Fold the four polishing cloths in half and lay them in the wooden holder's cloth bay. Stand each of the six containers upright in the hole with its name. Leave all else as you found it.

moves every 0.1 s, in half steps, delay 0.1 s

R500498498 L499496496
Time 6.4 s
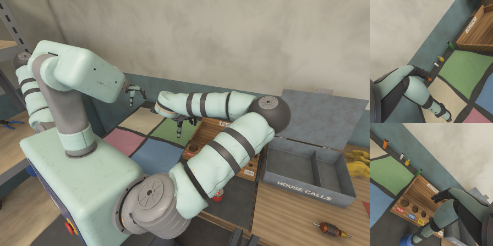C538 R494616388500600500561500579081t513490603i518589604m503590605e543560330 L429618455500600500439500421081t513510603i518411604m503411605e349549412

B501496506
B502488521
B504477538
L507494493 B505469551
B506466556
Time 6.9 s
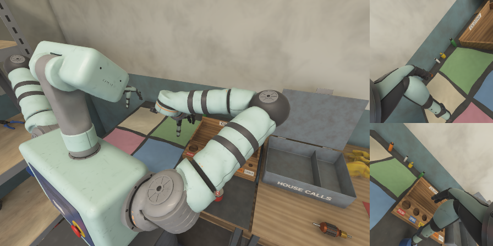C538 R493616391500600500554500584081t513490603i518589604m503590605e546560335 L423619452500600500446500416081t513510603i518411604m503411605e348549404

B506470551
B504477538
B502488519
R490496502
hold
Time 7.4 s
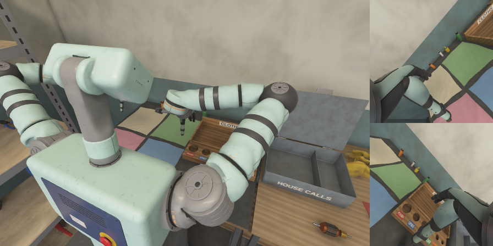C538 R495616394500600500542500591081t513490603i518589604m503590605e554560348 L418618444500600500458500409081t513510603i518411604m503411605e347549385

hold
hold
hold
hold
hold
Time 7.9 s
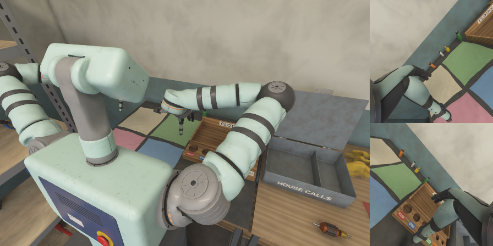C538 R494616394500600500542500591081t513490603i518589604m503590605e554560348 L417618444500600500458500409081t513510603i518411604m503411605e347549385

hold
hold
hold
L500494498
L491492506502496498500
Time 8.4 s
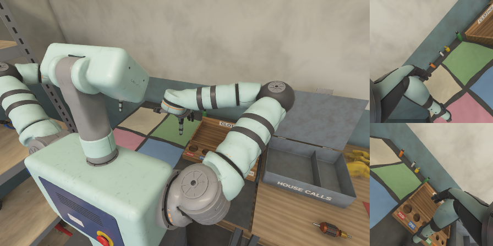C538 R494616394500600500542500591081t513490603i518589604m503590605e554560348 L416618445500600500458500409081t513510603i518411604m503411605e347549385

L475488519503490495500e485510495
L459486530505484493500e478516490
L446486539506480489500e470528489
L439492544506478487500e462542491
L438500546503478485500e463552497
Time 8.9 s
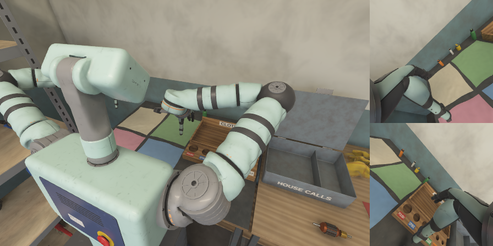C538 R494616394500600500542500591081t513490603i518589604m503590605e554560348 L406616453508600504470506405081t513510603i518411604m503411605e341555383

L445516545501478484500e466564504
L459534542497480482500e475574517
L481552540493484483500e485586529
L515564538491492485500e503594546
L549570533490498490500e521590559
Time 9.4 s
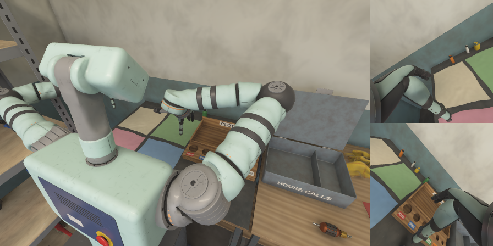C538 R494616394500600500542500591081t513490603i518589604m503590605e554560348 L397626466523597503489506401081t513510603i518411604m503411605e333573386

L581568527491506496500e546576573
L606562521492514501500e566558579
L620552512495518507500e578542577
L623536505500520512500e587522573
L618522500505522515500e590504564
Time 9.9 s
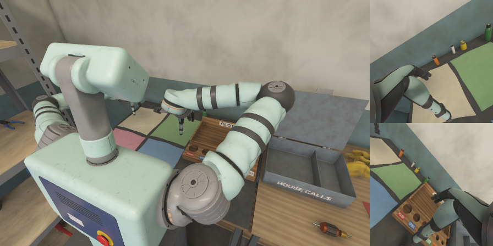C538 R494616394500600500542500591081t513490603i518589604m503590605e554560348 L422644473523597492478497402081t513510603i518411604m503411605e347591405

L607510496508522519500e590492554
L593500497510520519500e581484542
L575494496512518518500e571480531
L556490495511514516500e557480522
L538488499508510511500e543484514
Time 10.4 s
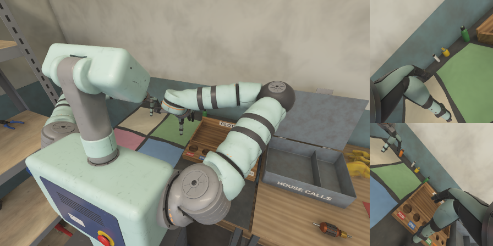C538 R494616394500600500542500591081t513490603i518589604m503590605e554560348 L447646473504600497461499408081t513510603i518411604m503411605e369589419

L520492498505506505500e526492507
L507496497
L502496498
hold
hold
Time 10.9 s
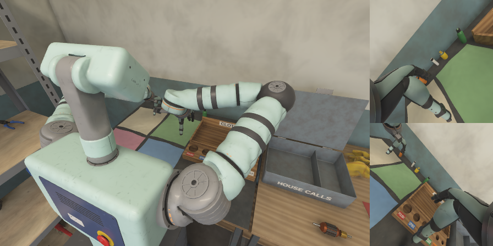C538 R494616394500600500542500591081t513490603i518589604m503590605e554559348 L451645474500600500457500410081t513510603i518411604m503411605e375586421

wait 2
L499496496
L499494494
hold
L501494496
hold
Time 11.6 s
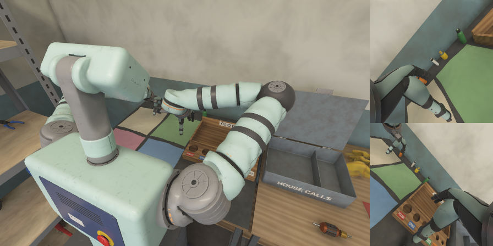C538 R494616394500600500542500591081t513490603i518589604m503590605e554559348 L451645473500600500457500410081t513510603i518411604m503411605e375586420

hold
R501500516t500504501i500497501m500496500 L500496500t500497501i500503501m500504500
R501502536t500509501i500491501m500491500 L500496502t500491501i500509501m500509500
R501504549t500511501i500489501m500488500 L502498502t500488501i500511501m500512500
R502506553t500513500i500488500m500488500 L502500502t500488500i500512500m500512500
R503508557t500511500i500490500m500488500 L502500502t500489500i500510500m500512500
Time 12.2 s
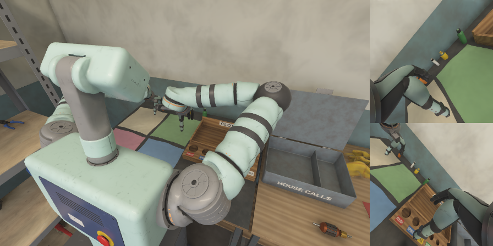C538 R494617401500600499542501591071t513498605i518580606m503581605e552561350 L451645474500600500457500410071t513502605i518420606m503419605e375586421

R501512559t500505500i500498500m500498500 L502498502t500496500i500502500m500502500
R501514561t501519498i500488499m500493499 L500500502t501481498i500512499m500507499
R502516563t500502500i500497500m500497500 L501502504t500497500i500503500m500503500
R502520563t500511499i500493500m500494500 L503502504t500487498i500508499m500507499
R502524563t499494500i500503500m500500501e477538529 L503504504t499506500i500497500m500500501
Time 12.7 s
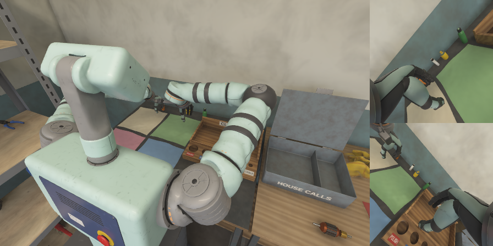C538 R494621419500600499542501591040t513515604i518567605m503570605e547566357 L452646475500600500457500410041t513485604i518433605m504430605e376587421

R502528563t500495500m500501500e475542529 L503506504m500499500
R501530561e473540528 L502506502
R503532558 L502506502m500499500
R502536555 L503508504
R503538550 L505510503500498502500
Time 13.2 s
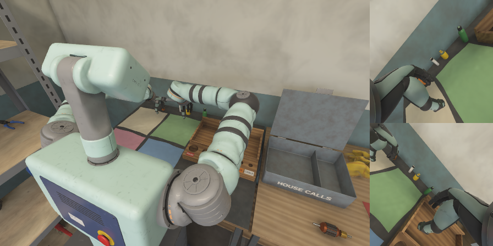C538 R495629437500600499542501591047t513510604i518570605m503570605e540575364 L452649477500600500457500410047t512490604i518431605m504431605e377589421

R503540546 L504510501
R504540540 L502510502
R505542536 L502512502
R504542530 L502514502
R503542526 L502514502
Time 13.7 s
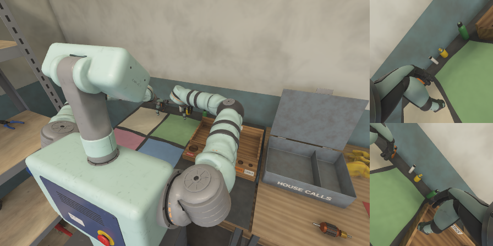C538 R495641450500600499542501591048t513510604i518570605m503570605e531585369 L453653478499600500458499409048t512491604i518430605m503430605e380591422

R504544522 L502516502
R505546517 L504522501
R505548515 L504528501
R505550513 L502534502
R504552509 L502538500
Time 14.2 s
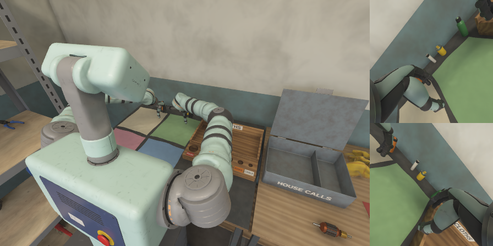C538 R496653456500600499542501591048t513510604i518570605m503570605e524595372 L453658480499600500458499409048t512491604i518430605m503430605e382595422

R501550508 L502536500
R501548506 L504536497
R502544502 L504534497
R502540500 L502530500
R502534500 L502524500e514514499
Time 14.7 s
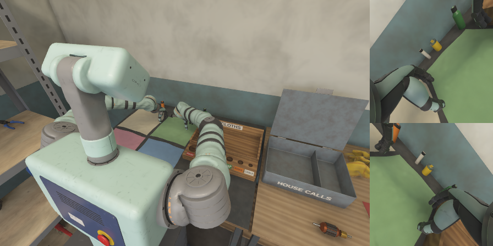C538 R497669459500600499542501591048t513510604i518570605m503570605e516605372 L454671480499600500458499409048t512491604i518430605m503430605e385602422

R502518498 L500514498e510506500
hold
hold
hold
hold
R501494494
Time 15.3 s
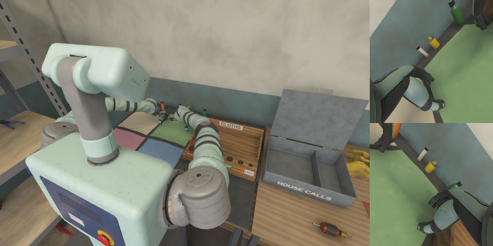C538 R497675460500600500542500591048t513510604i518570605m503570605e513608371 L454675481499600500458500409048t512491604i518430605m503430605e386603422

R502492491
R503492493
R501494494
hold
hold
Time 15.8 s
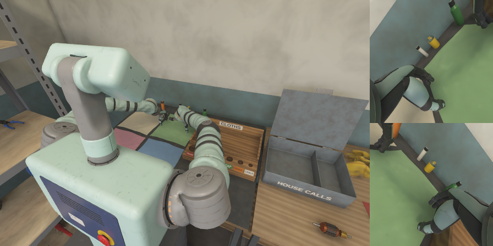C538 R497674459500600500542500591048t513510604i518570605m503570605e515608371 L454675481499600500458500409048t512491604i518430605m503430605e386603422

R501502496 L501500496502500500500
R499506496502502500500 L501506496
R499508496 L501508496502502498500
R499508496502500500500 L501508496
R501510496 L501508496502500500500
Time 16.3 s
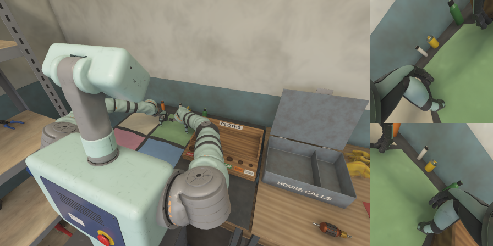C538 R497676460500600500543499590048t513510604i518570605m503570605e514609371 L454676481500600501457501410048t512491604i518430605m503430605e386604422

R501508496502500500500 L502506498502500500500
R501504496 L502502498
hold
hold
hold
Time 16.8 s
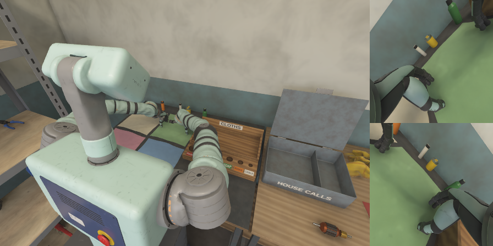C538 R497678460501600501543498590048t513510604i518570605m503570605e512611371 L455678481501600502457502410048t512491604i518430605m503430605e386606421

R499498496 L499498496
R499500496 L500500498
L500500498
hold
hold
L501496496
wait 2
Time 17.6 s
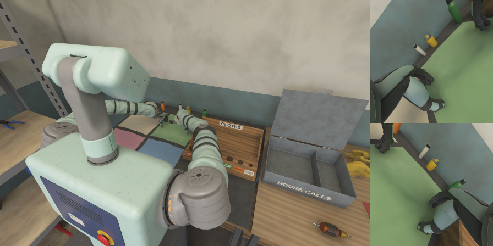C538 R497679460501600501543498590048t513510604i518570605m503570605e511611371 L454679481501600502457502410048t512491604i518430605m503430605e386606421

R501498496 L502498498
R501500496 L502500498
R501500494
L499498496
hold
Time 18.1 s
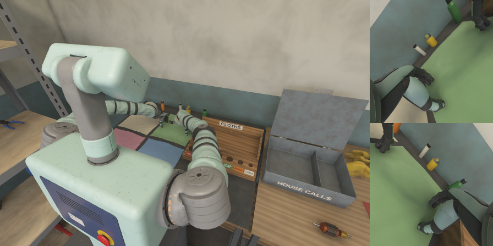C538 R497680460501600501543498590048t513510604i518570605m503570605e511612371 L454680481501600502457502410048t512491604i518430605m503430605e387607421

hold
R501498496 L501498496
R501500496 L501500496
hold
hold
Rt500506500i500495500m500495500 Lt501494500i500505500m500505500
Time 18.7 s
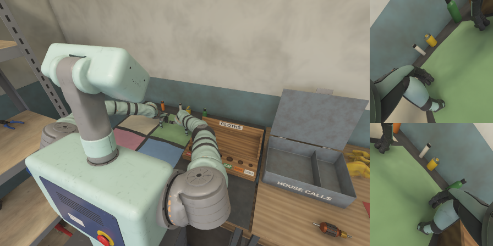C538 R497680460501600501543498590048t513509604i518570605m503570605e510612371 L454680480501600502457502410048t512491604i518430605m503430605e387607421

hold
Ri500495500m500495500 Li500505500m500505500
Ri500495500m500495500 Li500505500m500505500
Rt500505500i500495500m500495500 L502500500t500496500i500505500m500505500
Rt500501500i500495500m500495500 Li500505500m500505500
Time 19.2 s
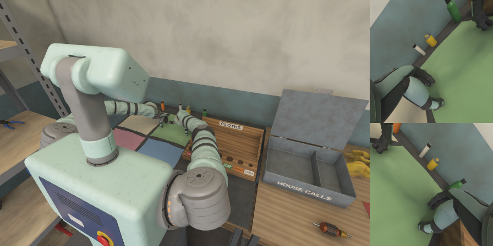C538 R497680460500600501543499590040t513511604i518563605m504563605e510612371 L454680480501600502457502410039t512488604i518437605m504436605e387607421

Ri500495500m500495500 Lt500499500i500505500m500505500
Ri500495500m500495500 Lt501500500i500505500m500505500
Rt500501500i500495500m500495500 Li500505500m500506500
R501500496i500495500m500495500 Li500505500
Ri500494500m500495500 Li500505500m500501499
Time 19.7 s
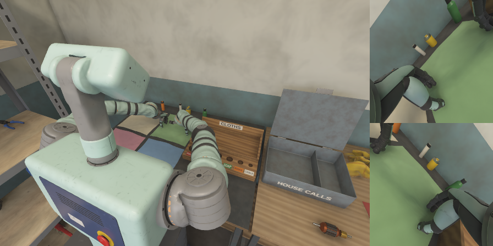C538 R497680460500600501543499590034t513510604i518557606m504556605e510612371 L455680481501600502457502410034t512489604i518445605m503440606e387607421

Ri500494500m500495500 Lt500499500i500505500
Rm500495500 Li500505500
Ri500498499m500495500 Li500505500
Rm500495500 Li500506499
Rm500494500 Li500507499
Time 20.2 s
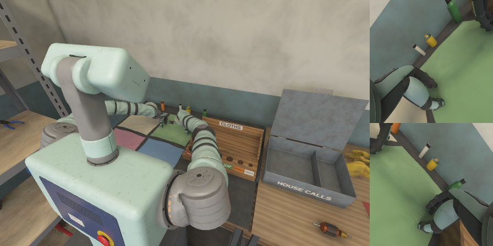C538 R497680460501600502543498590028t513511604i518555606m504549606e510612371 L455680481501600502457502410030t512488604i518450606m503441605e387607421

Rm500494500 L499500496t501491500i500507498m500502500
Rt500509499i500494498m500497498 Lt502475494i499515493m500507498
Rt501526495i499485495m500492495 Lt504461487i498521488m500512496
Rt503538487i499477490m501488493 Lt504461482i498521487m500513495
Rt500499500i500503501m500500501 Lt504473486i498517490m501511496
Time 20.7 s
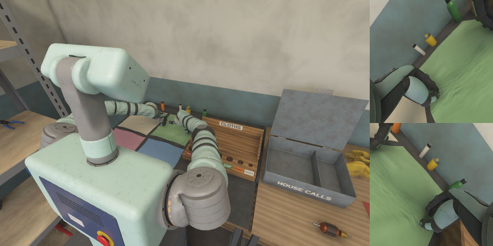C538 R497680460501600502543498590006t513524603i517544602m504542603e510612371 L454680480501600502457502410000t512468601i517464601m503450602e387607421

Ri501506504m499501503 Lt502508504i501495504m500497504
Rm499501503 Lt503511507i501491506m500498504
Rm499498502 Lt503508506i501491505
Ri500498501m500497501 Lt504502503i501498501m500502501
Ri500496501 Lt502498502m500504501
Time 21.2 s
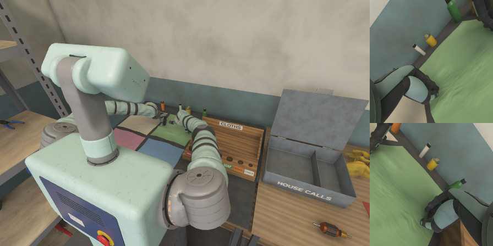C538 R497680460501600502543498590013t513518604i518546605m503540605e510612371 L454680481501600502457502410001t511469604i518459605m504451605e387607421

R501496496i500495500m500500499 Lt502496501
Ri500494498m500500499 L502498498t502495500m500505500
Rt501511499i499494497m500497498 Lt502493500m500506500
Rt502526493i498486493m501492496 Lt502492499m500506499
Rt504538484i498481488m502487493 Lt502497499m500506500
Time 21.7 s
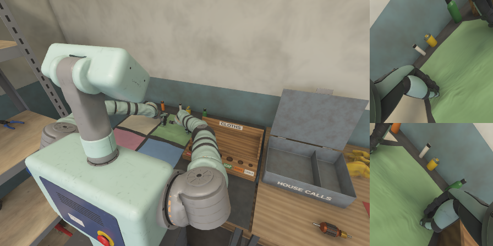C538 R497680460501600502543498590004t513521604i517538603m503538604e510612371 L454680481501600502457502410000t511467606i519460605m504458606e387607421

Rt504534483i498481488m501490494 Lt503478492i498510496m500506497
Rt500493503i500506503m500508503 Lt506463482i496519489m501510493
Rt500496503i501506503m499509503 Lt507456473i495524484m501513490
Rt500498503i501505502 Lt507463475i494522486m502512492
Rt500503501 Lt507467477i496521486
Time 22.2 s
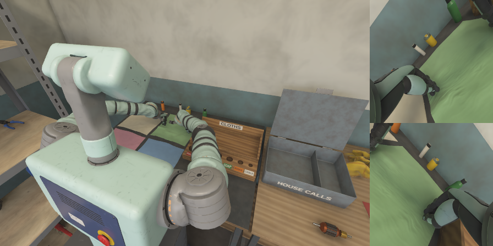C538 R497680460501600501543498590000t512529604i518541605m504540605e510612371 L455680481501600502457502410000t512454602i518464603m503461604e387607421

R501496494t500504500i500497499m500497500
Rt500505500 Lt507471479i496522486
Rt500505500 Lt507472480
Rt500505500 Lm501506496
Rt501507500i500498499 Lt508473480i496523484m501507496
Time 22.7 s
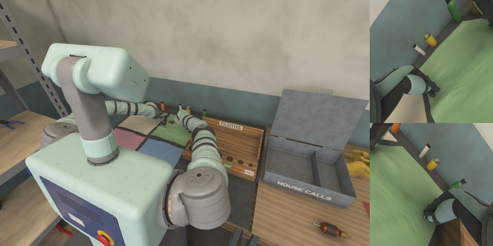C538 R497680460501600501543498590000t512532605i518540605m503539605e510612371 L454680481501600502457502410000t510450600i518463604m504467601e387607421

Rt501508499
Rt501509498i499496498m500498499 Lt502514504i500494502m499492504
R501496496t500504499i500501500m500503501 L499494496t501519505i502489504m498487505
R501490494t500484502i501519504m499522504 L499488496t500535507i503474505m497471507
R501484494t500462500i500539502m498541502 L499482496t499548505i502457502m496452506
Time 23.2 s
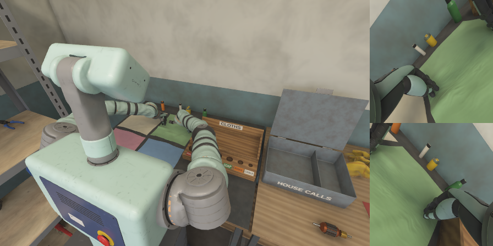C538 R497679460501600501543499590000t512534606i519543605m503541606e510611371 L454680481501600502457502410000t511453600i518459605m504466601e387607421

R503482493t501457497i500540499m501541499e509484502 L499480496t498554504i501453499m497446505
R500486492i498530496e505486503 L499484496t500544497i500466495m500462499
Rm502516496e498496500 Lt501522496i498486496m502483497
Lm502494498
Lt501503499
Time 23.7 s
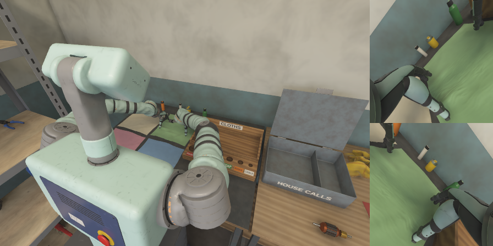C538 R497677460501600502543498590081t513491604i518586605m503587606e513608372 L454677480501600502457502410081t512509603i519411604m502411605e385605422

hold
Lt501500500i499501500m501500500
hold
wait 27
R501500496 L502500498
R501504496 L502504498
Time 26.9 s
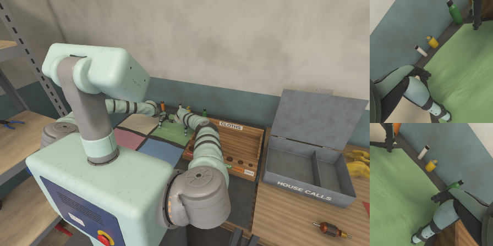C538 R497677460501600502543498590081t513490603i518587605m504590605e513608372 L454677480501600502457502410081t513511603i518411604m503410605e385605422

R501506496 L499506496
R501506494 L499506496
R499504494 L499506496
R499504496 L500506498
hold
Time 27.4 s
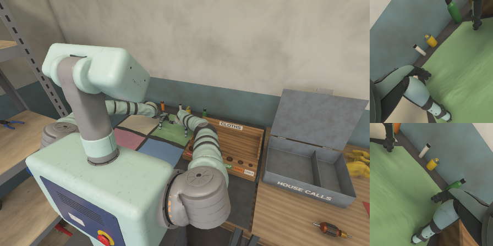C538 R497680459501600501543498590081t513490603i518587605m504590605e512610371 L454679480501600502457502410081t513511603i518411604m503410605e386607421

hold
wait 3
Rt500507501i500497500m500496500 Lt500492501i500507501m500504500
Rt500509501i500495500m500494500 Lt500490501i500509501m500506500
Ri500496500
Ri500499499m500494500 Lm500506501
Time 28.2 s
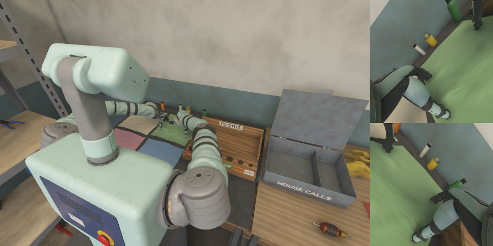C538 R497680460501600501543498590079t513494604i518583606m504587605e511610371 L454680480501600502457502410078t513506604i518417605m504413605e386607421

Ri500501499m500495501 Lt500492501i500506501m500503501
Rm500496500 Lt501479501i500515501m500508501
Rt500509501 Lt501476499i500516500m500509500
Rt501524500i500493501m500493500 Lt501484500i500509500m500506500
Rt501534497i500484502m500489500 Lt500490498i500504499m500506499
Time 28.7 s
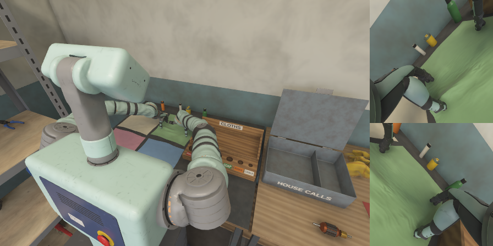C538 R497680460501600502543498590069t513499604i517580607m504580605e511611371 L454680480501600502457502410051t513491605i518432606m504422606e386607421

Rt501526497i500488501m500492500 Lt500495499i500505499m500508499
Rt501514497i500493498m500492499 Lt500497499i500504499
Rt500501499i500495497m500493499 Lt500498500i500502500m500504500
Rt499495501i500497497m500495500
R501500494t499494501 Lt500499500
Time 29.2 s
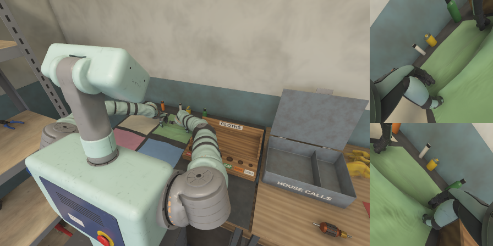C538 R497680460501600502543498590029t514527602i517570607m504567604e511610371 L454680480501600501457502410036t513484604i518439605m504431605e386607421

Rt499496501i500497499m500497500 Lm500501500
Rt500497501i500497500 Lt500499500
Ri500498500m500498500
Rt500497501
Rt499494501i500501500m500502501 Lt500502501i500497501m500498501
Rt499483503i500508501m500512502 Lt500512501i500487502m500490501
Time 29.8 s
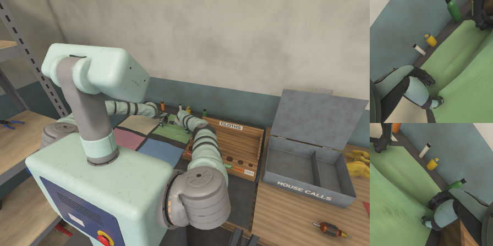C538 R497680460501600502543498590031t513523603i518569605m504563605e511610371 L454680480501600501457502410036t513484604i518439605m504432605e386607421

Rt499471501i500514500m500522501 Lt500523500i500480501m500482501
Rt500469499i500515499m500524500 Lt500525499i500479499m500481500
Rt500469495i500512498m500517498 Lt500524496i500484497m500486499
Rt500475493 Lt500517495
Rt501482493 Lt500512496m500495499
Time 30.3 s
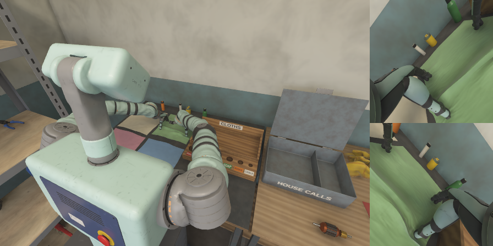C538 R497680460500600501543499590081t513493604i518587605m504587605e511610371 L454680480501600502457502410081t513510604i518413605m504412606e386607421

Rm500502500 Lt500501499m500496499
Rt500502501 Lt500496501
Rt500508504 Lt500494502
Rt501509504 Lt500496502m499500500
Rt500506502 Lm500502500
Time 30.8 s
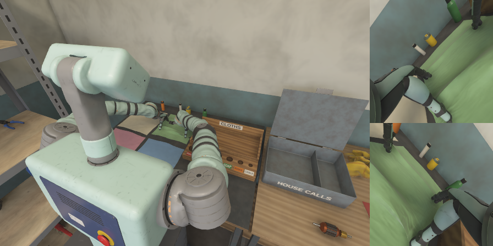C538 R497680460501600502543498590081t513485602i518589604m503589605e511611371 L454680481501600502457502410081t513512602i518413605m504408605e386607421

Rt499503501m500502500
Rt499502501
hold
hold
Rt499502500
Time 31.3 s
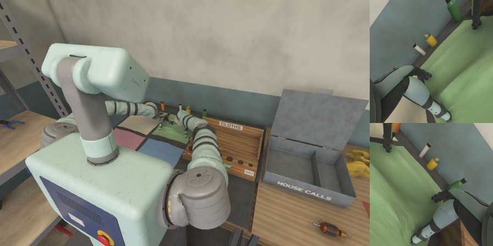C538 R497680460501600501543498590081t513489603i518589604m503591605e511610371 L454680481501600502457502410081t513511603i518413605m504410605e386607421

Rm500499500
hold
Rt499501500
Rm500499500
hold
Rt499501500
Rm500499500
Rt499502500
hold
Rt500503501
hold
Rt501503501m500499501
Rt501504501
Rt501504500
Rt501502500m500499500
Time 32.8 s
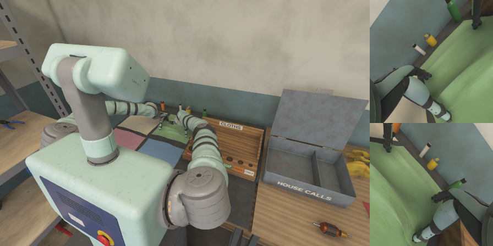C538 R497680460501600501543499590081t513493604i518589604m504590606e511610371 L454680481501600502457502410081t513511603i518413605m504410605e386607421

hold
hold
hold
hold
hold
hold
Rt501500500
hold
hold
hold
hold
hold
Rm500499500
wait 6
Rt502500500
hold
hold
hold
Rt501500500
hold
hold
hold
Rm499500500
hold
hold
hold
hold
Rm500499500
hold
hold
R501492496 L501492496
R501488496502500500500t500501500 L501488496
R501486496t499498501 L500486498
R501486496t499496500m500501500 L500486500
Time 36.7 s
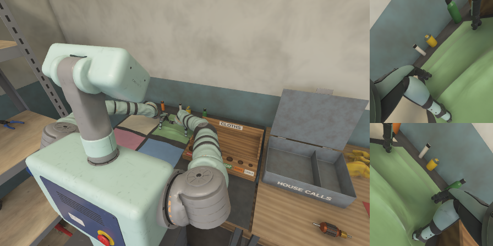C538 R497679460501600502543498590081t514494603i518589604m503589605e512610371 L454679480501600502457502410081t513511603i518413605m504410605e386607421

R502488498t499496500 L502488500
R502490500 L502492502502498500500
R504492501 L505494507
R505494503 L506494511500500500500
R505496505 L508494511
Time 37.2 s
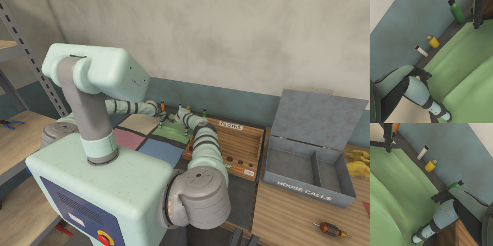C538 R498677461501600502543498590081t513490603i518589604m503590605e512609372 L455677482501600502458502409081t513511603i518413605m504410605e387606422

R505496505 L508494509
R502496502 L505496505
R504498497 L502500502
R501502494 L502504498
R503504493 L501506496
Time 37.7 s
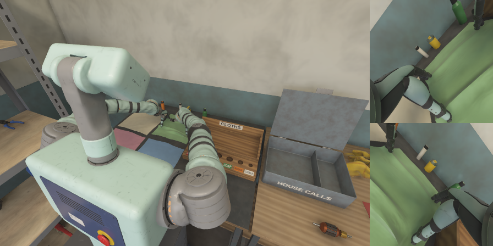C538 R498678463501600502543498590081t513490603i518589604m503590605e506610372 L456678485501600502458502409081t513511603i518413605m504410605e390607422

R501506494 L502506498
R501506494 L500506498
L499502496
hold
hold
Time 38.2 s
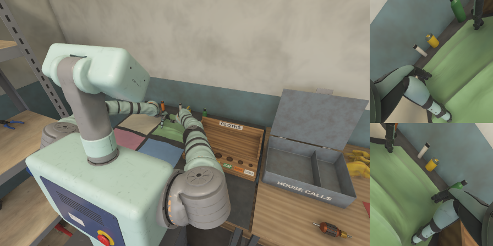C538 R498680463501600502543498590081t513490603i518589604m503590605e502613371 L456680485501600502458502409081t513511603i518413605m504410605e390608421

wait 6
Rt500499500
hold
Rt500503501i500494501m500496500 Lt500497501i500503500m500505500
Rt500505501i500492501m500495500 Lt500495501i500504500m500506500
Rt500506501m500495500 Li500503500m500506500
Rt500504501i500495500m500495500 Lt500495501i500500499m500506501
Rt500507501i500495500m500495500 Lt500493501i500498499m500506501
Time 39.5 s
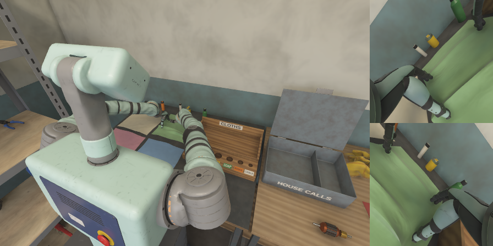C538 R498680463501600502543498590077t513493604i518581605m503585605e502612371 L456680485501600502458502409076t513507604i517420607m504416605e390608421

Rt500506500i500495500m500495500 Lt500494500i500497498m500506500
Ri500495500m500495500 Li500492498m500505500
Rt500506500i500495500m500495500 Lt500496500m500505500
Rt500507500i500495500m500495500 Lt500494500m500505500
Rt500507500i500495500m500495500 Lt500494500m500505500
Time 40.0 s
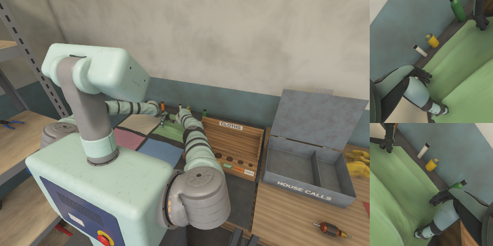C538 R498680463501600502543498590064t513498604i517573605m503577605e502612371 L456680485501600502458502409069t513501604i517414605m504424605e391608421

Rt500507500i500495500m500495500 Lt500494500m500505500
Rt500507500i500495500m500495500 Lt500494500m500505500
Rt500507500i500495500m500495500 Lt500494500m500505500
Rt500507501i500495500m500495500 Lt500494500m500505500
Rt500507501i500495500m500495500 Lt500495500m500505500
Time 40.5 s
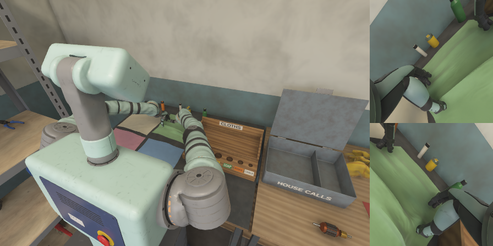C538 R498680463501600502543498590052t512504604i517566605m503571605e502612371 L456680485501600502458502409060t513495604i517413605m504431605e391608421

Ri500495500m500495500 Lt500495500m500505500
Ri500495500m500495500 Lt500495500m500505500
Ri500495500m500495500 Lt500495500m500505500
Ri500495500m500495500 Lm500505500
Ri500495500m500495500 Lt500496500m500505500
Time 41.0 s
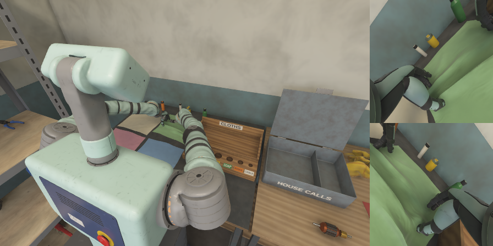C538 R498680463501600502543498590041t512506605i517558605m503562605e502612371 L456680485501600502458502409051t513489604i517413605m504438605e391608421

Rt500501500i500495500m500495500 Lm500505500
Rt501500500i500495500m500495500 Lt500497500m500506500
Ri500495500m500495500 Lt500497500m500506500
Ri500495500m500495500 Lm500506500
R501498494i500494500m500495500 Lt500497500m500506500
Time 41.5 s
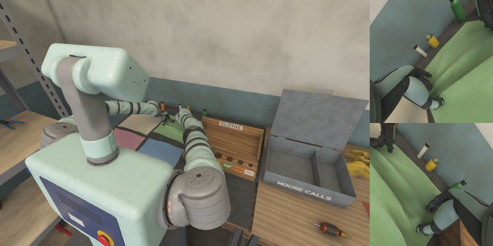C538 R499680463501600502543498590034t513506605i517551606m503555605e502612371 L456680485501600502458502409045t513487604i517413605m504445606e391608421

Ri500494500m500495500 Lt500496500m500506500
Rt500501500i500494500m500495500 Lm500506499
Ri500493499m500495500 Lm500506499
Ri500492498m500495500 Lt500496500m500506499
Ri500493498m500495500 Lm500505500
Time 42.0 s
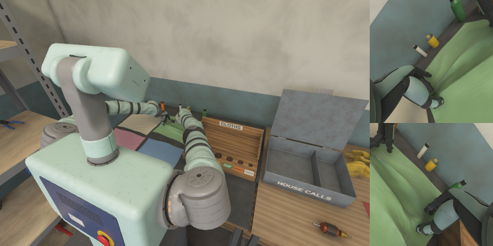C538 R499680463501600502543498590027t513506605i518544606m503547605e502612371 L456680485501600502458502409040t513485605i517413605m504453605e391608422

Rm500495500 Lt500496500m500505500
Rm500495500 Lt500495500m500506500
Rm500494500 Lt500495500m500507499
Rt500509499i500499499m500499499 Lt500495500m500501499
Rt500514499i499495498m500497498 Lt500495499
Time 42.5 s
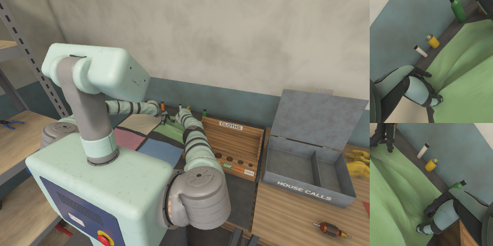C538 R499680463501600502543498590021t513507605i518539604m503541606e501612371 L456679485501600502458503410033t513481605i517413605m504457607e391608422

Rt500516498i499494497m501496497 Lt500495499
Lt500495500
Rt501510499m500497500
Rm500498500
Rt501506499m500498500 Lt500495500
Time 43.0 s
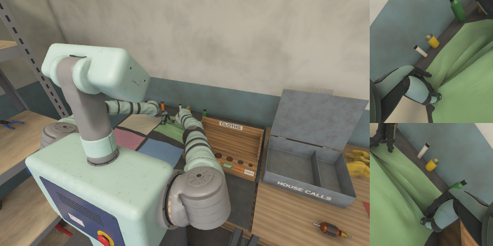C538 R498680463501600502543498590002t513520603i517533601m504537603e501613371 L456680485501600502458502409029t513476605i517413605m504455606e391608421

Rt501507499i500499500m500498500
Lt500494499
Lt500494499
Rt500507499
Lt500495500
hold
Rt501508498 Lt500494499
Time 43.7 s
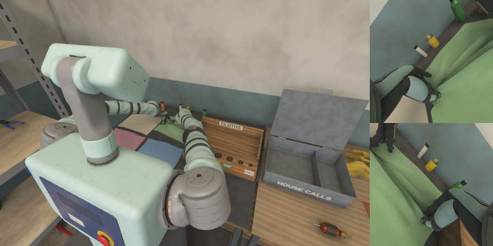C538 R498680463501600502543498590000t513522604i517534602m504536604e501613371 L456680485501600502458502409025t513471605i517413605m504455606e391608421

Lt500495498i500503501m500504498
Lt500491497i500506502m500506498
Lt501488496i500507502m500506497
hold
Lm500506497
Lt500491497
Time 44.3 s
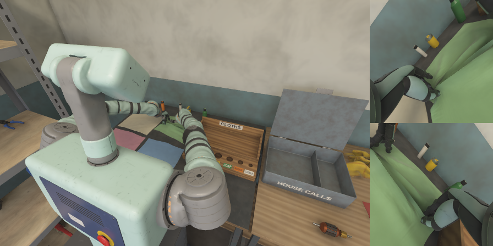C538 R498680463501600502543498590000t513522604i517534602m504536604e501613371 L456680485501600502458502410019t514468605i517419607m503454606e391608421

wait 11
Lt499497499m500502499
Lt498516503i500496499m500484503
Lt498536501i500492498m500463501
Lt499541498i500491497m501459499
Lt500539494m501462496
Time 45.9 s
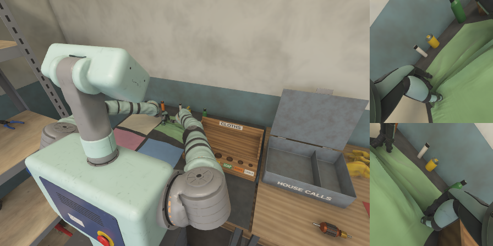C538 R498680463501600502543498590000t513522604i517534602m504536604e501613371 L456679485501600502458503409047t513485607i517415606m503437608e390608421

Lt500528492m501472494
Lt500511496m501481494
Lt500499500i501498499m501487495
Lt500494502m500493497
Lt500495502i501497499m500503502
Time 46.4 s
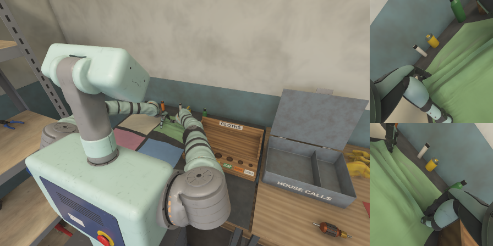C538 R498680463501600502543498590000t513522604i517534602m504536604e502613371 L456680485501600502458502409081t513515601i518413605m504400601e391608421

Li500497499m499510504
Lm499510504
hold
hold
Lm500502501
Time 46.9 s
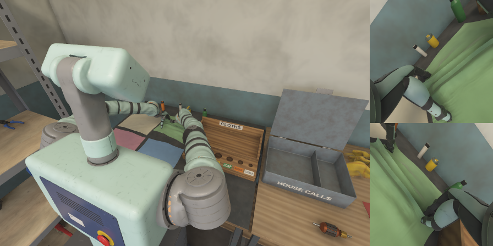C538 R498680463501600502543498590000t513522604i517534602m504536604e502612371 L456680485501600502458502409081t513511603i518411604m503409605e391608421

hold
hold
hold
hold
hold
hold
Lm500501500
hold
hold
hold
hold
hold
hold
hold
hold
hold
hold
hold
hold
hold
hold
Lm501500500
hold
hold
hold
Lm499500500
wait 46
L500484498t500490502i500504501m500504500
L500472498t500485502i500510501m500509500
L502466498t500484501i500512500m500512500
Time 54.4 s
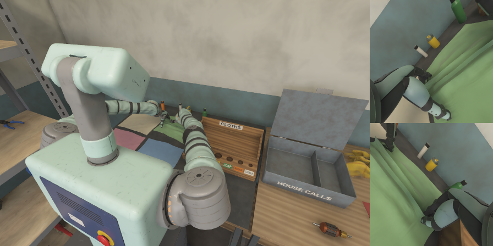C538 R498680463501600502543498590000t513522604i517534602m504536604e502612371 L456678485501600502458502409080t513506604i518414605m503412605e390608422

L504468497t500488500i500509499m500512500
L502480498t500489500i500508499m500512500
L502492498t500487500i500511500m500512500
L504496497t500485500i500513500m500512500
L506496497t500488500i500512500m500512500
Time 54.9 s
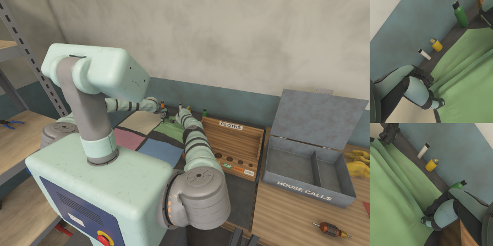C538 R498680463501600502543498590000t513522604i517534602m504536604e501612371 L456673485501600502458502409042t513486605i518432605m503431605e389605422

Lt500491500i500512500m500512500
L504498497t500497500i500510500m500510500
L504498497t500497500i500505500m500505500
Lt500499500i500501500m500501500
L504496497t500493498i500503499m500502499
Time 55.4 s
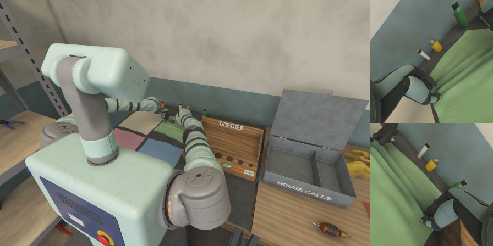C538 R498680463501600502543498590000t513522604i517534602m504536604e501612371 L457674485501600502458502409017t513475605i518446605m503446605e390605422

Lt500498500i500502500
L504496497t500494498i500504499m500503499
L506498497t500502501i500500501m500501501
Lm500500501
L503496495
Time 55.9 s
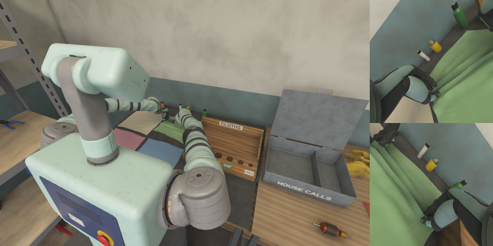C538 R498680463501600502543498590000t513522604i517534602m504536604e501612371 L458674485501600502458502409011t513471604i518448605m503448605e391605422

L503496495
L504496497t500501500
L504498497
L504498497
L504498497
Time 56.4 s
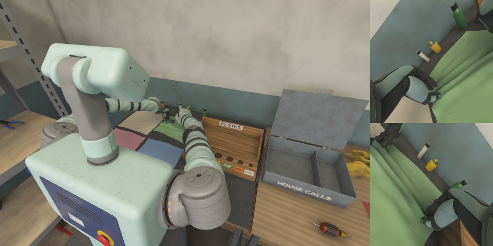C538 R498680463501600502543498590000t513522604i517534602m504536604e501612371 L459674485501600502458502409014t513474605i518448606m503448606e391605422

L504496497
L504496497
L504496497
hold
hold
L499500496
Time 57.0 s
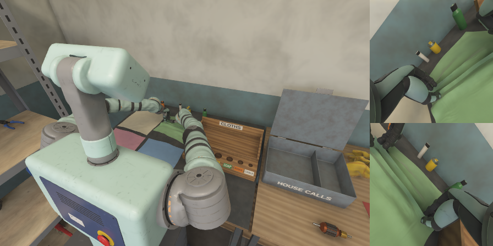C538 R498680463501600502543498590000t513522604i517534602m504536604e501612371 L460674485501600502458502409014t513474605i518448606m503448606e392605422

L499502494
L499502492
L499504492
L499504494
L499504496
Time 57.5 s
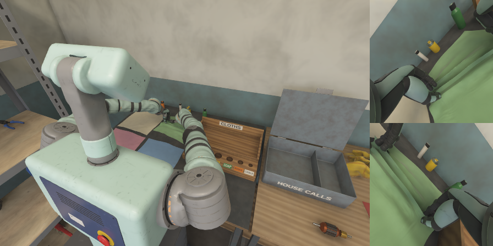C538 R498680463501600502543498590000t513522604i517534602m504536604e501612371 L459675484501600502458502409014t513474605i518448606m503448606e391606422

L502506498
L502506500
L502506502
L502506502
L502504502
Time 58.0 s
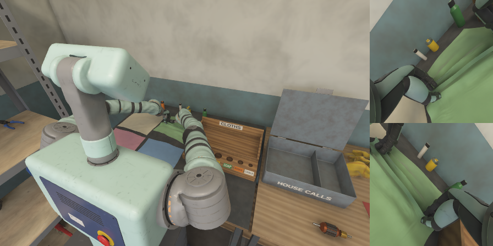C538 R498680463501600502543498590000t513522604i517534602m504536604e501612371 L460677484501600502458502409014t513474605i518448606m503448606e392608422

L502504502
L502502502
L502502500
hold
hold
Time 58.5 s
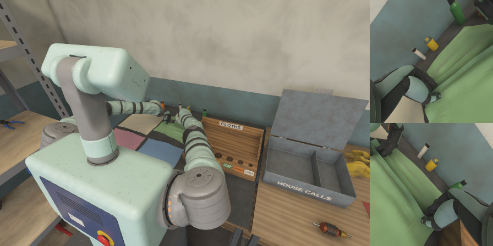C538 R498680463501600502543498590000t513522604i517534602m504536604e501612371 L460679485501600502458502409014t513474605i518448606m503448606e394609421

hold
Lt500494500i500507500m500506500
L502496498
Lt500494500i500508500m500506500
Lt500494500i500508499m500506500
Lt500494500i500508498m500506500
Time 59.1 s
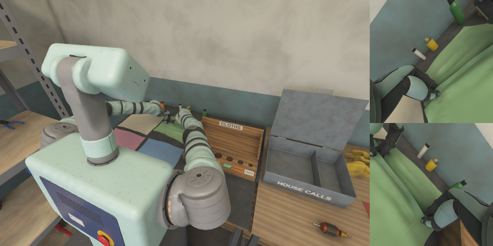C538 R498680463501600502543498590000t513522604i517534602m504536604e501612371 L460679485501600502458502409002t513468605i518455606m503454606e394609421

Lt500494500m500506500
Li499503499m500503499
Lt501489496i499507497m500505497
Lt501483494i498511496m501507496
Lt502478492i498514494m501509496
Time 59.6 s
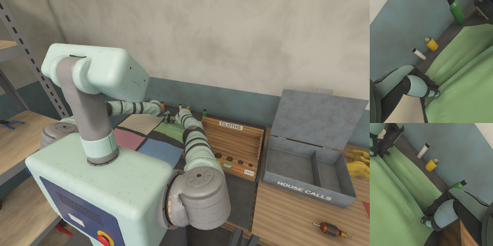C538 R498680463501600502543498590000t513522604i517534602m504536604e501613371 L460679485501600502458502409000t513468606i518458605m503458606e394609421

Lt502478493
hold
Li497512495
hold
Lt500479493i495512495
hold
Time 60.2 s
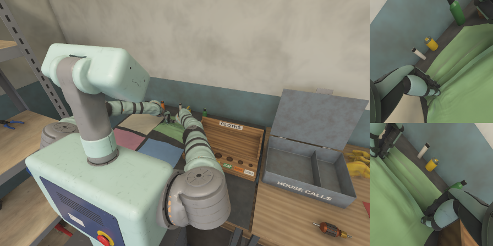C538 R498680463501600502543498590000t513522604i517534602m504536604e501612371 L460679485501600502458502409000t515467606i523459605m503462605e394609421

hold
hold
R501494494 L499494496e506492501
R501488494 L499490496e505490503
R501484494 L499486494
R502482491 L501484494
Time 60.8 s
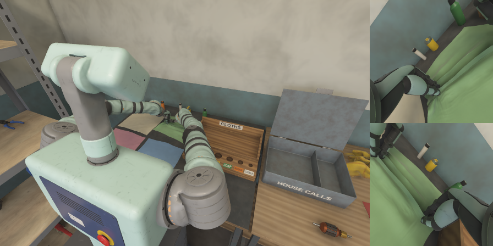C538 R498679463501600502543498590000t513522604i517534602m504536604e503612371 L460679485501600502458502409000t514467606i522459605m503462605e394607422

R502480491 L499482494
R500480492 L499482492
R501478494 L499480492
R501478494 L499480492
R501478494 L499480492
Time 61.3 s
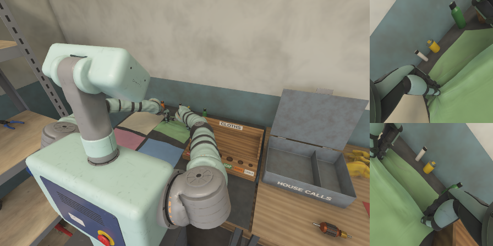C538 R499675463501600502543498590000t513522604i517534603m504536604e509608372 L460675484501600502458502409000t514467606i522459605m503462605e392605422

R501478494 L499480492
R501478496 L499480492
R501480494 L497480493
R501480494 L497480493
R501480496 L499480492
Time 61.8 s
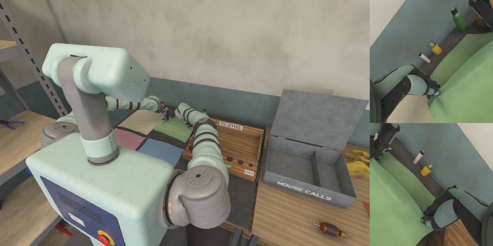C538 R498670463501600502543498590000t513522604i517534603m504536604e512605372 L459671483501600502458502409000t514467606i522459605m503462605e389602423

R501482496 L499482492
R501486494 L497484493
R501486494 L499486492
R501486496 L499488494
hold
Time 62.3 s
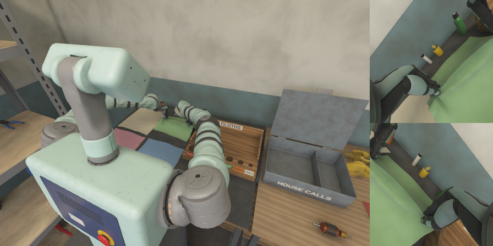C538 R498667463501600502543498590000t513522604i517534603m504536604e514602373 L458667482501600502458502409000t514467606i522459605m503462605e387600423

hold
hold
hold
R501488494 L501488496
R501480494 L501478496
R501474496 L499474496
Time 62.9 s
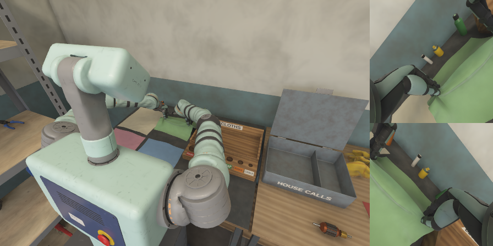C538 R499665463501600502543498590000t513522604i517534603m504536604e515601373 L458665482501600502458502409000t514467606i522459605m503462605e387599423

R501472496498500500500 L499472496
R501470496 L501468496498500500500
R501466496 L501466496
R501466494 L499466496
R499466494 L499464496
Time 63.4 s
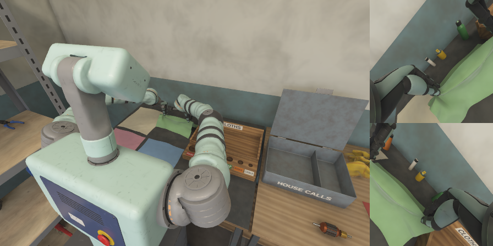C538 R498658463501600501543499590000t513522604i517534603m504536604e517597373 L458658481501600501458501409000t514467606i522459605m503462605e385596423

R501464494 L501464494
R501464494 L499464494
R499462494 L499464494
R501462494 L499464494500500502500
R500464492 L500464492
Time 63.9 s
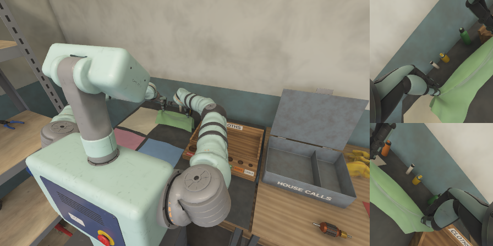C538 R498648462501600501543498590000t513522604i517534603m504536604e519590373 L458649481501600501458501409000t514467606i522459605m503462605e384591423

R500466490498500500500 L500464490
R501466485 L497464486498500500500
R501466482 L499466482e498476498
R500468480 L498468480e498476498
R500470478 L498470478e493486497
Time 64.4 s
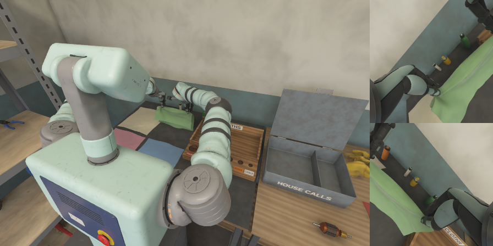C538 R498640459501600501543499590000t513522604i517534603m504536604e523584372 L457640478500600500457501409000t514467606i522459605m503462605e382585422

R500472478 L500472478
R500474478 L500474478
R500476478 L498476478
R500478478 L498476478
R500480480 L499478482
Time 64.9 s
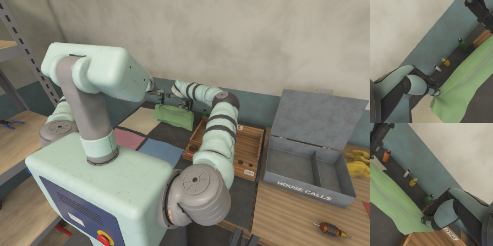C538 R498633454501600501543499590000t513522604i517534603m504536604e528577370 L457634472500600500458500409000t514467606i522459605m503462605e379581421

R501482484 L501482484
R500490490
hold
hold
R501496496 L499496496
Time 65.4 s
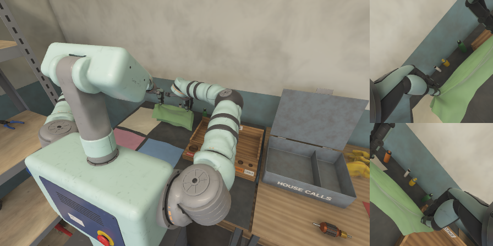C538 R498631452501600500543499590000t513522604i517534603m504536604e530575369 L457631470500600500458500409000t514467606i522459605m503462605e378579421

hold
hold
hold
hold
hold
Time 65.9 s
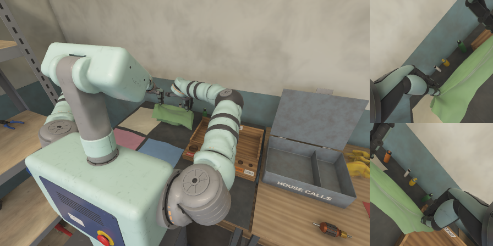C538 R498631452501600500543499590000t513522604i517534603m504536604e530574369 L457631470500600500458500409000t514467606i522459605m503462605e377579421

hold
hold
hold
hold
hold
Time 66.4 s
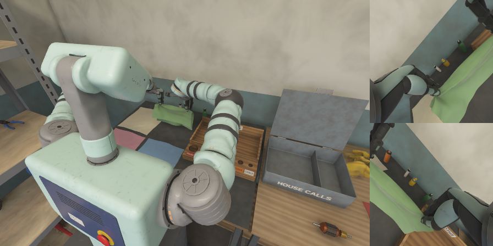C538 R498631452501600500543499590000t513522604i517534603m504536604e530574369 L457631470500600500458500409000t514467606i522459605m503462605e377579421

hold
hold
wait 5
B500498500
B500489500
B499474500
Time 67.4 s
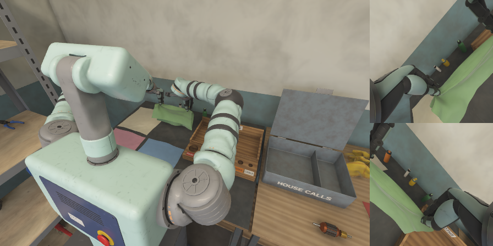C538 R498631452501600500543499590000t513522604i517534603m504536604e530574369 L457631470500600500458500409000t514467606i522459605m503462605e378579421

R511496494500500502500 B499459499
L516492489 B499451499
R510496490 B499449499
B499453499
B499464500
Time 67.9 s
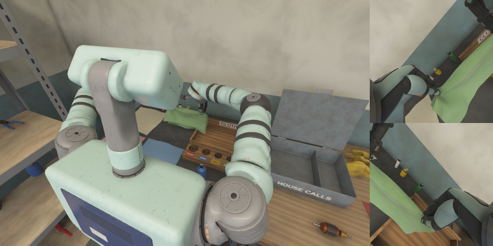C538 R519631441500600500543500590000t513522604i517534603m504536604e550574359 L478631460500600500457500410000t514467606i522459605m503462605e398579411

B500480500
R487498505
hold
hold
hold
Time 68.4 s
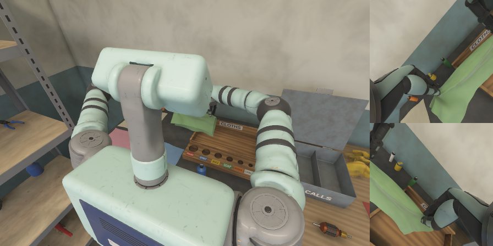C538 R527631438500600500543500590000t513522604i517534603m504536604e558575355 L486631456500600500457500410000t514467606i522459605m503462605e406579407

hold
hold
hold
hold
hold
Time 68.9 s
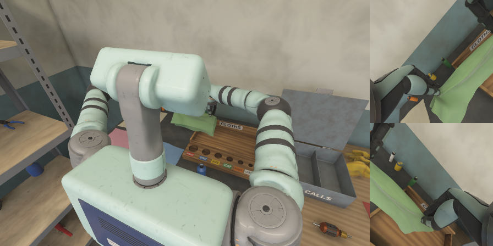C538 R527631437500600500543500590000t513522604i517534603m504536604e559575354 L486631456500600500457500410000t514467606i522459605m503462605e407579407

hold
R514496489 L514496489
R528496485 L528494485
R534496483 L534494483
R534496483 L534496483
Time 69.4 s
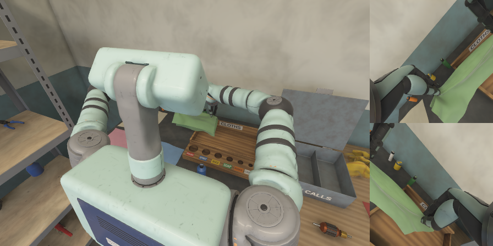C538 R529631436500600500543500590000t513522604i517534603m504536604e562574353 L489631455500600500457500410000t514467606i522459605m503462605e409579407

R534496483 L535496481
R537496483 L537496483
R541496482 L539496482
R542496484 L541496482
R542496486 L542496484
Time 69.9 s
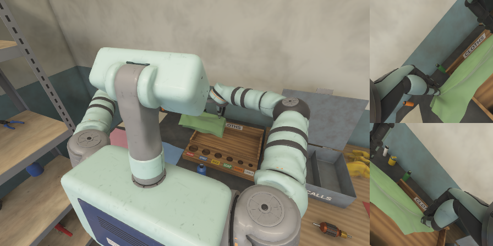C538 R540631433500600500543499590000t513522604i517534603m504536604e570573349 L499631451500600500457500410000t514467606i522459605m503462605e417580409

R544498486 L542496486
R542498488 L542496488
R543496490 L542496488
R543496492 L541496490
R542496494 L541496492
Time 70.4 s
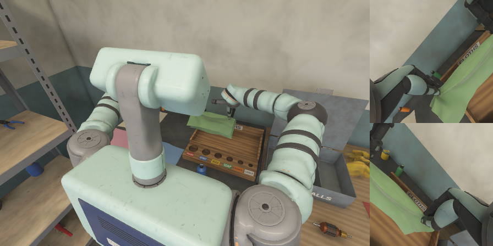C538 R552631430500600500543500590000t513522604i517534603m504536604e578573344 L511631448500600500457500410000t514467606i522459605m503462605e428580410

R540496496 L540498495
R538496497 L538498497
R536496499 L536496499
R535496502 L535496500
R533496502 L531496500
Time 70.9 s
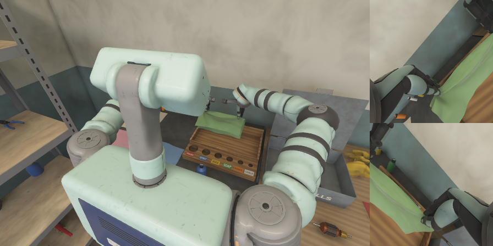C538 R563631430500600500543500590000t513522604i517534603m504536604e582574340 L522631448500600500457500410000t514467606i522459605m503462605e439581409

R531498504 L529498505
R530502511 L530500511
R532504516 L531504514
R530508521 L530510521
R529514523 L529514525
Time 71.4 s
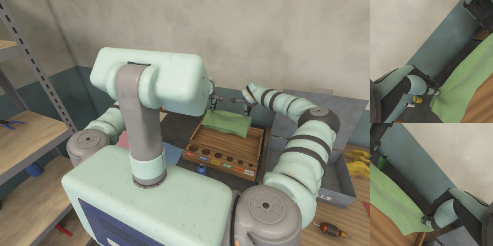C538 R572632433500600500543500590000t513522604i517534603m504536604e583576340 L531632450500600500457500410000t514467606i522459605m503462605e449583406

R525516524 L525514524
R519514523 L518516521
R512516520 L510516520
R507518517 L505516517
R505518515 L505518513
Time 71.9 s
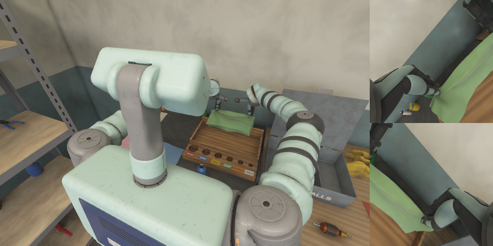C538 R579637440500600500543500590000t513522604i517534603m504536604e578582345 L538637458500600500457500410000t514467606i522459605m503462605e461588402

R504518511 L506520511
R504518509 L506518509
R503516507 L501516508
R500508502 L498508502
hold
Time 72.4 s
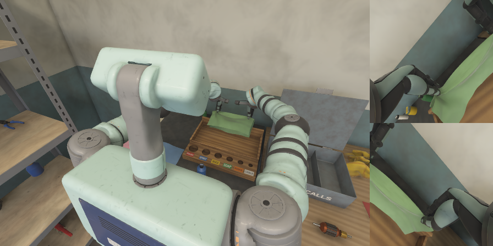C538 R581643444500600500543500590000t513522604i517534603m504536604e573588349 L540643462500600500457500410000t514467606i522459605m503462605e469593396

hold
hold
hold
hold
R495498497
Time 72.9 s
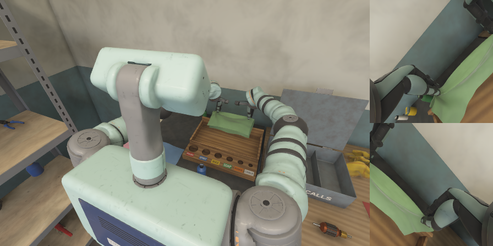C538 R581643444500600500543500590000t513522604i517534603m504536604e573588349 L540643462500600500457500410000t514467606i522459605m503462605e470593396

hold
hold
hold
hold
R497502494 L495502493
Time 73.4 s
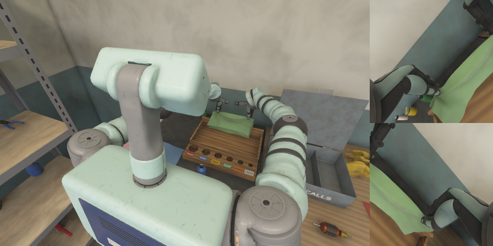C538 R581643444500600500543500590000t513522604i517534603m504536604e573588349 L540643462500600500457500410000t514467606i522459605m503462605e470593396

R495508493500498500500 L492508491
R494510491 L492512489
R494512489500500500500 L491512487
R493512487 L491512485
R491512483 L489512484
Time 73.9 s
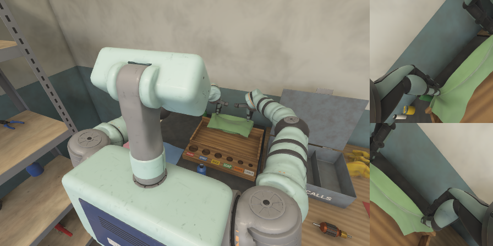C538 R580646443500600500542500591000t513522604i517534603m504536604e574589348 L540646461500600500457500410000t514467606i522459605m503462605e468594397

R490512481 L488510480
R490510480 L488508478e482498512
R490510478 L488510478
R489510476 L488510478
R490512478 L488512478
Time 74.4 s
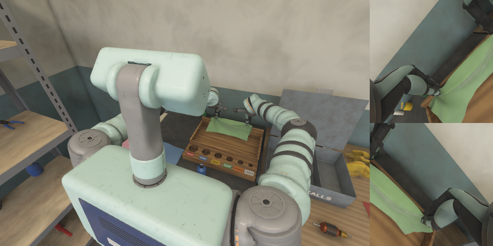C538 R578650439500600500543500591000t513522604i517534603m504536604e578589345 L537650456500600501457501410000t514467606i522459605m503462605e461594401

R490512480 L488512478498500500500
R490510481 L488512480
R490510481 L488512482
R491510483 L489510484
R491510485e503516495 L491508485
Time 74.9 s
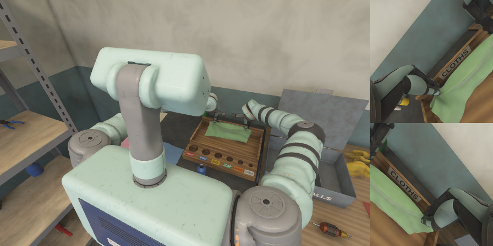C538 R576654434500600500543500590000t513522604i517534603m504536604e582589342 L535655451500600500457500410000t514467606i522459605m503462605e456596404

R493508487 L493506487
R494506489 L494504489
R496502491 L495502493
hold
hold
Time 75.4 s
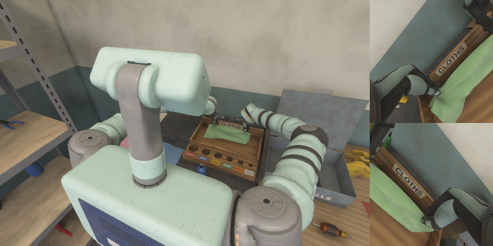C538 R574657431500600500542500591000t513522604i517534603m504536604e583591340 L534657449500600500457500410000t514467606i522459605m503462605e454596404

hold
hold
hold
R498496500
hold
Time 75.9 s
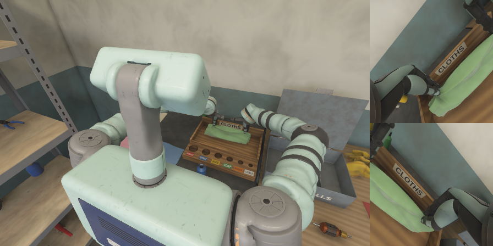C538 R574657431500600500542500591000t513522604i517534603m504536604e583591340 L534657449500600500457500410000t514467606i522459605m503462605e454596404

hold
hold
hold
hold
R497500494 L497500494
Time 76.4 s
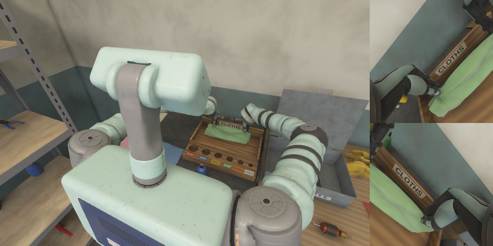C538 R574657431500600500542500591000t513522604i517534603m504536604e583591341 L534657449500600500457500410000t514467606i522459605m503462605e454596404

R496504491 L494504491
R496506489 L494506489
R493508487 L493506487
R491508487 L493508487
R491508487 L491510485
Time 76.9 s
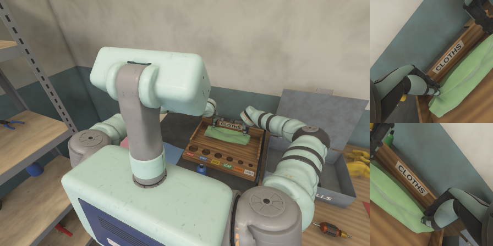C538 R573660429500600500542500591000t513522604i517534603m504536604e584592340 L533659447500600500457500410000t514467606i522459605m503462605e453597405

R493510485 L491510485
R493510483 L491510485
R493512483 L491512483
R491514483 L491512483
R491514483 L491512483
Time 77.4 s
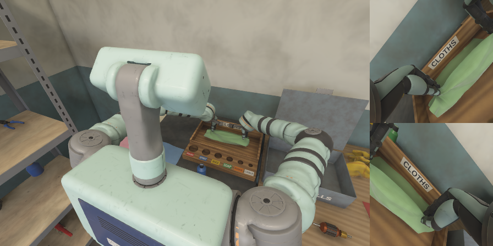C538 R572663426500600500543500591000t513522604i517534603m504536604e586593338 L531663443500600500457500410000t514467606i522459605m503462605e450599405

R491512483 L491514483
R491512483 L493514483
R491514483 L493514483
R493514483 L491514483
R493514483 L491514483e498504500
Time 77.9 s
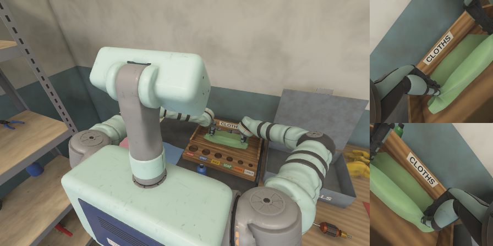C538 R570668421500600500542500591000t513522604i517534603m504536604e587595337 L529668439500600500457500410000t514467606i522459605m503462605e448601406

R491514483 L491514483
R491514483 L491512485
R493512485 L491512485
R493512485 L491512485
R493512487 L493512485
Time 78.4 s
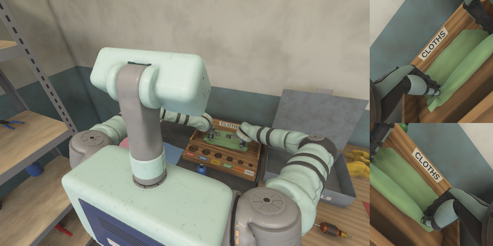C538 R568673418500600500542500591000t513522604i517534603m504536604e588597335 L527673435500600500457500410000t514467606i522459605m503462605e447602406

R493512487 L493512487
R492510489 L494510489
R494508489 L494508491
R494508491 L494508491
R497506493 L494506491
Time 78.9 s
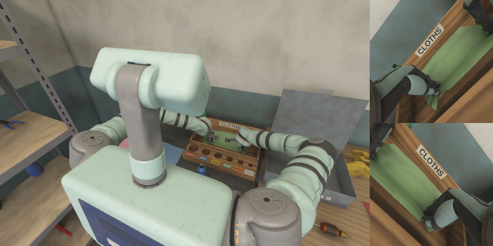C538 R567676415500600500542500591000t513522604i517534603m504536604e589599334 L526676432500600500457500410000t514467606i522459605m503462605e446605406

R497502494 L497504494
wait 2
L498500498
hold
Rt500506499i500503501m500504500 Lt499486495i495506497m500500499
Rt500504500i501512503m500512501 Lt499499498i497498499m500491500
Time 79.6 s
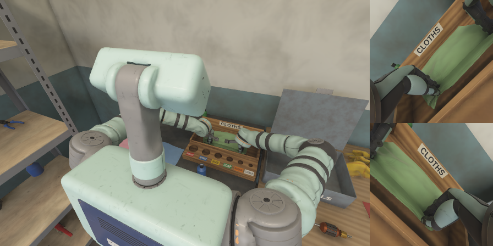C538 R566677414500600500542500591000t513523604i517534603m504536604e589599334 L526677431500600500457500410000t514467606i522459605m503462605e446605406

Rt500502501i501517504m500514501 Lt499508499i498488501m500487501
Ri501518502m500515501 Lt500509498i499488500m500485501
Ri500513500m500513501 Lt500509498i498486498
Ri500514498 Lt500508498
Ri500511499m500503501 Lm500499500
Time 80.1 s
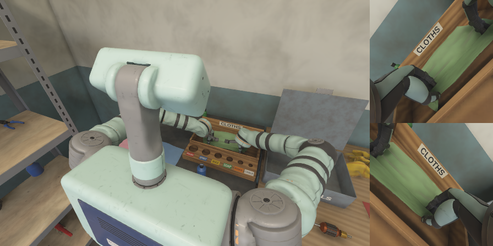C538 R566677414500600500542500591015t513525605i517550605m504553605e589599334 L525677431500600500457500410015t513474604i517446605m503447605e446605406

Ri500508499 Lt500502500i500498500
R500498498i500501500 Lt500493500i501503500m500501500
Ri500496501 Lt501487498i501507499m500503499
Lt501486497i500508499m500504499
Ri500496501
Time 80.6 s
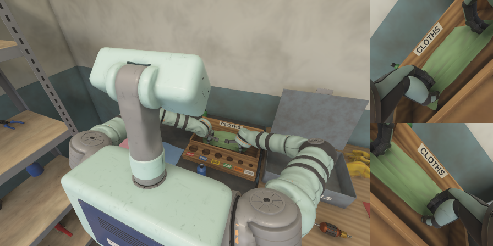C538 R566677414500600500542500591018t513525605i517557605m504554605e589599334 L525677431500600500457500410009t513469602i518447604m503448604e446605406

Lt500495499
Ri500498500 Lt500499500i500502500
Lt499502501i500500501
L498498500t499504502i500499501
Lt499504502i500498501m500500501
Lt500504502
Rm499501501
Lt500502501
Ri501499500 Lt500502501
Li500499500
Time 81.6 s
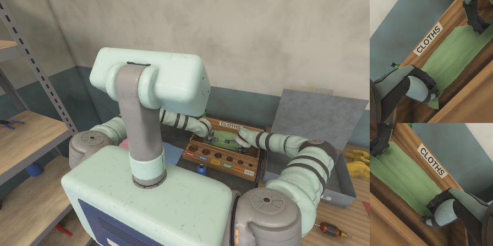C538 R566677414500600500542500591016t513525605i518553605m503553605e589599334 L525677432500600500457500410006t513468604i517449605m503450605e446605406

hold
R500498498m500502501 L500496498
R497488496 L497486496t499502500
R497478494 L497476496
R497466496i499500500m501500500 L497466496t499506501i500499501m500497501
R500460498m501499499 L497460494i500498501m500496501
R498458498 L498456498m500497500
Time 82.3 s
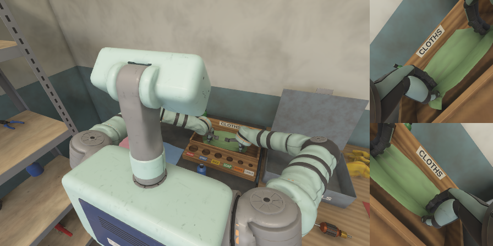C538 R566673414500600500542500591017t513525605i518553605m503555606e590597333 L525673431500600500457500410009t513471604i517448605m503450605e445603406

R498456500i500501500 L500458500
R500456502 L500458502e503474504
R502460502 L501460504e502474502
R500466502 L501464504e502482502
R500472502 L500472502e502488502
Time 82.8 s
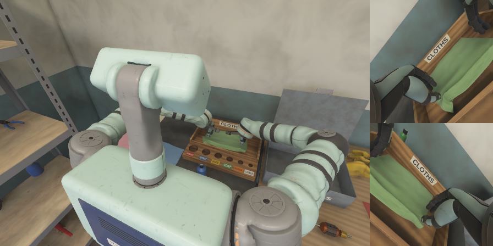C538 R567662414500600500542500591017t513525605i518554605m504554605e591590332 L526662432500600500457500410015t512475605i517446606m503447605e444596408

R500482502 L500484500
hold
hold
hold
R500500500496500503500t500498500i500502500m500502500 L500498498498500500500t501502500i500498500m500497500
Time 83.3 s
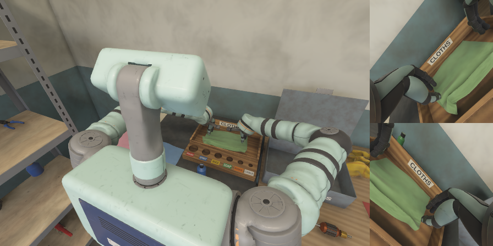C538 R567659415500600500542500591017t513525605i518554605m504554605e591588332 L526659433500600500457500410016t512475605i517446606m503447605e444594408

R500502502491500504500 L502502500494500503500
R501504504489500504500 L502504502493500503500m500498500
R503506504487500507500 L502504502491500504500
R503508504485500507500 L502506502489500504500
R502510502485500507500 L504508501489500506500
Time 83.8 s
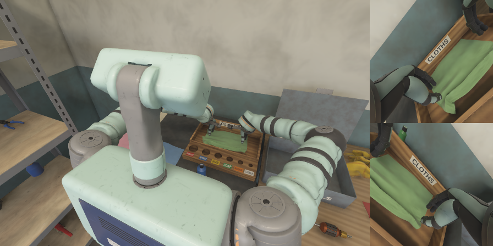C538 R567661416495599490542511590021t513523605i518556605m504556605e589588334 L527660433497600493457492410020t513476605i517444606m503444605e445595407

R500510502483500507500 L504510499489500506500
R500510502483500509500 L502510500489500506500
R500512502483500509500 L502512500489498506500
R500516502481500508500 L502514500487498507500
R500516500481500508500 L500514500487500507500
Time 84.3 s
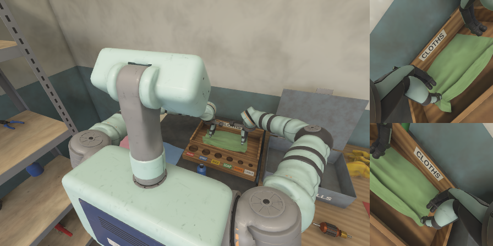C538 R568665416487596474541529587021t513523605i518556605m504556605e585591339 L528664433491598481459479411020t513476605i517444606m503444605e450597406

R500516500483500507500 L500514500487500505500
R500516498487500507500 L500516498491500504500
R499516496491500504500 L497516496494500503500
R497514493 L497516494
R494514491 L495516493
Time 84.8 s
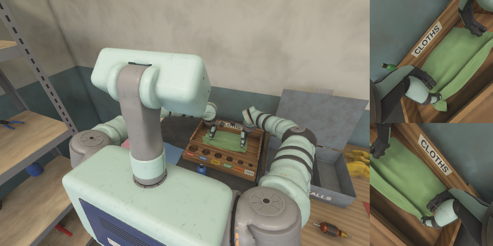C538 R568670416482590461538543582021t513523605i518556605m504556605e579595344 L528669433487595472460469414020t513476605i517444606m503444605e454601404

R494514489 L494514491
R494514489 L495514493
R496512491 L497514493
R496510491 L497510493
L497504494
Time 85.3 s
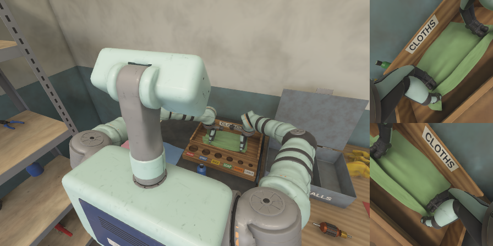C538 R567675414482591461538542582021t513523605i518556605m504556605e580598343 L527674431487595472460469414020t513476605i517444606m503444605e454604403

R497498496
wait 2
Rt500504500i500497500m500497500 L498496498t500496500i500504500m500503500
Rt500507500i500494500m500495500 Lt500493500i500506500m500505500
Li500507499
Rt500506500i500494500m500495500 Lt500494499i500507499m500505500
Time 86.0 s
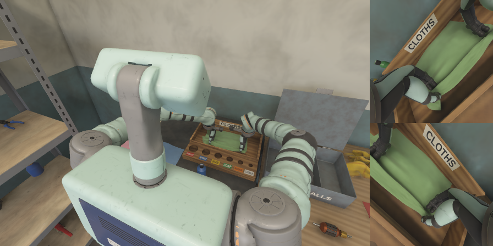C538 R567675414482591461538542582015t513526605i518553606m504554605e580598343 L527675431487595472460469414014t513474605i517447606m503447605e454604403

Rt500506500i500494500m500495500 Lt500494500i500506500m500505500
Rt500506500i500494500m500495500 Lm500505500
Rt500506500i500493500m500495500 Lt500496500i500505500m500505500
Rt500506500i500493499m500495500 Lt500494500i500506499m500505500
Rt500507499i500493498m500495500 Lt500493499i500507498m500505500
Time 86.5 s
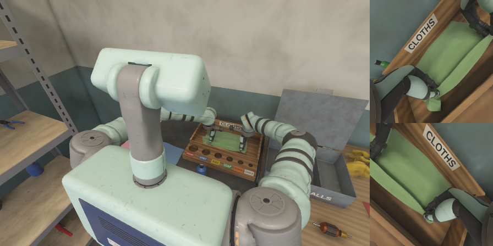C538 R567675414482591461538542582000t513534605i518545606m504546605e580598343 L527675431487595472460469414000t513467605i517454606m503454605e454604403

Rm500495500 Lt500492499i500507498m500506500
Ri499497499m500494499 Lt500495499i500504499
Rt500510497i499495498m500499499 Lt501488497i499506498m501502498
Rt501514496i499492497m500499498 Lt501484495i499508497m501503497
Ri499492497
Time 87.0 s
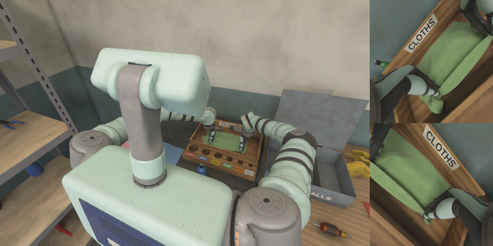C538 R567675414482591461538542582000t513535606i518545606m504540605e580598343 L527675431487595472460469414000t512467606i518456606m503458607e454604403

hold
Lt501486496
hold
hold
R498488498504500499500 L498490500502500498500
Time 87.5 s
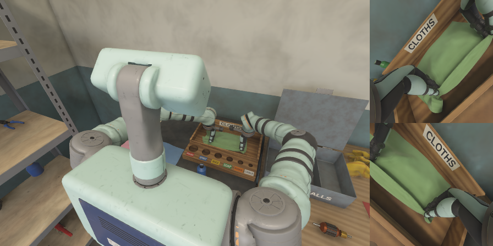C538 R567675414482591461538542582000t512537605i519545606m504541604e580598343 L527675431487595472460469414000t512465606i519456606m504457606e454604403

R498482500506500497500 L498482500504500497500
R500476500507500497500 L500478500506500497500
R500474500507500497500 L500476502506500497500
R500474498507500497500 L500474502506500499500
R500472498509500496500 L498472500506500499500
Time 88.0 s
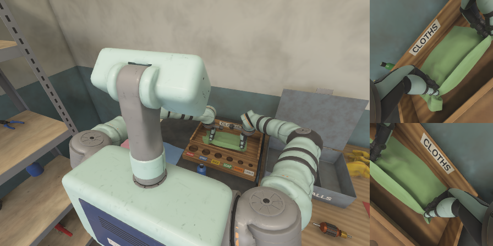C538 R567671414484593466539537584000t512537605i519545606m504541604e582595341 L528671432489596475459473413000t512465606i519456606m504456606e453602404

R500470500511500496500 L498470500507500497500e494480503
R498468498511500494500 L498468500507500495500
R497466496509500494500 L498468498506500497500
R497466496507500497500 L497468496506500497500
R497464494509500496500 L497464494507500497500
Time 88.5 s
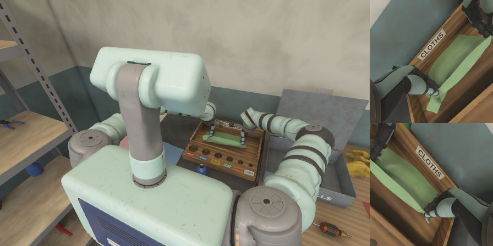C538 R567664415489596475541527587000t512537605i519545606m504541604e586589338 L528664433492598481459480411000t512465606i519456606m504456606e450597406

R497462493509500496500 L497462494507500497500
R497462493509500496500 L497462493506500497500
R494460491509500494500 L495460493506500497500
R494460489509500494500 L494460491507500497500
R494462489509500496500 L494462491507500497500
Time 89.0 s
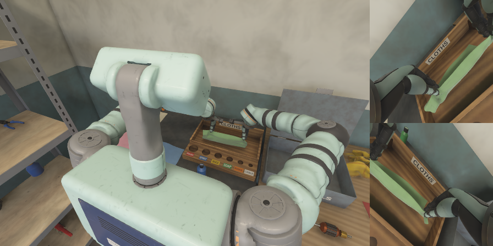C538 R567654414493598484542517589000t512537605i519545606m504541604e589583334 L527654432495599488458487410000t512465606i519456606m504456606e447591407

R496462489509500496500 L494462491507500497500
R494462489509500496500 L494462489507500497500
R493462487507500497500 L494462489506500499500
R493462485506500497500 L493462487506500499500
R491462483506500497500 L491462483504500497500
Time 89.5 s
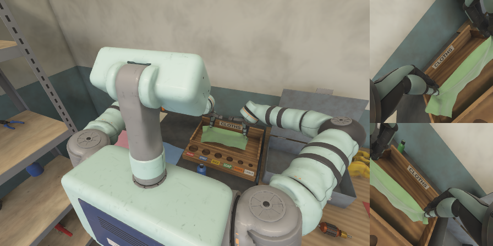C538 R566644411497600493542508590000t512538605i519545606m504541604e592577330 L526644429498600495458494410000t512465606i519456606m504456606e444585408

R490462480506500497500 L488462480504500497500
R488462478504500497500 L488464478
R487466476504500497500 L487466476502500500500e494476499
R487474476504500497500 L487474476504500499500e494478499
R487484476 L487482476e492484500
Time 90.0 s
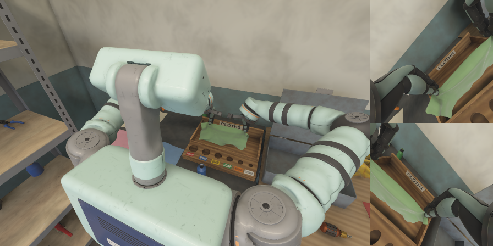C538 R563636407499600498542503591000t512538605i519545606m504541604e594570325 L524636425499600498458498409000t512465606i519456606m504456606e440578408

R487490476502500500500 L487490476
R487494474 L487494476500500500500
R487498474 L487496474
R487498474 L485498474
R487496474 L485498474
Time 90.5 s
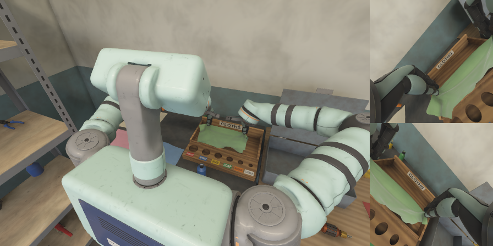C538 R560633400500600500542500591000t512538605i519545606m504541604e595568322 L521633418500600500458500409000t512465606i519456606m504456606e438574408

R487496474 L487498474
R487498476 L487498474500500500500
R487498476 L487498476
R490496478 L488496480
R490496481 L490496481
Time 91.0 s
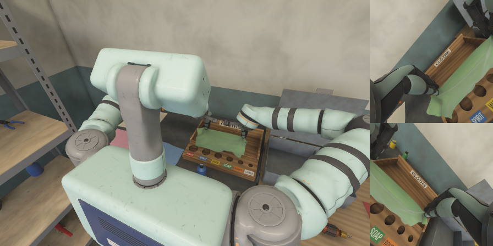C538 R557633393500600500542500591000t512538605i519545606m504541604e596567319 L518633411500600500458500409000t512465606i519456606m504456606e437573408

R494498489
L497498494
hold
R498496498
hold
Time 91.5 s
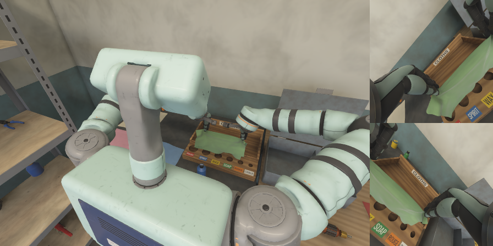C538 R556633391500600500542500591000t512538605i519545606m504541604e597567318 L517633409500600500458500409000t512465606i519456606m504456606e436572408

hold
hold
hold
hold
hold
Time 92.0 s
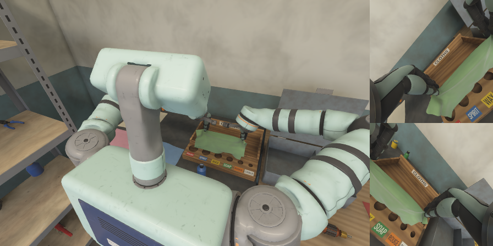C538 R556633391500600500542500591000t512538605i519545606m504541604e597567318 L517633409500600500458500409000t512465606i519456606m504456606e436572408

hold
hold
hold
hold
hold
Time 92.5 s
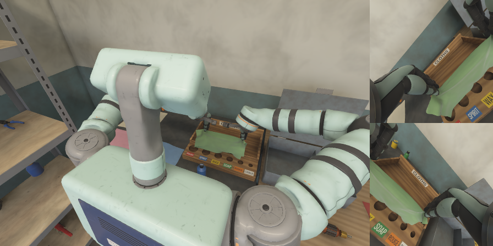C538 R556633391500600500542500591000t512538605i519545606m504541604e597567318 L517633409500600500458500409000t512465606i519456606m504456606e436572408

hold
R500502502 L500500502
R501506506 L501506506
R503508507 L503510507
R504510509 L504510509
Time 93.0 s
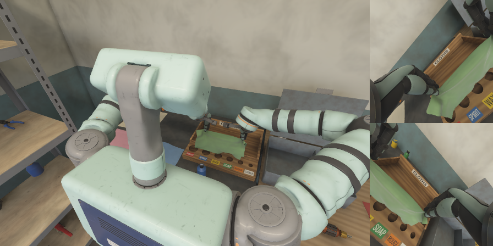C538 R556634392500600500542500591000t512538605i519545606m504541604e597567319 L517634410500600500458500409000t512465606i519456606m504456606e437573408

R504512509 L504510511
R504510511 L504510511
R507510513 L504510511
R507512513 L505512513
R507512515 L507512515
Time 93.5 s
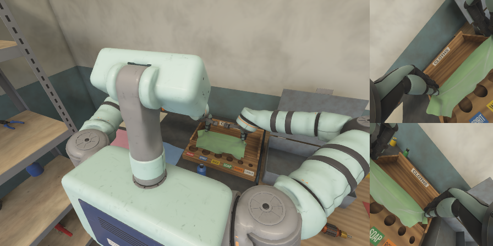C538 R558638395500600500542500591000t512538605i519545606m504541604e596570321 L519638414500600500458500409000t512465606i519456606m504456606e438576408

R507510517 L507510517
R508510519 L508510519
R508512519 L508510521
R508512519 L508512521
R510510520 L510512519
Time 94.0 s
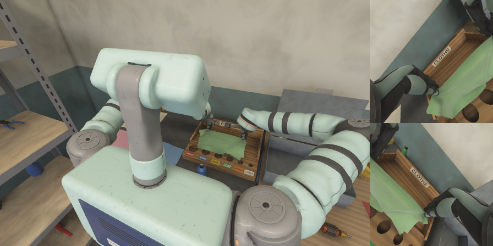C538 R561642401500600499542501591000t512538605i519545606m504541604e595573324 L522642419500600500458500409000t512465606i519456606m504456606e439580409

R508512521502500500500 L510512519502500498500
R508514519 L508514519
R507516517504500497500 L508516519504500497500
R507516517 L508516519
R509516517504500497500 L507516517504500499500
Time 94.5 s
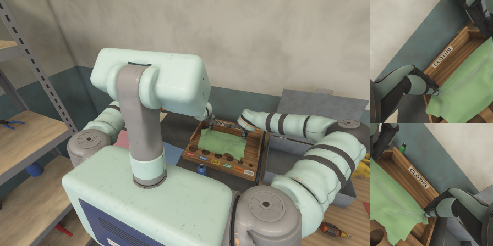C538 R563647407501600501542499591000t512538605i519545606m504541604e594577327 L525647425501600501458502409000t512465606i519456606m504456606e441585409

R507518517504500499500 L507516517504500499500
R507518517504500499500 L507518517504500497500
R507516517504500497500 L507518517504500497500
R507516517504500497500 L505516517504500497500
R507516517504500499500 L507516515504500497500
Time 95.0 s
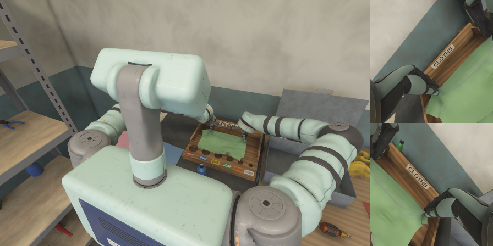C538 R566653412502600504542496591000t512538605i519545606m504541604e593582330 L527653431502600504458505409000t512465606i519456606m504456606e443590408

R507516515506500499500 L507516515504500499500
R507516515506500497500 L505516515506500499500
R507514515504500497500 L505516515506500497500
R507514513504500497500 L507514513
R505514513504500497500 L505512513504500497500
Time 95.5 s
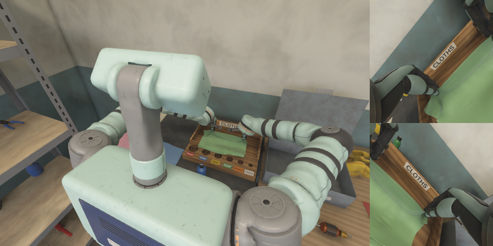C538 R569658417504600507542492590000t512538605i519545606m504541605e591586332 L529658436504600508458509410000t512465606i519456606m504456606e445594407

R505512513504500499500 L505512513504500497500
R506512511506500499500 L504512511504500497500
R504512511 L506512511504500497500
R504510511504500497500 L504510511504500499500
R504508509 L502508510504500499500
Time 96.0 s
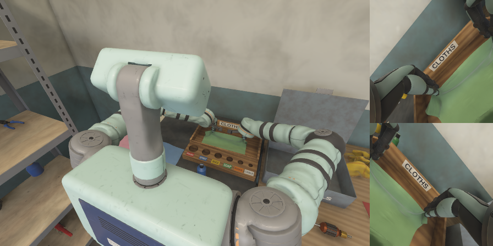C538 R570662421505599511542488590000t512538605i519545606m504541605e590591334 L531662440505599511458512410000t512465606i519456606m504456606e447598406

R503508507 L503508507
R501506506504500499500 L503506506502500498500
L500502502
L498498500502500500500
R500496498 L498496498
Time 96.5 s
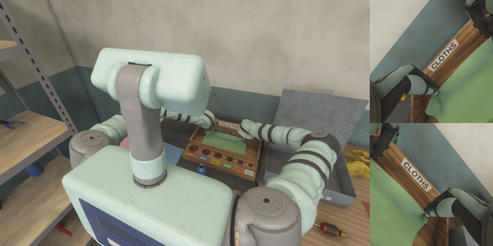C538 R571665423506599513542486590000t512538605i519545606m504541605e589593335 L532665442506599513458514410000t512465606i519456606m504456606e449600406

hold
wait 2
R498500502 L500500500
R501502504 L501504504e509500496
R503504506502500498500 L501506506502500498500
R503506507 L503504507504500497500
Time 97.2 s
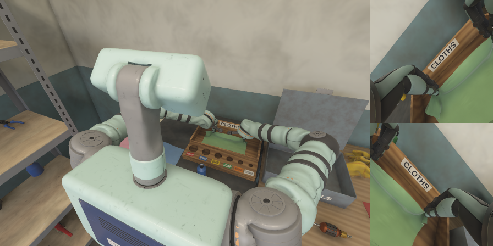C538 R572665424506599513542486590000t512538605i519545606m504541605e588594335 L532665442506599513458514410000t512465606i519456606m504456606e450600405

R501508508504500499500 L504506509504500499500
R501508508 L502508510504500499500
R504510509504500497500 L502510510
R506510511504500497500 L504510509504500497500
R504508511504500499500 L504510511504500497500
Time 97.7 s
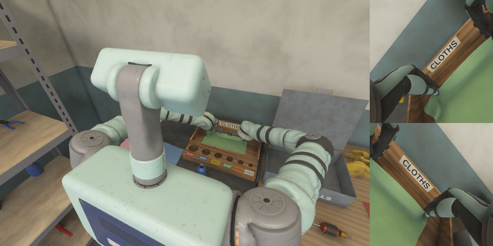C538 R573668427507599515542483589000t512538605i519545606m504541605e587597337 L534668446507599516458517411000t512465606i519456606m504457606e452602404

R504508511504500499500 L505508513504500499500
R506510511504500497500 L506508511504500499500
R507510513504500497500 L504508511504500497500
R505508513504500497500 L504508511506500497500
R504508511506500497500 L504510511506500497500
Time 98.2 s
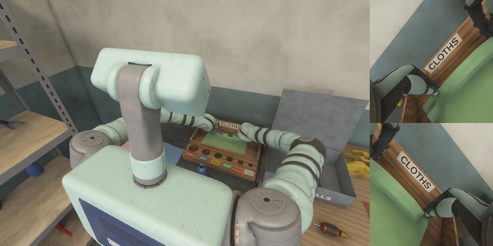C538 R575672431509598518541480589000t513540605i518543606m504542605e584601338 L536672450509598519459521411000t512465606i519456606m504457606e455606402

R504508511 L505508513506500497500
R506508511506500497500 L505506513
R506506511 L504506511504500497500
R504504511504500499500 L504504509504500497500
R504504511504500499500 L504504509504500499500
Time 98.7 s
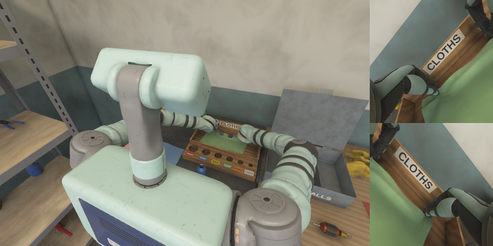C538 R577675435511597522541475588000t512540605i518544606m504542605e581605340 L538675454511597523459525412000t512465606i519456606m504457606e458609400

R504502509 L504502509504500499500
R503500507504500497500 L503502507
R503500506 L501500506502500498500
R498498502t501500500i499498500m500500501 L498498502
R498496500t501497500
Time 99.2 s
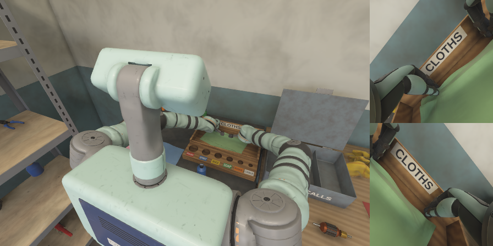C538 R579677438512596525541473587000t512540605i518544606m504542605e579608341 L539676457512596525459528413000t512465606i519456606m504457606e461611398

hold
hold
Rt501502499i500496499m500500499
hold
Rt501503499
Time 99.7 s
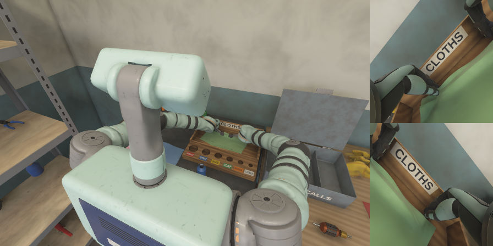C538 R579677439512596525541472587000t512536605i518544606m504541605e579608342 L539676457512596525459528413000t512465606i519456606m504457606e461611398

Rt500502499
L495496497
hold
Rt501503499m500499500
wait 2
Rt500503499i500498499
Rt500502499
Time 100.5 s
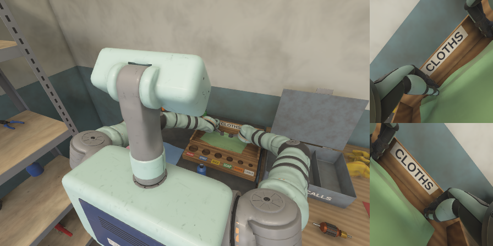C538 R579677439512596525541472587000t512536604i518543606m504541605e579608342 L539676457512596525459528413000t512465606i519456606m504457606e461611398

hold
Rt500502499i500501500
Ri500501500m500501500
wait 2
R497496496t500502499 L497496494t501488496i498507497m500504498
R495494495t500497500i501507502m500505501 L497494493t501495498i499502499m500499499
R495494493t500490500i501514502m500510501 L495494493t501506499i499493500m500492499
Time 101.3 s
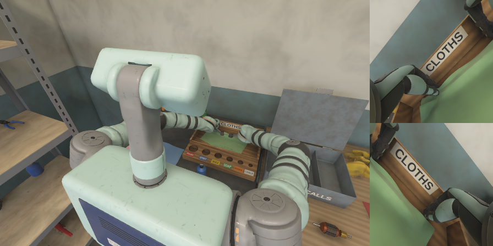C538 R578677439512596525541472587000t511535604i518541605m504541604e579608341 L539676457512596525459528413000t512465606i519456606m503457606e461611398

R497494493t500488500i501515502m500511501 L495494493t501511499i500488500m500489500
R497494493t501490500i500512500m500509500 L495494495t501512499i499489499m500490500
R497494494t501495500 L495494495t500508499i500494499m500495500
R497494494i499504498 L495494493t500503500
R497494494i499501498m500502500 L497494494
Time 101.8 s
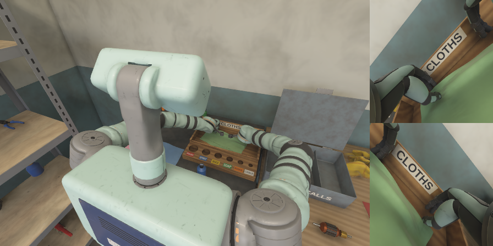C538 R578676437512596525541472587018t512524604i519554607m504553605e580607341 L539676456512596525459528413017t513476604i518445605m503446605e459611399

L497494496
Rt500501500
Ri500499500
hold
R497494496 L497494496
R497484496498500500500 L497484496
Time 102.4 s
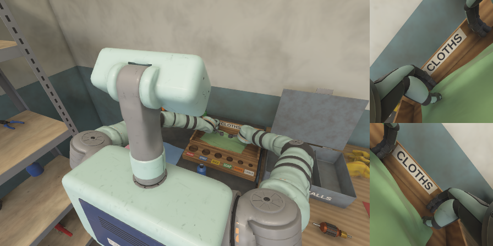C538 R578676437512596525541472587018t512524604i518555605m504555605e580607340 L538675455512596525459528413019t513476605i518445605m503445605e459610399

R497472494 L495472495498500502500
R497464493496500503500 L493464493496500503500e498474509
R496458491494500503500 L494460491494500501500
R494456489494500503500 L493456487494500501500
R491458485494500503500 L493456483494500503500
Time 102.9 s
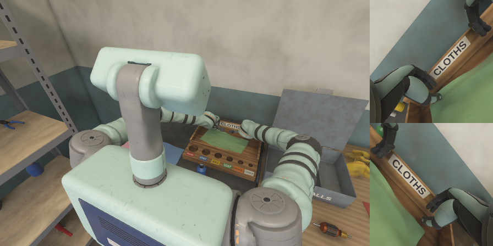C538 R577668435510597522541476588018t512524604i518554605m504555605e583601340 L538668454511597522459525412019t513476605i518445605m503445605e457605402

R490456481493500503500 L489456484493500505500
R490454478493500503500 L488456480493500503500
R487454474493500503500 L487454474493500503500
R484456470491500504500 L484456470491500504500e485466509
R484456468491500504500 L482456467491500504500
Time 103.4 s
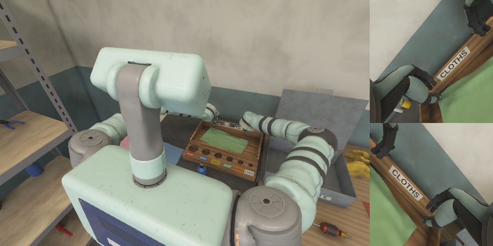C538 R574656430507599515542483589018t512524604i518554605m504555605e587590337 L535656448508598516458517411019t513476605i518445605m503445605e451597405

R483458466493500503500 L481460465493500503500
R481462463493500503500 L481462463493500503500
R480466461493500503500 L481466463493500505500
R483470463493500503500 L481470463493500503500
R483474465494500503500 L483474463494500503500
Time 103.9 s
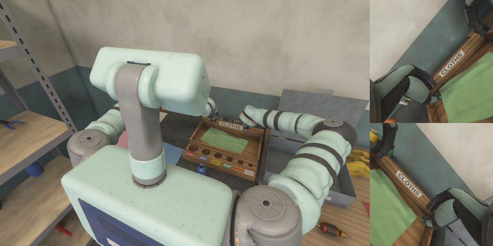C538 R570646420504600508542491590018t512524604i518554605m504555605e590580332 L530646438504600509458510410019t513476605i518445605m503445605e446588407

R484478468494500501500 L484476468494500503500
R487482472494500501500 L487482472
R491488483 L491490483
L495494495498500502500
hold
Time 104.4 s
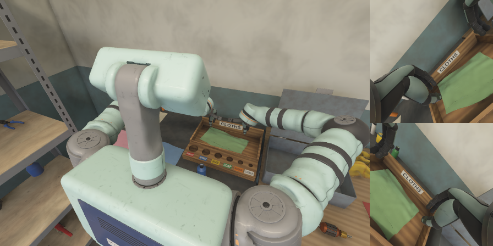C538 R567642413502600505542495591018t512524604i518554605m504555605e592575329 L527643431503600506457506410019t513476605i518445605m503445605e442584408

L500498498
hold
R497496496
R489496498t500494500i500507500m500506500 L489496498t500505499i500495500m500494500
R476496501t500488500i500512500m500511500 L478496500t500511499i500489500m500489500
R465496500t500484500i500516500m500515500 L466498502t500516500i500485500m500484500
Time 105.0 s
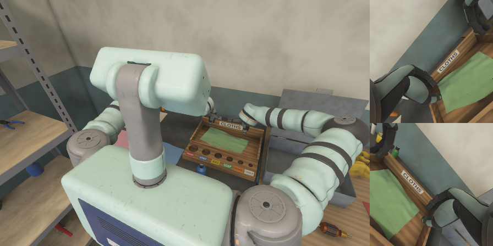C538 R566643413502600505542495590020t512523604i518556605m504556605e592575329 L527642431502600505457505410020t513477605i518444605m503444605e442584408

R459496500 L458498502i500488500
R455498500 L454498503e462492505
R451498501 L452496503
R451496499m500501500 L449496501
R447496498 L447498500
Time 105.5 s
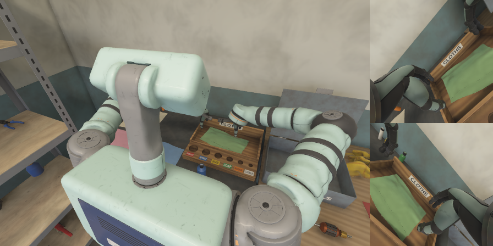C538 R555643414503600505542495590051t512508604i518571605m503571605e588575334 L516643432502600505457506410051t513492605i518429605m503429605e431582410

R445498498 L445498500
R443498499 L441498499
R440498497 L439498499
R438498495 L439498499
R438498495 L438500497500498500500
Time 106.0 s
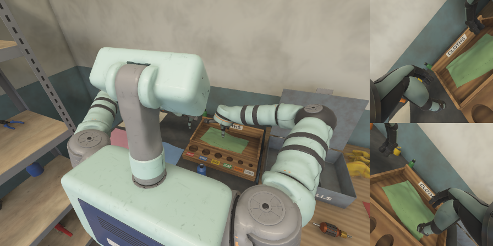C538 R540643414503600504542495590052t512507604i518571605m503571605e580574342 L500643433502600505457506410052t513493605i518428605m503428605e416581409

R438498495500500502500 L436500496
R438498493 L436498494
R435498492 L436500494
R435500492 L434500494498500500500
R437500492 L434500494e444486474
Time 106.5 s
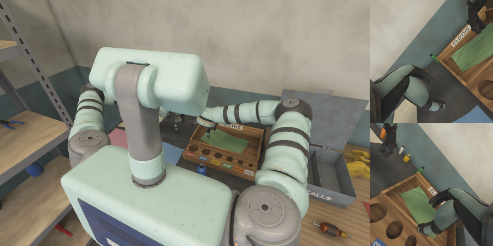C538 R522643413502600505542495590052t512507604i518571605m503571605e569573349 L482643432503600505458506409052t513493605i518428605m503428605e399580405

R435500490 L433500492
R435502490 L435502490
R435506488 L433508488
R432510486e439498520 L431510489
R432514486e432498519 L431516489
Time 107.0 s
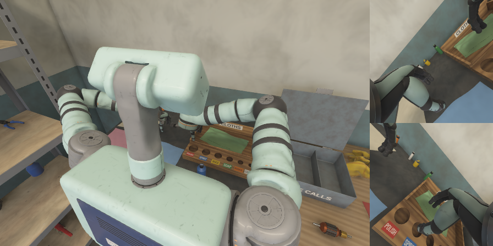C538 R504645410502600504542495590052t512507604i518571605m503571605e555574356 L463645430503600505458505409052t513493605i518428605m503428605e383577395

R432518486 L430520487
R436522486 L434522486
R442524483 L440522485
R446526482 L444526484
R450526483 L450528481
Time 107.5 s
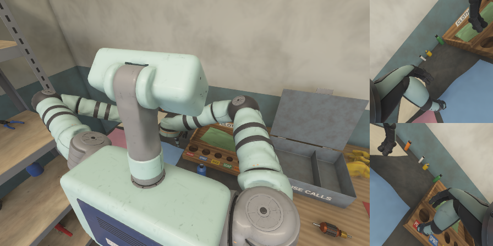C538 R485651407502600504542495590052t512507604i518571605m503571605e538576360 L444651427503600505458505409052t513493605i518428605m503428605e370575383

R456528482 L455528480
R462528481 L462528481
R468532480e470538502 L468532480
R472538479e476548501 L472538479
R476540480e480556500 L476542480500500500500
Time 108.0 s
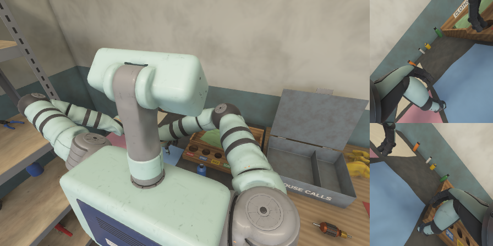C538 R473660402502600504542495590052t512507604i518571605m503571605e527584360 L432660422503600505458505409052t513493605i518428605m503428605e365575377

R481542485e487558496 L481542485
R490540490e489552496 L490540490
R497536493e491538496 L497536494
R501536496e491532496 L499534496
R502532498e495534495 L502532498
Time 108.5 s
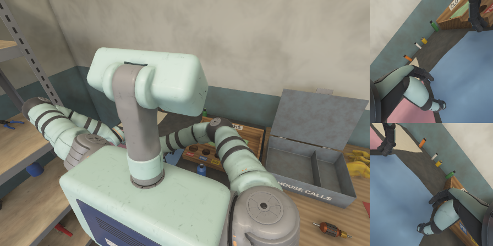C538 R469672399502600504543495590052t512507604i518571605m503571605e523597359 L428673419503600504458505409052t513493605i518428605m503428605e365579379

R502522498e497530496 L502522498
Re500516498 L502508498
hold
hold
hold
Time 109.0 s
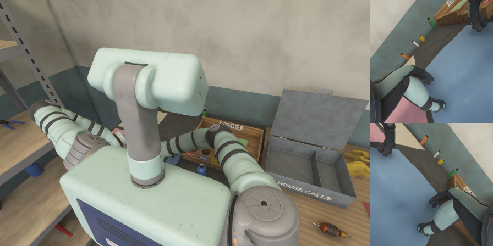C538 R469677399502600505542495590052t512507604i518571605m503571605e523602359 L428678419503600504458505409052t513493605i518428605m503428605e366583381

R500498498 L502496498
hold
L504496499
hold
L504496497
hold
R502496498
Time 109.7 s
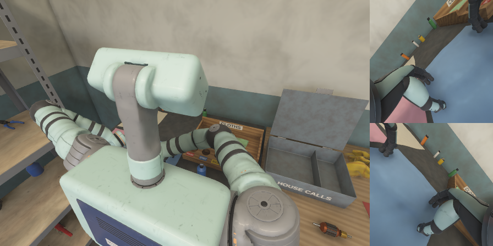C538 R469677399502600505542495590052t512507604i518571605m503571605e523602359 L428678419503600504458505409052t513493605i518428605m503428605e366584381

L500496498
R502498498 L500498498
R502500498 L500500498
R502502498 L502500498
R500502498 L502500498
L502500498
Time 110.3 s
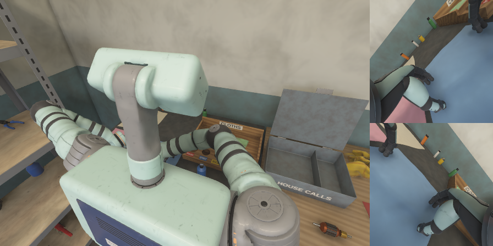C538 R469678399502600505542495590052t512507604i518571605m503571605e523602359 L428679419503600504458505409052t513493605i518428605m503428605e367584381

hold
R501498496
hold
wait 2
R502496500
R504496499
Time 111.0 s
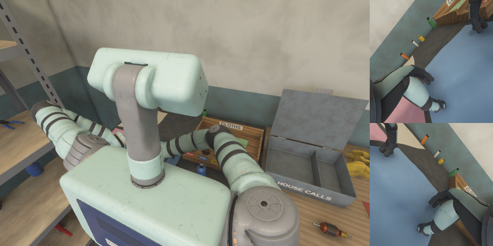C538 R469678399502600505542495590052t512507604i518571605m503571605e523602359 L428679419503600504458505409052t513493605i518428605m503428605e367584382

hold
hold
R501500496 L500498498
R501504496502502500500 L498500498
R503504495 L498502498
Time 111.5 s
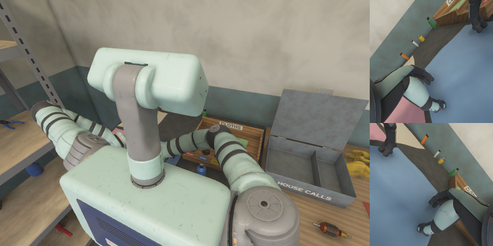C538 R469679399502600505542495590052t512507604i518571605m503571605e523603359 L428679419503600504458505409052t513493605i518428605m503428605e367584382

R503502495
L500500498
hold
R500500498
hold
Rt500503500i500497500m500497500 Lt499497500i500504500m500503500
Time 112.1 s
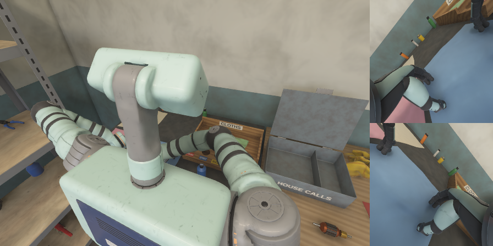C538 R469680399502600505543495590051t513508604i518571605m503571605e523603358 L428680419502600504458505409052t513493605i518428605m503428605e367585382

Rt500506500i500495500m500495500 Lt500495500i500506500m500505500
R502498498i500495500 Lm500505500
Ri500495500m500495500 L500498500i500505500m500505500
Rt500505500i500495500m500495500 Lt500495500i500505500m500505500
Ri500495500m500495500 L502498500i500505500m500505500
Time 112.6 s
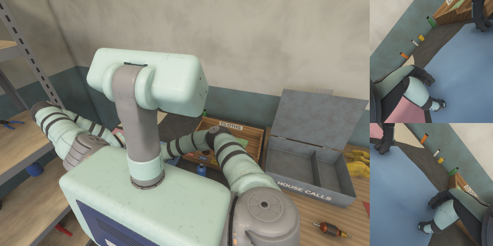C538 R469679399502600505543495590042t513510604i518565605m504565605e523603358 L428680419502600504458505409044t513491605i518435605m503434605e367584382

Rt500505500i500495500m500495500 Lt499500500i500504500m500505500
Ri500495500m500495500 Li500504500m500505500
Rt500505500i500495500m500495500 Li500504500m500505500
Ri500495500m500495500 Li500504500m500505500
Rt500506500i500495500m500495500 Li500504500m500505500
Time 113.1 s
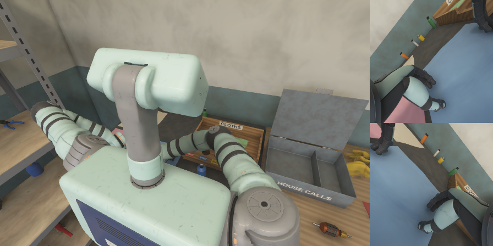C538 R469679399502600505543495590034t513511605i518558605m504558605e523603358 L428680419503600504458505409037t513492605i518442605m503442605e367585382

Ri500495500m500495500 Li500504500m500505500
Rt500507500i500495500m500495500 Li500504500m500505500
Ri500495500m500495500 Li500504500m500505500
Rt500502500i500495500m500495500 Li500504500m500505500
Ri500495500m500495500 Li500504500m500505500
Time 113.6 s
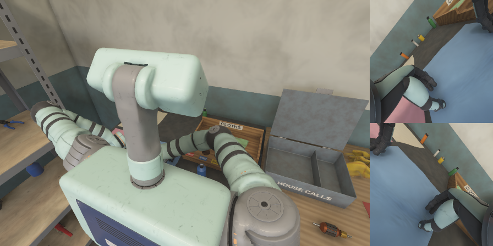C538 R469679399502600505543495590024t513513605i518550605m504550605e523603358 L428680419503600504458505409030t513491605i518448605m503450605e367585382

Ri500494500m500495500 Li500504500m500505500
Ri500494500m500495500 Li500504500m500505500
Ri500494499m500495500 Li500505500m500505500
Ri500494499m500495500 Li500505500m500505500
Ri500495499m500495500 Li500505500m500506500
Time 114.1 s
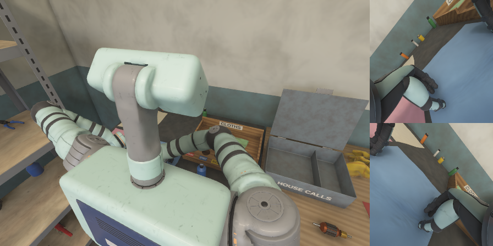C538 R469679399502600505543495590017t513513605i518542605m504543605e523603358 L428680419503600504458505409023t513491605i518454605m503457606e367585382

Rt500508499i500499499m500499499 Li500505500
Rt500514498i499496498m500498498 Li500505499
Rt500511500i500499500m500498500 Lt500492500i500502499m500501499
Rt500509500 Lt500487499i499504499m500502499
Rt500506501 Lt500489500i500501500m500500499
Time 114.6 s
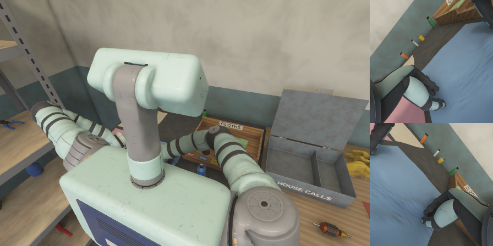C538 R469680399502600505543495590004t513522604i518538604m504539605e523603358 L428680419502600504458505409016t513490605i518461604m503462605e367585382

Rt500507500 Lt500489500m500500501
Rt500509499 Lt500491500m500499501
Rt500510499 Lt500490500
Rt500508499 Lt500490499
Ri499498499m500499499 Lt500493499i500501500m500501499
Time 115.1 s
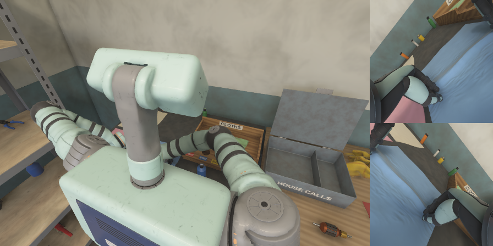C538 R469680399502600505543494590000t512529605i518538604m504538605e523603358 L428680419503600504458505409002t513477605i518463604m503462606e367585382

Rt501510497i499495498m500497499 Lt500491498i499504499m500502499
Rt501512496i499493497m500496498 Lt500489497i499506498m500503498
hold
Lt501491497
hold
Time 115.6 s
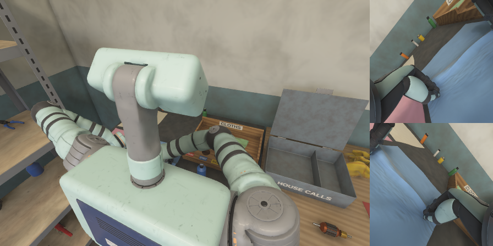C538 R469680399502600505543494590000t512532605i519537604m503536605e523603358 L428680419503600504458505409000t512470604i518463604m503464604e367585382

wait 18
R502488498498500500500t502507497i498498499m501501500 L500486498500500502500t501495498i499502499m500499500
R500478498496500501500t501494500i500510503m499513502 L500474498498500502500t501505500i501490502m499487502
R500472498496500503500t501480500i501526503m499529502 L502470498496500503500t500515501i502476503m499474502
R502474498t501476500i502531501m500532501 L502472498496500503500t500519501i502472501m500475501
R502484498498500500500i499523500m501521499 L502482500i499478500
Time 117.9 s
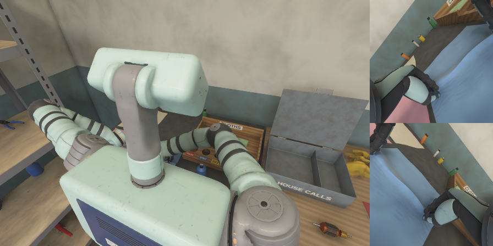C538 R469676399501600503543497590008t513526605i518546607m502549607e524601359 L428676419501600503458503409008t513474604i518454605m502453606e366582380

R502494500i499514498m501511498 L505492503m501489499
R502498502 L505498503
L503498504
R504498499 L503498504
hold
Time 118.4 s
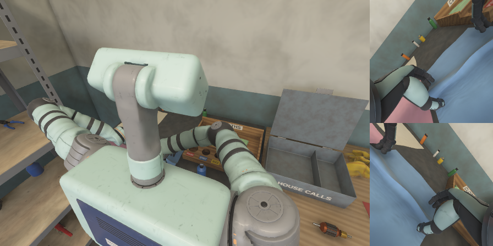C538 R469675399501600502543498590051t513507604i518571605m503571605e524599359 L428674420501600502458502409044t512489604i518432606m503433605e366581380

R502498500 L502496502
L502498502
hold
R502498498 L502498500
L502498498
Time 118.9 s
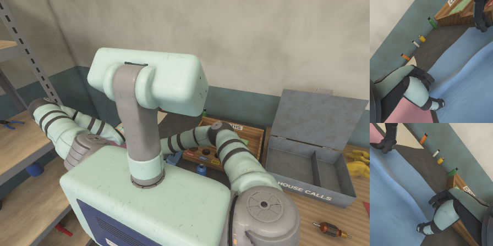C538 R470675400501600502543498590052t513507604i518571605m503572605e525600359 L429674421501600502458502409045t512489604i518432606m503432605e367581381

R502498498
R500500498 L502498498
R500500498 L502500498
R502500498
R502500498 L500500498
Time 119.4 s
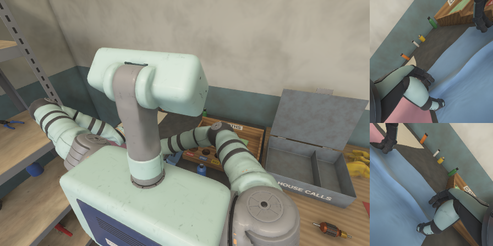C538 R470676400501600502543498590052t513507604i518571605m503572605e524600359 L429675421501600502458502409045t512489604i518432606m503432605e367582381

R502500498 L502502498
R500500498
R500500498 L500500498
R502500498 L500502498
R502502498 L502502498
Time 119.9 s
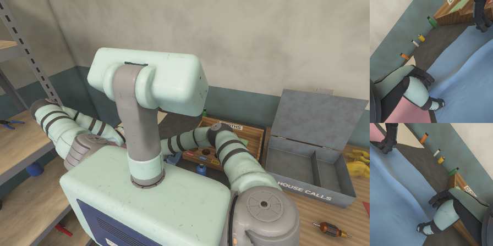C538 R470676400501600502543498590052t513507604i518571605m503572605e524601359 L429676421501600502458502409045t512489604i518432606m503432605e367582382

R502502498 L502502498
R502502498 L500502498
R502502498 L500502498
R502502498 L502502498
R502502498 L501502496
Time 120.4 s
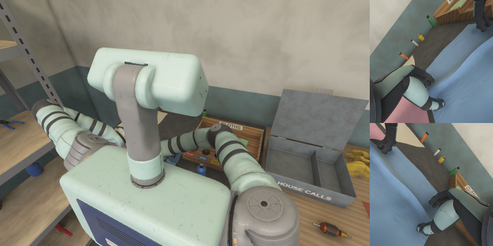C538 R470678400501600502543498590052t513507604i518571605m503572605e524602359 L429678422501600502458502409045t512489604i518432606m503432605e367584382

hold
L502498498
hold
hold
R500500498 L500500498e503496507
R499502496 L500502498498502500500
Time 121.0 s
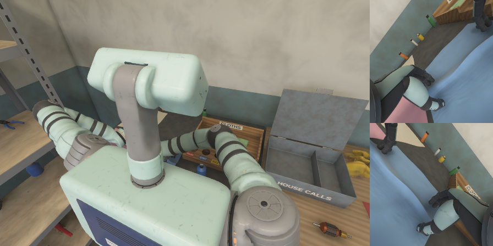C538 R470679400501600502543498590052t513507604i518571605m503572605e524602359 L429679421501600502458502409045t512489604i518432606m503432605e368584383

R499504496500498500500 L502502498
R500504498 L502502498500500500500
L500500498
R502498498
hold
hold
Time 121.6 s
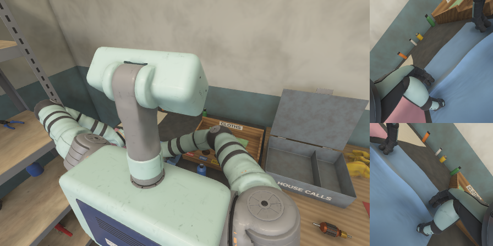C538 R470680400501600502542498591052t513507604i518571605m503572605e524603358 L429680421501600501457502410044t513489604i518432606m503432605e368584384

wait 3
L500498498
hold
Rt500501501
hold
Rt500505500i499497500m500497500 Lt499497500i500503500m500503500
Rt500504500i499495500m500495500 Lt500495500i500505500m500505500
Ri500495500 Li500505500
Rt500504500i500495500m500495500 Lt500495500i500506500m500505500
Ri500495500m500495500 Li500506500m500505500
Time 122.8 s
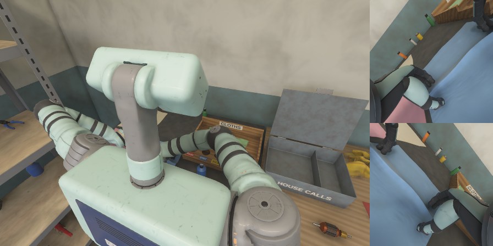C538 R470680400501600502542498591046t513508605i518566605m503567605e524603358 L429680421501600501457501410038t513487604i517437606m503437605e368584384

Ri500495500m500495500 Lt499495500i500506500m500505500
Rt500504500i500495500m500495500 L502500498i500506500m500505500
Ri500495500m500495500 Lt499495500i500506500m500505500
Rt500505500i500495500m500495500 Lt500499500i500506500m500505500
Ri500495500m500495500 Li500506500m500505500
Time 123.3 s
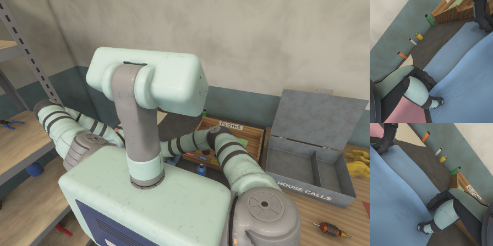C538 R470680400501600502542498591038t513509605i518559605m503559605e524603358 L429680421501600501457501410028t513486605i517446606m503444605e368584384

Rt500506500i500495500m500495500 Li500507500m500505500
Ri500495500m500495500 Li500507500m500505500
Ri500495500m500495500 Li500508499m500505500
Rt500507500i500495500m500495500 Li500504499m500505500
Ri500495500m500495500 Lm500505500
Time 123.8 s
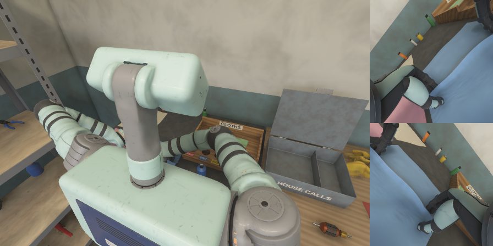C538 R470680400501600501542498591030t513510605i518552605m503552605e524603358 L429680422501600502457502410022t513486605i518451607m503452605e368584384

Rt500508500i500494500m500495500 Lm500505500
Rt500509500i500494500m500495500 Lm500505500
Rt500509500i500494500m500495500 Lm500506500
Rt500510499i500494499m500495500 Lm500506500
Rt500511499i500494498m500494500 Lt500492499i500505498m501502498
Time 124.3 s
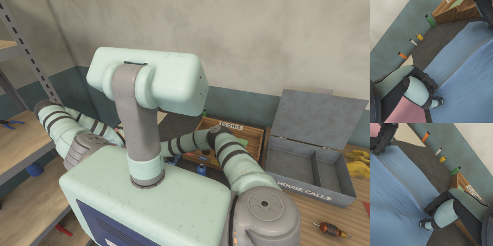C538 R470680400501600502542498591015t512517605i518544606m503545606e524603358 L429680421501600502457502410017t513485605i518453606m503457606e368584384

Rt500510499i500495498m500494499 Lt500487498i500508497m501503497
Rt500506499i500499500m500499499 Lt501485497i499509497m501503497
Rt501510498i500497499m501499499 Lt501488498
Rt501513497i499494498m501497499 L502498500m500503500
Rt501513497 Lt500496499i500502500
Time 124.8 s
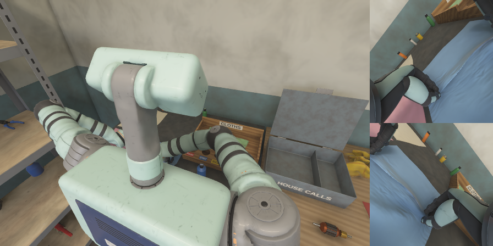C538 R470680400501600502542498591002t512525605i518539604m504540605e524603358 L429680421501600501457502410000t513472603i517462603m504461604e368584384

Rm500497499 Lt500495499i500503500m500503500
Rt501512497i499494497m500496498
Ri499493497 Lt500494499i500504498m500503499
Li500505498m500503499
Lt501493498
hold
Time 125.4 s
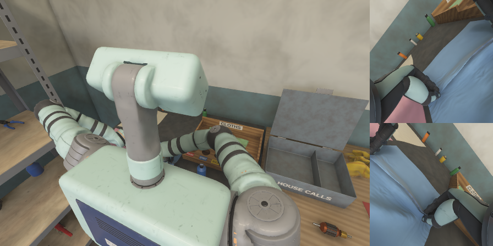C538 R470680400501600502542498591000t512526605i518539604m504539605e524603358 L429680421501600501457502410000t513472603i517463603m504463604e368584384

Lt501493498
Li499505498
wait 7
R502496498 L500494498
R502490498e506504501 L500488498
R502486498e506500501 L502484498
R501482496 L502480498
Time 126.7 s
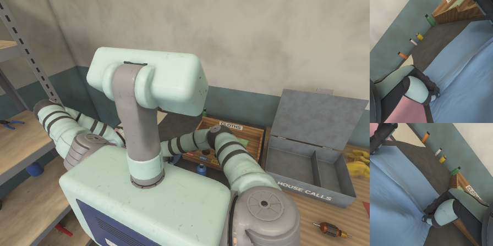C538 R470679400501600502542498591000t512526605i518538604m504538605e524603359 L429679421501600501457501410000t513471603i518464603m504465604e368584383

R499478496 L502478498
R500480498 L501480496
R502488498
Lt501493498i499501499m500497499
hold
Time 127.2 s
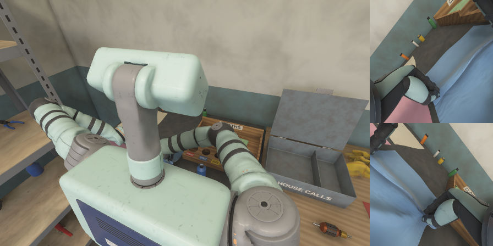C538 R470675400501600502542498591000t512526605i518538604m504538605e525600359 L429675421501600501457502410000t513471603i518464603m504465604e367581382

Lt501496500i499500500m500497501
Lt500500501i500499501m500497502
L500494498504500497500t500502501i501498501m500496502
L500490498507500497500t500509501i501487503m500487502
L499488496511500496500t500515501i501478502m500479501
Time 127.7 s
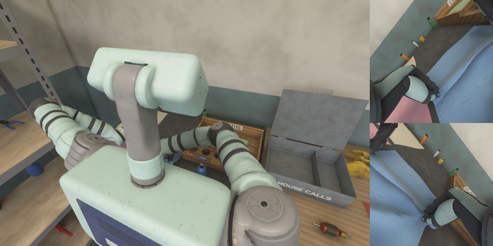C538 R470675400501600502542498591000t512526605i518538604m504538605e525600359 L429675421502600502457503410000t512470604i517460605m504460605e367581381

L502488498513500493500t500516500i500476501m500478500
L502490498509500494500t500511500i500482499
L499494496i500490498m500492499
L499500494
Lm500498500
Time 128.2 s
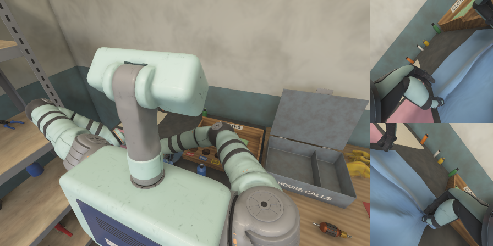C538 R470675400501600502542498591000t512526605i518538604m504538605e525600359 L429673421505599510457512410040t512487605i518434606m503435605e365581379

L502500498
L502500498
hold
L500500498
hold
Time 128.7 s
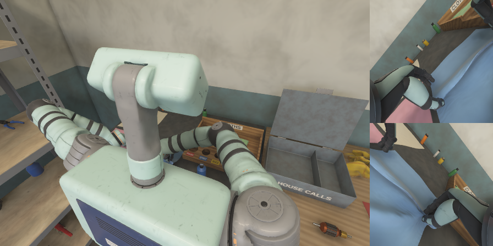C538 R470675400501600502542498591000t512526605i518538604m504538605e525600359 L429674421506599510457512410042t512488605i518433605m503433605e366582380

L501500496
L501500496
L502500498
L500502498
L500502498
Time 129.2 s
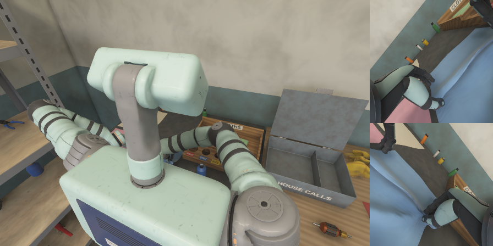C538 R470675400501600502542498591000t512526605i518538604m504538605e525600359 L429675421506599510457512410042t512488605i518433605m503433605e366582380

L502500498
L502500498
L502500498
L502500498
L502502498
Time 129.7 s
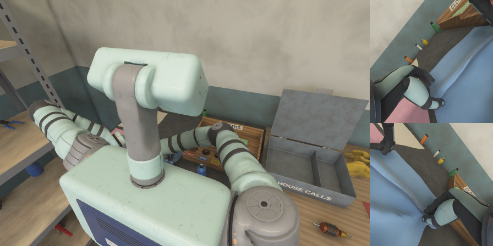C538 R470675400501600502542498591000t512526605i518538604m504538605e525600359 L429676421506599510457512410042t512488605i518433605m503433605e366583381

L500502498
L500500498
L502500498
L502500498
hold
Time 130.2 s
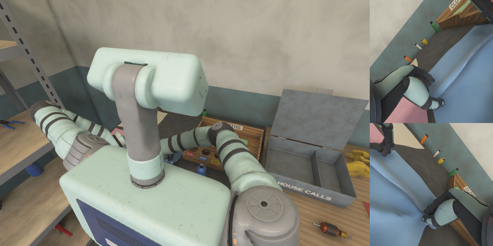C538 R470675400501600502542498591000t512526605i518538604m504538605e525600359 L429678421506599510457512410042t512488605i518433605m503433605e366584381

hold
L502500498
L502502498
L502502498502498500500
hold
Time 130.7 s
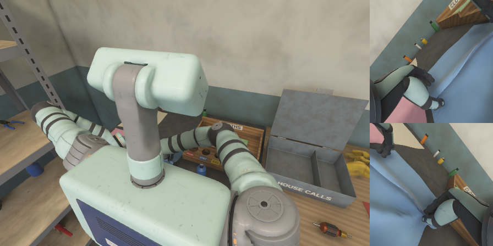C538 R470675400501600502542498591000t512526605i518538604m504538605e525600359 L429679421506599511458512410042t512488605i518433605m503433605e366585381

L501500496
hold
hold
hold
R500496498 L502496502
L503496504t501501500
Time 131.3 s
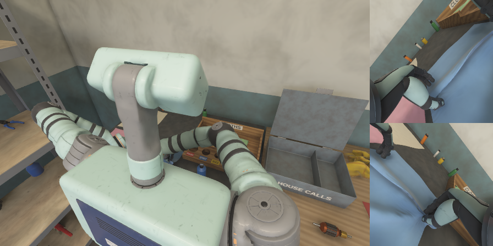C538 R470675400501600502542498591000t512526605i518538604m504538605e525600359 L429679421506599511458512410042t512488605i518433605m503433605e366585382

L503498504
L503496504
L505496503
L505498503t500499500
L503498504
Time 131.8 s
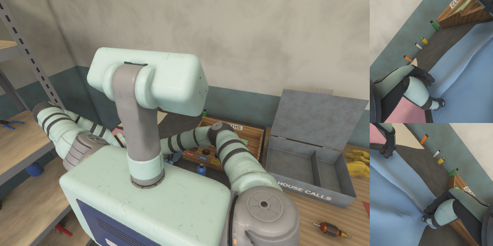C538 R470675400501600502542498591000t512526605i518538604m504538605e525600359 L430679423506599511458512410044t513489605i518433605m503433605e367586382

L503496504t500498500
L503496504
L503498504
L505498503
L505496503
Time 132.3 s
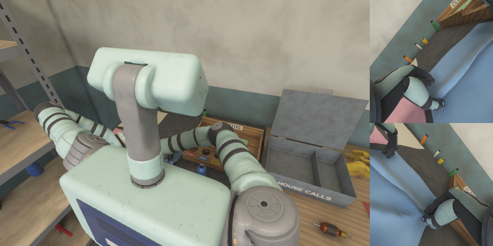C538 R470675400501600502542498591000t512526605i518538604m504538605e525600359 L430679424506599511458512410043t513489605i518433605m503433605e367586383

hold
hold
hold
hold
L499498494498500502500
L499498492496500503500
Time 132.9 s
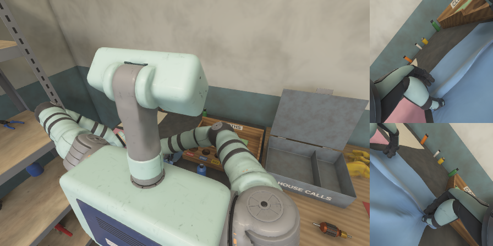C538 R470675400501600502542498591000t512526605i518538604m504538605e525600359 L431679425506599511458512410043t513488605i518433605m503433605e368586383

L499496492496500503500
L499496492496500503500
L499498494494500503500
L499498496494500503500
L499500496494500503500
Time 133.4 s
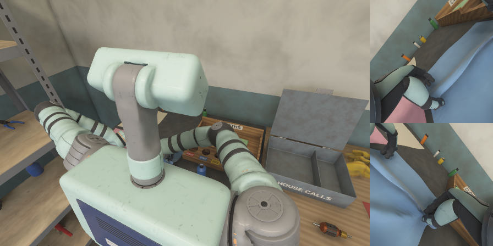C538 R470675400501600502542498591000t512526605i518538604m504538605e525600359 L430679423503600507458507410042t513488605i518433605m503433605e368585383

L499502496
L502500498498500500500
L502500498498500500500t500501500
hold
hold
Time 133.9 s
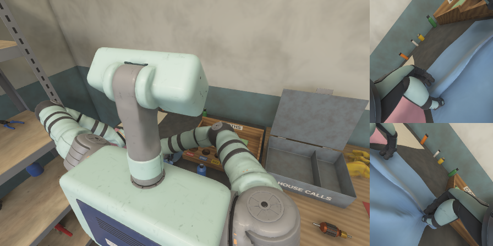C538 R470675400501600502542498591000t512526605i518538604m504538605e525600359 L430680423502600503458504409041t513487604i518433605m503433605e368585384

Lt500498500i500503500m500503500
Lt500495500i500505500m500505500
Lm500505500
Li500505500m500505500
Lt500495500i500505500m500505500
Li500505500m500505500
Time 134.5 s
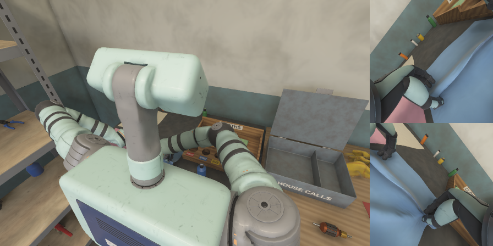C538 R470675400501600502542498591000t512526605i518538604m504538605e525600359 L430680423502600503458503409035t512486605i518438605m503439605e368585384

Lt500495500i500505500m500505500
Lt500499500i500505500m500505500
Li500505500m500505500
Li500505500m500505500
Li500505500m500505500
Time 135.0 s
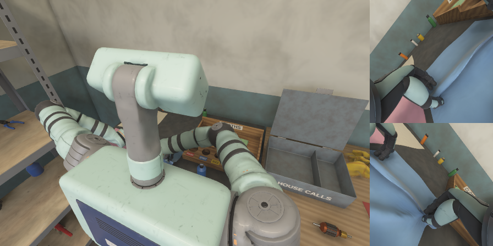C538 R470675400501600502542498591000t512526605i518538604m504538605e525600359 L430680423501600503458503409027t512486605i518446605m503446605e369585384

Li500505500m500505500
Li500506500m500505500
Li500506500m500506500
Li500506500m500506500
Li500506499m500506500
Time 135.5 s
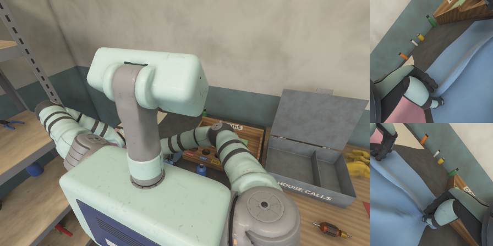C538 R470675400501600502542498591000t512526605i518538604m504538605e525600359 L430680423502600503458503409020t512486605i518454606m503454606e369585384

Li500506498m500506499
Lt501492499i499503499m500502499
Lt501487498i499504498m500502498
Lt501484497i499505498m500502498
Li499505498
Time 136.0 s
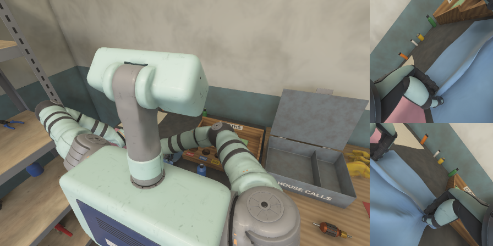C538 R470675400501600502542498591000t512526605i518538604m504538605e525600359 L430680423502600503458503409010t513483604i518461604m503460605e368585384

Lt500491499i500504499m500502500
Lt500493499m500502500
Lt500493499i500505498
Lt500491498i499506497m501503499
hold
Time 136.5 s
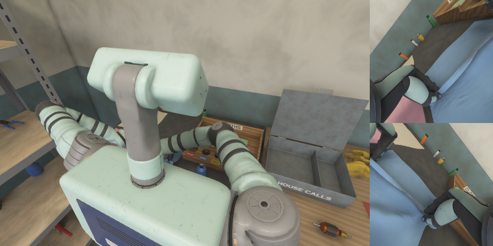C538 R470675400501600502542498591000t512526605i518538604m504538605e525600359 L430680423502600503458504409000t514475604i518463604m503463604e368585384

hold
hold
hold
Li498505498
hold
hold
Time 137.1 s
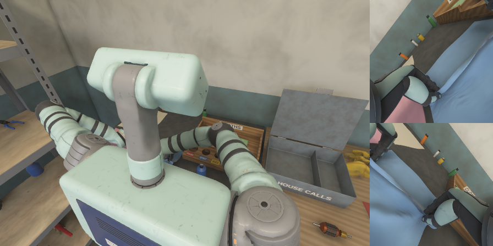C538 R470675400501600502542498591000t512526605i518538604m504538605e525600359 L430680423502600503458504409000t514474604i518463604m504463604e368585384

Lt500491498
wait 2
Lt500495499i499500500m499498501
Lt499511502i501479505m498477505
L499500496t499529501i502459504m499458504
Lt500535499i500456501m500451500
Lt500537495i499468497m501456496
Lt501531492i499479495m501469493
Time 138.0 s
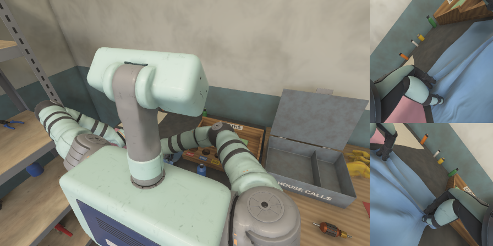C538 R470675400501600502542498591000t512527605i518539604m504538605e525600359 L430679423502600504458504409047t513490607i519430609m503431608e368585384

Lt500522492i500490497m501480493
Lt500514493i500495498m500498499
L502494498t500498501m500507503
Lt500490505m499509504
Lt500489505
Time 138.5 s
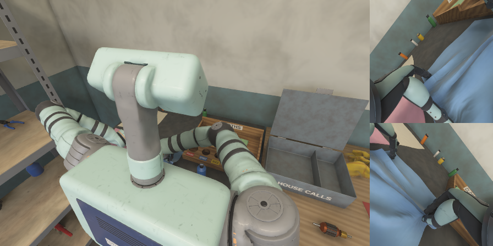C538 R470675400501600502542498591000t512526605i518538604m504538605e525600359 L430680423502600503458504409081t513522598i518411604m504404603e368585384

Lt500493503
L499498496m500501500
hold
hold
hold
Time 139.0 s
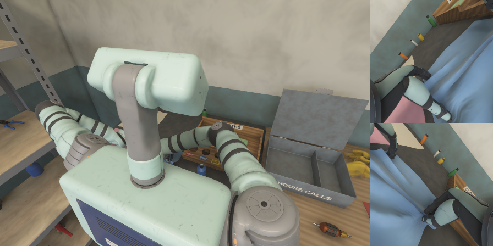C538 R470675400501600502542498591000t512526605i518538604m504538605e525600359 L429680422502600503458504409081t513511603i518411604m503410605e368585384

L499498496
Lt499499500
L499496496
hold
L501498496
L501498496
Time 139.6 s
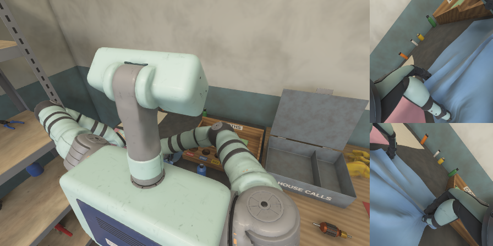C538 R470675400501600502542498591000t512526605i518538604m504538605e525600359 L429680422502600503458504409081t513510603i518411604m503410605e368585383

hold
L499498496t500501500
hold
L499496496
L499498496t500502499
L499498496
hold
L499498496
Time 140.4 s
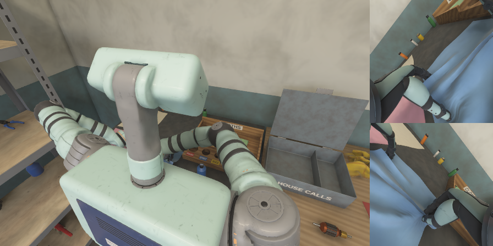C538 R470675400501600502542498591000t512526605i518538604m504538605e525600359 L429680421502600503458504409081t513510603i518411604m503410605e368585383

Lt500502499
hold
L499498494t500502499
Lt501501499
L501496496t501500500
Lt501499500
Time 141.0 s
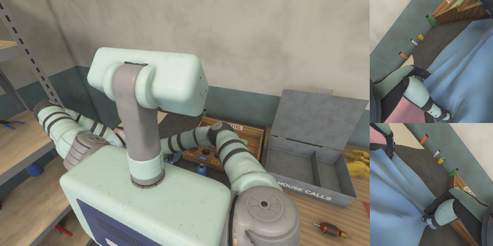C538 R470675400501600502542498591000t512526605i518538604m504538605e525600359 L429680421502600503458504409081t513510603i518411604m503410605e368585383

Lt501497501
L501496496t501496501
Lt501496501
Lt501495501
L500498498
Lt500498500
Lt500499500
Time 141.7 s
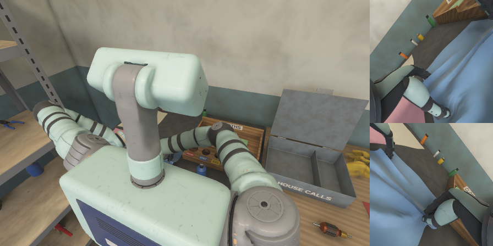C538 R470675400501600502542498591000t512526605i518538604m504538605e525600359 L428680420502600503458504409081t514506603i518411604m503410605e367585383

hold
hold
Lt499500500
hold
hold
Lt499499500
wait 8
Lt498499500
hold
hold
hold
hold
hold
hold
hold
L502484498t499494503i500505501m500503500
L502472498t499486502i500513501m500508500
L501468496t500485501i500516501m500512500
L499470496t500490499i500514500m500512500
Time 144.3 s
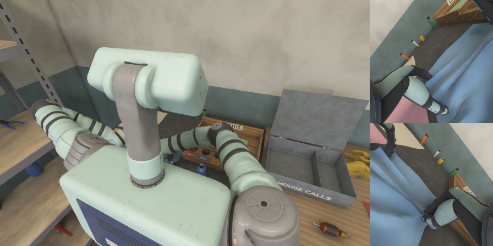C538 R470675400501600502542498591000t512526605i518538604m504538605e525600359 L429677420502600503458504409068t512498605i518420605m503415605e367583382

L499480492t500499499i500506500m500512500
L496490489t500499500i500504500m500505500
L496496489m500505500
L498498488t500496500i500502500m500499500
L498498488t500492499i500504500m500501500
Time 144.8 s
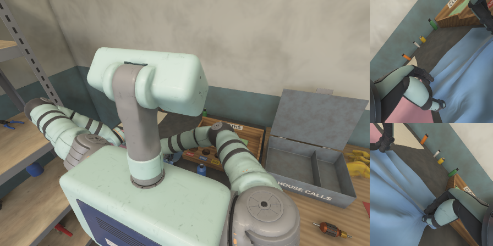C538 R470675400501600502542498591000t512526605i518538604m504538605e525600359 L428674418502600503458504409049t513491605i517430605m503428605e365580379

L496498489t500501500i500501500
L496498491t500502500i500499500m500503500
L499498492
L499498494i500499500
L499498496
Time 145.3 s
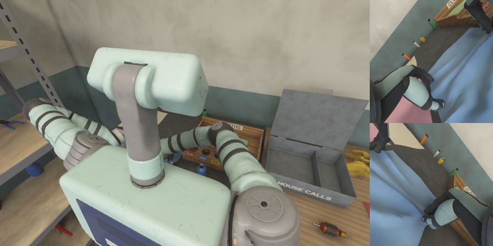C538 R470675400501600502542498591000t512526605i518538604m504538605e525600359 L427674416502600503458504409047t512490604i518431605m503430605e365580378

L502500498
L502500498
L502502498
L502502498
L500504498
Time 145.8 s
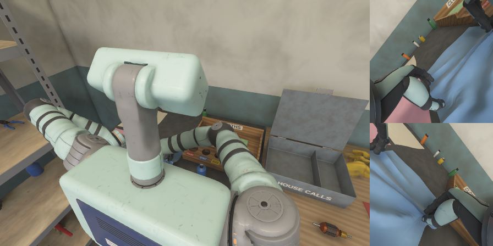C538 R470675400501600502542498591000t512526605i518538604m504538605e525600359 L427675416502600503458504409047t512490604i518431605m503430605e365580379

L500506498
L501506496
L502506498
L502508498
L500508498
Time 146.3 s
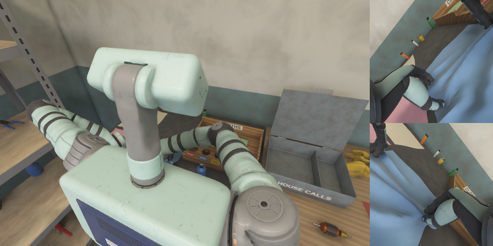C538 R470675400501600502542498591000t512526605i518538604m504538605e525600359 L427678416502600503458504409047t512490604i518431605m503430605e365582380

hold
L502498498
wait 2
L502498498
L502500498
L502502498
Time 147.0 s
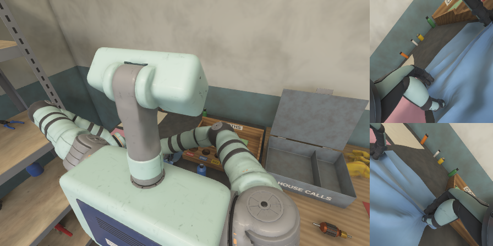C538 R470675400501600502542498591000t512526605i518538604m504538605e525600359 L427679416502600503458504409047t512490604i518431605m503430605e366583380

L502500498498500502500
L500498498
hold
hold
L502498500t500497500i500503500m500503500e505498505
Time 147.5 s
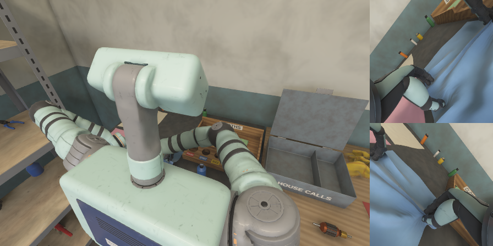C538 R470675400501600502542498591000t512526605i518538604m504538605e525600359 L427680416501600502458503409047t513490604i518431605m503430605e366584381

L502498502t500495500i500505500m500505500e505496507
L505498503i500505500m500505500
L505498505i500505500m500505500
L503498506t501500500i500504500m500505500
L503498506i500504500m500505500
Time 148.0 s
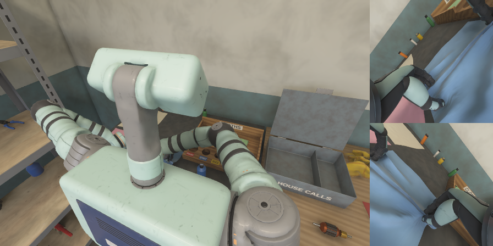C538 R470675400501600502542498591000t512526605i518538604m504538605e525600359 L427680417501600502458502409040t512489605i517437605m504437605e367583382

L505498503i500504500m500505500
L505498503t500499500i500504500m500505500
L505498503i500504500m500505500
L505498503i500504500m500505500
L505498505i500504500m500505500
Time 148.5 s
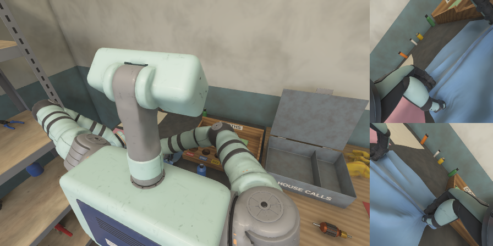C538 R470675400501600502542498591000t512526605i518538604m504538605e525600359 L428680419501600502458502409037t513493604i517443605m504444605e368584383

L503498506i500504500m500505500
L503498504i500504500m500505500
L505498503t500498500i500504500m500505500
L505498503i500504500m500505500
L503498504i500505500m500505500
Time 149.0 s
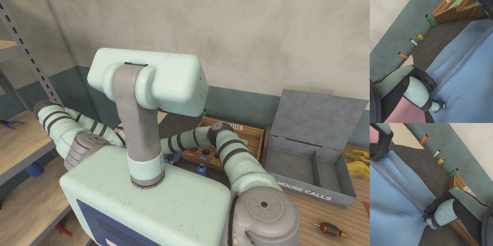C538 R470675400501600502542498591000t512526605i518538604m504538605e525600359 L429680420500600502458502409031t513494604i517449605m504451606e368584383

L503498504i500505500m500506500
L505498503i500505500m500506500
L505498503i500505500m500506500
L502498502i500505500m500506500
L502498500i500505499
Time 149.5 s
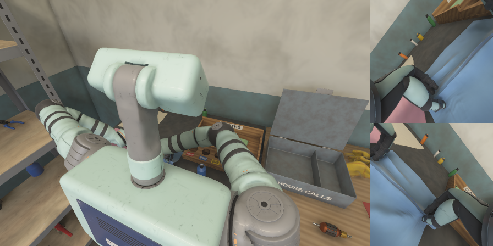C538 R470675400501600502542498591000t512526605i518538604m504538605e525600359 L429680422501600503458503409022t513492604i517456606m503459606e369584384

Li500506498m500503499
Lt500490499i500503499m500503498
Lt500486499i500504499m500504498
Lt501483498i499505498m501504498
Rm500496499 Lt501486498i499506497
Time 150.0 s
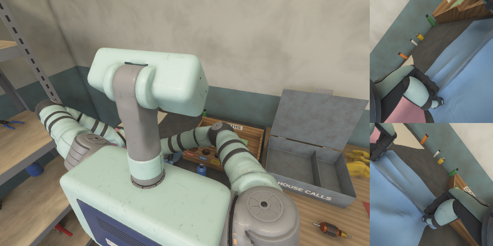C538 R470675400501600502542498591000t512526605i518538604m504538605e525600359 L429680422501600502458503409011t513486604i518461604m503463605e369585384

Lt501490498i499506497
Rt501512497 Lt500492498i500504498
Lt500491498
Rm501497498 Li499502499
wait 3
R502494498 L500490498
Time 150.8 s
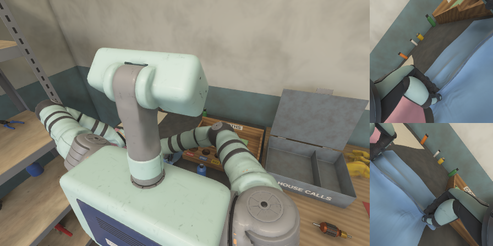C538 R470675400501600502542498591000t512527605i518539604m504538605e525600359 L429680422501600503458503409000t513478604i517466602m504464604e369585384

R502492498 L499484496
R502488498 L499480496
R502486498 L499476496
R502486498 L501474496500502498500
R502486500 L502474498
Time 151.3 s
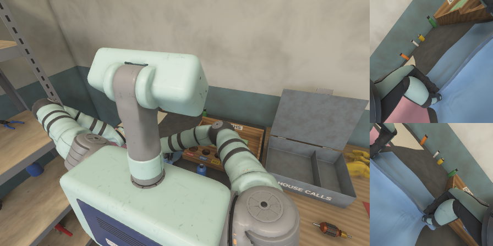C538 R470673400501600502542498591000t512527605i518539604m504538605e525599359 L429676422501600503458503409000t513478604i517466603m504464604e368582383

R502484500 L500474498
R502480500 L499472496
R502478500 L502470498
R500478498 L502468498
R502474500 L500468498
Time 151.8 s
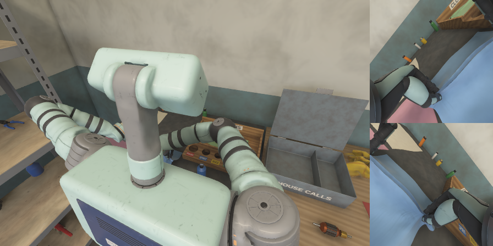C538 R470669401501600502542498590000t512527605i518539604m504538605e526596360 L429669422502600502457503410000t513478604i517466603m504464604e366578379

R504470501 L502466500
R505468503 L504466501
R505466505500500502500 L505466503
R505464505 L505466503
R505462505 L505464503498500500500
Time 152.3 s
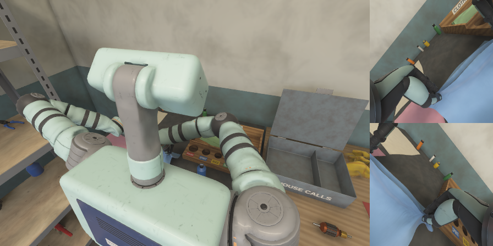C538 R471662402500600502542498591000t512527605i518539604m504538605e528590360 L430661423502600502457503410000t513478604i517465603m504464604e365574376

R505464507e500468500 L505466505
R507464507e496460499 L507466505
R507466507e498462498 L507466505
R507468507498500500500e500472498 L507468505
R509470506 L509470504
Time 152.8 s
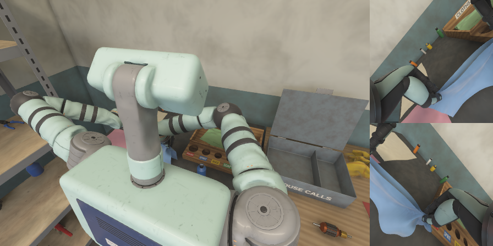C538 R472653404500600502542498591000t512527605i518539604m504538605e528581360 L431652425502600501457502410000t513478604i517465603m504464604e364571373

R512470508 L511470506500500502500
R514472508 L513472506
R516472507 L515472505
R518472507 L516472507
R517474505 L516474507500500500500
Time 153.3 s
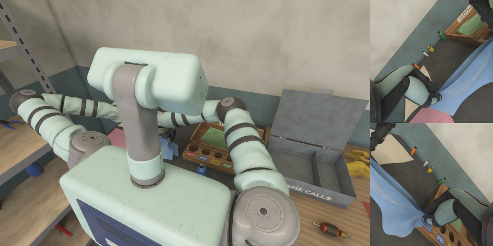C538 R475645407500600501542499591000t512527605i518539604m504538605e531576360 L434645427501600501457501410000t513478604i517465603m504464604e364569374

R517476505 L518476507
R518476507498500500500 L518476507
R518478507 L517478505498500500500
R517480505 L517480505
R515482503 L515480505
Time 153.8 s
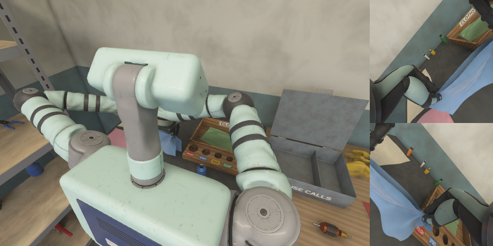C538 R480639410500600500542500591000t512527605i518539604m504538605e535572359 L438639429501600500457501410000t513478604i517465603m504464604e366569376

R515484503 L515482505
R515484503 L515484503
R513486504 L513486502
L508490500
hold
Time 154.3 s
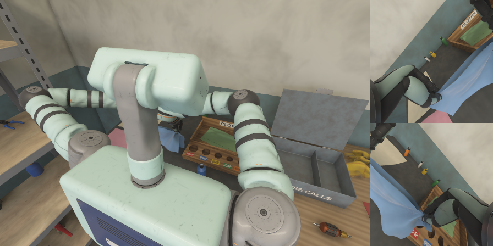C538 R483636411500600500542500591000t512527605i518539604m504538605e538570358 L442636431501600500457500410000t513478604i517465603m504464604e368569379

R502496498
hold
hold
hold
hold
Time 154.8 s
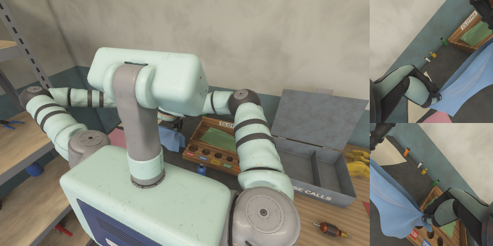C538 R484636412500600500542500591000t512527605i518539604m504538605e539570358 L443635432501600500457500410000t513478604i517465603m504464604e368569379

hold
hold
hold
hold
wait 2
R512496498 L512496498
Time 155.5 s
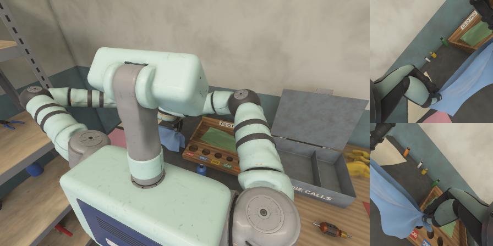C538 R484636412500600500542500591000t512527605i518539604m504538605e539570358 L443635432501600500457500410000t513478604i517465603m504464604e368569379

R524496497 L522496498
R532496498 L530494498
R535496500 L535494500
R536494499e532508496 L536494499e530498529
R538494499e536508495 L538494497e528502529
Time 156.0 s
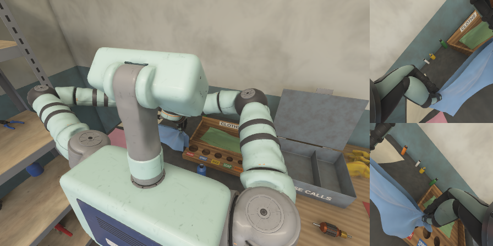C538 R490635412500600500542500591000t512527605i518539604m504538605e544569357 L448635432501600500457500410000t513478604i517465603m504464604e372571384

R542494498e535500491 L542494496e528506529
R544496496 L544494494
R546496493 L546494493
R547496491 L547494491
R546496487 L548494487
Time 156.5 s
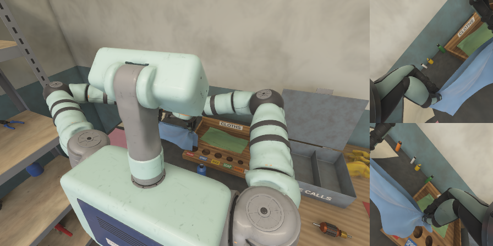C538 R501635412500600500542500591000t512527605i518539604m504538605e554569355 L460635432501600500457500410000t513478604i517465603m504464604e380571392

R546496483 L547496481
R547496481 L545496479
R549498479 L547496477
R548498477 L548498477
R548498477 L548498477
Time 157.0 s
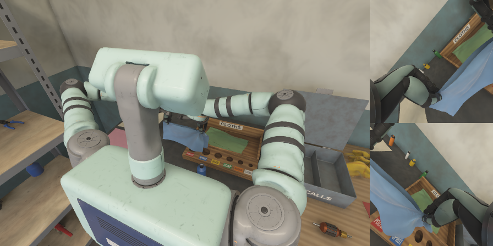C538 R514635408500600500542500591000t512527605i518539604m504538605e566567349 L473634428501600500457500410000t513478604i517465603m504464604e390572399

R550498474 L550496474
R550498474 L550496474e555496520
R548498477 L548498475
R548498477e543508467 L548498475
R548498475 L546498475
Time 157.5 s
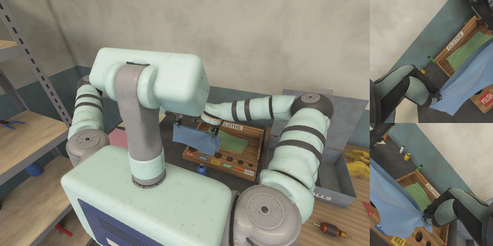C538 R528635402500600500542500591000t512527605i518539604m504538605e577566341 L487634422500600500457500410000t513478604i517465603m504464604e404572405

R547498477 L546498475
R545500477 L545498477
R543500480 L543498478
R539500480 L541500480
R537500481 L539500482
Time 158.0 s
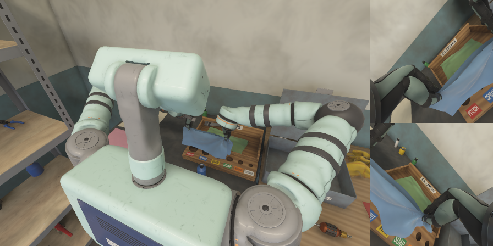C538 R541635396500600500542500591000t512527605i518539604m504538605e588567332 L499635416500600500457500410000t513478604i517465603m504464604e418572408

R535502483 L535500483
R534504487 L532502486
R531506490 L530506488
R529508492 L529508490
R525508493 L525508493
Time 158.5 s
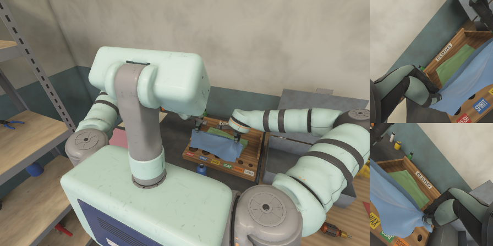C538 R551637393500600500542500591000t512527605i518539604m504538605e594568324 L509636412500600500457500410000t513478604i517465603m504464604e429573408

R521506494 L521508494
R511502496 L511502496
hold
hold
hold
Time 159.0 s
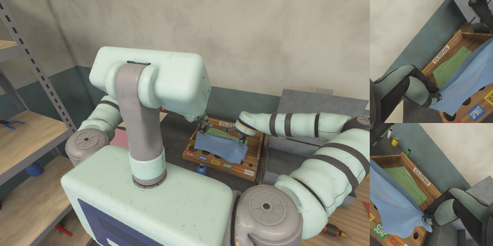C538 R556639392500600500542500591000t512527605i518539604m504538605e596569321 L514638411500600500457500410000t513478604i517465603m504464604e434575408

L498498498
hold
R498498498 L498498498
R496498499
hold
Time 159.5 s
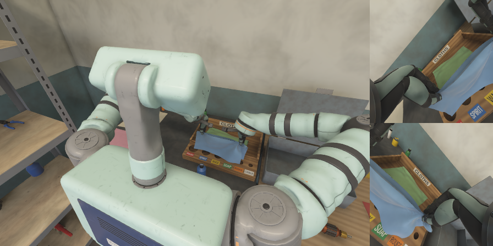C538 R556639392500600500542500591000t512527605i518539604m504538605e596569321 L514638411501600500457500410000t513478604i517465603m504464604e434575408

hold
hold
hold
R500500500 L498502502
R501506504 L501506504
R501508506 L501508506
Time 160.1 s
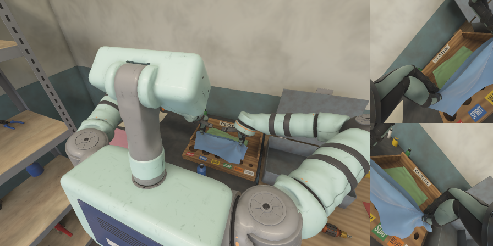C538 R556640392500600500542500591000t512527605i518539604m504538605e596569321 L514639412501600500457500410000t513478604i517465603m504464604e434575409

R503508507 L503508507
R503510507 L503508507
R503510507 L503510507
R503510507 L503510507
R504510509 L504510509
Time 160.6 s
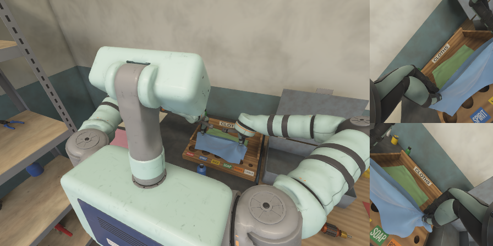C538 R557643395500600500542500591000t512527605i518539604m504538605e595572323 L515642414500600500457500410000t513478604i517465603m504464604e434578409

R504510511 L504510511
R505508513 L505510513
R505508513 L507510513
R507510515 L507508513
R507510515 L507508515
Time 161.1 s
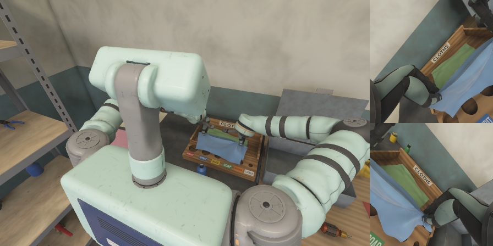C538 R558647399500600500542500591000t512527605i518539604m504538605e595574325 L517646418500600500457500410000t513478604i517465603m504464604e436581409

R507510515 L507510517
R507510517 L507510517
R507510517 L507510515
R507510517502500500500 L507510517502500500500
R507510517 L507512517
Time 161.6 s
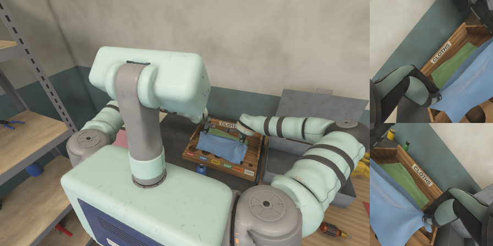C538 R561651404500600500542500591000t512527605i518539604m504538605e594577327 L520650423500600500457500410000t513478604i517465603m504464604e437584409

R507512517504500499500 L507512517504500497500
R507512517 L507512517
R507512517504500497500 L507512517504500497500
R507514517 L507512517
R507514517504500497500 L507512517504500499500
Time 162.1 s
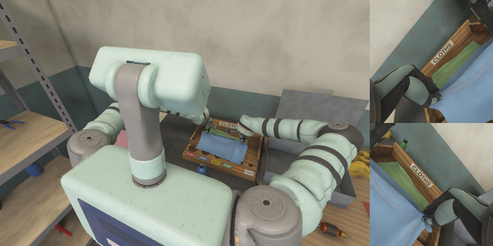C538 R563655409501600502542497591000t512527605i518539604m504538605e592581330 L522654429502600503457503410000t513478604i517465603m504464604e439588409

R507512517 L507514517504500499500
R507512517504500499500 L509514517504500497500
R509512517504500499500 L509512517504500497500
R510512519506500497500 L508510519506500497500
R508512519506500497500 L507512517506500497500
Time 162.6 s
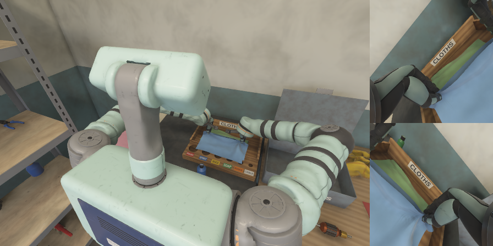C538 R566659415502600505542494590000t512527605i518539604m504538605e591585332 L525658434503600506457506410000t513478604i517465603m504464604e442592408

R507512517506500497500 L507512517506500497500
R507512517 L507512517
R507512517506500499500 L507512517504500497500
R507510517506500499500 L507512517506500497500
R507510517506500497500 L507510517506500497500
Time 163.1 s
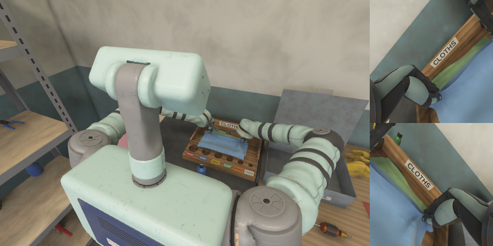C538 R569664420504599510542489590000t512527605i518539604m504538605e589590334 L528663440505599509457511410000t513478604i517465603m504464604e444597407

R507510517506500497500 L509510517506500497500e517508495
R507510517504500497500 L507510517506500497500
R507510517504500497500 L507508517506500499500
R507510515506500497500 L507508515504500499500
R507510515506500499500 L507510515504500497500
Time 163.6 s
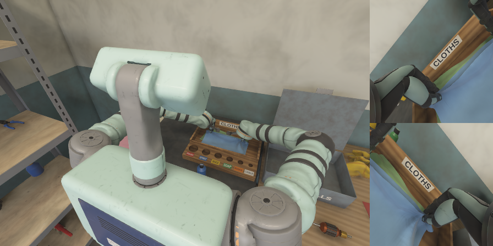C538 R571667426506599514542485590000t512527605i518539604m504538605e587594337 L530666445507599514457516411000t513478604i517465603m504464604e448599406

R505508515506500499500 L507510515506500497500
R507508513 L505510513506500497500
R507508513504500497500 L505508513504500497500
R505508513506500497500 L507506515504500497500
R507506513 L507506513504500497500
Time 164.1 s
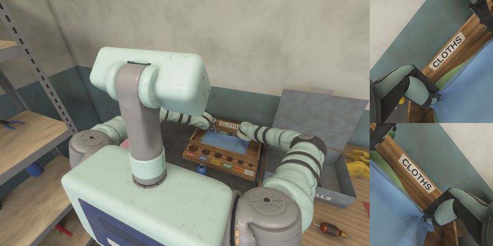C538 R573671431508598518542481589000t512527605i518539604m504538605e584599339 L532670450509598518458520411000t513478604i517465603m504464604e451603404

R505506513504500497500 L504506511504500499500
R504506511 L504506511504500499500
R506504511504500499500 L504504509
R504504511504500499500 L504504509502500498500
R504504509 L504504509504500497500
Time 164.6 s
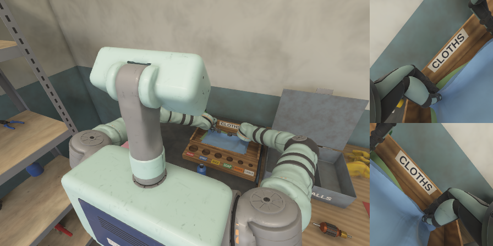C538 R575673435509597521541478588000t512527605i518539604m504538605e582602340 L534672454510597520458522412000t513478604i517465603m504464604e454606402

R503502507502500498500 L503502507
R501502506 L501500506
R500500502502500500500 L501500504502500500500
hold
hold
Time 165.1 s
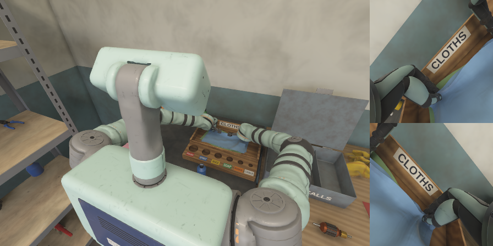C538 R576675437510597522541476588000t512527605i518539604m504538605e579604342 L536674456511597522458525413000t513478604i517465603m504464604e456608401

hold
R498496498
hold
L497494496
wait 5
L495496497
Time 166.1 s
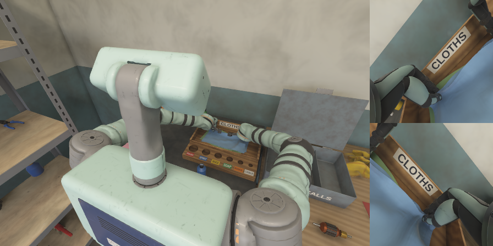C538 R576675437510597522541476588000t512527605i518539604m504538605e579604342 L536673456511597522458525413000t513478604i517465603m504464604e456608401

R497494496t501508497i500498499m500502499 Lt500493499i500498501m499497500
R497494494t501502499i500509501m499512500 Lt500497500i501487503m499487501
R499494494t501497500i500516502m500515501 L497496494t500500501i501481503m499484501
R499494494t500495500i500515500m500514500 L497496494498498500500i500481501m500487500
Ri500511500m500509500 Li500487500m500490501
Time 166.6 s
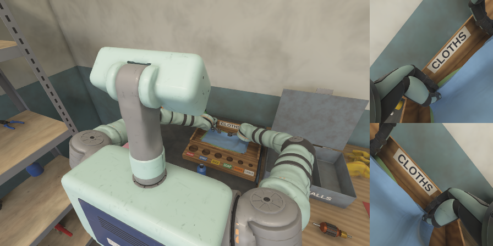C538 R576674436510597522541476588010t513527604i518548606m504549606e580604341 L535673456511597522458524412011t513476604i518453606m503451605e456608401

R497494496 L497496494500500500500i500494499m500495500
R495494495t500499500
R495494495 L495498497
R497494496500500498500 L495498497
hold
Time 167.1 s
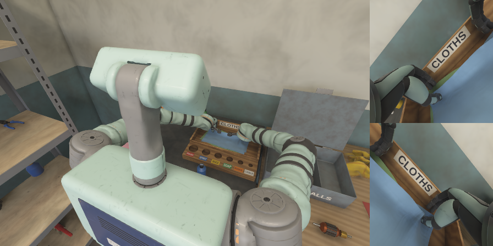C538 R576673436510597522541476588020t513523604i518556605m503556605e581603341 L535674456510597522459524412020t513477605i518444605m503445605e456607401

hold
hold
R499484496 L497484496
R499472494 L497470496498500500500
R497464494498500500500 L495462495
R497460494 L495460493498500502500e498474509
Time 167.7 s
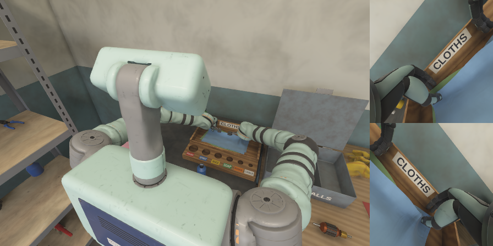C538 R576671435510597522541476588021t513523604i518556605m503556605e582601341 L535671455510597521459523412020t513477605i518444605m503445605e454606402

R494460491496500503500 L494460491496500503500e497472507
R494458489494500503500 L496458489494500501500e495474507
R493458485494500503500 L493456487494500503500
R490458481493500503500 L488458482494500503500
R488456478493500503500 L487458476493500503500
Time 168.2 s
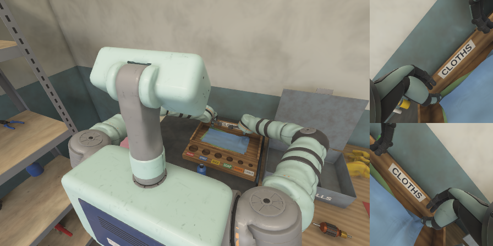C538 R575660433508598518542480589021t513523604i518556605m503556605e585593339 L534660453508598517458519411020t513477605i518444605m503445605e451598405

R487458472493500503500 L487458472493500503500
R486460468493502503500 L484458468493500503500
R483460465493500503500 L482460467493500503500
R481464463493500503500 L481466465493500503500
R481468463493500503500 L481468463493500503500
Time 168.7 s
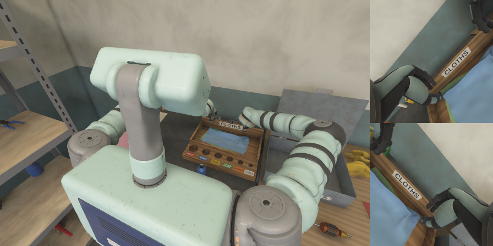C538 R571650425505599511542487590021t513523604i518556605m503556605e588583335 L530650445506599511458512410020t513477605i518444605m503445605e446590407

R481472463494500503500 L481472463493500503500e486470503
R481476465494500503500 L483476463494500503500e490474502
R483480466494500501500 L483480466496500503500
R487484472494500501500 L487484472496500503500
R493488483 L491488483
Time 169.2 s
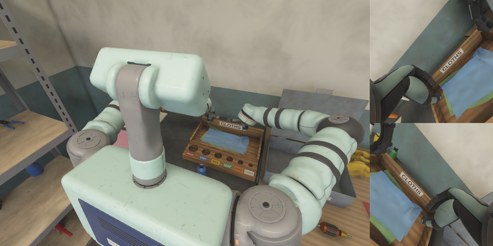C538 R566643416503600506543493590021t513523604i518556605m503556605e591576331 L525643436503600506458507410020t513477605i518444605m503445605e441583408

hold
hold
hold
R498498498
hold
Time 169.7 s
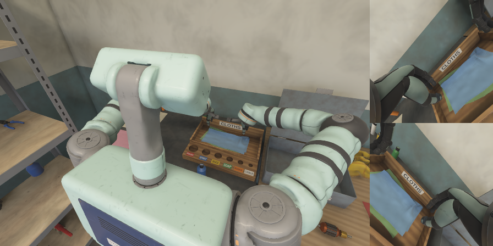C538 R566642414502600505543495590021t513523604i518556605m503556605e591574330 L524642434502600505458505410020t513477605i518444605m503445605e440582409

B500507505
B499520515
B498534524
B498546532
L484498503 B497555539
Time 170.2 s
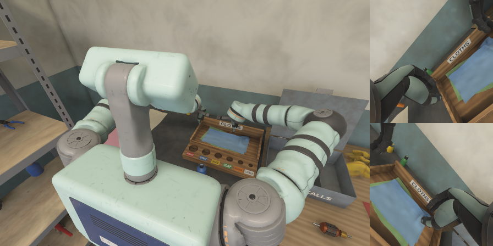C538 R550643422502600505538495592021t513523604i518556605m503556605e582574338 L508642440501600505462505407020t513477605i518444605m503445605e427582410

B496559542
B496559543
B497555540
B497548535
B498538528
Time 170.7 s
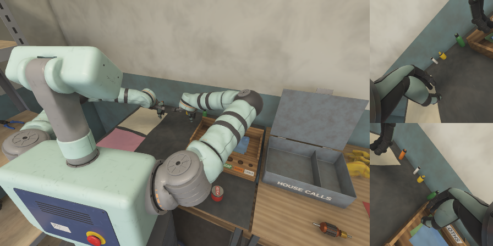C538 R497642444502600505523495597021t513523604i518556605m503556605e545574365 L453642455502600505477505403020t513477605i518444605m503445605e381582412

B499526519
B500512509
hold
hold
hold
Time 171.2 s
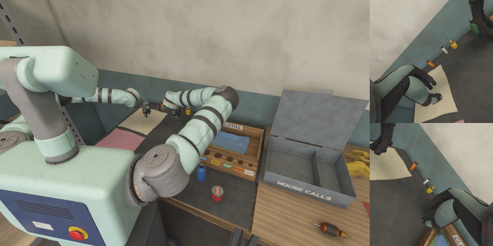C538 R482642448501600505518495598021t513523604i518556605m503556605e529575374 L437642457501600505482505402020t513477605i518444605m503445605e363582411

hold
hold
hold
hold
hold
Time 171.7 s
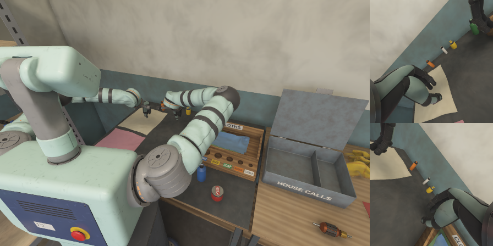C538 R482642448501600505518495598021t513523604i518556605m503556605e529574374 L437642457501600505482505402020t513477605i518444605m503445605e362582411

hold
R485496495500502500500t500499500i500502500m500502500 L486498501500502500500t500502500i500498500m500498500
R466498494500504500500t500493500i500507500m500507500 L470498504500504500500t500507500i500493500m500492500
R456498492500504500500t500487500i500512500m500513500 L460498504500504500500t500513500i500487500m500487500
R453498491500506500500t500488500i500512500 L456498502500506500500t500512500m500488500
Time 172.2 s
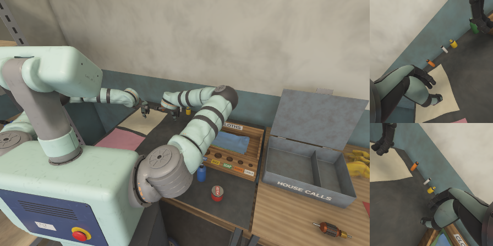C538 R478643448501600505520495598028t513519604i518560605m503560605e527574375 L434643458501600505480505402028t513481605i518440605m503440605e359582411

R449500489500506500500m500507500 L454500503500506500500i500493500
R447502490500506500500i500503500m500503500 L452502503500506500500
R445504488500506500500 L449504501498506500500
R442506486500506500500 L447506502498508500500
R441508487500508500500 L445508500500508500500
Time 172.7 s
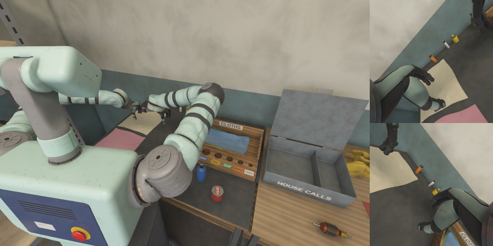C538 R464644445501600505526495597047t512510604i518569605m503569605e517574381 L420644459501600504474505403048t513491605i518431605m503430605e347583408

R438510485498508500500 L442510497500508500500
R438512483498508500500 L442512495498508500500
R437512481500508502500 L442514495498508500500
R439514481500508502500 L442514493500508502500e457498478
R439516481500508500500 L443516490500508502500
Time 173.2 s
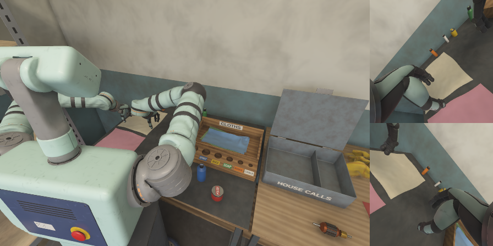C538 R446648441501600504533496594047t512509604i518569605m503569605e503576387 L404648458502600504467504406048t513491605i518431605m503430605e333584403

R441518479500508500500 L443516490498508500500
R441520479500510500500e434506508 L443518488498510500500
R443520478500510500500 L445518488500510500500
R443518478500508502500 L446520486500508500500
R445520476 L445522480
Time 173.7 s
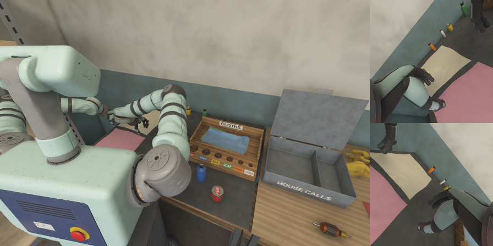C538 R429654436502600503542496591047t512509604i518569605m503569605e485578390 L388654456502600503459504409048t513491605i518431605m503430605e321584395

R444522474 L445524478
R444526472500500500500 L444526474
R446530472 L446528472
R450532473 L450532473
R459532475 L458534473
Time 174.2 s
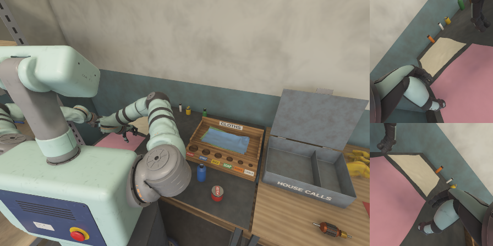C538 R414662429502600503543497590047t512509604i518569605m503569605e469584389 L372662449502600503458504409048t513491605i518431605m503430605e311585386

R470532481 L470534479
R479534486e480542494 L481534485
R488536490e489544494 L488534490
R495536493e491538494 L495534493
R497532494e495538493 L497534494
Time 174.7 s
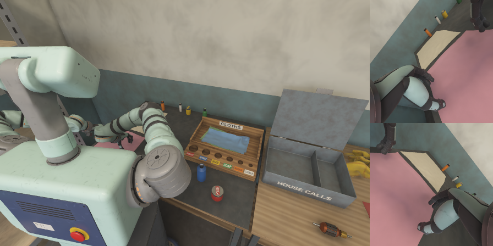C538 R407673425502600503543497590047t512509604i518569605m503569605e461594387 L365672445502600503458504409048t513491605i518431605m503430605e307589382

R499530496 L499530496
R502518498 L501516496
hold
hold
hold
hold
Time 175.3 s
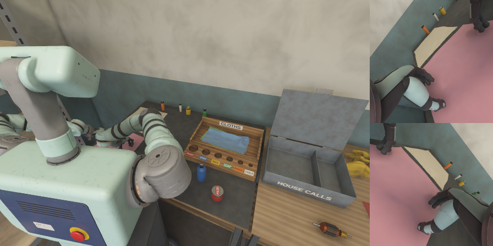C538 R406678425501600503543497590047t512509604i518569605m503569605e460600386 L365678445501600503458503409048t513491605i518431605m503430605e308594382

hold
R504496497 L502496500
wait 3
R502498498 L502500498
R502500498 L502502498
R502502498 L502502498
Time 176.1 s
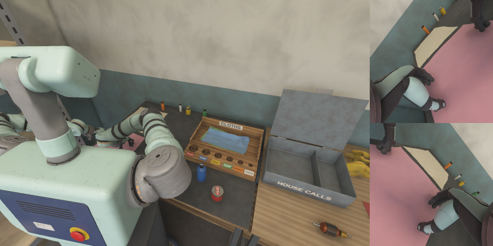C538 R407678425501600503543497590047t512509604i518569605m503569605e460600386 L365679445501600503458503409048t513491605i518431605m503430605e308594383

R502502498 L502500498
R502502498 L502500498
R502502498 L502500498
hold
hold
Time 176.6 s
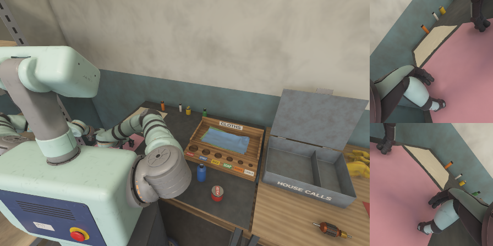C538 R407680425501600503543497590047t512509604i518569605m503569605e460601386 L365680445501600503458503409048t513491605i518431605m503430605e308595383

hold
R502498500t500504500i500497500m500497500 L504498501498500500500t500496500i500503500m500503500
R505498503498500500500t500506500i500495500m500495500 L505498503t500494500i500505500m500505500
R505500505i500495500m500495500 L505498503i500505500m500505500
R505498505i500495500m500495500 L505498505i500505500m500505500
R505498505t500501500i500495500m500495500 L505498505t500495500i500505500m500505500
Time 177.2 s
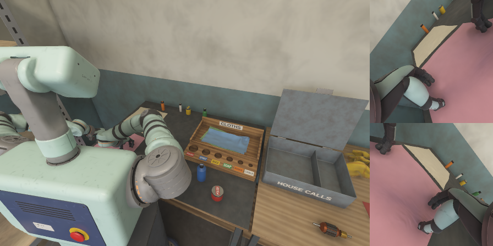C538 R407680425501600501543498590042t512511604i518565605m503565605e461601386 L366680446501600502458502409041t513489605i518435605m503434605e309595384

R505500505t500499500i500495500m500495500 L503498506i500505500m500505500
R505498505i500495500m500495500 L503498506i500504500m500505500
R505498505i500494500m500495500 L505500507t500500499i500504500m500505500
R505498505i500494500m500495500 L505500507i500504500m500505500
R505498505i500494500m500495500 L503498506t500498500i500504500m500505500
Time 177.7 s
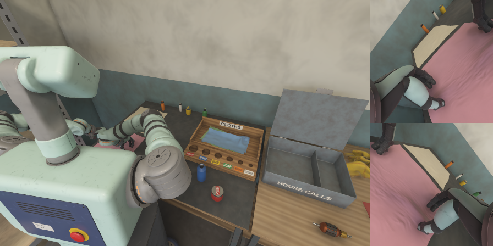C538 R408680427501600501543498590036t512509604i518558606m503558605e461602386 L366680447501600502458502409035t512490605i518442605m503442605e310595385

R505498505i500494500m500495500 L503498506t500498500i500504500m500505500
R505498505i500494500m500495500 L505498505i500505500m500505500
R505500505i500494500m500495500 L505498503i500505500m500505500
R505500503i500494500m500495500 L505498503i500505500m500505500
R505500503i500494500m500495500 L505498505i500505500m500505500
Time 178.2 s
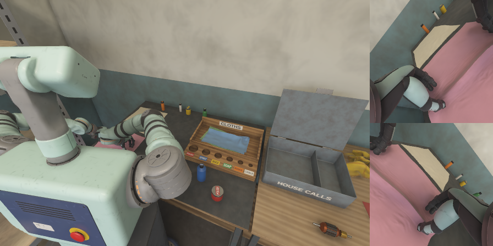C538 R409680429501600502543498590029t512508604i518549606m503550605e462602386 L367680449501600502458502409030t512492604i518448605m503449605e311595386

R505500503i500493499m500494500 L503498506i500505500m500505500
R503500504i500493498m500494500 L503498506i500505500m500505500
R503500506i500494498m500494500 L505498505i500505500m500505500e510496510
R505500503m500494500 L505498505i500505499m500505500e510496510
R505500503t500508500i500501500m500499499 L505498503i500505499m500505500e505502505
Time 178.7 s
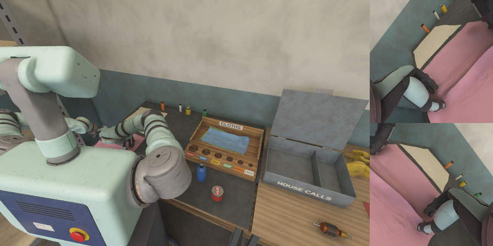C538 R409680431501600502543498590019t512509604i518539604m503542606e462602386 L368680451501600502458502409023t512491604i518456606m503457605e313595388

Rt501513499i499498499m500499498 L502498502i500505499
Rt501517498i499495498m500498498
Rt501517498i499494498m500497499 Lt500490500i500502499m500502499
Rt501512498i499495498m500496499 Lt501485499i499504498m500504498
Rt500504501i501503502m500500502 Lt501482498i499505498m500504498
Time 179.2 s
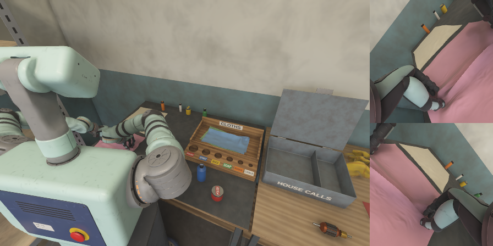C538 R410680431501600502543498590003t513521604i517535603m503538604e462602386 L368680452501600502458502409015t513490604i518462604m503462605e313595388

Ri501503501m500502501 Lt501484497i499504498
Rt500506499i501500500m500501500 Lt500487498i500503499
Rt501511497i499496498m500497498
Rt501512497
Lt500490498
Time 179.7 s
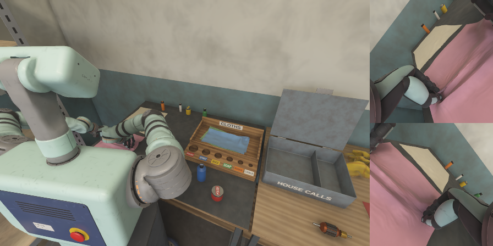C538 R410680431501600502543498590000t513525604i517534602m503537604e462602386 L368680451501600502458502409000t514478604i518466603m503465604e313595388

hold
Rm501499500
R502498500
R502490500 L502490500
R502482498 L502480500
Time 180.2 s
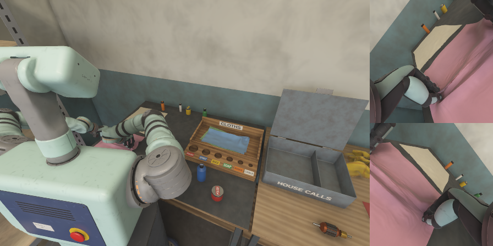C538 R410680431501600502543498590000t512527604i516534602m504536604e462602386 L368680451501600502458502409000t514477604i518466603m503465604e313595388

R502476498 L502476498
R501474496m500499500 L501476496
R501476496 L501476496
R500478498 L501476496
R500478498i501500500m500503499e498480500 L504478497
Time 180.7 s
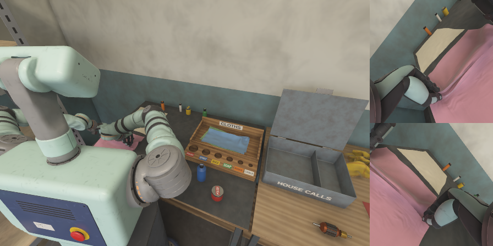C538 R410674431501600502543498590000t512527604i516534602m504535604e463598387 L368674451501600502458503409000t514477604i518466603m503465604e312591387

R502480498e496478501 L502480498
R502486500m500503500 L502486498
Rt501501500i501504502m500503502
R502496498
hold
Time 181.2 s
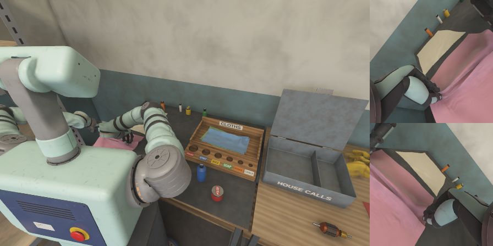C538 R410671431501600502543498590000t512528604i517537604m504539604e463594388 L368671452501600502458503409000t514477604i518466603m503465604e312589387

Rm500501500
R499500494t500497500i500508502m499508501
R497502493t500490500i501518502m499514500
R495502493t500487501i500525501m500522501
R495502495498500502500t500489500m500517500e500518498
R497504494m500512500e504522499
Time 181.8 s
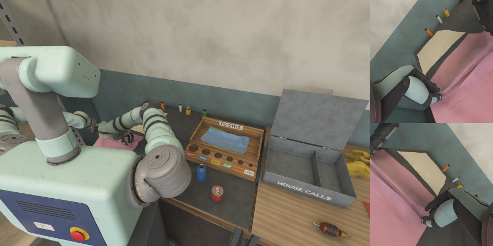C538 R409672431501600502543498590020t513521604i518552606m503553605e462594387 L369671452501600502458503409000t514477604i518466603m503465604e312589387

R499504494t500497500e502520498
R499504496
R499504496
R501504496
R502502498
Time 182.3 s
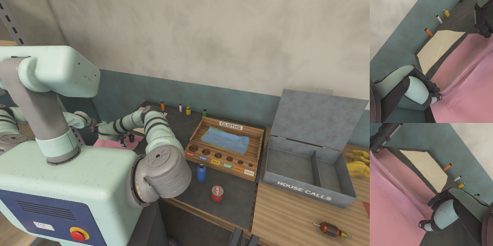C538 R408674430500600501543499590038t513514604i518564606m503565605e462598387 L369671452501600502458503409000t514477604i518466603m503465604e312589387

R502504498
R502504498
R502504498
R502506498
R501506496
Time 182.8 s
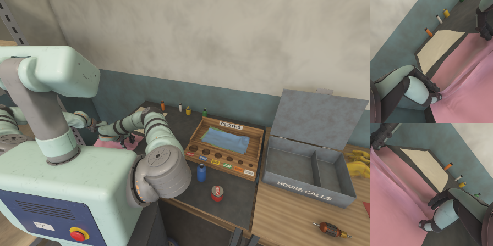C538 R408676430500600501543499590038t513514604i518564606m503565605e462599387 L369671452501600502458503409000t514477604i518466603m503465604e312589387

R501506496
R502506498
R502504498
R502502498
R502498498
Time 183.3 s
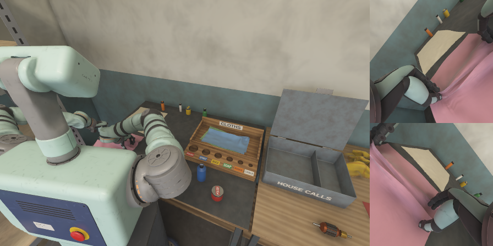C538 R408678430500600501543499590038t513514604i518564606m503565605e461601386 L369671452501600502458503409000t514477604i518466603m503465604e312589387

hold
hold
R502500498
R502502498
R502502498
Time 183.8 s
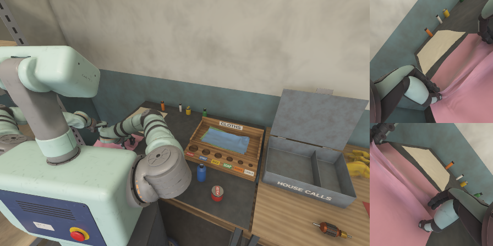C538 R408679430500600501543499590038t513514604i518564606m503565605e461602386 L369671452501600502458503409000t514477604i518466603m503465604e312589387

R502502498
hold
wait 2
R502498500t500506500i500494500m500495500
hold
R504498499i500494500m500495500
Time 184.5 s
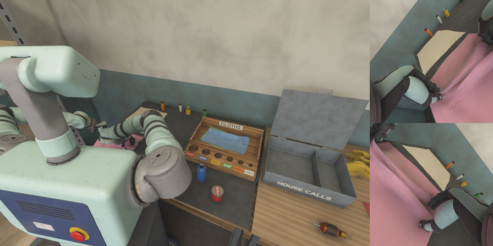C538 R408680430500600501543499590037t512514605i518563606m503564605e461602386 L369671451501600502458503409000t514477604i518466603m503465604e312589387

R504500501t500506500i500494500m500495500
R504500501t500506500i500494500m500495500
R504500501t500501500i500493500m500495500
R505500503i500493500m500495500
R505500503i500493499m500495500
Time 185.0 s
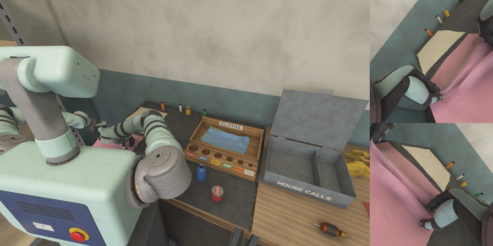C538 R408680430500600501543499590026t512516605i518554606m503556605e461602386 L369671451501600502458503409000t514477604i518466603m503465604e312589387

R504500501i500492499m500495500
Ri500493499m500495500
R504500501i500494500m500495500
Ri500495500m500494500
R504500501i500495499m500494499
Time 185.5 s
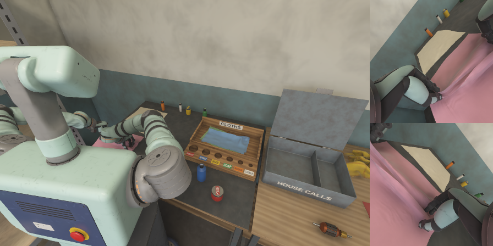C538 R408680431500600501543499590021t512514605i518545606m503549606e461602386 L369671451501600502458503409000t514477604i518466603m503465604e312589387

R504500501i500495498m500494499
R502500500m500494500
R502500502m500495500
Rm500495500
Rt501512499i500501501m500499499
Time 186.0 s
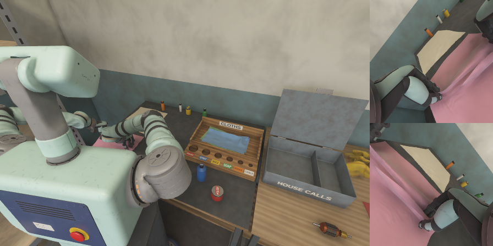C538 R409680432500600501543499590013t512514605i518538604m503541606e461603386 L369671451501600502458503409000t514477604i518466603m503465604e312589387

Rt501517497i499498499m501498498
Rt502519496i499494498m501497498
R504500499
hold
Rt501511498m500497499
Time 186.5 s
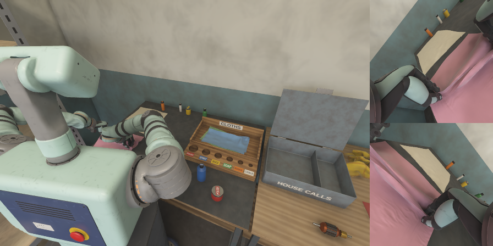C538 R409680432500600501543499590002t512524604i517539604m504539605e461603386 L368671451501600502458503409000t514477604i518466603m503465604e312589387

hold
Rt501512497i499494497m500496498
R502492500i499493497m500496498
R502482500
R502478498
R501476496
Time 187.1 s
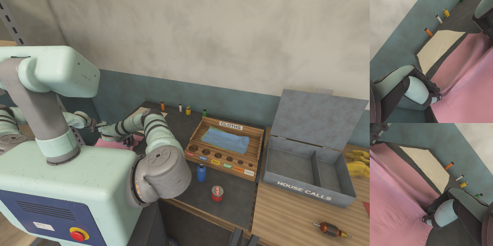C538 R409678432500600501543499590000t512526604i517538604m503539605e462601386 L369671452501600502458503409000t514477604i518466603m503465604e312589387

R501476496
R502476498
R502476498
R502478498502500500500
hold
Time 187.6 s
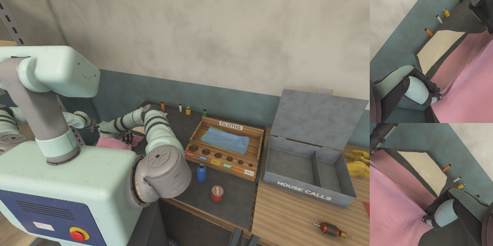C538 R409672432500600501543499590000t512526604i517537604m503539605e463597387 L369671452501600502458503409000t514477604i518466603m503465604e312589387

R502494498
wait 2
R501498496
R501500494
R500502492
R499502492
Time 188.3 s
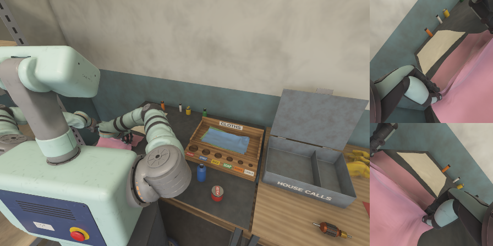C538 R409672432500600502543498590000t512526604i517538604m503539605e463596387 L369671452501600502458503409000t514477604i518466603m503465604e312589387

R499504492502500498500
R499504492
R498504490
R498506490
R499506492
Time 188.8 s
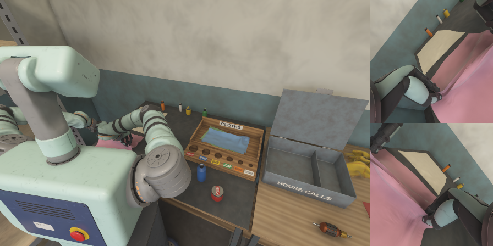C538 R408674430502600502543497590000t512526604i517538604m503539605e461597387 L368671452501600502458503409000t514477604i518466603m503465604e312589387

R499506492502500500500
R498506490
R498506490
R498506490
R500506492
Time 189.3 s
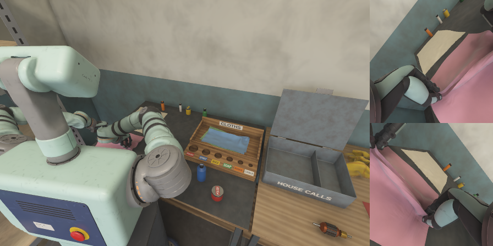C538 R407676428502600503543496590000t512526604i517538604m503539605e460599386 L369671452501600502458503409000t514477604i518466603m503465604e312589387

R500506492
R499506494
R499504496
R501504496
R501504496e502516498
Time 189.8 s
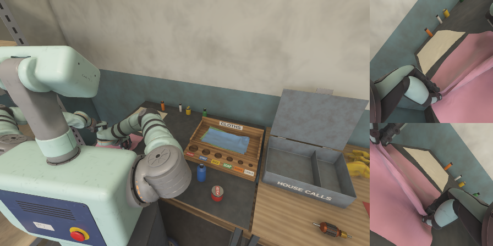C538 R406679427502600503543496590000t512525604i517537604m503539605e459600386 L369671451501600502458503409000t514477604i518466603m503465604e312589387

R501504496
Rt502511497
hold
R502500498
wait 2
Rt501508498i500499499m500501500
Rt501493502i502517505m499518504
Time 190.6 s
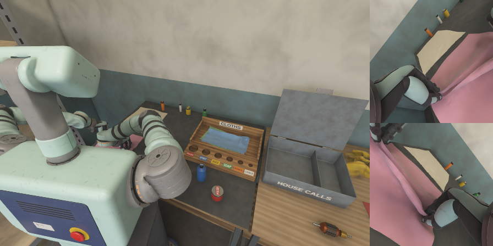C538 R406680427502600503543496590000t512525604i517537604m503538605e459602386 L369671451501600502458503409000t514477604i518466603m503465604e312589387

R501500496t501477502i501535504m500535503
Rt501471500i501543501m500537501
Rt501468498i500532498m501532498
R501502496t501471496i499523495m501525495
Rt501476495i500511497m500510498
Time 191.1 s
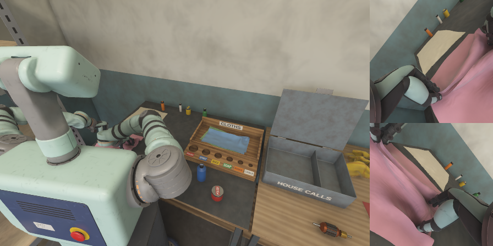C538 R406680427502600503543496590062t513503606i518576608m503578606e459602386 L369671452501600502458503409000t514477604i518466603m503465604e312589387

Rt500484495i500505498m500502500
Rt499503501i500504499m500495501
Rt499515504i500502500m500494501
Rt500521504i500499500m500494500 L502496498
R501496496t500516503
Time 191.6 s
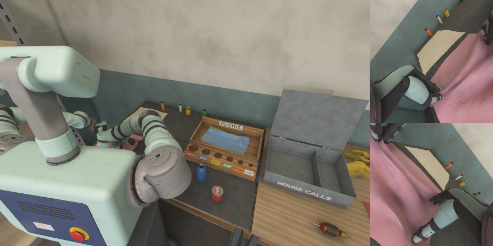C538 R406680426502600503543496590077t513492604i517583606m504581605e459602385 L368671451501600502458503409000t513477604i518466603m503465604e312589387

Rt500513502i500497501
Rt500496499i500503499m500505500
R502500500
R502500498t500493498m500504500
Ri500502499
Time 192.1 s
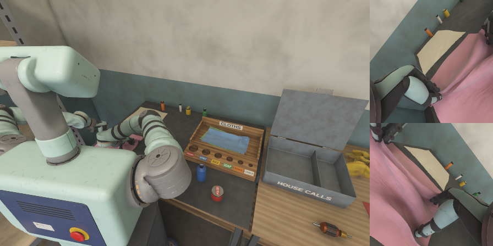C538 R406680426502600503543497590071t512498605i517580607m504583605e459602386 L368671452501600502458503409000t513477604i518466603m503465604e312589387

Rt501494499i500502499
R501498494i500502499
Ri500504498
Ri500502499
R499498496
Rt500498499
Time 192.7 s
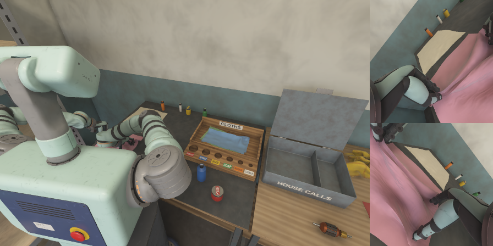C538 R406680426502600503543497590074t513494604i517579607m504583605e459602386 L368671452501600502458503409000t513477604i518466603m503465604e312589387

Ri501505498
R501498496i500502499
R501498496t500499499i501505498
R501498496t500499500i500502499
Ri501506497
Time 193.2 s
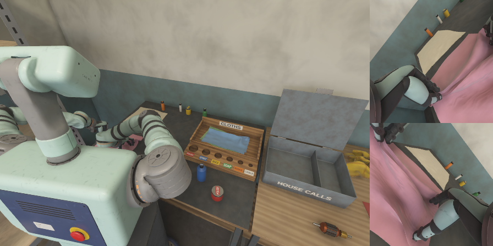C538 R406680425502600503543496590074t513494604i517577607m504583605e459602385 L368671452501600502458503409000t513477604i518466603m503465604e312589387

R501498496t500499500i500503498
Rt500499500i500505498
R499500494i500503499
Rt500499500
hold
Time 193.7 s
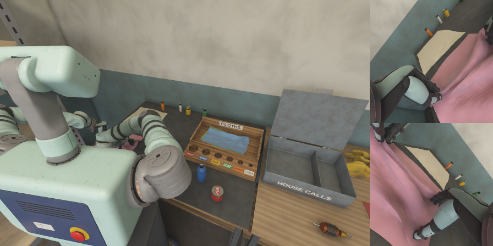C538 R405680425502600503543497590074t513496605i518583605m504583605e459602385 L368671452501600502458503409000t513477604i518466603m503465604e312589387

hold
R502492498500500500500t500504499i500494500m500494500
R502484498t500510499i500488500m500488500
R502480500500500502500t500511500i500487500m500488500
R502482500498500502500t500502500i500499500m500499500
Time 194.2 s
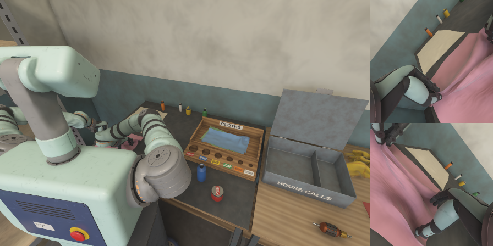C538 R405678425501600502543497590059t513503604i518575605m504575605e459601386 L368671452501600502458503409000t513477604i518466603m503465604e312589387

R504484501t500506500i500496500m500498500
R504486501t500502500m500498500
R504490501t500504500i500495500m500495500
R505492503498500500500t500501500i500499500m500499500
R505494507t500506500i500497500m500499500
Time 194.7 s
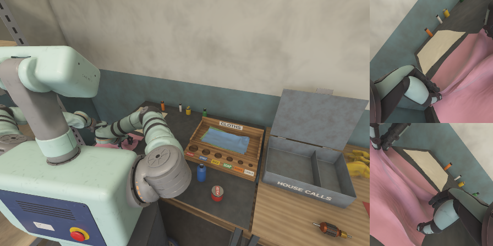C538 R406675426501600501543498590048t513508604i518569605m504570605e461598387 L368671452501600502458503409000t513477604i518466603m503465604e312589387

R508496511t500502500i500499500m500498500
R509496513t500503500i500498500m500498500
R509494513t500499500i501500500m500498500
R508496511i500501500
R505496507t500499500i500501500
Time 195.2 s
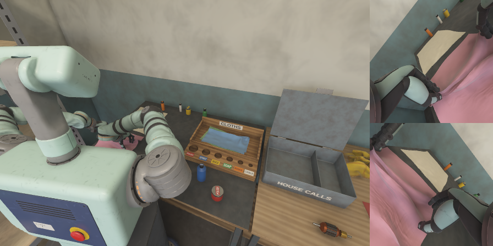C538 R407675429501600501543499590044t513511604i518567605m504568605e462598387 L368671452501600502458503409000t513477604i518466603m503465604e312589387

R505498503
R504500501
R502506500
R502510498
R502512498
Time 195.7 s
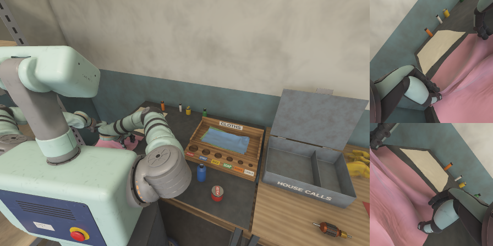C538 R408676431501600501543499590045t513511604i518568605m504568605e462599387 L368671452501600502458503409000t513477604i518466603m503465604e312589387

R502512498
R502508498
hold
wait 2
R502498498
R502500498
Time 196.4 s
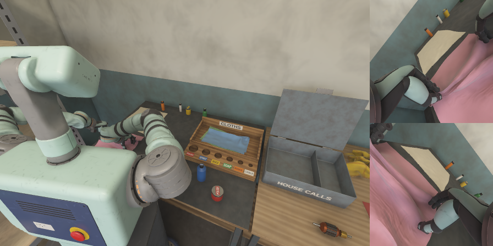C538 R408679431501600501543499590045t513511604i518568605m504568605e461601386 L368671452501600502458503409000t513477604i518466603m503465604e312589387

R502502498
R502502498
R502500498
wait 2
R504498499t500505500i500495500m500495500
R504498501502500500500
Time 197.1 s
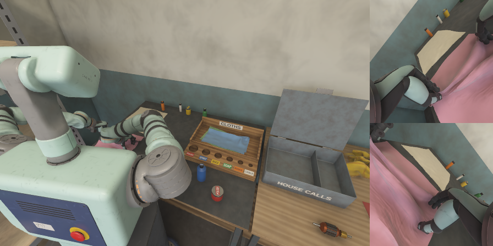C538 R408680431501600501543499590045t513511604i518568605m504568605e461602386 L368671451501600502458503409000t513477604i518466603m503465604e312589387

R505498503i500495500m500495500
R505498503t500505500i500495500m500495500
R505498503t500505500i500495500m500495500
R505498505i500495500m500495500
R505498505t500505500i500495500m500495500
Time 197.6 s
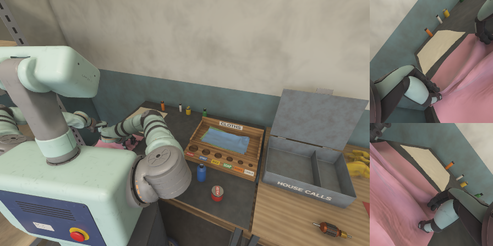C538 R408680432501600501543499590035t513513605i518560605m504560605e461602386 L368671451501600502458503409000t513477604i518466603m503465604e312589387

R505498503t500506500i500495500m500495500
R505498503i500495500m500495500
R505498503t500507500i500495500m500495500
R505500503t500507499i500495500m500495500
R505500503t500508499i500495500m500495500
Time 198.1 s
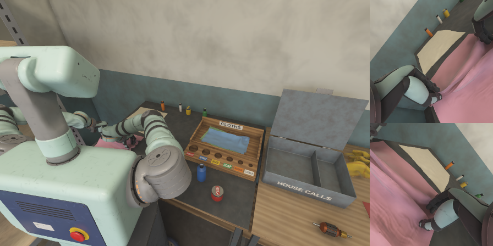C538 R409680433501600501543499590024t513516605i518553605m504553605e461602386 L368671451501600502458503409000t513477604i518466603m503465604e312589387

R505500503t500504499i500495500m500495500
R505498505i500494500m500495500
R505498505i500494500m500495500
Ri500494500m500495500
R504498501i500494499m500495500
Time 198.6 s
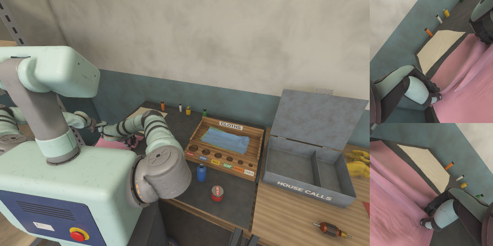C538 R410680435501600501543499590014t512518604i518545606m504545605e462603386 L368671452501600502458503409000t513477604i518466603m503465604e312589387

R505498503i500494498m500495500
R503500504t500503500i500498499m500499499
R502498502t501508499i499497499m500499499
Rt501513498i499495498m500499499
Rt501514497i499494497m500497498
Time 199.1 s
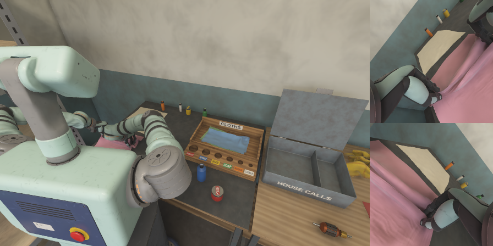C538 R411680436501600501543499590007t512520604i518538604m504540605e462603386 L368671451501600502458503409000t513477604i518466603m503465604e312589387

Ri500494498m500497499
Rt501510498
R502498498t501509498
Rt501510498m500496499
hold
Rt501511497
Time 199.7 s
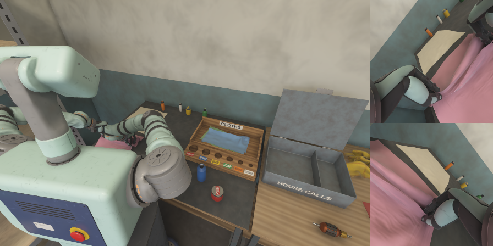C538 R411680436501600501543498590000t513526604i520536603m503539605e462603386 L368671451501600502458503409000t513477604i518466603m503465604e312589387

Rm501496498
R502498498
R501492496
R501484496i497495498
R501480496
R499480494
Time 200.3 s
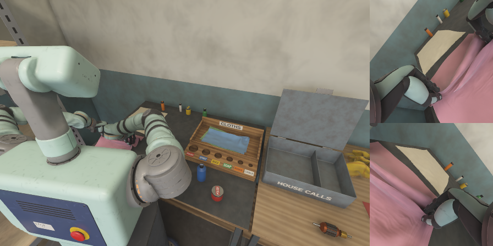C538 R411678436501600501543498590000t513526604i519537604m505539605e462602386 L368671452501600502458503409000t513477604i518466603m503465604e312589387

R499480492m499496498
R500480492
R500480492
R498482490
R496482489
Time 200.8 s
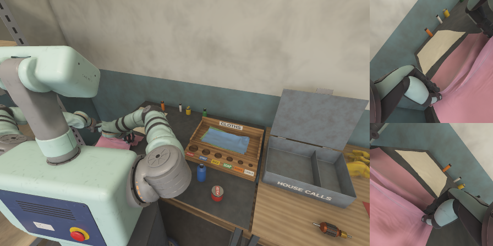C538 R410673434501600502543498590000t513526604i518537604m503538605e463598387 L368671452501600502458503409000t513477604i518466603m503465604e312589387

R496484489
R498488490
hold
hold
hold
R502490498 L502488498
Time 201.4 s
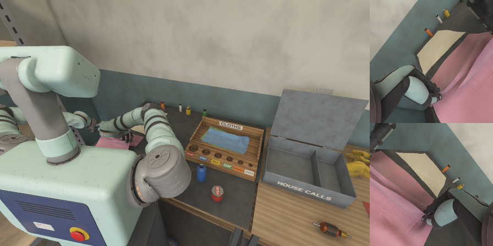C538 R409671433501600502543498590000t513526604i518537604m503537605e463595388 L368671452501600502458503409000t513477604i518466603m503465604e312589387

R502480498 L502480498
R504474497 L502476498
R504474497 L502474498
R502472500 L502472498498500502500
R502470500 L504470499
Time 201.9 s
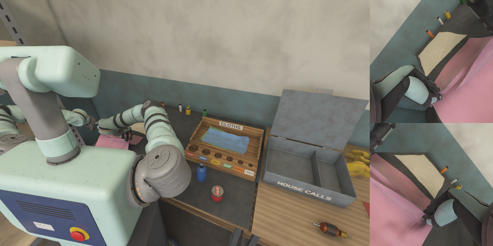C538 R409667433501600502543498590000t513526604i518537604m503537605e464592388 L369667452501600502458503409000t513477604i518466603m503465604e311586386

R504468499 L504468501
R504468499 L504466501
R504468499 L504466501
R504466501 L504466501t500490498
R506466501 L504466501
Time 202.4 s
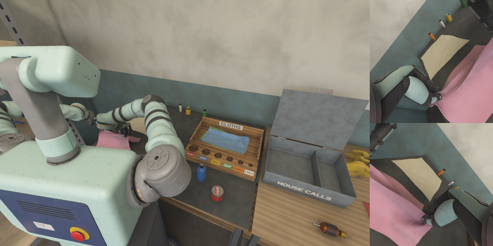C538 R410659433501600502543498590000t513526604i518537604m503537605e465586389 L369659452501600502458502409000t513477604i518466603m503465604e311582385

R506466501 L507466503
R506466501 L509466502
R509464502 L511464504
R515464505 L513464506
R519464505498500500500 L518462507
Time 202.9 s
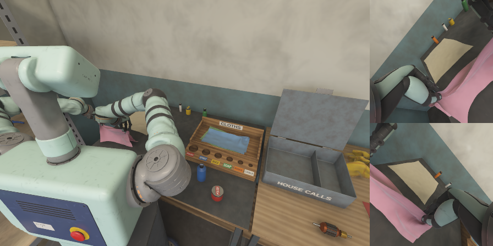C538 R411650434501600502543498590000t513526604i518537604m503537605e467580389 L371650454501600501458502409000t513476604i519465603m503465604e311578385

R522464508 L523464506498500500500
R524466508 L526466507
R528470507e527494503 L526470509e519486517
R528474507498500500500e527498503 L526474507
R528480507e522490500 L527478505
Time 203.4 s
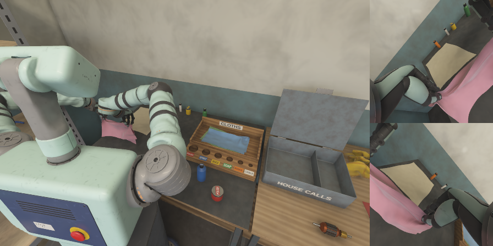C538 R417642437501600501543499590000t513526604i518537604m503537605e474575389 L376642457501600500458501409000t513476604i519465603m503465604e314575388

R528484507e518492501 L527482505500500502500
R527486505 L528484507
R529486505 L530486507
R531486504 L531488504
R531488504 L531488502
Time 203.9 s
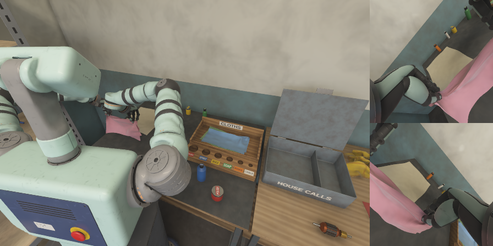C538 R424638439500600500543500590000t513526604i518537604m503537605e480572389 L384638459500600500458500409000t513476604i519465603m503465604e319573392

R529490503 L531488502
R531490502 L531490502
R531492502 L529492503
R529494503 L529492503
R527494503 L529494501
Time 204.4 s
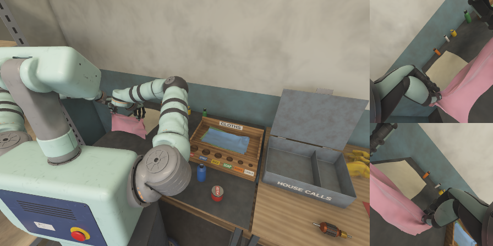C538 R432636441500600500543500590000t513526604i518537604m503537605e487570389 L392636461500600500458500409000t513476604i519465603m503465604e325573396

R525494501 L527494501
R524496499 L524496499
R522496500 L520496500
R514496499 L512496500
hold
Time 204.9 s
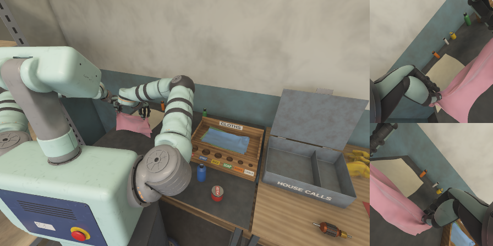C538 R439635442500600500543500590000t513526604i518537604m503537605e493569388 L399635462500600500458500409000t513476604i519465603m503465604e329573399

hold
hold
hold
hold
hold
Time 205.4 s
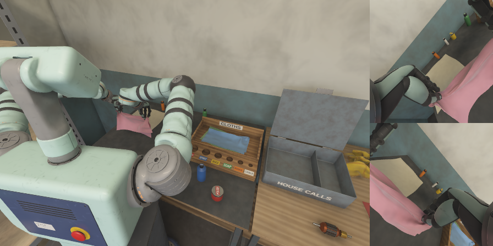C538 R439635442500600500543500590000t513526604i518537604m503537605e493569388 L399635462500600500458500409000t513476604i519465603m503465604e329573400

hold
hold
hold
hold
hold
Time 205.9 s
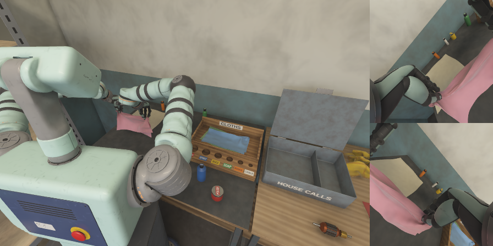C538 R439635442500600500543500590000t513526604i518537604m503537605e493569388 L399635462500600500458500409000t513476604i519465603m503465604e329573400

hold
B500499499
B500492494
B500479485
B500464475
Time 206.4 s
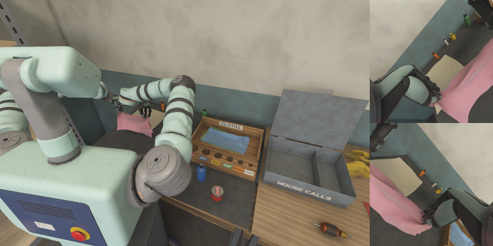C538 R441635442501600500543500590000t513526604i518537604m503537605e495569387 L400636462500600500457500410000t513476604i519465603m503465604e332573400

B500453467
B500445461
B500441458
B499441457
B499445460
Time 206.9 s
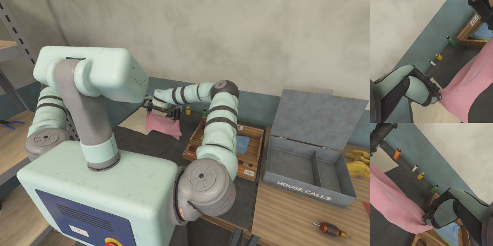C538 R485636433500600500555500584000t513526604i518537604m503537605e531569371 L448635458500600500446500416000t513476604i519465603m503465604e370573405

Rt501511497 B499452466
B500462473
B500475482
B500489492
hold
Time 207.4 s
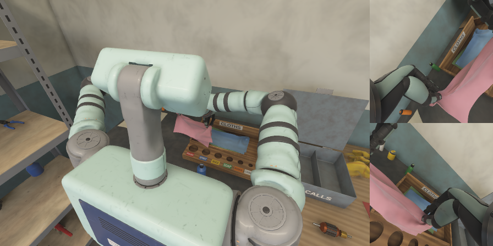C538 R523635419500600500564500577000t513526604i518537604m503537605e560569353 L489635448499600501436500423000t513476604i519465603m503465604e405573406

hold
hold
hold
hold
hold
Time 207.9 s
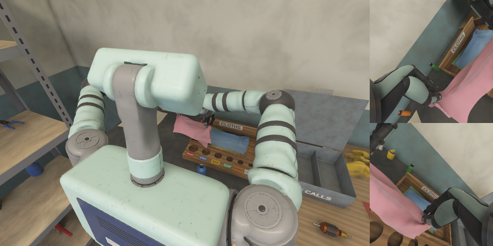C538 R522635419501600499564500577000t513526604i518537604m503537605e561569353 L488636449500600500436500423000t513476604i519465603m503465604e405573406

hold
hold
hold
hold
R508496488500498500500 L506496487500498500500
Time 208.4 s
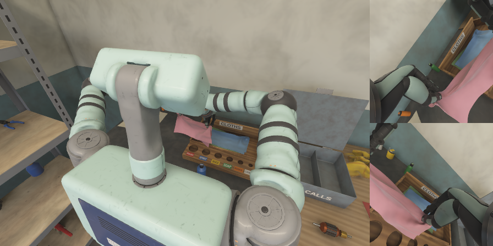C538 R522635419500600500564500577000t513526604i518537604m503537605e561569353 L488635448500600500436500423000t513476604i519465603m503465604e405573406

R512496479500496500500 L510494476
R516496475500496500500 L511494471500496500500
R518496474500496500500 L512496467500494500500
R519496472500496500500 L514496465500494500500
R521496470500494500500 L515496462500494500500
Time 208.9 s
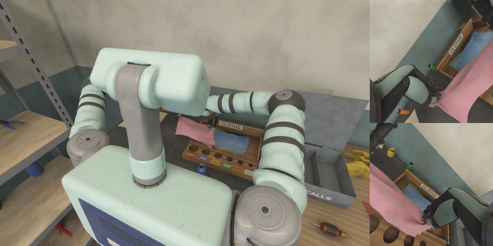C538 R525635415500600500562500579000t513526604i518537604m503537605e565568350 L490635443500600500439500421000t513476604i519465603m503465604e406573406

R523496469500492500500 L519496462500494500500
R527496468500494500500 L521496459500494500500
R529496468500494500500 L521496459500494500500
R529496468500492500500 L523496459500494500500
R531498470500492500500 L525496459500492500500
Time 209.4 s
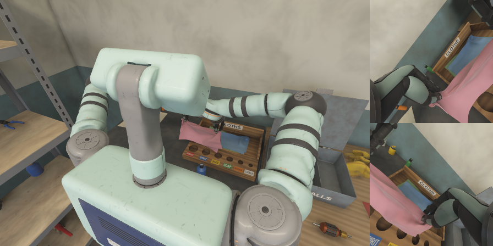C538 R532635407501600500557500582000t513526604i518537604m503537605e574565344 L495635433500600500443501418000t513476604i519465603m503465604e410571406

R533498471500492500500 L527496458500492500500
R537498471498494500500 L529496460500494500500
R540498472498494500500 L533498459498494502500
R543498471500492500500 L535498457498492502500
R547498471500492500500 L538498456500492500500
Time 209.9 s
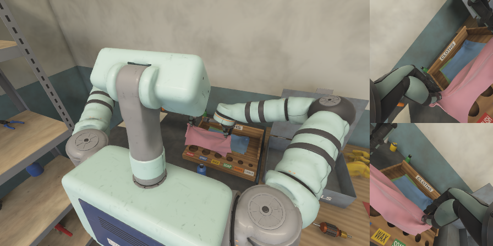C538 R542635399500600500551500586000t513526604i518537604m503537605e585565335 L503635422500600500449500414000t513476604i519465603m503465604e420570408

R545500471500494500500 L539502458500494500500
R540502476500494500500 L534502465500494500500
R531504482500494500500 L525502473500494498500e540496496
R522504486500494500500 L517504481502494498500
R511508494 L510508490502496500500
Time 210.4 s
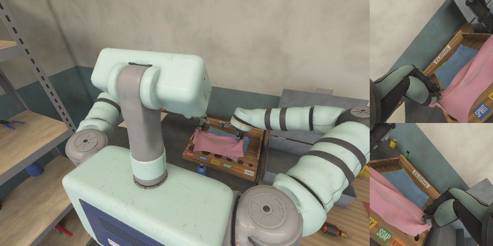C538 R553636393500600500545500589000t513526604i518537604m503537605e594566323 L513636413500600500455500411000t513476604i519465603m503465604e433568407

R504510501500498500500 L504510497500498500500
R503516504 L501516504
R501518506 L501520508
R501512504 L501512506
L500502500
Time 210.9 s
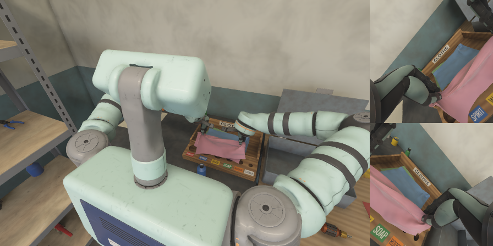C538 R556641393500600500543500590000t513526604i518537604m503537605e595569323 L515641413500600500457500410000t513476604i519465603m503465604e437571407

hold
R498496498
hold
hold
L498498500
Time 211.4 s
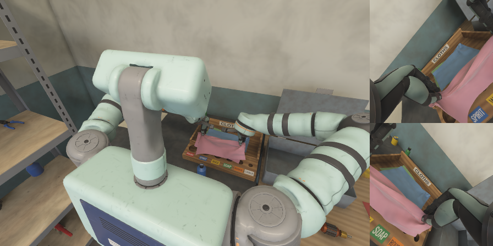C538 R556641394500600500543500590000t513526604i518537604m503537605e595569323 L516641413500600500457500410000t513476604i519465603m503465604e437571408

R496498499
hold
hold
hold
hold
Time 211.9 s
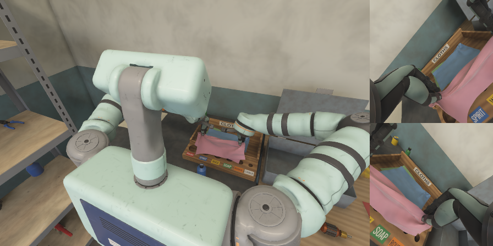C538 R556641394500600500543500590000t513526604i518537604m503537605e595569323 L515641413500600500457500410000t513476604i519465603m503465604e437571408

R500500502 L498500502
R503504506 L501504506
R503506507 L501506508
R504506509 L503506507
R504506509 L503506507
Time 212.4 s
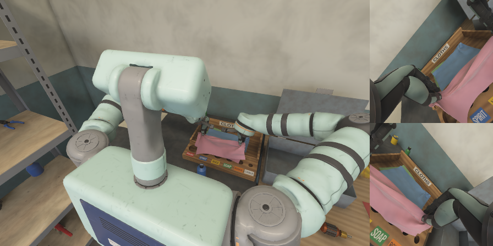C538 R556643395500600500543500590000t513526604i518537604m503537605e595570324 L516643414500600500457500410000t513476604i519465603m503465604e437572408

R504506509 L504506509
R504506511 L504508511
R504508511 L504508511
R504508511 L505508513
R507508513 L507508513
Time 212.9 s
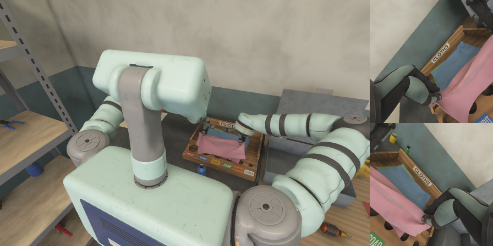C538 R558645398500600500543500590000t513526604i518537604m503537605e594572326 L517645418500600500457500410000t513476604i519465603m503465604e438575408

R507508515 L507508515
R507508515 L507508515
R505510515 L507510515
R507510515 L507510515
R507510515502500500500 L507510515502500500500
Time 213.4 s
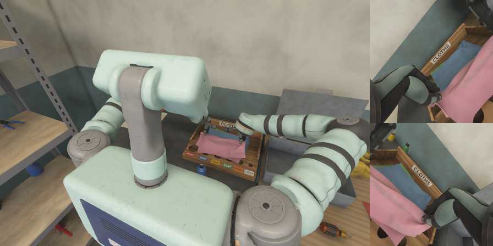C538 R560649403500600500543500590000t513526604i518537604m503537605e593575328 L520649422500600500457500410000t513476604i519465603m503465604e439578409

R507510517 L507510515
R507510517504500497500 L507510517504500497500
R507512515 L507510517
R507512517504500497500 L505512517504498497500
R507510517 L507512517
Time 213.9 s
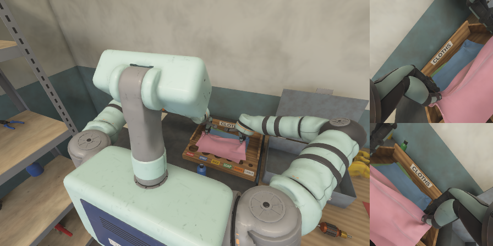C538 R562653408501600502543498590000t513526604i518537604m503537605e592578330 L522652428501600502457502410000t513476604i519465603m503465604e441582409

R507510517504500499500 L507512517504500499500
R508512519504500499500 L507512517
R507512517504500499500 L507512517504500497500
R507512517504500497500 L507512517504500497500
R507512517506500497500 L508510519506500497500
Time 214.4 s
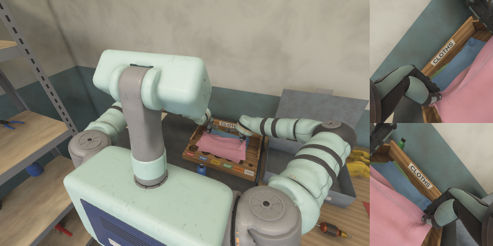C538 R565657414502600505543495590000t513526604i518537604m503537605e591582333 L525657433502600504458505410000t513476604i519465603m503465604e444587408

R507512517506500497500 L507510517506500497500
R507512517506500497500 L507512517506500497500e515512493
R510510519 L507512517e515512493
R507510517504500499500 L509510517506500497500
R507514517506500497500 L507514517506500497500
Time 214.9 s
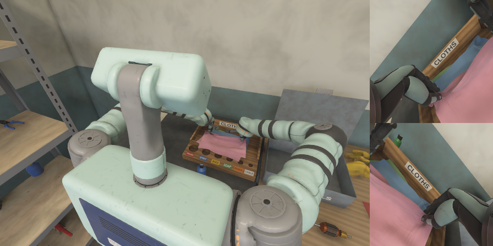C538 R568661419504600508542491590000t513526604i518537604m503537605e589586335 L527661439504600509458509410000t513476604i519465603m503465604e446590407

R509510517506500497500 L508510519506500497500
R507510517506500497500 L507510517
R507510517506500497500 L507510515504500497500
R507510515506500497500 L507510515506500497500
R507510515 L507510515506500499500
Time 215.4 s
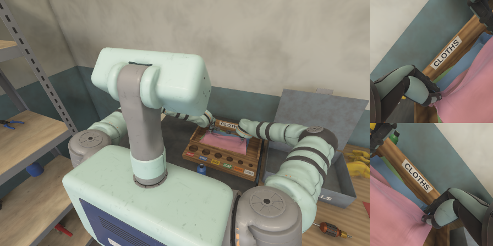C538 R570665425506599513542486590000t513526604i518537604m503537605e587591337 L530665444506599512458514410000t513476604i519465603m503465604e449595406

R507508515504500499500 L507508515506500499500
R505508515506500499500 L507508515506500497500
R507508515506500497500 L505508515
R507508513506500497500 L505508513504500497500
R505506513 L507506513506500497500
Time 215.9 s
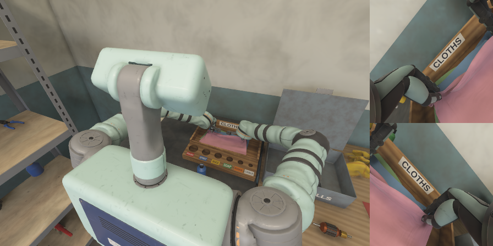C538 R573668430508598517542482589000t513526604i518537604m503537604e585596339 L532668449508598517458518411000t513476604i519465603m503465604e452599405

R507504513504500497500 L507506513
R507504513504500497500 L505506513504500497500
R504506511504500499500 L504504511
R504504511504500499500 L504504509504500499500
R504502511 L504502509
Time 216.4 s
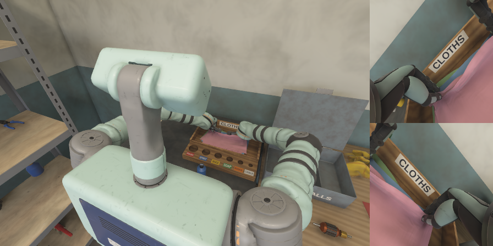C538 R575671434509598520542478588000t513526604i518537604m503537604e582599341 L534671453510598520459522412000t513476604i519465603m503465604e455602403

R504502509502500498500 L504502509
R503502507 L504502509502500498500
R503502506502500500500 L501500508
R501500504 L500498502
L498498498502500500500
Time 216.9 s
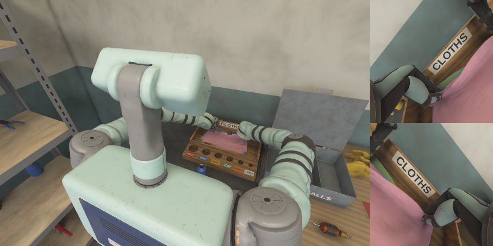C538 R576672437510597521541476588000t513526604i518537604m503537604e580602342 L536672457510597521459524412000t513476604i519465603m503465604e458604401

hold
hold
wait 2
R499496496
hold
hold
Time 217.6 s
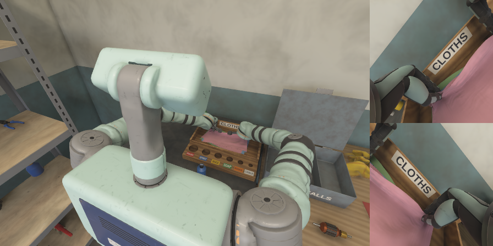C538 R576673437510597522541476588000t513526604i518537604m503537604e580602343 L536673457510597522459524412000t513476604i519465603m503465604e458605401

hold
R497496496t501510497i499497498m501499499
Rt500505499i500505501m500507501
R497496494t500499500i501515502m500516502
Rt500496501i500517502m500514501
R497494496i499515501m500512500
R497494496t500497500i499507500
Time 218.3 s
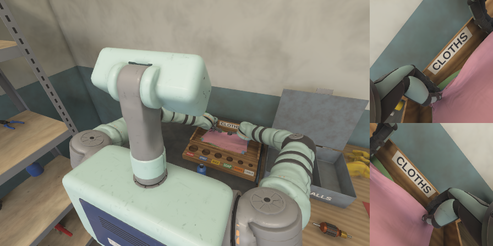C538 R576673437510597522541476588010t513526604i519549605m503550606e580602342 L536673457510597522459524412000t513476604i519465603m503465604e458605401

R497496494
hold
R499496496
R497496496
R497496496
hold
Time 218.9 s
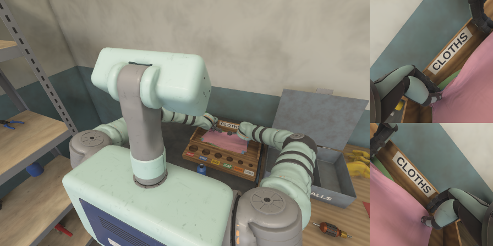C538 R576672436510597522541476588019t513524604i518555605m503556605e581601342 L536673457510597522459524412000t513476604i519465603m503465604e458605401

hold
R497484496
R497474496498500500500
R499470496
R497470494496500501500
R495476493
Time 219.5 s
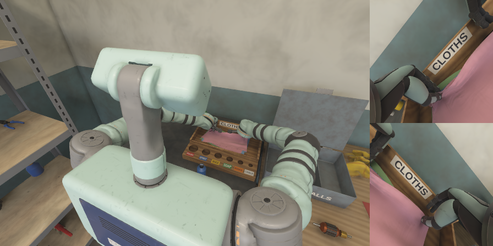C538 R576668436510597521541477588020t513523604i518555605m503556605e582598342 L536673457510597522459524412000t513476604i519465603m503465604e458605401

R494482489498500502500
R490490480
R486494470
R485496464
R482496461
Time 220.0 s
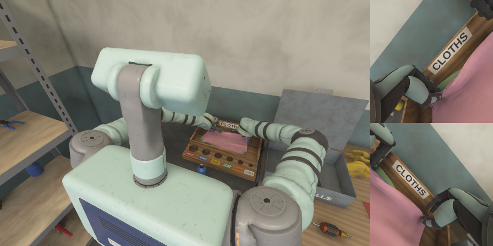C538 R574665432509598519542479588020t513523604i518555605m503556605e585594339 L536673457510597522459524412000t513476604i519465603m503465604e458605401

R483498466
R487502474
R490510478
R490518481e493498507
R491524485e480478522
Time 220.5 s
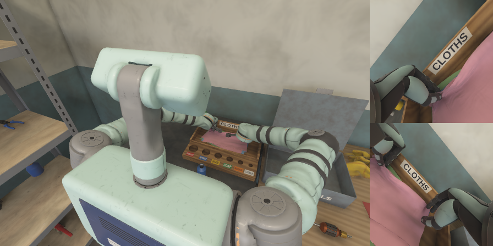C538 R570666424509598519542479588020t513523604i518555605m503556605e588593336 L536673457510597522459524412000t513476604i519465603m503465604e458605401

R492524489e469468532
R492524491e464468535
R497518494e462472534 L498496498
R499508496e474484521
hold
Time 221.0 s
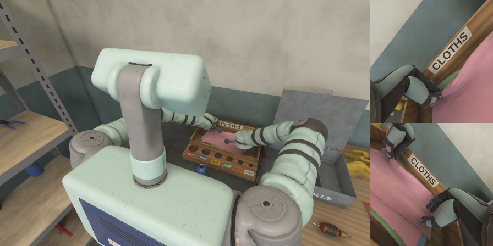C538 R569674421509598519542479588020t513523604i518555605m503556605e581585343 L536673457510597522459524412000t513476604i519465603m503465604e458605401

R499498496
hold
hold
R498500498
R498502498e488498510
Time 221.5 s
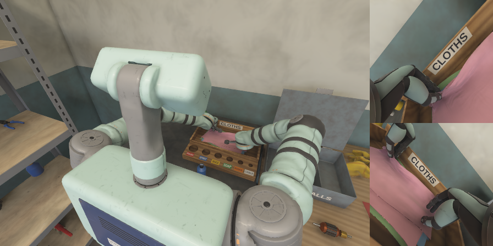C538 R569674421509598519542479588020t513523604i518555605m503556605e580584344 L536673457510597522459524412000t513476604i519465603m503465604e458605401

R500502498e484494513
Re488498510
R500498498
hold
Rt499499501
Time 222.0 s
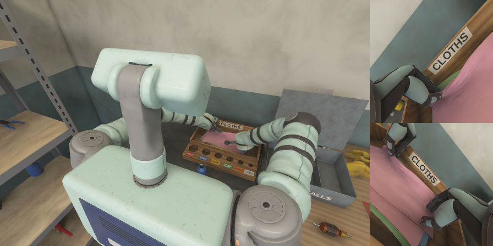C538 R569675421509598519542479588019t513524604i518555605m503556605e578583345 L536673457510597522459524412000t513476604i519465603m503465604e458605401

hold
R498498498
hold
R498500498e489500508
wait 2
Rt500498500
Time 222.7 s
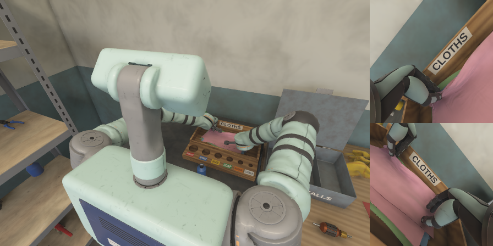C538 R569675421509598519542479588019t512524605i518555605m503556605e577582346 L536673457510597522459524412000t513476604i519465603m503465604e458605401

hold
hold
R500500498
Rt500497500e491502506
R500500498
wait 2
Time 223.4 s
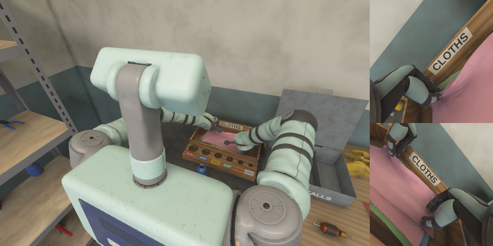C538 R569675421509598519542479588020t512523604i518555605m503556605e576582347 L536672457510597522459525412000t513476604i519465603m503465604e458605401

hold
R495500495e480492514
R495500493e465480521
R493498495
Rt500495501
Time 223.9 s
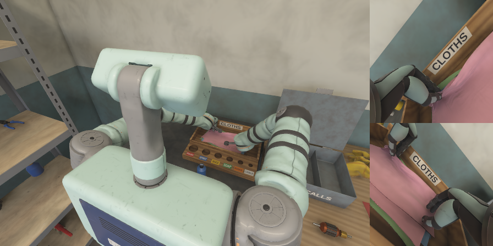C538 R568675420509598519542479588018t512525604i518555605m503556605e572579349 L536673457510597522459524412000t513476604i519465603m503465604e458605401

hold
Rt501495501
R497500496
hold
Rt501495502
R497500496498502500500
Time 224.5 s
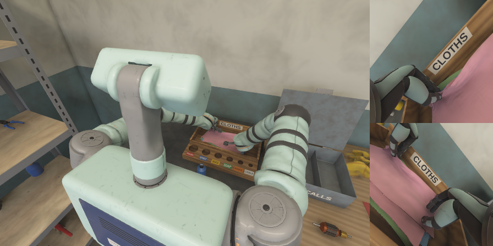C538 R568675420509598519542479588019t512524604i518555605m503556605e571578349 L536673457510597522459525412000t513476604i519465603m503465604e458605401

R495500493498504500500
R492500491500506500500t501494501e502508500
R492500491500506498500e506514499
R494502491500506498500t501493501
R494502491500508500500
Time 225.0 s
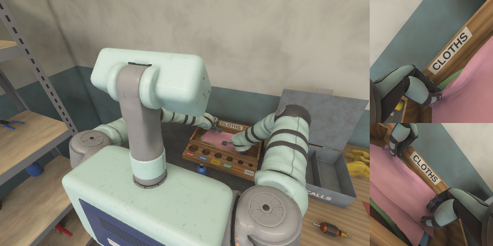C538 R567675419510598518545480587019t513524605i518555605m503556605e571578349 L536673457510597522459524412000t513476604i519465603m503465604e458605401

R492500491500508500500t500493501
R490500492500506500500
R493502493500504500500t500493501
hold
Rt500493501
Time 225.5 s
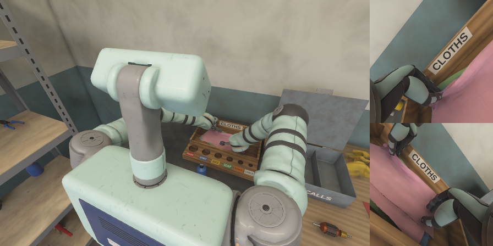C538 R566675417511598517550480584019t513524605i518555605m503556605e570578350 L536673457510597522459525412000t513476604i519465603m503465604e458605401

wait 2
R500502500502502500500t500492501
R504502501
R507502505
R511504506
R514504508t499497500
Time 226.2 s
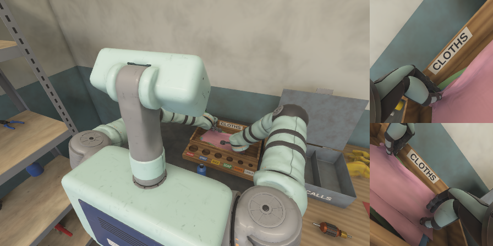C538 R567675419511598518551479584024t514519605i518555605m503556605e570579350 L536672457510597522459525412000t513476604i519465603m503465604e458605401

R516506511
R517506513t498501500
R517506513502500500500t498502500e509522496
R514504512t498504500e515526493
R514504510t499504500e511524496
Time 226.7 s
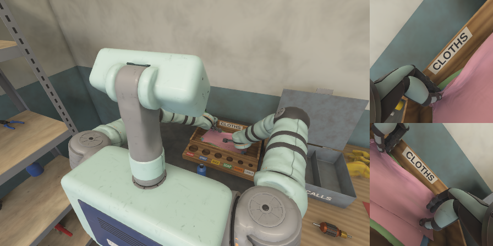C538 R570675422510598518551480584025t513518605i518555605m503556605e571580349 L536673457510597522459525412000t513476604i519465603m503465604e458605401

R512504508t499504500
R509502504
R504498501t499502499
R500492498
R497486486500506500500
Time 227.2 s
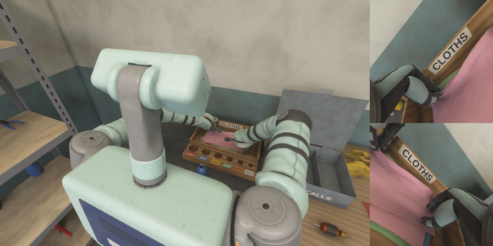C538 R572675423511598518551479583020t512523604i518555605m503556605e573582348 L536673457510597522459524412000t513476604i519465603m503465604e458605401

R493482475500510500500
R489486461502512500500t501500500
R485494454502514500500
R490496469
hold
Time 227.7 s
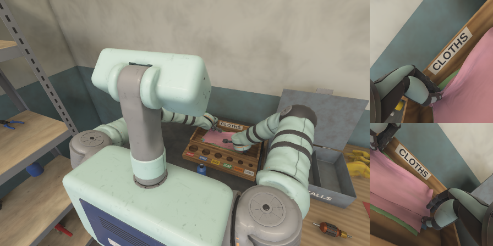C538 R570673415512598518559478578020t512524604i518555605m503556605e574578347 L536672457510597522459525412000t513476604i519465603m503465604e458605402

hold
hold
hold
hold
R495504497 Lt501491498i498501499m500499500
R493510495 Lt500495499i500494502m499491502
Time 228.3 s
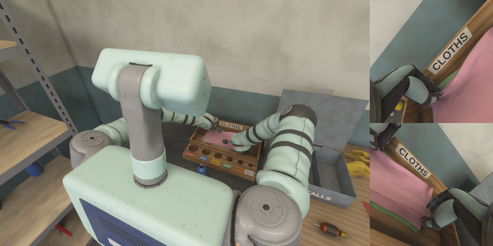C538 R570673415512598517559479578020t513523604i518555605m503556605e574577347 L536673457510597522459524412000t513476604i519465603m503465604e458605401

R495510495 L497498496t500499500i501484503m500484502
R498508498 L497498494t500501500i501481503m500486501
R500506498 L497496493i500482501m501487500
R500504498 L495496493i499491500
Rt500499501 L495496493
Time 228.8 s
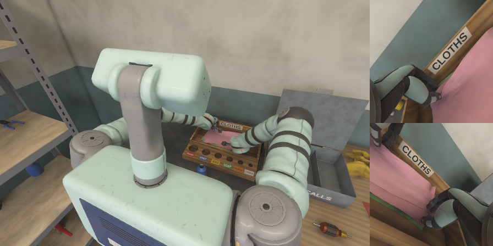C538 R569676414512598517559479578019t513524604i518555605m503556605e573580348 L536673456510597522459525412015t513476604i518448606m503449605e457605402

R497502496
L497498496
L499498496
Rt500497501
hold
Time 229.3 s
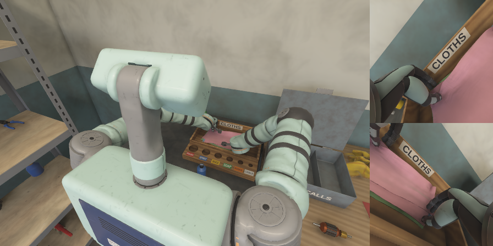C538 R569676414512598517559479578018t512525604i518556605m503556605e573580348 L535673455510597522459525412020t513477604i518444606m503444605e457605402

Rt501496501
hold
Rt501495501 L498494498
L497484496e502486502
R500504498 L497474494
Rt501494501 L494476489498504500500
L492488479498506500500
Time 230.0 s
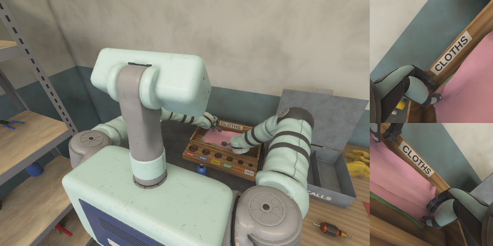C538 R569676414512598517559479578018t512525604i518556605m503556605e573580348 L535669455510597522458525412020t513477604i518444606m503444605e456602403

L490494469498510502500
Rt501494501 L488498459496514503500
Rt501493501 L488502458496514501500
L488508459498512500500
L489514465498512500500
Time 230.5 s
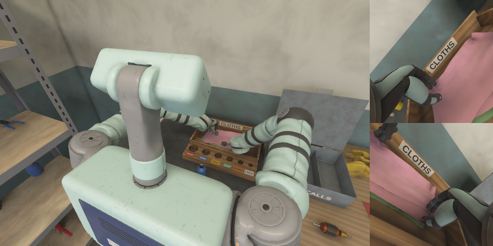C538 R569676414512598517559479578019t513524604i518556605m503556605e573580348 L532669445512598519449522417020t513477604i518444606m503444605e449599406

L491520475498510500500
Rt501493501 L495522485498506502500
L499520492e507508495
Rt501492501 L499510496
L500500498
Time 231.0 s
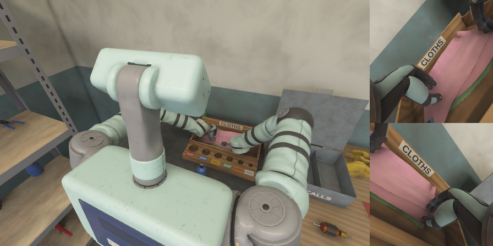C538 R569676414512598517559479578019t512524604i518555605m503556605e573580348 L531675440512598517444521420020t513477604i518444606m503444605e447602406

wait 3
Rt501492501 L500500500
hold
L498500498
L498500500
L496500503
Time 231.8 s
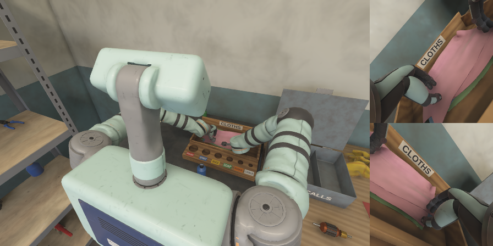C538 R569676414512598518559479578020t513523604i518555605m503556605e573580348 L531676440512598517444521420020t513477604i518444606m503444605e447602406

L495500505
L495500505
L495498507
L493498507
Rt501492502 L493500507
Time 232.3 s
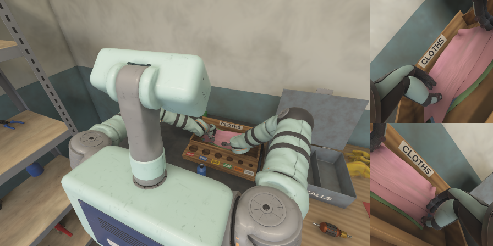C538 R569676414512598518559479578020t513523604i518556605m503556605e573580348 L530675442512598517444520420020t514477604i518444606m503444605e447602406

L495500505
L496498503t498501501
hold
hold
Rt500492501 Lt497502500
L498500500
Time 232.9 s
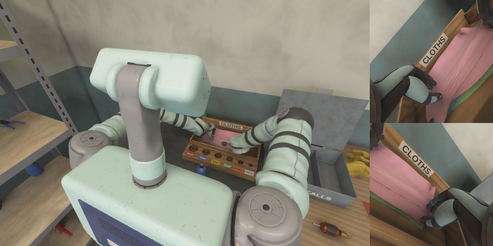C538 R569676414512598518559479578020t513523605i518556605m503556605e573580348 L529675443512598517444521420020t514476605i518444606m503444605e446602406

R499506496502502498500
R497504496505502495500 L496500503t497502500
R497506494505502495500e478504514 L495500505
R497506494505502495500e465496521 L495500507
R497504496507504493500e461496522 L493500507
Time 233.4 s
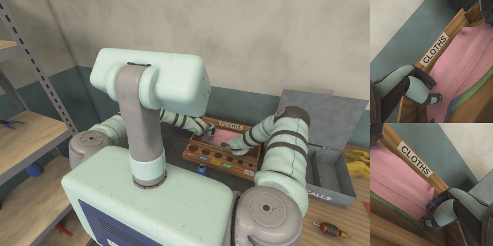C538 R569676414515597520560475576019t513524605i518556605m503556605e571580349 L529675444512598517444521420020t513477605i518444606m503444605e446602406

R497504496507504495500e465500519 L493498507
R500504498503502495500 L493500507
Re481504510 L493500507
R500504498502500498500t499491501 L495500507
L496500509
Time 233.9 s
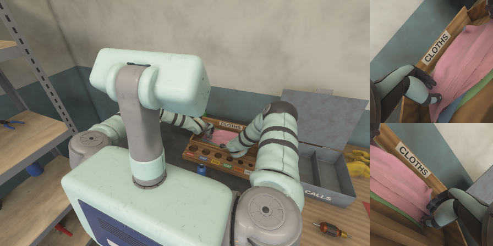C538 R569676414519595524560469574020t514523605i518556605m503556605e564577353 L528675446512598517444520420020t513477605i518444606m503444605e445602407

L495500507
Rt499492501 L495500505
hold
hold
hold
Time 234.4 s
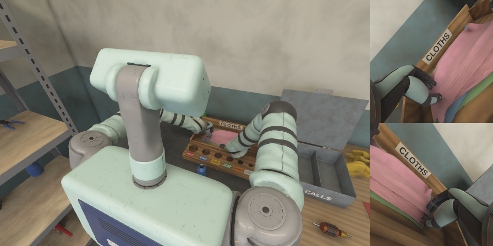C538 R569676414519595524560469574020t513523605i518556605m503556605e563577353 L527675447512598517444520420021t513477605i518444606m503444605e445602407

L498500500
Lt497501499
L496500501
L494500503
L494498503t497501500
L492498501
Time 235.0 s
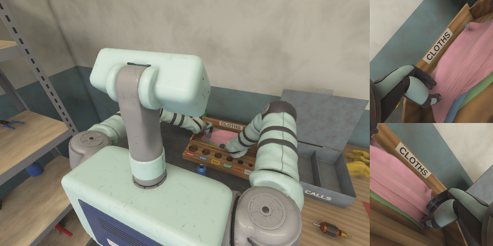C538 R569676414520595524560469574020t513523604i518556605m503556605e563577353 L526676447512598517444521420020t512477604i518444606m503444605e444602407

L492498501t498501501
L491500504
L491500504
L492498501t499502501
Lt500502501
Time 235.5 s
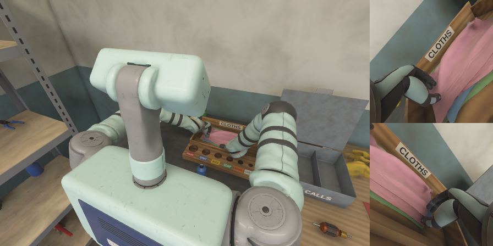C538 R569676414520595524560469574020t513523604i518556605m503556605e563577353 L524675448512598517444521420019t511476604i518444606m503444605e442601407

hold
Rt499493501 Lt500503500
Lt500503500
hold
R501494496
R501482496 Lt501503501
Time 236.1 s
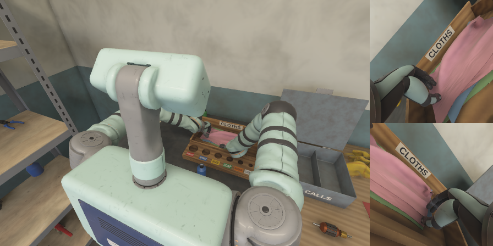C538 R569675414519595524560469574021t512522605i518556605m503556605e563577353 L524675448512598517444521420020t512477604i518444606m503444605e442601407

R500470498498500502500e514480489 L500496498
R500460498496498503500t501503500e525478483 L500490498
R500456498493496505500t501506499e528472478 L499476496t501502500
R500454500491494508500e528470476 L499462496500498500500
R498454500491492508500e530474474 L500456488498496500500t500499500e503466504
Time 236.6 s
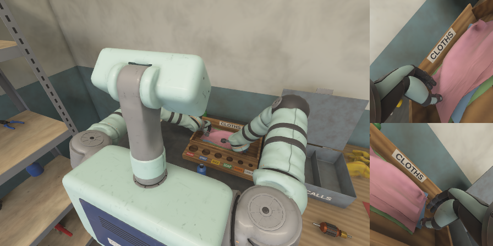C538 R569667414516597521559474576023t512520605i518556605m503556605e568571350 L524672448512598517444521420022t513479605i518444606m503444605e441600408

R494456499491492506500e522474477 L502456477496492503500t500498500
R490458500493492505500t500501500 L500454469494490503500
R488462500493492505500e512480486 L500454465494490503500
R490462500493492505500e517486483 L500454467494490503500e504484499
R494464499493494505500e513486483 L501456471494492503500e508472499
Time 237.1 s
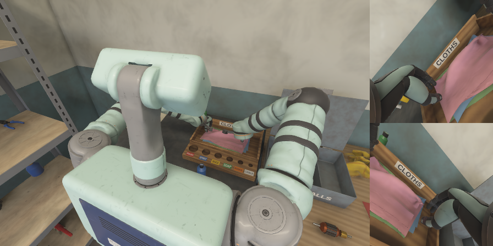C538 R567656414509599514555483582020t513523605i518556605m503556605e573562344 L524660442508599514450516415020t513477605i518444606m503444605e441590409

R494466499494494503500 L497458476494494503500e510462498
R493470497496494503500 L498458478494494503500
R493472497496496503500 L496458480496494503500
R495476497496496503500e508494490 L496462480496494503500
R497480496496496503500e514502489 L497466482496494503500
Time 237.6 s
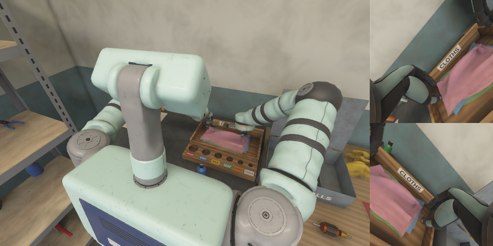C538 R565648414506599510551489586020t513523605i518556605m503556605e575557340 L524650436505599510455511411020t513477605i518444606m503444605e441581408

R497484496496496503500e511502492 L497472486496496503500
R498490498e507506497 L499484492
Re502506502
hold
hold
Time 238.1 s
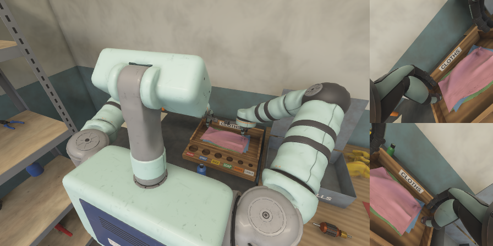C538 R565645414504600508549491587020t513523605i518556605m503556605e577557337 L524645433504600508457509410020t513477605i518444606m503444605e441577408

L497498496
R499496496
B500503501
B501512503
B502525506
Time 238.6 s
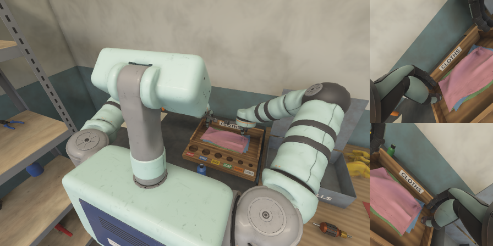C538 R564645414503600508549491587020t513523605i518556605m503556605e577556338 L523645434503600508457509410020t513477605i518444606m503444605e441577408

R489496504500500498500 L489498504 B503538508
B503549511
B503556513
B504559514
B504558514
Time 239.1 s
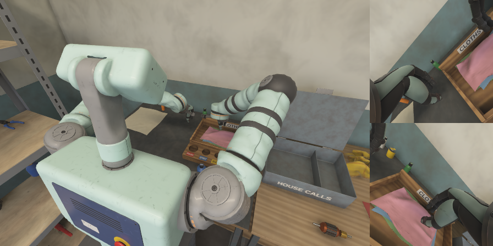C538 R536645430504600508545491589020t513523605i518556605m503556605e555556352 L494645448503600508461509408020t513477605i518444606m503444605e417577417

B503553513
B503546511
B503535508
B502522505
R509500494
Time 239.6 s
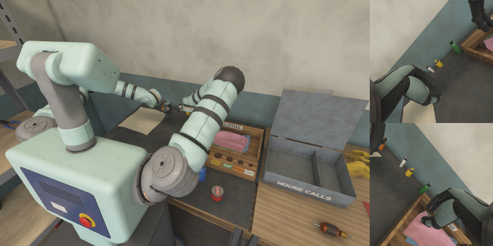C538 R508645445504600508541491591020t513523605i518556605m503556605e529556368 L465645461504600508465509407020t513477605i518444606m503444605e388577428

hold
B500500500
B500502500
B500503501
B500504501
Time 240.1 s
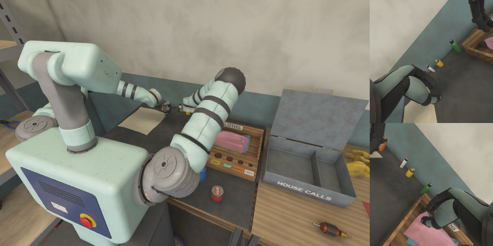C538 R509646445503600508541491591020t513523605i518556605m503556605e527557370 L466645461503600509465509407020t513477605i518444606m503444605e385577429

B500506501
B501506501
B501506502
B500507502
B500508502
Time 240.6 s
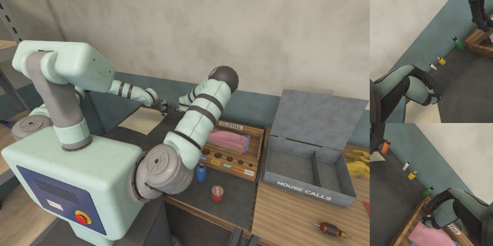C538 R504646447503600508541491591020t513523605i518556605m503556605e524557372 L461645463503600508466509407020t513477605i518444606m503444605e382577430

B501509502
B501509502
B501509502
B501510502
B501510502
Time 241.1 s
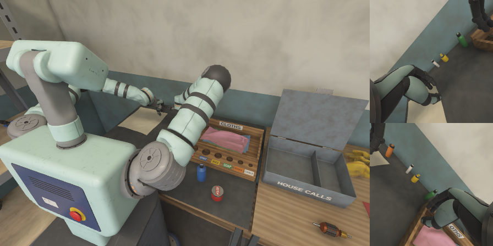C538 R499645450503600508540491591020t513523605i518556605m503556605e519557374 L455645465503600508466509406020t513477605i518444606m503444605e377577431

B500510502
B500511503
B501511503
B501510502
B501510502
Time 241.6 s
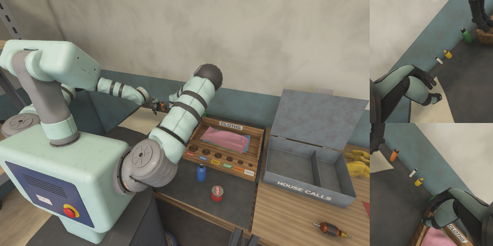C538 R492645452503600508539491592020t513523605i518556605m503556605e513556378 L448645467503600508467509406020t513477605i518444606m503444605e370577433

B501510503
B501510503
B501510502
B501510502
B500509502
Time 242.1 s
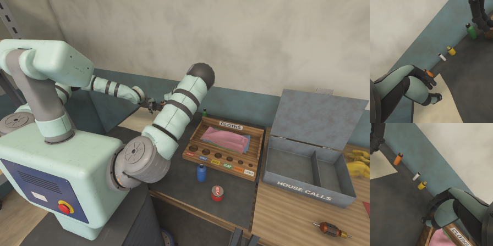C538 R486645456503600508538491592020t513523605i518556605m503556605e507557381 L442645470503600508468509406020t513477605i518444606m503444605e364577435

B500508502
B501507502
B501507502
B500506501
B500505501
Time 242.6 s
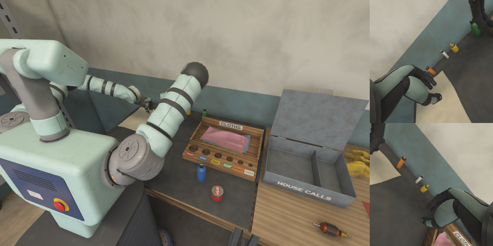C538 R481646458503600508538491592020t513523605i518556605m503556605e503557383 L437645472503600508469509405020t513477605i518444606m503444605e359577436

B500505501
B500504501
B501503501
hold
hold
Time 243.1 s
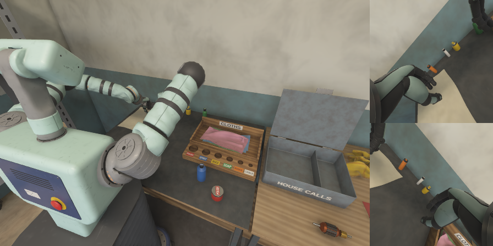C538 R478645459503600508537491592020t513523605i518556605m503556605e500557385 L434645473503600509469509405020t513477605i518444606m503444605e357577437

hold
hold
hold
hold
hold
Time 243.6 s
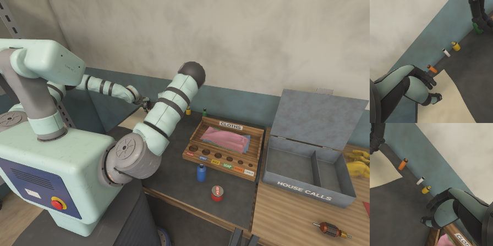C538 R478645459503600508537491592020t513523605i518556605m503556605e500556385 L435645473503600509469509405020t513477605i518444606m503444605e356577437

hold
hold
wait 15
B500499500
B499491499
B498478496
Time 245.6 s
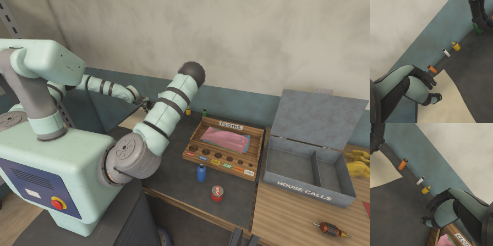C538 R479645459503600508537491592020t513523605i518556605m503556605e500557385 L435645473503600508469509405020t513477605i518444606m503444605e357577437

B496463494
B495452492
B494447491
B494448491
B495454492
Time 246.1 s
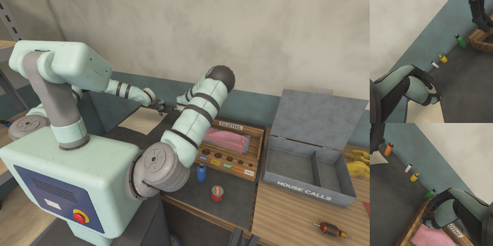C538 R505646446503600508540491591020t513523605i518556605m503556605e521557373 L462645462502600509466509406020t513477605i518444606m503444605e379577430

B496465494
B498481496
hold
hold
hold
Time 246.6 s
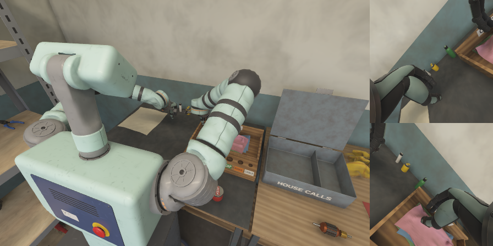C538 R518645440503600508541491591020t513523605i518556605m503556605e536557365 L475645456503600508465509407020t513477605i518444606m503444605e394577424

hold
hold
hold
hold
hold
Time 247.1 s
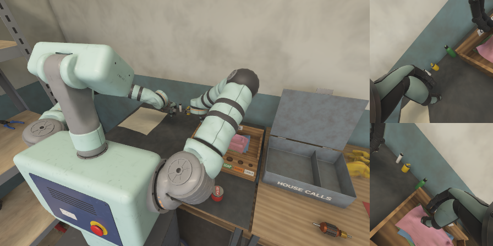C538 R518645440503600508541491591020t513523605i518556605m503556605e536557365 L475645456503600508465509407020t513477605i518444606m503444605e395577424

hold
hold
L487498505t500504500i500496500m500496500
L474500513500502500500t500510500i500490500m500490500
L465504519498502500500t500515500i500485500m500486500
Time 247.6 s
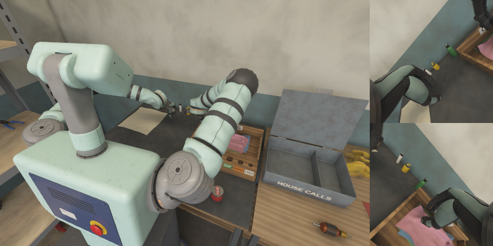C538 R517645440503600508541491591020t513523605i518556605m503556605e536557365 L472645457503600508465509407024t513479605i518443606m503442605e393577424

L462506524498502500500t500517500i500483500m500483500
L458510526498504500500t500518500i500482500m500482500
L454512527498504500500t500518499i500485500m500482500
L454516527498504500500t500514498i500488499m500486500
L455518529498504502500i500492498
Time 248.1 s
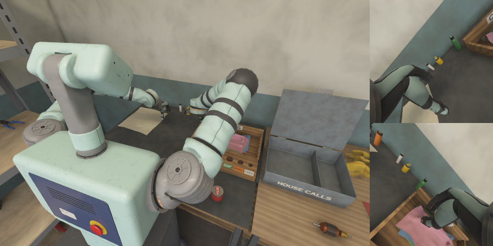C538 R517645440503600508541491591020t513523605i518556605m503556605e536557365 L461649465503600506462507408076t513505605i518416606m503416606e384579424

L455522531498504502500t500504499
L455524531498502500500i500498499e475512499
L455526531498502500500
L457526531498504500500
L459528530498504500500
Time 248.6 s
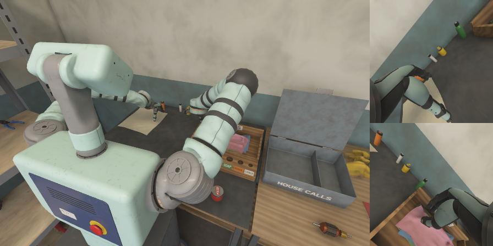C538 R517645440503600508541491591020t513523605i518556605m503556605e536557365 L449656473502600504459504409081t513511603i518414605m503411606e375583424

L461532530498502502500
L461534530
L463538529498500500500
L470540524
L479538518
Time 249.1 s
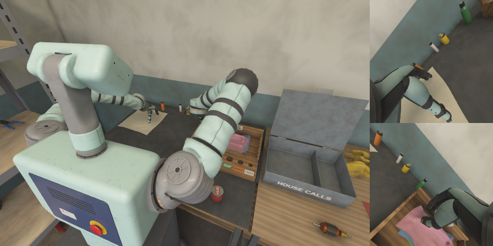C538 R517645440503600508541491591020t513523605i518556605m503556605e536557365 L438667482501600502457502410081t513511603i518415605m503411606e372589424

L488536510
L493536503
L496534499e516522501
L497530496
L500514498
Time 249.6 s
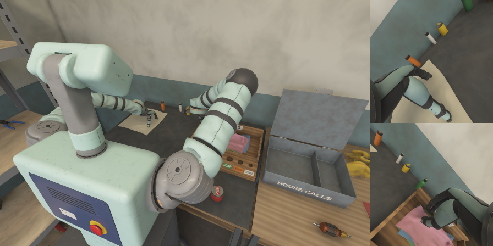C538 R517645440503600508541491591020t513523605i518556605m503556605e536557365 L435678485501600502457502410081t513511603i518415605m503411606e373596424

hold
hold
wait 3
L501496494
hold
hold
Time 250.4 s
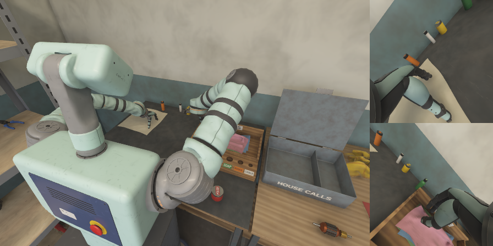C538 R517645440503600508541491591020t513523605i518556605m503556605e536557365 L435679484501600502457502410081t513511603i518415605m503411606e374597424

hold
L500500498
L502502498
L501500496
L501498496
R501496496 L506498491
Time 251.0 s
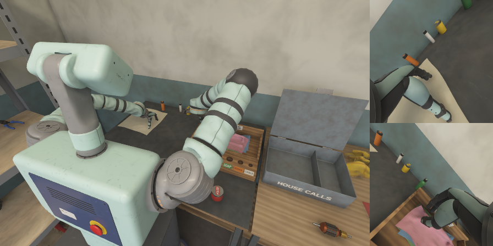C538 R517645440503600508541491591020t513523605i518556605m503556605e536557365 L435680484501600502457502410081t513511603i518415605m503411606e374598424

L515496485
R503498495 L521496480
R503498493 L525496479
R503498493500502500500 L526496477
R505498493 L528496474
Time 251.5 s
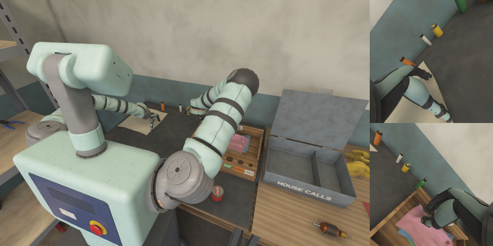C538 R518645439503600508542491591020t513523605i518556605m503556605e536556365 L440680481501600502457502410081t512511603i518415605m503411606e376598424

R503498493 L529498472
R503498493 L531496472
R505498493500502500500 L533496471
R505498493 L537496469
R504498491 L537496469e529500501
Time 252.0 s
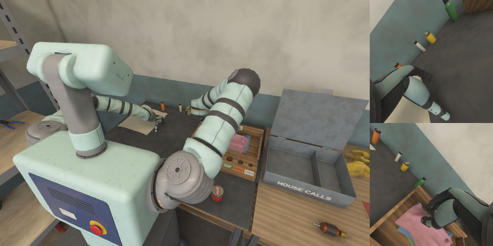C538 R519646438503600508543491590020t513523605i518556605m503556605e537556364 L449680473501600502457502410081t512511603i518415605m503411606e379599424

R504498491498500500500 L536496467
R505498493498502500500 L534498467
R503496493 L537498469
R503496493 L537496469
R503498493 L536496467
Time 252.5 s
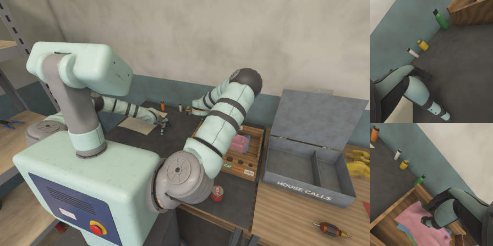C538 R520646437503600507544492590020t513523605i518556605m503556605e538556363 L460680465501600502457502410081t512511603i518415605m503411606e386600424

R502498491500502500500 L535496469
R502498491 L535496469
R503498493 L533496471e532502498
R503498493 L531496472
R503496493500502500500 L529496472
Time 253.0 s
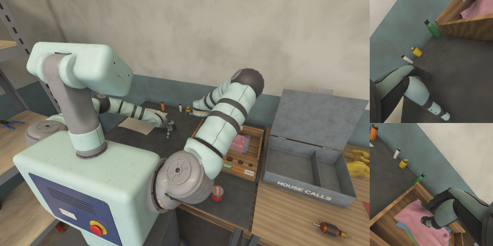C538 R521646435503600507544492589020t513523605i518556605m503556605e539556363 L470680458501600502457502410081t512511603i518415605m503411606e393602424

R503496493 L528496474
R503498493 L526498477
R501498496498500500500 L523498479
R501498496 L519496480
L517496483
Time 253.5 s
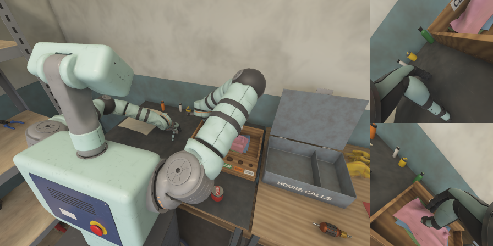C538 R522646434503600506545493589020t513523605i518556605m503556605e539556362 L477680452501600502457502410081t512511603i518415605m503411606e399603423

R499496496 L510496490
hold
hold
L498498498
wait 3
L498498498
hold
hold
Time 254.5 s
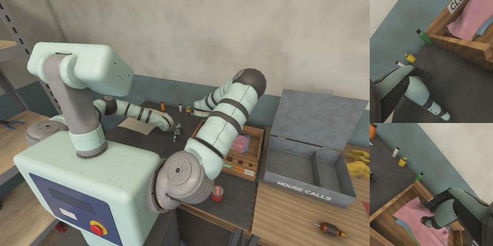C538 R522646434503600506545493589020t513523605i518556605m503556605e540555361 L479680450501600502457502410081t512511603i518415605m503411606e401604422

L498496498
hold
L493492503
L482482512
L471480520
L464484525e477482506
L459490530
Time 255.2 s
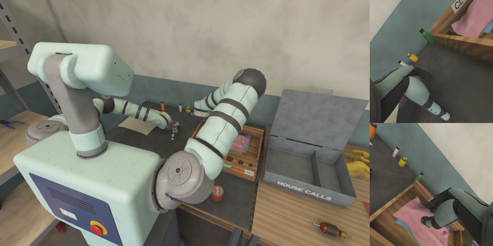C538 R522646434503600506545493589020t513523605i518556605m503556605e540555361 L476678453501600502457502410081t512511603i518415605m503411606e398602423

L456494535
R500498498 L450496538
L447496541
L443496543
L441498544
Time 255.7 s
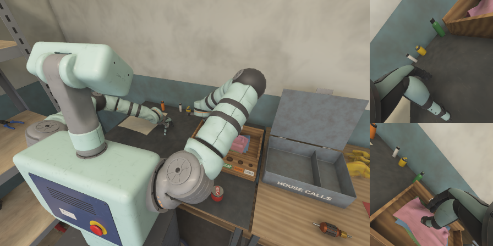C538 R522646434503600506545493589020t513523605i518556605m503556605e540555362 L463677463501600502457502410081t512511603i518415605m503411606e388599424

L443498543
L443496543e476490501
L445496541
L448496538
L453498533
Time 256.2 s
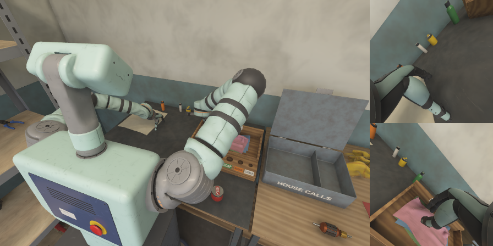C538 R522646434503600506545493589020t513523605i518556605m503556605e540555362 L447677476501600502457502410081t512511603i518415605m503411606e378597424

L457498531
L462502526
L469510520
L478514514
L491510504
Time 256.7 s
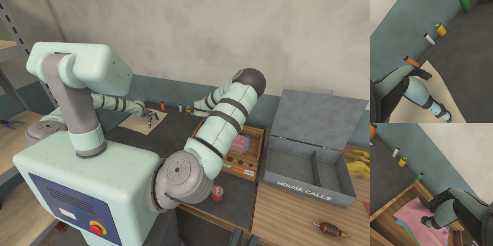C538 R522646434503600506545493589020t513523605i518556605m503556605e540555362 L436678484501600502457502410081t512511603i518415605m503411606e373597424

L500504498
L502502498
hold
hold
L499500496498500500500
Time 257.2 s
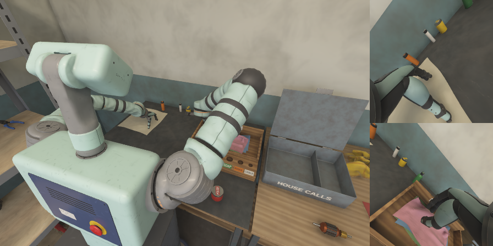C538 R522646434503600506545493589020t513523605i518556605m503556605e540555362 L435680485501600502457502410081t512511603i518415605m503411606e374599423

hold
hold
Lm501499500
L503500495
L508500490t501499501
L513498485
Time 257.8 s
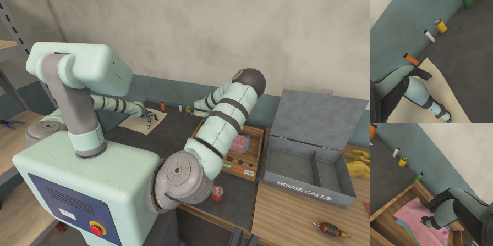C538 R522646434503600506545493589020t513523605i518556605m503556605e540555362 L435680485501600502457502410081t512511603i518415605m503410605e374599423

L521498480
L528498474500500500500i500496499m501501500
L529498472t502500500i501495498
L526498477t503500500i501495498
Lm500501500
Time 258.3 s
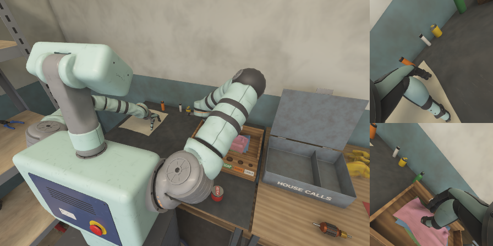C538 R522646434503600506545493589020t513523605i518556605m503556605e540555362 L441680480501600502457502410081t511510603i518412605m504410605e375599424

L503498493t504501500i500498499
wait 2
Lt502498501i500499500m500502500
L502498498t500491501i500504500m500506500
L502498500t500493501
L500498502t500496501i500505500m500506500
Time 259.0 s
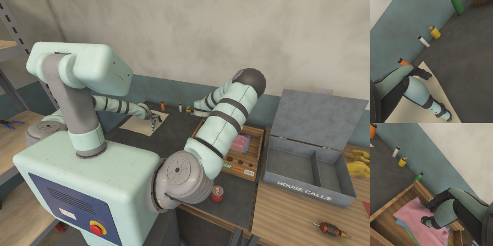C538 R522646434503600506545493589020t513523605i518556605m503556605e540555362 L442680479501600501457502410081t513510603i518414605m504411605e376599424

Li500505500m500506500
L498498502t499495501i500506500m500506500
L500498502i500505500m500506500
L500498502t500493500i500505500m500506500
L500498502t500493500i500506500m500506500
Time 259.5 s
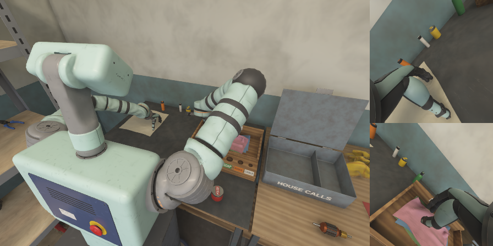C538 R522646434503600506545493589020t513523605i518556605m503556605e540555362 L442680480501600501457501410073t513507604i518423605m504420605e377600424

L500498502t500493500i500506500m500506500
L500496502t500492500i500506500m500505500
L500496502t500492500i500506500m500505500
L500498502t500492500i500505500m500505500
L500496502t500492500i500505500m500505500
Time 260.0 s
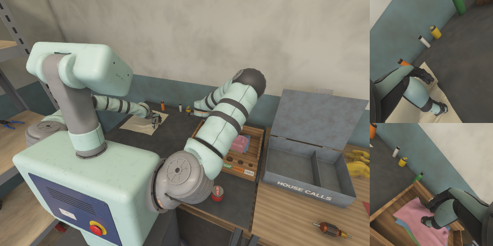C538 R522646434503600506545493589020t513523605i518556605m503556605e540555362 L442680481501600501457501410056t513498604i518431605m504428605e378600424

L500496502i500505500m500505500
Lt500493500i500505500m500505500
L502496500t500494500i500505500m500504500
L500496502i500505500m500504500
L500498502t500495500i500505500m499504500
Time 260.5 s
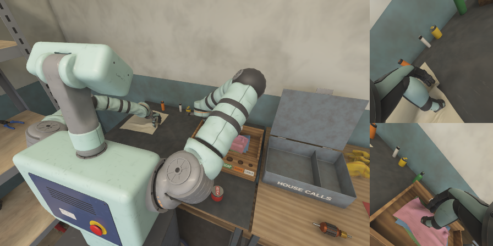C538 R522646434503600506545493589020t513523605i518556605m503556605e540555362 L443680482501600501457502410041t513490604i518438605m504435605e378600424

Lt500496500i500505500m499504500
L500496500t500495500i500505500m500504500
L500498502i500505500m500504500
L500498502t500496500i500505500m500504500
Lt500495500i500505500m500504500
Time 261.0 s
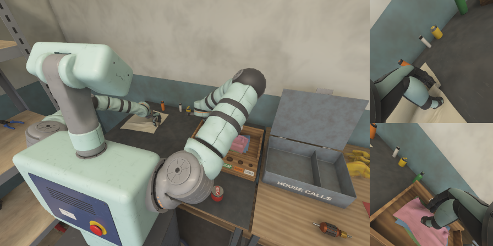C538 R522646434503600506545493589020t513523605i518556605m503556605e540555362 L443680483501600501457502410030t513485604i518444605m503440605e379600424

L500498500i500505500m500504500
L500498502t500495500i500506499m500504500
L500498502t500495500i500506499m500504500
L500498500t500495500i500506500m500504500e513498502
L500498500t500494500m500504500
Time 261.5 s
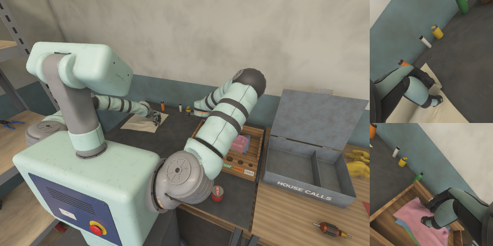C538 R522646434503600506545493589020t513523605i518556605m503556605e540555362 L443680484501600501457502410019t513481604i518452605m503447605e380600424

L502498502t500494500i500505500m500504500
Lt500494500i500506499m500504500
L500498502t500499500i500506499m500504501
Lm500505500
L500500500m500505500
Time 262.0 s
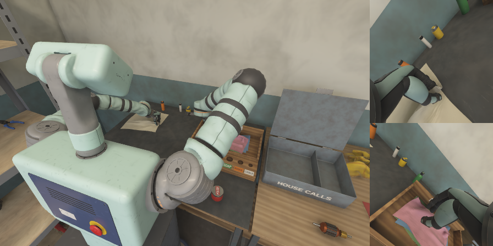C538 R522646434503600506545493589020t513523605i518556605m503556605e540555362 L444680485501600501457502410008t512477605i518460605m503453605e381599424

Lm500506500
Lm500505500
Lt500494499i500499500m500501499
Lt501490498i500502499m500501498
Lt501486496i499504498m500501498
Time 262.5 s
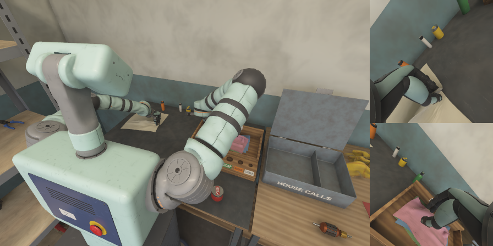C538 R522646434503600506545493589020t513523605i518556605m503556605e540555362 L444680485501600501457502410005t512478605i518461604m503460605e381600424

Lt501486496i499505498m500502499
Lt501488497
hold
hold
L505494493t501488497i499506498
L510490490m501503499
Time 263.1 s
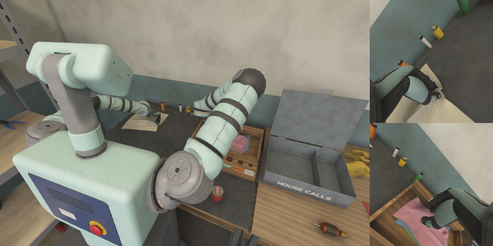C538 R522646434503600506545493589020t513523605i518556605m503556605e540555362 L444680485501600501457502410000t512473604i517461604m503460604e381600424

L518490486
L523492481t502487496i500507497
L526494477m500503499
L530494476
L534496475t501487496
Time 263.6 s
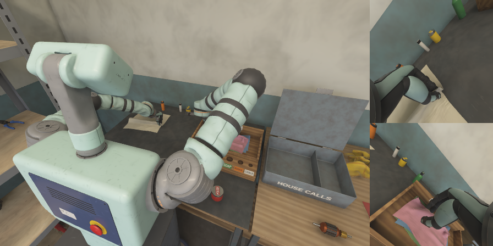C538 R522646434503600506545493589020t513523605i518556605m503556605e540555362 L449679481501600501457502410000t513473605i518462604m504460605e383599424

L534496475t501486496m500504498
L536496475
L536496473
L536496473
L538498473e532502498
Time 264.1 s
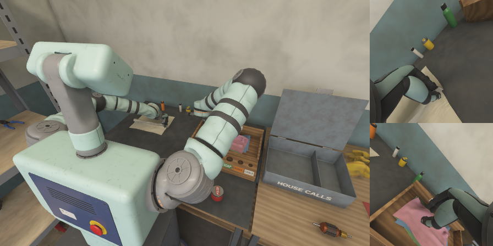C538 R522646434503600506545493589020t513523605i518556605m503556605e540555362 L459678475501600501457502410000t513473605i518462604m503461605e389600424

L538498473e534500498
L536496473
L538494473
L536496473
L534498473
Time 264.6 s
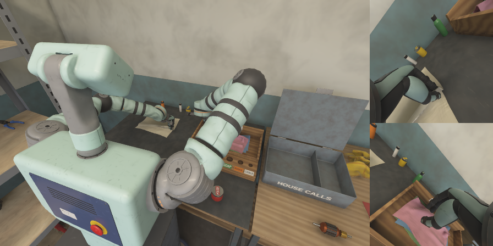C538 R522646434503600506545493589020t513523605i518556605m503556605e540555361 L469678468501600501457502410000t513473605i518462604m503461605e396601424

L532498476
L530498478
L530498478
L526496479
L525496481
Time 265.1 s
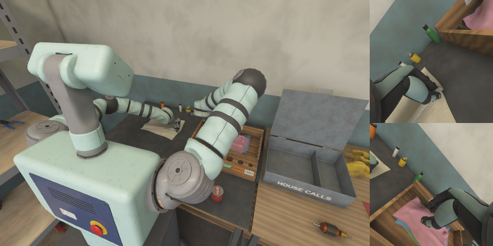C538 R522646434503600506545493589020t513523605i518556605m503556605e540555361 L479679462501600501457502410000t513473605i518462604m503461605e404602422

L521496484
L516496487
L510496490
hold
hold
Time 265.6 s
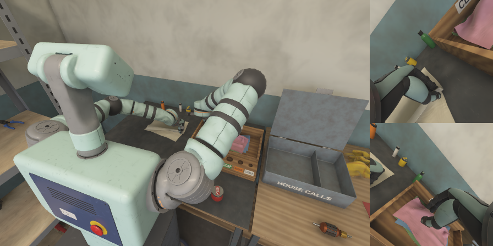C538 R522646434503600506545493589020t513523605i518556605m503556605e540555361 L484679459501600501457502410000t513473605i518462604m503461605e408603420

hold
L498500498
L498504498
L498504498
hold
hold
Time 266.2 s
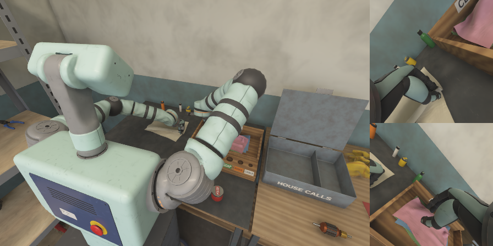C538 R522646434503600506545493589020t513523605i518556605m503556605e540555361 L484680459501600501457502410000t513473605i518462604m503461605e408604420

L498498498
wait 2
L497498494t501487496m501503499
L497498493t500498500i500493502m500491503
L495498493t500520502i502468504m499467504e504496499
L495498493t500535499i501452501m500453500
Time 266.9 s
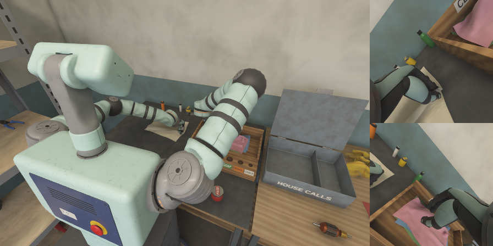C538 R522646434503600506545493589020t513523605i518556605m503556605e540555361 L484680458501600501457502410002t513473605i518460605m504457606e408604420

L495498493t500539497i500459499m500457499
L495502493t501532493i498468493m501466495
L497500494t501515495i498485495m501478493
L497496494t500502499i499495498m501490496
L496494491t499496502m500502501
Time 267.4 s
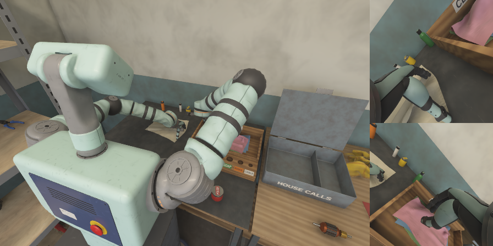C538 R522646434503600506545493589020t513523605i518556605m503556605e540555362 L483680457501600501457502409081t513515601i517409603m504404603e407603420

L494496491i501502501m500507503
L495496493
L497498493m500504501
L497498493
L494498491
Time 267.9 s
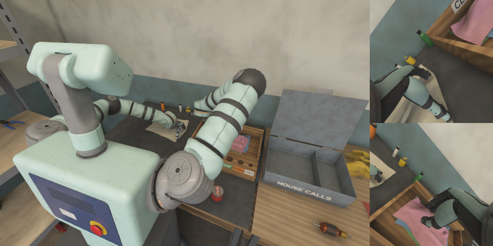C538 R522646434503600506545493589020t513523605i518556605m503556605e540555361 L483680455501600501457502410081t512511603i518410604m504410605e406603421

L494496491
L497496493
L497496493
L495496493
L495498493
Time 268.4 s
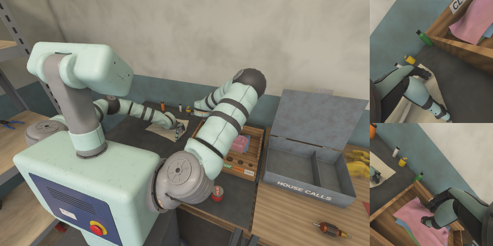C538 R522646434503600506545493589020t513523605i518556605m503556605e540555361 L482680453501600501457502410081t512511603i518410604m504410605e405603421

L497498493
L497498493
L497496493
L495498493
L495498493
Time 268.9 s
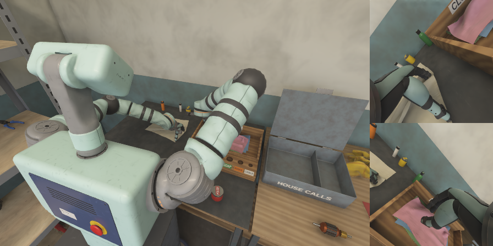C538 R522646434503600506545493589020t513523605i518556605m503556605e540555362 L481680452501600501457502410081t512510603i518410604m504410605e404603421

L497498493
L497498493
L494498491t501500500
L494496491
L497496493
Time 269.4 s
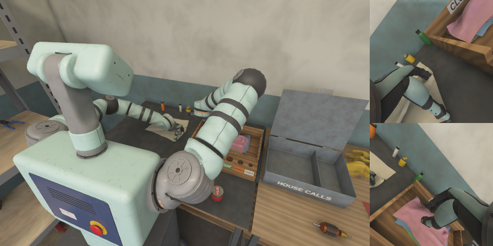C538 R522646434503600506545493589020t513523605i518556605m503556605e540555362 L480680450501600501457502410081t513510603i518410604m504410605e403603422

L497498494
hold
L497498496
hold
Li499501500
hold
Lm499500500
Lt499501499
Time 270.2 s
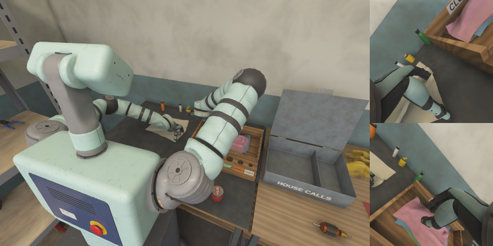C538 R522646434503600506545493589020t513523605i518556605m503556605e540555362 L480680449501600501457502410081t513510603i517411604m504410605e403603422

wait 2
Lm500500501
Lt500500501
Li501501500
Li501500500
hold
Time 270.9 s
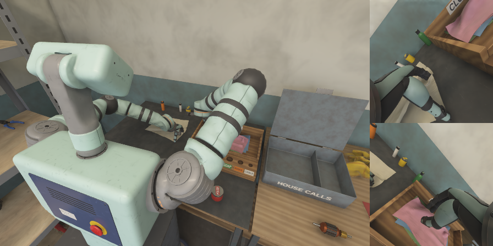C538 R522646434503600506545493589020t513523605i518556605m503556605e540555362 L480680449501600502457502410081t512511603i517411604m503410606e403603422

hold
hold
hold
hold
Lm500500499
hold
hold
hold
hold
hold
Lt501500500
hold
hold
hold
hold
hold
Lt500499500
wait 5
L498482498t500489502i500511502m500507501
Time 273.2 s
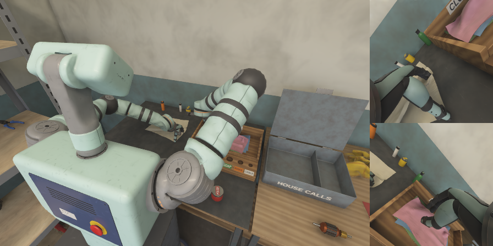C538 R522646434503600506545493589020t513523605i518556605m503556605e540555362 L480680449501600501457502410081t513510603i518411604m504410605e403603422

L498468498t500484502i500517502m500513501
L498464498t500484501i500515501m500513500
L498464498t500488500i500512500m500511500
L494472501t500490500i500511500m500512500e498480502
L491480508502500500500t500487500i500512500m500512500
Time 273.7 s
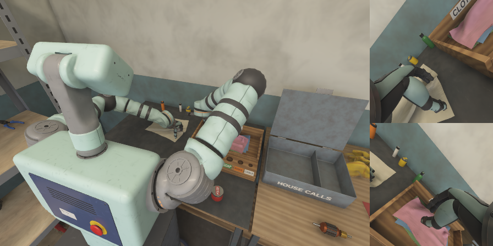C538 R522646434503600506545493589020t513523605i518556605m503556605e540555362 L480674449501600501457502410055t513493605i518428605m504424605e401598423

L481484518t500487500i500512500m500512500
L470488526504500499500t500490500i500506500m500512500
L462488536504500497500t500496500i500505500m500505500
L453488543t500497500m500506500
L448490549502500500500t500497499i499504499m500501499
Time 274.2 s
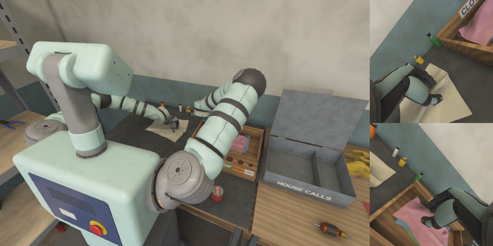C538 R522646434503600506545493589020t513523605i518556605m503556605e540555362 L475670454502600504457504410025t513479605i518442606m504440606e395595424

L449492550504500499500t500498500i500501500m500502500
L450494548504500497500m500501500e470494504
L454496545504500497500
L453498543504500499500m500501500
L453500543504500499500
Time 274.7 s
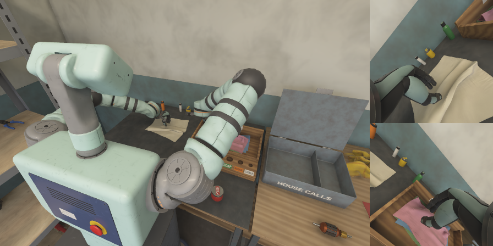C538 R522646434503600506545493589020t513523605i518556605m503556605e540555362 L460669469504600506457507410020t513477605i518444606m504444605e385593425

L454502545504500499500
L454504545506500497500
L458506538
L462506534504500499500
L468508526504498499500
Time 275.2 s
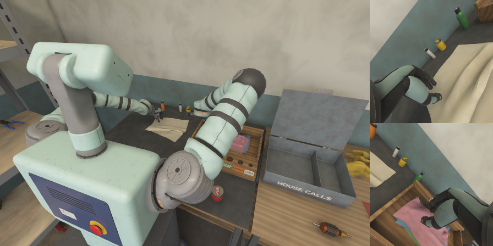C538 R522646434503600506545493589020t513523605i518556605m503556605e540555361 L448670482505599510457511410020t513477605i518444606m504444605e377595424

L477510521504498499500
L484512513
L489516506502500500500
L493522503e510516498
L496526501e514518499
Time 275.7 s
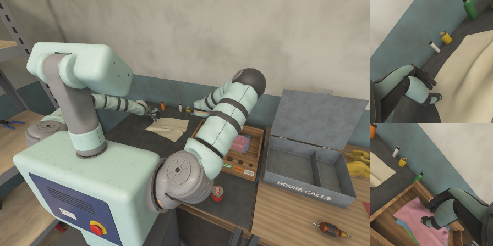C538 R522646434503600506545493589020t513523605i518556605m503556605e540555361 L442675488506599512458513410020t513477605i518444606m504444605e376598424

L498518498e512516500
L500508498e508510499
hold
L499500496
hold
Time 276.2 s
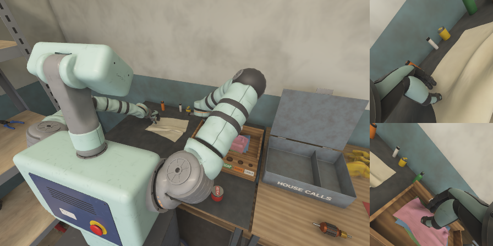C538 R522646434503600506545493589020t513523605i518556605m503556605e540555361 L441679488506599512458514410020t513477605i518444606m504444605e377601424

Lt500501500
hold
hold
L502500502t500502500
L505500503
L505500507
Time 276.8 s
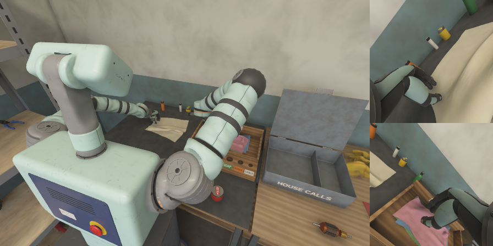C538 R522646434503600506545493589020t513523605i518556605m503556605e540555362 L441679489506599512458514410021t512478605i518444606m504444605e378601424

L508500511t501499499
L509502515
L509502515t502495499
L509502517t502493499
L511502516t502491499
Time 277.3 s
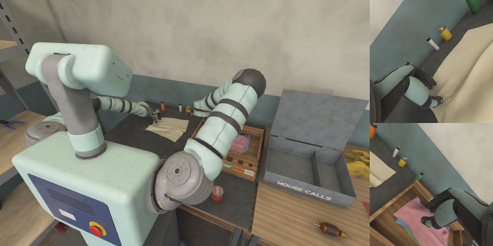C538 R522646434503600506545493589020t513523605i518556605m503556605e540556362 L443679492505599512458513410026t512483605i518444606m504444605e382602424

L509502517t502490499
L509500517t502490499
L509500513t502490499
L508500509
hold
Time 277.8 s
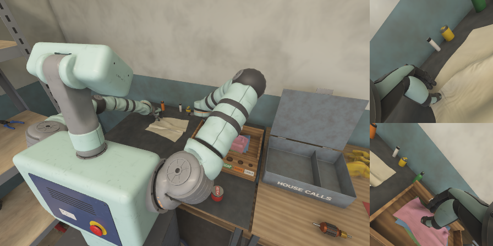C538 R522646434503600506545493589020t513523605i518556605m503556605e540556362 L446679496505599512458513410019t513476604i518444606m504444605e388603424

L500498500
Lt501498500
hold
Lt500501500
L502498500502500498500
L503498504t499502500
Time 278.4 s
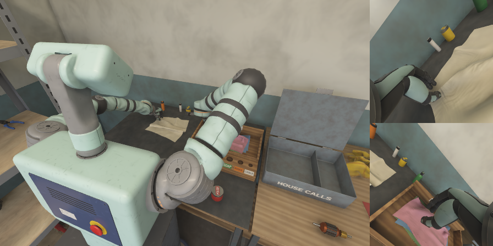C538 R522646434503600506545493589020t513523605i518556605m503556605e540555362 L446679497506599512458514410016t514473604i518444606m504444605e389603424

L505498505504500499500t499502500
L508498509506500499500
L506500511506500497500
L507500513507500497500
L509500513507500497500
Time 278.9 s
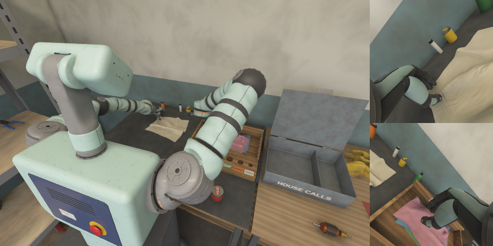C538 R522646434503600506545493589020t513523605i518556605m503556605e540555362 L448679500508599515458517411023t512479605i518444606m504444605e391605423

L509500513506500497500t501495500
L509500513506500497500
L506500511506500497500t502494500
L503502507506500499500t502494499
L503502504t502494499
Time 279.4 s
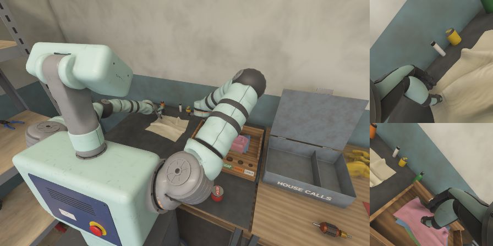C538 R522646434503600506545493589020t513523605i518556605m503556605e540556362 L450679504510597520459522412022t512479605i518444606m504444605e396608422

hold
Lt501495499
hold
hold
hold
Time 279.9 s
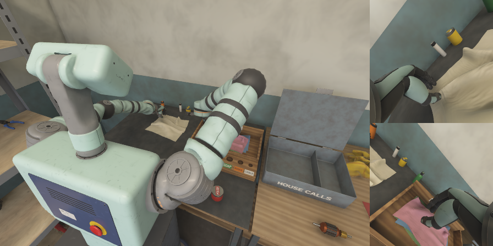C538 R522646434503600506545493589020t513523605i518556605m503556605e540556362 L450679505510597521459524412019t513475604i518444606m504444605e397609422

Lt501498500
R494498499t500495500i500506500m500505500 L499492494t500505500i500495500m500495500
R482500503500502500500t500491500i500509500m500509500 L499480494t500511500i500491500m500491500
R471502506 L497472493t500511500e485476507
R467502506498502502500 L494468489502500498500e481472508
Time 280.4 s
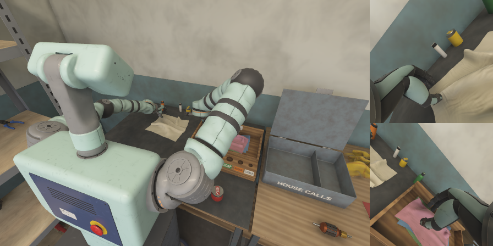C538 R520647435503600506546493589032t513517605i518562605m503562605e539556363 L451677505510597522459524412030t513481604i518438606m504438605e396608422

R463502509498502502500 L493470485500500500500t499504500
R461504509498502500500 L490478481496502501500
R457508510 L490484480494502503500
R454510513500502500500 L487486476494502503500
R452510515 L485488472494502503500
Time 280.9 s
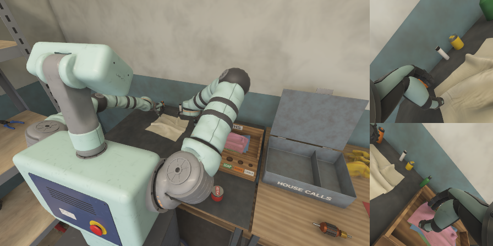C538 R509649438503600504547495588038t513514605i518564605m503565605e532557368 L449671501509598519458522412038t512486604i518435606m504435605e390601424

R450510516500502500500 L482488469494502503500
R448512516 L481488465493502503500
R448514516500502502500 L479490463493502503500
R450516516 L476492462493504503500
R450518514 L476494462493504503500
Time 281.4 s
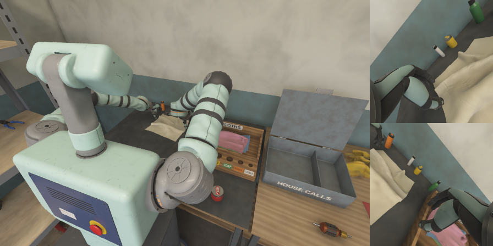C538 R495653443502600503549496587038t513514605i518564605m503565605e521562376 L443669493507599514455515412039t512486604i518435606m504435605e380595425

R454520513500502500500 L476494462493502503500
R458522512 L479494463493502503500
R459524510 L481498463493504503500
R461528509500500502500 L480502461493504503500
R463534509498502502500 L480506461494504503500e483490497
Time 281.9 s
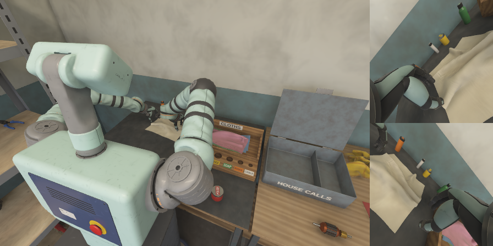C538 R482660447502600503550496586038t513514605i518564605m503565605e510570381 L437669483504600507452508413039t512486604i518435606m504435605e371591424

R467538508 L481510463494504503500
R472538505 L484512468494504503500
R480536502500502500500 L488514478494504503500
R490536500 L493518485496504503500
R498534498 L498520490498502502500
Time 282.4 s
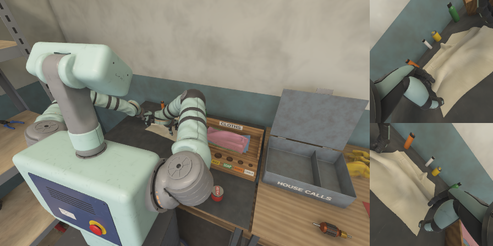C538 R474671449501600501552498585038t513514605i518564605m503565605e502580384 L433673476502600502449503414039t512486604i518435606m504435605e366589423

R502532498 L501522496
R502528498 L502522498
R500518498 L502516498
R501506496
hold
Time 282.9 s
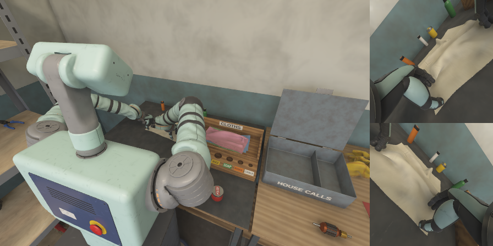C538 R474679449501600501552498585038t513514605i518564605m503565605e500588385 L433679475501600501448502414038t512486604i518435606m504435605e367594423

R502496498
hold
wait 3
R504496497 L503496495
hold
hold
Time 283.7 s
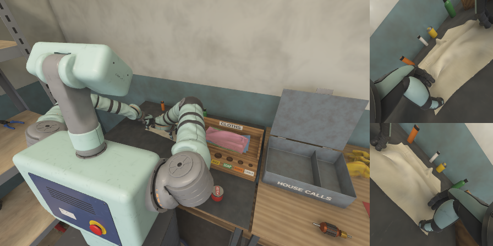C538 R474679449501600501552498585038t513514605i518564605m503565605e500588385 L433679475501600502448502414038t512486604i518435606m504435605e368594423

hold
L502486498
L499478496
L496480491
L493484483
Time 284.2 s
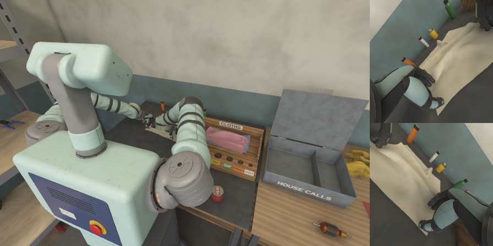C538 R474679450501600501552498585038t513514605i518564605m503565605e500588385 L433677475501600502448502414038t512486604i518435606m504435605e367592423

L490494480
L490504480
L493512485
L499516494
L504512501
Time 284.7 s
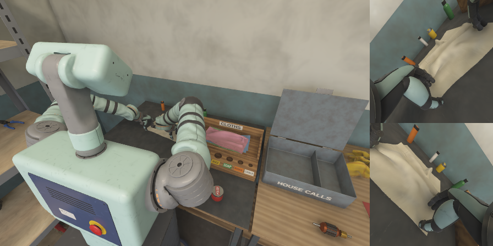C538 R474679449501600501552498585038t513514605i518564605m503565605e500588385 L430678471501600502448502414038t512486604i518435606m504435605e363593422

L508502509
L510496512
L510496512
R501498496 L510496508
R499500496 L505498505
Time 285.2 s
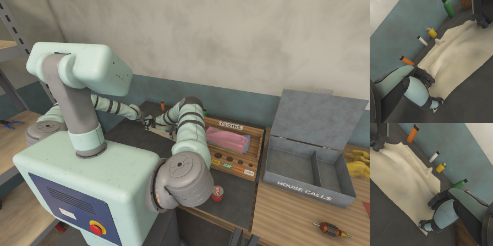C538 R474679449501600502552498585038t513514605i518564605m503565605e500588385 L432679475501600502448502414038t512486604i518435606m504435605e366594422

R500500498 L502500502
R502500498 L502500500
hold
hold
R502500498t500501500i500499500m500499500 Lt500499500i500501500m500501500
R502500500t500506500i500495500m500495500 L502498500498500500500t500494500i500506500m500505500
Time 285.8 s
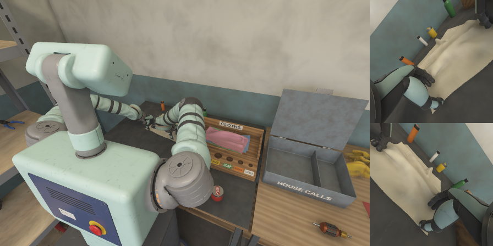C538 R474680449501600501552498585038t512514605i518564605m503565605e500589385 L433680475501600502448502414038t512486604i518435606m504435605e368595423

R504500501 L504498501e517494505
R507500503i500495500m500495500 L505498503i500506500m500505500
R507500505t501501500i500495500m500495500 L505498505t500496500i500506500m500505500
R507500505i500495500m500495500 L505498503t500496500i500506500m500505500
R505500505i500495500m500495500 L505498503t500496500i500506500m500505500
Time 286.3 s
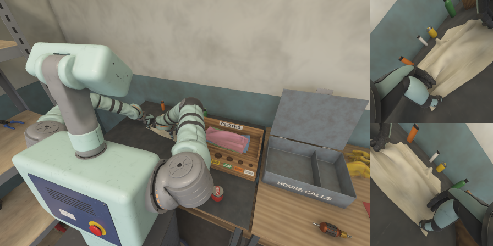C538 R475680450501600501552498586031t512514605i518558605m503558605e500589385 L434680477501600501448501414026t513481604i518443606m504442605e370594423

R505500505i500494500m500494500 L505498503t500496500i500507500m500505500
R507500505i500494500m500495500 L505498503t500495500i500507499m500505500
R507500505i500494500m500494500 L505500503i500507499m500505500
R505500503i500494500m500494500 L505500503t500495500i499507499m500505500
R505500503i500494500m500494500 L503498504t500494500m500505500
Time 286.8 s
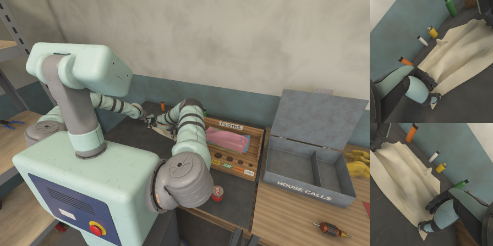C538 R476680452501600501552498586027t513511605i518550606m503550606e500590385 L435680478501600501448501414013t513476605i518451605m504449605e372594424

R507500505i500494500m500494500 L505500503t500493499i500505500m500505500
R507500505i500493499m500494500 L505500505t500493499i500504500m500505500
R505500505i500493498m500494499 L505500505t500497499i500505499m500505500
R505500505t500507499i500498499m500499499 L505500505i500505498m500505500
R505500505t500512499i499497499m501498499 L505500505i500503499m500505500
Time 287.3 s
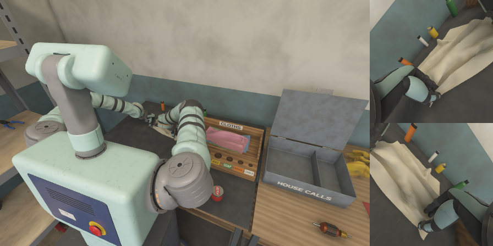C538 R477680454501600501552498585017t513512605i518541605m503542606e500591385 L436680480501600501448501414003t513474605i518459605m504457605e374594424

R505500503t500516498i499495498m501497499 Lt500494499i500499501m500499500
Rt501515497i499494497m500496498 L502500502t501489498i499501500m500500499
R502500500t501513498i499493497m500495499 Lt501484496i499505498m500501498
Rt500510498i500495498 Lt501485496i499506498m500503499
Rt500509498
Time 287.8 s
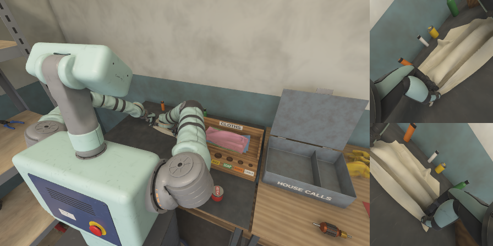C538 R477680455501600501552498585002t513523604i517536603m503539604e500592385 L436680480501600500448501414000t512473605i517460605m504460604e375594424

Rt500510498m501496498 Lt502486496i500507497
hold
Rt500511498 Lm500502499
Lt501485496i498508497m500503499
hold
hold
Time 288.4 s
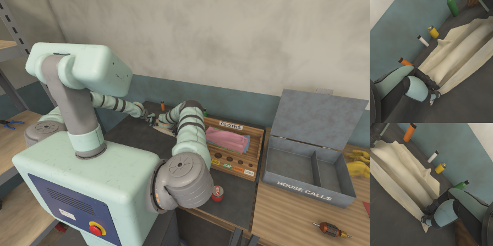C538 R477680455501600501552498585000t513524604i519535603m504537605e500592385 L436680481501600501448501414000t513471605i519460605m503461605e375594424

L502500500i498508496
L502498500t501484495m500503498
R502490498 L502490498
R502480498t500511497 L501480496i500509496m501503499
R504470497 L501468494502500500500
R505462493500498500500 L502462489
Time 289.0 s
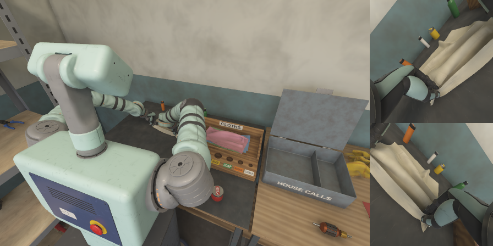C538 R478677455501600501552498585000t514525604i519536603m504537605e500590385 L437677481501600501448501414000t513470605i519460605m503461605e374593424

R506462489 L505460485502498500500m500504498
R510464488500498500500 L505464485i495508497
R512468488 L507470484
R512474490 L510474486498498500500
R507484493 L506484491i499510496
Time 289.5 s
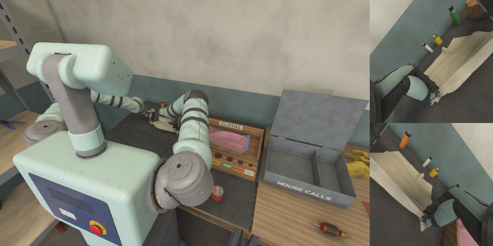C538 R480668453501600502550498586000t514525604i519536603m504537605e504581384 L438669478501600502449502414000t512470605i517459605m503461605e371587424

L501492496500500500500
R501498496 L499496496
hold
hold
hold
R500498488500498502500 L499498486
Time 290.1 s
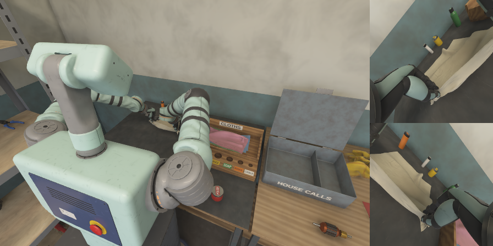C538 R480667452501600501551498586000t514525604i519536603m504537605e505579384 L438667477501600501450502414000t513470605i517460605m503461605e371586424

R496498480 L496498476500498500500
R495498474500496500500 L492498471500496500500
R494500471 L492500467500496500500e491498498
R494502469500496500500 L491502463500496500500
R494504469500496500500 L489504463500496502500
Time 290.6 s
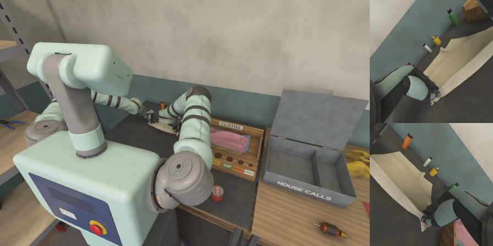C538 R479668448501600501549498587000t514525604i519536603m504537605e507577383 L437668472502600501452502412000t513470605i517460605m503461605e367586423

R492510469500496500500 L489510461500496502500
R492514469500496500500 L489514461500496500500
R492518471500496500500 L487518466500496500500
R493520473500496500500 L488520470500496500500
R494520477500496500500 L490520471
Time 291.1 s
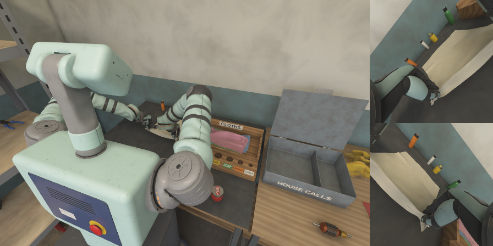C538 R477672440501600502545498589000t514525604i519536603m504537605e507576383 L434672462501600502455502411000t513470605i517460605m503461605e362588421

R496520478 L491520475500498500500
R496518480500498500500 L492520481
R495516485 L495514485500498500500
L498506490
R501500496
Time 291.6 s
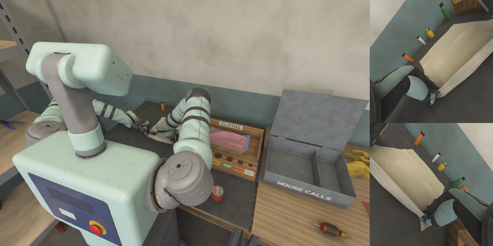C538 R475678435501600502543498590000t514525604i519536603m504537605e506580384 L431678456501600502457502410000t513470605i517460605m503461605e360593421

hold
hold
R499498496t500509497i498497498m499499499 L499498496t501487496i500508497m501502499
R499498494t500505499i500504501m499507501 L499498494t501495498i501499500m500495500
R499498492t499501500i500514502m499513501 L499498492t500503499i501489501m500487501
R498498490t500499500i501517502m500516501 L496496491t500506499i500489500m500487500
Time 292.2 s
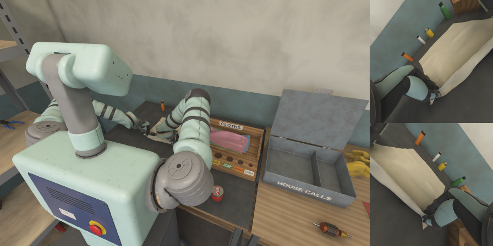C538 R475678434501600502543498590001t513526604i518538604m503540605e506580384 L431678456501600502457502410000t513471605i518459605m504459605e360593420

R498496488i499517501m500512500 L496494489i500485499m500489500
R498494488i499509500 L496494491i500491500
R499492492i499503500 L499490492i500496500m500497500
R499486496 L501486494
R500478498 L502480498e502484502
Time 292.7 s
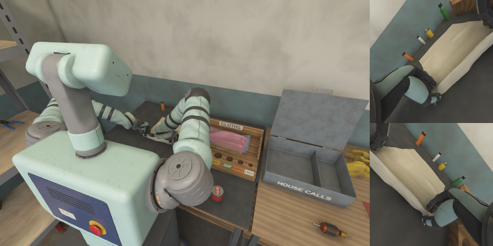C538 R474677432501600502543498590018t513524604i518555605m503555605e506579384 L430677454501600502457502410018t513476604i518445605m503446605e358593420

R502474498 L502474498e502480502
R502482498 L502480498
hold
hold
hold
hold
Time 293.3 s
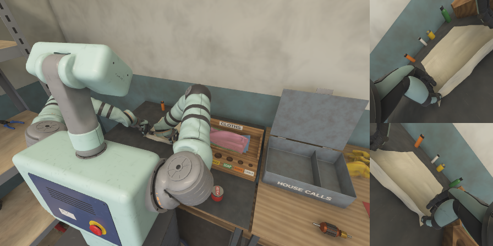C538 R474674432501600502543498590018t513524604i518555605m503555605e506576383 L430674454501600502457502410018t513476604i518445605m504445605e358590420

R505484503t500496500i500503500m500503500 L505484503t500503500i500497500m500496500
R508474509t500491500i500509500m500509500 L510474508500502500500t500509500i500491500m500491500
R509474515500502500500t500486500i500513500m500513500 L515472513t500513500i500487500m500487500
R512480518500504500500m500511500 L517478517500502500500
R515488526 L523488524500502500500i500494500m500494500
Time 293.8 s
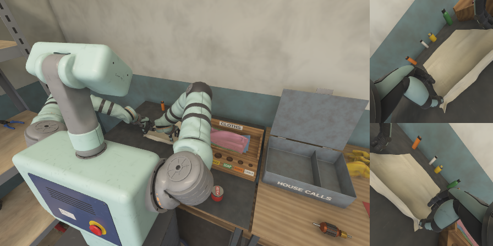C538 R475670435501600502544498590038t513514604i518565606m503565605e507573383 L432670457501600501456502410038t513486604i518435605m503435605e359587420

R518496531500502500500 L528498531500502500500
R521502535500502500500 L531502537500504500500
R521506537 L531502537
R518508531502502500500 L526506532502502500500e543506510
R513510524 L521510525e536510507
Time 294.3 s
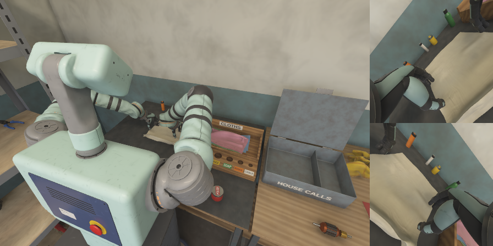C538 R480670445501600501546499589046t513510604i518568605m503569605e508576383 L440670467501600501454501411045t513490604i518432605m503432605e367588423

R510516519500502500500 L514518518
R509526513 L509526513
R507528507 L505528507
R505526503 L505524505
R502514500 L502514500
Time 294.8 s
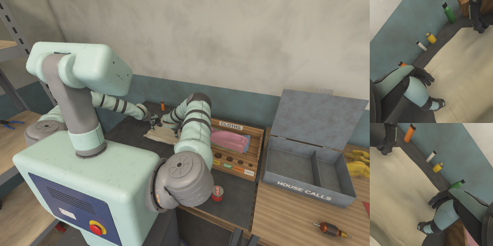C538 R482677450501600501547499588046t513510604i518568605m503569605e507584384 L443677471501600501454502411046t513490604i518432605m503432605e374593424

R502502498
hold
hold
R500500498 L502500498
R502504498 L502504498
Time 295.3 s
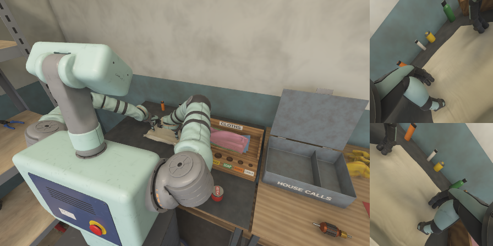C538 R482679450501600501547498588046t513510604i518568605m503569605e506586384 L443679472501600502454502411046t513490604i518432605m503432605e374594424

R502504498 L502504498
hold
L500498498
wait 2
R502498500t500504500i500497500m500497500 L502498500t500496500i500503500m500503500
R502498502t500506500i500495500m500495500 L502498502t500494500i500505500m500505500
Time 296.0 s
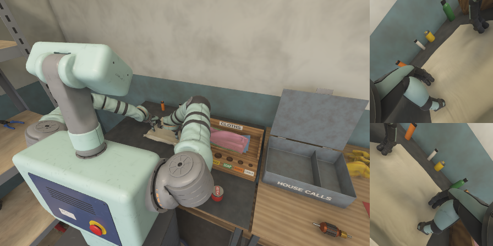C538 R483680450501600501547498588046t513510604i518568605m503569605e506587384 L443680472501600501454502411046t513490604i518432605m503432605e375595424

R505498503m500495500 L503498504i500505500m500505500
R505498505i500495500m500495500 L505498503i500505500m500505500
R505500505t500505500i500495500m500495500 L505498505t500495500i500505500m500505500
R505500503i500495500m500495500 L505498505i500505500m500505500
R505500503t500501500i500495500m500495500 L505498503t500495500i500505500m500505500
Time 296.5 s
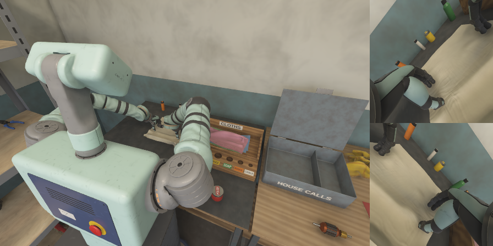C538 R483680451501600501547499588037t513512604i517561605m503562605e506588384 L443680473501600501454502411035t513487605i518439605m503439605e376595424

R505500505i500494500m500495500 L505498503t500495500i500505500m500505500
R505500505t500501500i500494500m500495500 L505498505t500495500i500505500m500505500
R505500503i500494500m500495500 L505500505t500494500i500505500m500505500
R505500503i500494500m500495500 L505500505t500493500i500505500m500505500
R505500505i500494500m500495500 L503500506t500497499i500505500m500505500
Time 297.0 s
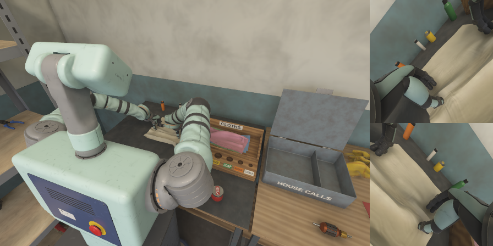C538 R484680453501600501547499588031t512511605i518554606m503554605e506589384 L444680474501600501454502411027t512486605i518446605m504446605e378596424

R505500505i500493500m500495500 L503500506i500505500m500506500
R505500503i500493500m500495500e508514499 L503500507i500505500m500506500
R505500503i500493499m500495500e512518498 L505500505i500505500m500506500
R505500503i500493499m500495500e507516497 L505498505i500505500m500505500
R503500504i500493498m500495500 L503498506i500505500m500506500
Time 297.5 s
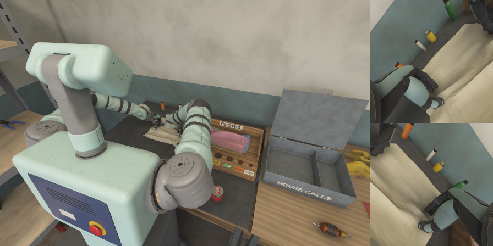C538 R485680455501600501547498588021t513512605i518545606m503547605e507591384 L445680476501600501454502411020t512486604i518454605m504455606e379596425

R503500504m500495500 L503498504500500500500t500498500i500505499m500505500
R504500501m500495500 L503498504i500505499m500504500
R505500503t501508500i500501501m500499500 L503500504t500494500i500503499m500501499
Rt501512499i500498500m500499499 Lt501489499i499504499m500501499
Rt501517498i499494498m500498499 Lt501484497i499506497m500502498
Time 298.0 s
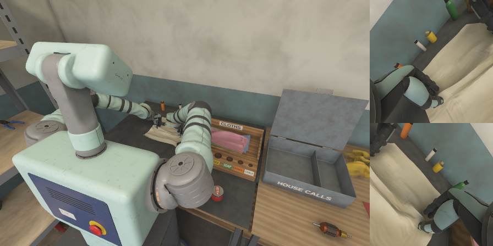C538 R486680456501600501547499588016t512511605i518539604m503540605e507593384 L446680478501600501454501411011t512485605i518461605m504462605e381596425

Rt501517497i499493497m501496498 Lt501485497i499507497m500504499
Rt501514497i499494497m501495498 L502498500t501489498
hold
Rm500496499 Lt501488497i499505498
Rt501510498 Lt501487497
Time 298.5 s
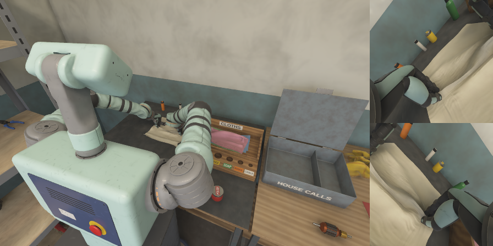C538 R486680457501600501547499588000t513523604i517534602m504538604e507593384 L446680478501600501454501411000t513477604i517464603m503464604e381596425

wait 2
Rt501511498
hold
R501496496 L502496498
R501492496 L502490498
R502486498 L502484498
R502478498 L500480498
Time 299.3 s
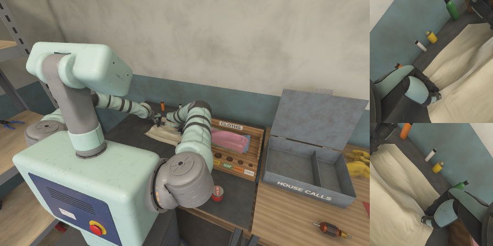C538 R486679457501600501547499588000t513524604i517534602m504536604e508592384 L446679478501600501454501411000t513475604i516463604m503465604e381596425

R501474496 L499476496
R499472496 L501472496
R499470496 L501468496
R501472496 L499470496e502478502
R502480498 L499480496
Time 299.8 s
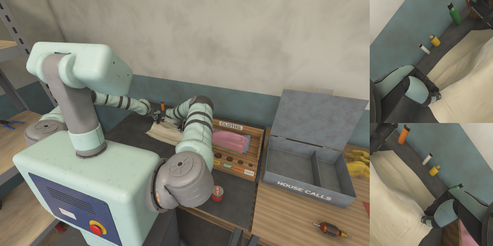C538 R486672456501600501547498588000t513524604i517534602m504536604e509587384 L446672478501600501454502411000t513475604i516463604m503465604e379592425

hold
L502496498
hold
hold
hold
R501486496 L501486496
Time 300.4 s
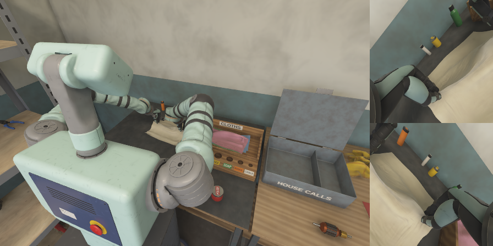C538 R486671457501600501547498588000t513524604i517534602m504536604e509585384 L446671478501600501454502411000t513475604i516463604m503465604e379589425

R501474496 L501474496
R501466496 L501466496
R503462495500498502500 L499464494
R503458495 L501460494
R501456494500498500500 L503456493500498500500
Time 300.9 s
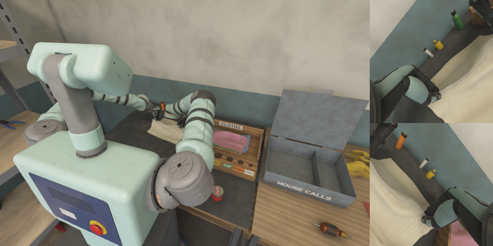C538 R486665456501600501546498589000t513524604i517534602m504536604e511580383 L446665478501600501454502411000t513475604i516463604m503465604e377585425

R503452493 L500452490500496500500
R502450491500496500500 L500448488500496500500
R504448487500494500500 L499448486500496502500
R503448485 L501450484500496502500
R503452485500496500500 L503450483500494500500
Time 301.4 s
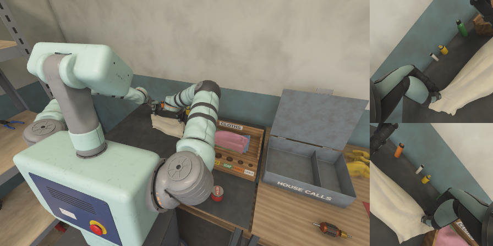C538 R486652455501600502543498590000t513524604i517535603m504536604e514570380 L446652476501600501456502410000t513475604i516463604m503465604e375578423

R505456483500496500500 L502454479500494500500e503470495
R506460480500496500500 L505460475500496500500
R510464478500494500500 L507464470500496500500
R512468475 L508468468500496500500
R514472475498496500500 L510470466500496500500
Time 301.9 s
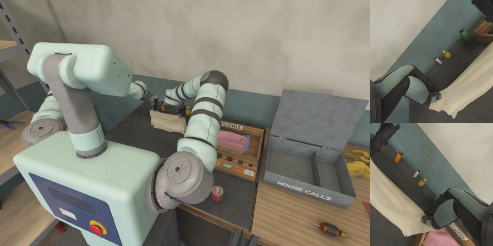C538 R488641450501600502539498592000t513524604i517535603m504536604e519561376 L447641470501600502461502408000t513475604i516463604m503465604e373569422

R516474475498496500500 L509474464500496500500
R516478475500496500500 L509478464498496502500
R514482475 L508484468
R512486479500498500500 L507486472500498500500
R506492487 L505492481
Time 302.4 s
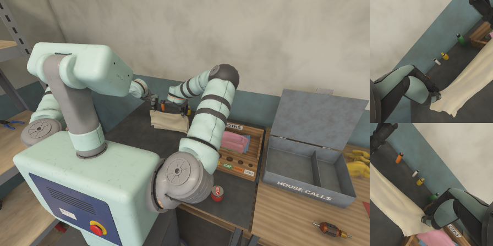C538 R492635444501600502536498593000t513524604i517535603m504536604e525555371 L450635461500600501464501407000t513475604i516463604m503465604e374564420

hold
L500496498
hold
R502496498
R502496498
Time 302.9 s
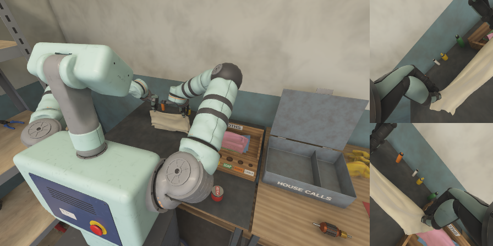C538 R492635443501600502535498594000t513524604i517535603m504536604e526554370 L450635459501600501465502407000t513475604i516463604m503465604e374564420

hold
hold
hold
hold
hold
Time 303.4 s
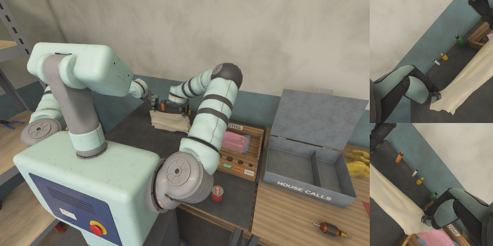C538 R492635443501600502535498594000t513524604i517535603m504536604e526554370 L450634459501600501464502407000t513475604i516463604m503465604e374564420

hold
hold
B500498500
B499490497
B498477493
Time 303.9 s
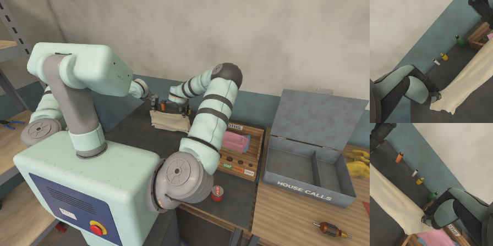C538 R493635443501600502535498594000t513524604i517535603m504536604e526554370 L450635459501600501464502407000t513475604i516463604m503465604e374564420

B497463490
B496451487
B495445485
B495444485
L494498499 B495449486
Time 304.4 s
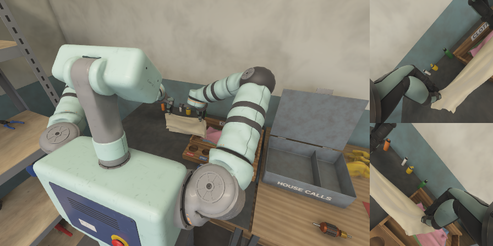C538 R518635431501600502539498592000t513524604i517535603m504536604e548554356 L477634449501600501461502408000t513475604i516463604m503465604e398563413

B496458488
B497470492
B499485496
hold
hold
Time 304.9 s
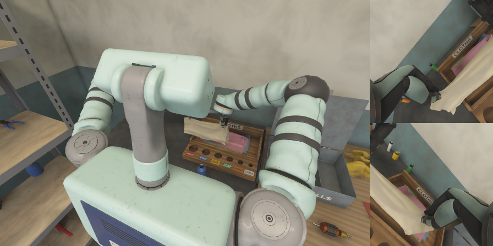C538 R541635418500600502542498590000t513524604i517535603m504536604e567554344 L500634438500600502457502410000t513475604i516463604m503465604e419564405

hold
hold
hold
hold
hold
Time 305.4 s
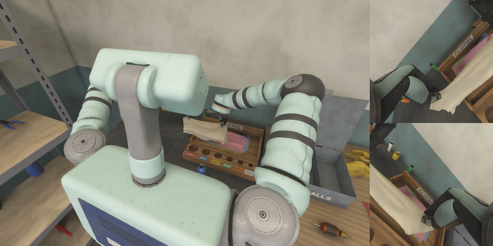C538 R540635419501600502543498590000t513524604i517535603m504536604e567554344 L499635439501600501457502410000t513475604i516463604m503465604e419564406

hold
hold
hold
R501496484 L501496484
R502496469 L502496469
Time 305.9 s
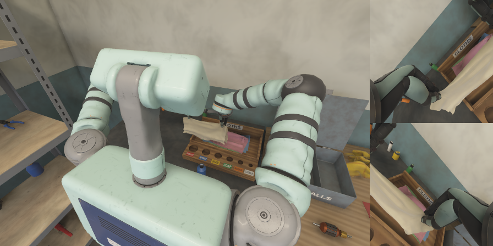C538 R540635419501600502543498590000t513524604i517535603m504536604e567554344 L499635439501600501457502410000t513475604i516463604m503465604e419564406

R505496460 L503496461
R506496456498500500500 L506496456498500500500
R509498453 L509496453
R513498453498500500500 L511498453
R518498456 L516498456
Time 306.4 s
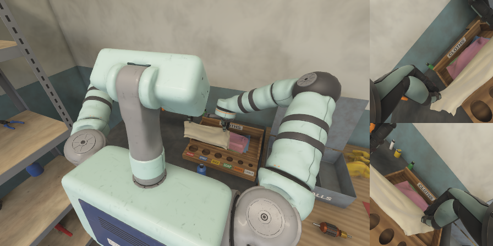C538 R541634409501600501542498591000t513524604i517535603m504536604e571550339 L500634429501600501457501410000t513475604i516463604m503465604e421562405

R520498457498500500500 L522498457498500502500
R525500459 L527500458
R527502462 L527502462
R528504466 L528504466
R529506470 L529506470
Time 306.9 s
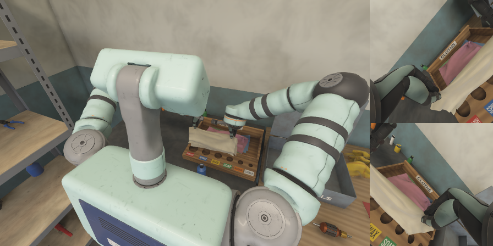C538 R547635398500600500542499591000t513524604i517535603m504536604e579548331 L507635418500600500457500410000t513475604i516463604m503465604e429560405

R528506474 L528504474
R523504481 L523504479
R512502490 L512502488
R503500495498500500500
R498496498
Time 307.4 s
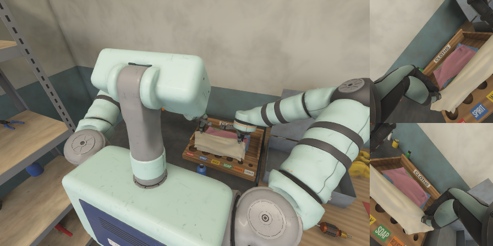C538 R554637393500600500542500591000t513524604i517535603m504536604e584549326 L513637412499600500457500410000t513475604i516463604m503465604e437561404

hold
hold
hold
hold
R498498498 L498496498
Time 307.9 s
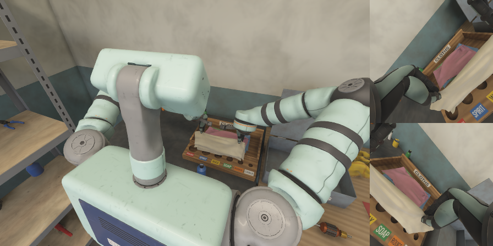C538 R554637393500600500542500591000t513524604i517535603m504536604e584549325 L513637412500600500457500410000t513475604i516463604m503465604e437561404

hold
L498498498
L498498498
hold
hold
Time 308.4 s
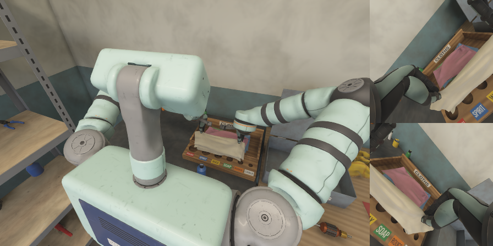C538 R554637393500600500542500591000t513524604i517535603m504536604e584549326 L513637412500600500457500410000t513475604i516463604m503465604e437561404

hold
R500504500 L500504500
R500512502 L500512502
R501516504 L501516506
R501516508 L503516507
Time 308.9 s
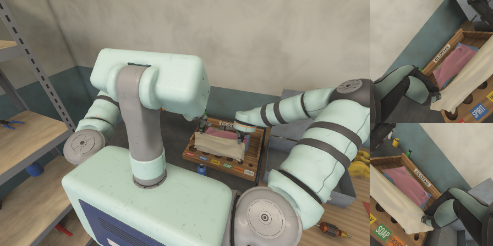C538 R554639393500600499542500591000t513524604i517535603m504536604e584550326 L513639413500600500457500410000t513475604i516463604m503465604e437562405

R504516511502500500500 L504516511
R507514513 L505514513
R509514517 L507514517
R510514520 L510514519502500498500e511514502
R510514522 L510514520
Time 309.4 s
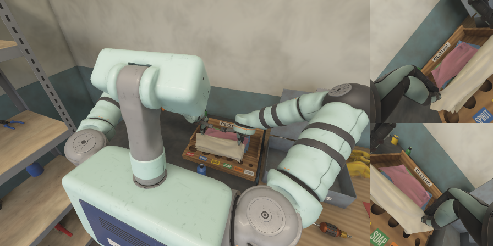C538 R556644397500600500542500591000t513524604i517535603m504536604e584554330 L515644417500600500457499410000t513475604i516463604m503465604e439566406

R510514520 L510514522
R510514522 L511516524
R511516524 L510516522
R511516524502500500500 L510516522
R511516524504500499500 L511516524504500499500
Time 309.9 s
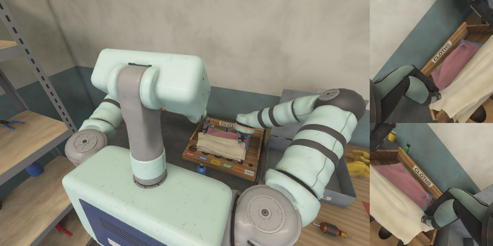C538 R559649404500600500542500591000t513524604i517535603m504536604e583559334 L518649423500600500457500410000t513475604i516463604m503465604e441571407

R511516524504500497500 L513516526
R513516526504500497500 L513518526504500497500
R511518526506500499500 L511516526506500497500
R511518526506500499500 L511516526506500497500
R513516526506500497500 L513516526506500497500
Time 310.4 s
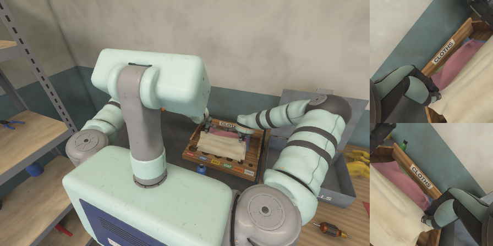C538 R563655411501600503542497591000t513524604i517535603m504536604e582566338 L522655431501600503457503410000t513475604i516463604m503465604e445577407

R513516526507500497500 L513516524506500497500
R511516526507500497500 L511518524507500497500
R511516524507500497500 L511516526507500495500
R513514526507500497500 L511516526507500497500
R513516526507500497500 L511516524507500497500
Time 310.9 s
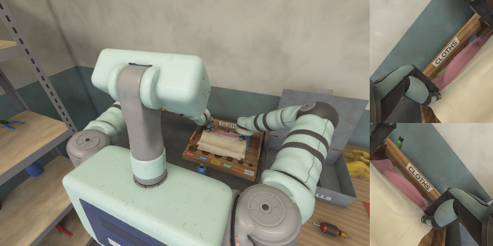C538 R567660420504600509542491590000t513524604i517535603m504536604e581573341 L526660439504600508458509410000t513475604i516463604m503465604e448584407

R511516524507500497500 L511516524507500497500e519522494
R510514522507500497500 L513512524506500497500
R510512522506500497500 L512512522506500497500
R510510522506500497500 L510512522507500497500
R510512522507500497500 L508512521507500495500
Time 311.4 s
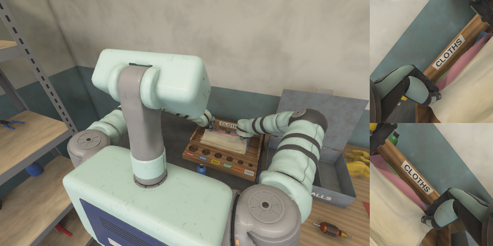C538 R570665427507599514542484589000t513524604i517535603m504536604e579580344 L530665447506599514458516411000t513475604i516463604m503465604e452590406

R510510520507500497500 L508510521506500497500
R508510519506500497500 L508508521506500497500
R508508519506500497500 L509506517506500497500
R509506517 L507506517506500497500
R507506515504500499500 L507506515
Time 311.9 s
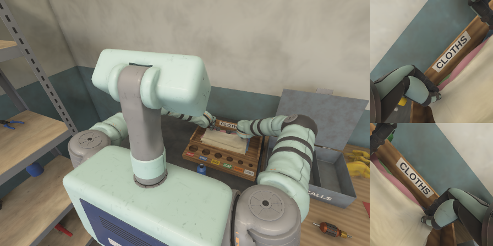C538 R573669434509598519541479588000t513524604i517535603m504536604e577586347 L532669453509598519458521412000t513475604i516463604m503465604e455596404

R507504515504500499500 L507504513504500499500
R504504511504500497500 L506504511
R501500506 L501500506502500498500
hold
hold
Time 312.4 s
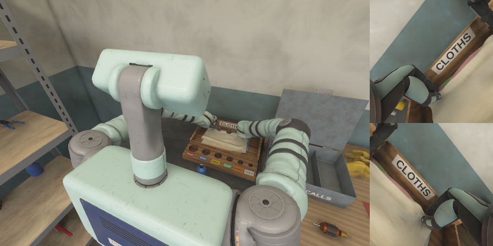C538 R575671438510597522541476588000t513524604i517535603m504536604e575591348 L535671457510597522459524412000t513475604i516463604m503465604e458599402

hold
hold
hold
R500502498 L498502498
R500504498 L500506500
R500504498 L500504498
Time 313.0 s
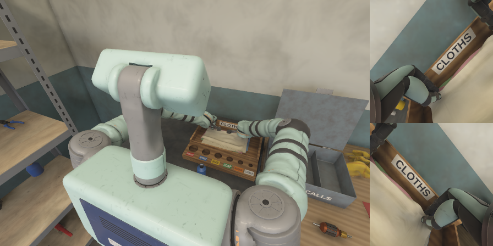C538 R575671438511597522541476588000t513524604i517535603m504536604e575591348 L534671458511597522459524412000t513475604i516463604m503465604e458600402

R500504498 L497502496
hold
hold
hold
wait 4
R497496494i500498499m500500499 L495496495t501491498i500504498m500499500
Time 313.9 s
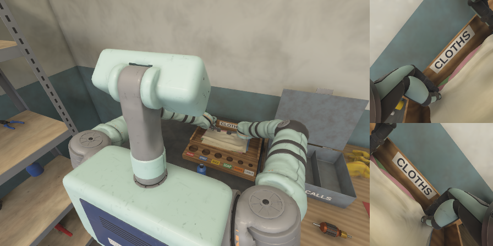C538 R575672438511597522541476588000t513524604i517535603m504536604e575592348 L535672458511597522459524412000t513475604i516463604m503465604e459601402

Rt500505499i501507502m499508501 Lt500495499i501495501m500491501
R497496493t500501500i501517503m499516501 L497496493t500501500i502486502m499483501
R496496491t500499500m500513501 L496496491t500503500i501485501m500486501
R497496493i500515500m500513500 L494494491i501485501m500487501
R497494493i500510500 L495494493i500492500
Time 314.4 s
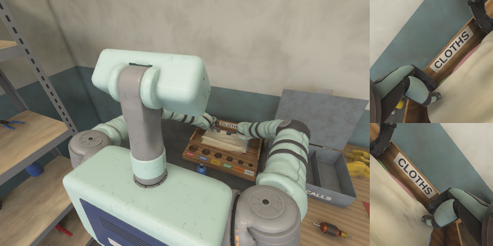C538 R575672437511597522541476588012t513525604i518549605m503550605e575592348 L534672456511597522459524412013t513475604i518450605m503450605e458600402

R497492494i500505500 L495492497
R497488496 L497488496
R497482496 L497482496e506488499
R497478496 L497478496
R497484496 L497484496
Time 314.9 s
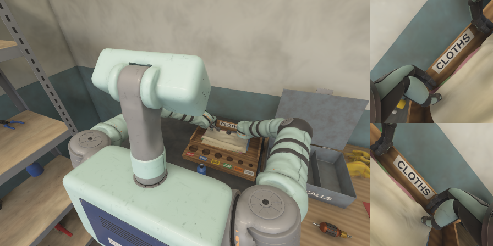C538 R574670436511597522541476588020t513523604i518555605m503556605e576590347 L534670456511597522459524412020t513477604i518445605m503444606e457598403

R499492496 L497492496
R500496498
hold
R499496496 L497494496
R497484496 L497484494
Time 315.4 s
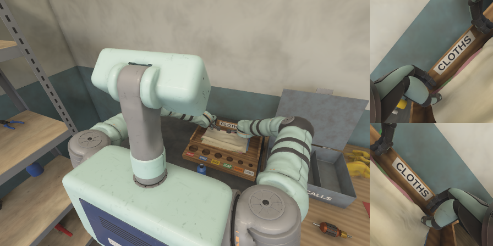C538 R574669436511597522541476588020t513523604i518555605m503556605e576588347 L533669456511597522459524412020t513477604i518444605m503444606e457597403

R497472494498500502500 L497472494498500502500
R496464491 L494464491
R493460487496500501500 L493462487496500501500
R490460481496500501500 L490460481496500501500
R487462476496500503500 L487462476496500503500
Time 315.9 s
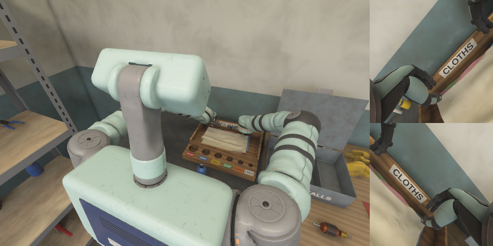C538 R574662435510597520541478588020t513523604i518555605m503556605e578582346 L533662454510597520459522412020t513477604i518444605m503444606e454591405

R487464472494500503500 L485464474496500503500
R484468470e500464492 L484468470494500503500
R486474470496500501500 L484474470
R487480474496500501500 L487482474496500501500
R493490483 L493490483
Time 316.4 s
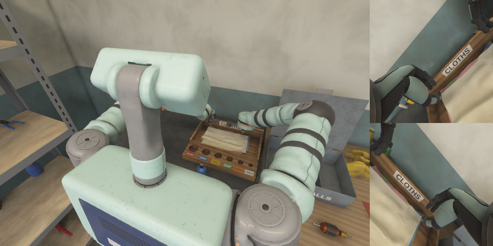C538 R570653427508598517542482589020t513523604i518555605m503556605e579571342 L529653447508598517458518411020t513477604i518444605m503444606e449583406

L497494494e506494499
hold
hold
R504486489500504500500 L489490504498498498500t500503500i500497500m500497499
R512476477500506500500 L478484510493494497500t500509500i500491500m500492499
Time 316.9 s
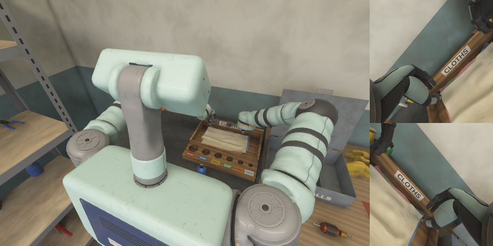C538 R570652426508598516542482589020t513523604i518555605m503556605e580570341 L529653446508599515458517411020t513477604i518444605m503444606e448581406

R517470470500506500500 L472478513491494496500m500492500
R520466466500508500500 L470478516489494496500
R524466465500510500500 L468478516487492496500
R528466464502510500500 L467478518487492494500
R531468461502510498500 L465478521486492492500
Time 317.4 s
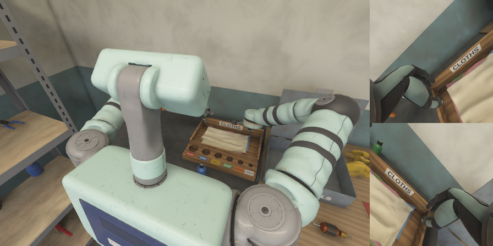C538 R576644417509598516549482585020t513523604i518555605m503556605e584563335 L521647450511599506465509407037t513486604i518436605m503436605e441578408

R535470461500512498500 L462480524486490492500
R540474462500512500500 L460486524486488492500
R544480465500512500500 L458492524490486492500
R548488464500512500500 L458494524494484491500e472498501
R551490466500512500500 L458496524498482490500e476496501
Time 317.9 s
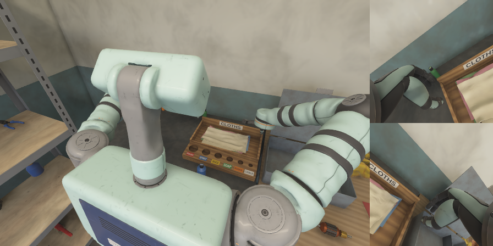C538 R587638407511598516558481579020t513523604i518555605m503556605e590558324 L511644457519598496476501403038t513486604i518436605m503436605e431577409

R553490466498512500500 L458498524500480490500
R554490463498512500500 L456498525502478487500
R554490465500512500500 L456498525502478487500
R556490465500512498500e522512463 L456498525500480490500
R558492464500510498500 L456498525500480490500
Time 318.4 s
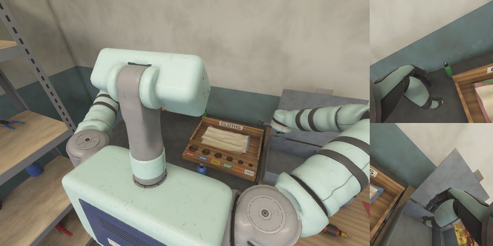C538 R602636398512598514566482572020t513523604i518555605m503556605e595557314 L499644464530595501496503400038t513486604i518436605m503436605e423577409

R558494464500510500500 L458498524500480490500
R558494464500512500500 L460496524502480489500
R557492467500512500500e513514473 L462496524502480489500
R557492467498510500500e515518471 L464498523500482490500
R557494469498510500500 L464498523500482490500
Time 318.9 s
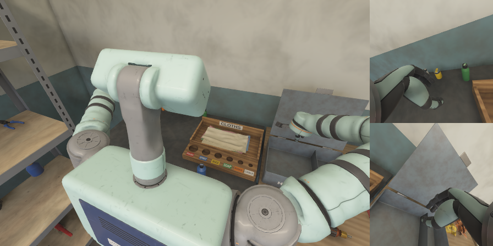C538 R619635389513598512574482565020t513523604i518555605m503556605e600560304 L488644471539592508515502401038t513486604i518436605m503436605e415578409

R554496472500510500500 L465498521500482490500
R550496472500508500500 L467500518500484492500
R546494473500508500500 L471498518500486492500
R542496476500508498500 L475496517500486492500
R539496478500506498500 L476496515501488494500
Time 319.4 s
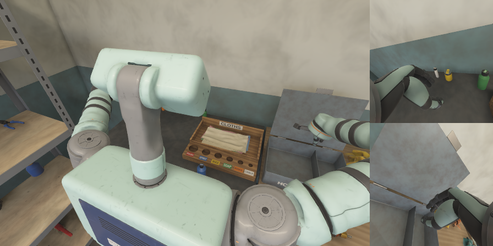C538 R634635382513599510579483559020t513523604i518555605m503556605e603562297 L480644478545588515530500405038t513486604i518436605m503436605e410580408

R533496482500506500500 L480498510501490496500
R518496488 L487498505
hold
hold
hold
hold
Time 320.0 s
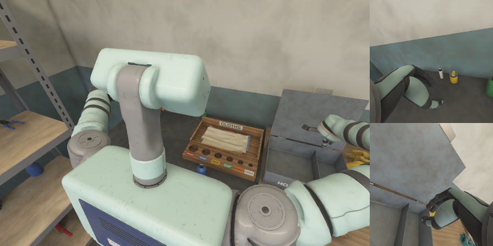C538 R640635379514599510581483556020t513523604i518555605m503556605e603563294 L477644480546587518535500406038t513486604i518436605m503436605e409581408

L500496498500500498500
hold
L500498498
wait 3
R498494498 L500494498
Re499504504 Le507498503
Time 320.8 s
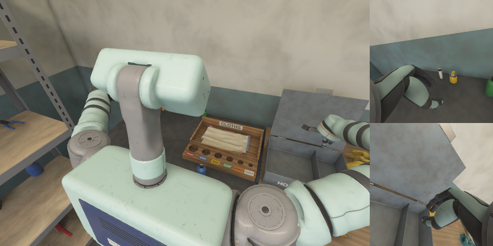C538 R640635379514599510581483556020t513523604i518555605m503556605e603563294 L477644480547587517535500406038t513486604i518436605m503436605e409581408

hold
R498496498e502516498 L498496498e497510505
Re503522493 Le493514505
Re504530491 Le491522506
Re504530489 L498490498e491520506
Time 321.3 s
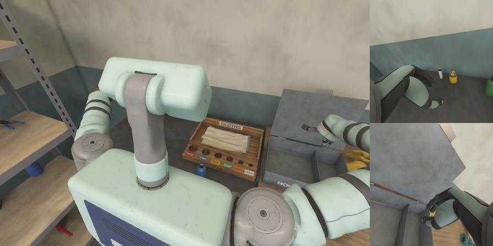C538 R639635379514599510581483556020t513523604i518555605m503556605e603566293 L477645480547587517535500406038t513486604i518436605m503436605e408582408

Re504536489 Le491522506
Re504540491 Le493526507
Re504542491 Le493528507
Re505542493 Le493528507
Re505542495 L500496498e495528507
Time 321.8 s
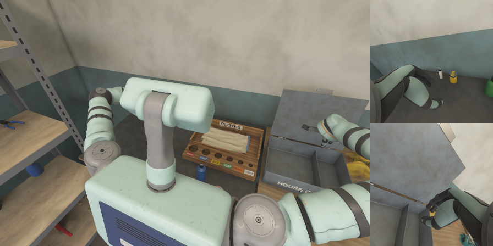C538 R639635379514599510581483557020t513523604i518555605m503556605e605576289 L477644480547587518535500407038t513486604i518436605m503436605e404588409

Re506538497 Le497526507
R500496498e506536501 L498498498e497524507
R500498498e505528503 Le499522506
Re503520506 L500500498e501518506
R498500498 Le505512505
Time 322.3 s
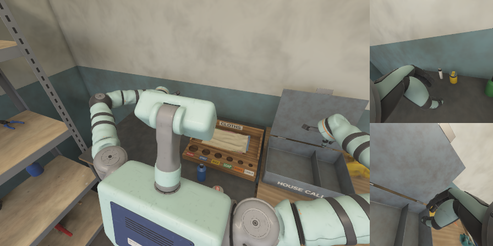C538 R640635379514599510581483556020t513523604i518555605m503556605e606587287 L477644480547586517535500406038t513486604i518436605m503436605e402595410

R498498498
L498498498
hold
hold
hold
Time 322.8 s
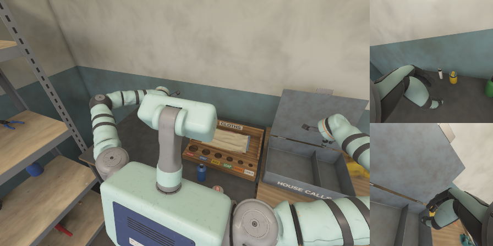C538 R640635379514599510581483556020t513523604i518555605m503556605e606589286 L477644480547586517535500406038t513486604i518436605m503436605e401596411

R498498498 L498498498
R498494498e501506506 L498494498e503506504
Re503518504 Le503514506
Re505534503 Le499524506
Re505544503 L500496498e497530507
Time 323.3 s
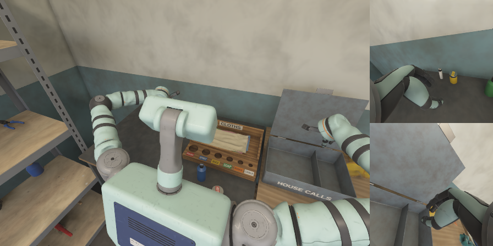C538 R640634379514599510581483556020t513523604i518555605m503556605e607591286 L477644480547586517536500407038t513486604i518436605m503436605e401597411

Re507548505 Le498534509
Re507548507 L498494498e498534509
R497496496e505540507 L497496496e501530508
R497498496e506534509 Le503528507
R500498498e504520509 L500498498
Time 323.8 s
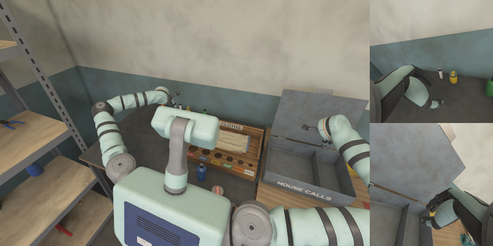C538 R639635379514599510581483557020t513523604i518555605m503556605e608604287 L477644480547587517535500406038t513486604i518436605m503436605e399605412

hold
R498496498
L498498498
hold
hold
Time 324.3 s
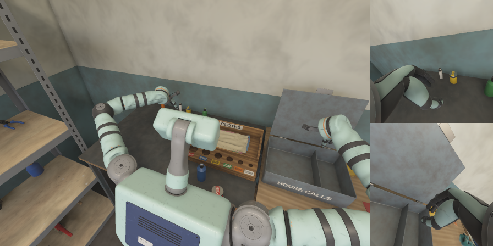C538 R640635379514599510581483556020t513523604i518555605m503556605e609607287 L477644480547586518535500406038t513486604i518436605m503436605e399607412

L496502513500498502500
L493500526500496502500
L488500535500496500500
L489502541502494498500
L490504545502494500500
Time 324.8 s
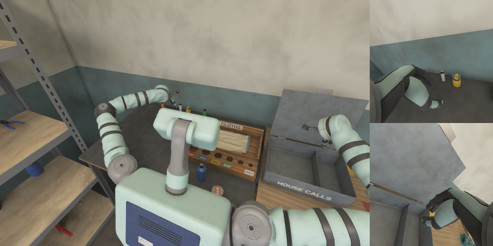C538 R640635379514599510581483556020t513523604i518555605m503556605e609607287 L475645486546587519538500407038t513486604i518436605m503436605e401608414

L491506547500492500500
L492510546500492500500
L495512548502492500500
L497514547502492500500
L500514545502492500500
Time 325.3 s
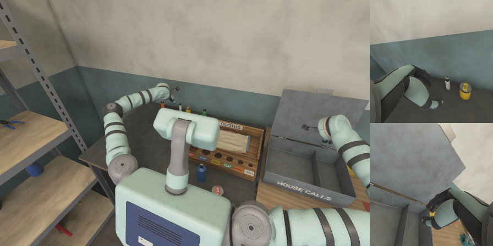C538 R640635379514599510581483556020t513523604i518555605m503556605e609607287 L474648500545587522544500410038t513486604i518436605m503436605e408611418

L504516542502494500500
L509518539502496500500
L509522535500496502500
L508524533
L510526531
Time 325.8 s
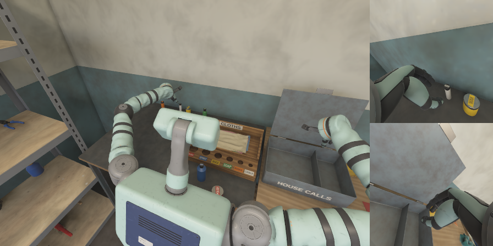C538 R640635379514599510581483556020t513523604i518555605m503556605e609607287 L475653511543587524548500412038t513486604i518436605m503436605e418615422

L509526527
L508524521
L507520515
L503510507
hold
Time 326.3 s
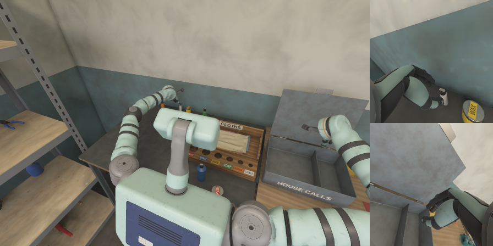C538 R640635379514599510581483556020t513523604i518555605m503556605e609607287 L478661519543587524548500412038t513486604i518436605m503436605e427621425

hold
hold
hold
L502502498
L504508499
L506514501
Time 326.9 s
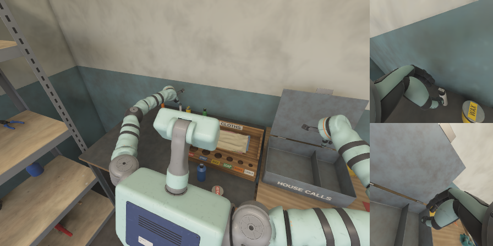C538 R640635379514599510581483556020t513523604i518555605m503556605e609607287 L478662519543587524548500413038t513486604i518436605m503436605e428622425

L507516503
L509516502
L508516500
L506514501
L504510499
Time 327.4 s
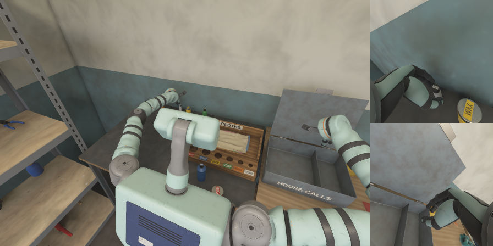C538 R640635379514599510581483556020t513523604i518555605m503556605e609607287 L481667520543587524548500412038t513486604i518436605m503436605e432625426

L502504498
hold
hold
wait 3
Le510498498
L495496495
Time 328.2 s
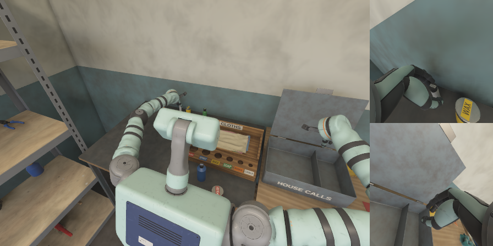C538 R640635379514599510581483556020t513523604i518555605m503556605e609607287 L482668521543587524548500413038t513486604i518436605m503436605e434626426

hold
L497496496
hold
Lt500497500i500502500m500503500
Lt500495500i500504500m500505500
Li500504500m500505500
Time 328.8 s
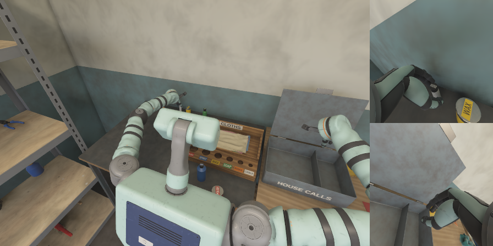C538 R640635379514599510581483556020t513523604i518555605m503556605e609607287 L481668521543587524548500413037t513485604i518436605m503436605e433625426

Lt500496500i500504500m500505500
Lt500497500i500504500m500505500
Lt500497500i500504500m500505500
Lt500497500i500504500m500505500
Lt500497500i500504500m500505500
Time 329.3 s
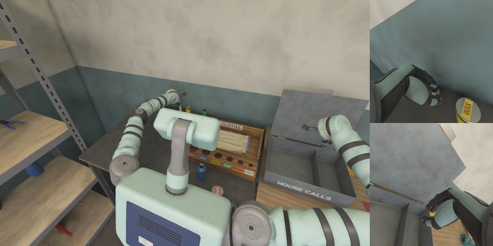C538 R640635379514599510581483556020t513523604i518555605m503556605e609607287 L481668521543587524548500413024t513480604i518442605m503444605e433625426

Lt500497500i500504500m500505500
Lt500496500i500504500m500506500
Li500504500m500506500
Lt500501500i500504500m500502499
Li500505500m500500499
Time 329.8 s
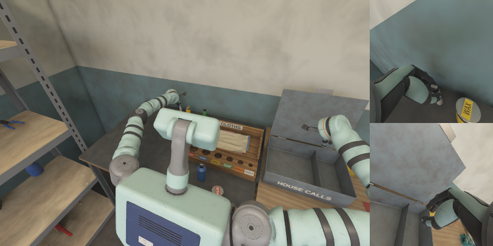C538 R640635379514599510581483556020t513523604i518555605m503556605e609607287 L481668521543587524548500413014t513476604i518448605m503451606e433625426

Li500505500
Lt500496500i500501500m501502500
Lt500491498i500502498m501503499
Lt501487497i500504498m500504499
Lt500490498
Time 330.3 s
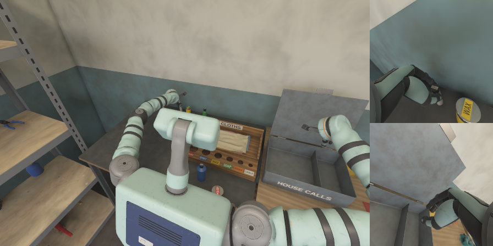C538 R640635379514599510581483556020t513523604i518555605m503556605e609607287 L481668521543587524548500413013t513477605i518451606m504452605e433625426

Lt500493499i500504499
hold
Lt500494498
L497498496
hold
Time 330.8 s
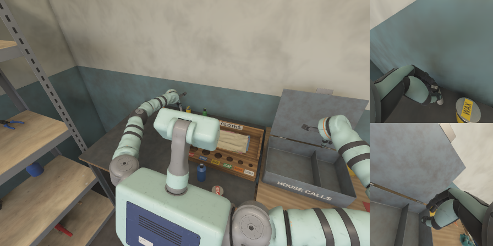C538 R640635379514599510581483556020t513523604i518555605m503556605e609607287 L481668521543587524548500413012t513476605i518450605m503452605e433625426

hold
hold
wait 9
L497482496
L497468496
L497462493500502498500
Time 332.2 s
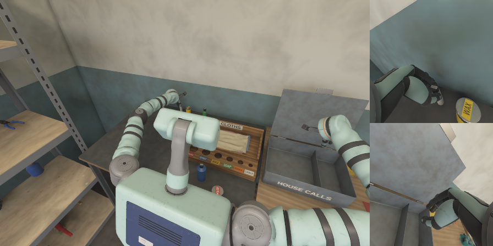C538 R640635379514599510581483556020t513523604i518555605m503556605e609607287 L481667521543587524548500413012t513476604i518451605m503452605e433625426

R497496496 L496462489500504498500
L496462480500506500500
L497462472500506500500
L499462462500506500500
L501466451500508500500
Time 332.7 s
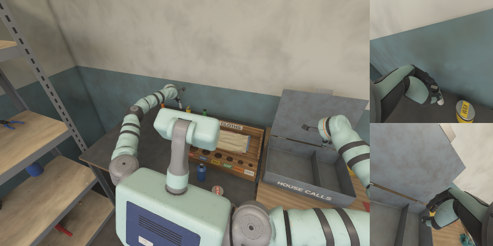C538 R640635379514599510581483556020t513523604i518555605m503556605e609607287 L481657517544587523545500411012t513476604i518451605m503452605e428620425

L502470447500510500500
L504476444500510500500t501492498i499505498m501504498
L506482448500510500500t501491498i499506498
L511486451498510500500t501490498e482484491
L515488448498512500500
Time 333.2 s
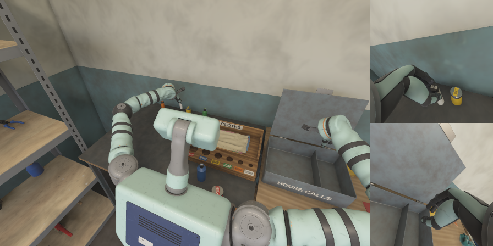C538 R640635379514599510581483556020t513523604i518555605m503556605e609607287 L483651504546587520538501407012t513476604i518451605m504453605e416614421

L520488445498512498500
L522490445500512498500
L526490444500514500500
L530490441498514500500
L532490441498514500500t500492498i500505498
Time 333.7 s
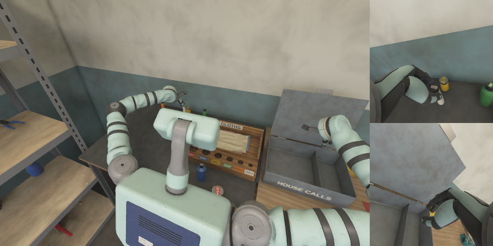C538 R640635379514599510581483556020t513523604i518555605m503556605e609607287 L489649489548587514527501404012t514476605i518451605m504453605e411610419

L536492440500514500500t500493498i500504498m500503498
L539492438500514500500
L539492436498514500500i499504499
L541492435498514500500m500503499e516488501
L543494437500514498500e518486501
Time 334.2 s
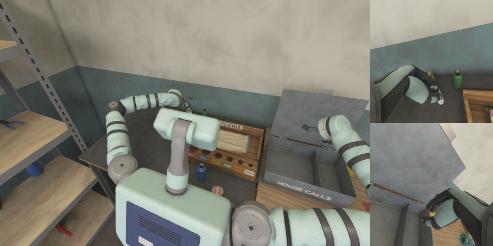C538 R640635379514599510581483556020t513523604i518555605m503556605e609607287 L500647472549587507514501401012t513476604i518451605m504452605e411608418

L543494435500514498500e523492504
L543496435500514500500
L543494437500516500500
L541496437498516500500
L539496438498514500500
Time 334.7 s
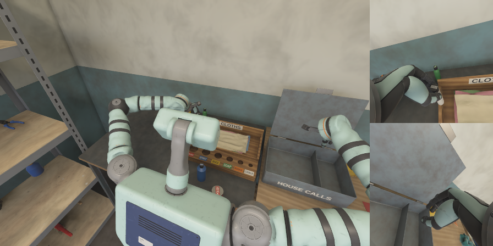C538 R640635379514599510581483556020t513523604i518555605m503556605e609607287 L512646455550587501501501400012t514476604i517450605m503452605e416605419

L537498440500512500500
L536498440500512500500
L536498440500512498500
L536500440500512498500
L536502442500512500500e541492500
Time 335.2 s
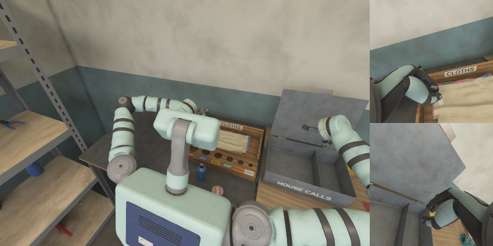C538 R640635379514599510581483556020t513523604i518555605m503556605e609607287 L524646438549587495488500401012t514476604i517450605m503452605e424603419

L536502442500512500500
L534502445500510500500
L533504447498510500500
L533504447498510498500t499494499
L533504447500510498500
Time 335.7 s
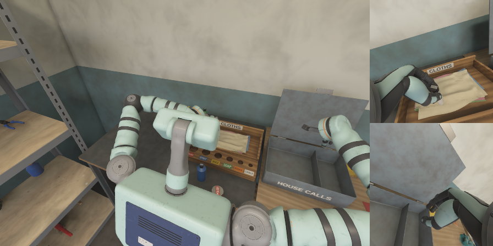C538 R640635379514599510581483556020t513523604i518555605m503556605e609606287 L534648423548587489478500402012t514476604i517450605m503452605e435601419

L531504449500510500500
L531504451500510500500
L530506454500510500500
L528506456500510498500
L527504458500508498500
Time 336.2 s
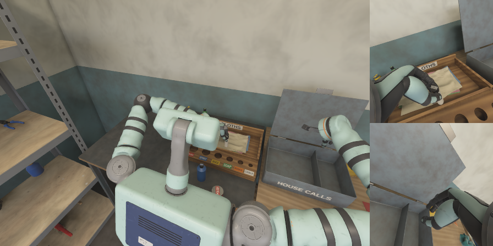C538 R640635379514599510581483556020t513523604i518555605m503556605e609606287 L544650409547587485469500405012t513477605i517451605m503452605e447601418

L527506458500508500500
L525506461500508500500
L524506463500508500500e535504491
L522504465500508498500e533502490
L520504468500506498500
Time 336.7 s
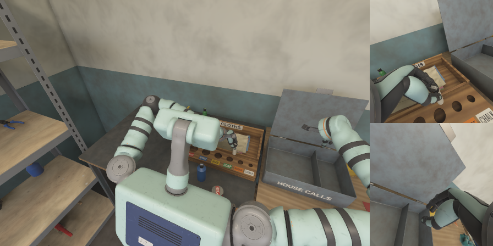C538 R640635379514599510581483556020t513523604i518555605m503556605e609606287 L552653398545587481462500408012t513477605i517451605m503452605e457602416

L517502472500506500500
L516502475
L509500484500502498500
L501498494
hold
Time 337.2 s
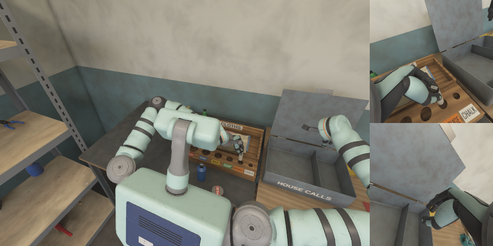C538 R640635379514599510581483556020t513523604i518555605m503556605e609607287 L557654391545587479458500409012t513477605i517451605m503452605e463602413

hold
hold
hold
L496498501
hold
L496496501
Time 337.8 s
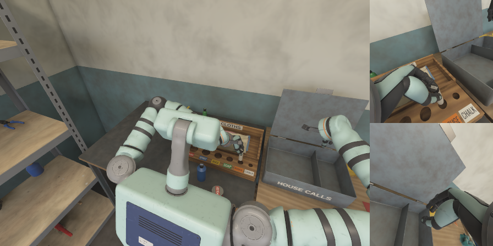C538 R640635379514599510581483556020t513523604i518555605m503556605e609607287 L557655391545587479458500409012t513477605i517451605m503452605e463602413

hold
Lt500492498i500503499
hold
L504498497500500502500
L513498493
L520498488500502502500
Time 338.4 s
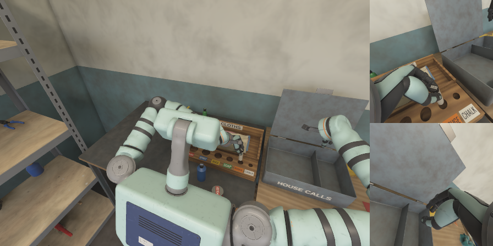C538 R640635379514599510581483556020t513523604i518555605m503556605e609607287 L558655391545587479458500409012t513476605i517450605m503452605e463602413

L526498487501502504500
L528500487501502504500
L526502487501502504500
L524504487501502504500
L520506488501502504500
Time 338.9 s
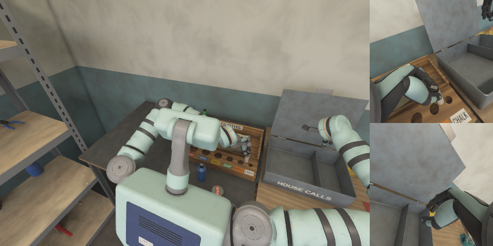C538 R640635379514599510581483556020t513523604i518555605m503556605e609607287 L565655388541589479456498410012t513476605i517450605m503452605e471603409

L516508489
L513510491
L507508495
hold
L498498498
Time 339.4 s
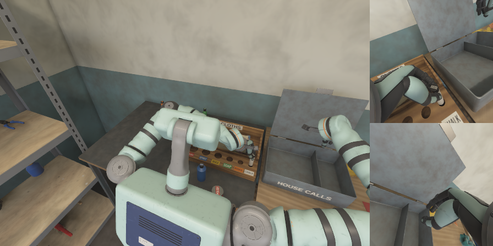C538 R640635379514599510581483556020t513523604i518555605m503556605e609607287 L570659386539590478456498410012t513476605i517450605m503452605e476605407

hold
hold
L497498496
L495500497500498500500
L496502499
L498504498
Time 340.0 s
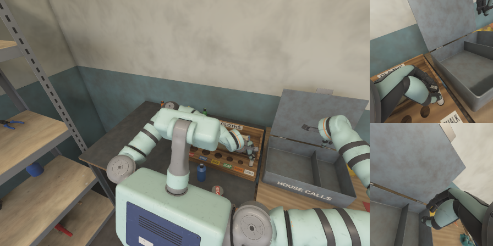C538 R640635379514599510581483556020t513523604i518555605m503556605e609607287 L570659386539589479456498410012t513476605i517450605m503452605e477605407

L498504498
L498502498
L498502498
L498504498
L496504499
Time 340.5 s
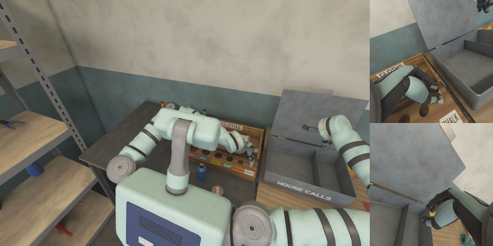C538 R640635379514599510581483556020t513523604i518555605m503556605e609607287 L570661386539589479456498410012t513476605i517450605m503452605e477606407

L496502501
hold
hold
hold
L498502498
L498506498
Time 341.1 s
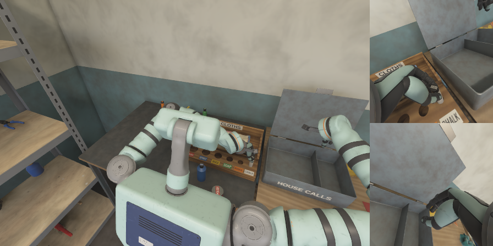C538 R640635379514599510581483556020t513523604i518555605m503556605e609607287 L570662386539589479456498410012t513476605i517450605m503452605e477607407

L498510498
L498510498
L498508498
L496508499
L496506499
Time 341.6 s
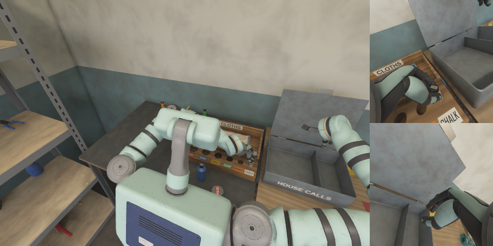C538 R640635379514599510581483556020t513523604i518555605m503556605e609607287 L570666386539589479456498410012t513476605i517450605m503452605e478609407

L498504498
Lt500491498i500504499
Lt500490497i500505498m500504498
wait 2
Lt500495499i500502499m500502499
Lt500500501i500500501m501500500
L498500500t500501500i500499500m500499500
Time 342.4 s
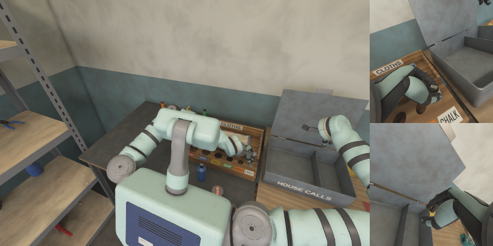C538 R640635379514599510581483556020t513523604i518555605m503556605e609607287 L570666386539589479456498410012t514476604i518451605m503452605e478610408

L498498500t500501500i500498500m500498500
L498496498t500502499m500497500
Lt500503500i500497500m500496500
Lt500508500i500491500m500488500
Lt499508500i500489500m500487500
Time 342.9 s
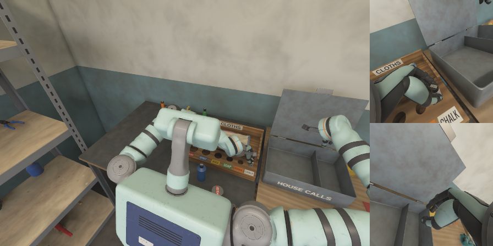C538 R640635379514599510581483556020t513523604i518555605m503556605e609607287 L570667386539589479456498410018t513479604i518448605m503449605e478610408

Lt499505500i500491500
Lt499501500
hold
hold
hold
L496480501t500504500i500496500m500496500
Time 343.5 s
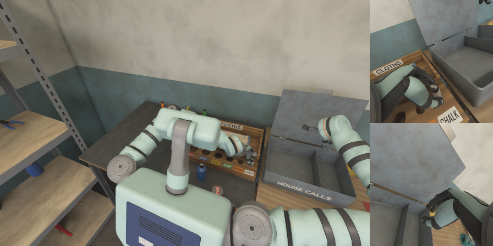C538 R640635379514599510581483556020t513523604i518555605m503556605e609607287 L570666386539589479456498410036t512485605i518437605m503437605e478610408

L494462501
L490456502t500503500
L487458505
L483462507500498498500
L480464512
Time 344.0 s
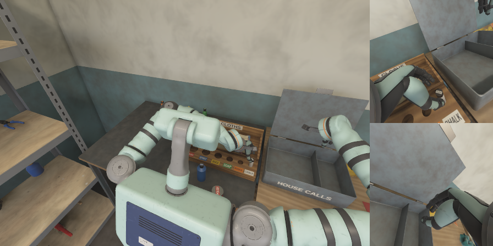C538 R640635379514599510581483556020t513523604i518555605m503556605e609607287 L568658387539589479456498410043t512488605i518433605m503433605e475605408

L473466517500496498500
L466466525499494496500
L459468532499494496500
L460472536501494496500
L474482523
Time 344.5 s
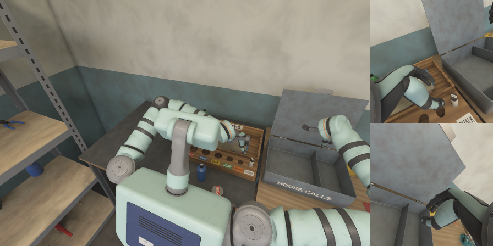C538 R640635379514599510581483556020t513523604i518555605m503556605e609607287 L561650393543588480460499408043t512488605i518433605m503433605e466600411

hold
hold
hold
L477492519500496498500e477498508
L458488536499494496500e452496517
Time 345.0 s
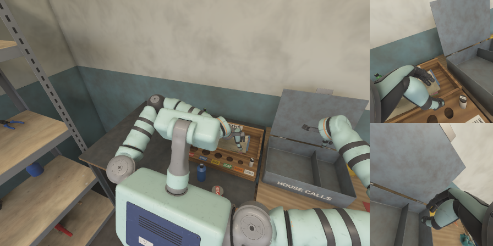C538 R640635379514599510581483556020t513523604i518555605m503556605e609607287 L558648396544588481462500408043t512488605i518433605m503433605e462599413

L451488544499490496500
L453492543500488498500
L456496545500488500500
L454496547500486502500
L452496550500486502500
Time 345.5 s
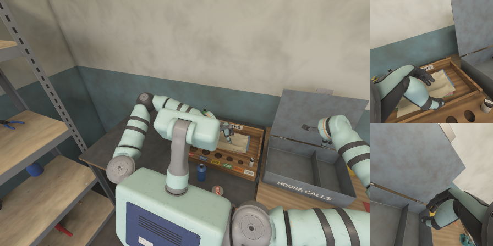C538 R640635379514599510581483556020t513523604i518555605m503556605e609607287 L546646407548586485470500405043t512488605i518433605m503433605e449598416

L452494550500486500500
L451494554500486500500
L450496556500486500500
L450496556502486500500
L450494556502484500500
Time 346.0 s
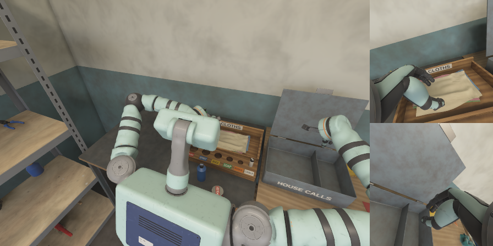C538 R640635379514599510581483556020t513523604i518555605m503556605e609607287 L533646423549587491483500401043t512488605i518433605m503433605e435600418

L448496559500484502500
L448496559500486502500
L448496561500484500500
L446496561500484500500
L446496559500484500500e460506495
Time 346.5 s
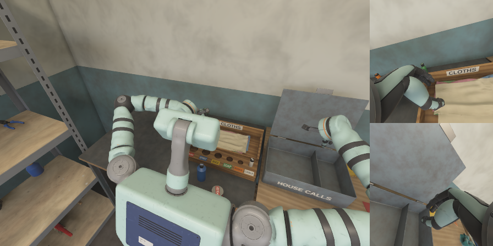C538 R640635379514599510581483556020t513523604i518555605m503556605e609607287 L519645439550587499498500400043t512488605i518433605m503433605e422602418

L446496559502484500500e466504494
L446496559502484500500
L444496557500484500500
L444496557500484500500
L444496557500486500500
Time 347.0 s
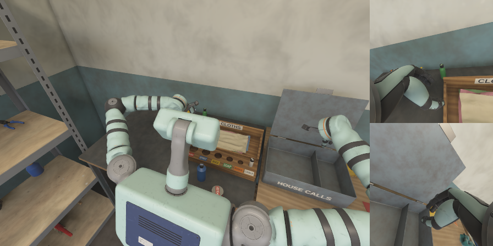C538 R640635379514599510581483556020t513523604i518555605m503556605e609607287 L504645456550587506513500401043t512488605i518433605m503433605e412604417

L439498556500486500500
L435498555502484500500
L433498553502484500500
L431498554500484500500
L427498557500484502500
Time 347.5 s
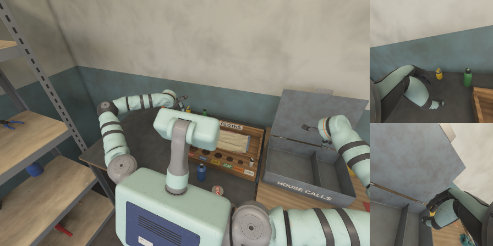C538 R640635379514599510581483556020t513523604i518555605m503556605e609607287 L487645472548586513526500404043t512488605i518433605m503433605e403607414

L425500555500486502500e482502491
L427500553500486500500e484504493
L428500552502486500500e487510496
L430502552502486500500
L436502549500486500500
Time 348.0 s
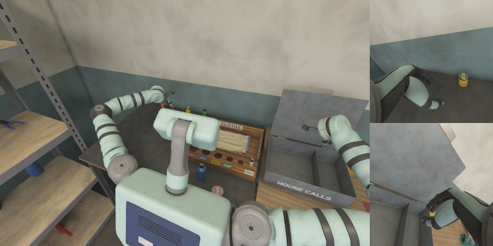C538 R640635379514599510581483556020t513523604i518555605m503556605e609607287 L467646488546587519539500408043t512488605i518433605m503433605e397609412

L440502548500486502500
L443502545502486500500
L451504542502486500500
L457504541500486500500
L463504540500488500500
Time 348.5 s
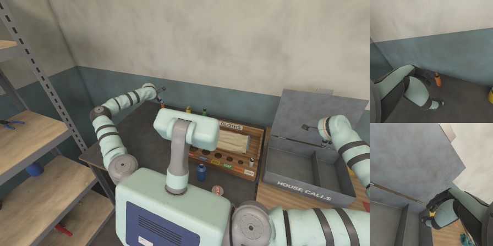C538 R640635379514599510581483556020t513523604i518555605m503556605e609607287 L451648502543587525551500414043t512488605i518433605m503433605e396611412

L470504536502488500500
L476504533502488502500
L481506530500488502500
L487504529500488500500
L493506528502490500500
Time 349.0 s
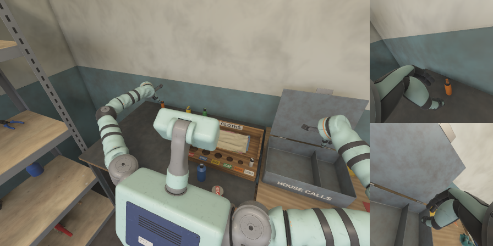C538 R640635379514599510581483556020t513523604i518555605m503556605e609607287 L443650512540587530560500420043t512488605i518433605m503433605e401613415

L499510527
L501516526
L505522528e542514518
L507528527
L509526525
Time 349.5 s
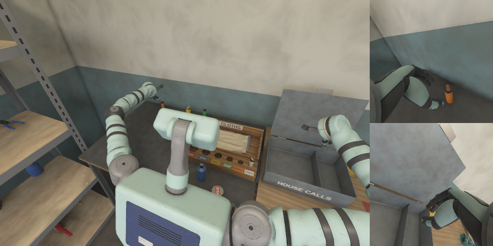C538 R640635379514599510581483556020t513523604i518555605m503556605e609607287 L443654521538587532564500423043t512488605i518433605m503433605e409617420

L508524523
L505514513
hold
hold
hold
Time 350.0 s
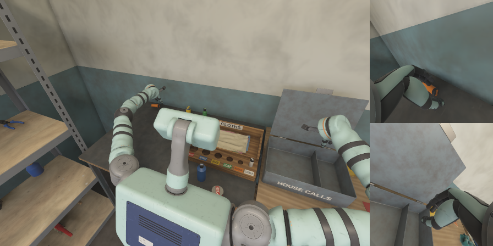C538 R640635379514599510581483556020t513523604i518555605m503556605e609607287 L444660526538587532564500423043t512488605i518433605m503433605e416621423

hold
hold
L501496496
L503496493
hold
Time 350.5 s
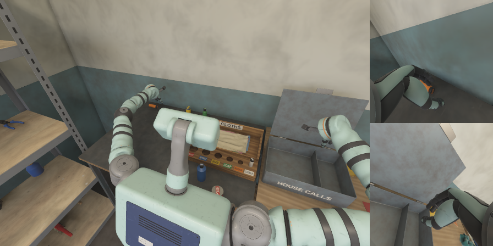C538 R640635379514599510581483556020t513523604i518555605m503556605e609607287 L444660526538587532564500423043t512488605i518433605m503433605e416621423

hold
hold
B500504499
B500517495
B500532490
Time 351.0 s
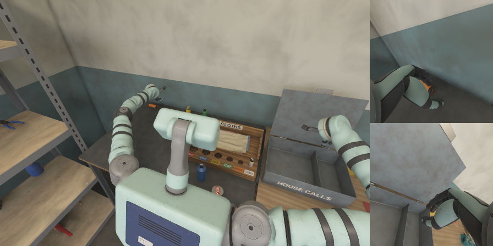C538 R639635379514599510581483556020t513523604i518555605m503556605e608607287 L445659526538587532564501423043t512488605i518433605m503433605e415621423

B500541488
B500541488
L498498498 B499533490
B499518495
hold
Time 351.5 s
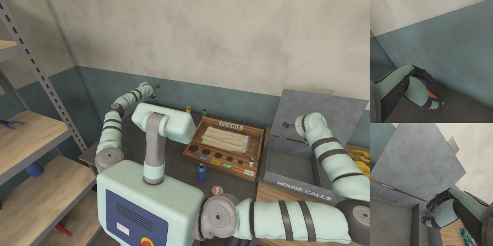C538 R623634381515598509583483553020t513523604i518555605m503556605e590607289 L434661536540586530560500420043t512488605i518433605m503433605e403621433

hold
hold
hold
hold
hold
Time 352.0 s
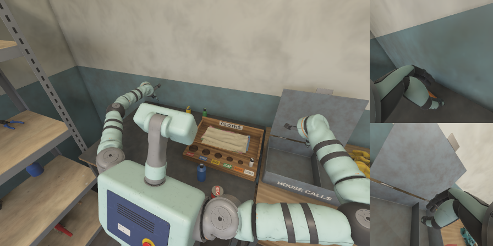C538 R624635381514599509583483553020t513523604i518555605m503556605e589607290 L436660536540587531560500420043t512488605i518433605m503433605e403621434

hold
hold
hold
L497496496501504504500
L497496496501508506500
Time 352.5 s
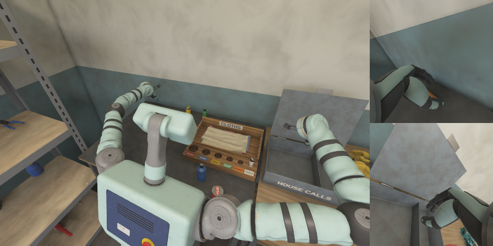C538 R624635381514599509583483553020t513523604i518555605m503556605e589607290 L436660536539587530560501420043t512488605i518433605m503433605e403621434

L499494494500508508500
L499494494500510510500
L499494496502512510500
L499496496502512510500
L499496494500512510500
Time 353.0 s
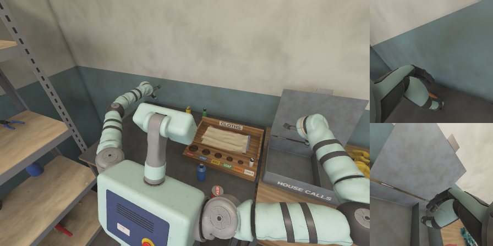C538 R624635381514599509583483553020t513523604i518555605m503556605e589607290 L435660535534590527552506415043t512488605i518433605m503433605e402621434

L499494494500512512500
L499494496500514512500
L499494496500514512500
L499496494501514514500
L499496494501516514500
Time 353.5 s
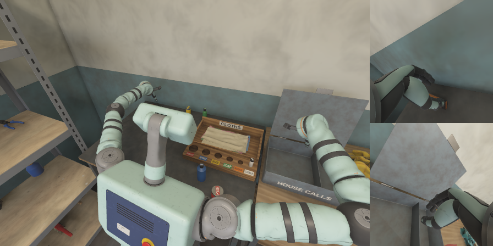C538 R624635381514599509583483553020t513523604i518555605m503556605e589607290 L435659535528593524541511409043t512488605i518433605m503433605e402621434

L499494496501516514500
L499494496501516516500
L501496494501516516500
L501496494503516514500
L499494496501518514500
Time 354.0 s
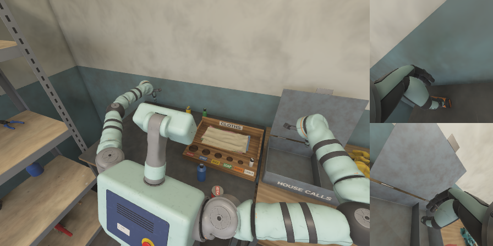C538 R624635381514599509583483553020t513523604i518555605m503556605e589607290 L435659534516597521523517404043t512488605i518433605m503433605e403620434

L499494496501518516500
L501496496501518516500
L501496496501518516500
L501498496501518516500
L501498494501518516500
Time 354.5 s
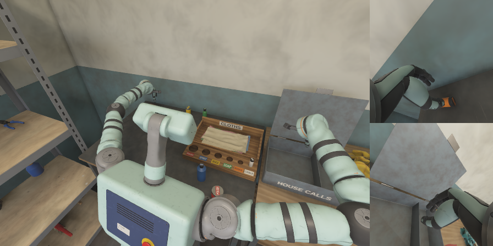C538 R624635381514599509583483553020t513523604i518555605m503556605e589607290 L435658534504598520503519402043t512488605i518433605m503433605e403621434

L501496494501518518500
L499496496501518518500
L499496496501518516500
L501498496501518516500
L501498496501518516500
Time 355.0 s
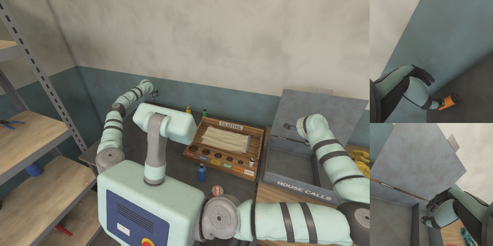C538 R624635381514599509583483553020t513523604i518555605m503556605e589607290 L435658534493598521484519403043t512488605i518433605m503433605e404621434

L501496496501518516500
L501496496501518516500
L501498494501516516500
L501498494501516514500
L499496496501516514500
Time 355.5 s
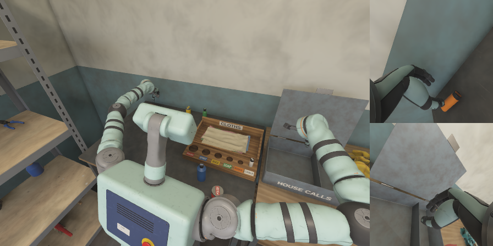C538 R624635381514599509583483553020t513523604i518555605m503556605e589607290 L436659534480595524464515408043t512488605i518433605m503433605e405622434

L501498496503512516500
L503500495505506517500
L501504496507502517500e513496502
L501510496507500517500
L501514496509498517500
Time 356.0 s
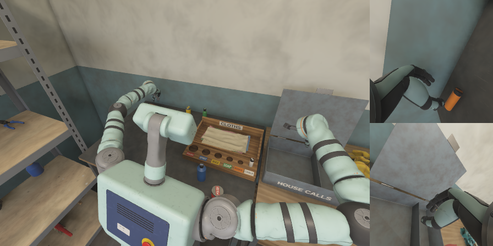C538 R624635381514599509583483553020t513523604i518555605m503556605e589607290 L436660534467590529455512412043t512488605i518433605m503433605e406621435

L503516495509498515500
L501518496507498515500
L501518496507496515500
L501518496509498513500
L504516497508500511500
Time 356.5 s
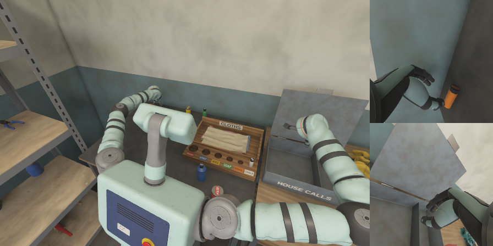C538 R624635381514599509583483553020t513523604i518555605m503556605e589607290 L436665534454582535455512412043t512488605i518433605m503433605e407622435

L502514498506498511500
L501512496504498511500
hold
hold
hold
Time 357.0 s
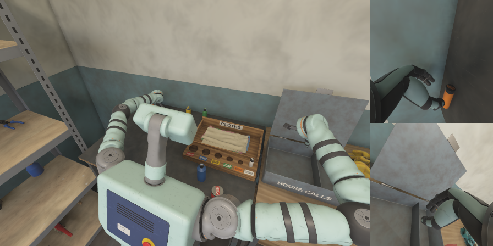C538 R624635381514599509583483553020t513523604i518555605m503556605e589607290 L437668534447576537455512412043t512488605i518433605m503433605e409623435

hold
hold
L496498499
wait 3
L497500496
L495504497
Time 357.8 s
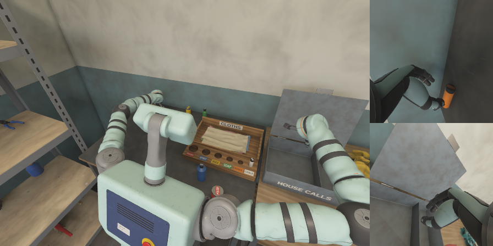C538 R624635381514599509583483553020t513523604i518555605m503556605e589607290 L436668534447576537455512412043t512488605i518433605m503433605e409624435

L493508497
L492510500
L492512500
L492512500
L492512500
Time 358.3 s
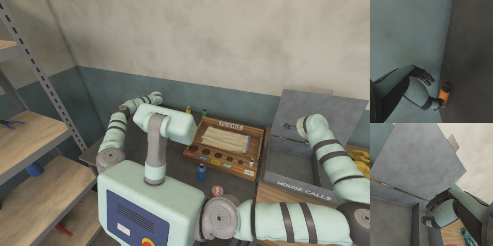C538 R624635381514599509583483553020t513523604i518555605m503556605e589607290 L435672534447576537455512412043t512488605i518433605m503433605e408625436

L492514500
L492514500
L492512501
L494510501
L496510499
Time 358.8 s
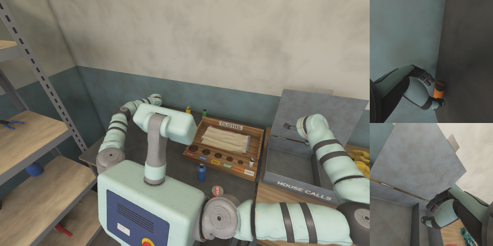C538 R624635381514599509583483553020t513523604i518555605m503556605e589607290 L433676535447576537455512412043t512488605i518433605m503433605e409628436

L494508499
L494506499
hold
L499498496
hold
hold
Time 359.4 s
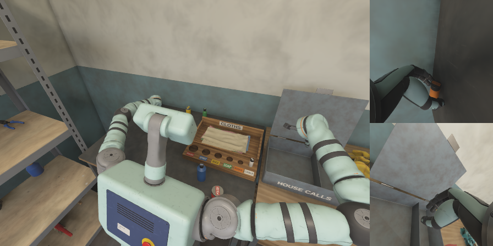C538 R624635381514599509583483553020t513523604i518555605m503556605e589607290 L432679536447576537455512412043t512488605i518433605m503433605e409629436

Lt500496500i500503500m500502500
Lt500494500i500505500m500505500
hold
Lt500495500i500505500m500504500
Lt500496500i500505500m500504500
Lt500496500m500504500
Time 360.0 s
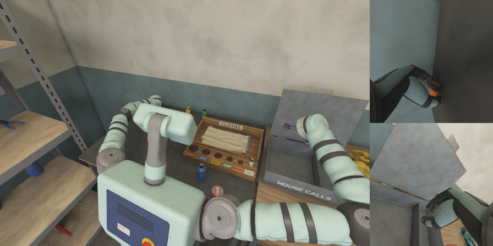C538 R624635381514599509583483553020t513523604i518555605m503556605e589607290 L432679536447576537455512412031t512482605i518439605m503438605e409629436

Lt500496500i500505500m500504500
Lt500495500i500504500m500504500
Lt500495500i500505500m500504500
Lt500498500i500503500m500504500
Lt500501500i500499500m500504501
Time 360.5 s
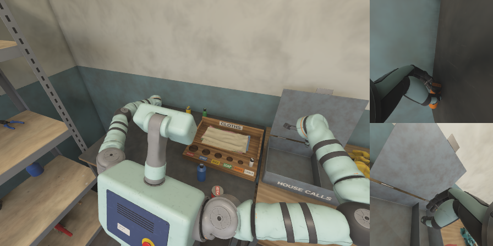C538 R624635381514599509583483553020t513523604i518555605m503556605e589607290 L432679536447576537455512412021t512477605i518444606m503444605e409629436

Lm500502500
Lt501493498i500504499m500500499
Lt501488497i499507498m500501498
Lt501492498i500506499m500501499
Lt501493499m500502500
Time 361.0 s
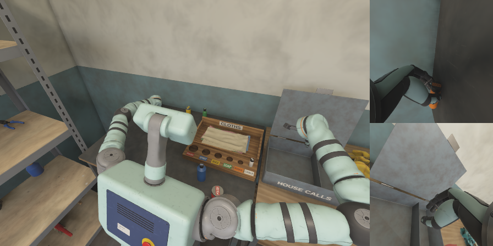C538 R624635381514599509583483553020t513523604i518555605m503556605e589607290 L432679536447576537455512412019t512476604i518444605m503445605e409629436

Lt501492499i500506499m500503500
Lt501492498i499507498m500503499
hold
Lt501491498
hold
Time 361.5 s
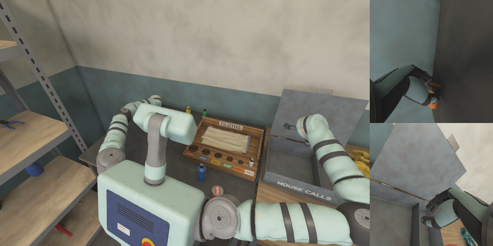C538 R624635381514599509583483553020t513523604i518555605m503556605e589607290 L432679536447576537455512412019t512477605i518445605m503445605e409629436

hold
hold
Lt501490497
Li500507498
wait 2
Lt501490497
Lt501489497
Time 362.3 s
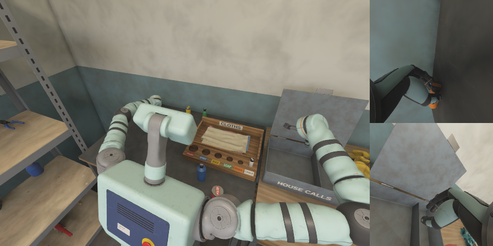C538 R624635381514599509583483553020t513523604i518555605m503556605e589607290 L432679536447576537455512412019t512476604i518445605m503445605e409629436

Li499508498
hold
hold
L497488496
L497480494
L497474494
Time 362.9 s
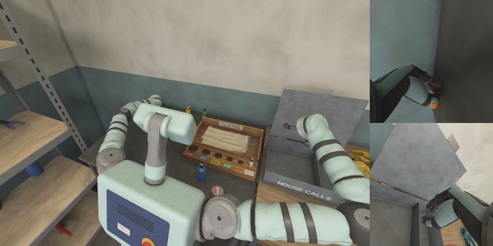C538 R624635381514599509583483553020t513523604i518555605m503556605e589607290 L432678536447576537455512412018t512476604i517445605m503445605e409629436

L497472494
L499470492e506484499
L498464490500500498500
L499460486497500493500
L503460481494502491500
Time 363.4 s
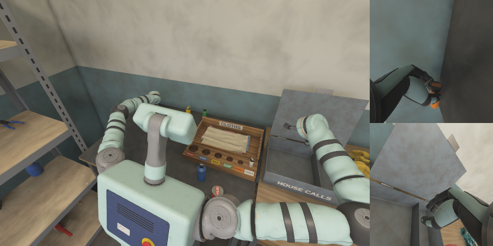C538 R624635381514599509583483553020t513523604i518555605m503556605e589607290 L432670535448577537455512412018t512476604i517445605m503445605e407624435

L510458476494504489500
L517456470493504487500
L522456465493502487500
L525458463493502485500
L527466458491504483500
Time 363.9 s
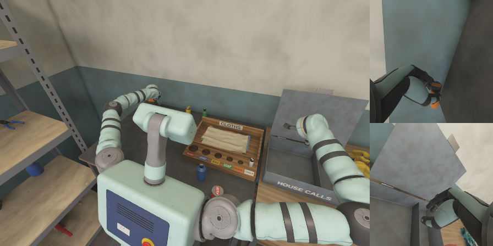C538 R624635381514599509583483553020t513523604i518555605m503556605e589607290 L437659527459585534454512412018t512476604i517445605m503445605e401617433

L528470456488504482500
L528474456486504482500
L530474454484504481500
L533476449484504479500
L539476446484504479500
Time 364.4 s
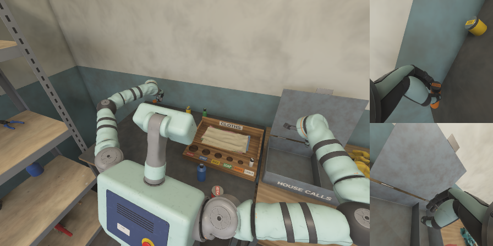C538 R624635381514599509583483553020t513523604i518555605m503556605e589607290 L446653515476594524452510413018t512476604i517445605m503445605e395613430

L540476442483504477500e495488495
L543478439481504477500e492488491
L543482437481506477500e495490495
L545486437481506475500
L547486436481504475500
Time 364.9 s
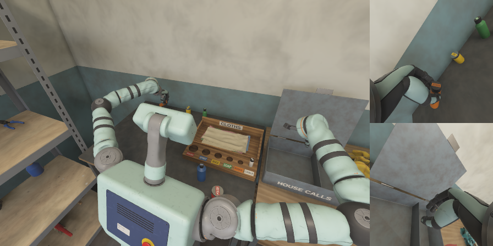C538 R624635381514599509583483553020t513523604i518555605m503556605e589607290 L459648498498600510450507414018t512476604i517445605m503445605e391609428

L547490436481504475500
L549492436483504477500
L549494436486504480500
L549496438487504484500
L551496437487504484500
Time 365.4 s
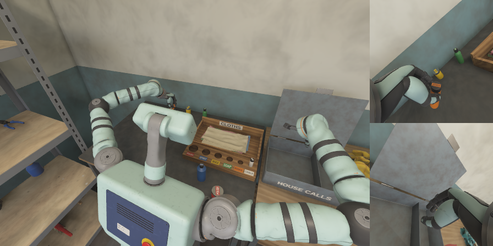C538 R624635381514599509583483553020t513523604i518555605m503556605e589607290 L474646481518598495448505415018t512476604i517445605m503445605e389609426

L553494435487504484500t500489497i500509497m500501500e517494505
L553496435487504486500e517490503
L553496435487504486500e518500507
L553496435489504484500e520502508
L553498435489504484500
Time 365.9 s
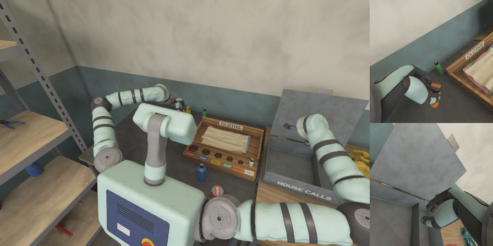C538 R624635381514599509583483553020t513523604i518555605m503556605e589607290 L490646463531593483446502416018t510476604i518445605m503445605e392607427

L551496437487504486500t503490498m500502500
L549498438487504486500
L552496439489502486500
L552498439489502486500
L549498438489504484500
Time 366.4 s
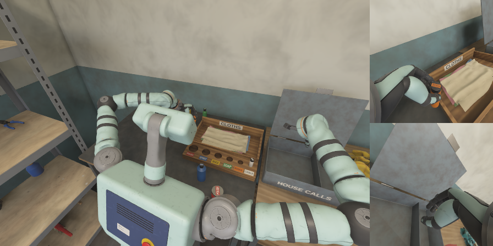C538 R624635381514599509583483553020t513523604i518555605m503556605e589607290 L505645446543586472444501417018t511476605i518445605m503445605e398607429

L550496440489504484500
L548498440489502486500e540500507
L548498440490502488500
L548498442490504488500
L544500445492504489500
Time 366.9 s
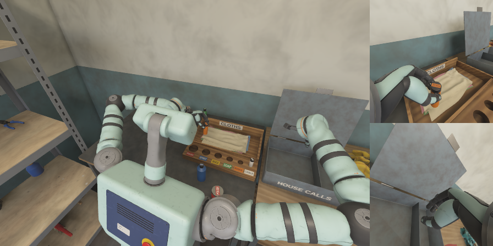C538 R624635381514599509583483553020t513523604i518555605m503556605e589607290 L520645429553576462442500419018t511476605i518445605m503445605e408607431

L543500445495504493500
L541500445497504494500
L539504448497504494500
L538506452497502494500
L538506454497502494500
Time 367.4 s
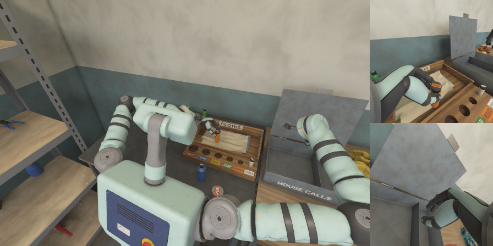C538 R624635380514599509583483553020t513523604i518555605m503556605e589607290 L533647415556571457439500421018t511476605i518445605m503445605e421610433

L536506454497504496500
L533508457497504496500t503489497e546510495
L529506460497502494500
L527506462497502496500
L526506465497502496500
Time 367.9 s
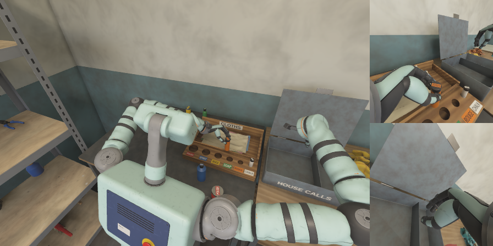C538 R624635381514599509583483553020t513523604i518555605m503556605e589607290 L543649403557568453437500423018t512476605i518445605m503445605e433613432

L524506467497502496500
L523506469497502496500
L519504472
L516502477499502496500
L513502481
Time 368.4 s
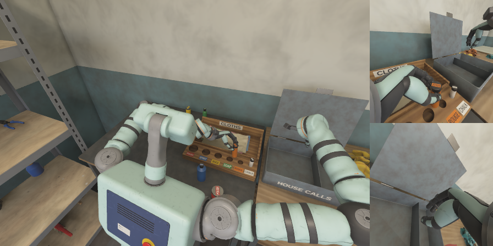C538 R624635381514599509583483553020t513523604i518555605m503556605e589607290 L550652395557566451435500424018t512476605i518445605m503445605e443617430

L509502484
L507500484498500498500
L504498491
hold
hold
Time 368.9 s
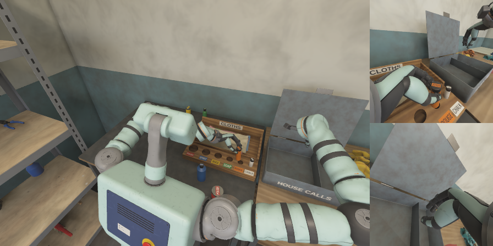C538 R624635381514599509583483553020t513523604i518555605m503556605e589607290 L553653391558564450435500424018t512476605i518445605m503445605e447619429

hold
hold
hold
L496496501
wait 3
L506498499502500502500
L516502497503500506500
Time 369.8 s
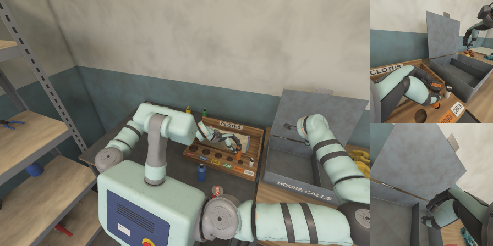C538 R624635381514599509583483553020t513523604i518555605m503556605e589607290 L553652392558564450435500424018t512476605i518445605m503445605e446619429

L519504494503500507500e526486485
L517506495503500507500e522486486
L512510498503500507500
L504512497503500506500
L500514498
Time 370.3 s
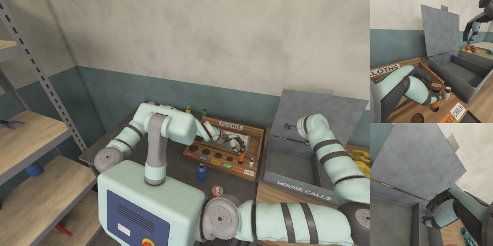C538 R624635380514599509583483553020t513523604i518555605m503556605e589607290 L558655391553569452435498424018t512476605i518445605m503445605e452616426

L498512500
hold
L498498498
L497496496
hold
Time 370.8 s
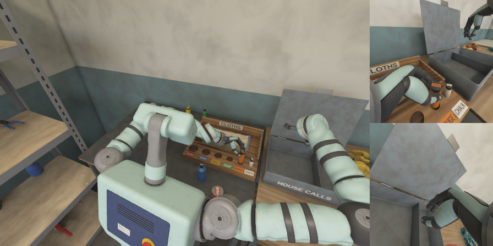C538 R624635381514599509583483553020t513523604i518555605m503556605e589607290 L558658391553570452435497424018t512476605i518445605m503445605e453618426

hold
L498498498500502502500
L497498496
L497500496
hold
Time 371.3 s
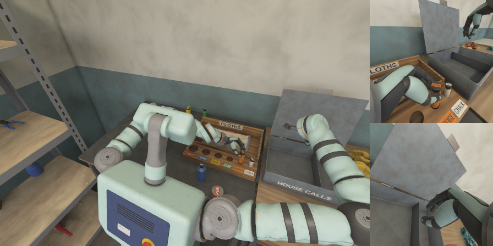C538 R624635381514599509583483553020t513523604i518555605m503556605e589607290 L558658391552571452434497425018t512476605i518445605m503445605e453617426

L498502498
L498504498
L496506499t501489497
L496506499
L498504500
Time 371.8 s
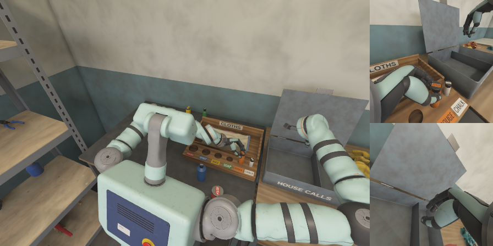C538 R624635381514599509583483553020t513523604i518555605m503556605e589607290 L558660391552571452434497425018t512476605i518445605m503445605e454619426

L498502500
L496500499
hold
hold
L498502498
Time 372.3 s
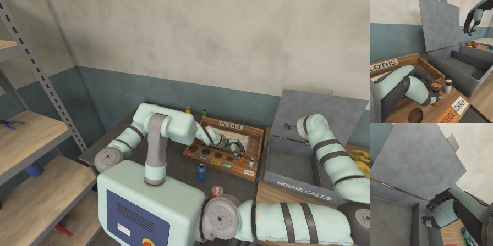C538 R624635381514599509583483553020t513523604i518555605m503556605e589607290 L558661391552571452434497425018t512476604i518445605m503445605e454620426

L498506498
L498508500
L498510500
L498510498
L496506499
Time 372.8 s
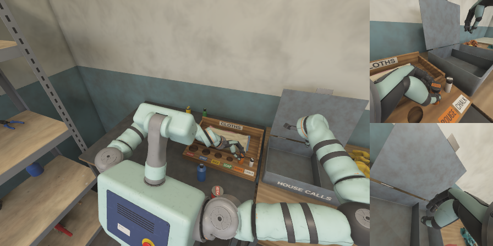C538 R624635381514599509583483553020t513523604i518555605m503556605e589607290 L558664391552571452434497425018t512476604i518445605m503445605e454622426

L496502499
L498502498
hold
L498502498
hold
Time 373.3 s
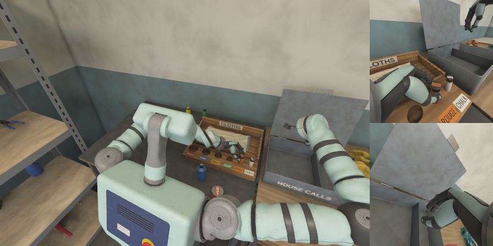C538 R624635380514599509583483553020t513523604i518555605m503556605e589607290 L558665391552571452434497425018t512476604i518445605m503445605e454623426

hold
Lt500492498i500507498
L498500498t500497500i500502500m500501500
Lt500501500i500499500m500499500
Lt500501500m500498500
Lt500502500i500498500m500497500
Lt500502500i500498500m500497500
Lt500506500i500494500m500494500
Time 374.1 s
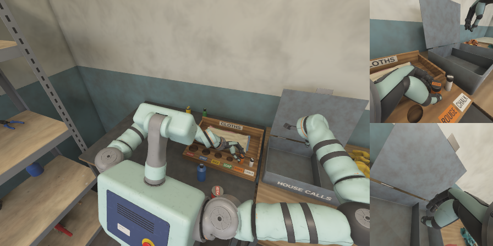C538 R624635381514599509583483553020t513523604i518555605m503556605e589607290 L558666391552571452434497425022t513478605i518443605m503443605e454623426

Lt500510500i499491500m500491500
hold
L498496498
hold
hold
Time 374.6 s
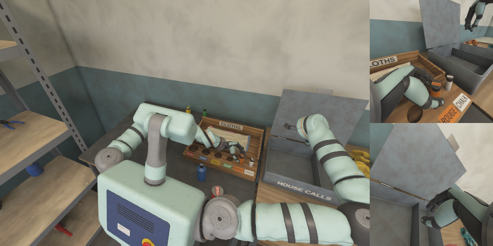C538 R624635381514599509583483553020t513523604i518555605m503556605e589607290 L558666391552571452434497425041t513487605i518434605m503434606e454623426

hold
hold
L498494498
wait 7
L494492501t500503500i500497500m500497500
L493486503
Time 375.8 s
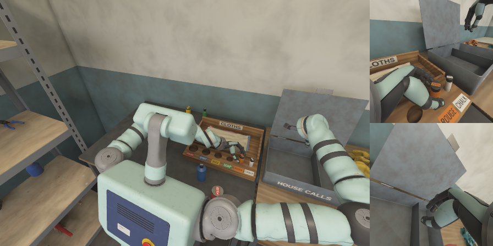C538 R624635381514599509583483553020t513523604i518555605m503556605e589607290 L558665391552571452434497425042t513488605i518434605m503434606e454623426

L493480503
L491476504e494480499
L487472507
L485470509
L482470514500496500500
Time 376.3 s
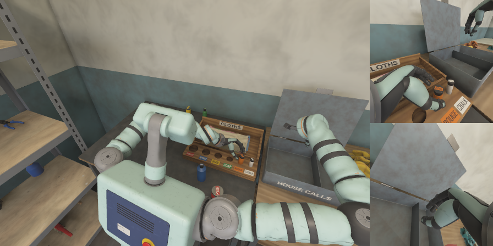C538 R624635381514599509583483553020t513523604i518555605m503556605e589607290 L557660392552571452434497425048t513491605i518431605m503431606e452618427

L479466516500492500500
L473464519500488498500
L470466522502486498500
L466466527504486499500
L463468529502484500500
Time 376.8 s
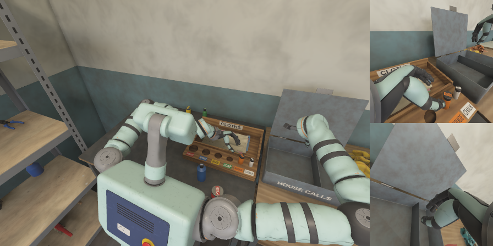C538 R624635381514599509583483553020t513523604i518555605m503556605e589607290 L551652397556570457441498420048t513491605i518431605m503431606e445613428

L461472532502484500500
L462476536502482500500e466480504
L463480542502482502500e466478502
L466484545503484506500
L467484549503486507500
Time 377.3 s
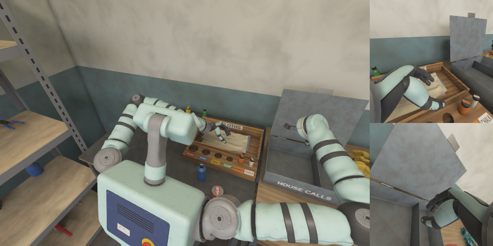C538 R624635381514599509583483553020t513523604i518555605m503556605e589607290 L541646408562571468454500411048t513491605i518431605m503431606e435606430

L467486553503484507500
L470488557503484507500
L471488561501484508500
L472488564501484506500
L474488566503484506500
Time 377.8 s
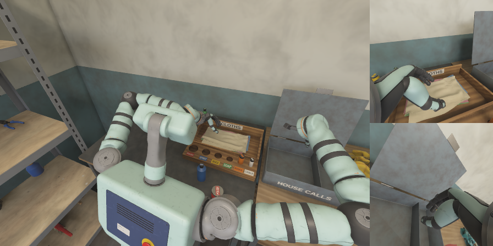C538 R624635381514599509583483553020t513523604i518555605m503556605e589607290 L533643424561576479468499405048t513491605i518431605m503431606e427603430

L474490568503482507500
L476492566503482507500
L476492566503484507500
L477494563503484507500
L479496561501484506500e500496498
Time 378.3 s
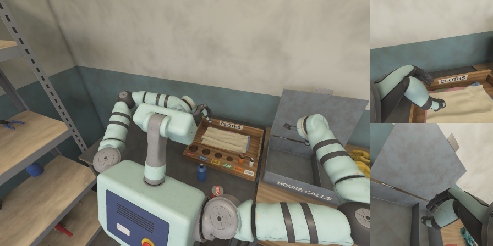C538 R624635381514599509583483553020t513523604i518555605m503556605e589607290 L526641443559580490483500401048t513491605i518431605m503431606e422602430

L479498561501484504500
L479498561503486504500
L481500561501486504500
L482502556501488504500
L484504554501488504500
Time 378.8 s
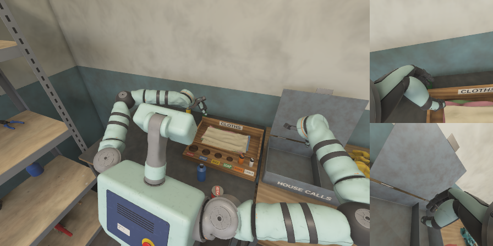C538 R624635381514599509583483553020t513523604i518555605m503556605e589607290 L521641460555583498497499400048t513491605i518431605m503431606e421602430

L485506552500488502500
L487508549500488502500
L487508547501490504500
L488508543501490504500
L489508541500490502500
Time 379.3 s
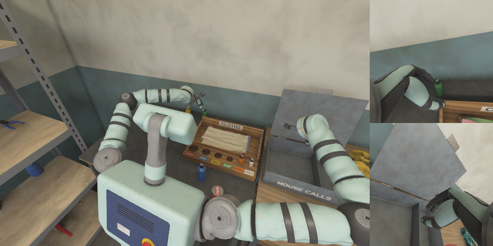C538 R624635381514599509583483553020t513523604i518555605m503556605e589607290 L517644475552585504508499400048t513491605i518431605m503431606e423605431

L491508540502492502500
L492506534502492502500
L491506530500492502500
L493504526500494500500
L494504520500496500500
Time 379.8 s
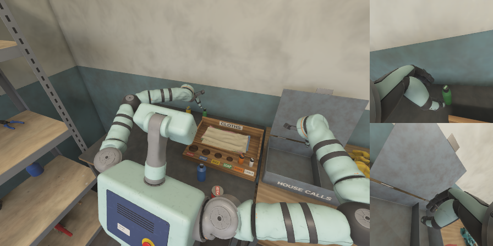C538 R624635381514599509583483553020t513523604i518555605m503556605e589607290 L515647486550586508516500401048t513491605i518431605m503431606e427608432

L495502515500496500500
L496500511
L497500505
L496498501
hold
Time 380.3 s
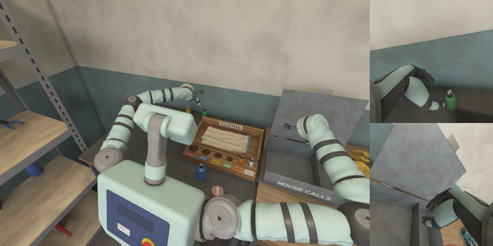C538 R624635381514599509583483553020t513523604i518555605m503556605e589607290 L515648490549587509518500402048t513491605i518431605m503431606e428610432

hold
L498500498
L500506500
L502510500
L504512499
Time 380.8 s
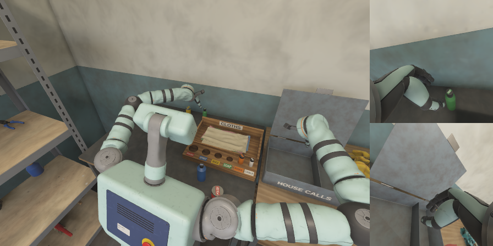C538 R624635380514599509583483553020t513523604i518555605m503556605e589607290 L515649490549586509519500402048t513491605i518431605m503431606e428610432

L504516501
L506520501
L508522500
L508522500
L508522500
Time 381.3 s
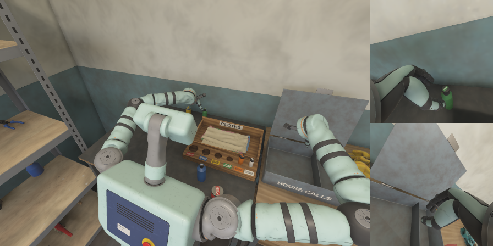C538 R624635381514599509583483553020t513523604i518555605m503556605e589607290 L518656491549587509519500402048t513491605i518431605m503431606e431614433

L509522502e524510497
L511522502e526512497
L510522500e524520499
L508522500
L508518500
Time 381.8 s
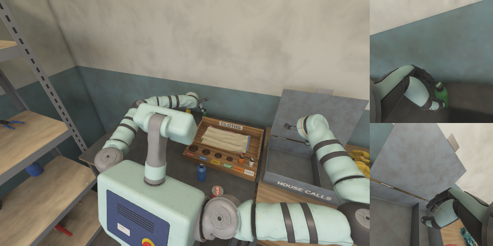C538 R624635380514599509583483553020t513523604i518555605m503556605e589607290 L521663492549587509519500402048t513491605i518431605m503431606e435617432

L508514500
L508512499
L504510499
L502506500
hold
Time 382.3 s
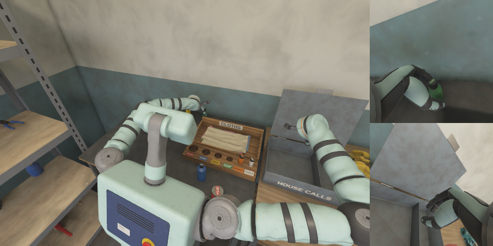C538 R624635381514599509583483553020t513523604i518555605m503556605e589607290 L524667493549587509519500402048t513491605i518431605m503431606e439620432

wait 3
Lt500497500i500503500m500503500
Lt500494500i500505500m500505500
Li500505500m500505500
Lt500496500i500505500m500506500
Lt500496500i500505500m500506500
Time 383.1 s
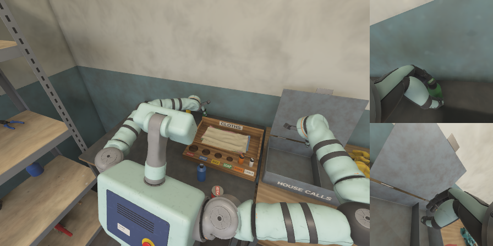C538 R624635381514599509583483553020t513523604i518555605m503556605e589607290 L524667493549586509519500402038t513486605i518435605m503436606e439620432

Lt500496500i500505500m500506500
Lt500496500i500505500m500506500
Lt500495500i500505500m500506500
Lt500495500i500506500m500506500
Lt500500499i500506500m500500499
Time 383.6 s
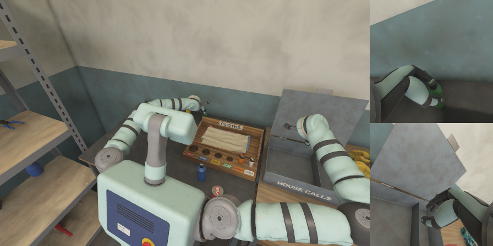C538 R624635381514599509583483553020t513523604i518555605m503556605e589607290 L524667493549586509519500402026t513482605i517443606m503443606e439620432

Lt500495499i500502499m501502499
Lt500490498i500503499m501503499
Lt501487498i500504499m500504499
Lt501490498i500504499
hold
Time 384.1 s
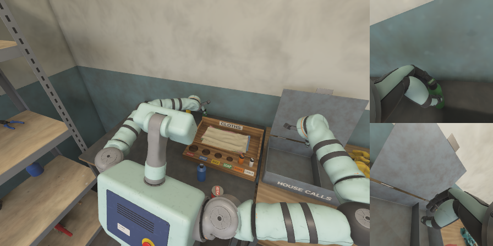C538 R624635381514599509583483553020t513523604i518555605m503556605e589607290 L524667493549586509519500402025t513481605i518444606m503444606e439620432

hold
hold
hold
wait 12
L496492499
L496486499
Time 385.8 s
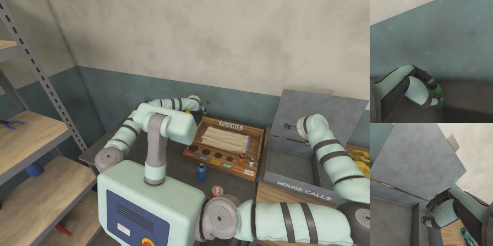C538 R624635381514599509583483553020t513523604i518555605m503556605e589607290 L524667493549587509519500402025t513481605i518444606m503444606e439620432

L497480496
L497476496
L497472496
L496468499t500491498i499506498m501505498
L496466499t500490498
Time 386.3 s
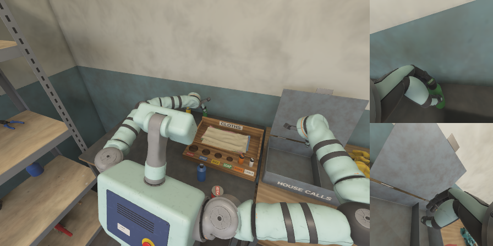C538 R624635381514599509583483553020t513523604i518555605m503556605e589607290 L524662492549586509518500402024t513481605i518444606m503444606e439618432

L498462498t500488497i500507498
L495458497
L493454493
L491448487
L488448482
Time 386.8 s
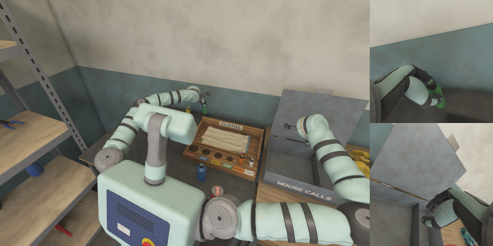C538 R624635381514599509583483553020t513523604i518555605m503556605e589607290 L523651492549586509519500402024t513481604i518444605m504444605e438614431

L487454476
L485462472
L487474466500506502500e483480497
L491486463500512502500e482486499
L500492455500516500500e484492501
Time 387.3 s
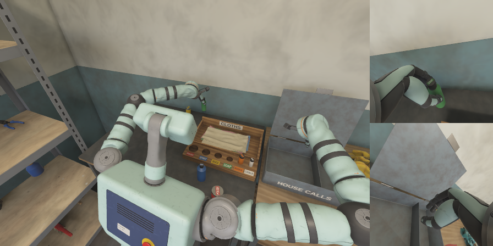C538 R624635381514599509583483553020t513523604i518555605m503556605e589607290 L521642484549587508516500401024t513481604i518444605m504444605e433607430

L506494446500518500500
L513492439500518500500
L520492433498518500500
L521494431498518500500
L521494431500518498500t501490498i499506498
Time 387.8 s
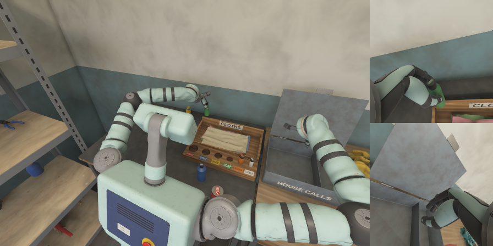C538 R624635381514599509583483553020t513523604i518555605m503556605e589607290 L525641468550587500499500400024t513481604i518444605m504444605e429604430

L520496431500518498500t501488497
L516498434498518500500t501490498
L516498436498516500500t501491499i500505499m500504499
L514498436500514500500t500492499i500504499
L515500438500512500500
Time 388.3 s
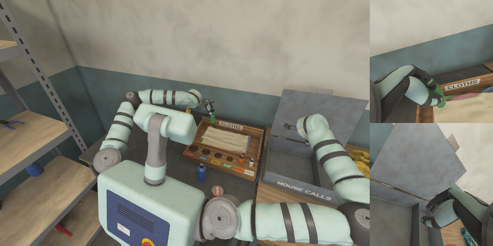C538 R624635381514599509583483553020t513523604i518555605m503556605e589607290 L531641450549587492483500401025t513481605i518444605m504444606e430602429

L515502438500512500500
L513504439500514500500
L513504441498514500500
L514504442498514500500e519498494
L514506442500512500500e517494493
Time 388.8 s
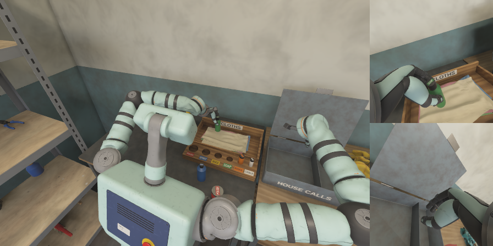C538 R624635381514599509583483553020t513523604i518555605m503556605e589607290 L536643433548587486471500404025t513481605i518444605m503444606e433601428

L512506443500512500500
L512508445500512500500
L510508447500512500500
L509506451500510498500
L509506453498510498500
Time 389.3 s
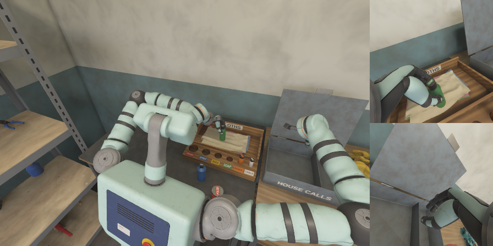C538 R624635381514599509583483553020t513523604i518555605m503556605e589607290 L540646418546587481461500408025t513481605i518444605m503444606e439600426

L508506456498510500500
L506508458500510500500
L507510460500508500500
L505510464500506500500
L504510467500506500500
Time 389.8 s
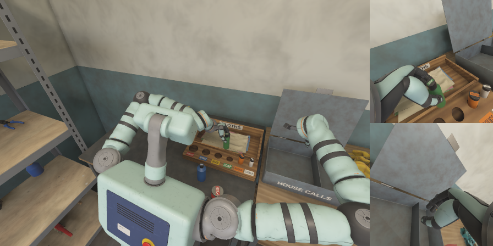C538 R624635381514599509583483553020t513523604i518555605m503556605e589607290 L543649406544587477453500412025t513481605i518444605m503444606e444601424

L503510471
L501510473500504498500
L502508477500504498500
L502506479500504500500
L501504484
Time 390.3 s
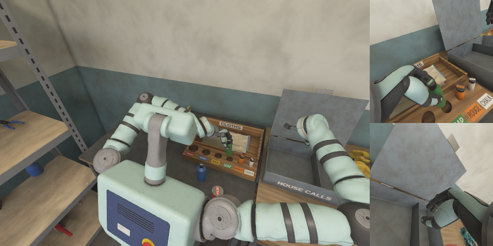C538 R624635381514599509583483553020t513523604i518555605m503556605e589607290 L544652399543587475450500414025t513481605i518444605m503444606e448602423

L500502488500502500500
hold
hold
hold
L500500498500500502500
L505502495503500504500
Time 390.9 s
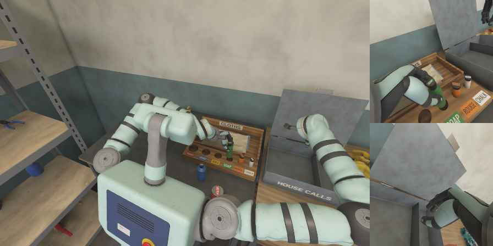C538 R624635381514599509583483553020t513523604i518555605m503556605e589607290 L545653397542587474448500414025t513481605i518444605m503444606e449602422

L507504495505500505500
L505508495505500505500
L503510495503500504500
L502510498503500504500
L498508500t501491498
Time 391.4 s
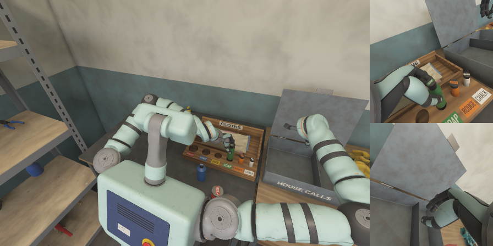C538 R624635380514599509583483553020t513523604i518555605m503556605e589607290 L547656396538589477448500414025t513481605i518444605m503444606e453602420

L496506499
hold
L498498498
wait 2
L496498501
L496500501498502500500
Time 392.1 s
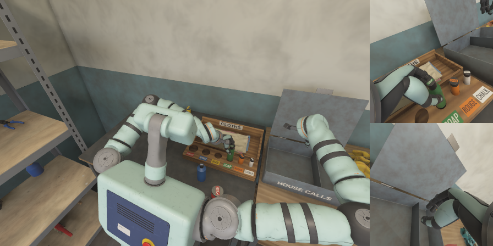C538 R624635381514599509583483553020t513523604i518555605m503556605e589607290 L547658396538590478448500414025t514481605i518444605m503444606e454603420

L498502500
L498502500500500500500
L498504498
L498504498
L496504499
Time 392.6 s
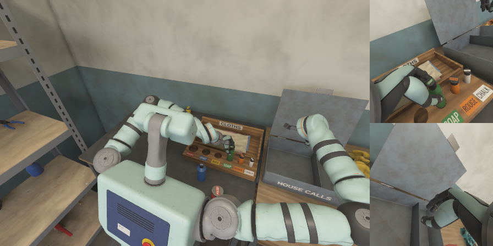C538 R624635381514599509583483553020t513523604i518555605m503556605e589607290 L547660396537590477448499415025t514481605i518444605m503444606e454604421

L496504499
L498504498
L498502498
hold
hold
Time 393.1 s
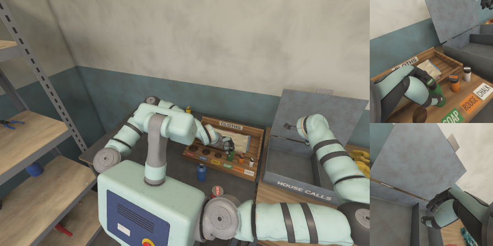C538 R624635381514599509583483553020t513523604i518555605m503556605e589607290 L547662396537590477448500415025t514481605i518444605m503444606e454605421

hold
L498502498
L498506498
L498508500
L498508500
L496508499
L496506499
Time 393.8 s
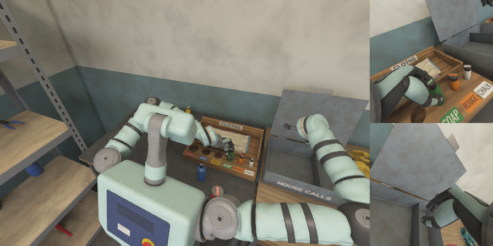C538 R624635381514599509583483553020t513523604i518555605m503556605e589607290 L547664396537590477448499415025t514481605i518444605m503444606e455607421

hold
L498502500
Lt499490498m500505498
Lt499489498i500505499
Lt499488497i500506499
hold
Lt499491498i499504499m500503499
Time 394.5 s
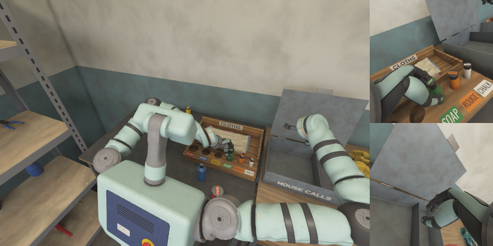C538 R624635380514599509583483553020t513523604i518555605m503556605e589607290 L547665396537590477448500415024t514481605i518444605m503444605e455608422

Lt500497500i500501500m500501500
L498498498t500501500i500499500m500499500
Lt500501500i500498500m500499500
Lt500502500i500498500m500498500
Lt500502500i500497500m500497500
Lt500505500i500494500m500493500
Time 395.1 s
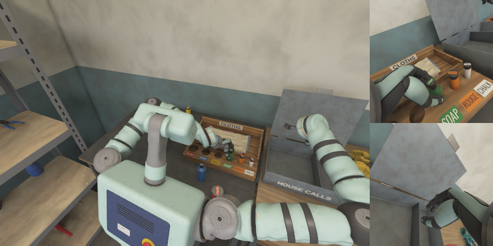C538 R624635381514599509583483553020t513523604i518555605m503556605e589607290 L547665396537590477448499415027t514483605i518443605m503443605e455608422

Lt499508500i500490500m500489500
Lt499505500
hold
hold
Lt499500500
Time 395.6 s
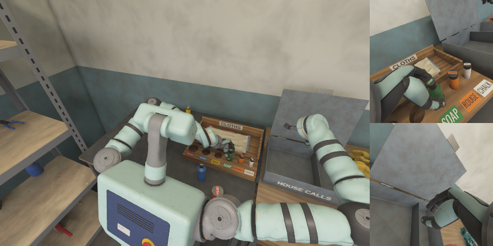C538 R624635381514599509583483553020t513523604i518555605m503556605e589607290 L547665396537590477448500415045t513490605i518432605m503431605e455608422

hold
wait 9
L496490501t500504500i500496500m500497500
L496482501
L494476499
L492472500
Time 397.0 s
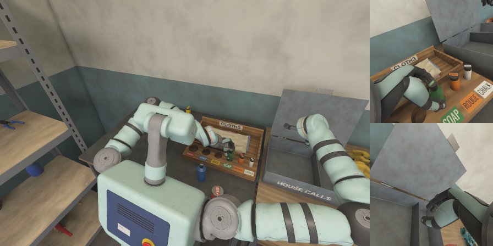C538 R624635381514599509583483553020t513523604i518555605m503556605e589607290 L547663397537590477448500415052t513493605i518429605m503429605e455607422

L492468501
L491466504e487478498
L487464507e484480499
L483464509500498500500
L478462514500496498500
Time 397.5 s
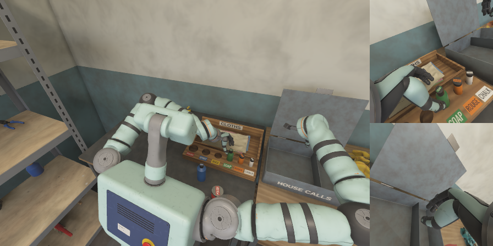C538 R624635380514599509583483553020t513523604i518555605m503556605e589607290 L544655398538590477448500415053t513494605i518428605m503428605e451601421

L474462521497492496500
L469464530497490494500
L464466535499490494500
L463474540499490494500
L463482542497490496500
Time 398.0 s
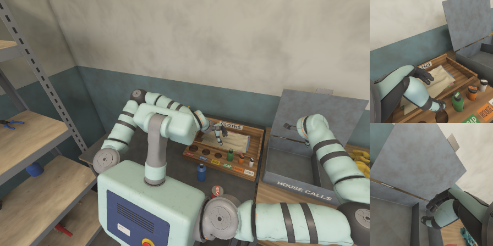C538 R624635381514599509583483553020t513523604i518555605m503556605e589607290 L537646406543588479455500411053t513494605i518428605m503428605e441597424

L464490546498488498500
L463496550500486498500
L463496554502484500500
L464496556500484502500
L466498557500484500500
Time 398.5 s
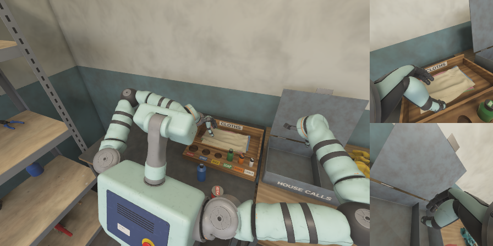C538 R624635381514599509583483553020t513523604i518555605m503556605e589607290 L527644420547587484467500406053t513494605i518428605m503428605e429598427

L465498562500484500500
L466496566500484500500
L466496568502484500500
L468498569502484500500e474508505
L468498569500484500500e478504502
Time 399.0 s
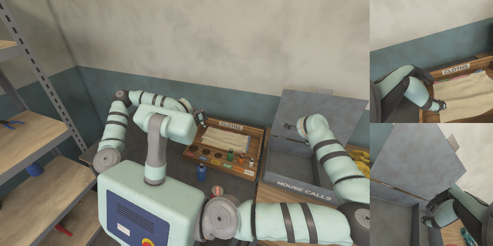C538 R624635381514599509583483553020t513523604i518555605m503556605e589607290 L518645438549587491482500402053t513494605i518428605m503428605e419600429

L466496569500482500500e480508504
L467496571500482500500
L468498569500484500500
L470498567502484500500
L470498565502484500500
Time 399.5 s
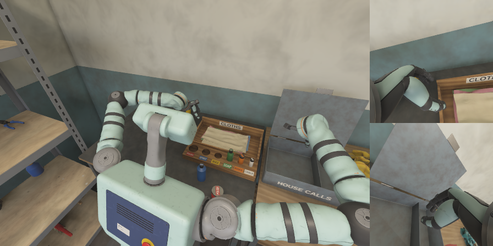C538 R624635381514599509583483553020t513523604i518555605m503556605e589607290 L510644458550587498497499400053t513494605i518428605m503428605e413602430

L469498563500484500500
L471500561500486500500
L471504561502486500500
L473508560502486500500
L474508558502486500500
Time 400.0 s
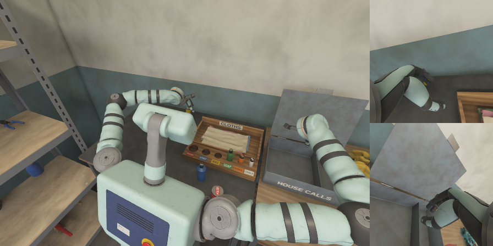C538 R624635381514599509583483553020t513523604i518555605m503556605e589607290 L502646476550587505511500401053t513494605i518428605m503428605e410605431

L476510555500488500500
L477510551500488500500
L477512549502488500500
L478512547502490500500e513512506
L480510545500490500500e517510505
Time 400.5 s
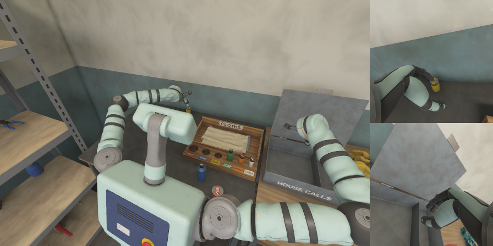C538 R624635381514599509583483553020t513523604i518555605m503556605e589607290 L496650491549587511522500403053t513494605i518428605m503428605e411609432

L480510545500490500500
L483510540502490500500
L484510536502490500500
L486510531500492500500
L487508527500494500500
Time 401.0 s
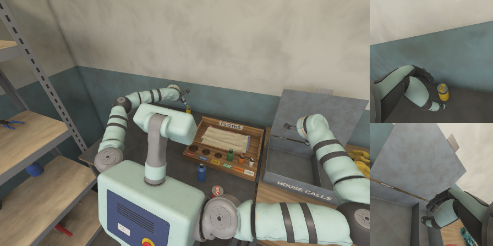C538 R624635381514599509583483553020t513523604i518555605m503556605e589608290 L491654503547587515531500405053t513494605i518428605m503428605e414612433

L488506523502494500500
L490506520502494500500
L491504516
L494500509500498500500
L496498503
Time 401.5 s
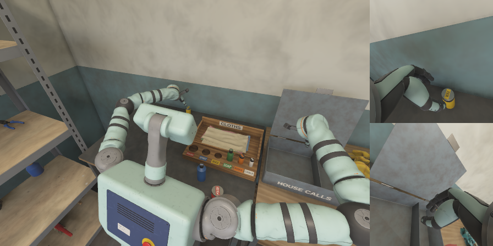C538 R624635381514599509583483553020t513523604i518555605m503556605e589608290 L489656509547587518535500406053t513494605i518428605m503428605e416614434

hold
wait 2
L500500500
L500504500
L502508500
L504512499
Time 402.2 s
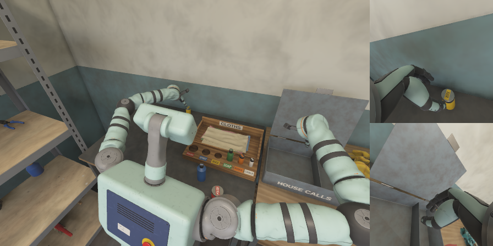C538 R624635381514599509583483553020t513523604i518555605m503556605e589608290 L489657510546587518535500406053t513494605i518428605m503428605e417615434

L506514501
L506516501
L508518500
L508520500
L509520502
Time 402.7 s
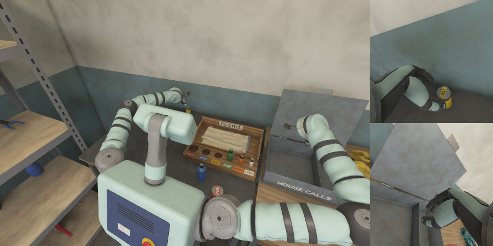C538 R624635381514599509583483553020t513523604i518555605m503556605e589608290 L492662511546587518535500406053t513494605i518428605m503428605e420618435

L509518502
L509516502
L508516500
L506516501
L504512501
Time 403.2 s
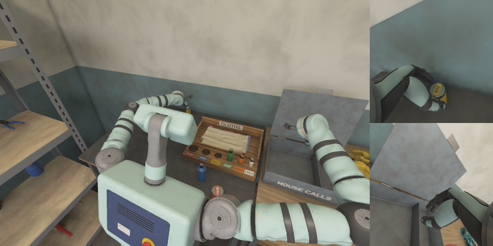C538 R624635381514599509583483553020t513523604i518555605m503556605e589608290 L495668512546587518535500406053t513494605i518428605m503428605e424621435

L504508499
L504504499
hold
L498498498
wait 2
Lt500498500i499503500m500503500
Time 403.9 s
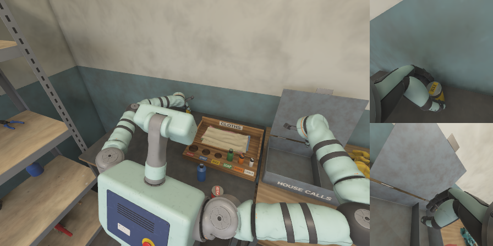C538 R624635381514599509583483553020t513523604i518555605m503556605e589608290 L496670513546587518535500406053t513494605i518428605m503428605e426623435

Lt500496500i499505500m500505500
Lt500496500i500505500m500505500
Lt500496500i500505500m500505500
Lt500496500i500505500m500505500
Lt500496500i500505500m500505500
Lt500496500i500505500m500505500
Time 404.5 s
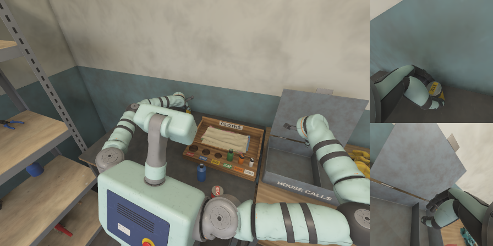C538 R624635381514599509583483553020t513523604i518555605m503556605e589608290 L496670513546587518535500406040t513488605i518436605m503436605e426623435

Lt500496500i500505500m500505500
Lt500495500i500505500m500505500
Lt500500499i500505500m500503500
Lt500497499i500501499m500501499
Lt500492499i500503499m500502499
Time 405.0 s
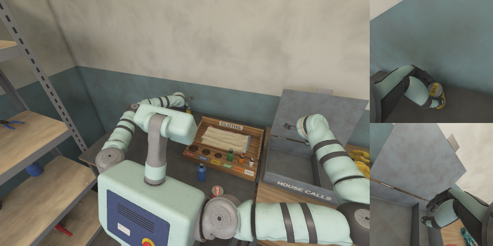C538 R624635381514599509583483553020t513523604i518555605m503556605e589608290 L496670513546587518535500406032t513486605i518441605m503441606e426623435

Lt501487498i500504499m500502499
Li500505499m500503499
Lt501488498i500507499m500505499
hold
hold
Lt500489498
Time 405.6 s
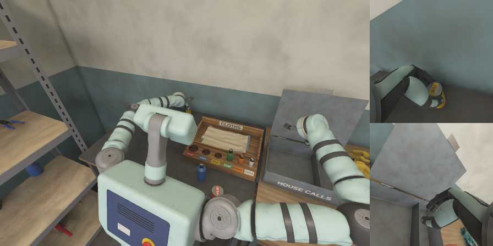C538 R624635381514599509583483553020t513523604i518555605m503556605e589608290 L496670513546587518535500406030t513484604i518441605m503441605e426623435

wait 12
L495492497
L495486497
L497478496e509490496
L497472496
L497468494
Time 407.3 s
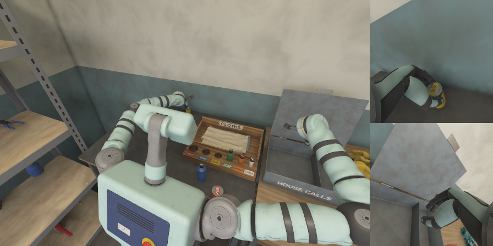C538 R624635381514599509583483553020t513523604i518555605m503556605e589607290 L496668513546587518535500407030t513484604i518441605m503441606e426622435

L495472493
L494468491500502500500
L495466487500504500500
L496464476500506498500
L495462464500506498500
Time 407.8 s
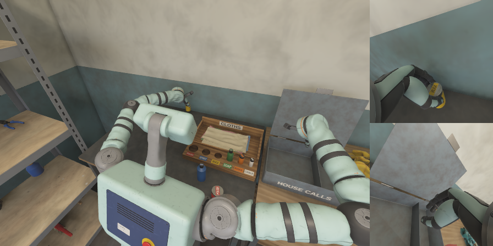C538 R624635381514599509583483553020t513523604i518555605m503556605e589607290 L496660511546587517534500406030t513484604i518441605m503441606e423617435

L496462458500506500500
L497468454500508500500
L499476453500510500500
L501482453500510500500
L505486450498510500500
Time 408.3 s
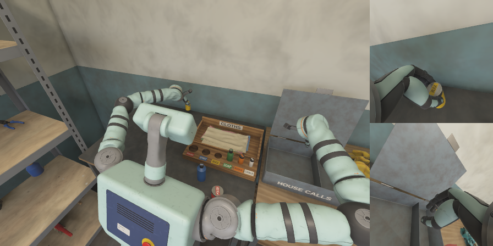C538 R624635381514599509583483553020t513523604i518555605m503556605e589607290 L496652500548586514527501404030t513484604i518441605m503441606e415611433

L508488446498512500500
L510488443500514500500e489488496
L515490442500514500500e495484495
L517490440498514500500e499490496
L520490435498514500500
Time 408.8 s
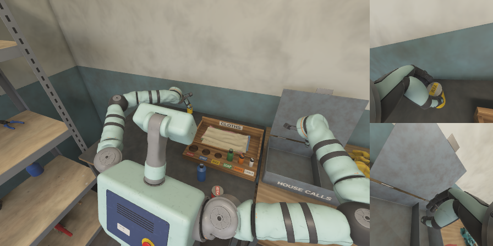C538 R624635381514599509583483553020t513523604i518555605m503556605e589607290 L499650485549587509516501401030t513484604i518441605m503441606e410607432

L522492435500514500500
L522494435500514500500
L524494434498514500500
L524494432498514500500
L524494432500516500500
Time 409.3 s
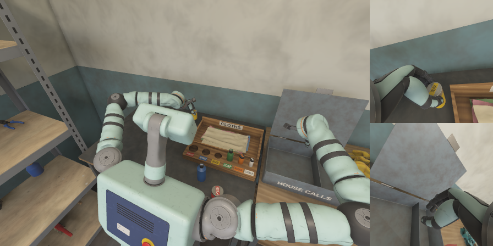C538 R624635381514599509583483553020t513523604i518555605m503556605e589607290 L506649467550587502503500400030t513484604i518441605m503441606e411605431

L522494435500516498500
L521498437500514500500
L521500439500512500500e522488496
L523500439498512500500e522492498
L523500439498512500500e522498500
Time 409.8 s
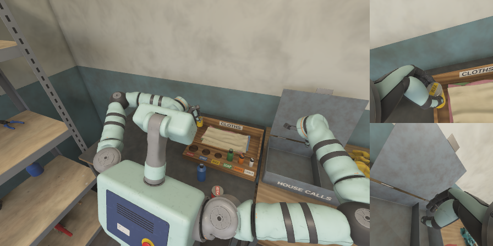C538 R624635381514599509583483553020t513523604i518555605m503556605e589607290 L513648449550587496490501401030t513484604i518441605m503441606e414602430

L521500439500514500500e524498499
L519502441500512500500e526498499
L520502443500512498500i499507498m501505498e528496497
L520504445500512498500e528502499
L521504447498510500500
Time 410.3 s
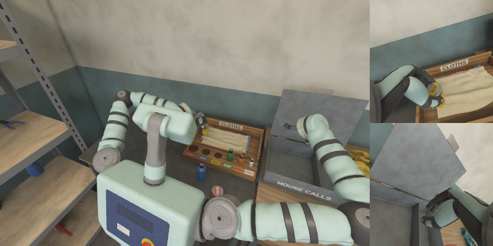C538 R624635380514599509583483553020t513523604i518555605m503556605e589607290 L520650432549587489478500402030t513484604i518441605m503441605e421600429

L519502450498510500500
L515504452500510500500
L514504455500510500500
L514504455500510498500
L512504457500508498500
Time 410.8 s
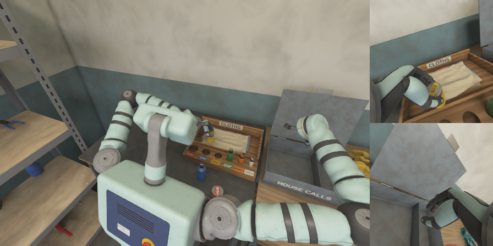C538 R624635380514599509583483553020t513523604i518555605m503556605e589607290 L526652419547587484469500405030t513484604i518442605m503441605e429600428

L511506461500506500500
L510506466500506500500
L509506470
L505506473500504500500
L506506477500504500500
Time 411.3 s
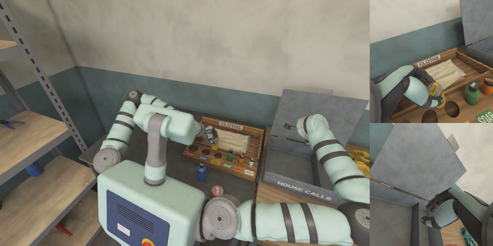C538 R624635381514599509583483553020t513523604i518555605m503556605e589607290 L529654409546587482463500407030t513484604i518442605m503441605e435600427

L504506479
L503502483500502500500
L502500487
hold
L497498496
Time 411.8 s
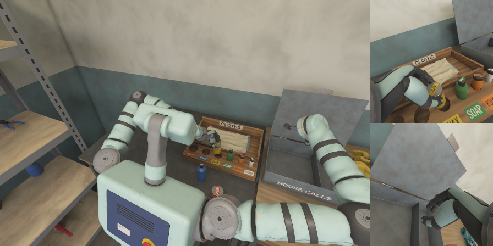C538 R624635381514599509583483553020t513523604i518555605m503556605e589607290 L531656404546587481461500408030t513484604i518442605m503441605e439600426

hold
hold
L502500498
L505502495
L505506495502502502500
L505508495
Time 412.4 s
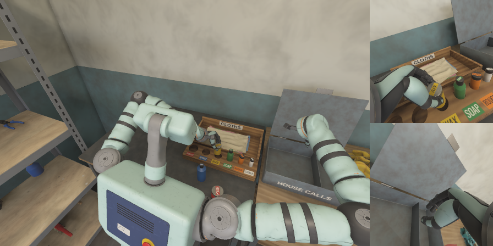C538 R624635381514599509583483553020t513523604i518555605m503556605e589607290 L532657403546587481461500408030t513484604i518442605m503441605e440601426

L504508497502500502500
L500508498
L498508498
L498506498
L498502498
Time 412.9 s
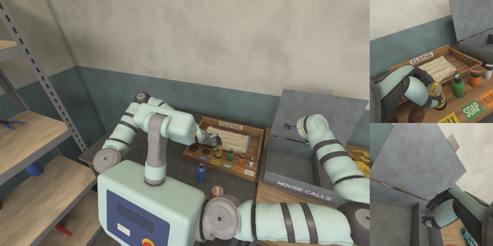C538 R624635381514599509583483553020t513523604i518555605m503556605e589607290 L533660403544588482461501408030t513484604i518442605m503441605e443602425

hold
hold
hold
L498500498500500502500
L498502498
L498502498
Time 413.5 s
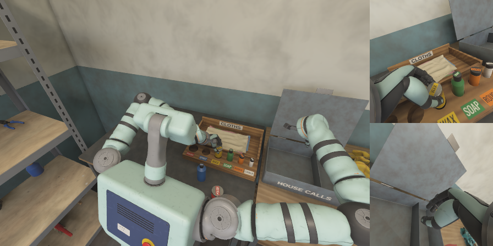C538 R624635381514599509583483553020t513523604i518555605m503556605e589607290 L533661402543588482460501408030t513484604i518442605m503441605e443603425

L496502499
L496504499
L498504500
L498504500
L498504498
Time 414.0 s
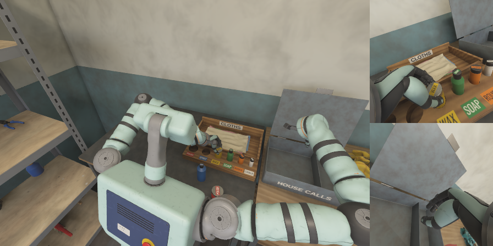C538 R624635381514599509583483553020t513523604i518555605m503556605e589607290 L533663403543588482460501408030t513484604i518442605m503441605e444604426

L498504498
hold
hold
L496498499
hold
hold
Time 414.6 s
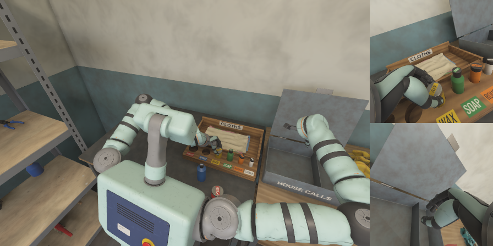C538 R624635381514599509583483553020t513523604i518555605m503556605e589607290 L533664402543588482460501408030t513484604i518442605m503441605e444605426

L498500500
L498506498
L498508498
L498508498
L498508498
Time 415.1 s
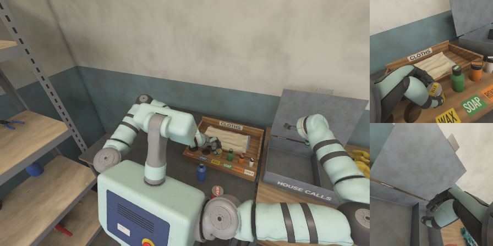C538 R624635381514599509583483553020t513523604i518555605m503556605e589607290 L533666402543588482460501408030t513484604i518442605m503441605e445606426

L498506498
L498504498
hold
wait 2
Lt500494499i500504499m500502499
L498498498t500499500i500500501m500500501
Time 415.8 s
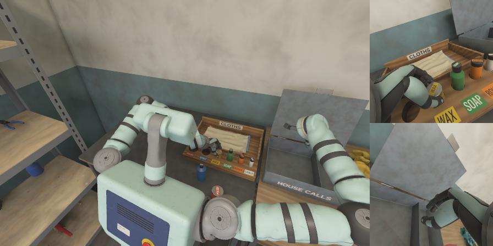C538 R624635381514599509583483553020t513523604i518555605m503556605e589607290 L533668402543588482460501408031t513485604i518441605m503441605e445607426

L498496498t500501500i500499500m500499500
L498494498t500502500i500498500m500498500
Lt500502500i500498500m500498500
Lt500503500i500497500m500497500
Lt500506500i500492500m500492500
Lt500504500i500492500m500492500
hold
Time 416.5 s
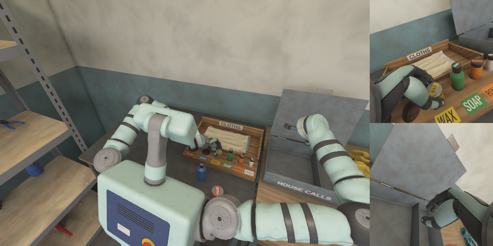C538 R624635381514599509583483553020t513523604i518555605m503556605e589607290 L533668402543588482460501408040t513489604i518436605m503436605e445607426

hold
hold
hold
L496490501t500505500i500495500m500495500
L494482501e492488500
L492474501
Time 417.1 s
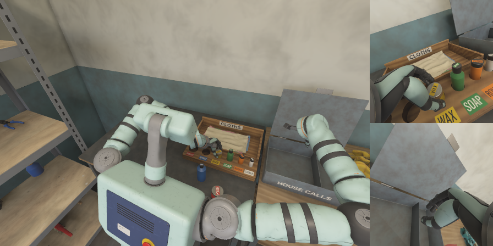C538 R624635381514599509583483553020t513523604i518555605m503556605e589607290 L533667403543588482460501408050t513492604i518430605m503430605e445607426

L490470502i500498500
L488466502
L487464505
L483464505
L481464506498498498500
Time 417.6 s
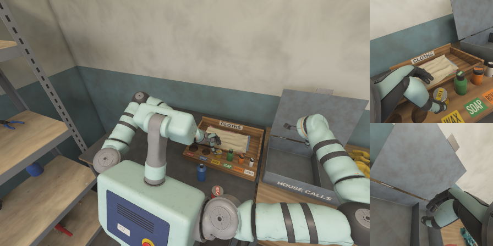C538 R624635381514599509583483553020t513523604i518555605m503556605e589607290 L531660404543588482460501408058t513496604i518425606m503426605e441601426

L477464508
L476466511500498498500
L476468511500498498500
L474472511500498498500
L474474511500498498500
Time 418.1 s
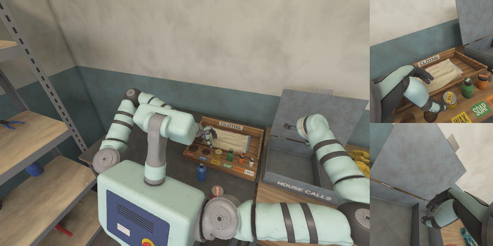C538 R624635381514599509583483553020t513523604i518555605m503556605e589607290 L525651406545587482462500407058t513496604i518425606m503426605e432597426

L476478511
L481482508500498500500
L485486505500498500500
hold
L494496501
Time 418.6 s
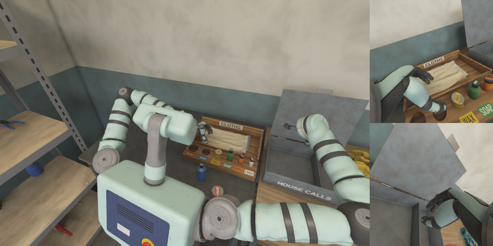C538 R624635381514599509583483553020t513523604i518555605m503556605e589607290 L520646409546587482464500407058t513496604i518425606m503426605e425595426

hold
hold
B499500500
B491499500
B477497500
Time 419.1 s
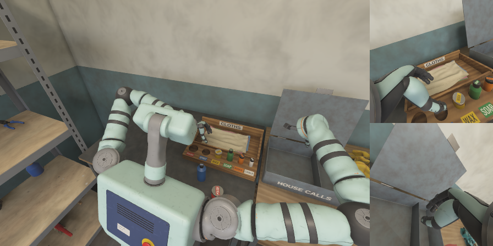C538 R624635381514599509583483553020t513523604i518555605m503556605e589607290 L520646409546587482464500407058t513496604i518425606m503426605e424595426

B463496500
B453495499
B447494499
B447494500
B453495500
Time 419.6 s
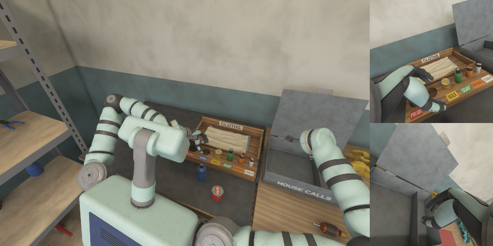C538 R617634360515598510583483553020t513523604i518555605m503556605e582607269 L512645389546587482463501407058t513496604i518425606m503426605e417594406

L501502506 B464496499
B478498499
hold
hold
hold
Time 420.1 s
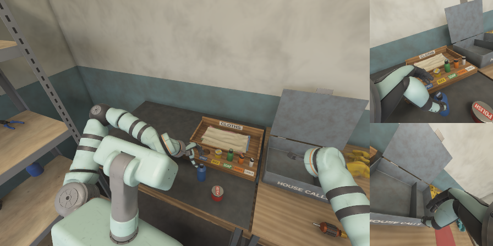C538 R611635344514599509583483553020t513523604i518555605m503556605e576607255 L506645373546587482463501407058t513496604i518425606m503426605e411595391

hold
hold
hold
hold
hold
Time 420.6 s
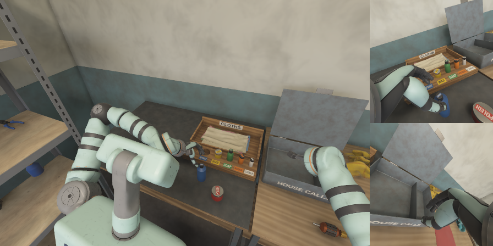C538 R611635345514599509583483552020t513523604i518555605m503556605e576607254 L507645373546587482463501407058t513496604i518425606m503426605e412595391

hold
hold
L498500498
L496504501
L496510503500498500500
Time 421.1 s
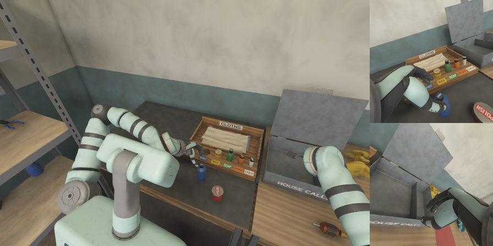C538 R611635345514599509583483553020t513523604i518555605m503556605e576607254 L507646374546587482463500407058t513496604i518425606m503426605e412595391

L498512502
L498514502500498500500
L498518502500498498500
L498520500500496498500
L498520500
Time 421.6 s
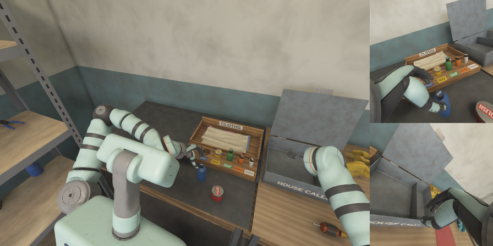C538 R611635345514599509583483553020t513523604i518555605m503556605e576607255 L507651375547587483465500406058t513496604i518425606m503426605e413597392

L498520500500498500500
L498522500500498500500
L500522498
L500522498
L502520498
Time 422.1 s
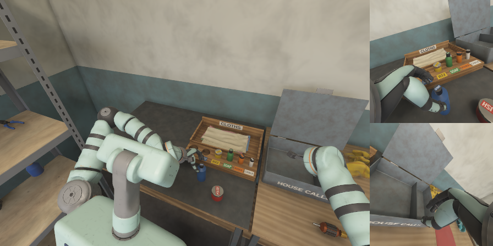C538 R611635345514599509583483553020t513523604i518555605m503556605e576607255 L507657375547587484467500406058t513496604i518425606m503426605e415601394

L501518496
L503516495
L502514498
L502508498
L500504498
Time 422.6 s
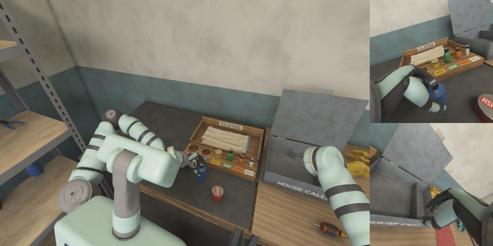C538 R611635345514599509583483553020t513523604i518555605m503556605e576607254 L508663375547587484467500406058t513496604i518425606m503426605e418605395

L498502498
hold
hold
hold
Lt500495500i500504500m500505500
hold
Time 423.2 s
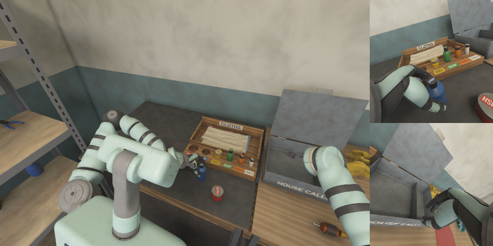C538 R611635345514599509583483553020t513523604i518555605m503556605e576607254 L509664375547587484467500406057t513496604i518426606m503426605e419605395

Lt500495500i500504500m500505500
Lt500495500i500504500m500505500
Lt500495500i500505500m500505500
Li500505500m500505500
Lt500496500i500505500m500505500
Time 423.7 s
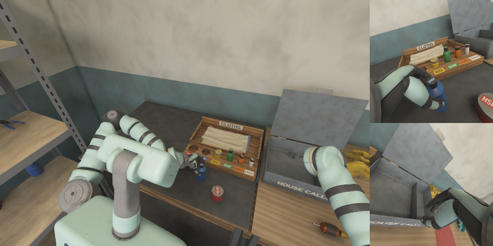C538 R611635345514599509583483553020t513523604i518555605m503556605e576607254 L509664375547587484467500406042t513488604i518433606m503434605e419605395

Lt500496500i500505500m500505500
Lt500501500i500506500m500500499
Lt500498500i500502500m500501500
Lt500493499i500503499m500502499
Lt500487498i500505498m500504499
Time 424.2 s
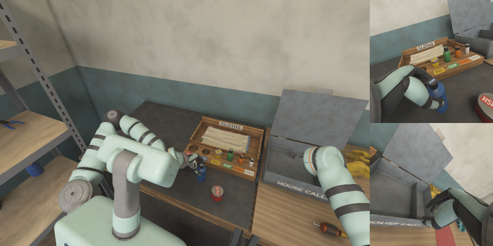C538 R611635345514599509583483553020t513523604i518555605m503556605e576607254 L509664375547587484467500406039t513488605i518437606m503437605e419605395

Lt500490499i500505499m500503499
Lt500490498i499506499m500504499
Lt501490499
hold
hold
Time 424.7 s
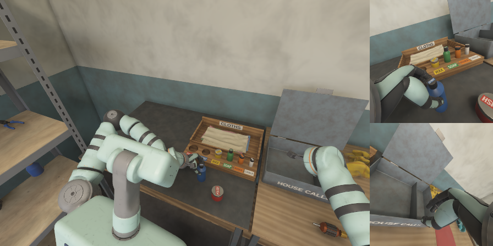C538 R611635345514599509583483553020t513523604i518555605m503556605e576607254 L509664375547587484467500406036t513486604i517437605m503437605e419605395

Li500507499
hold
Lt500489498
hold
hold
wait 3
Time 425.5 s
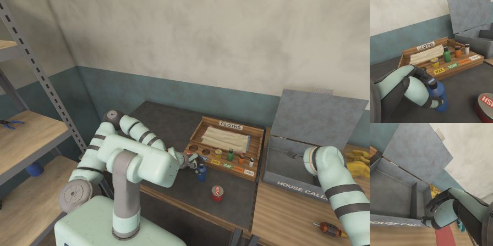C538 R611635345514599509583483553020t513523604i518555605m503556605e576607254 L509664375547587484467500406036t513485604i518437605m503437605e419605395

hold
L498492498
L498488498
L498484498
L498480498
L498476498
L498474498
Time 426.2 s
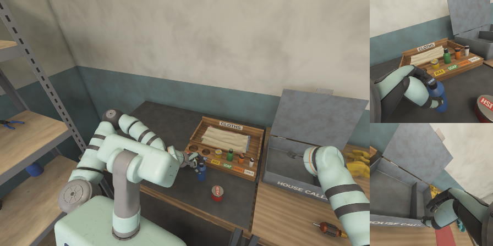C538 R611635345514599509583483553020t513523604i518555605m503556605e576607254 L509661374547587484467500406036t513485604i518437605m503437605e418604394

L498474500
L498474500
L499474504
L498474511
L499474518
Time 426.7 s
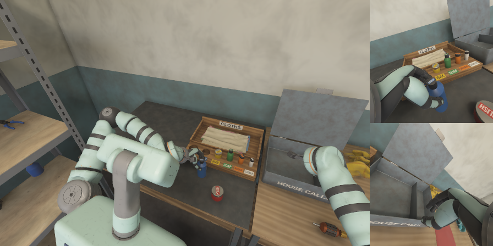C538 R611635345514599509583483553020t513523604i518555605m503556605e576607254 L509655375547587484467500406036t513485604i518437605m503437605e416600393

L503474526
L504474532
L505478536e488500502
L505486536
L502490534
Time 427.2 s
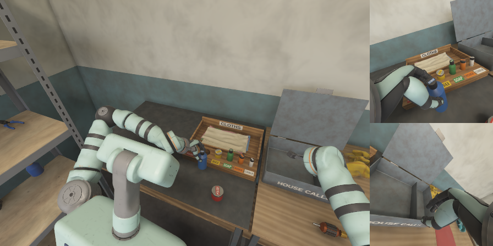C538 R611635345514599509583483553020t513523604i518555605m503556605e576607254 L510650383547587483467500406036t513485604i518437605m503437605e413599393

L502494534500498500500
L504496532
L504498532
L504496532502498498500
L504496532
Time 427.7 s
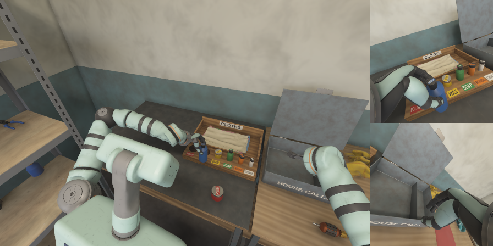C538 R611635345514599509583483553020t513523604i518555605m503556605e576607254 L512649392547587484468500405036t513485604i518437605m503437605e412602395

L504498530500498500500
L504498530500498500500
L504496530
L503498528
L503498524500498500500
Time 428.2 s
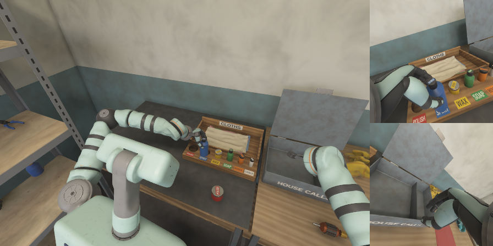C538 R611635345514599509583483553020t513523604i518555605m503556605e576607254 L514649401548587485469500405036t513485604i518437605m503437605e412604396

L503498524
L502496522
L499496518
L499498515
L500498510
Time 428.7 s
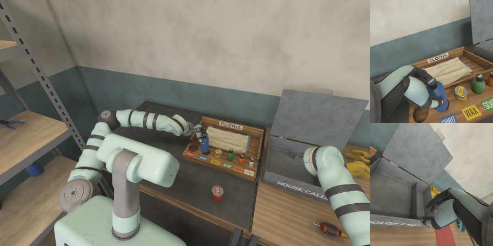C538 R611635345514599509583483553020t513523604i518555605m503556605e576607254 L515649408547587485470500405036t513485604i518437605m503437605e412606396

L500496508
hold
hold
hold
L502500498500498500500
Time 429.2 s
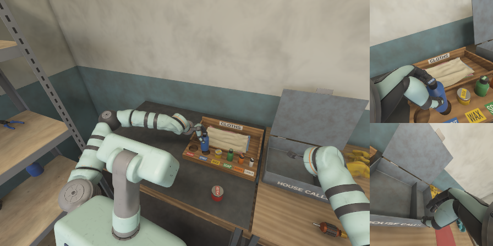C538 R611635345514599509583483553020t513523604i518555605m503556605e576607254 L516650410548587485470500405036t513485604i518437605m503437605e412607397

L506504497
L506506497500500502500
L506508497502500502500
L504508497
L500508498500500502500t502489498m500505499
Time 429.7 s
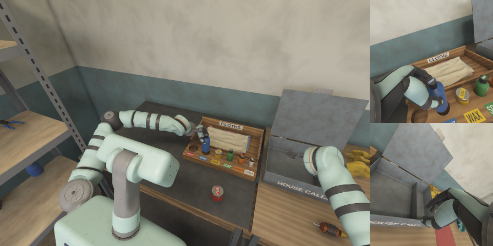C538 R611635345514599509583483553020t513523604i518555605m503556605e576607254 L517652410547587486471500404036t513485604i518437605m503437605e415608397

L498508498
L497508496
hold
hold
hold
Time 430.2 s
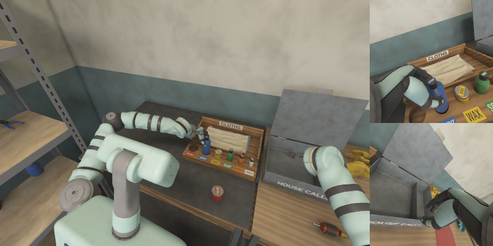C538 R611635345514599509583483553020t513523604i518555605m503556605e576607254 L518654409546588486471500404036t514486604i518437605m503438605e416609397

L498498498
L498500498
L496502499
L496502499
L498502498
L498504498t500489498m501504499
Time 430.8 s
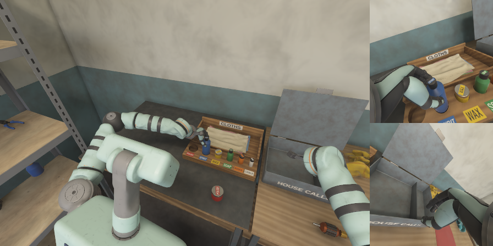C538 R611635345514599509583483553020t513523604i518555605m503556605e576607254 L518656409546588486471500404036t514486604i518437605m503438605e416609397

L498504498
L498502498
L496502499
L496502499
Le502500500
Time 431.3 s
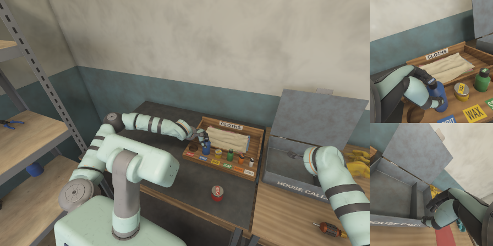C538 R611635345514599509583483553020t513523604i518555605m503556605e576607254 L518658409546588486471500404036t513486604i518437605m504438605e416610397

hold
hold
hold
L498500500
L498506500
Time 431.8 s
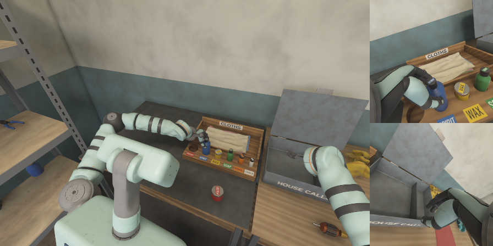C538 R611635345514599509583483553020t513523604i518555605m503556605e576607254 L518658409546588486471500404036t513486604i518437605m504437605e416610397

L498508498
L498508498
L498508498
L496506499
L496502499
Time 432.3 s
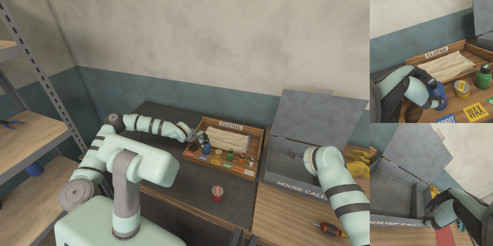C538 R611635345514599509583483553020t513523604i518555605m503556605e576607254 L518661409546588486471500404036t513486604i518437605m504437605e417612398

L496500499
hold
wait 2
Lt500494500i500503500m500502500
Lt500499500i499500500m500501500
Lt500501500i500499500m500499500
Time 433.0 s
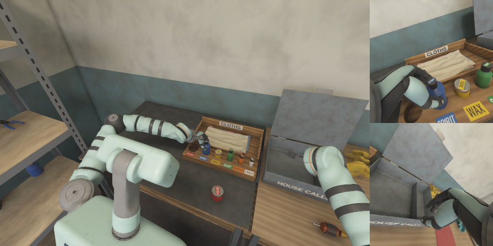C538 R611635345514599509583483553020t513523604i518555605m503556605e576607254 L518662409546588486471500404037t513486605i518437605m504437605e416612398

Lt500501500i500498500m500498500
Lt500502500i500498500m500497500
Lt500502500i500497500m500497500
L498496498t500508500i500492500m500491500
Lt499512500i500487500m500487500
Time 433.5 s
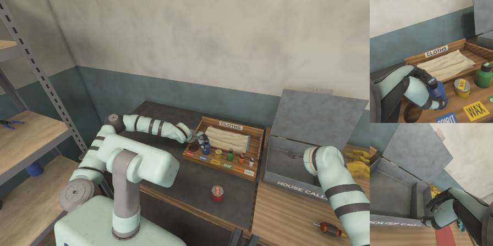C538 R611635345514599509583483553020t513523604i518555605m503556605e576607254 L518662409546588486471500404043t514489605i518433605m504434605e416612398

Lt499510500
hold
hold
hold
hold
L498496498
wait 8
L496492501
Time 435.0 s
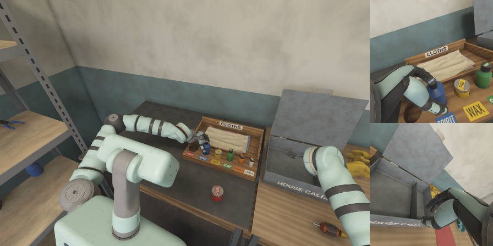C538 R611635345514599509583483553020t513523604i518555605m503556605e576607254 L518662409546588486471500404066t512500605i518421605m503422605e416612398

L494488501
L494484501
L494480499
L492476500
L492474501
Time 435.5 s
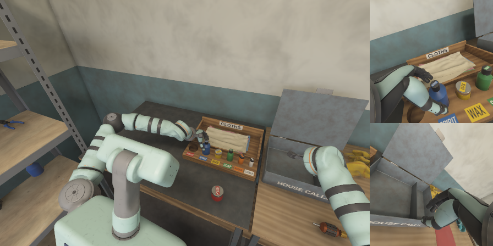C538 R611635345514599509583483553020t513523604i518555605m503556605e576607254 L517658410546588486471500404066t512500605i518421605m503422605e415611397

L494472501
L494470499
L493464497
L492460491
L491462485
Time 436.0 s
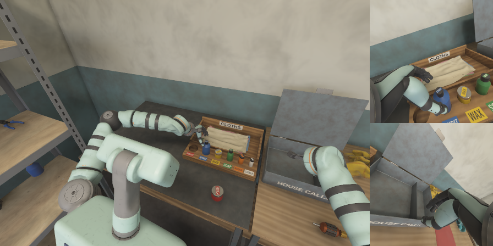C538 R611635345514599509583483553020t513523604i518555605m503556605e576607254 L516650410546588486471500404066t512500605i518421605m503422605e414607397

L490468480
L489480476502506502500
L491492473502510502500e495492497
L494496467503512504500
L498498460503514504500
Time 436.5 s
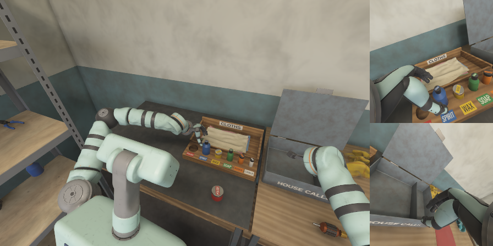C538 R611635345514599509583483553020t513523604i518555605m503556605e576607254 L514645404544588485466501406066t512500605i518421605m503422605e412603395

L503498453503514504500
L504498448503514504500
L506498446503514504500
L506498446503514504500
L506498448503514506500
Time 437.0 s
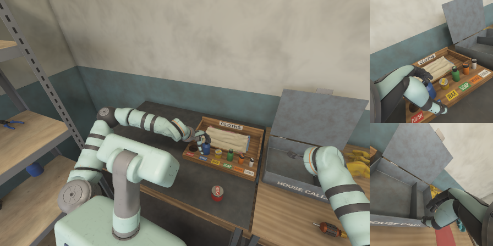C538 R611635345514599509583483553020t513523604i518555605m503556605e576607254 L515646390539590482454502411066t512500605i518421605m503422605e414601394

L505498450503514506500
L505500452503516504500
L506502454503518504500
L504504456503518506500
L504506458503516506500
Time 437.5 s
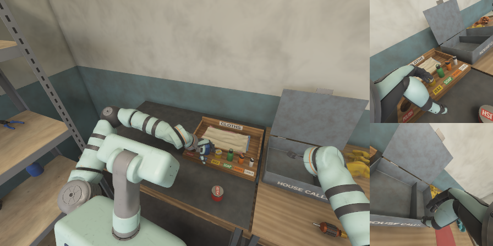C538 R611635345514599509583483553020t513523604i518555605m503556605e576607254 L518647377531593480441503419066t512500605i518421605m503422605e419599392

L505508460503516504500
L505510460503516504500
L505512462503516504500
L505514464503516506500
L504514467503514504500
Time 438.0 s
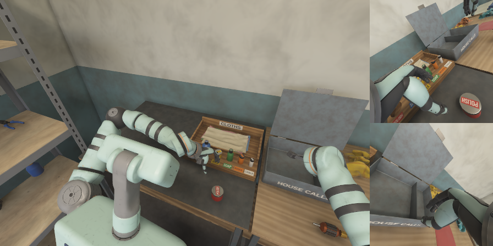C538 R611635345514599509583483553020t513523604i518555605m503556605e576607255 L519650367525595479430502429066t512500605i518421605m503422605e425600391

L504514469503512504500
L503512471503512504500
L503510473503512504500
L502510477500510502500
L502510479500508502500
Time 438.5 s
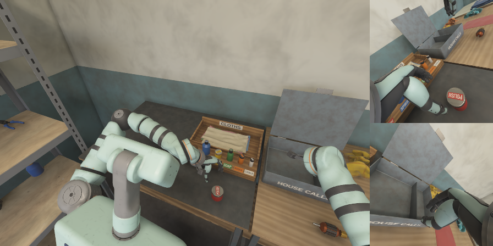C538 R611635345514599509583483553020t513523604i518555605m503556605e576607255 L521655358518596479421501439066t512500605i518421605m503422605e430601390

L503508481502508502500
L501506484502508502500
L499506486
L498502490500502500500
L499500496500502500500
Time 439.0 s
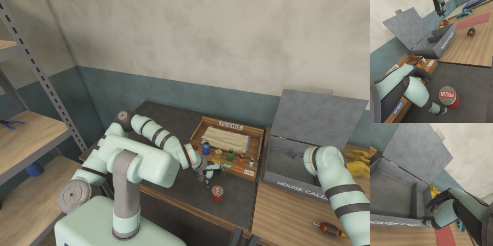C538 R611635345514599509583483553020t513523604i518555605m503556605e576607255 L522658354515597479418500443066t512500605i518421605m503422605e433603389

hold
hold
hold
L498500498
L498504498
L497508496
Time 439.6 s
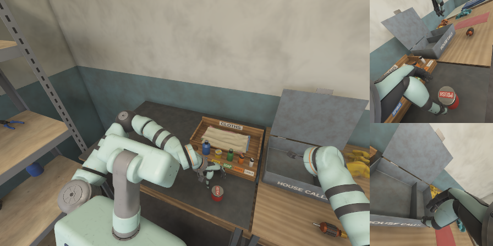C538 R611635345514599509583483553020t513523604i518555605m503556605e576607255 L522658354515597479417500444066t512500605i518421605m503422605e434603389

L499510496
L499514496
L499516496
L501518496
L501518496
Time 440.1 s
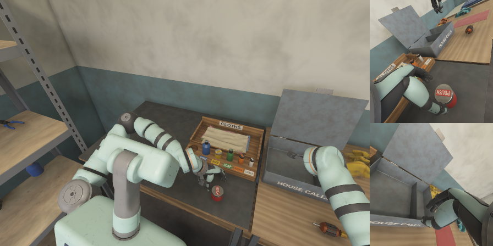C538 R611635345514599509583483553020t513523604i518555605m503556605e576607255 L523663353515597479417500444066t512500605i518421605m503422605e435606389

L501518494
L501518494
L501518494e512512498
L499518496e510510498
L499514496
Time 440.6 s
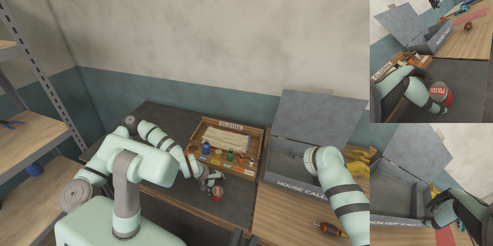C538 R611635345514599509583483553020t513523604i518555605m503556605e576607255 L524669352515597479417500444066t512500605i518421605m503422605e438609389

L499512494
L499508496
L499506496
hold
hold
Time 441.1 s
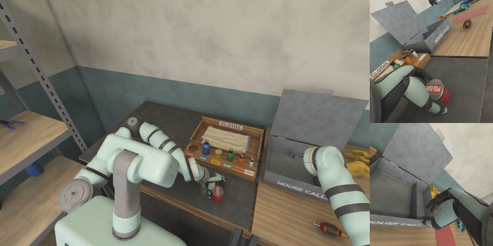C538 R611635345514599509583483553020t513523604i518555605m503556605e576607255 L524672351515597479417500444066t512500605i518421605m503422605e440611389

hold
Lt500496500i500505500m500505500
hold
Lt500496500i500505500m500505500
Lt500496500i500505500m500505500
Lt500496500i500505500m500505500
Lt500496500i500505500m500505500
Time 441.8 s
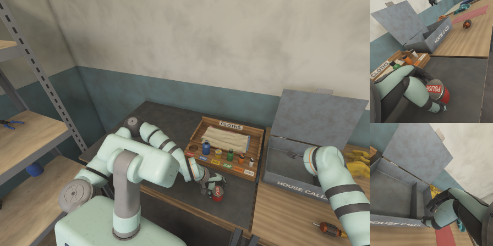C538 R611635345514599509583483553020t513523604i518555605m503556605e576607255 L524672351515597479417500444056t513496605i518427605m504427605e440611389

Lt500496500i500505500m500505500
Lt500496500i500505500m500505500
Lt500496500i500505500m500505500
Lt500499500i500501500m500501500
Lt500495500i500502500
Lt500490499i500504499m500502499
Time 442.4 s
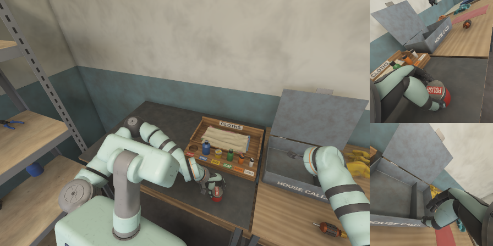C538 R611635345514599509583483553020t513523604i518555605m503556605e576607255 L524672351515597479417500444046t513492605i518434605m504433606e440611389

Lt501488499i500506499m500503499
Lm500504499
Lt501489499i500508499m500506499
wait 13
L498492498
L496486499
L496480501
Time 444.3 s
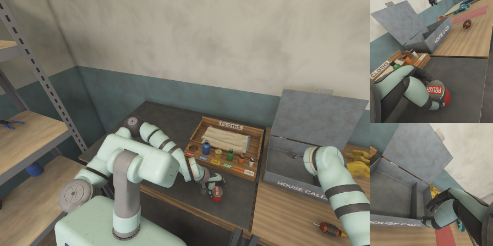C538 R611635345514599509583483553020t513523604i518555605m503556605e576607255 L524672351515597479417500444044t513491604i518435605m503434605e440611389

L496476501
L496474499
L494474499
L493478503500502500500
L489482506
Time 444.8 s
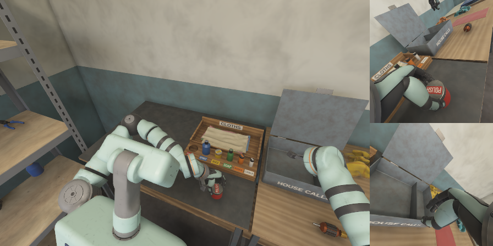C538 R611635345514599509583483553020t513523604i518555605m503556605e576607255 L524666351515597479417500444044t513491604i518435605m503434605e438607389

L484482511500502500500
L479484518
L472484524500502500500t499488499i499507499
L465486531500504500500
L460486538500504500500
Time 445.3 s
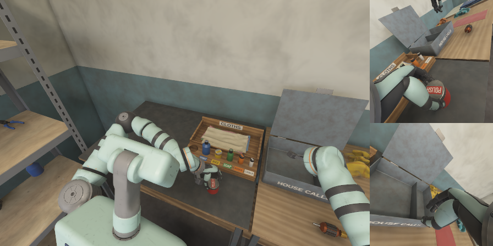C538 R611635345514599509583483553020t513523604i518555605m503556605e576607255 L519663355514597478416500446044t513491605i518435605m503434605e431605391

L459486542500504500500
L458488545
L456488545500504500500
L460490544
L462492546500504502500
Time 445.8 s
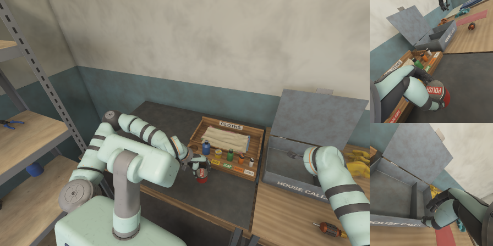C538 R611635345514599509583483553020t513523604i518555605m503556605e576607254 L508660367514596478414501449044t512491604i517435605m503434605e415607396

L464490546
L466490547500502500500
L467492549500502500500t502488499
L467494549500504500500
L467494551
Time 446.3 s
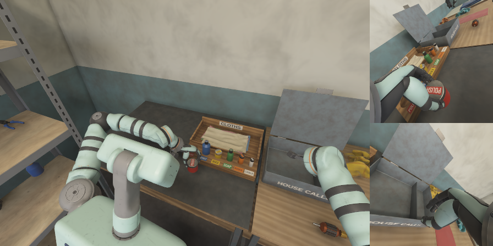C538 R611635345514599509583483553020t513523604i518555605m503556605e576607254 L499658380513597477413500451044t512491604i517435605m503434605e401609398

L471492552502502500500
L479494551502502500500
L485494548500502500500
L492496544500502500500e498504500
L502496540500504500500e507506503
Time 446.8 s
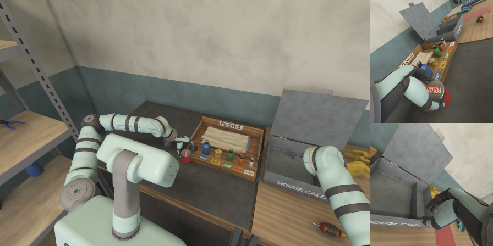C538 R611635345514599509583483553020t513523604i518555605m503556605e576607254 L492657395512597477411500454044t513491605i517435605m503434605e392613398

L509496535
L513498534
L513496534
L512496532t499488499
L512496532502500500500
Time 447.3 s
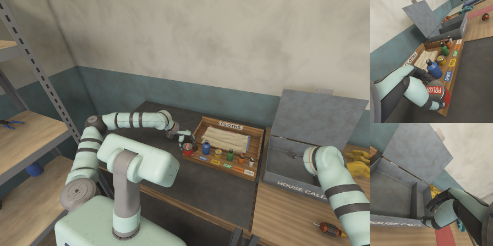C538 R611635345514599509583483553020t513523604i518555605m503556605e576607254 L495658406512597477411500455044t513491605i517435605m503434605e395615399

L512496530
L511496528
L511498524500502500500
L508498523
L508496519
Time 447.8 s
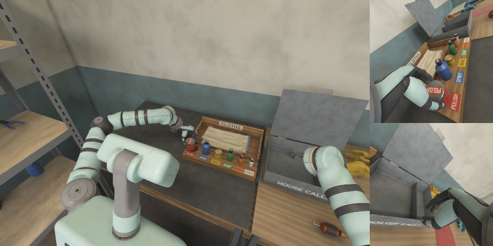C538 R611635345514599509583483553020t513523604i518555605m503556605e576607254 L499658414511597477410500456044t512491605i517435605m503434605e400617400

L505496513
L502496510
L501496504
hold
Lt502488499
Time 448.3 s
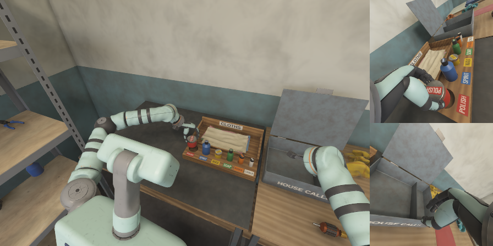C538 R611635345514599509583483553020t513523604i518555605m503556605e576607254 L500658418511597477410500456044t512491605i517435605m503434605e403618400

hold
hold
L501500496500504500500
L503504493502506500500
L505506493502508500500
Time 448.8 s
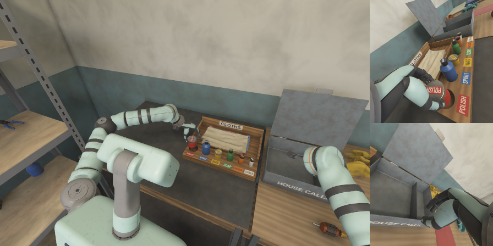C538 R611635345514599509583483553020t513523604i518555605m503556605e576607254 L501658418511597477410500457044t513491605i517435605m503434605e403618400

L505508495500510500500
L503510495500510500500
L499510496502508500500
L498508498
L498506498500502498500
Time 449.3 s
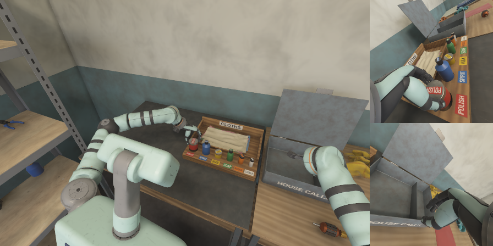C538 R611635345514599509583483553020t513523604i518555605m503556605e576607254 L502661417509597477406500465044t513491605i517435605m503434605e405621401

L498502498
L498498498500500500500t500488499
hold
hold
L496498499
L496500499
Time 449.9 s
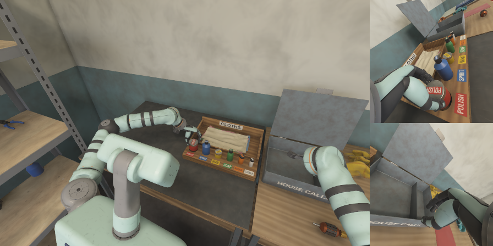C538 R611635345514599509583483553020t513523604i518555605m503556605e576607254 L502663417509597477406501466044t513491605i517435605m503434605e405622401

L496502499
L498504498
L498504500
L498504500
L498504498
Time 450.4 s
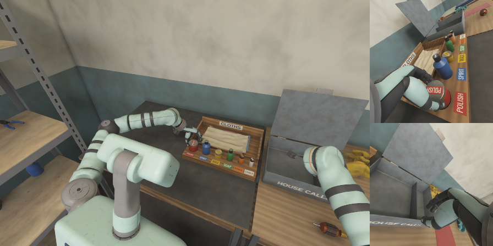C538 R611635345514599509583483553020t513523604i518555605m503556605e576607254 L502664417509597477406501466044t513491605i517435605m503434605e405623401

L498504498
L498502498
L498502498
hold
hold
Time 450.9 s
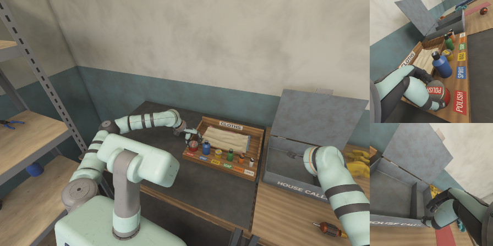C538 R611635345514599509583483553020t513523604i518555605m503556605e576607254 L502666417509597477406501466044t513491605i517435605m503434605e405624401

hold
L496500499
L496506499
L498508498
L498508498
L498508498
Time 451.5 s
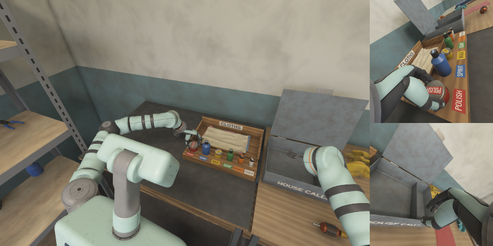C538 R611635345514599509583483553020t513523604i518555605m503556605e576607254 L502668417509597477406501466044t513491605i517435605m503434605e405625401

L498506498
L498502498t499488499
L498500498
hold
hold
Lt500491499i500505499m501504499
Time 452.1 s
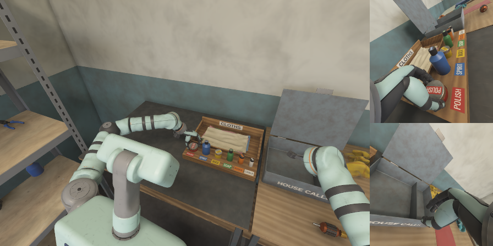C538 R611635345514599509583483553020t513523604i518555605m503556605e576607254 L502670417509597477406501466044t512491605i517435605m503434605e405626401

L498496498t500497500i500502500m500501500
L498494498t500501500i500499500m500499500
L498494498t500501500i500498500m500499500
L498494498t500502500i500498500m500498500
Lt500502500i500498500m500497500
Lt500504500i500494500m500494500
Lt500502500m500495500
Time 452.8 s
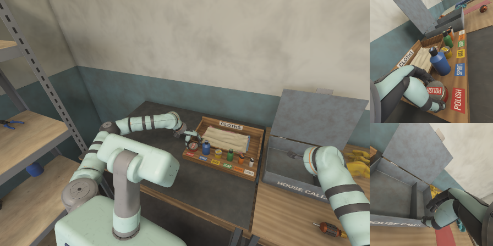C538 R611635345514599509583483553020t513523604i518555605m503556605e576607254 L502669417509597477406501466049t512493605i518432605m503432605e405626401

hold
Lt501499500
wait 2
L498492498
L498486498
L498480498e508488499
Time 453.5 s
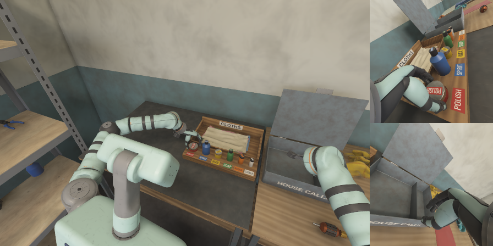C538 R611635345514599509583483553020t513523604i518555605m503556605e576607254 L502669417509597477406501466055t513495605i518427605m503427605e405626401

L496476499
L496470499
L496468499
L494462499
L490458500
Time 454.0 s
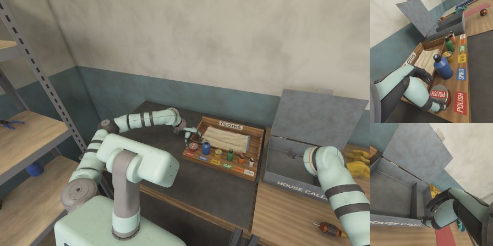C538 R611635345514599509583483553020t513523604i518555605m503556605e576607254 L502663417509597477406501466055t513495605i518427605m503427605e404622401

L486456501
L484458499
L489472498
L496490499
hold
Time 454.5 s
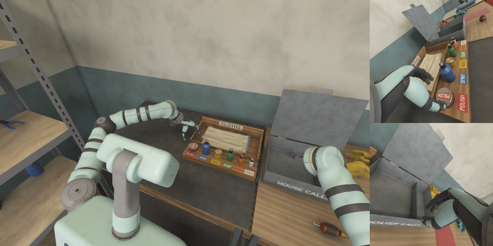C538 R611635345514599509583483553020t513523604i518555605m503556605e576607254 L499653417509597477406501466055t513495605i518427605m503427605e402617400

hold
Rt500497500i500504500m500503500 L489480498t500502500i500497500m500497500
Rt500491500i500509500m500508500 L481464497t500508500i500492500m500492500
Rt500486500i500514500m500513500 L477460494t500513500i500487500m500487500
Rt500483500i500517500m500517500 L474462493t500514499m500487500
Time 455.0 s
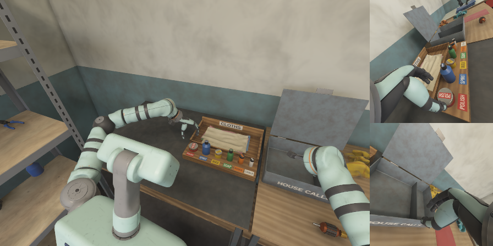C538 R611635345514599509583483553026t513521604i518559605m503559605e576607254 L498650417509597477406501466061t513497605i518424605m503424606e401616400

Rt500481500i500518500m500518500 L471464489i500492499
Rt500481500i500518500m500518501 L471466487
Rt500484499m500515500 L468466484
Ri500508499 L465468478
L465470476
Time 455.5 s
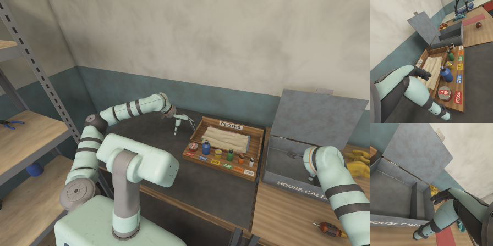C538 R611635345514599509583483553080t513493604i518586605m503585606e576607254 L490640414509597477406501465081t513511603i518412605m503411606e394612398

L465472476
L465476474
L465480474e473486489
L467482476
L469484475
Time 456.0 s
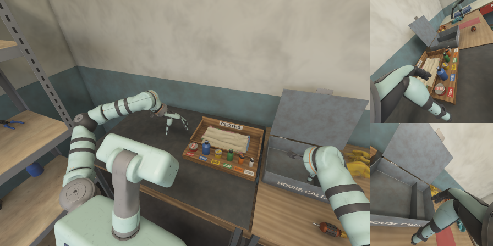C538 R611635345514599509583483553081t513490603i518587605m503589605e576607254 L481634407509597477406501465081t513511603i518412605m503411606e385608395

L472486479
L477488484
L481492487
L486494488
hold
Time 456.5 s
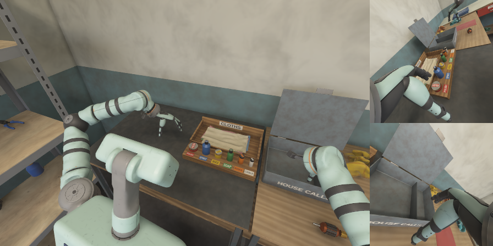C538 R611635345514599509583483553081t513490603i518587605m503589605e576607254 L475631402509597477406501466081t513511603i518412605m503411606e378606392

hold
hold
hold
hold
hold
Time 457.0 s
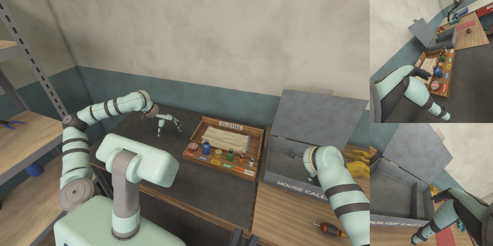C538 R611635345514599509583483553081t513490603i518587605m503589605e576607254 L474631402509597477406501466081t513511603i518412605m503411606e377606392

hold
hold
hold
hold
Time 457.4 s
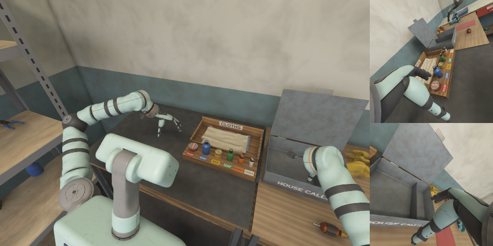C538 R611635345514599509583483553081t513490603i518587605m503589605e576607254 L474631402509597477406501466081t513511603i518412605m503411606e377606392

hold
hold
hold
hold
hold
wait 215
done
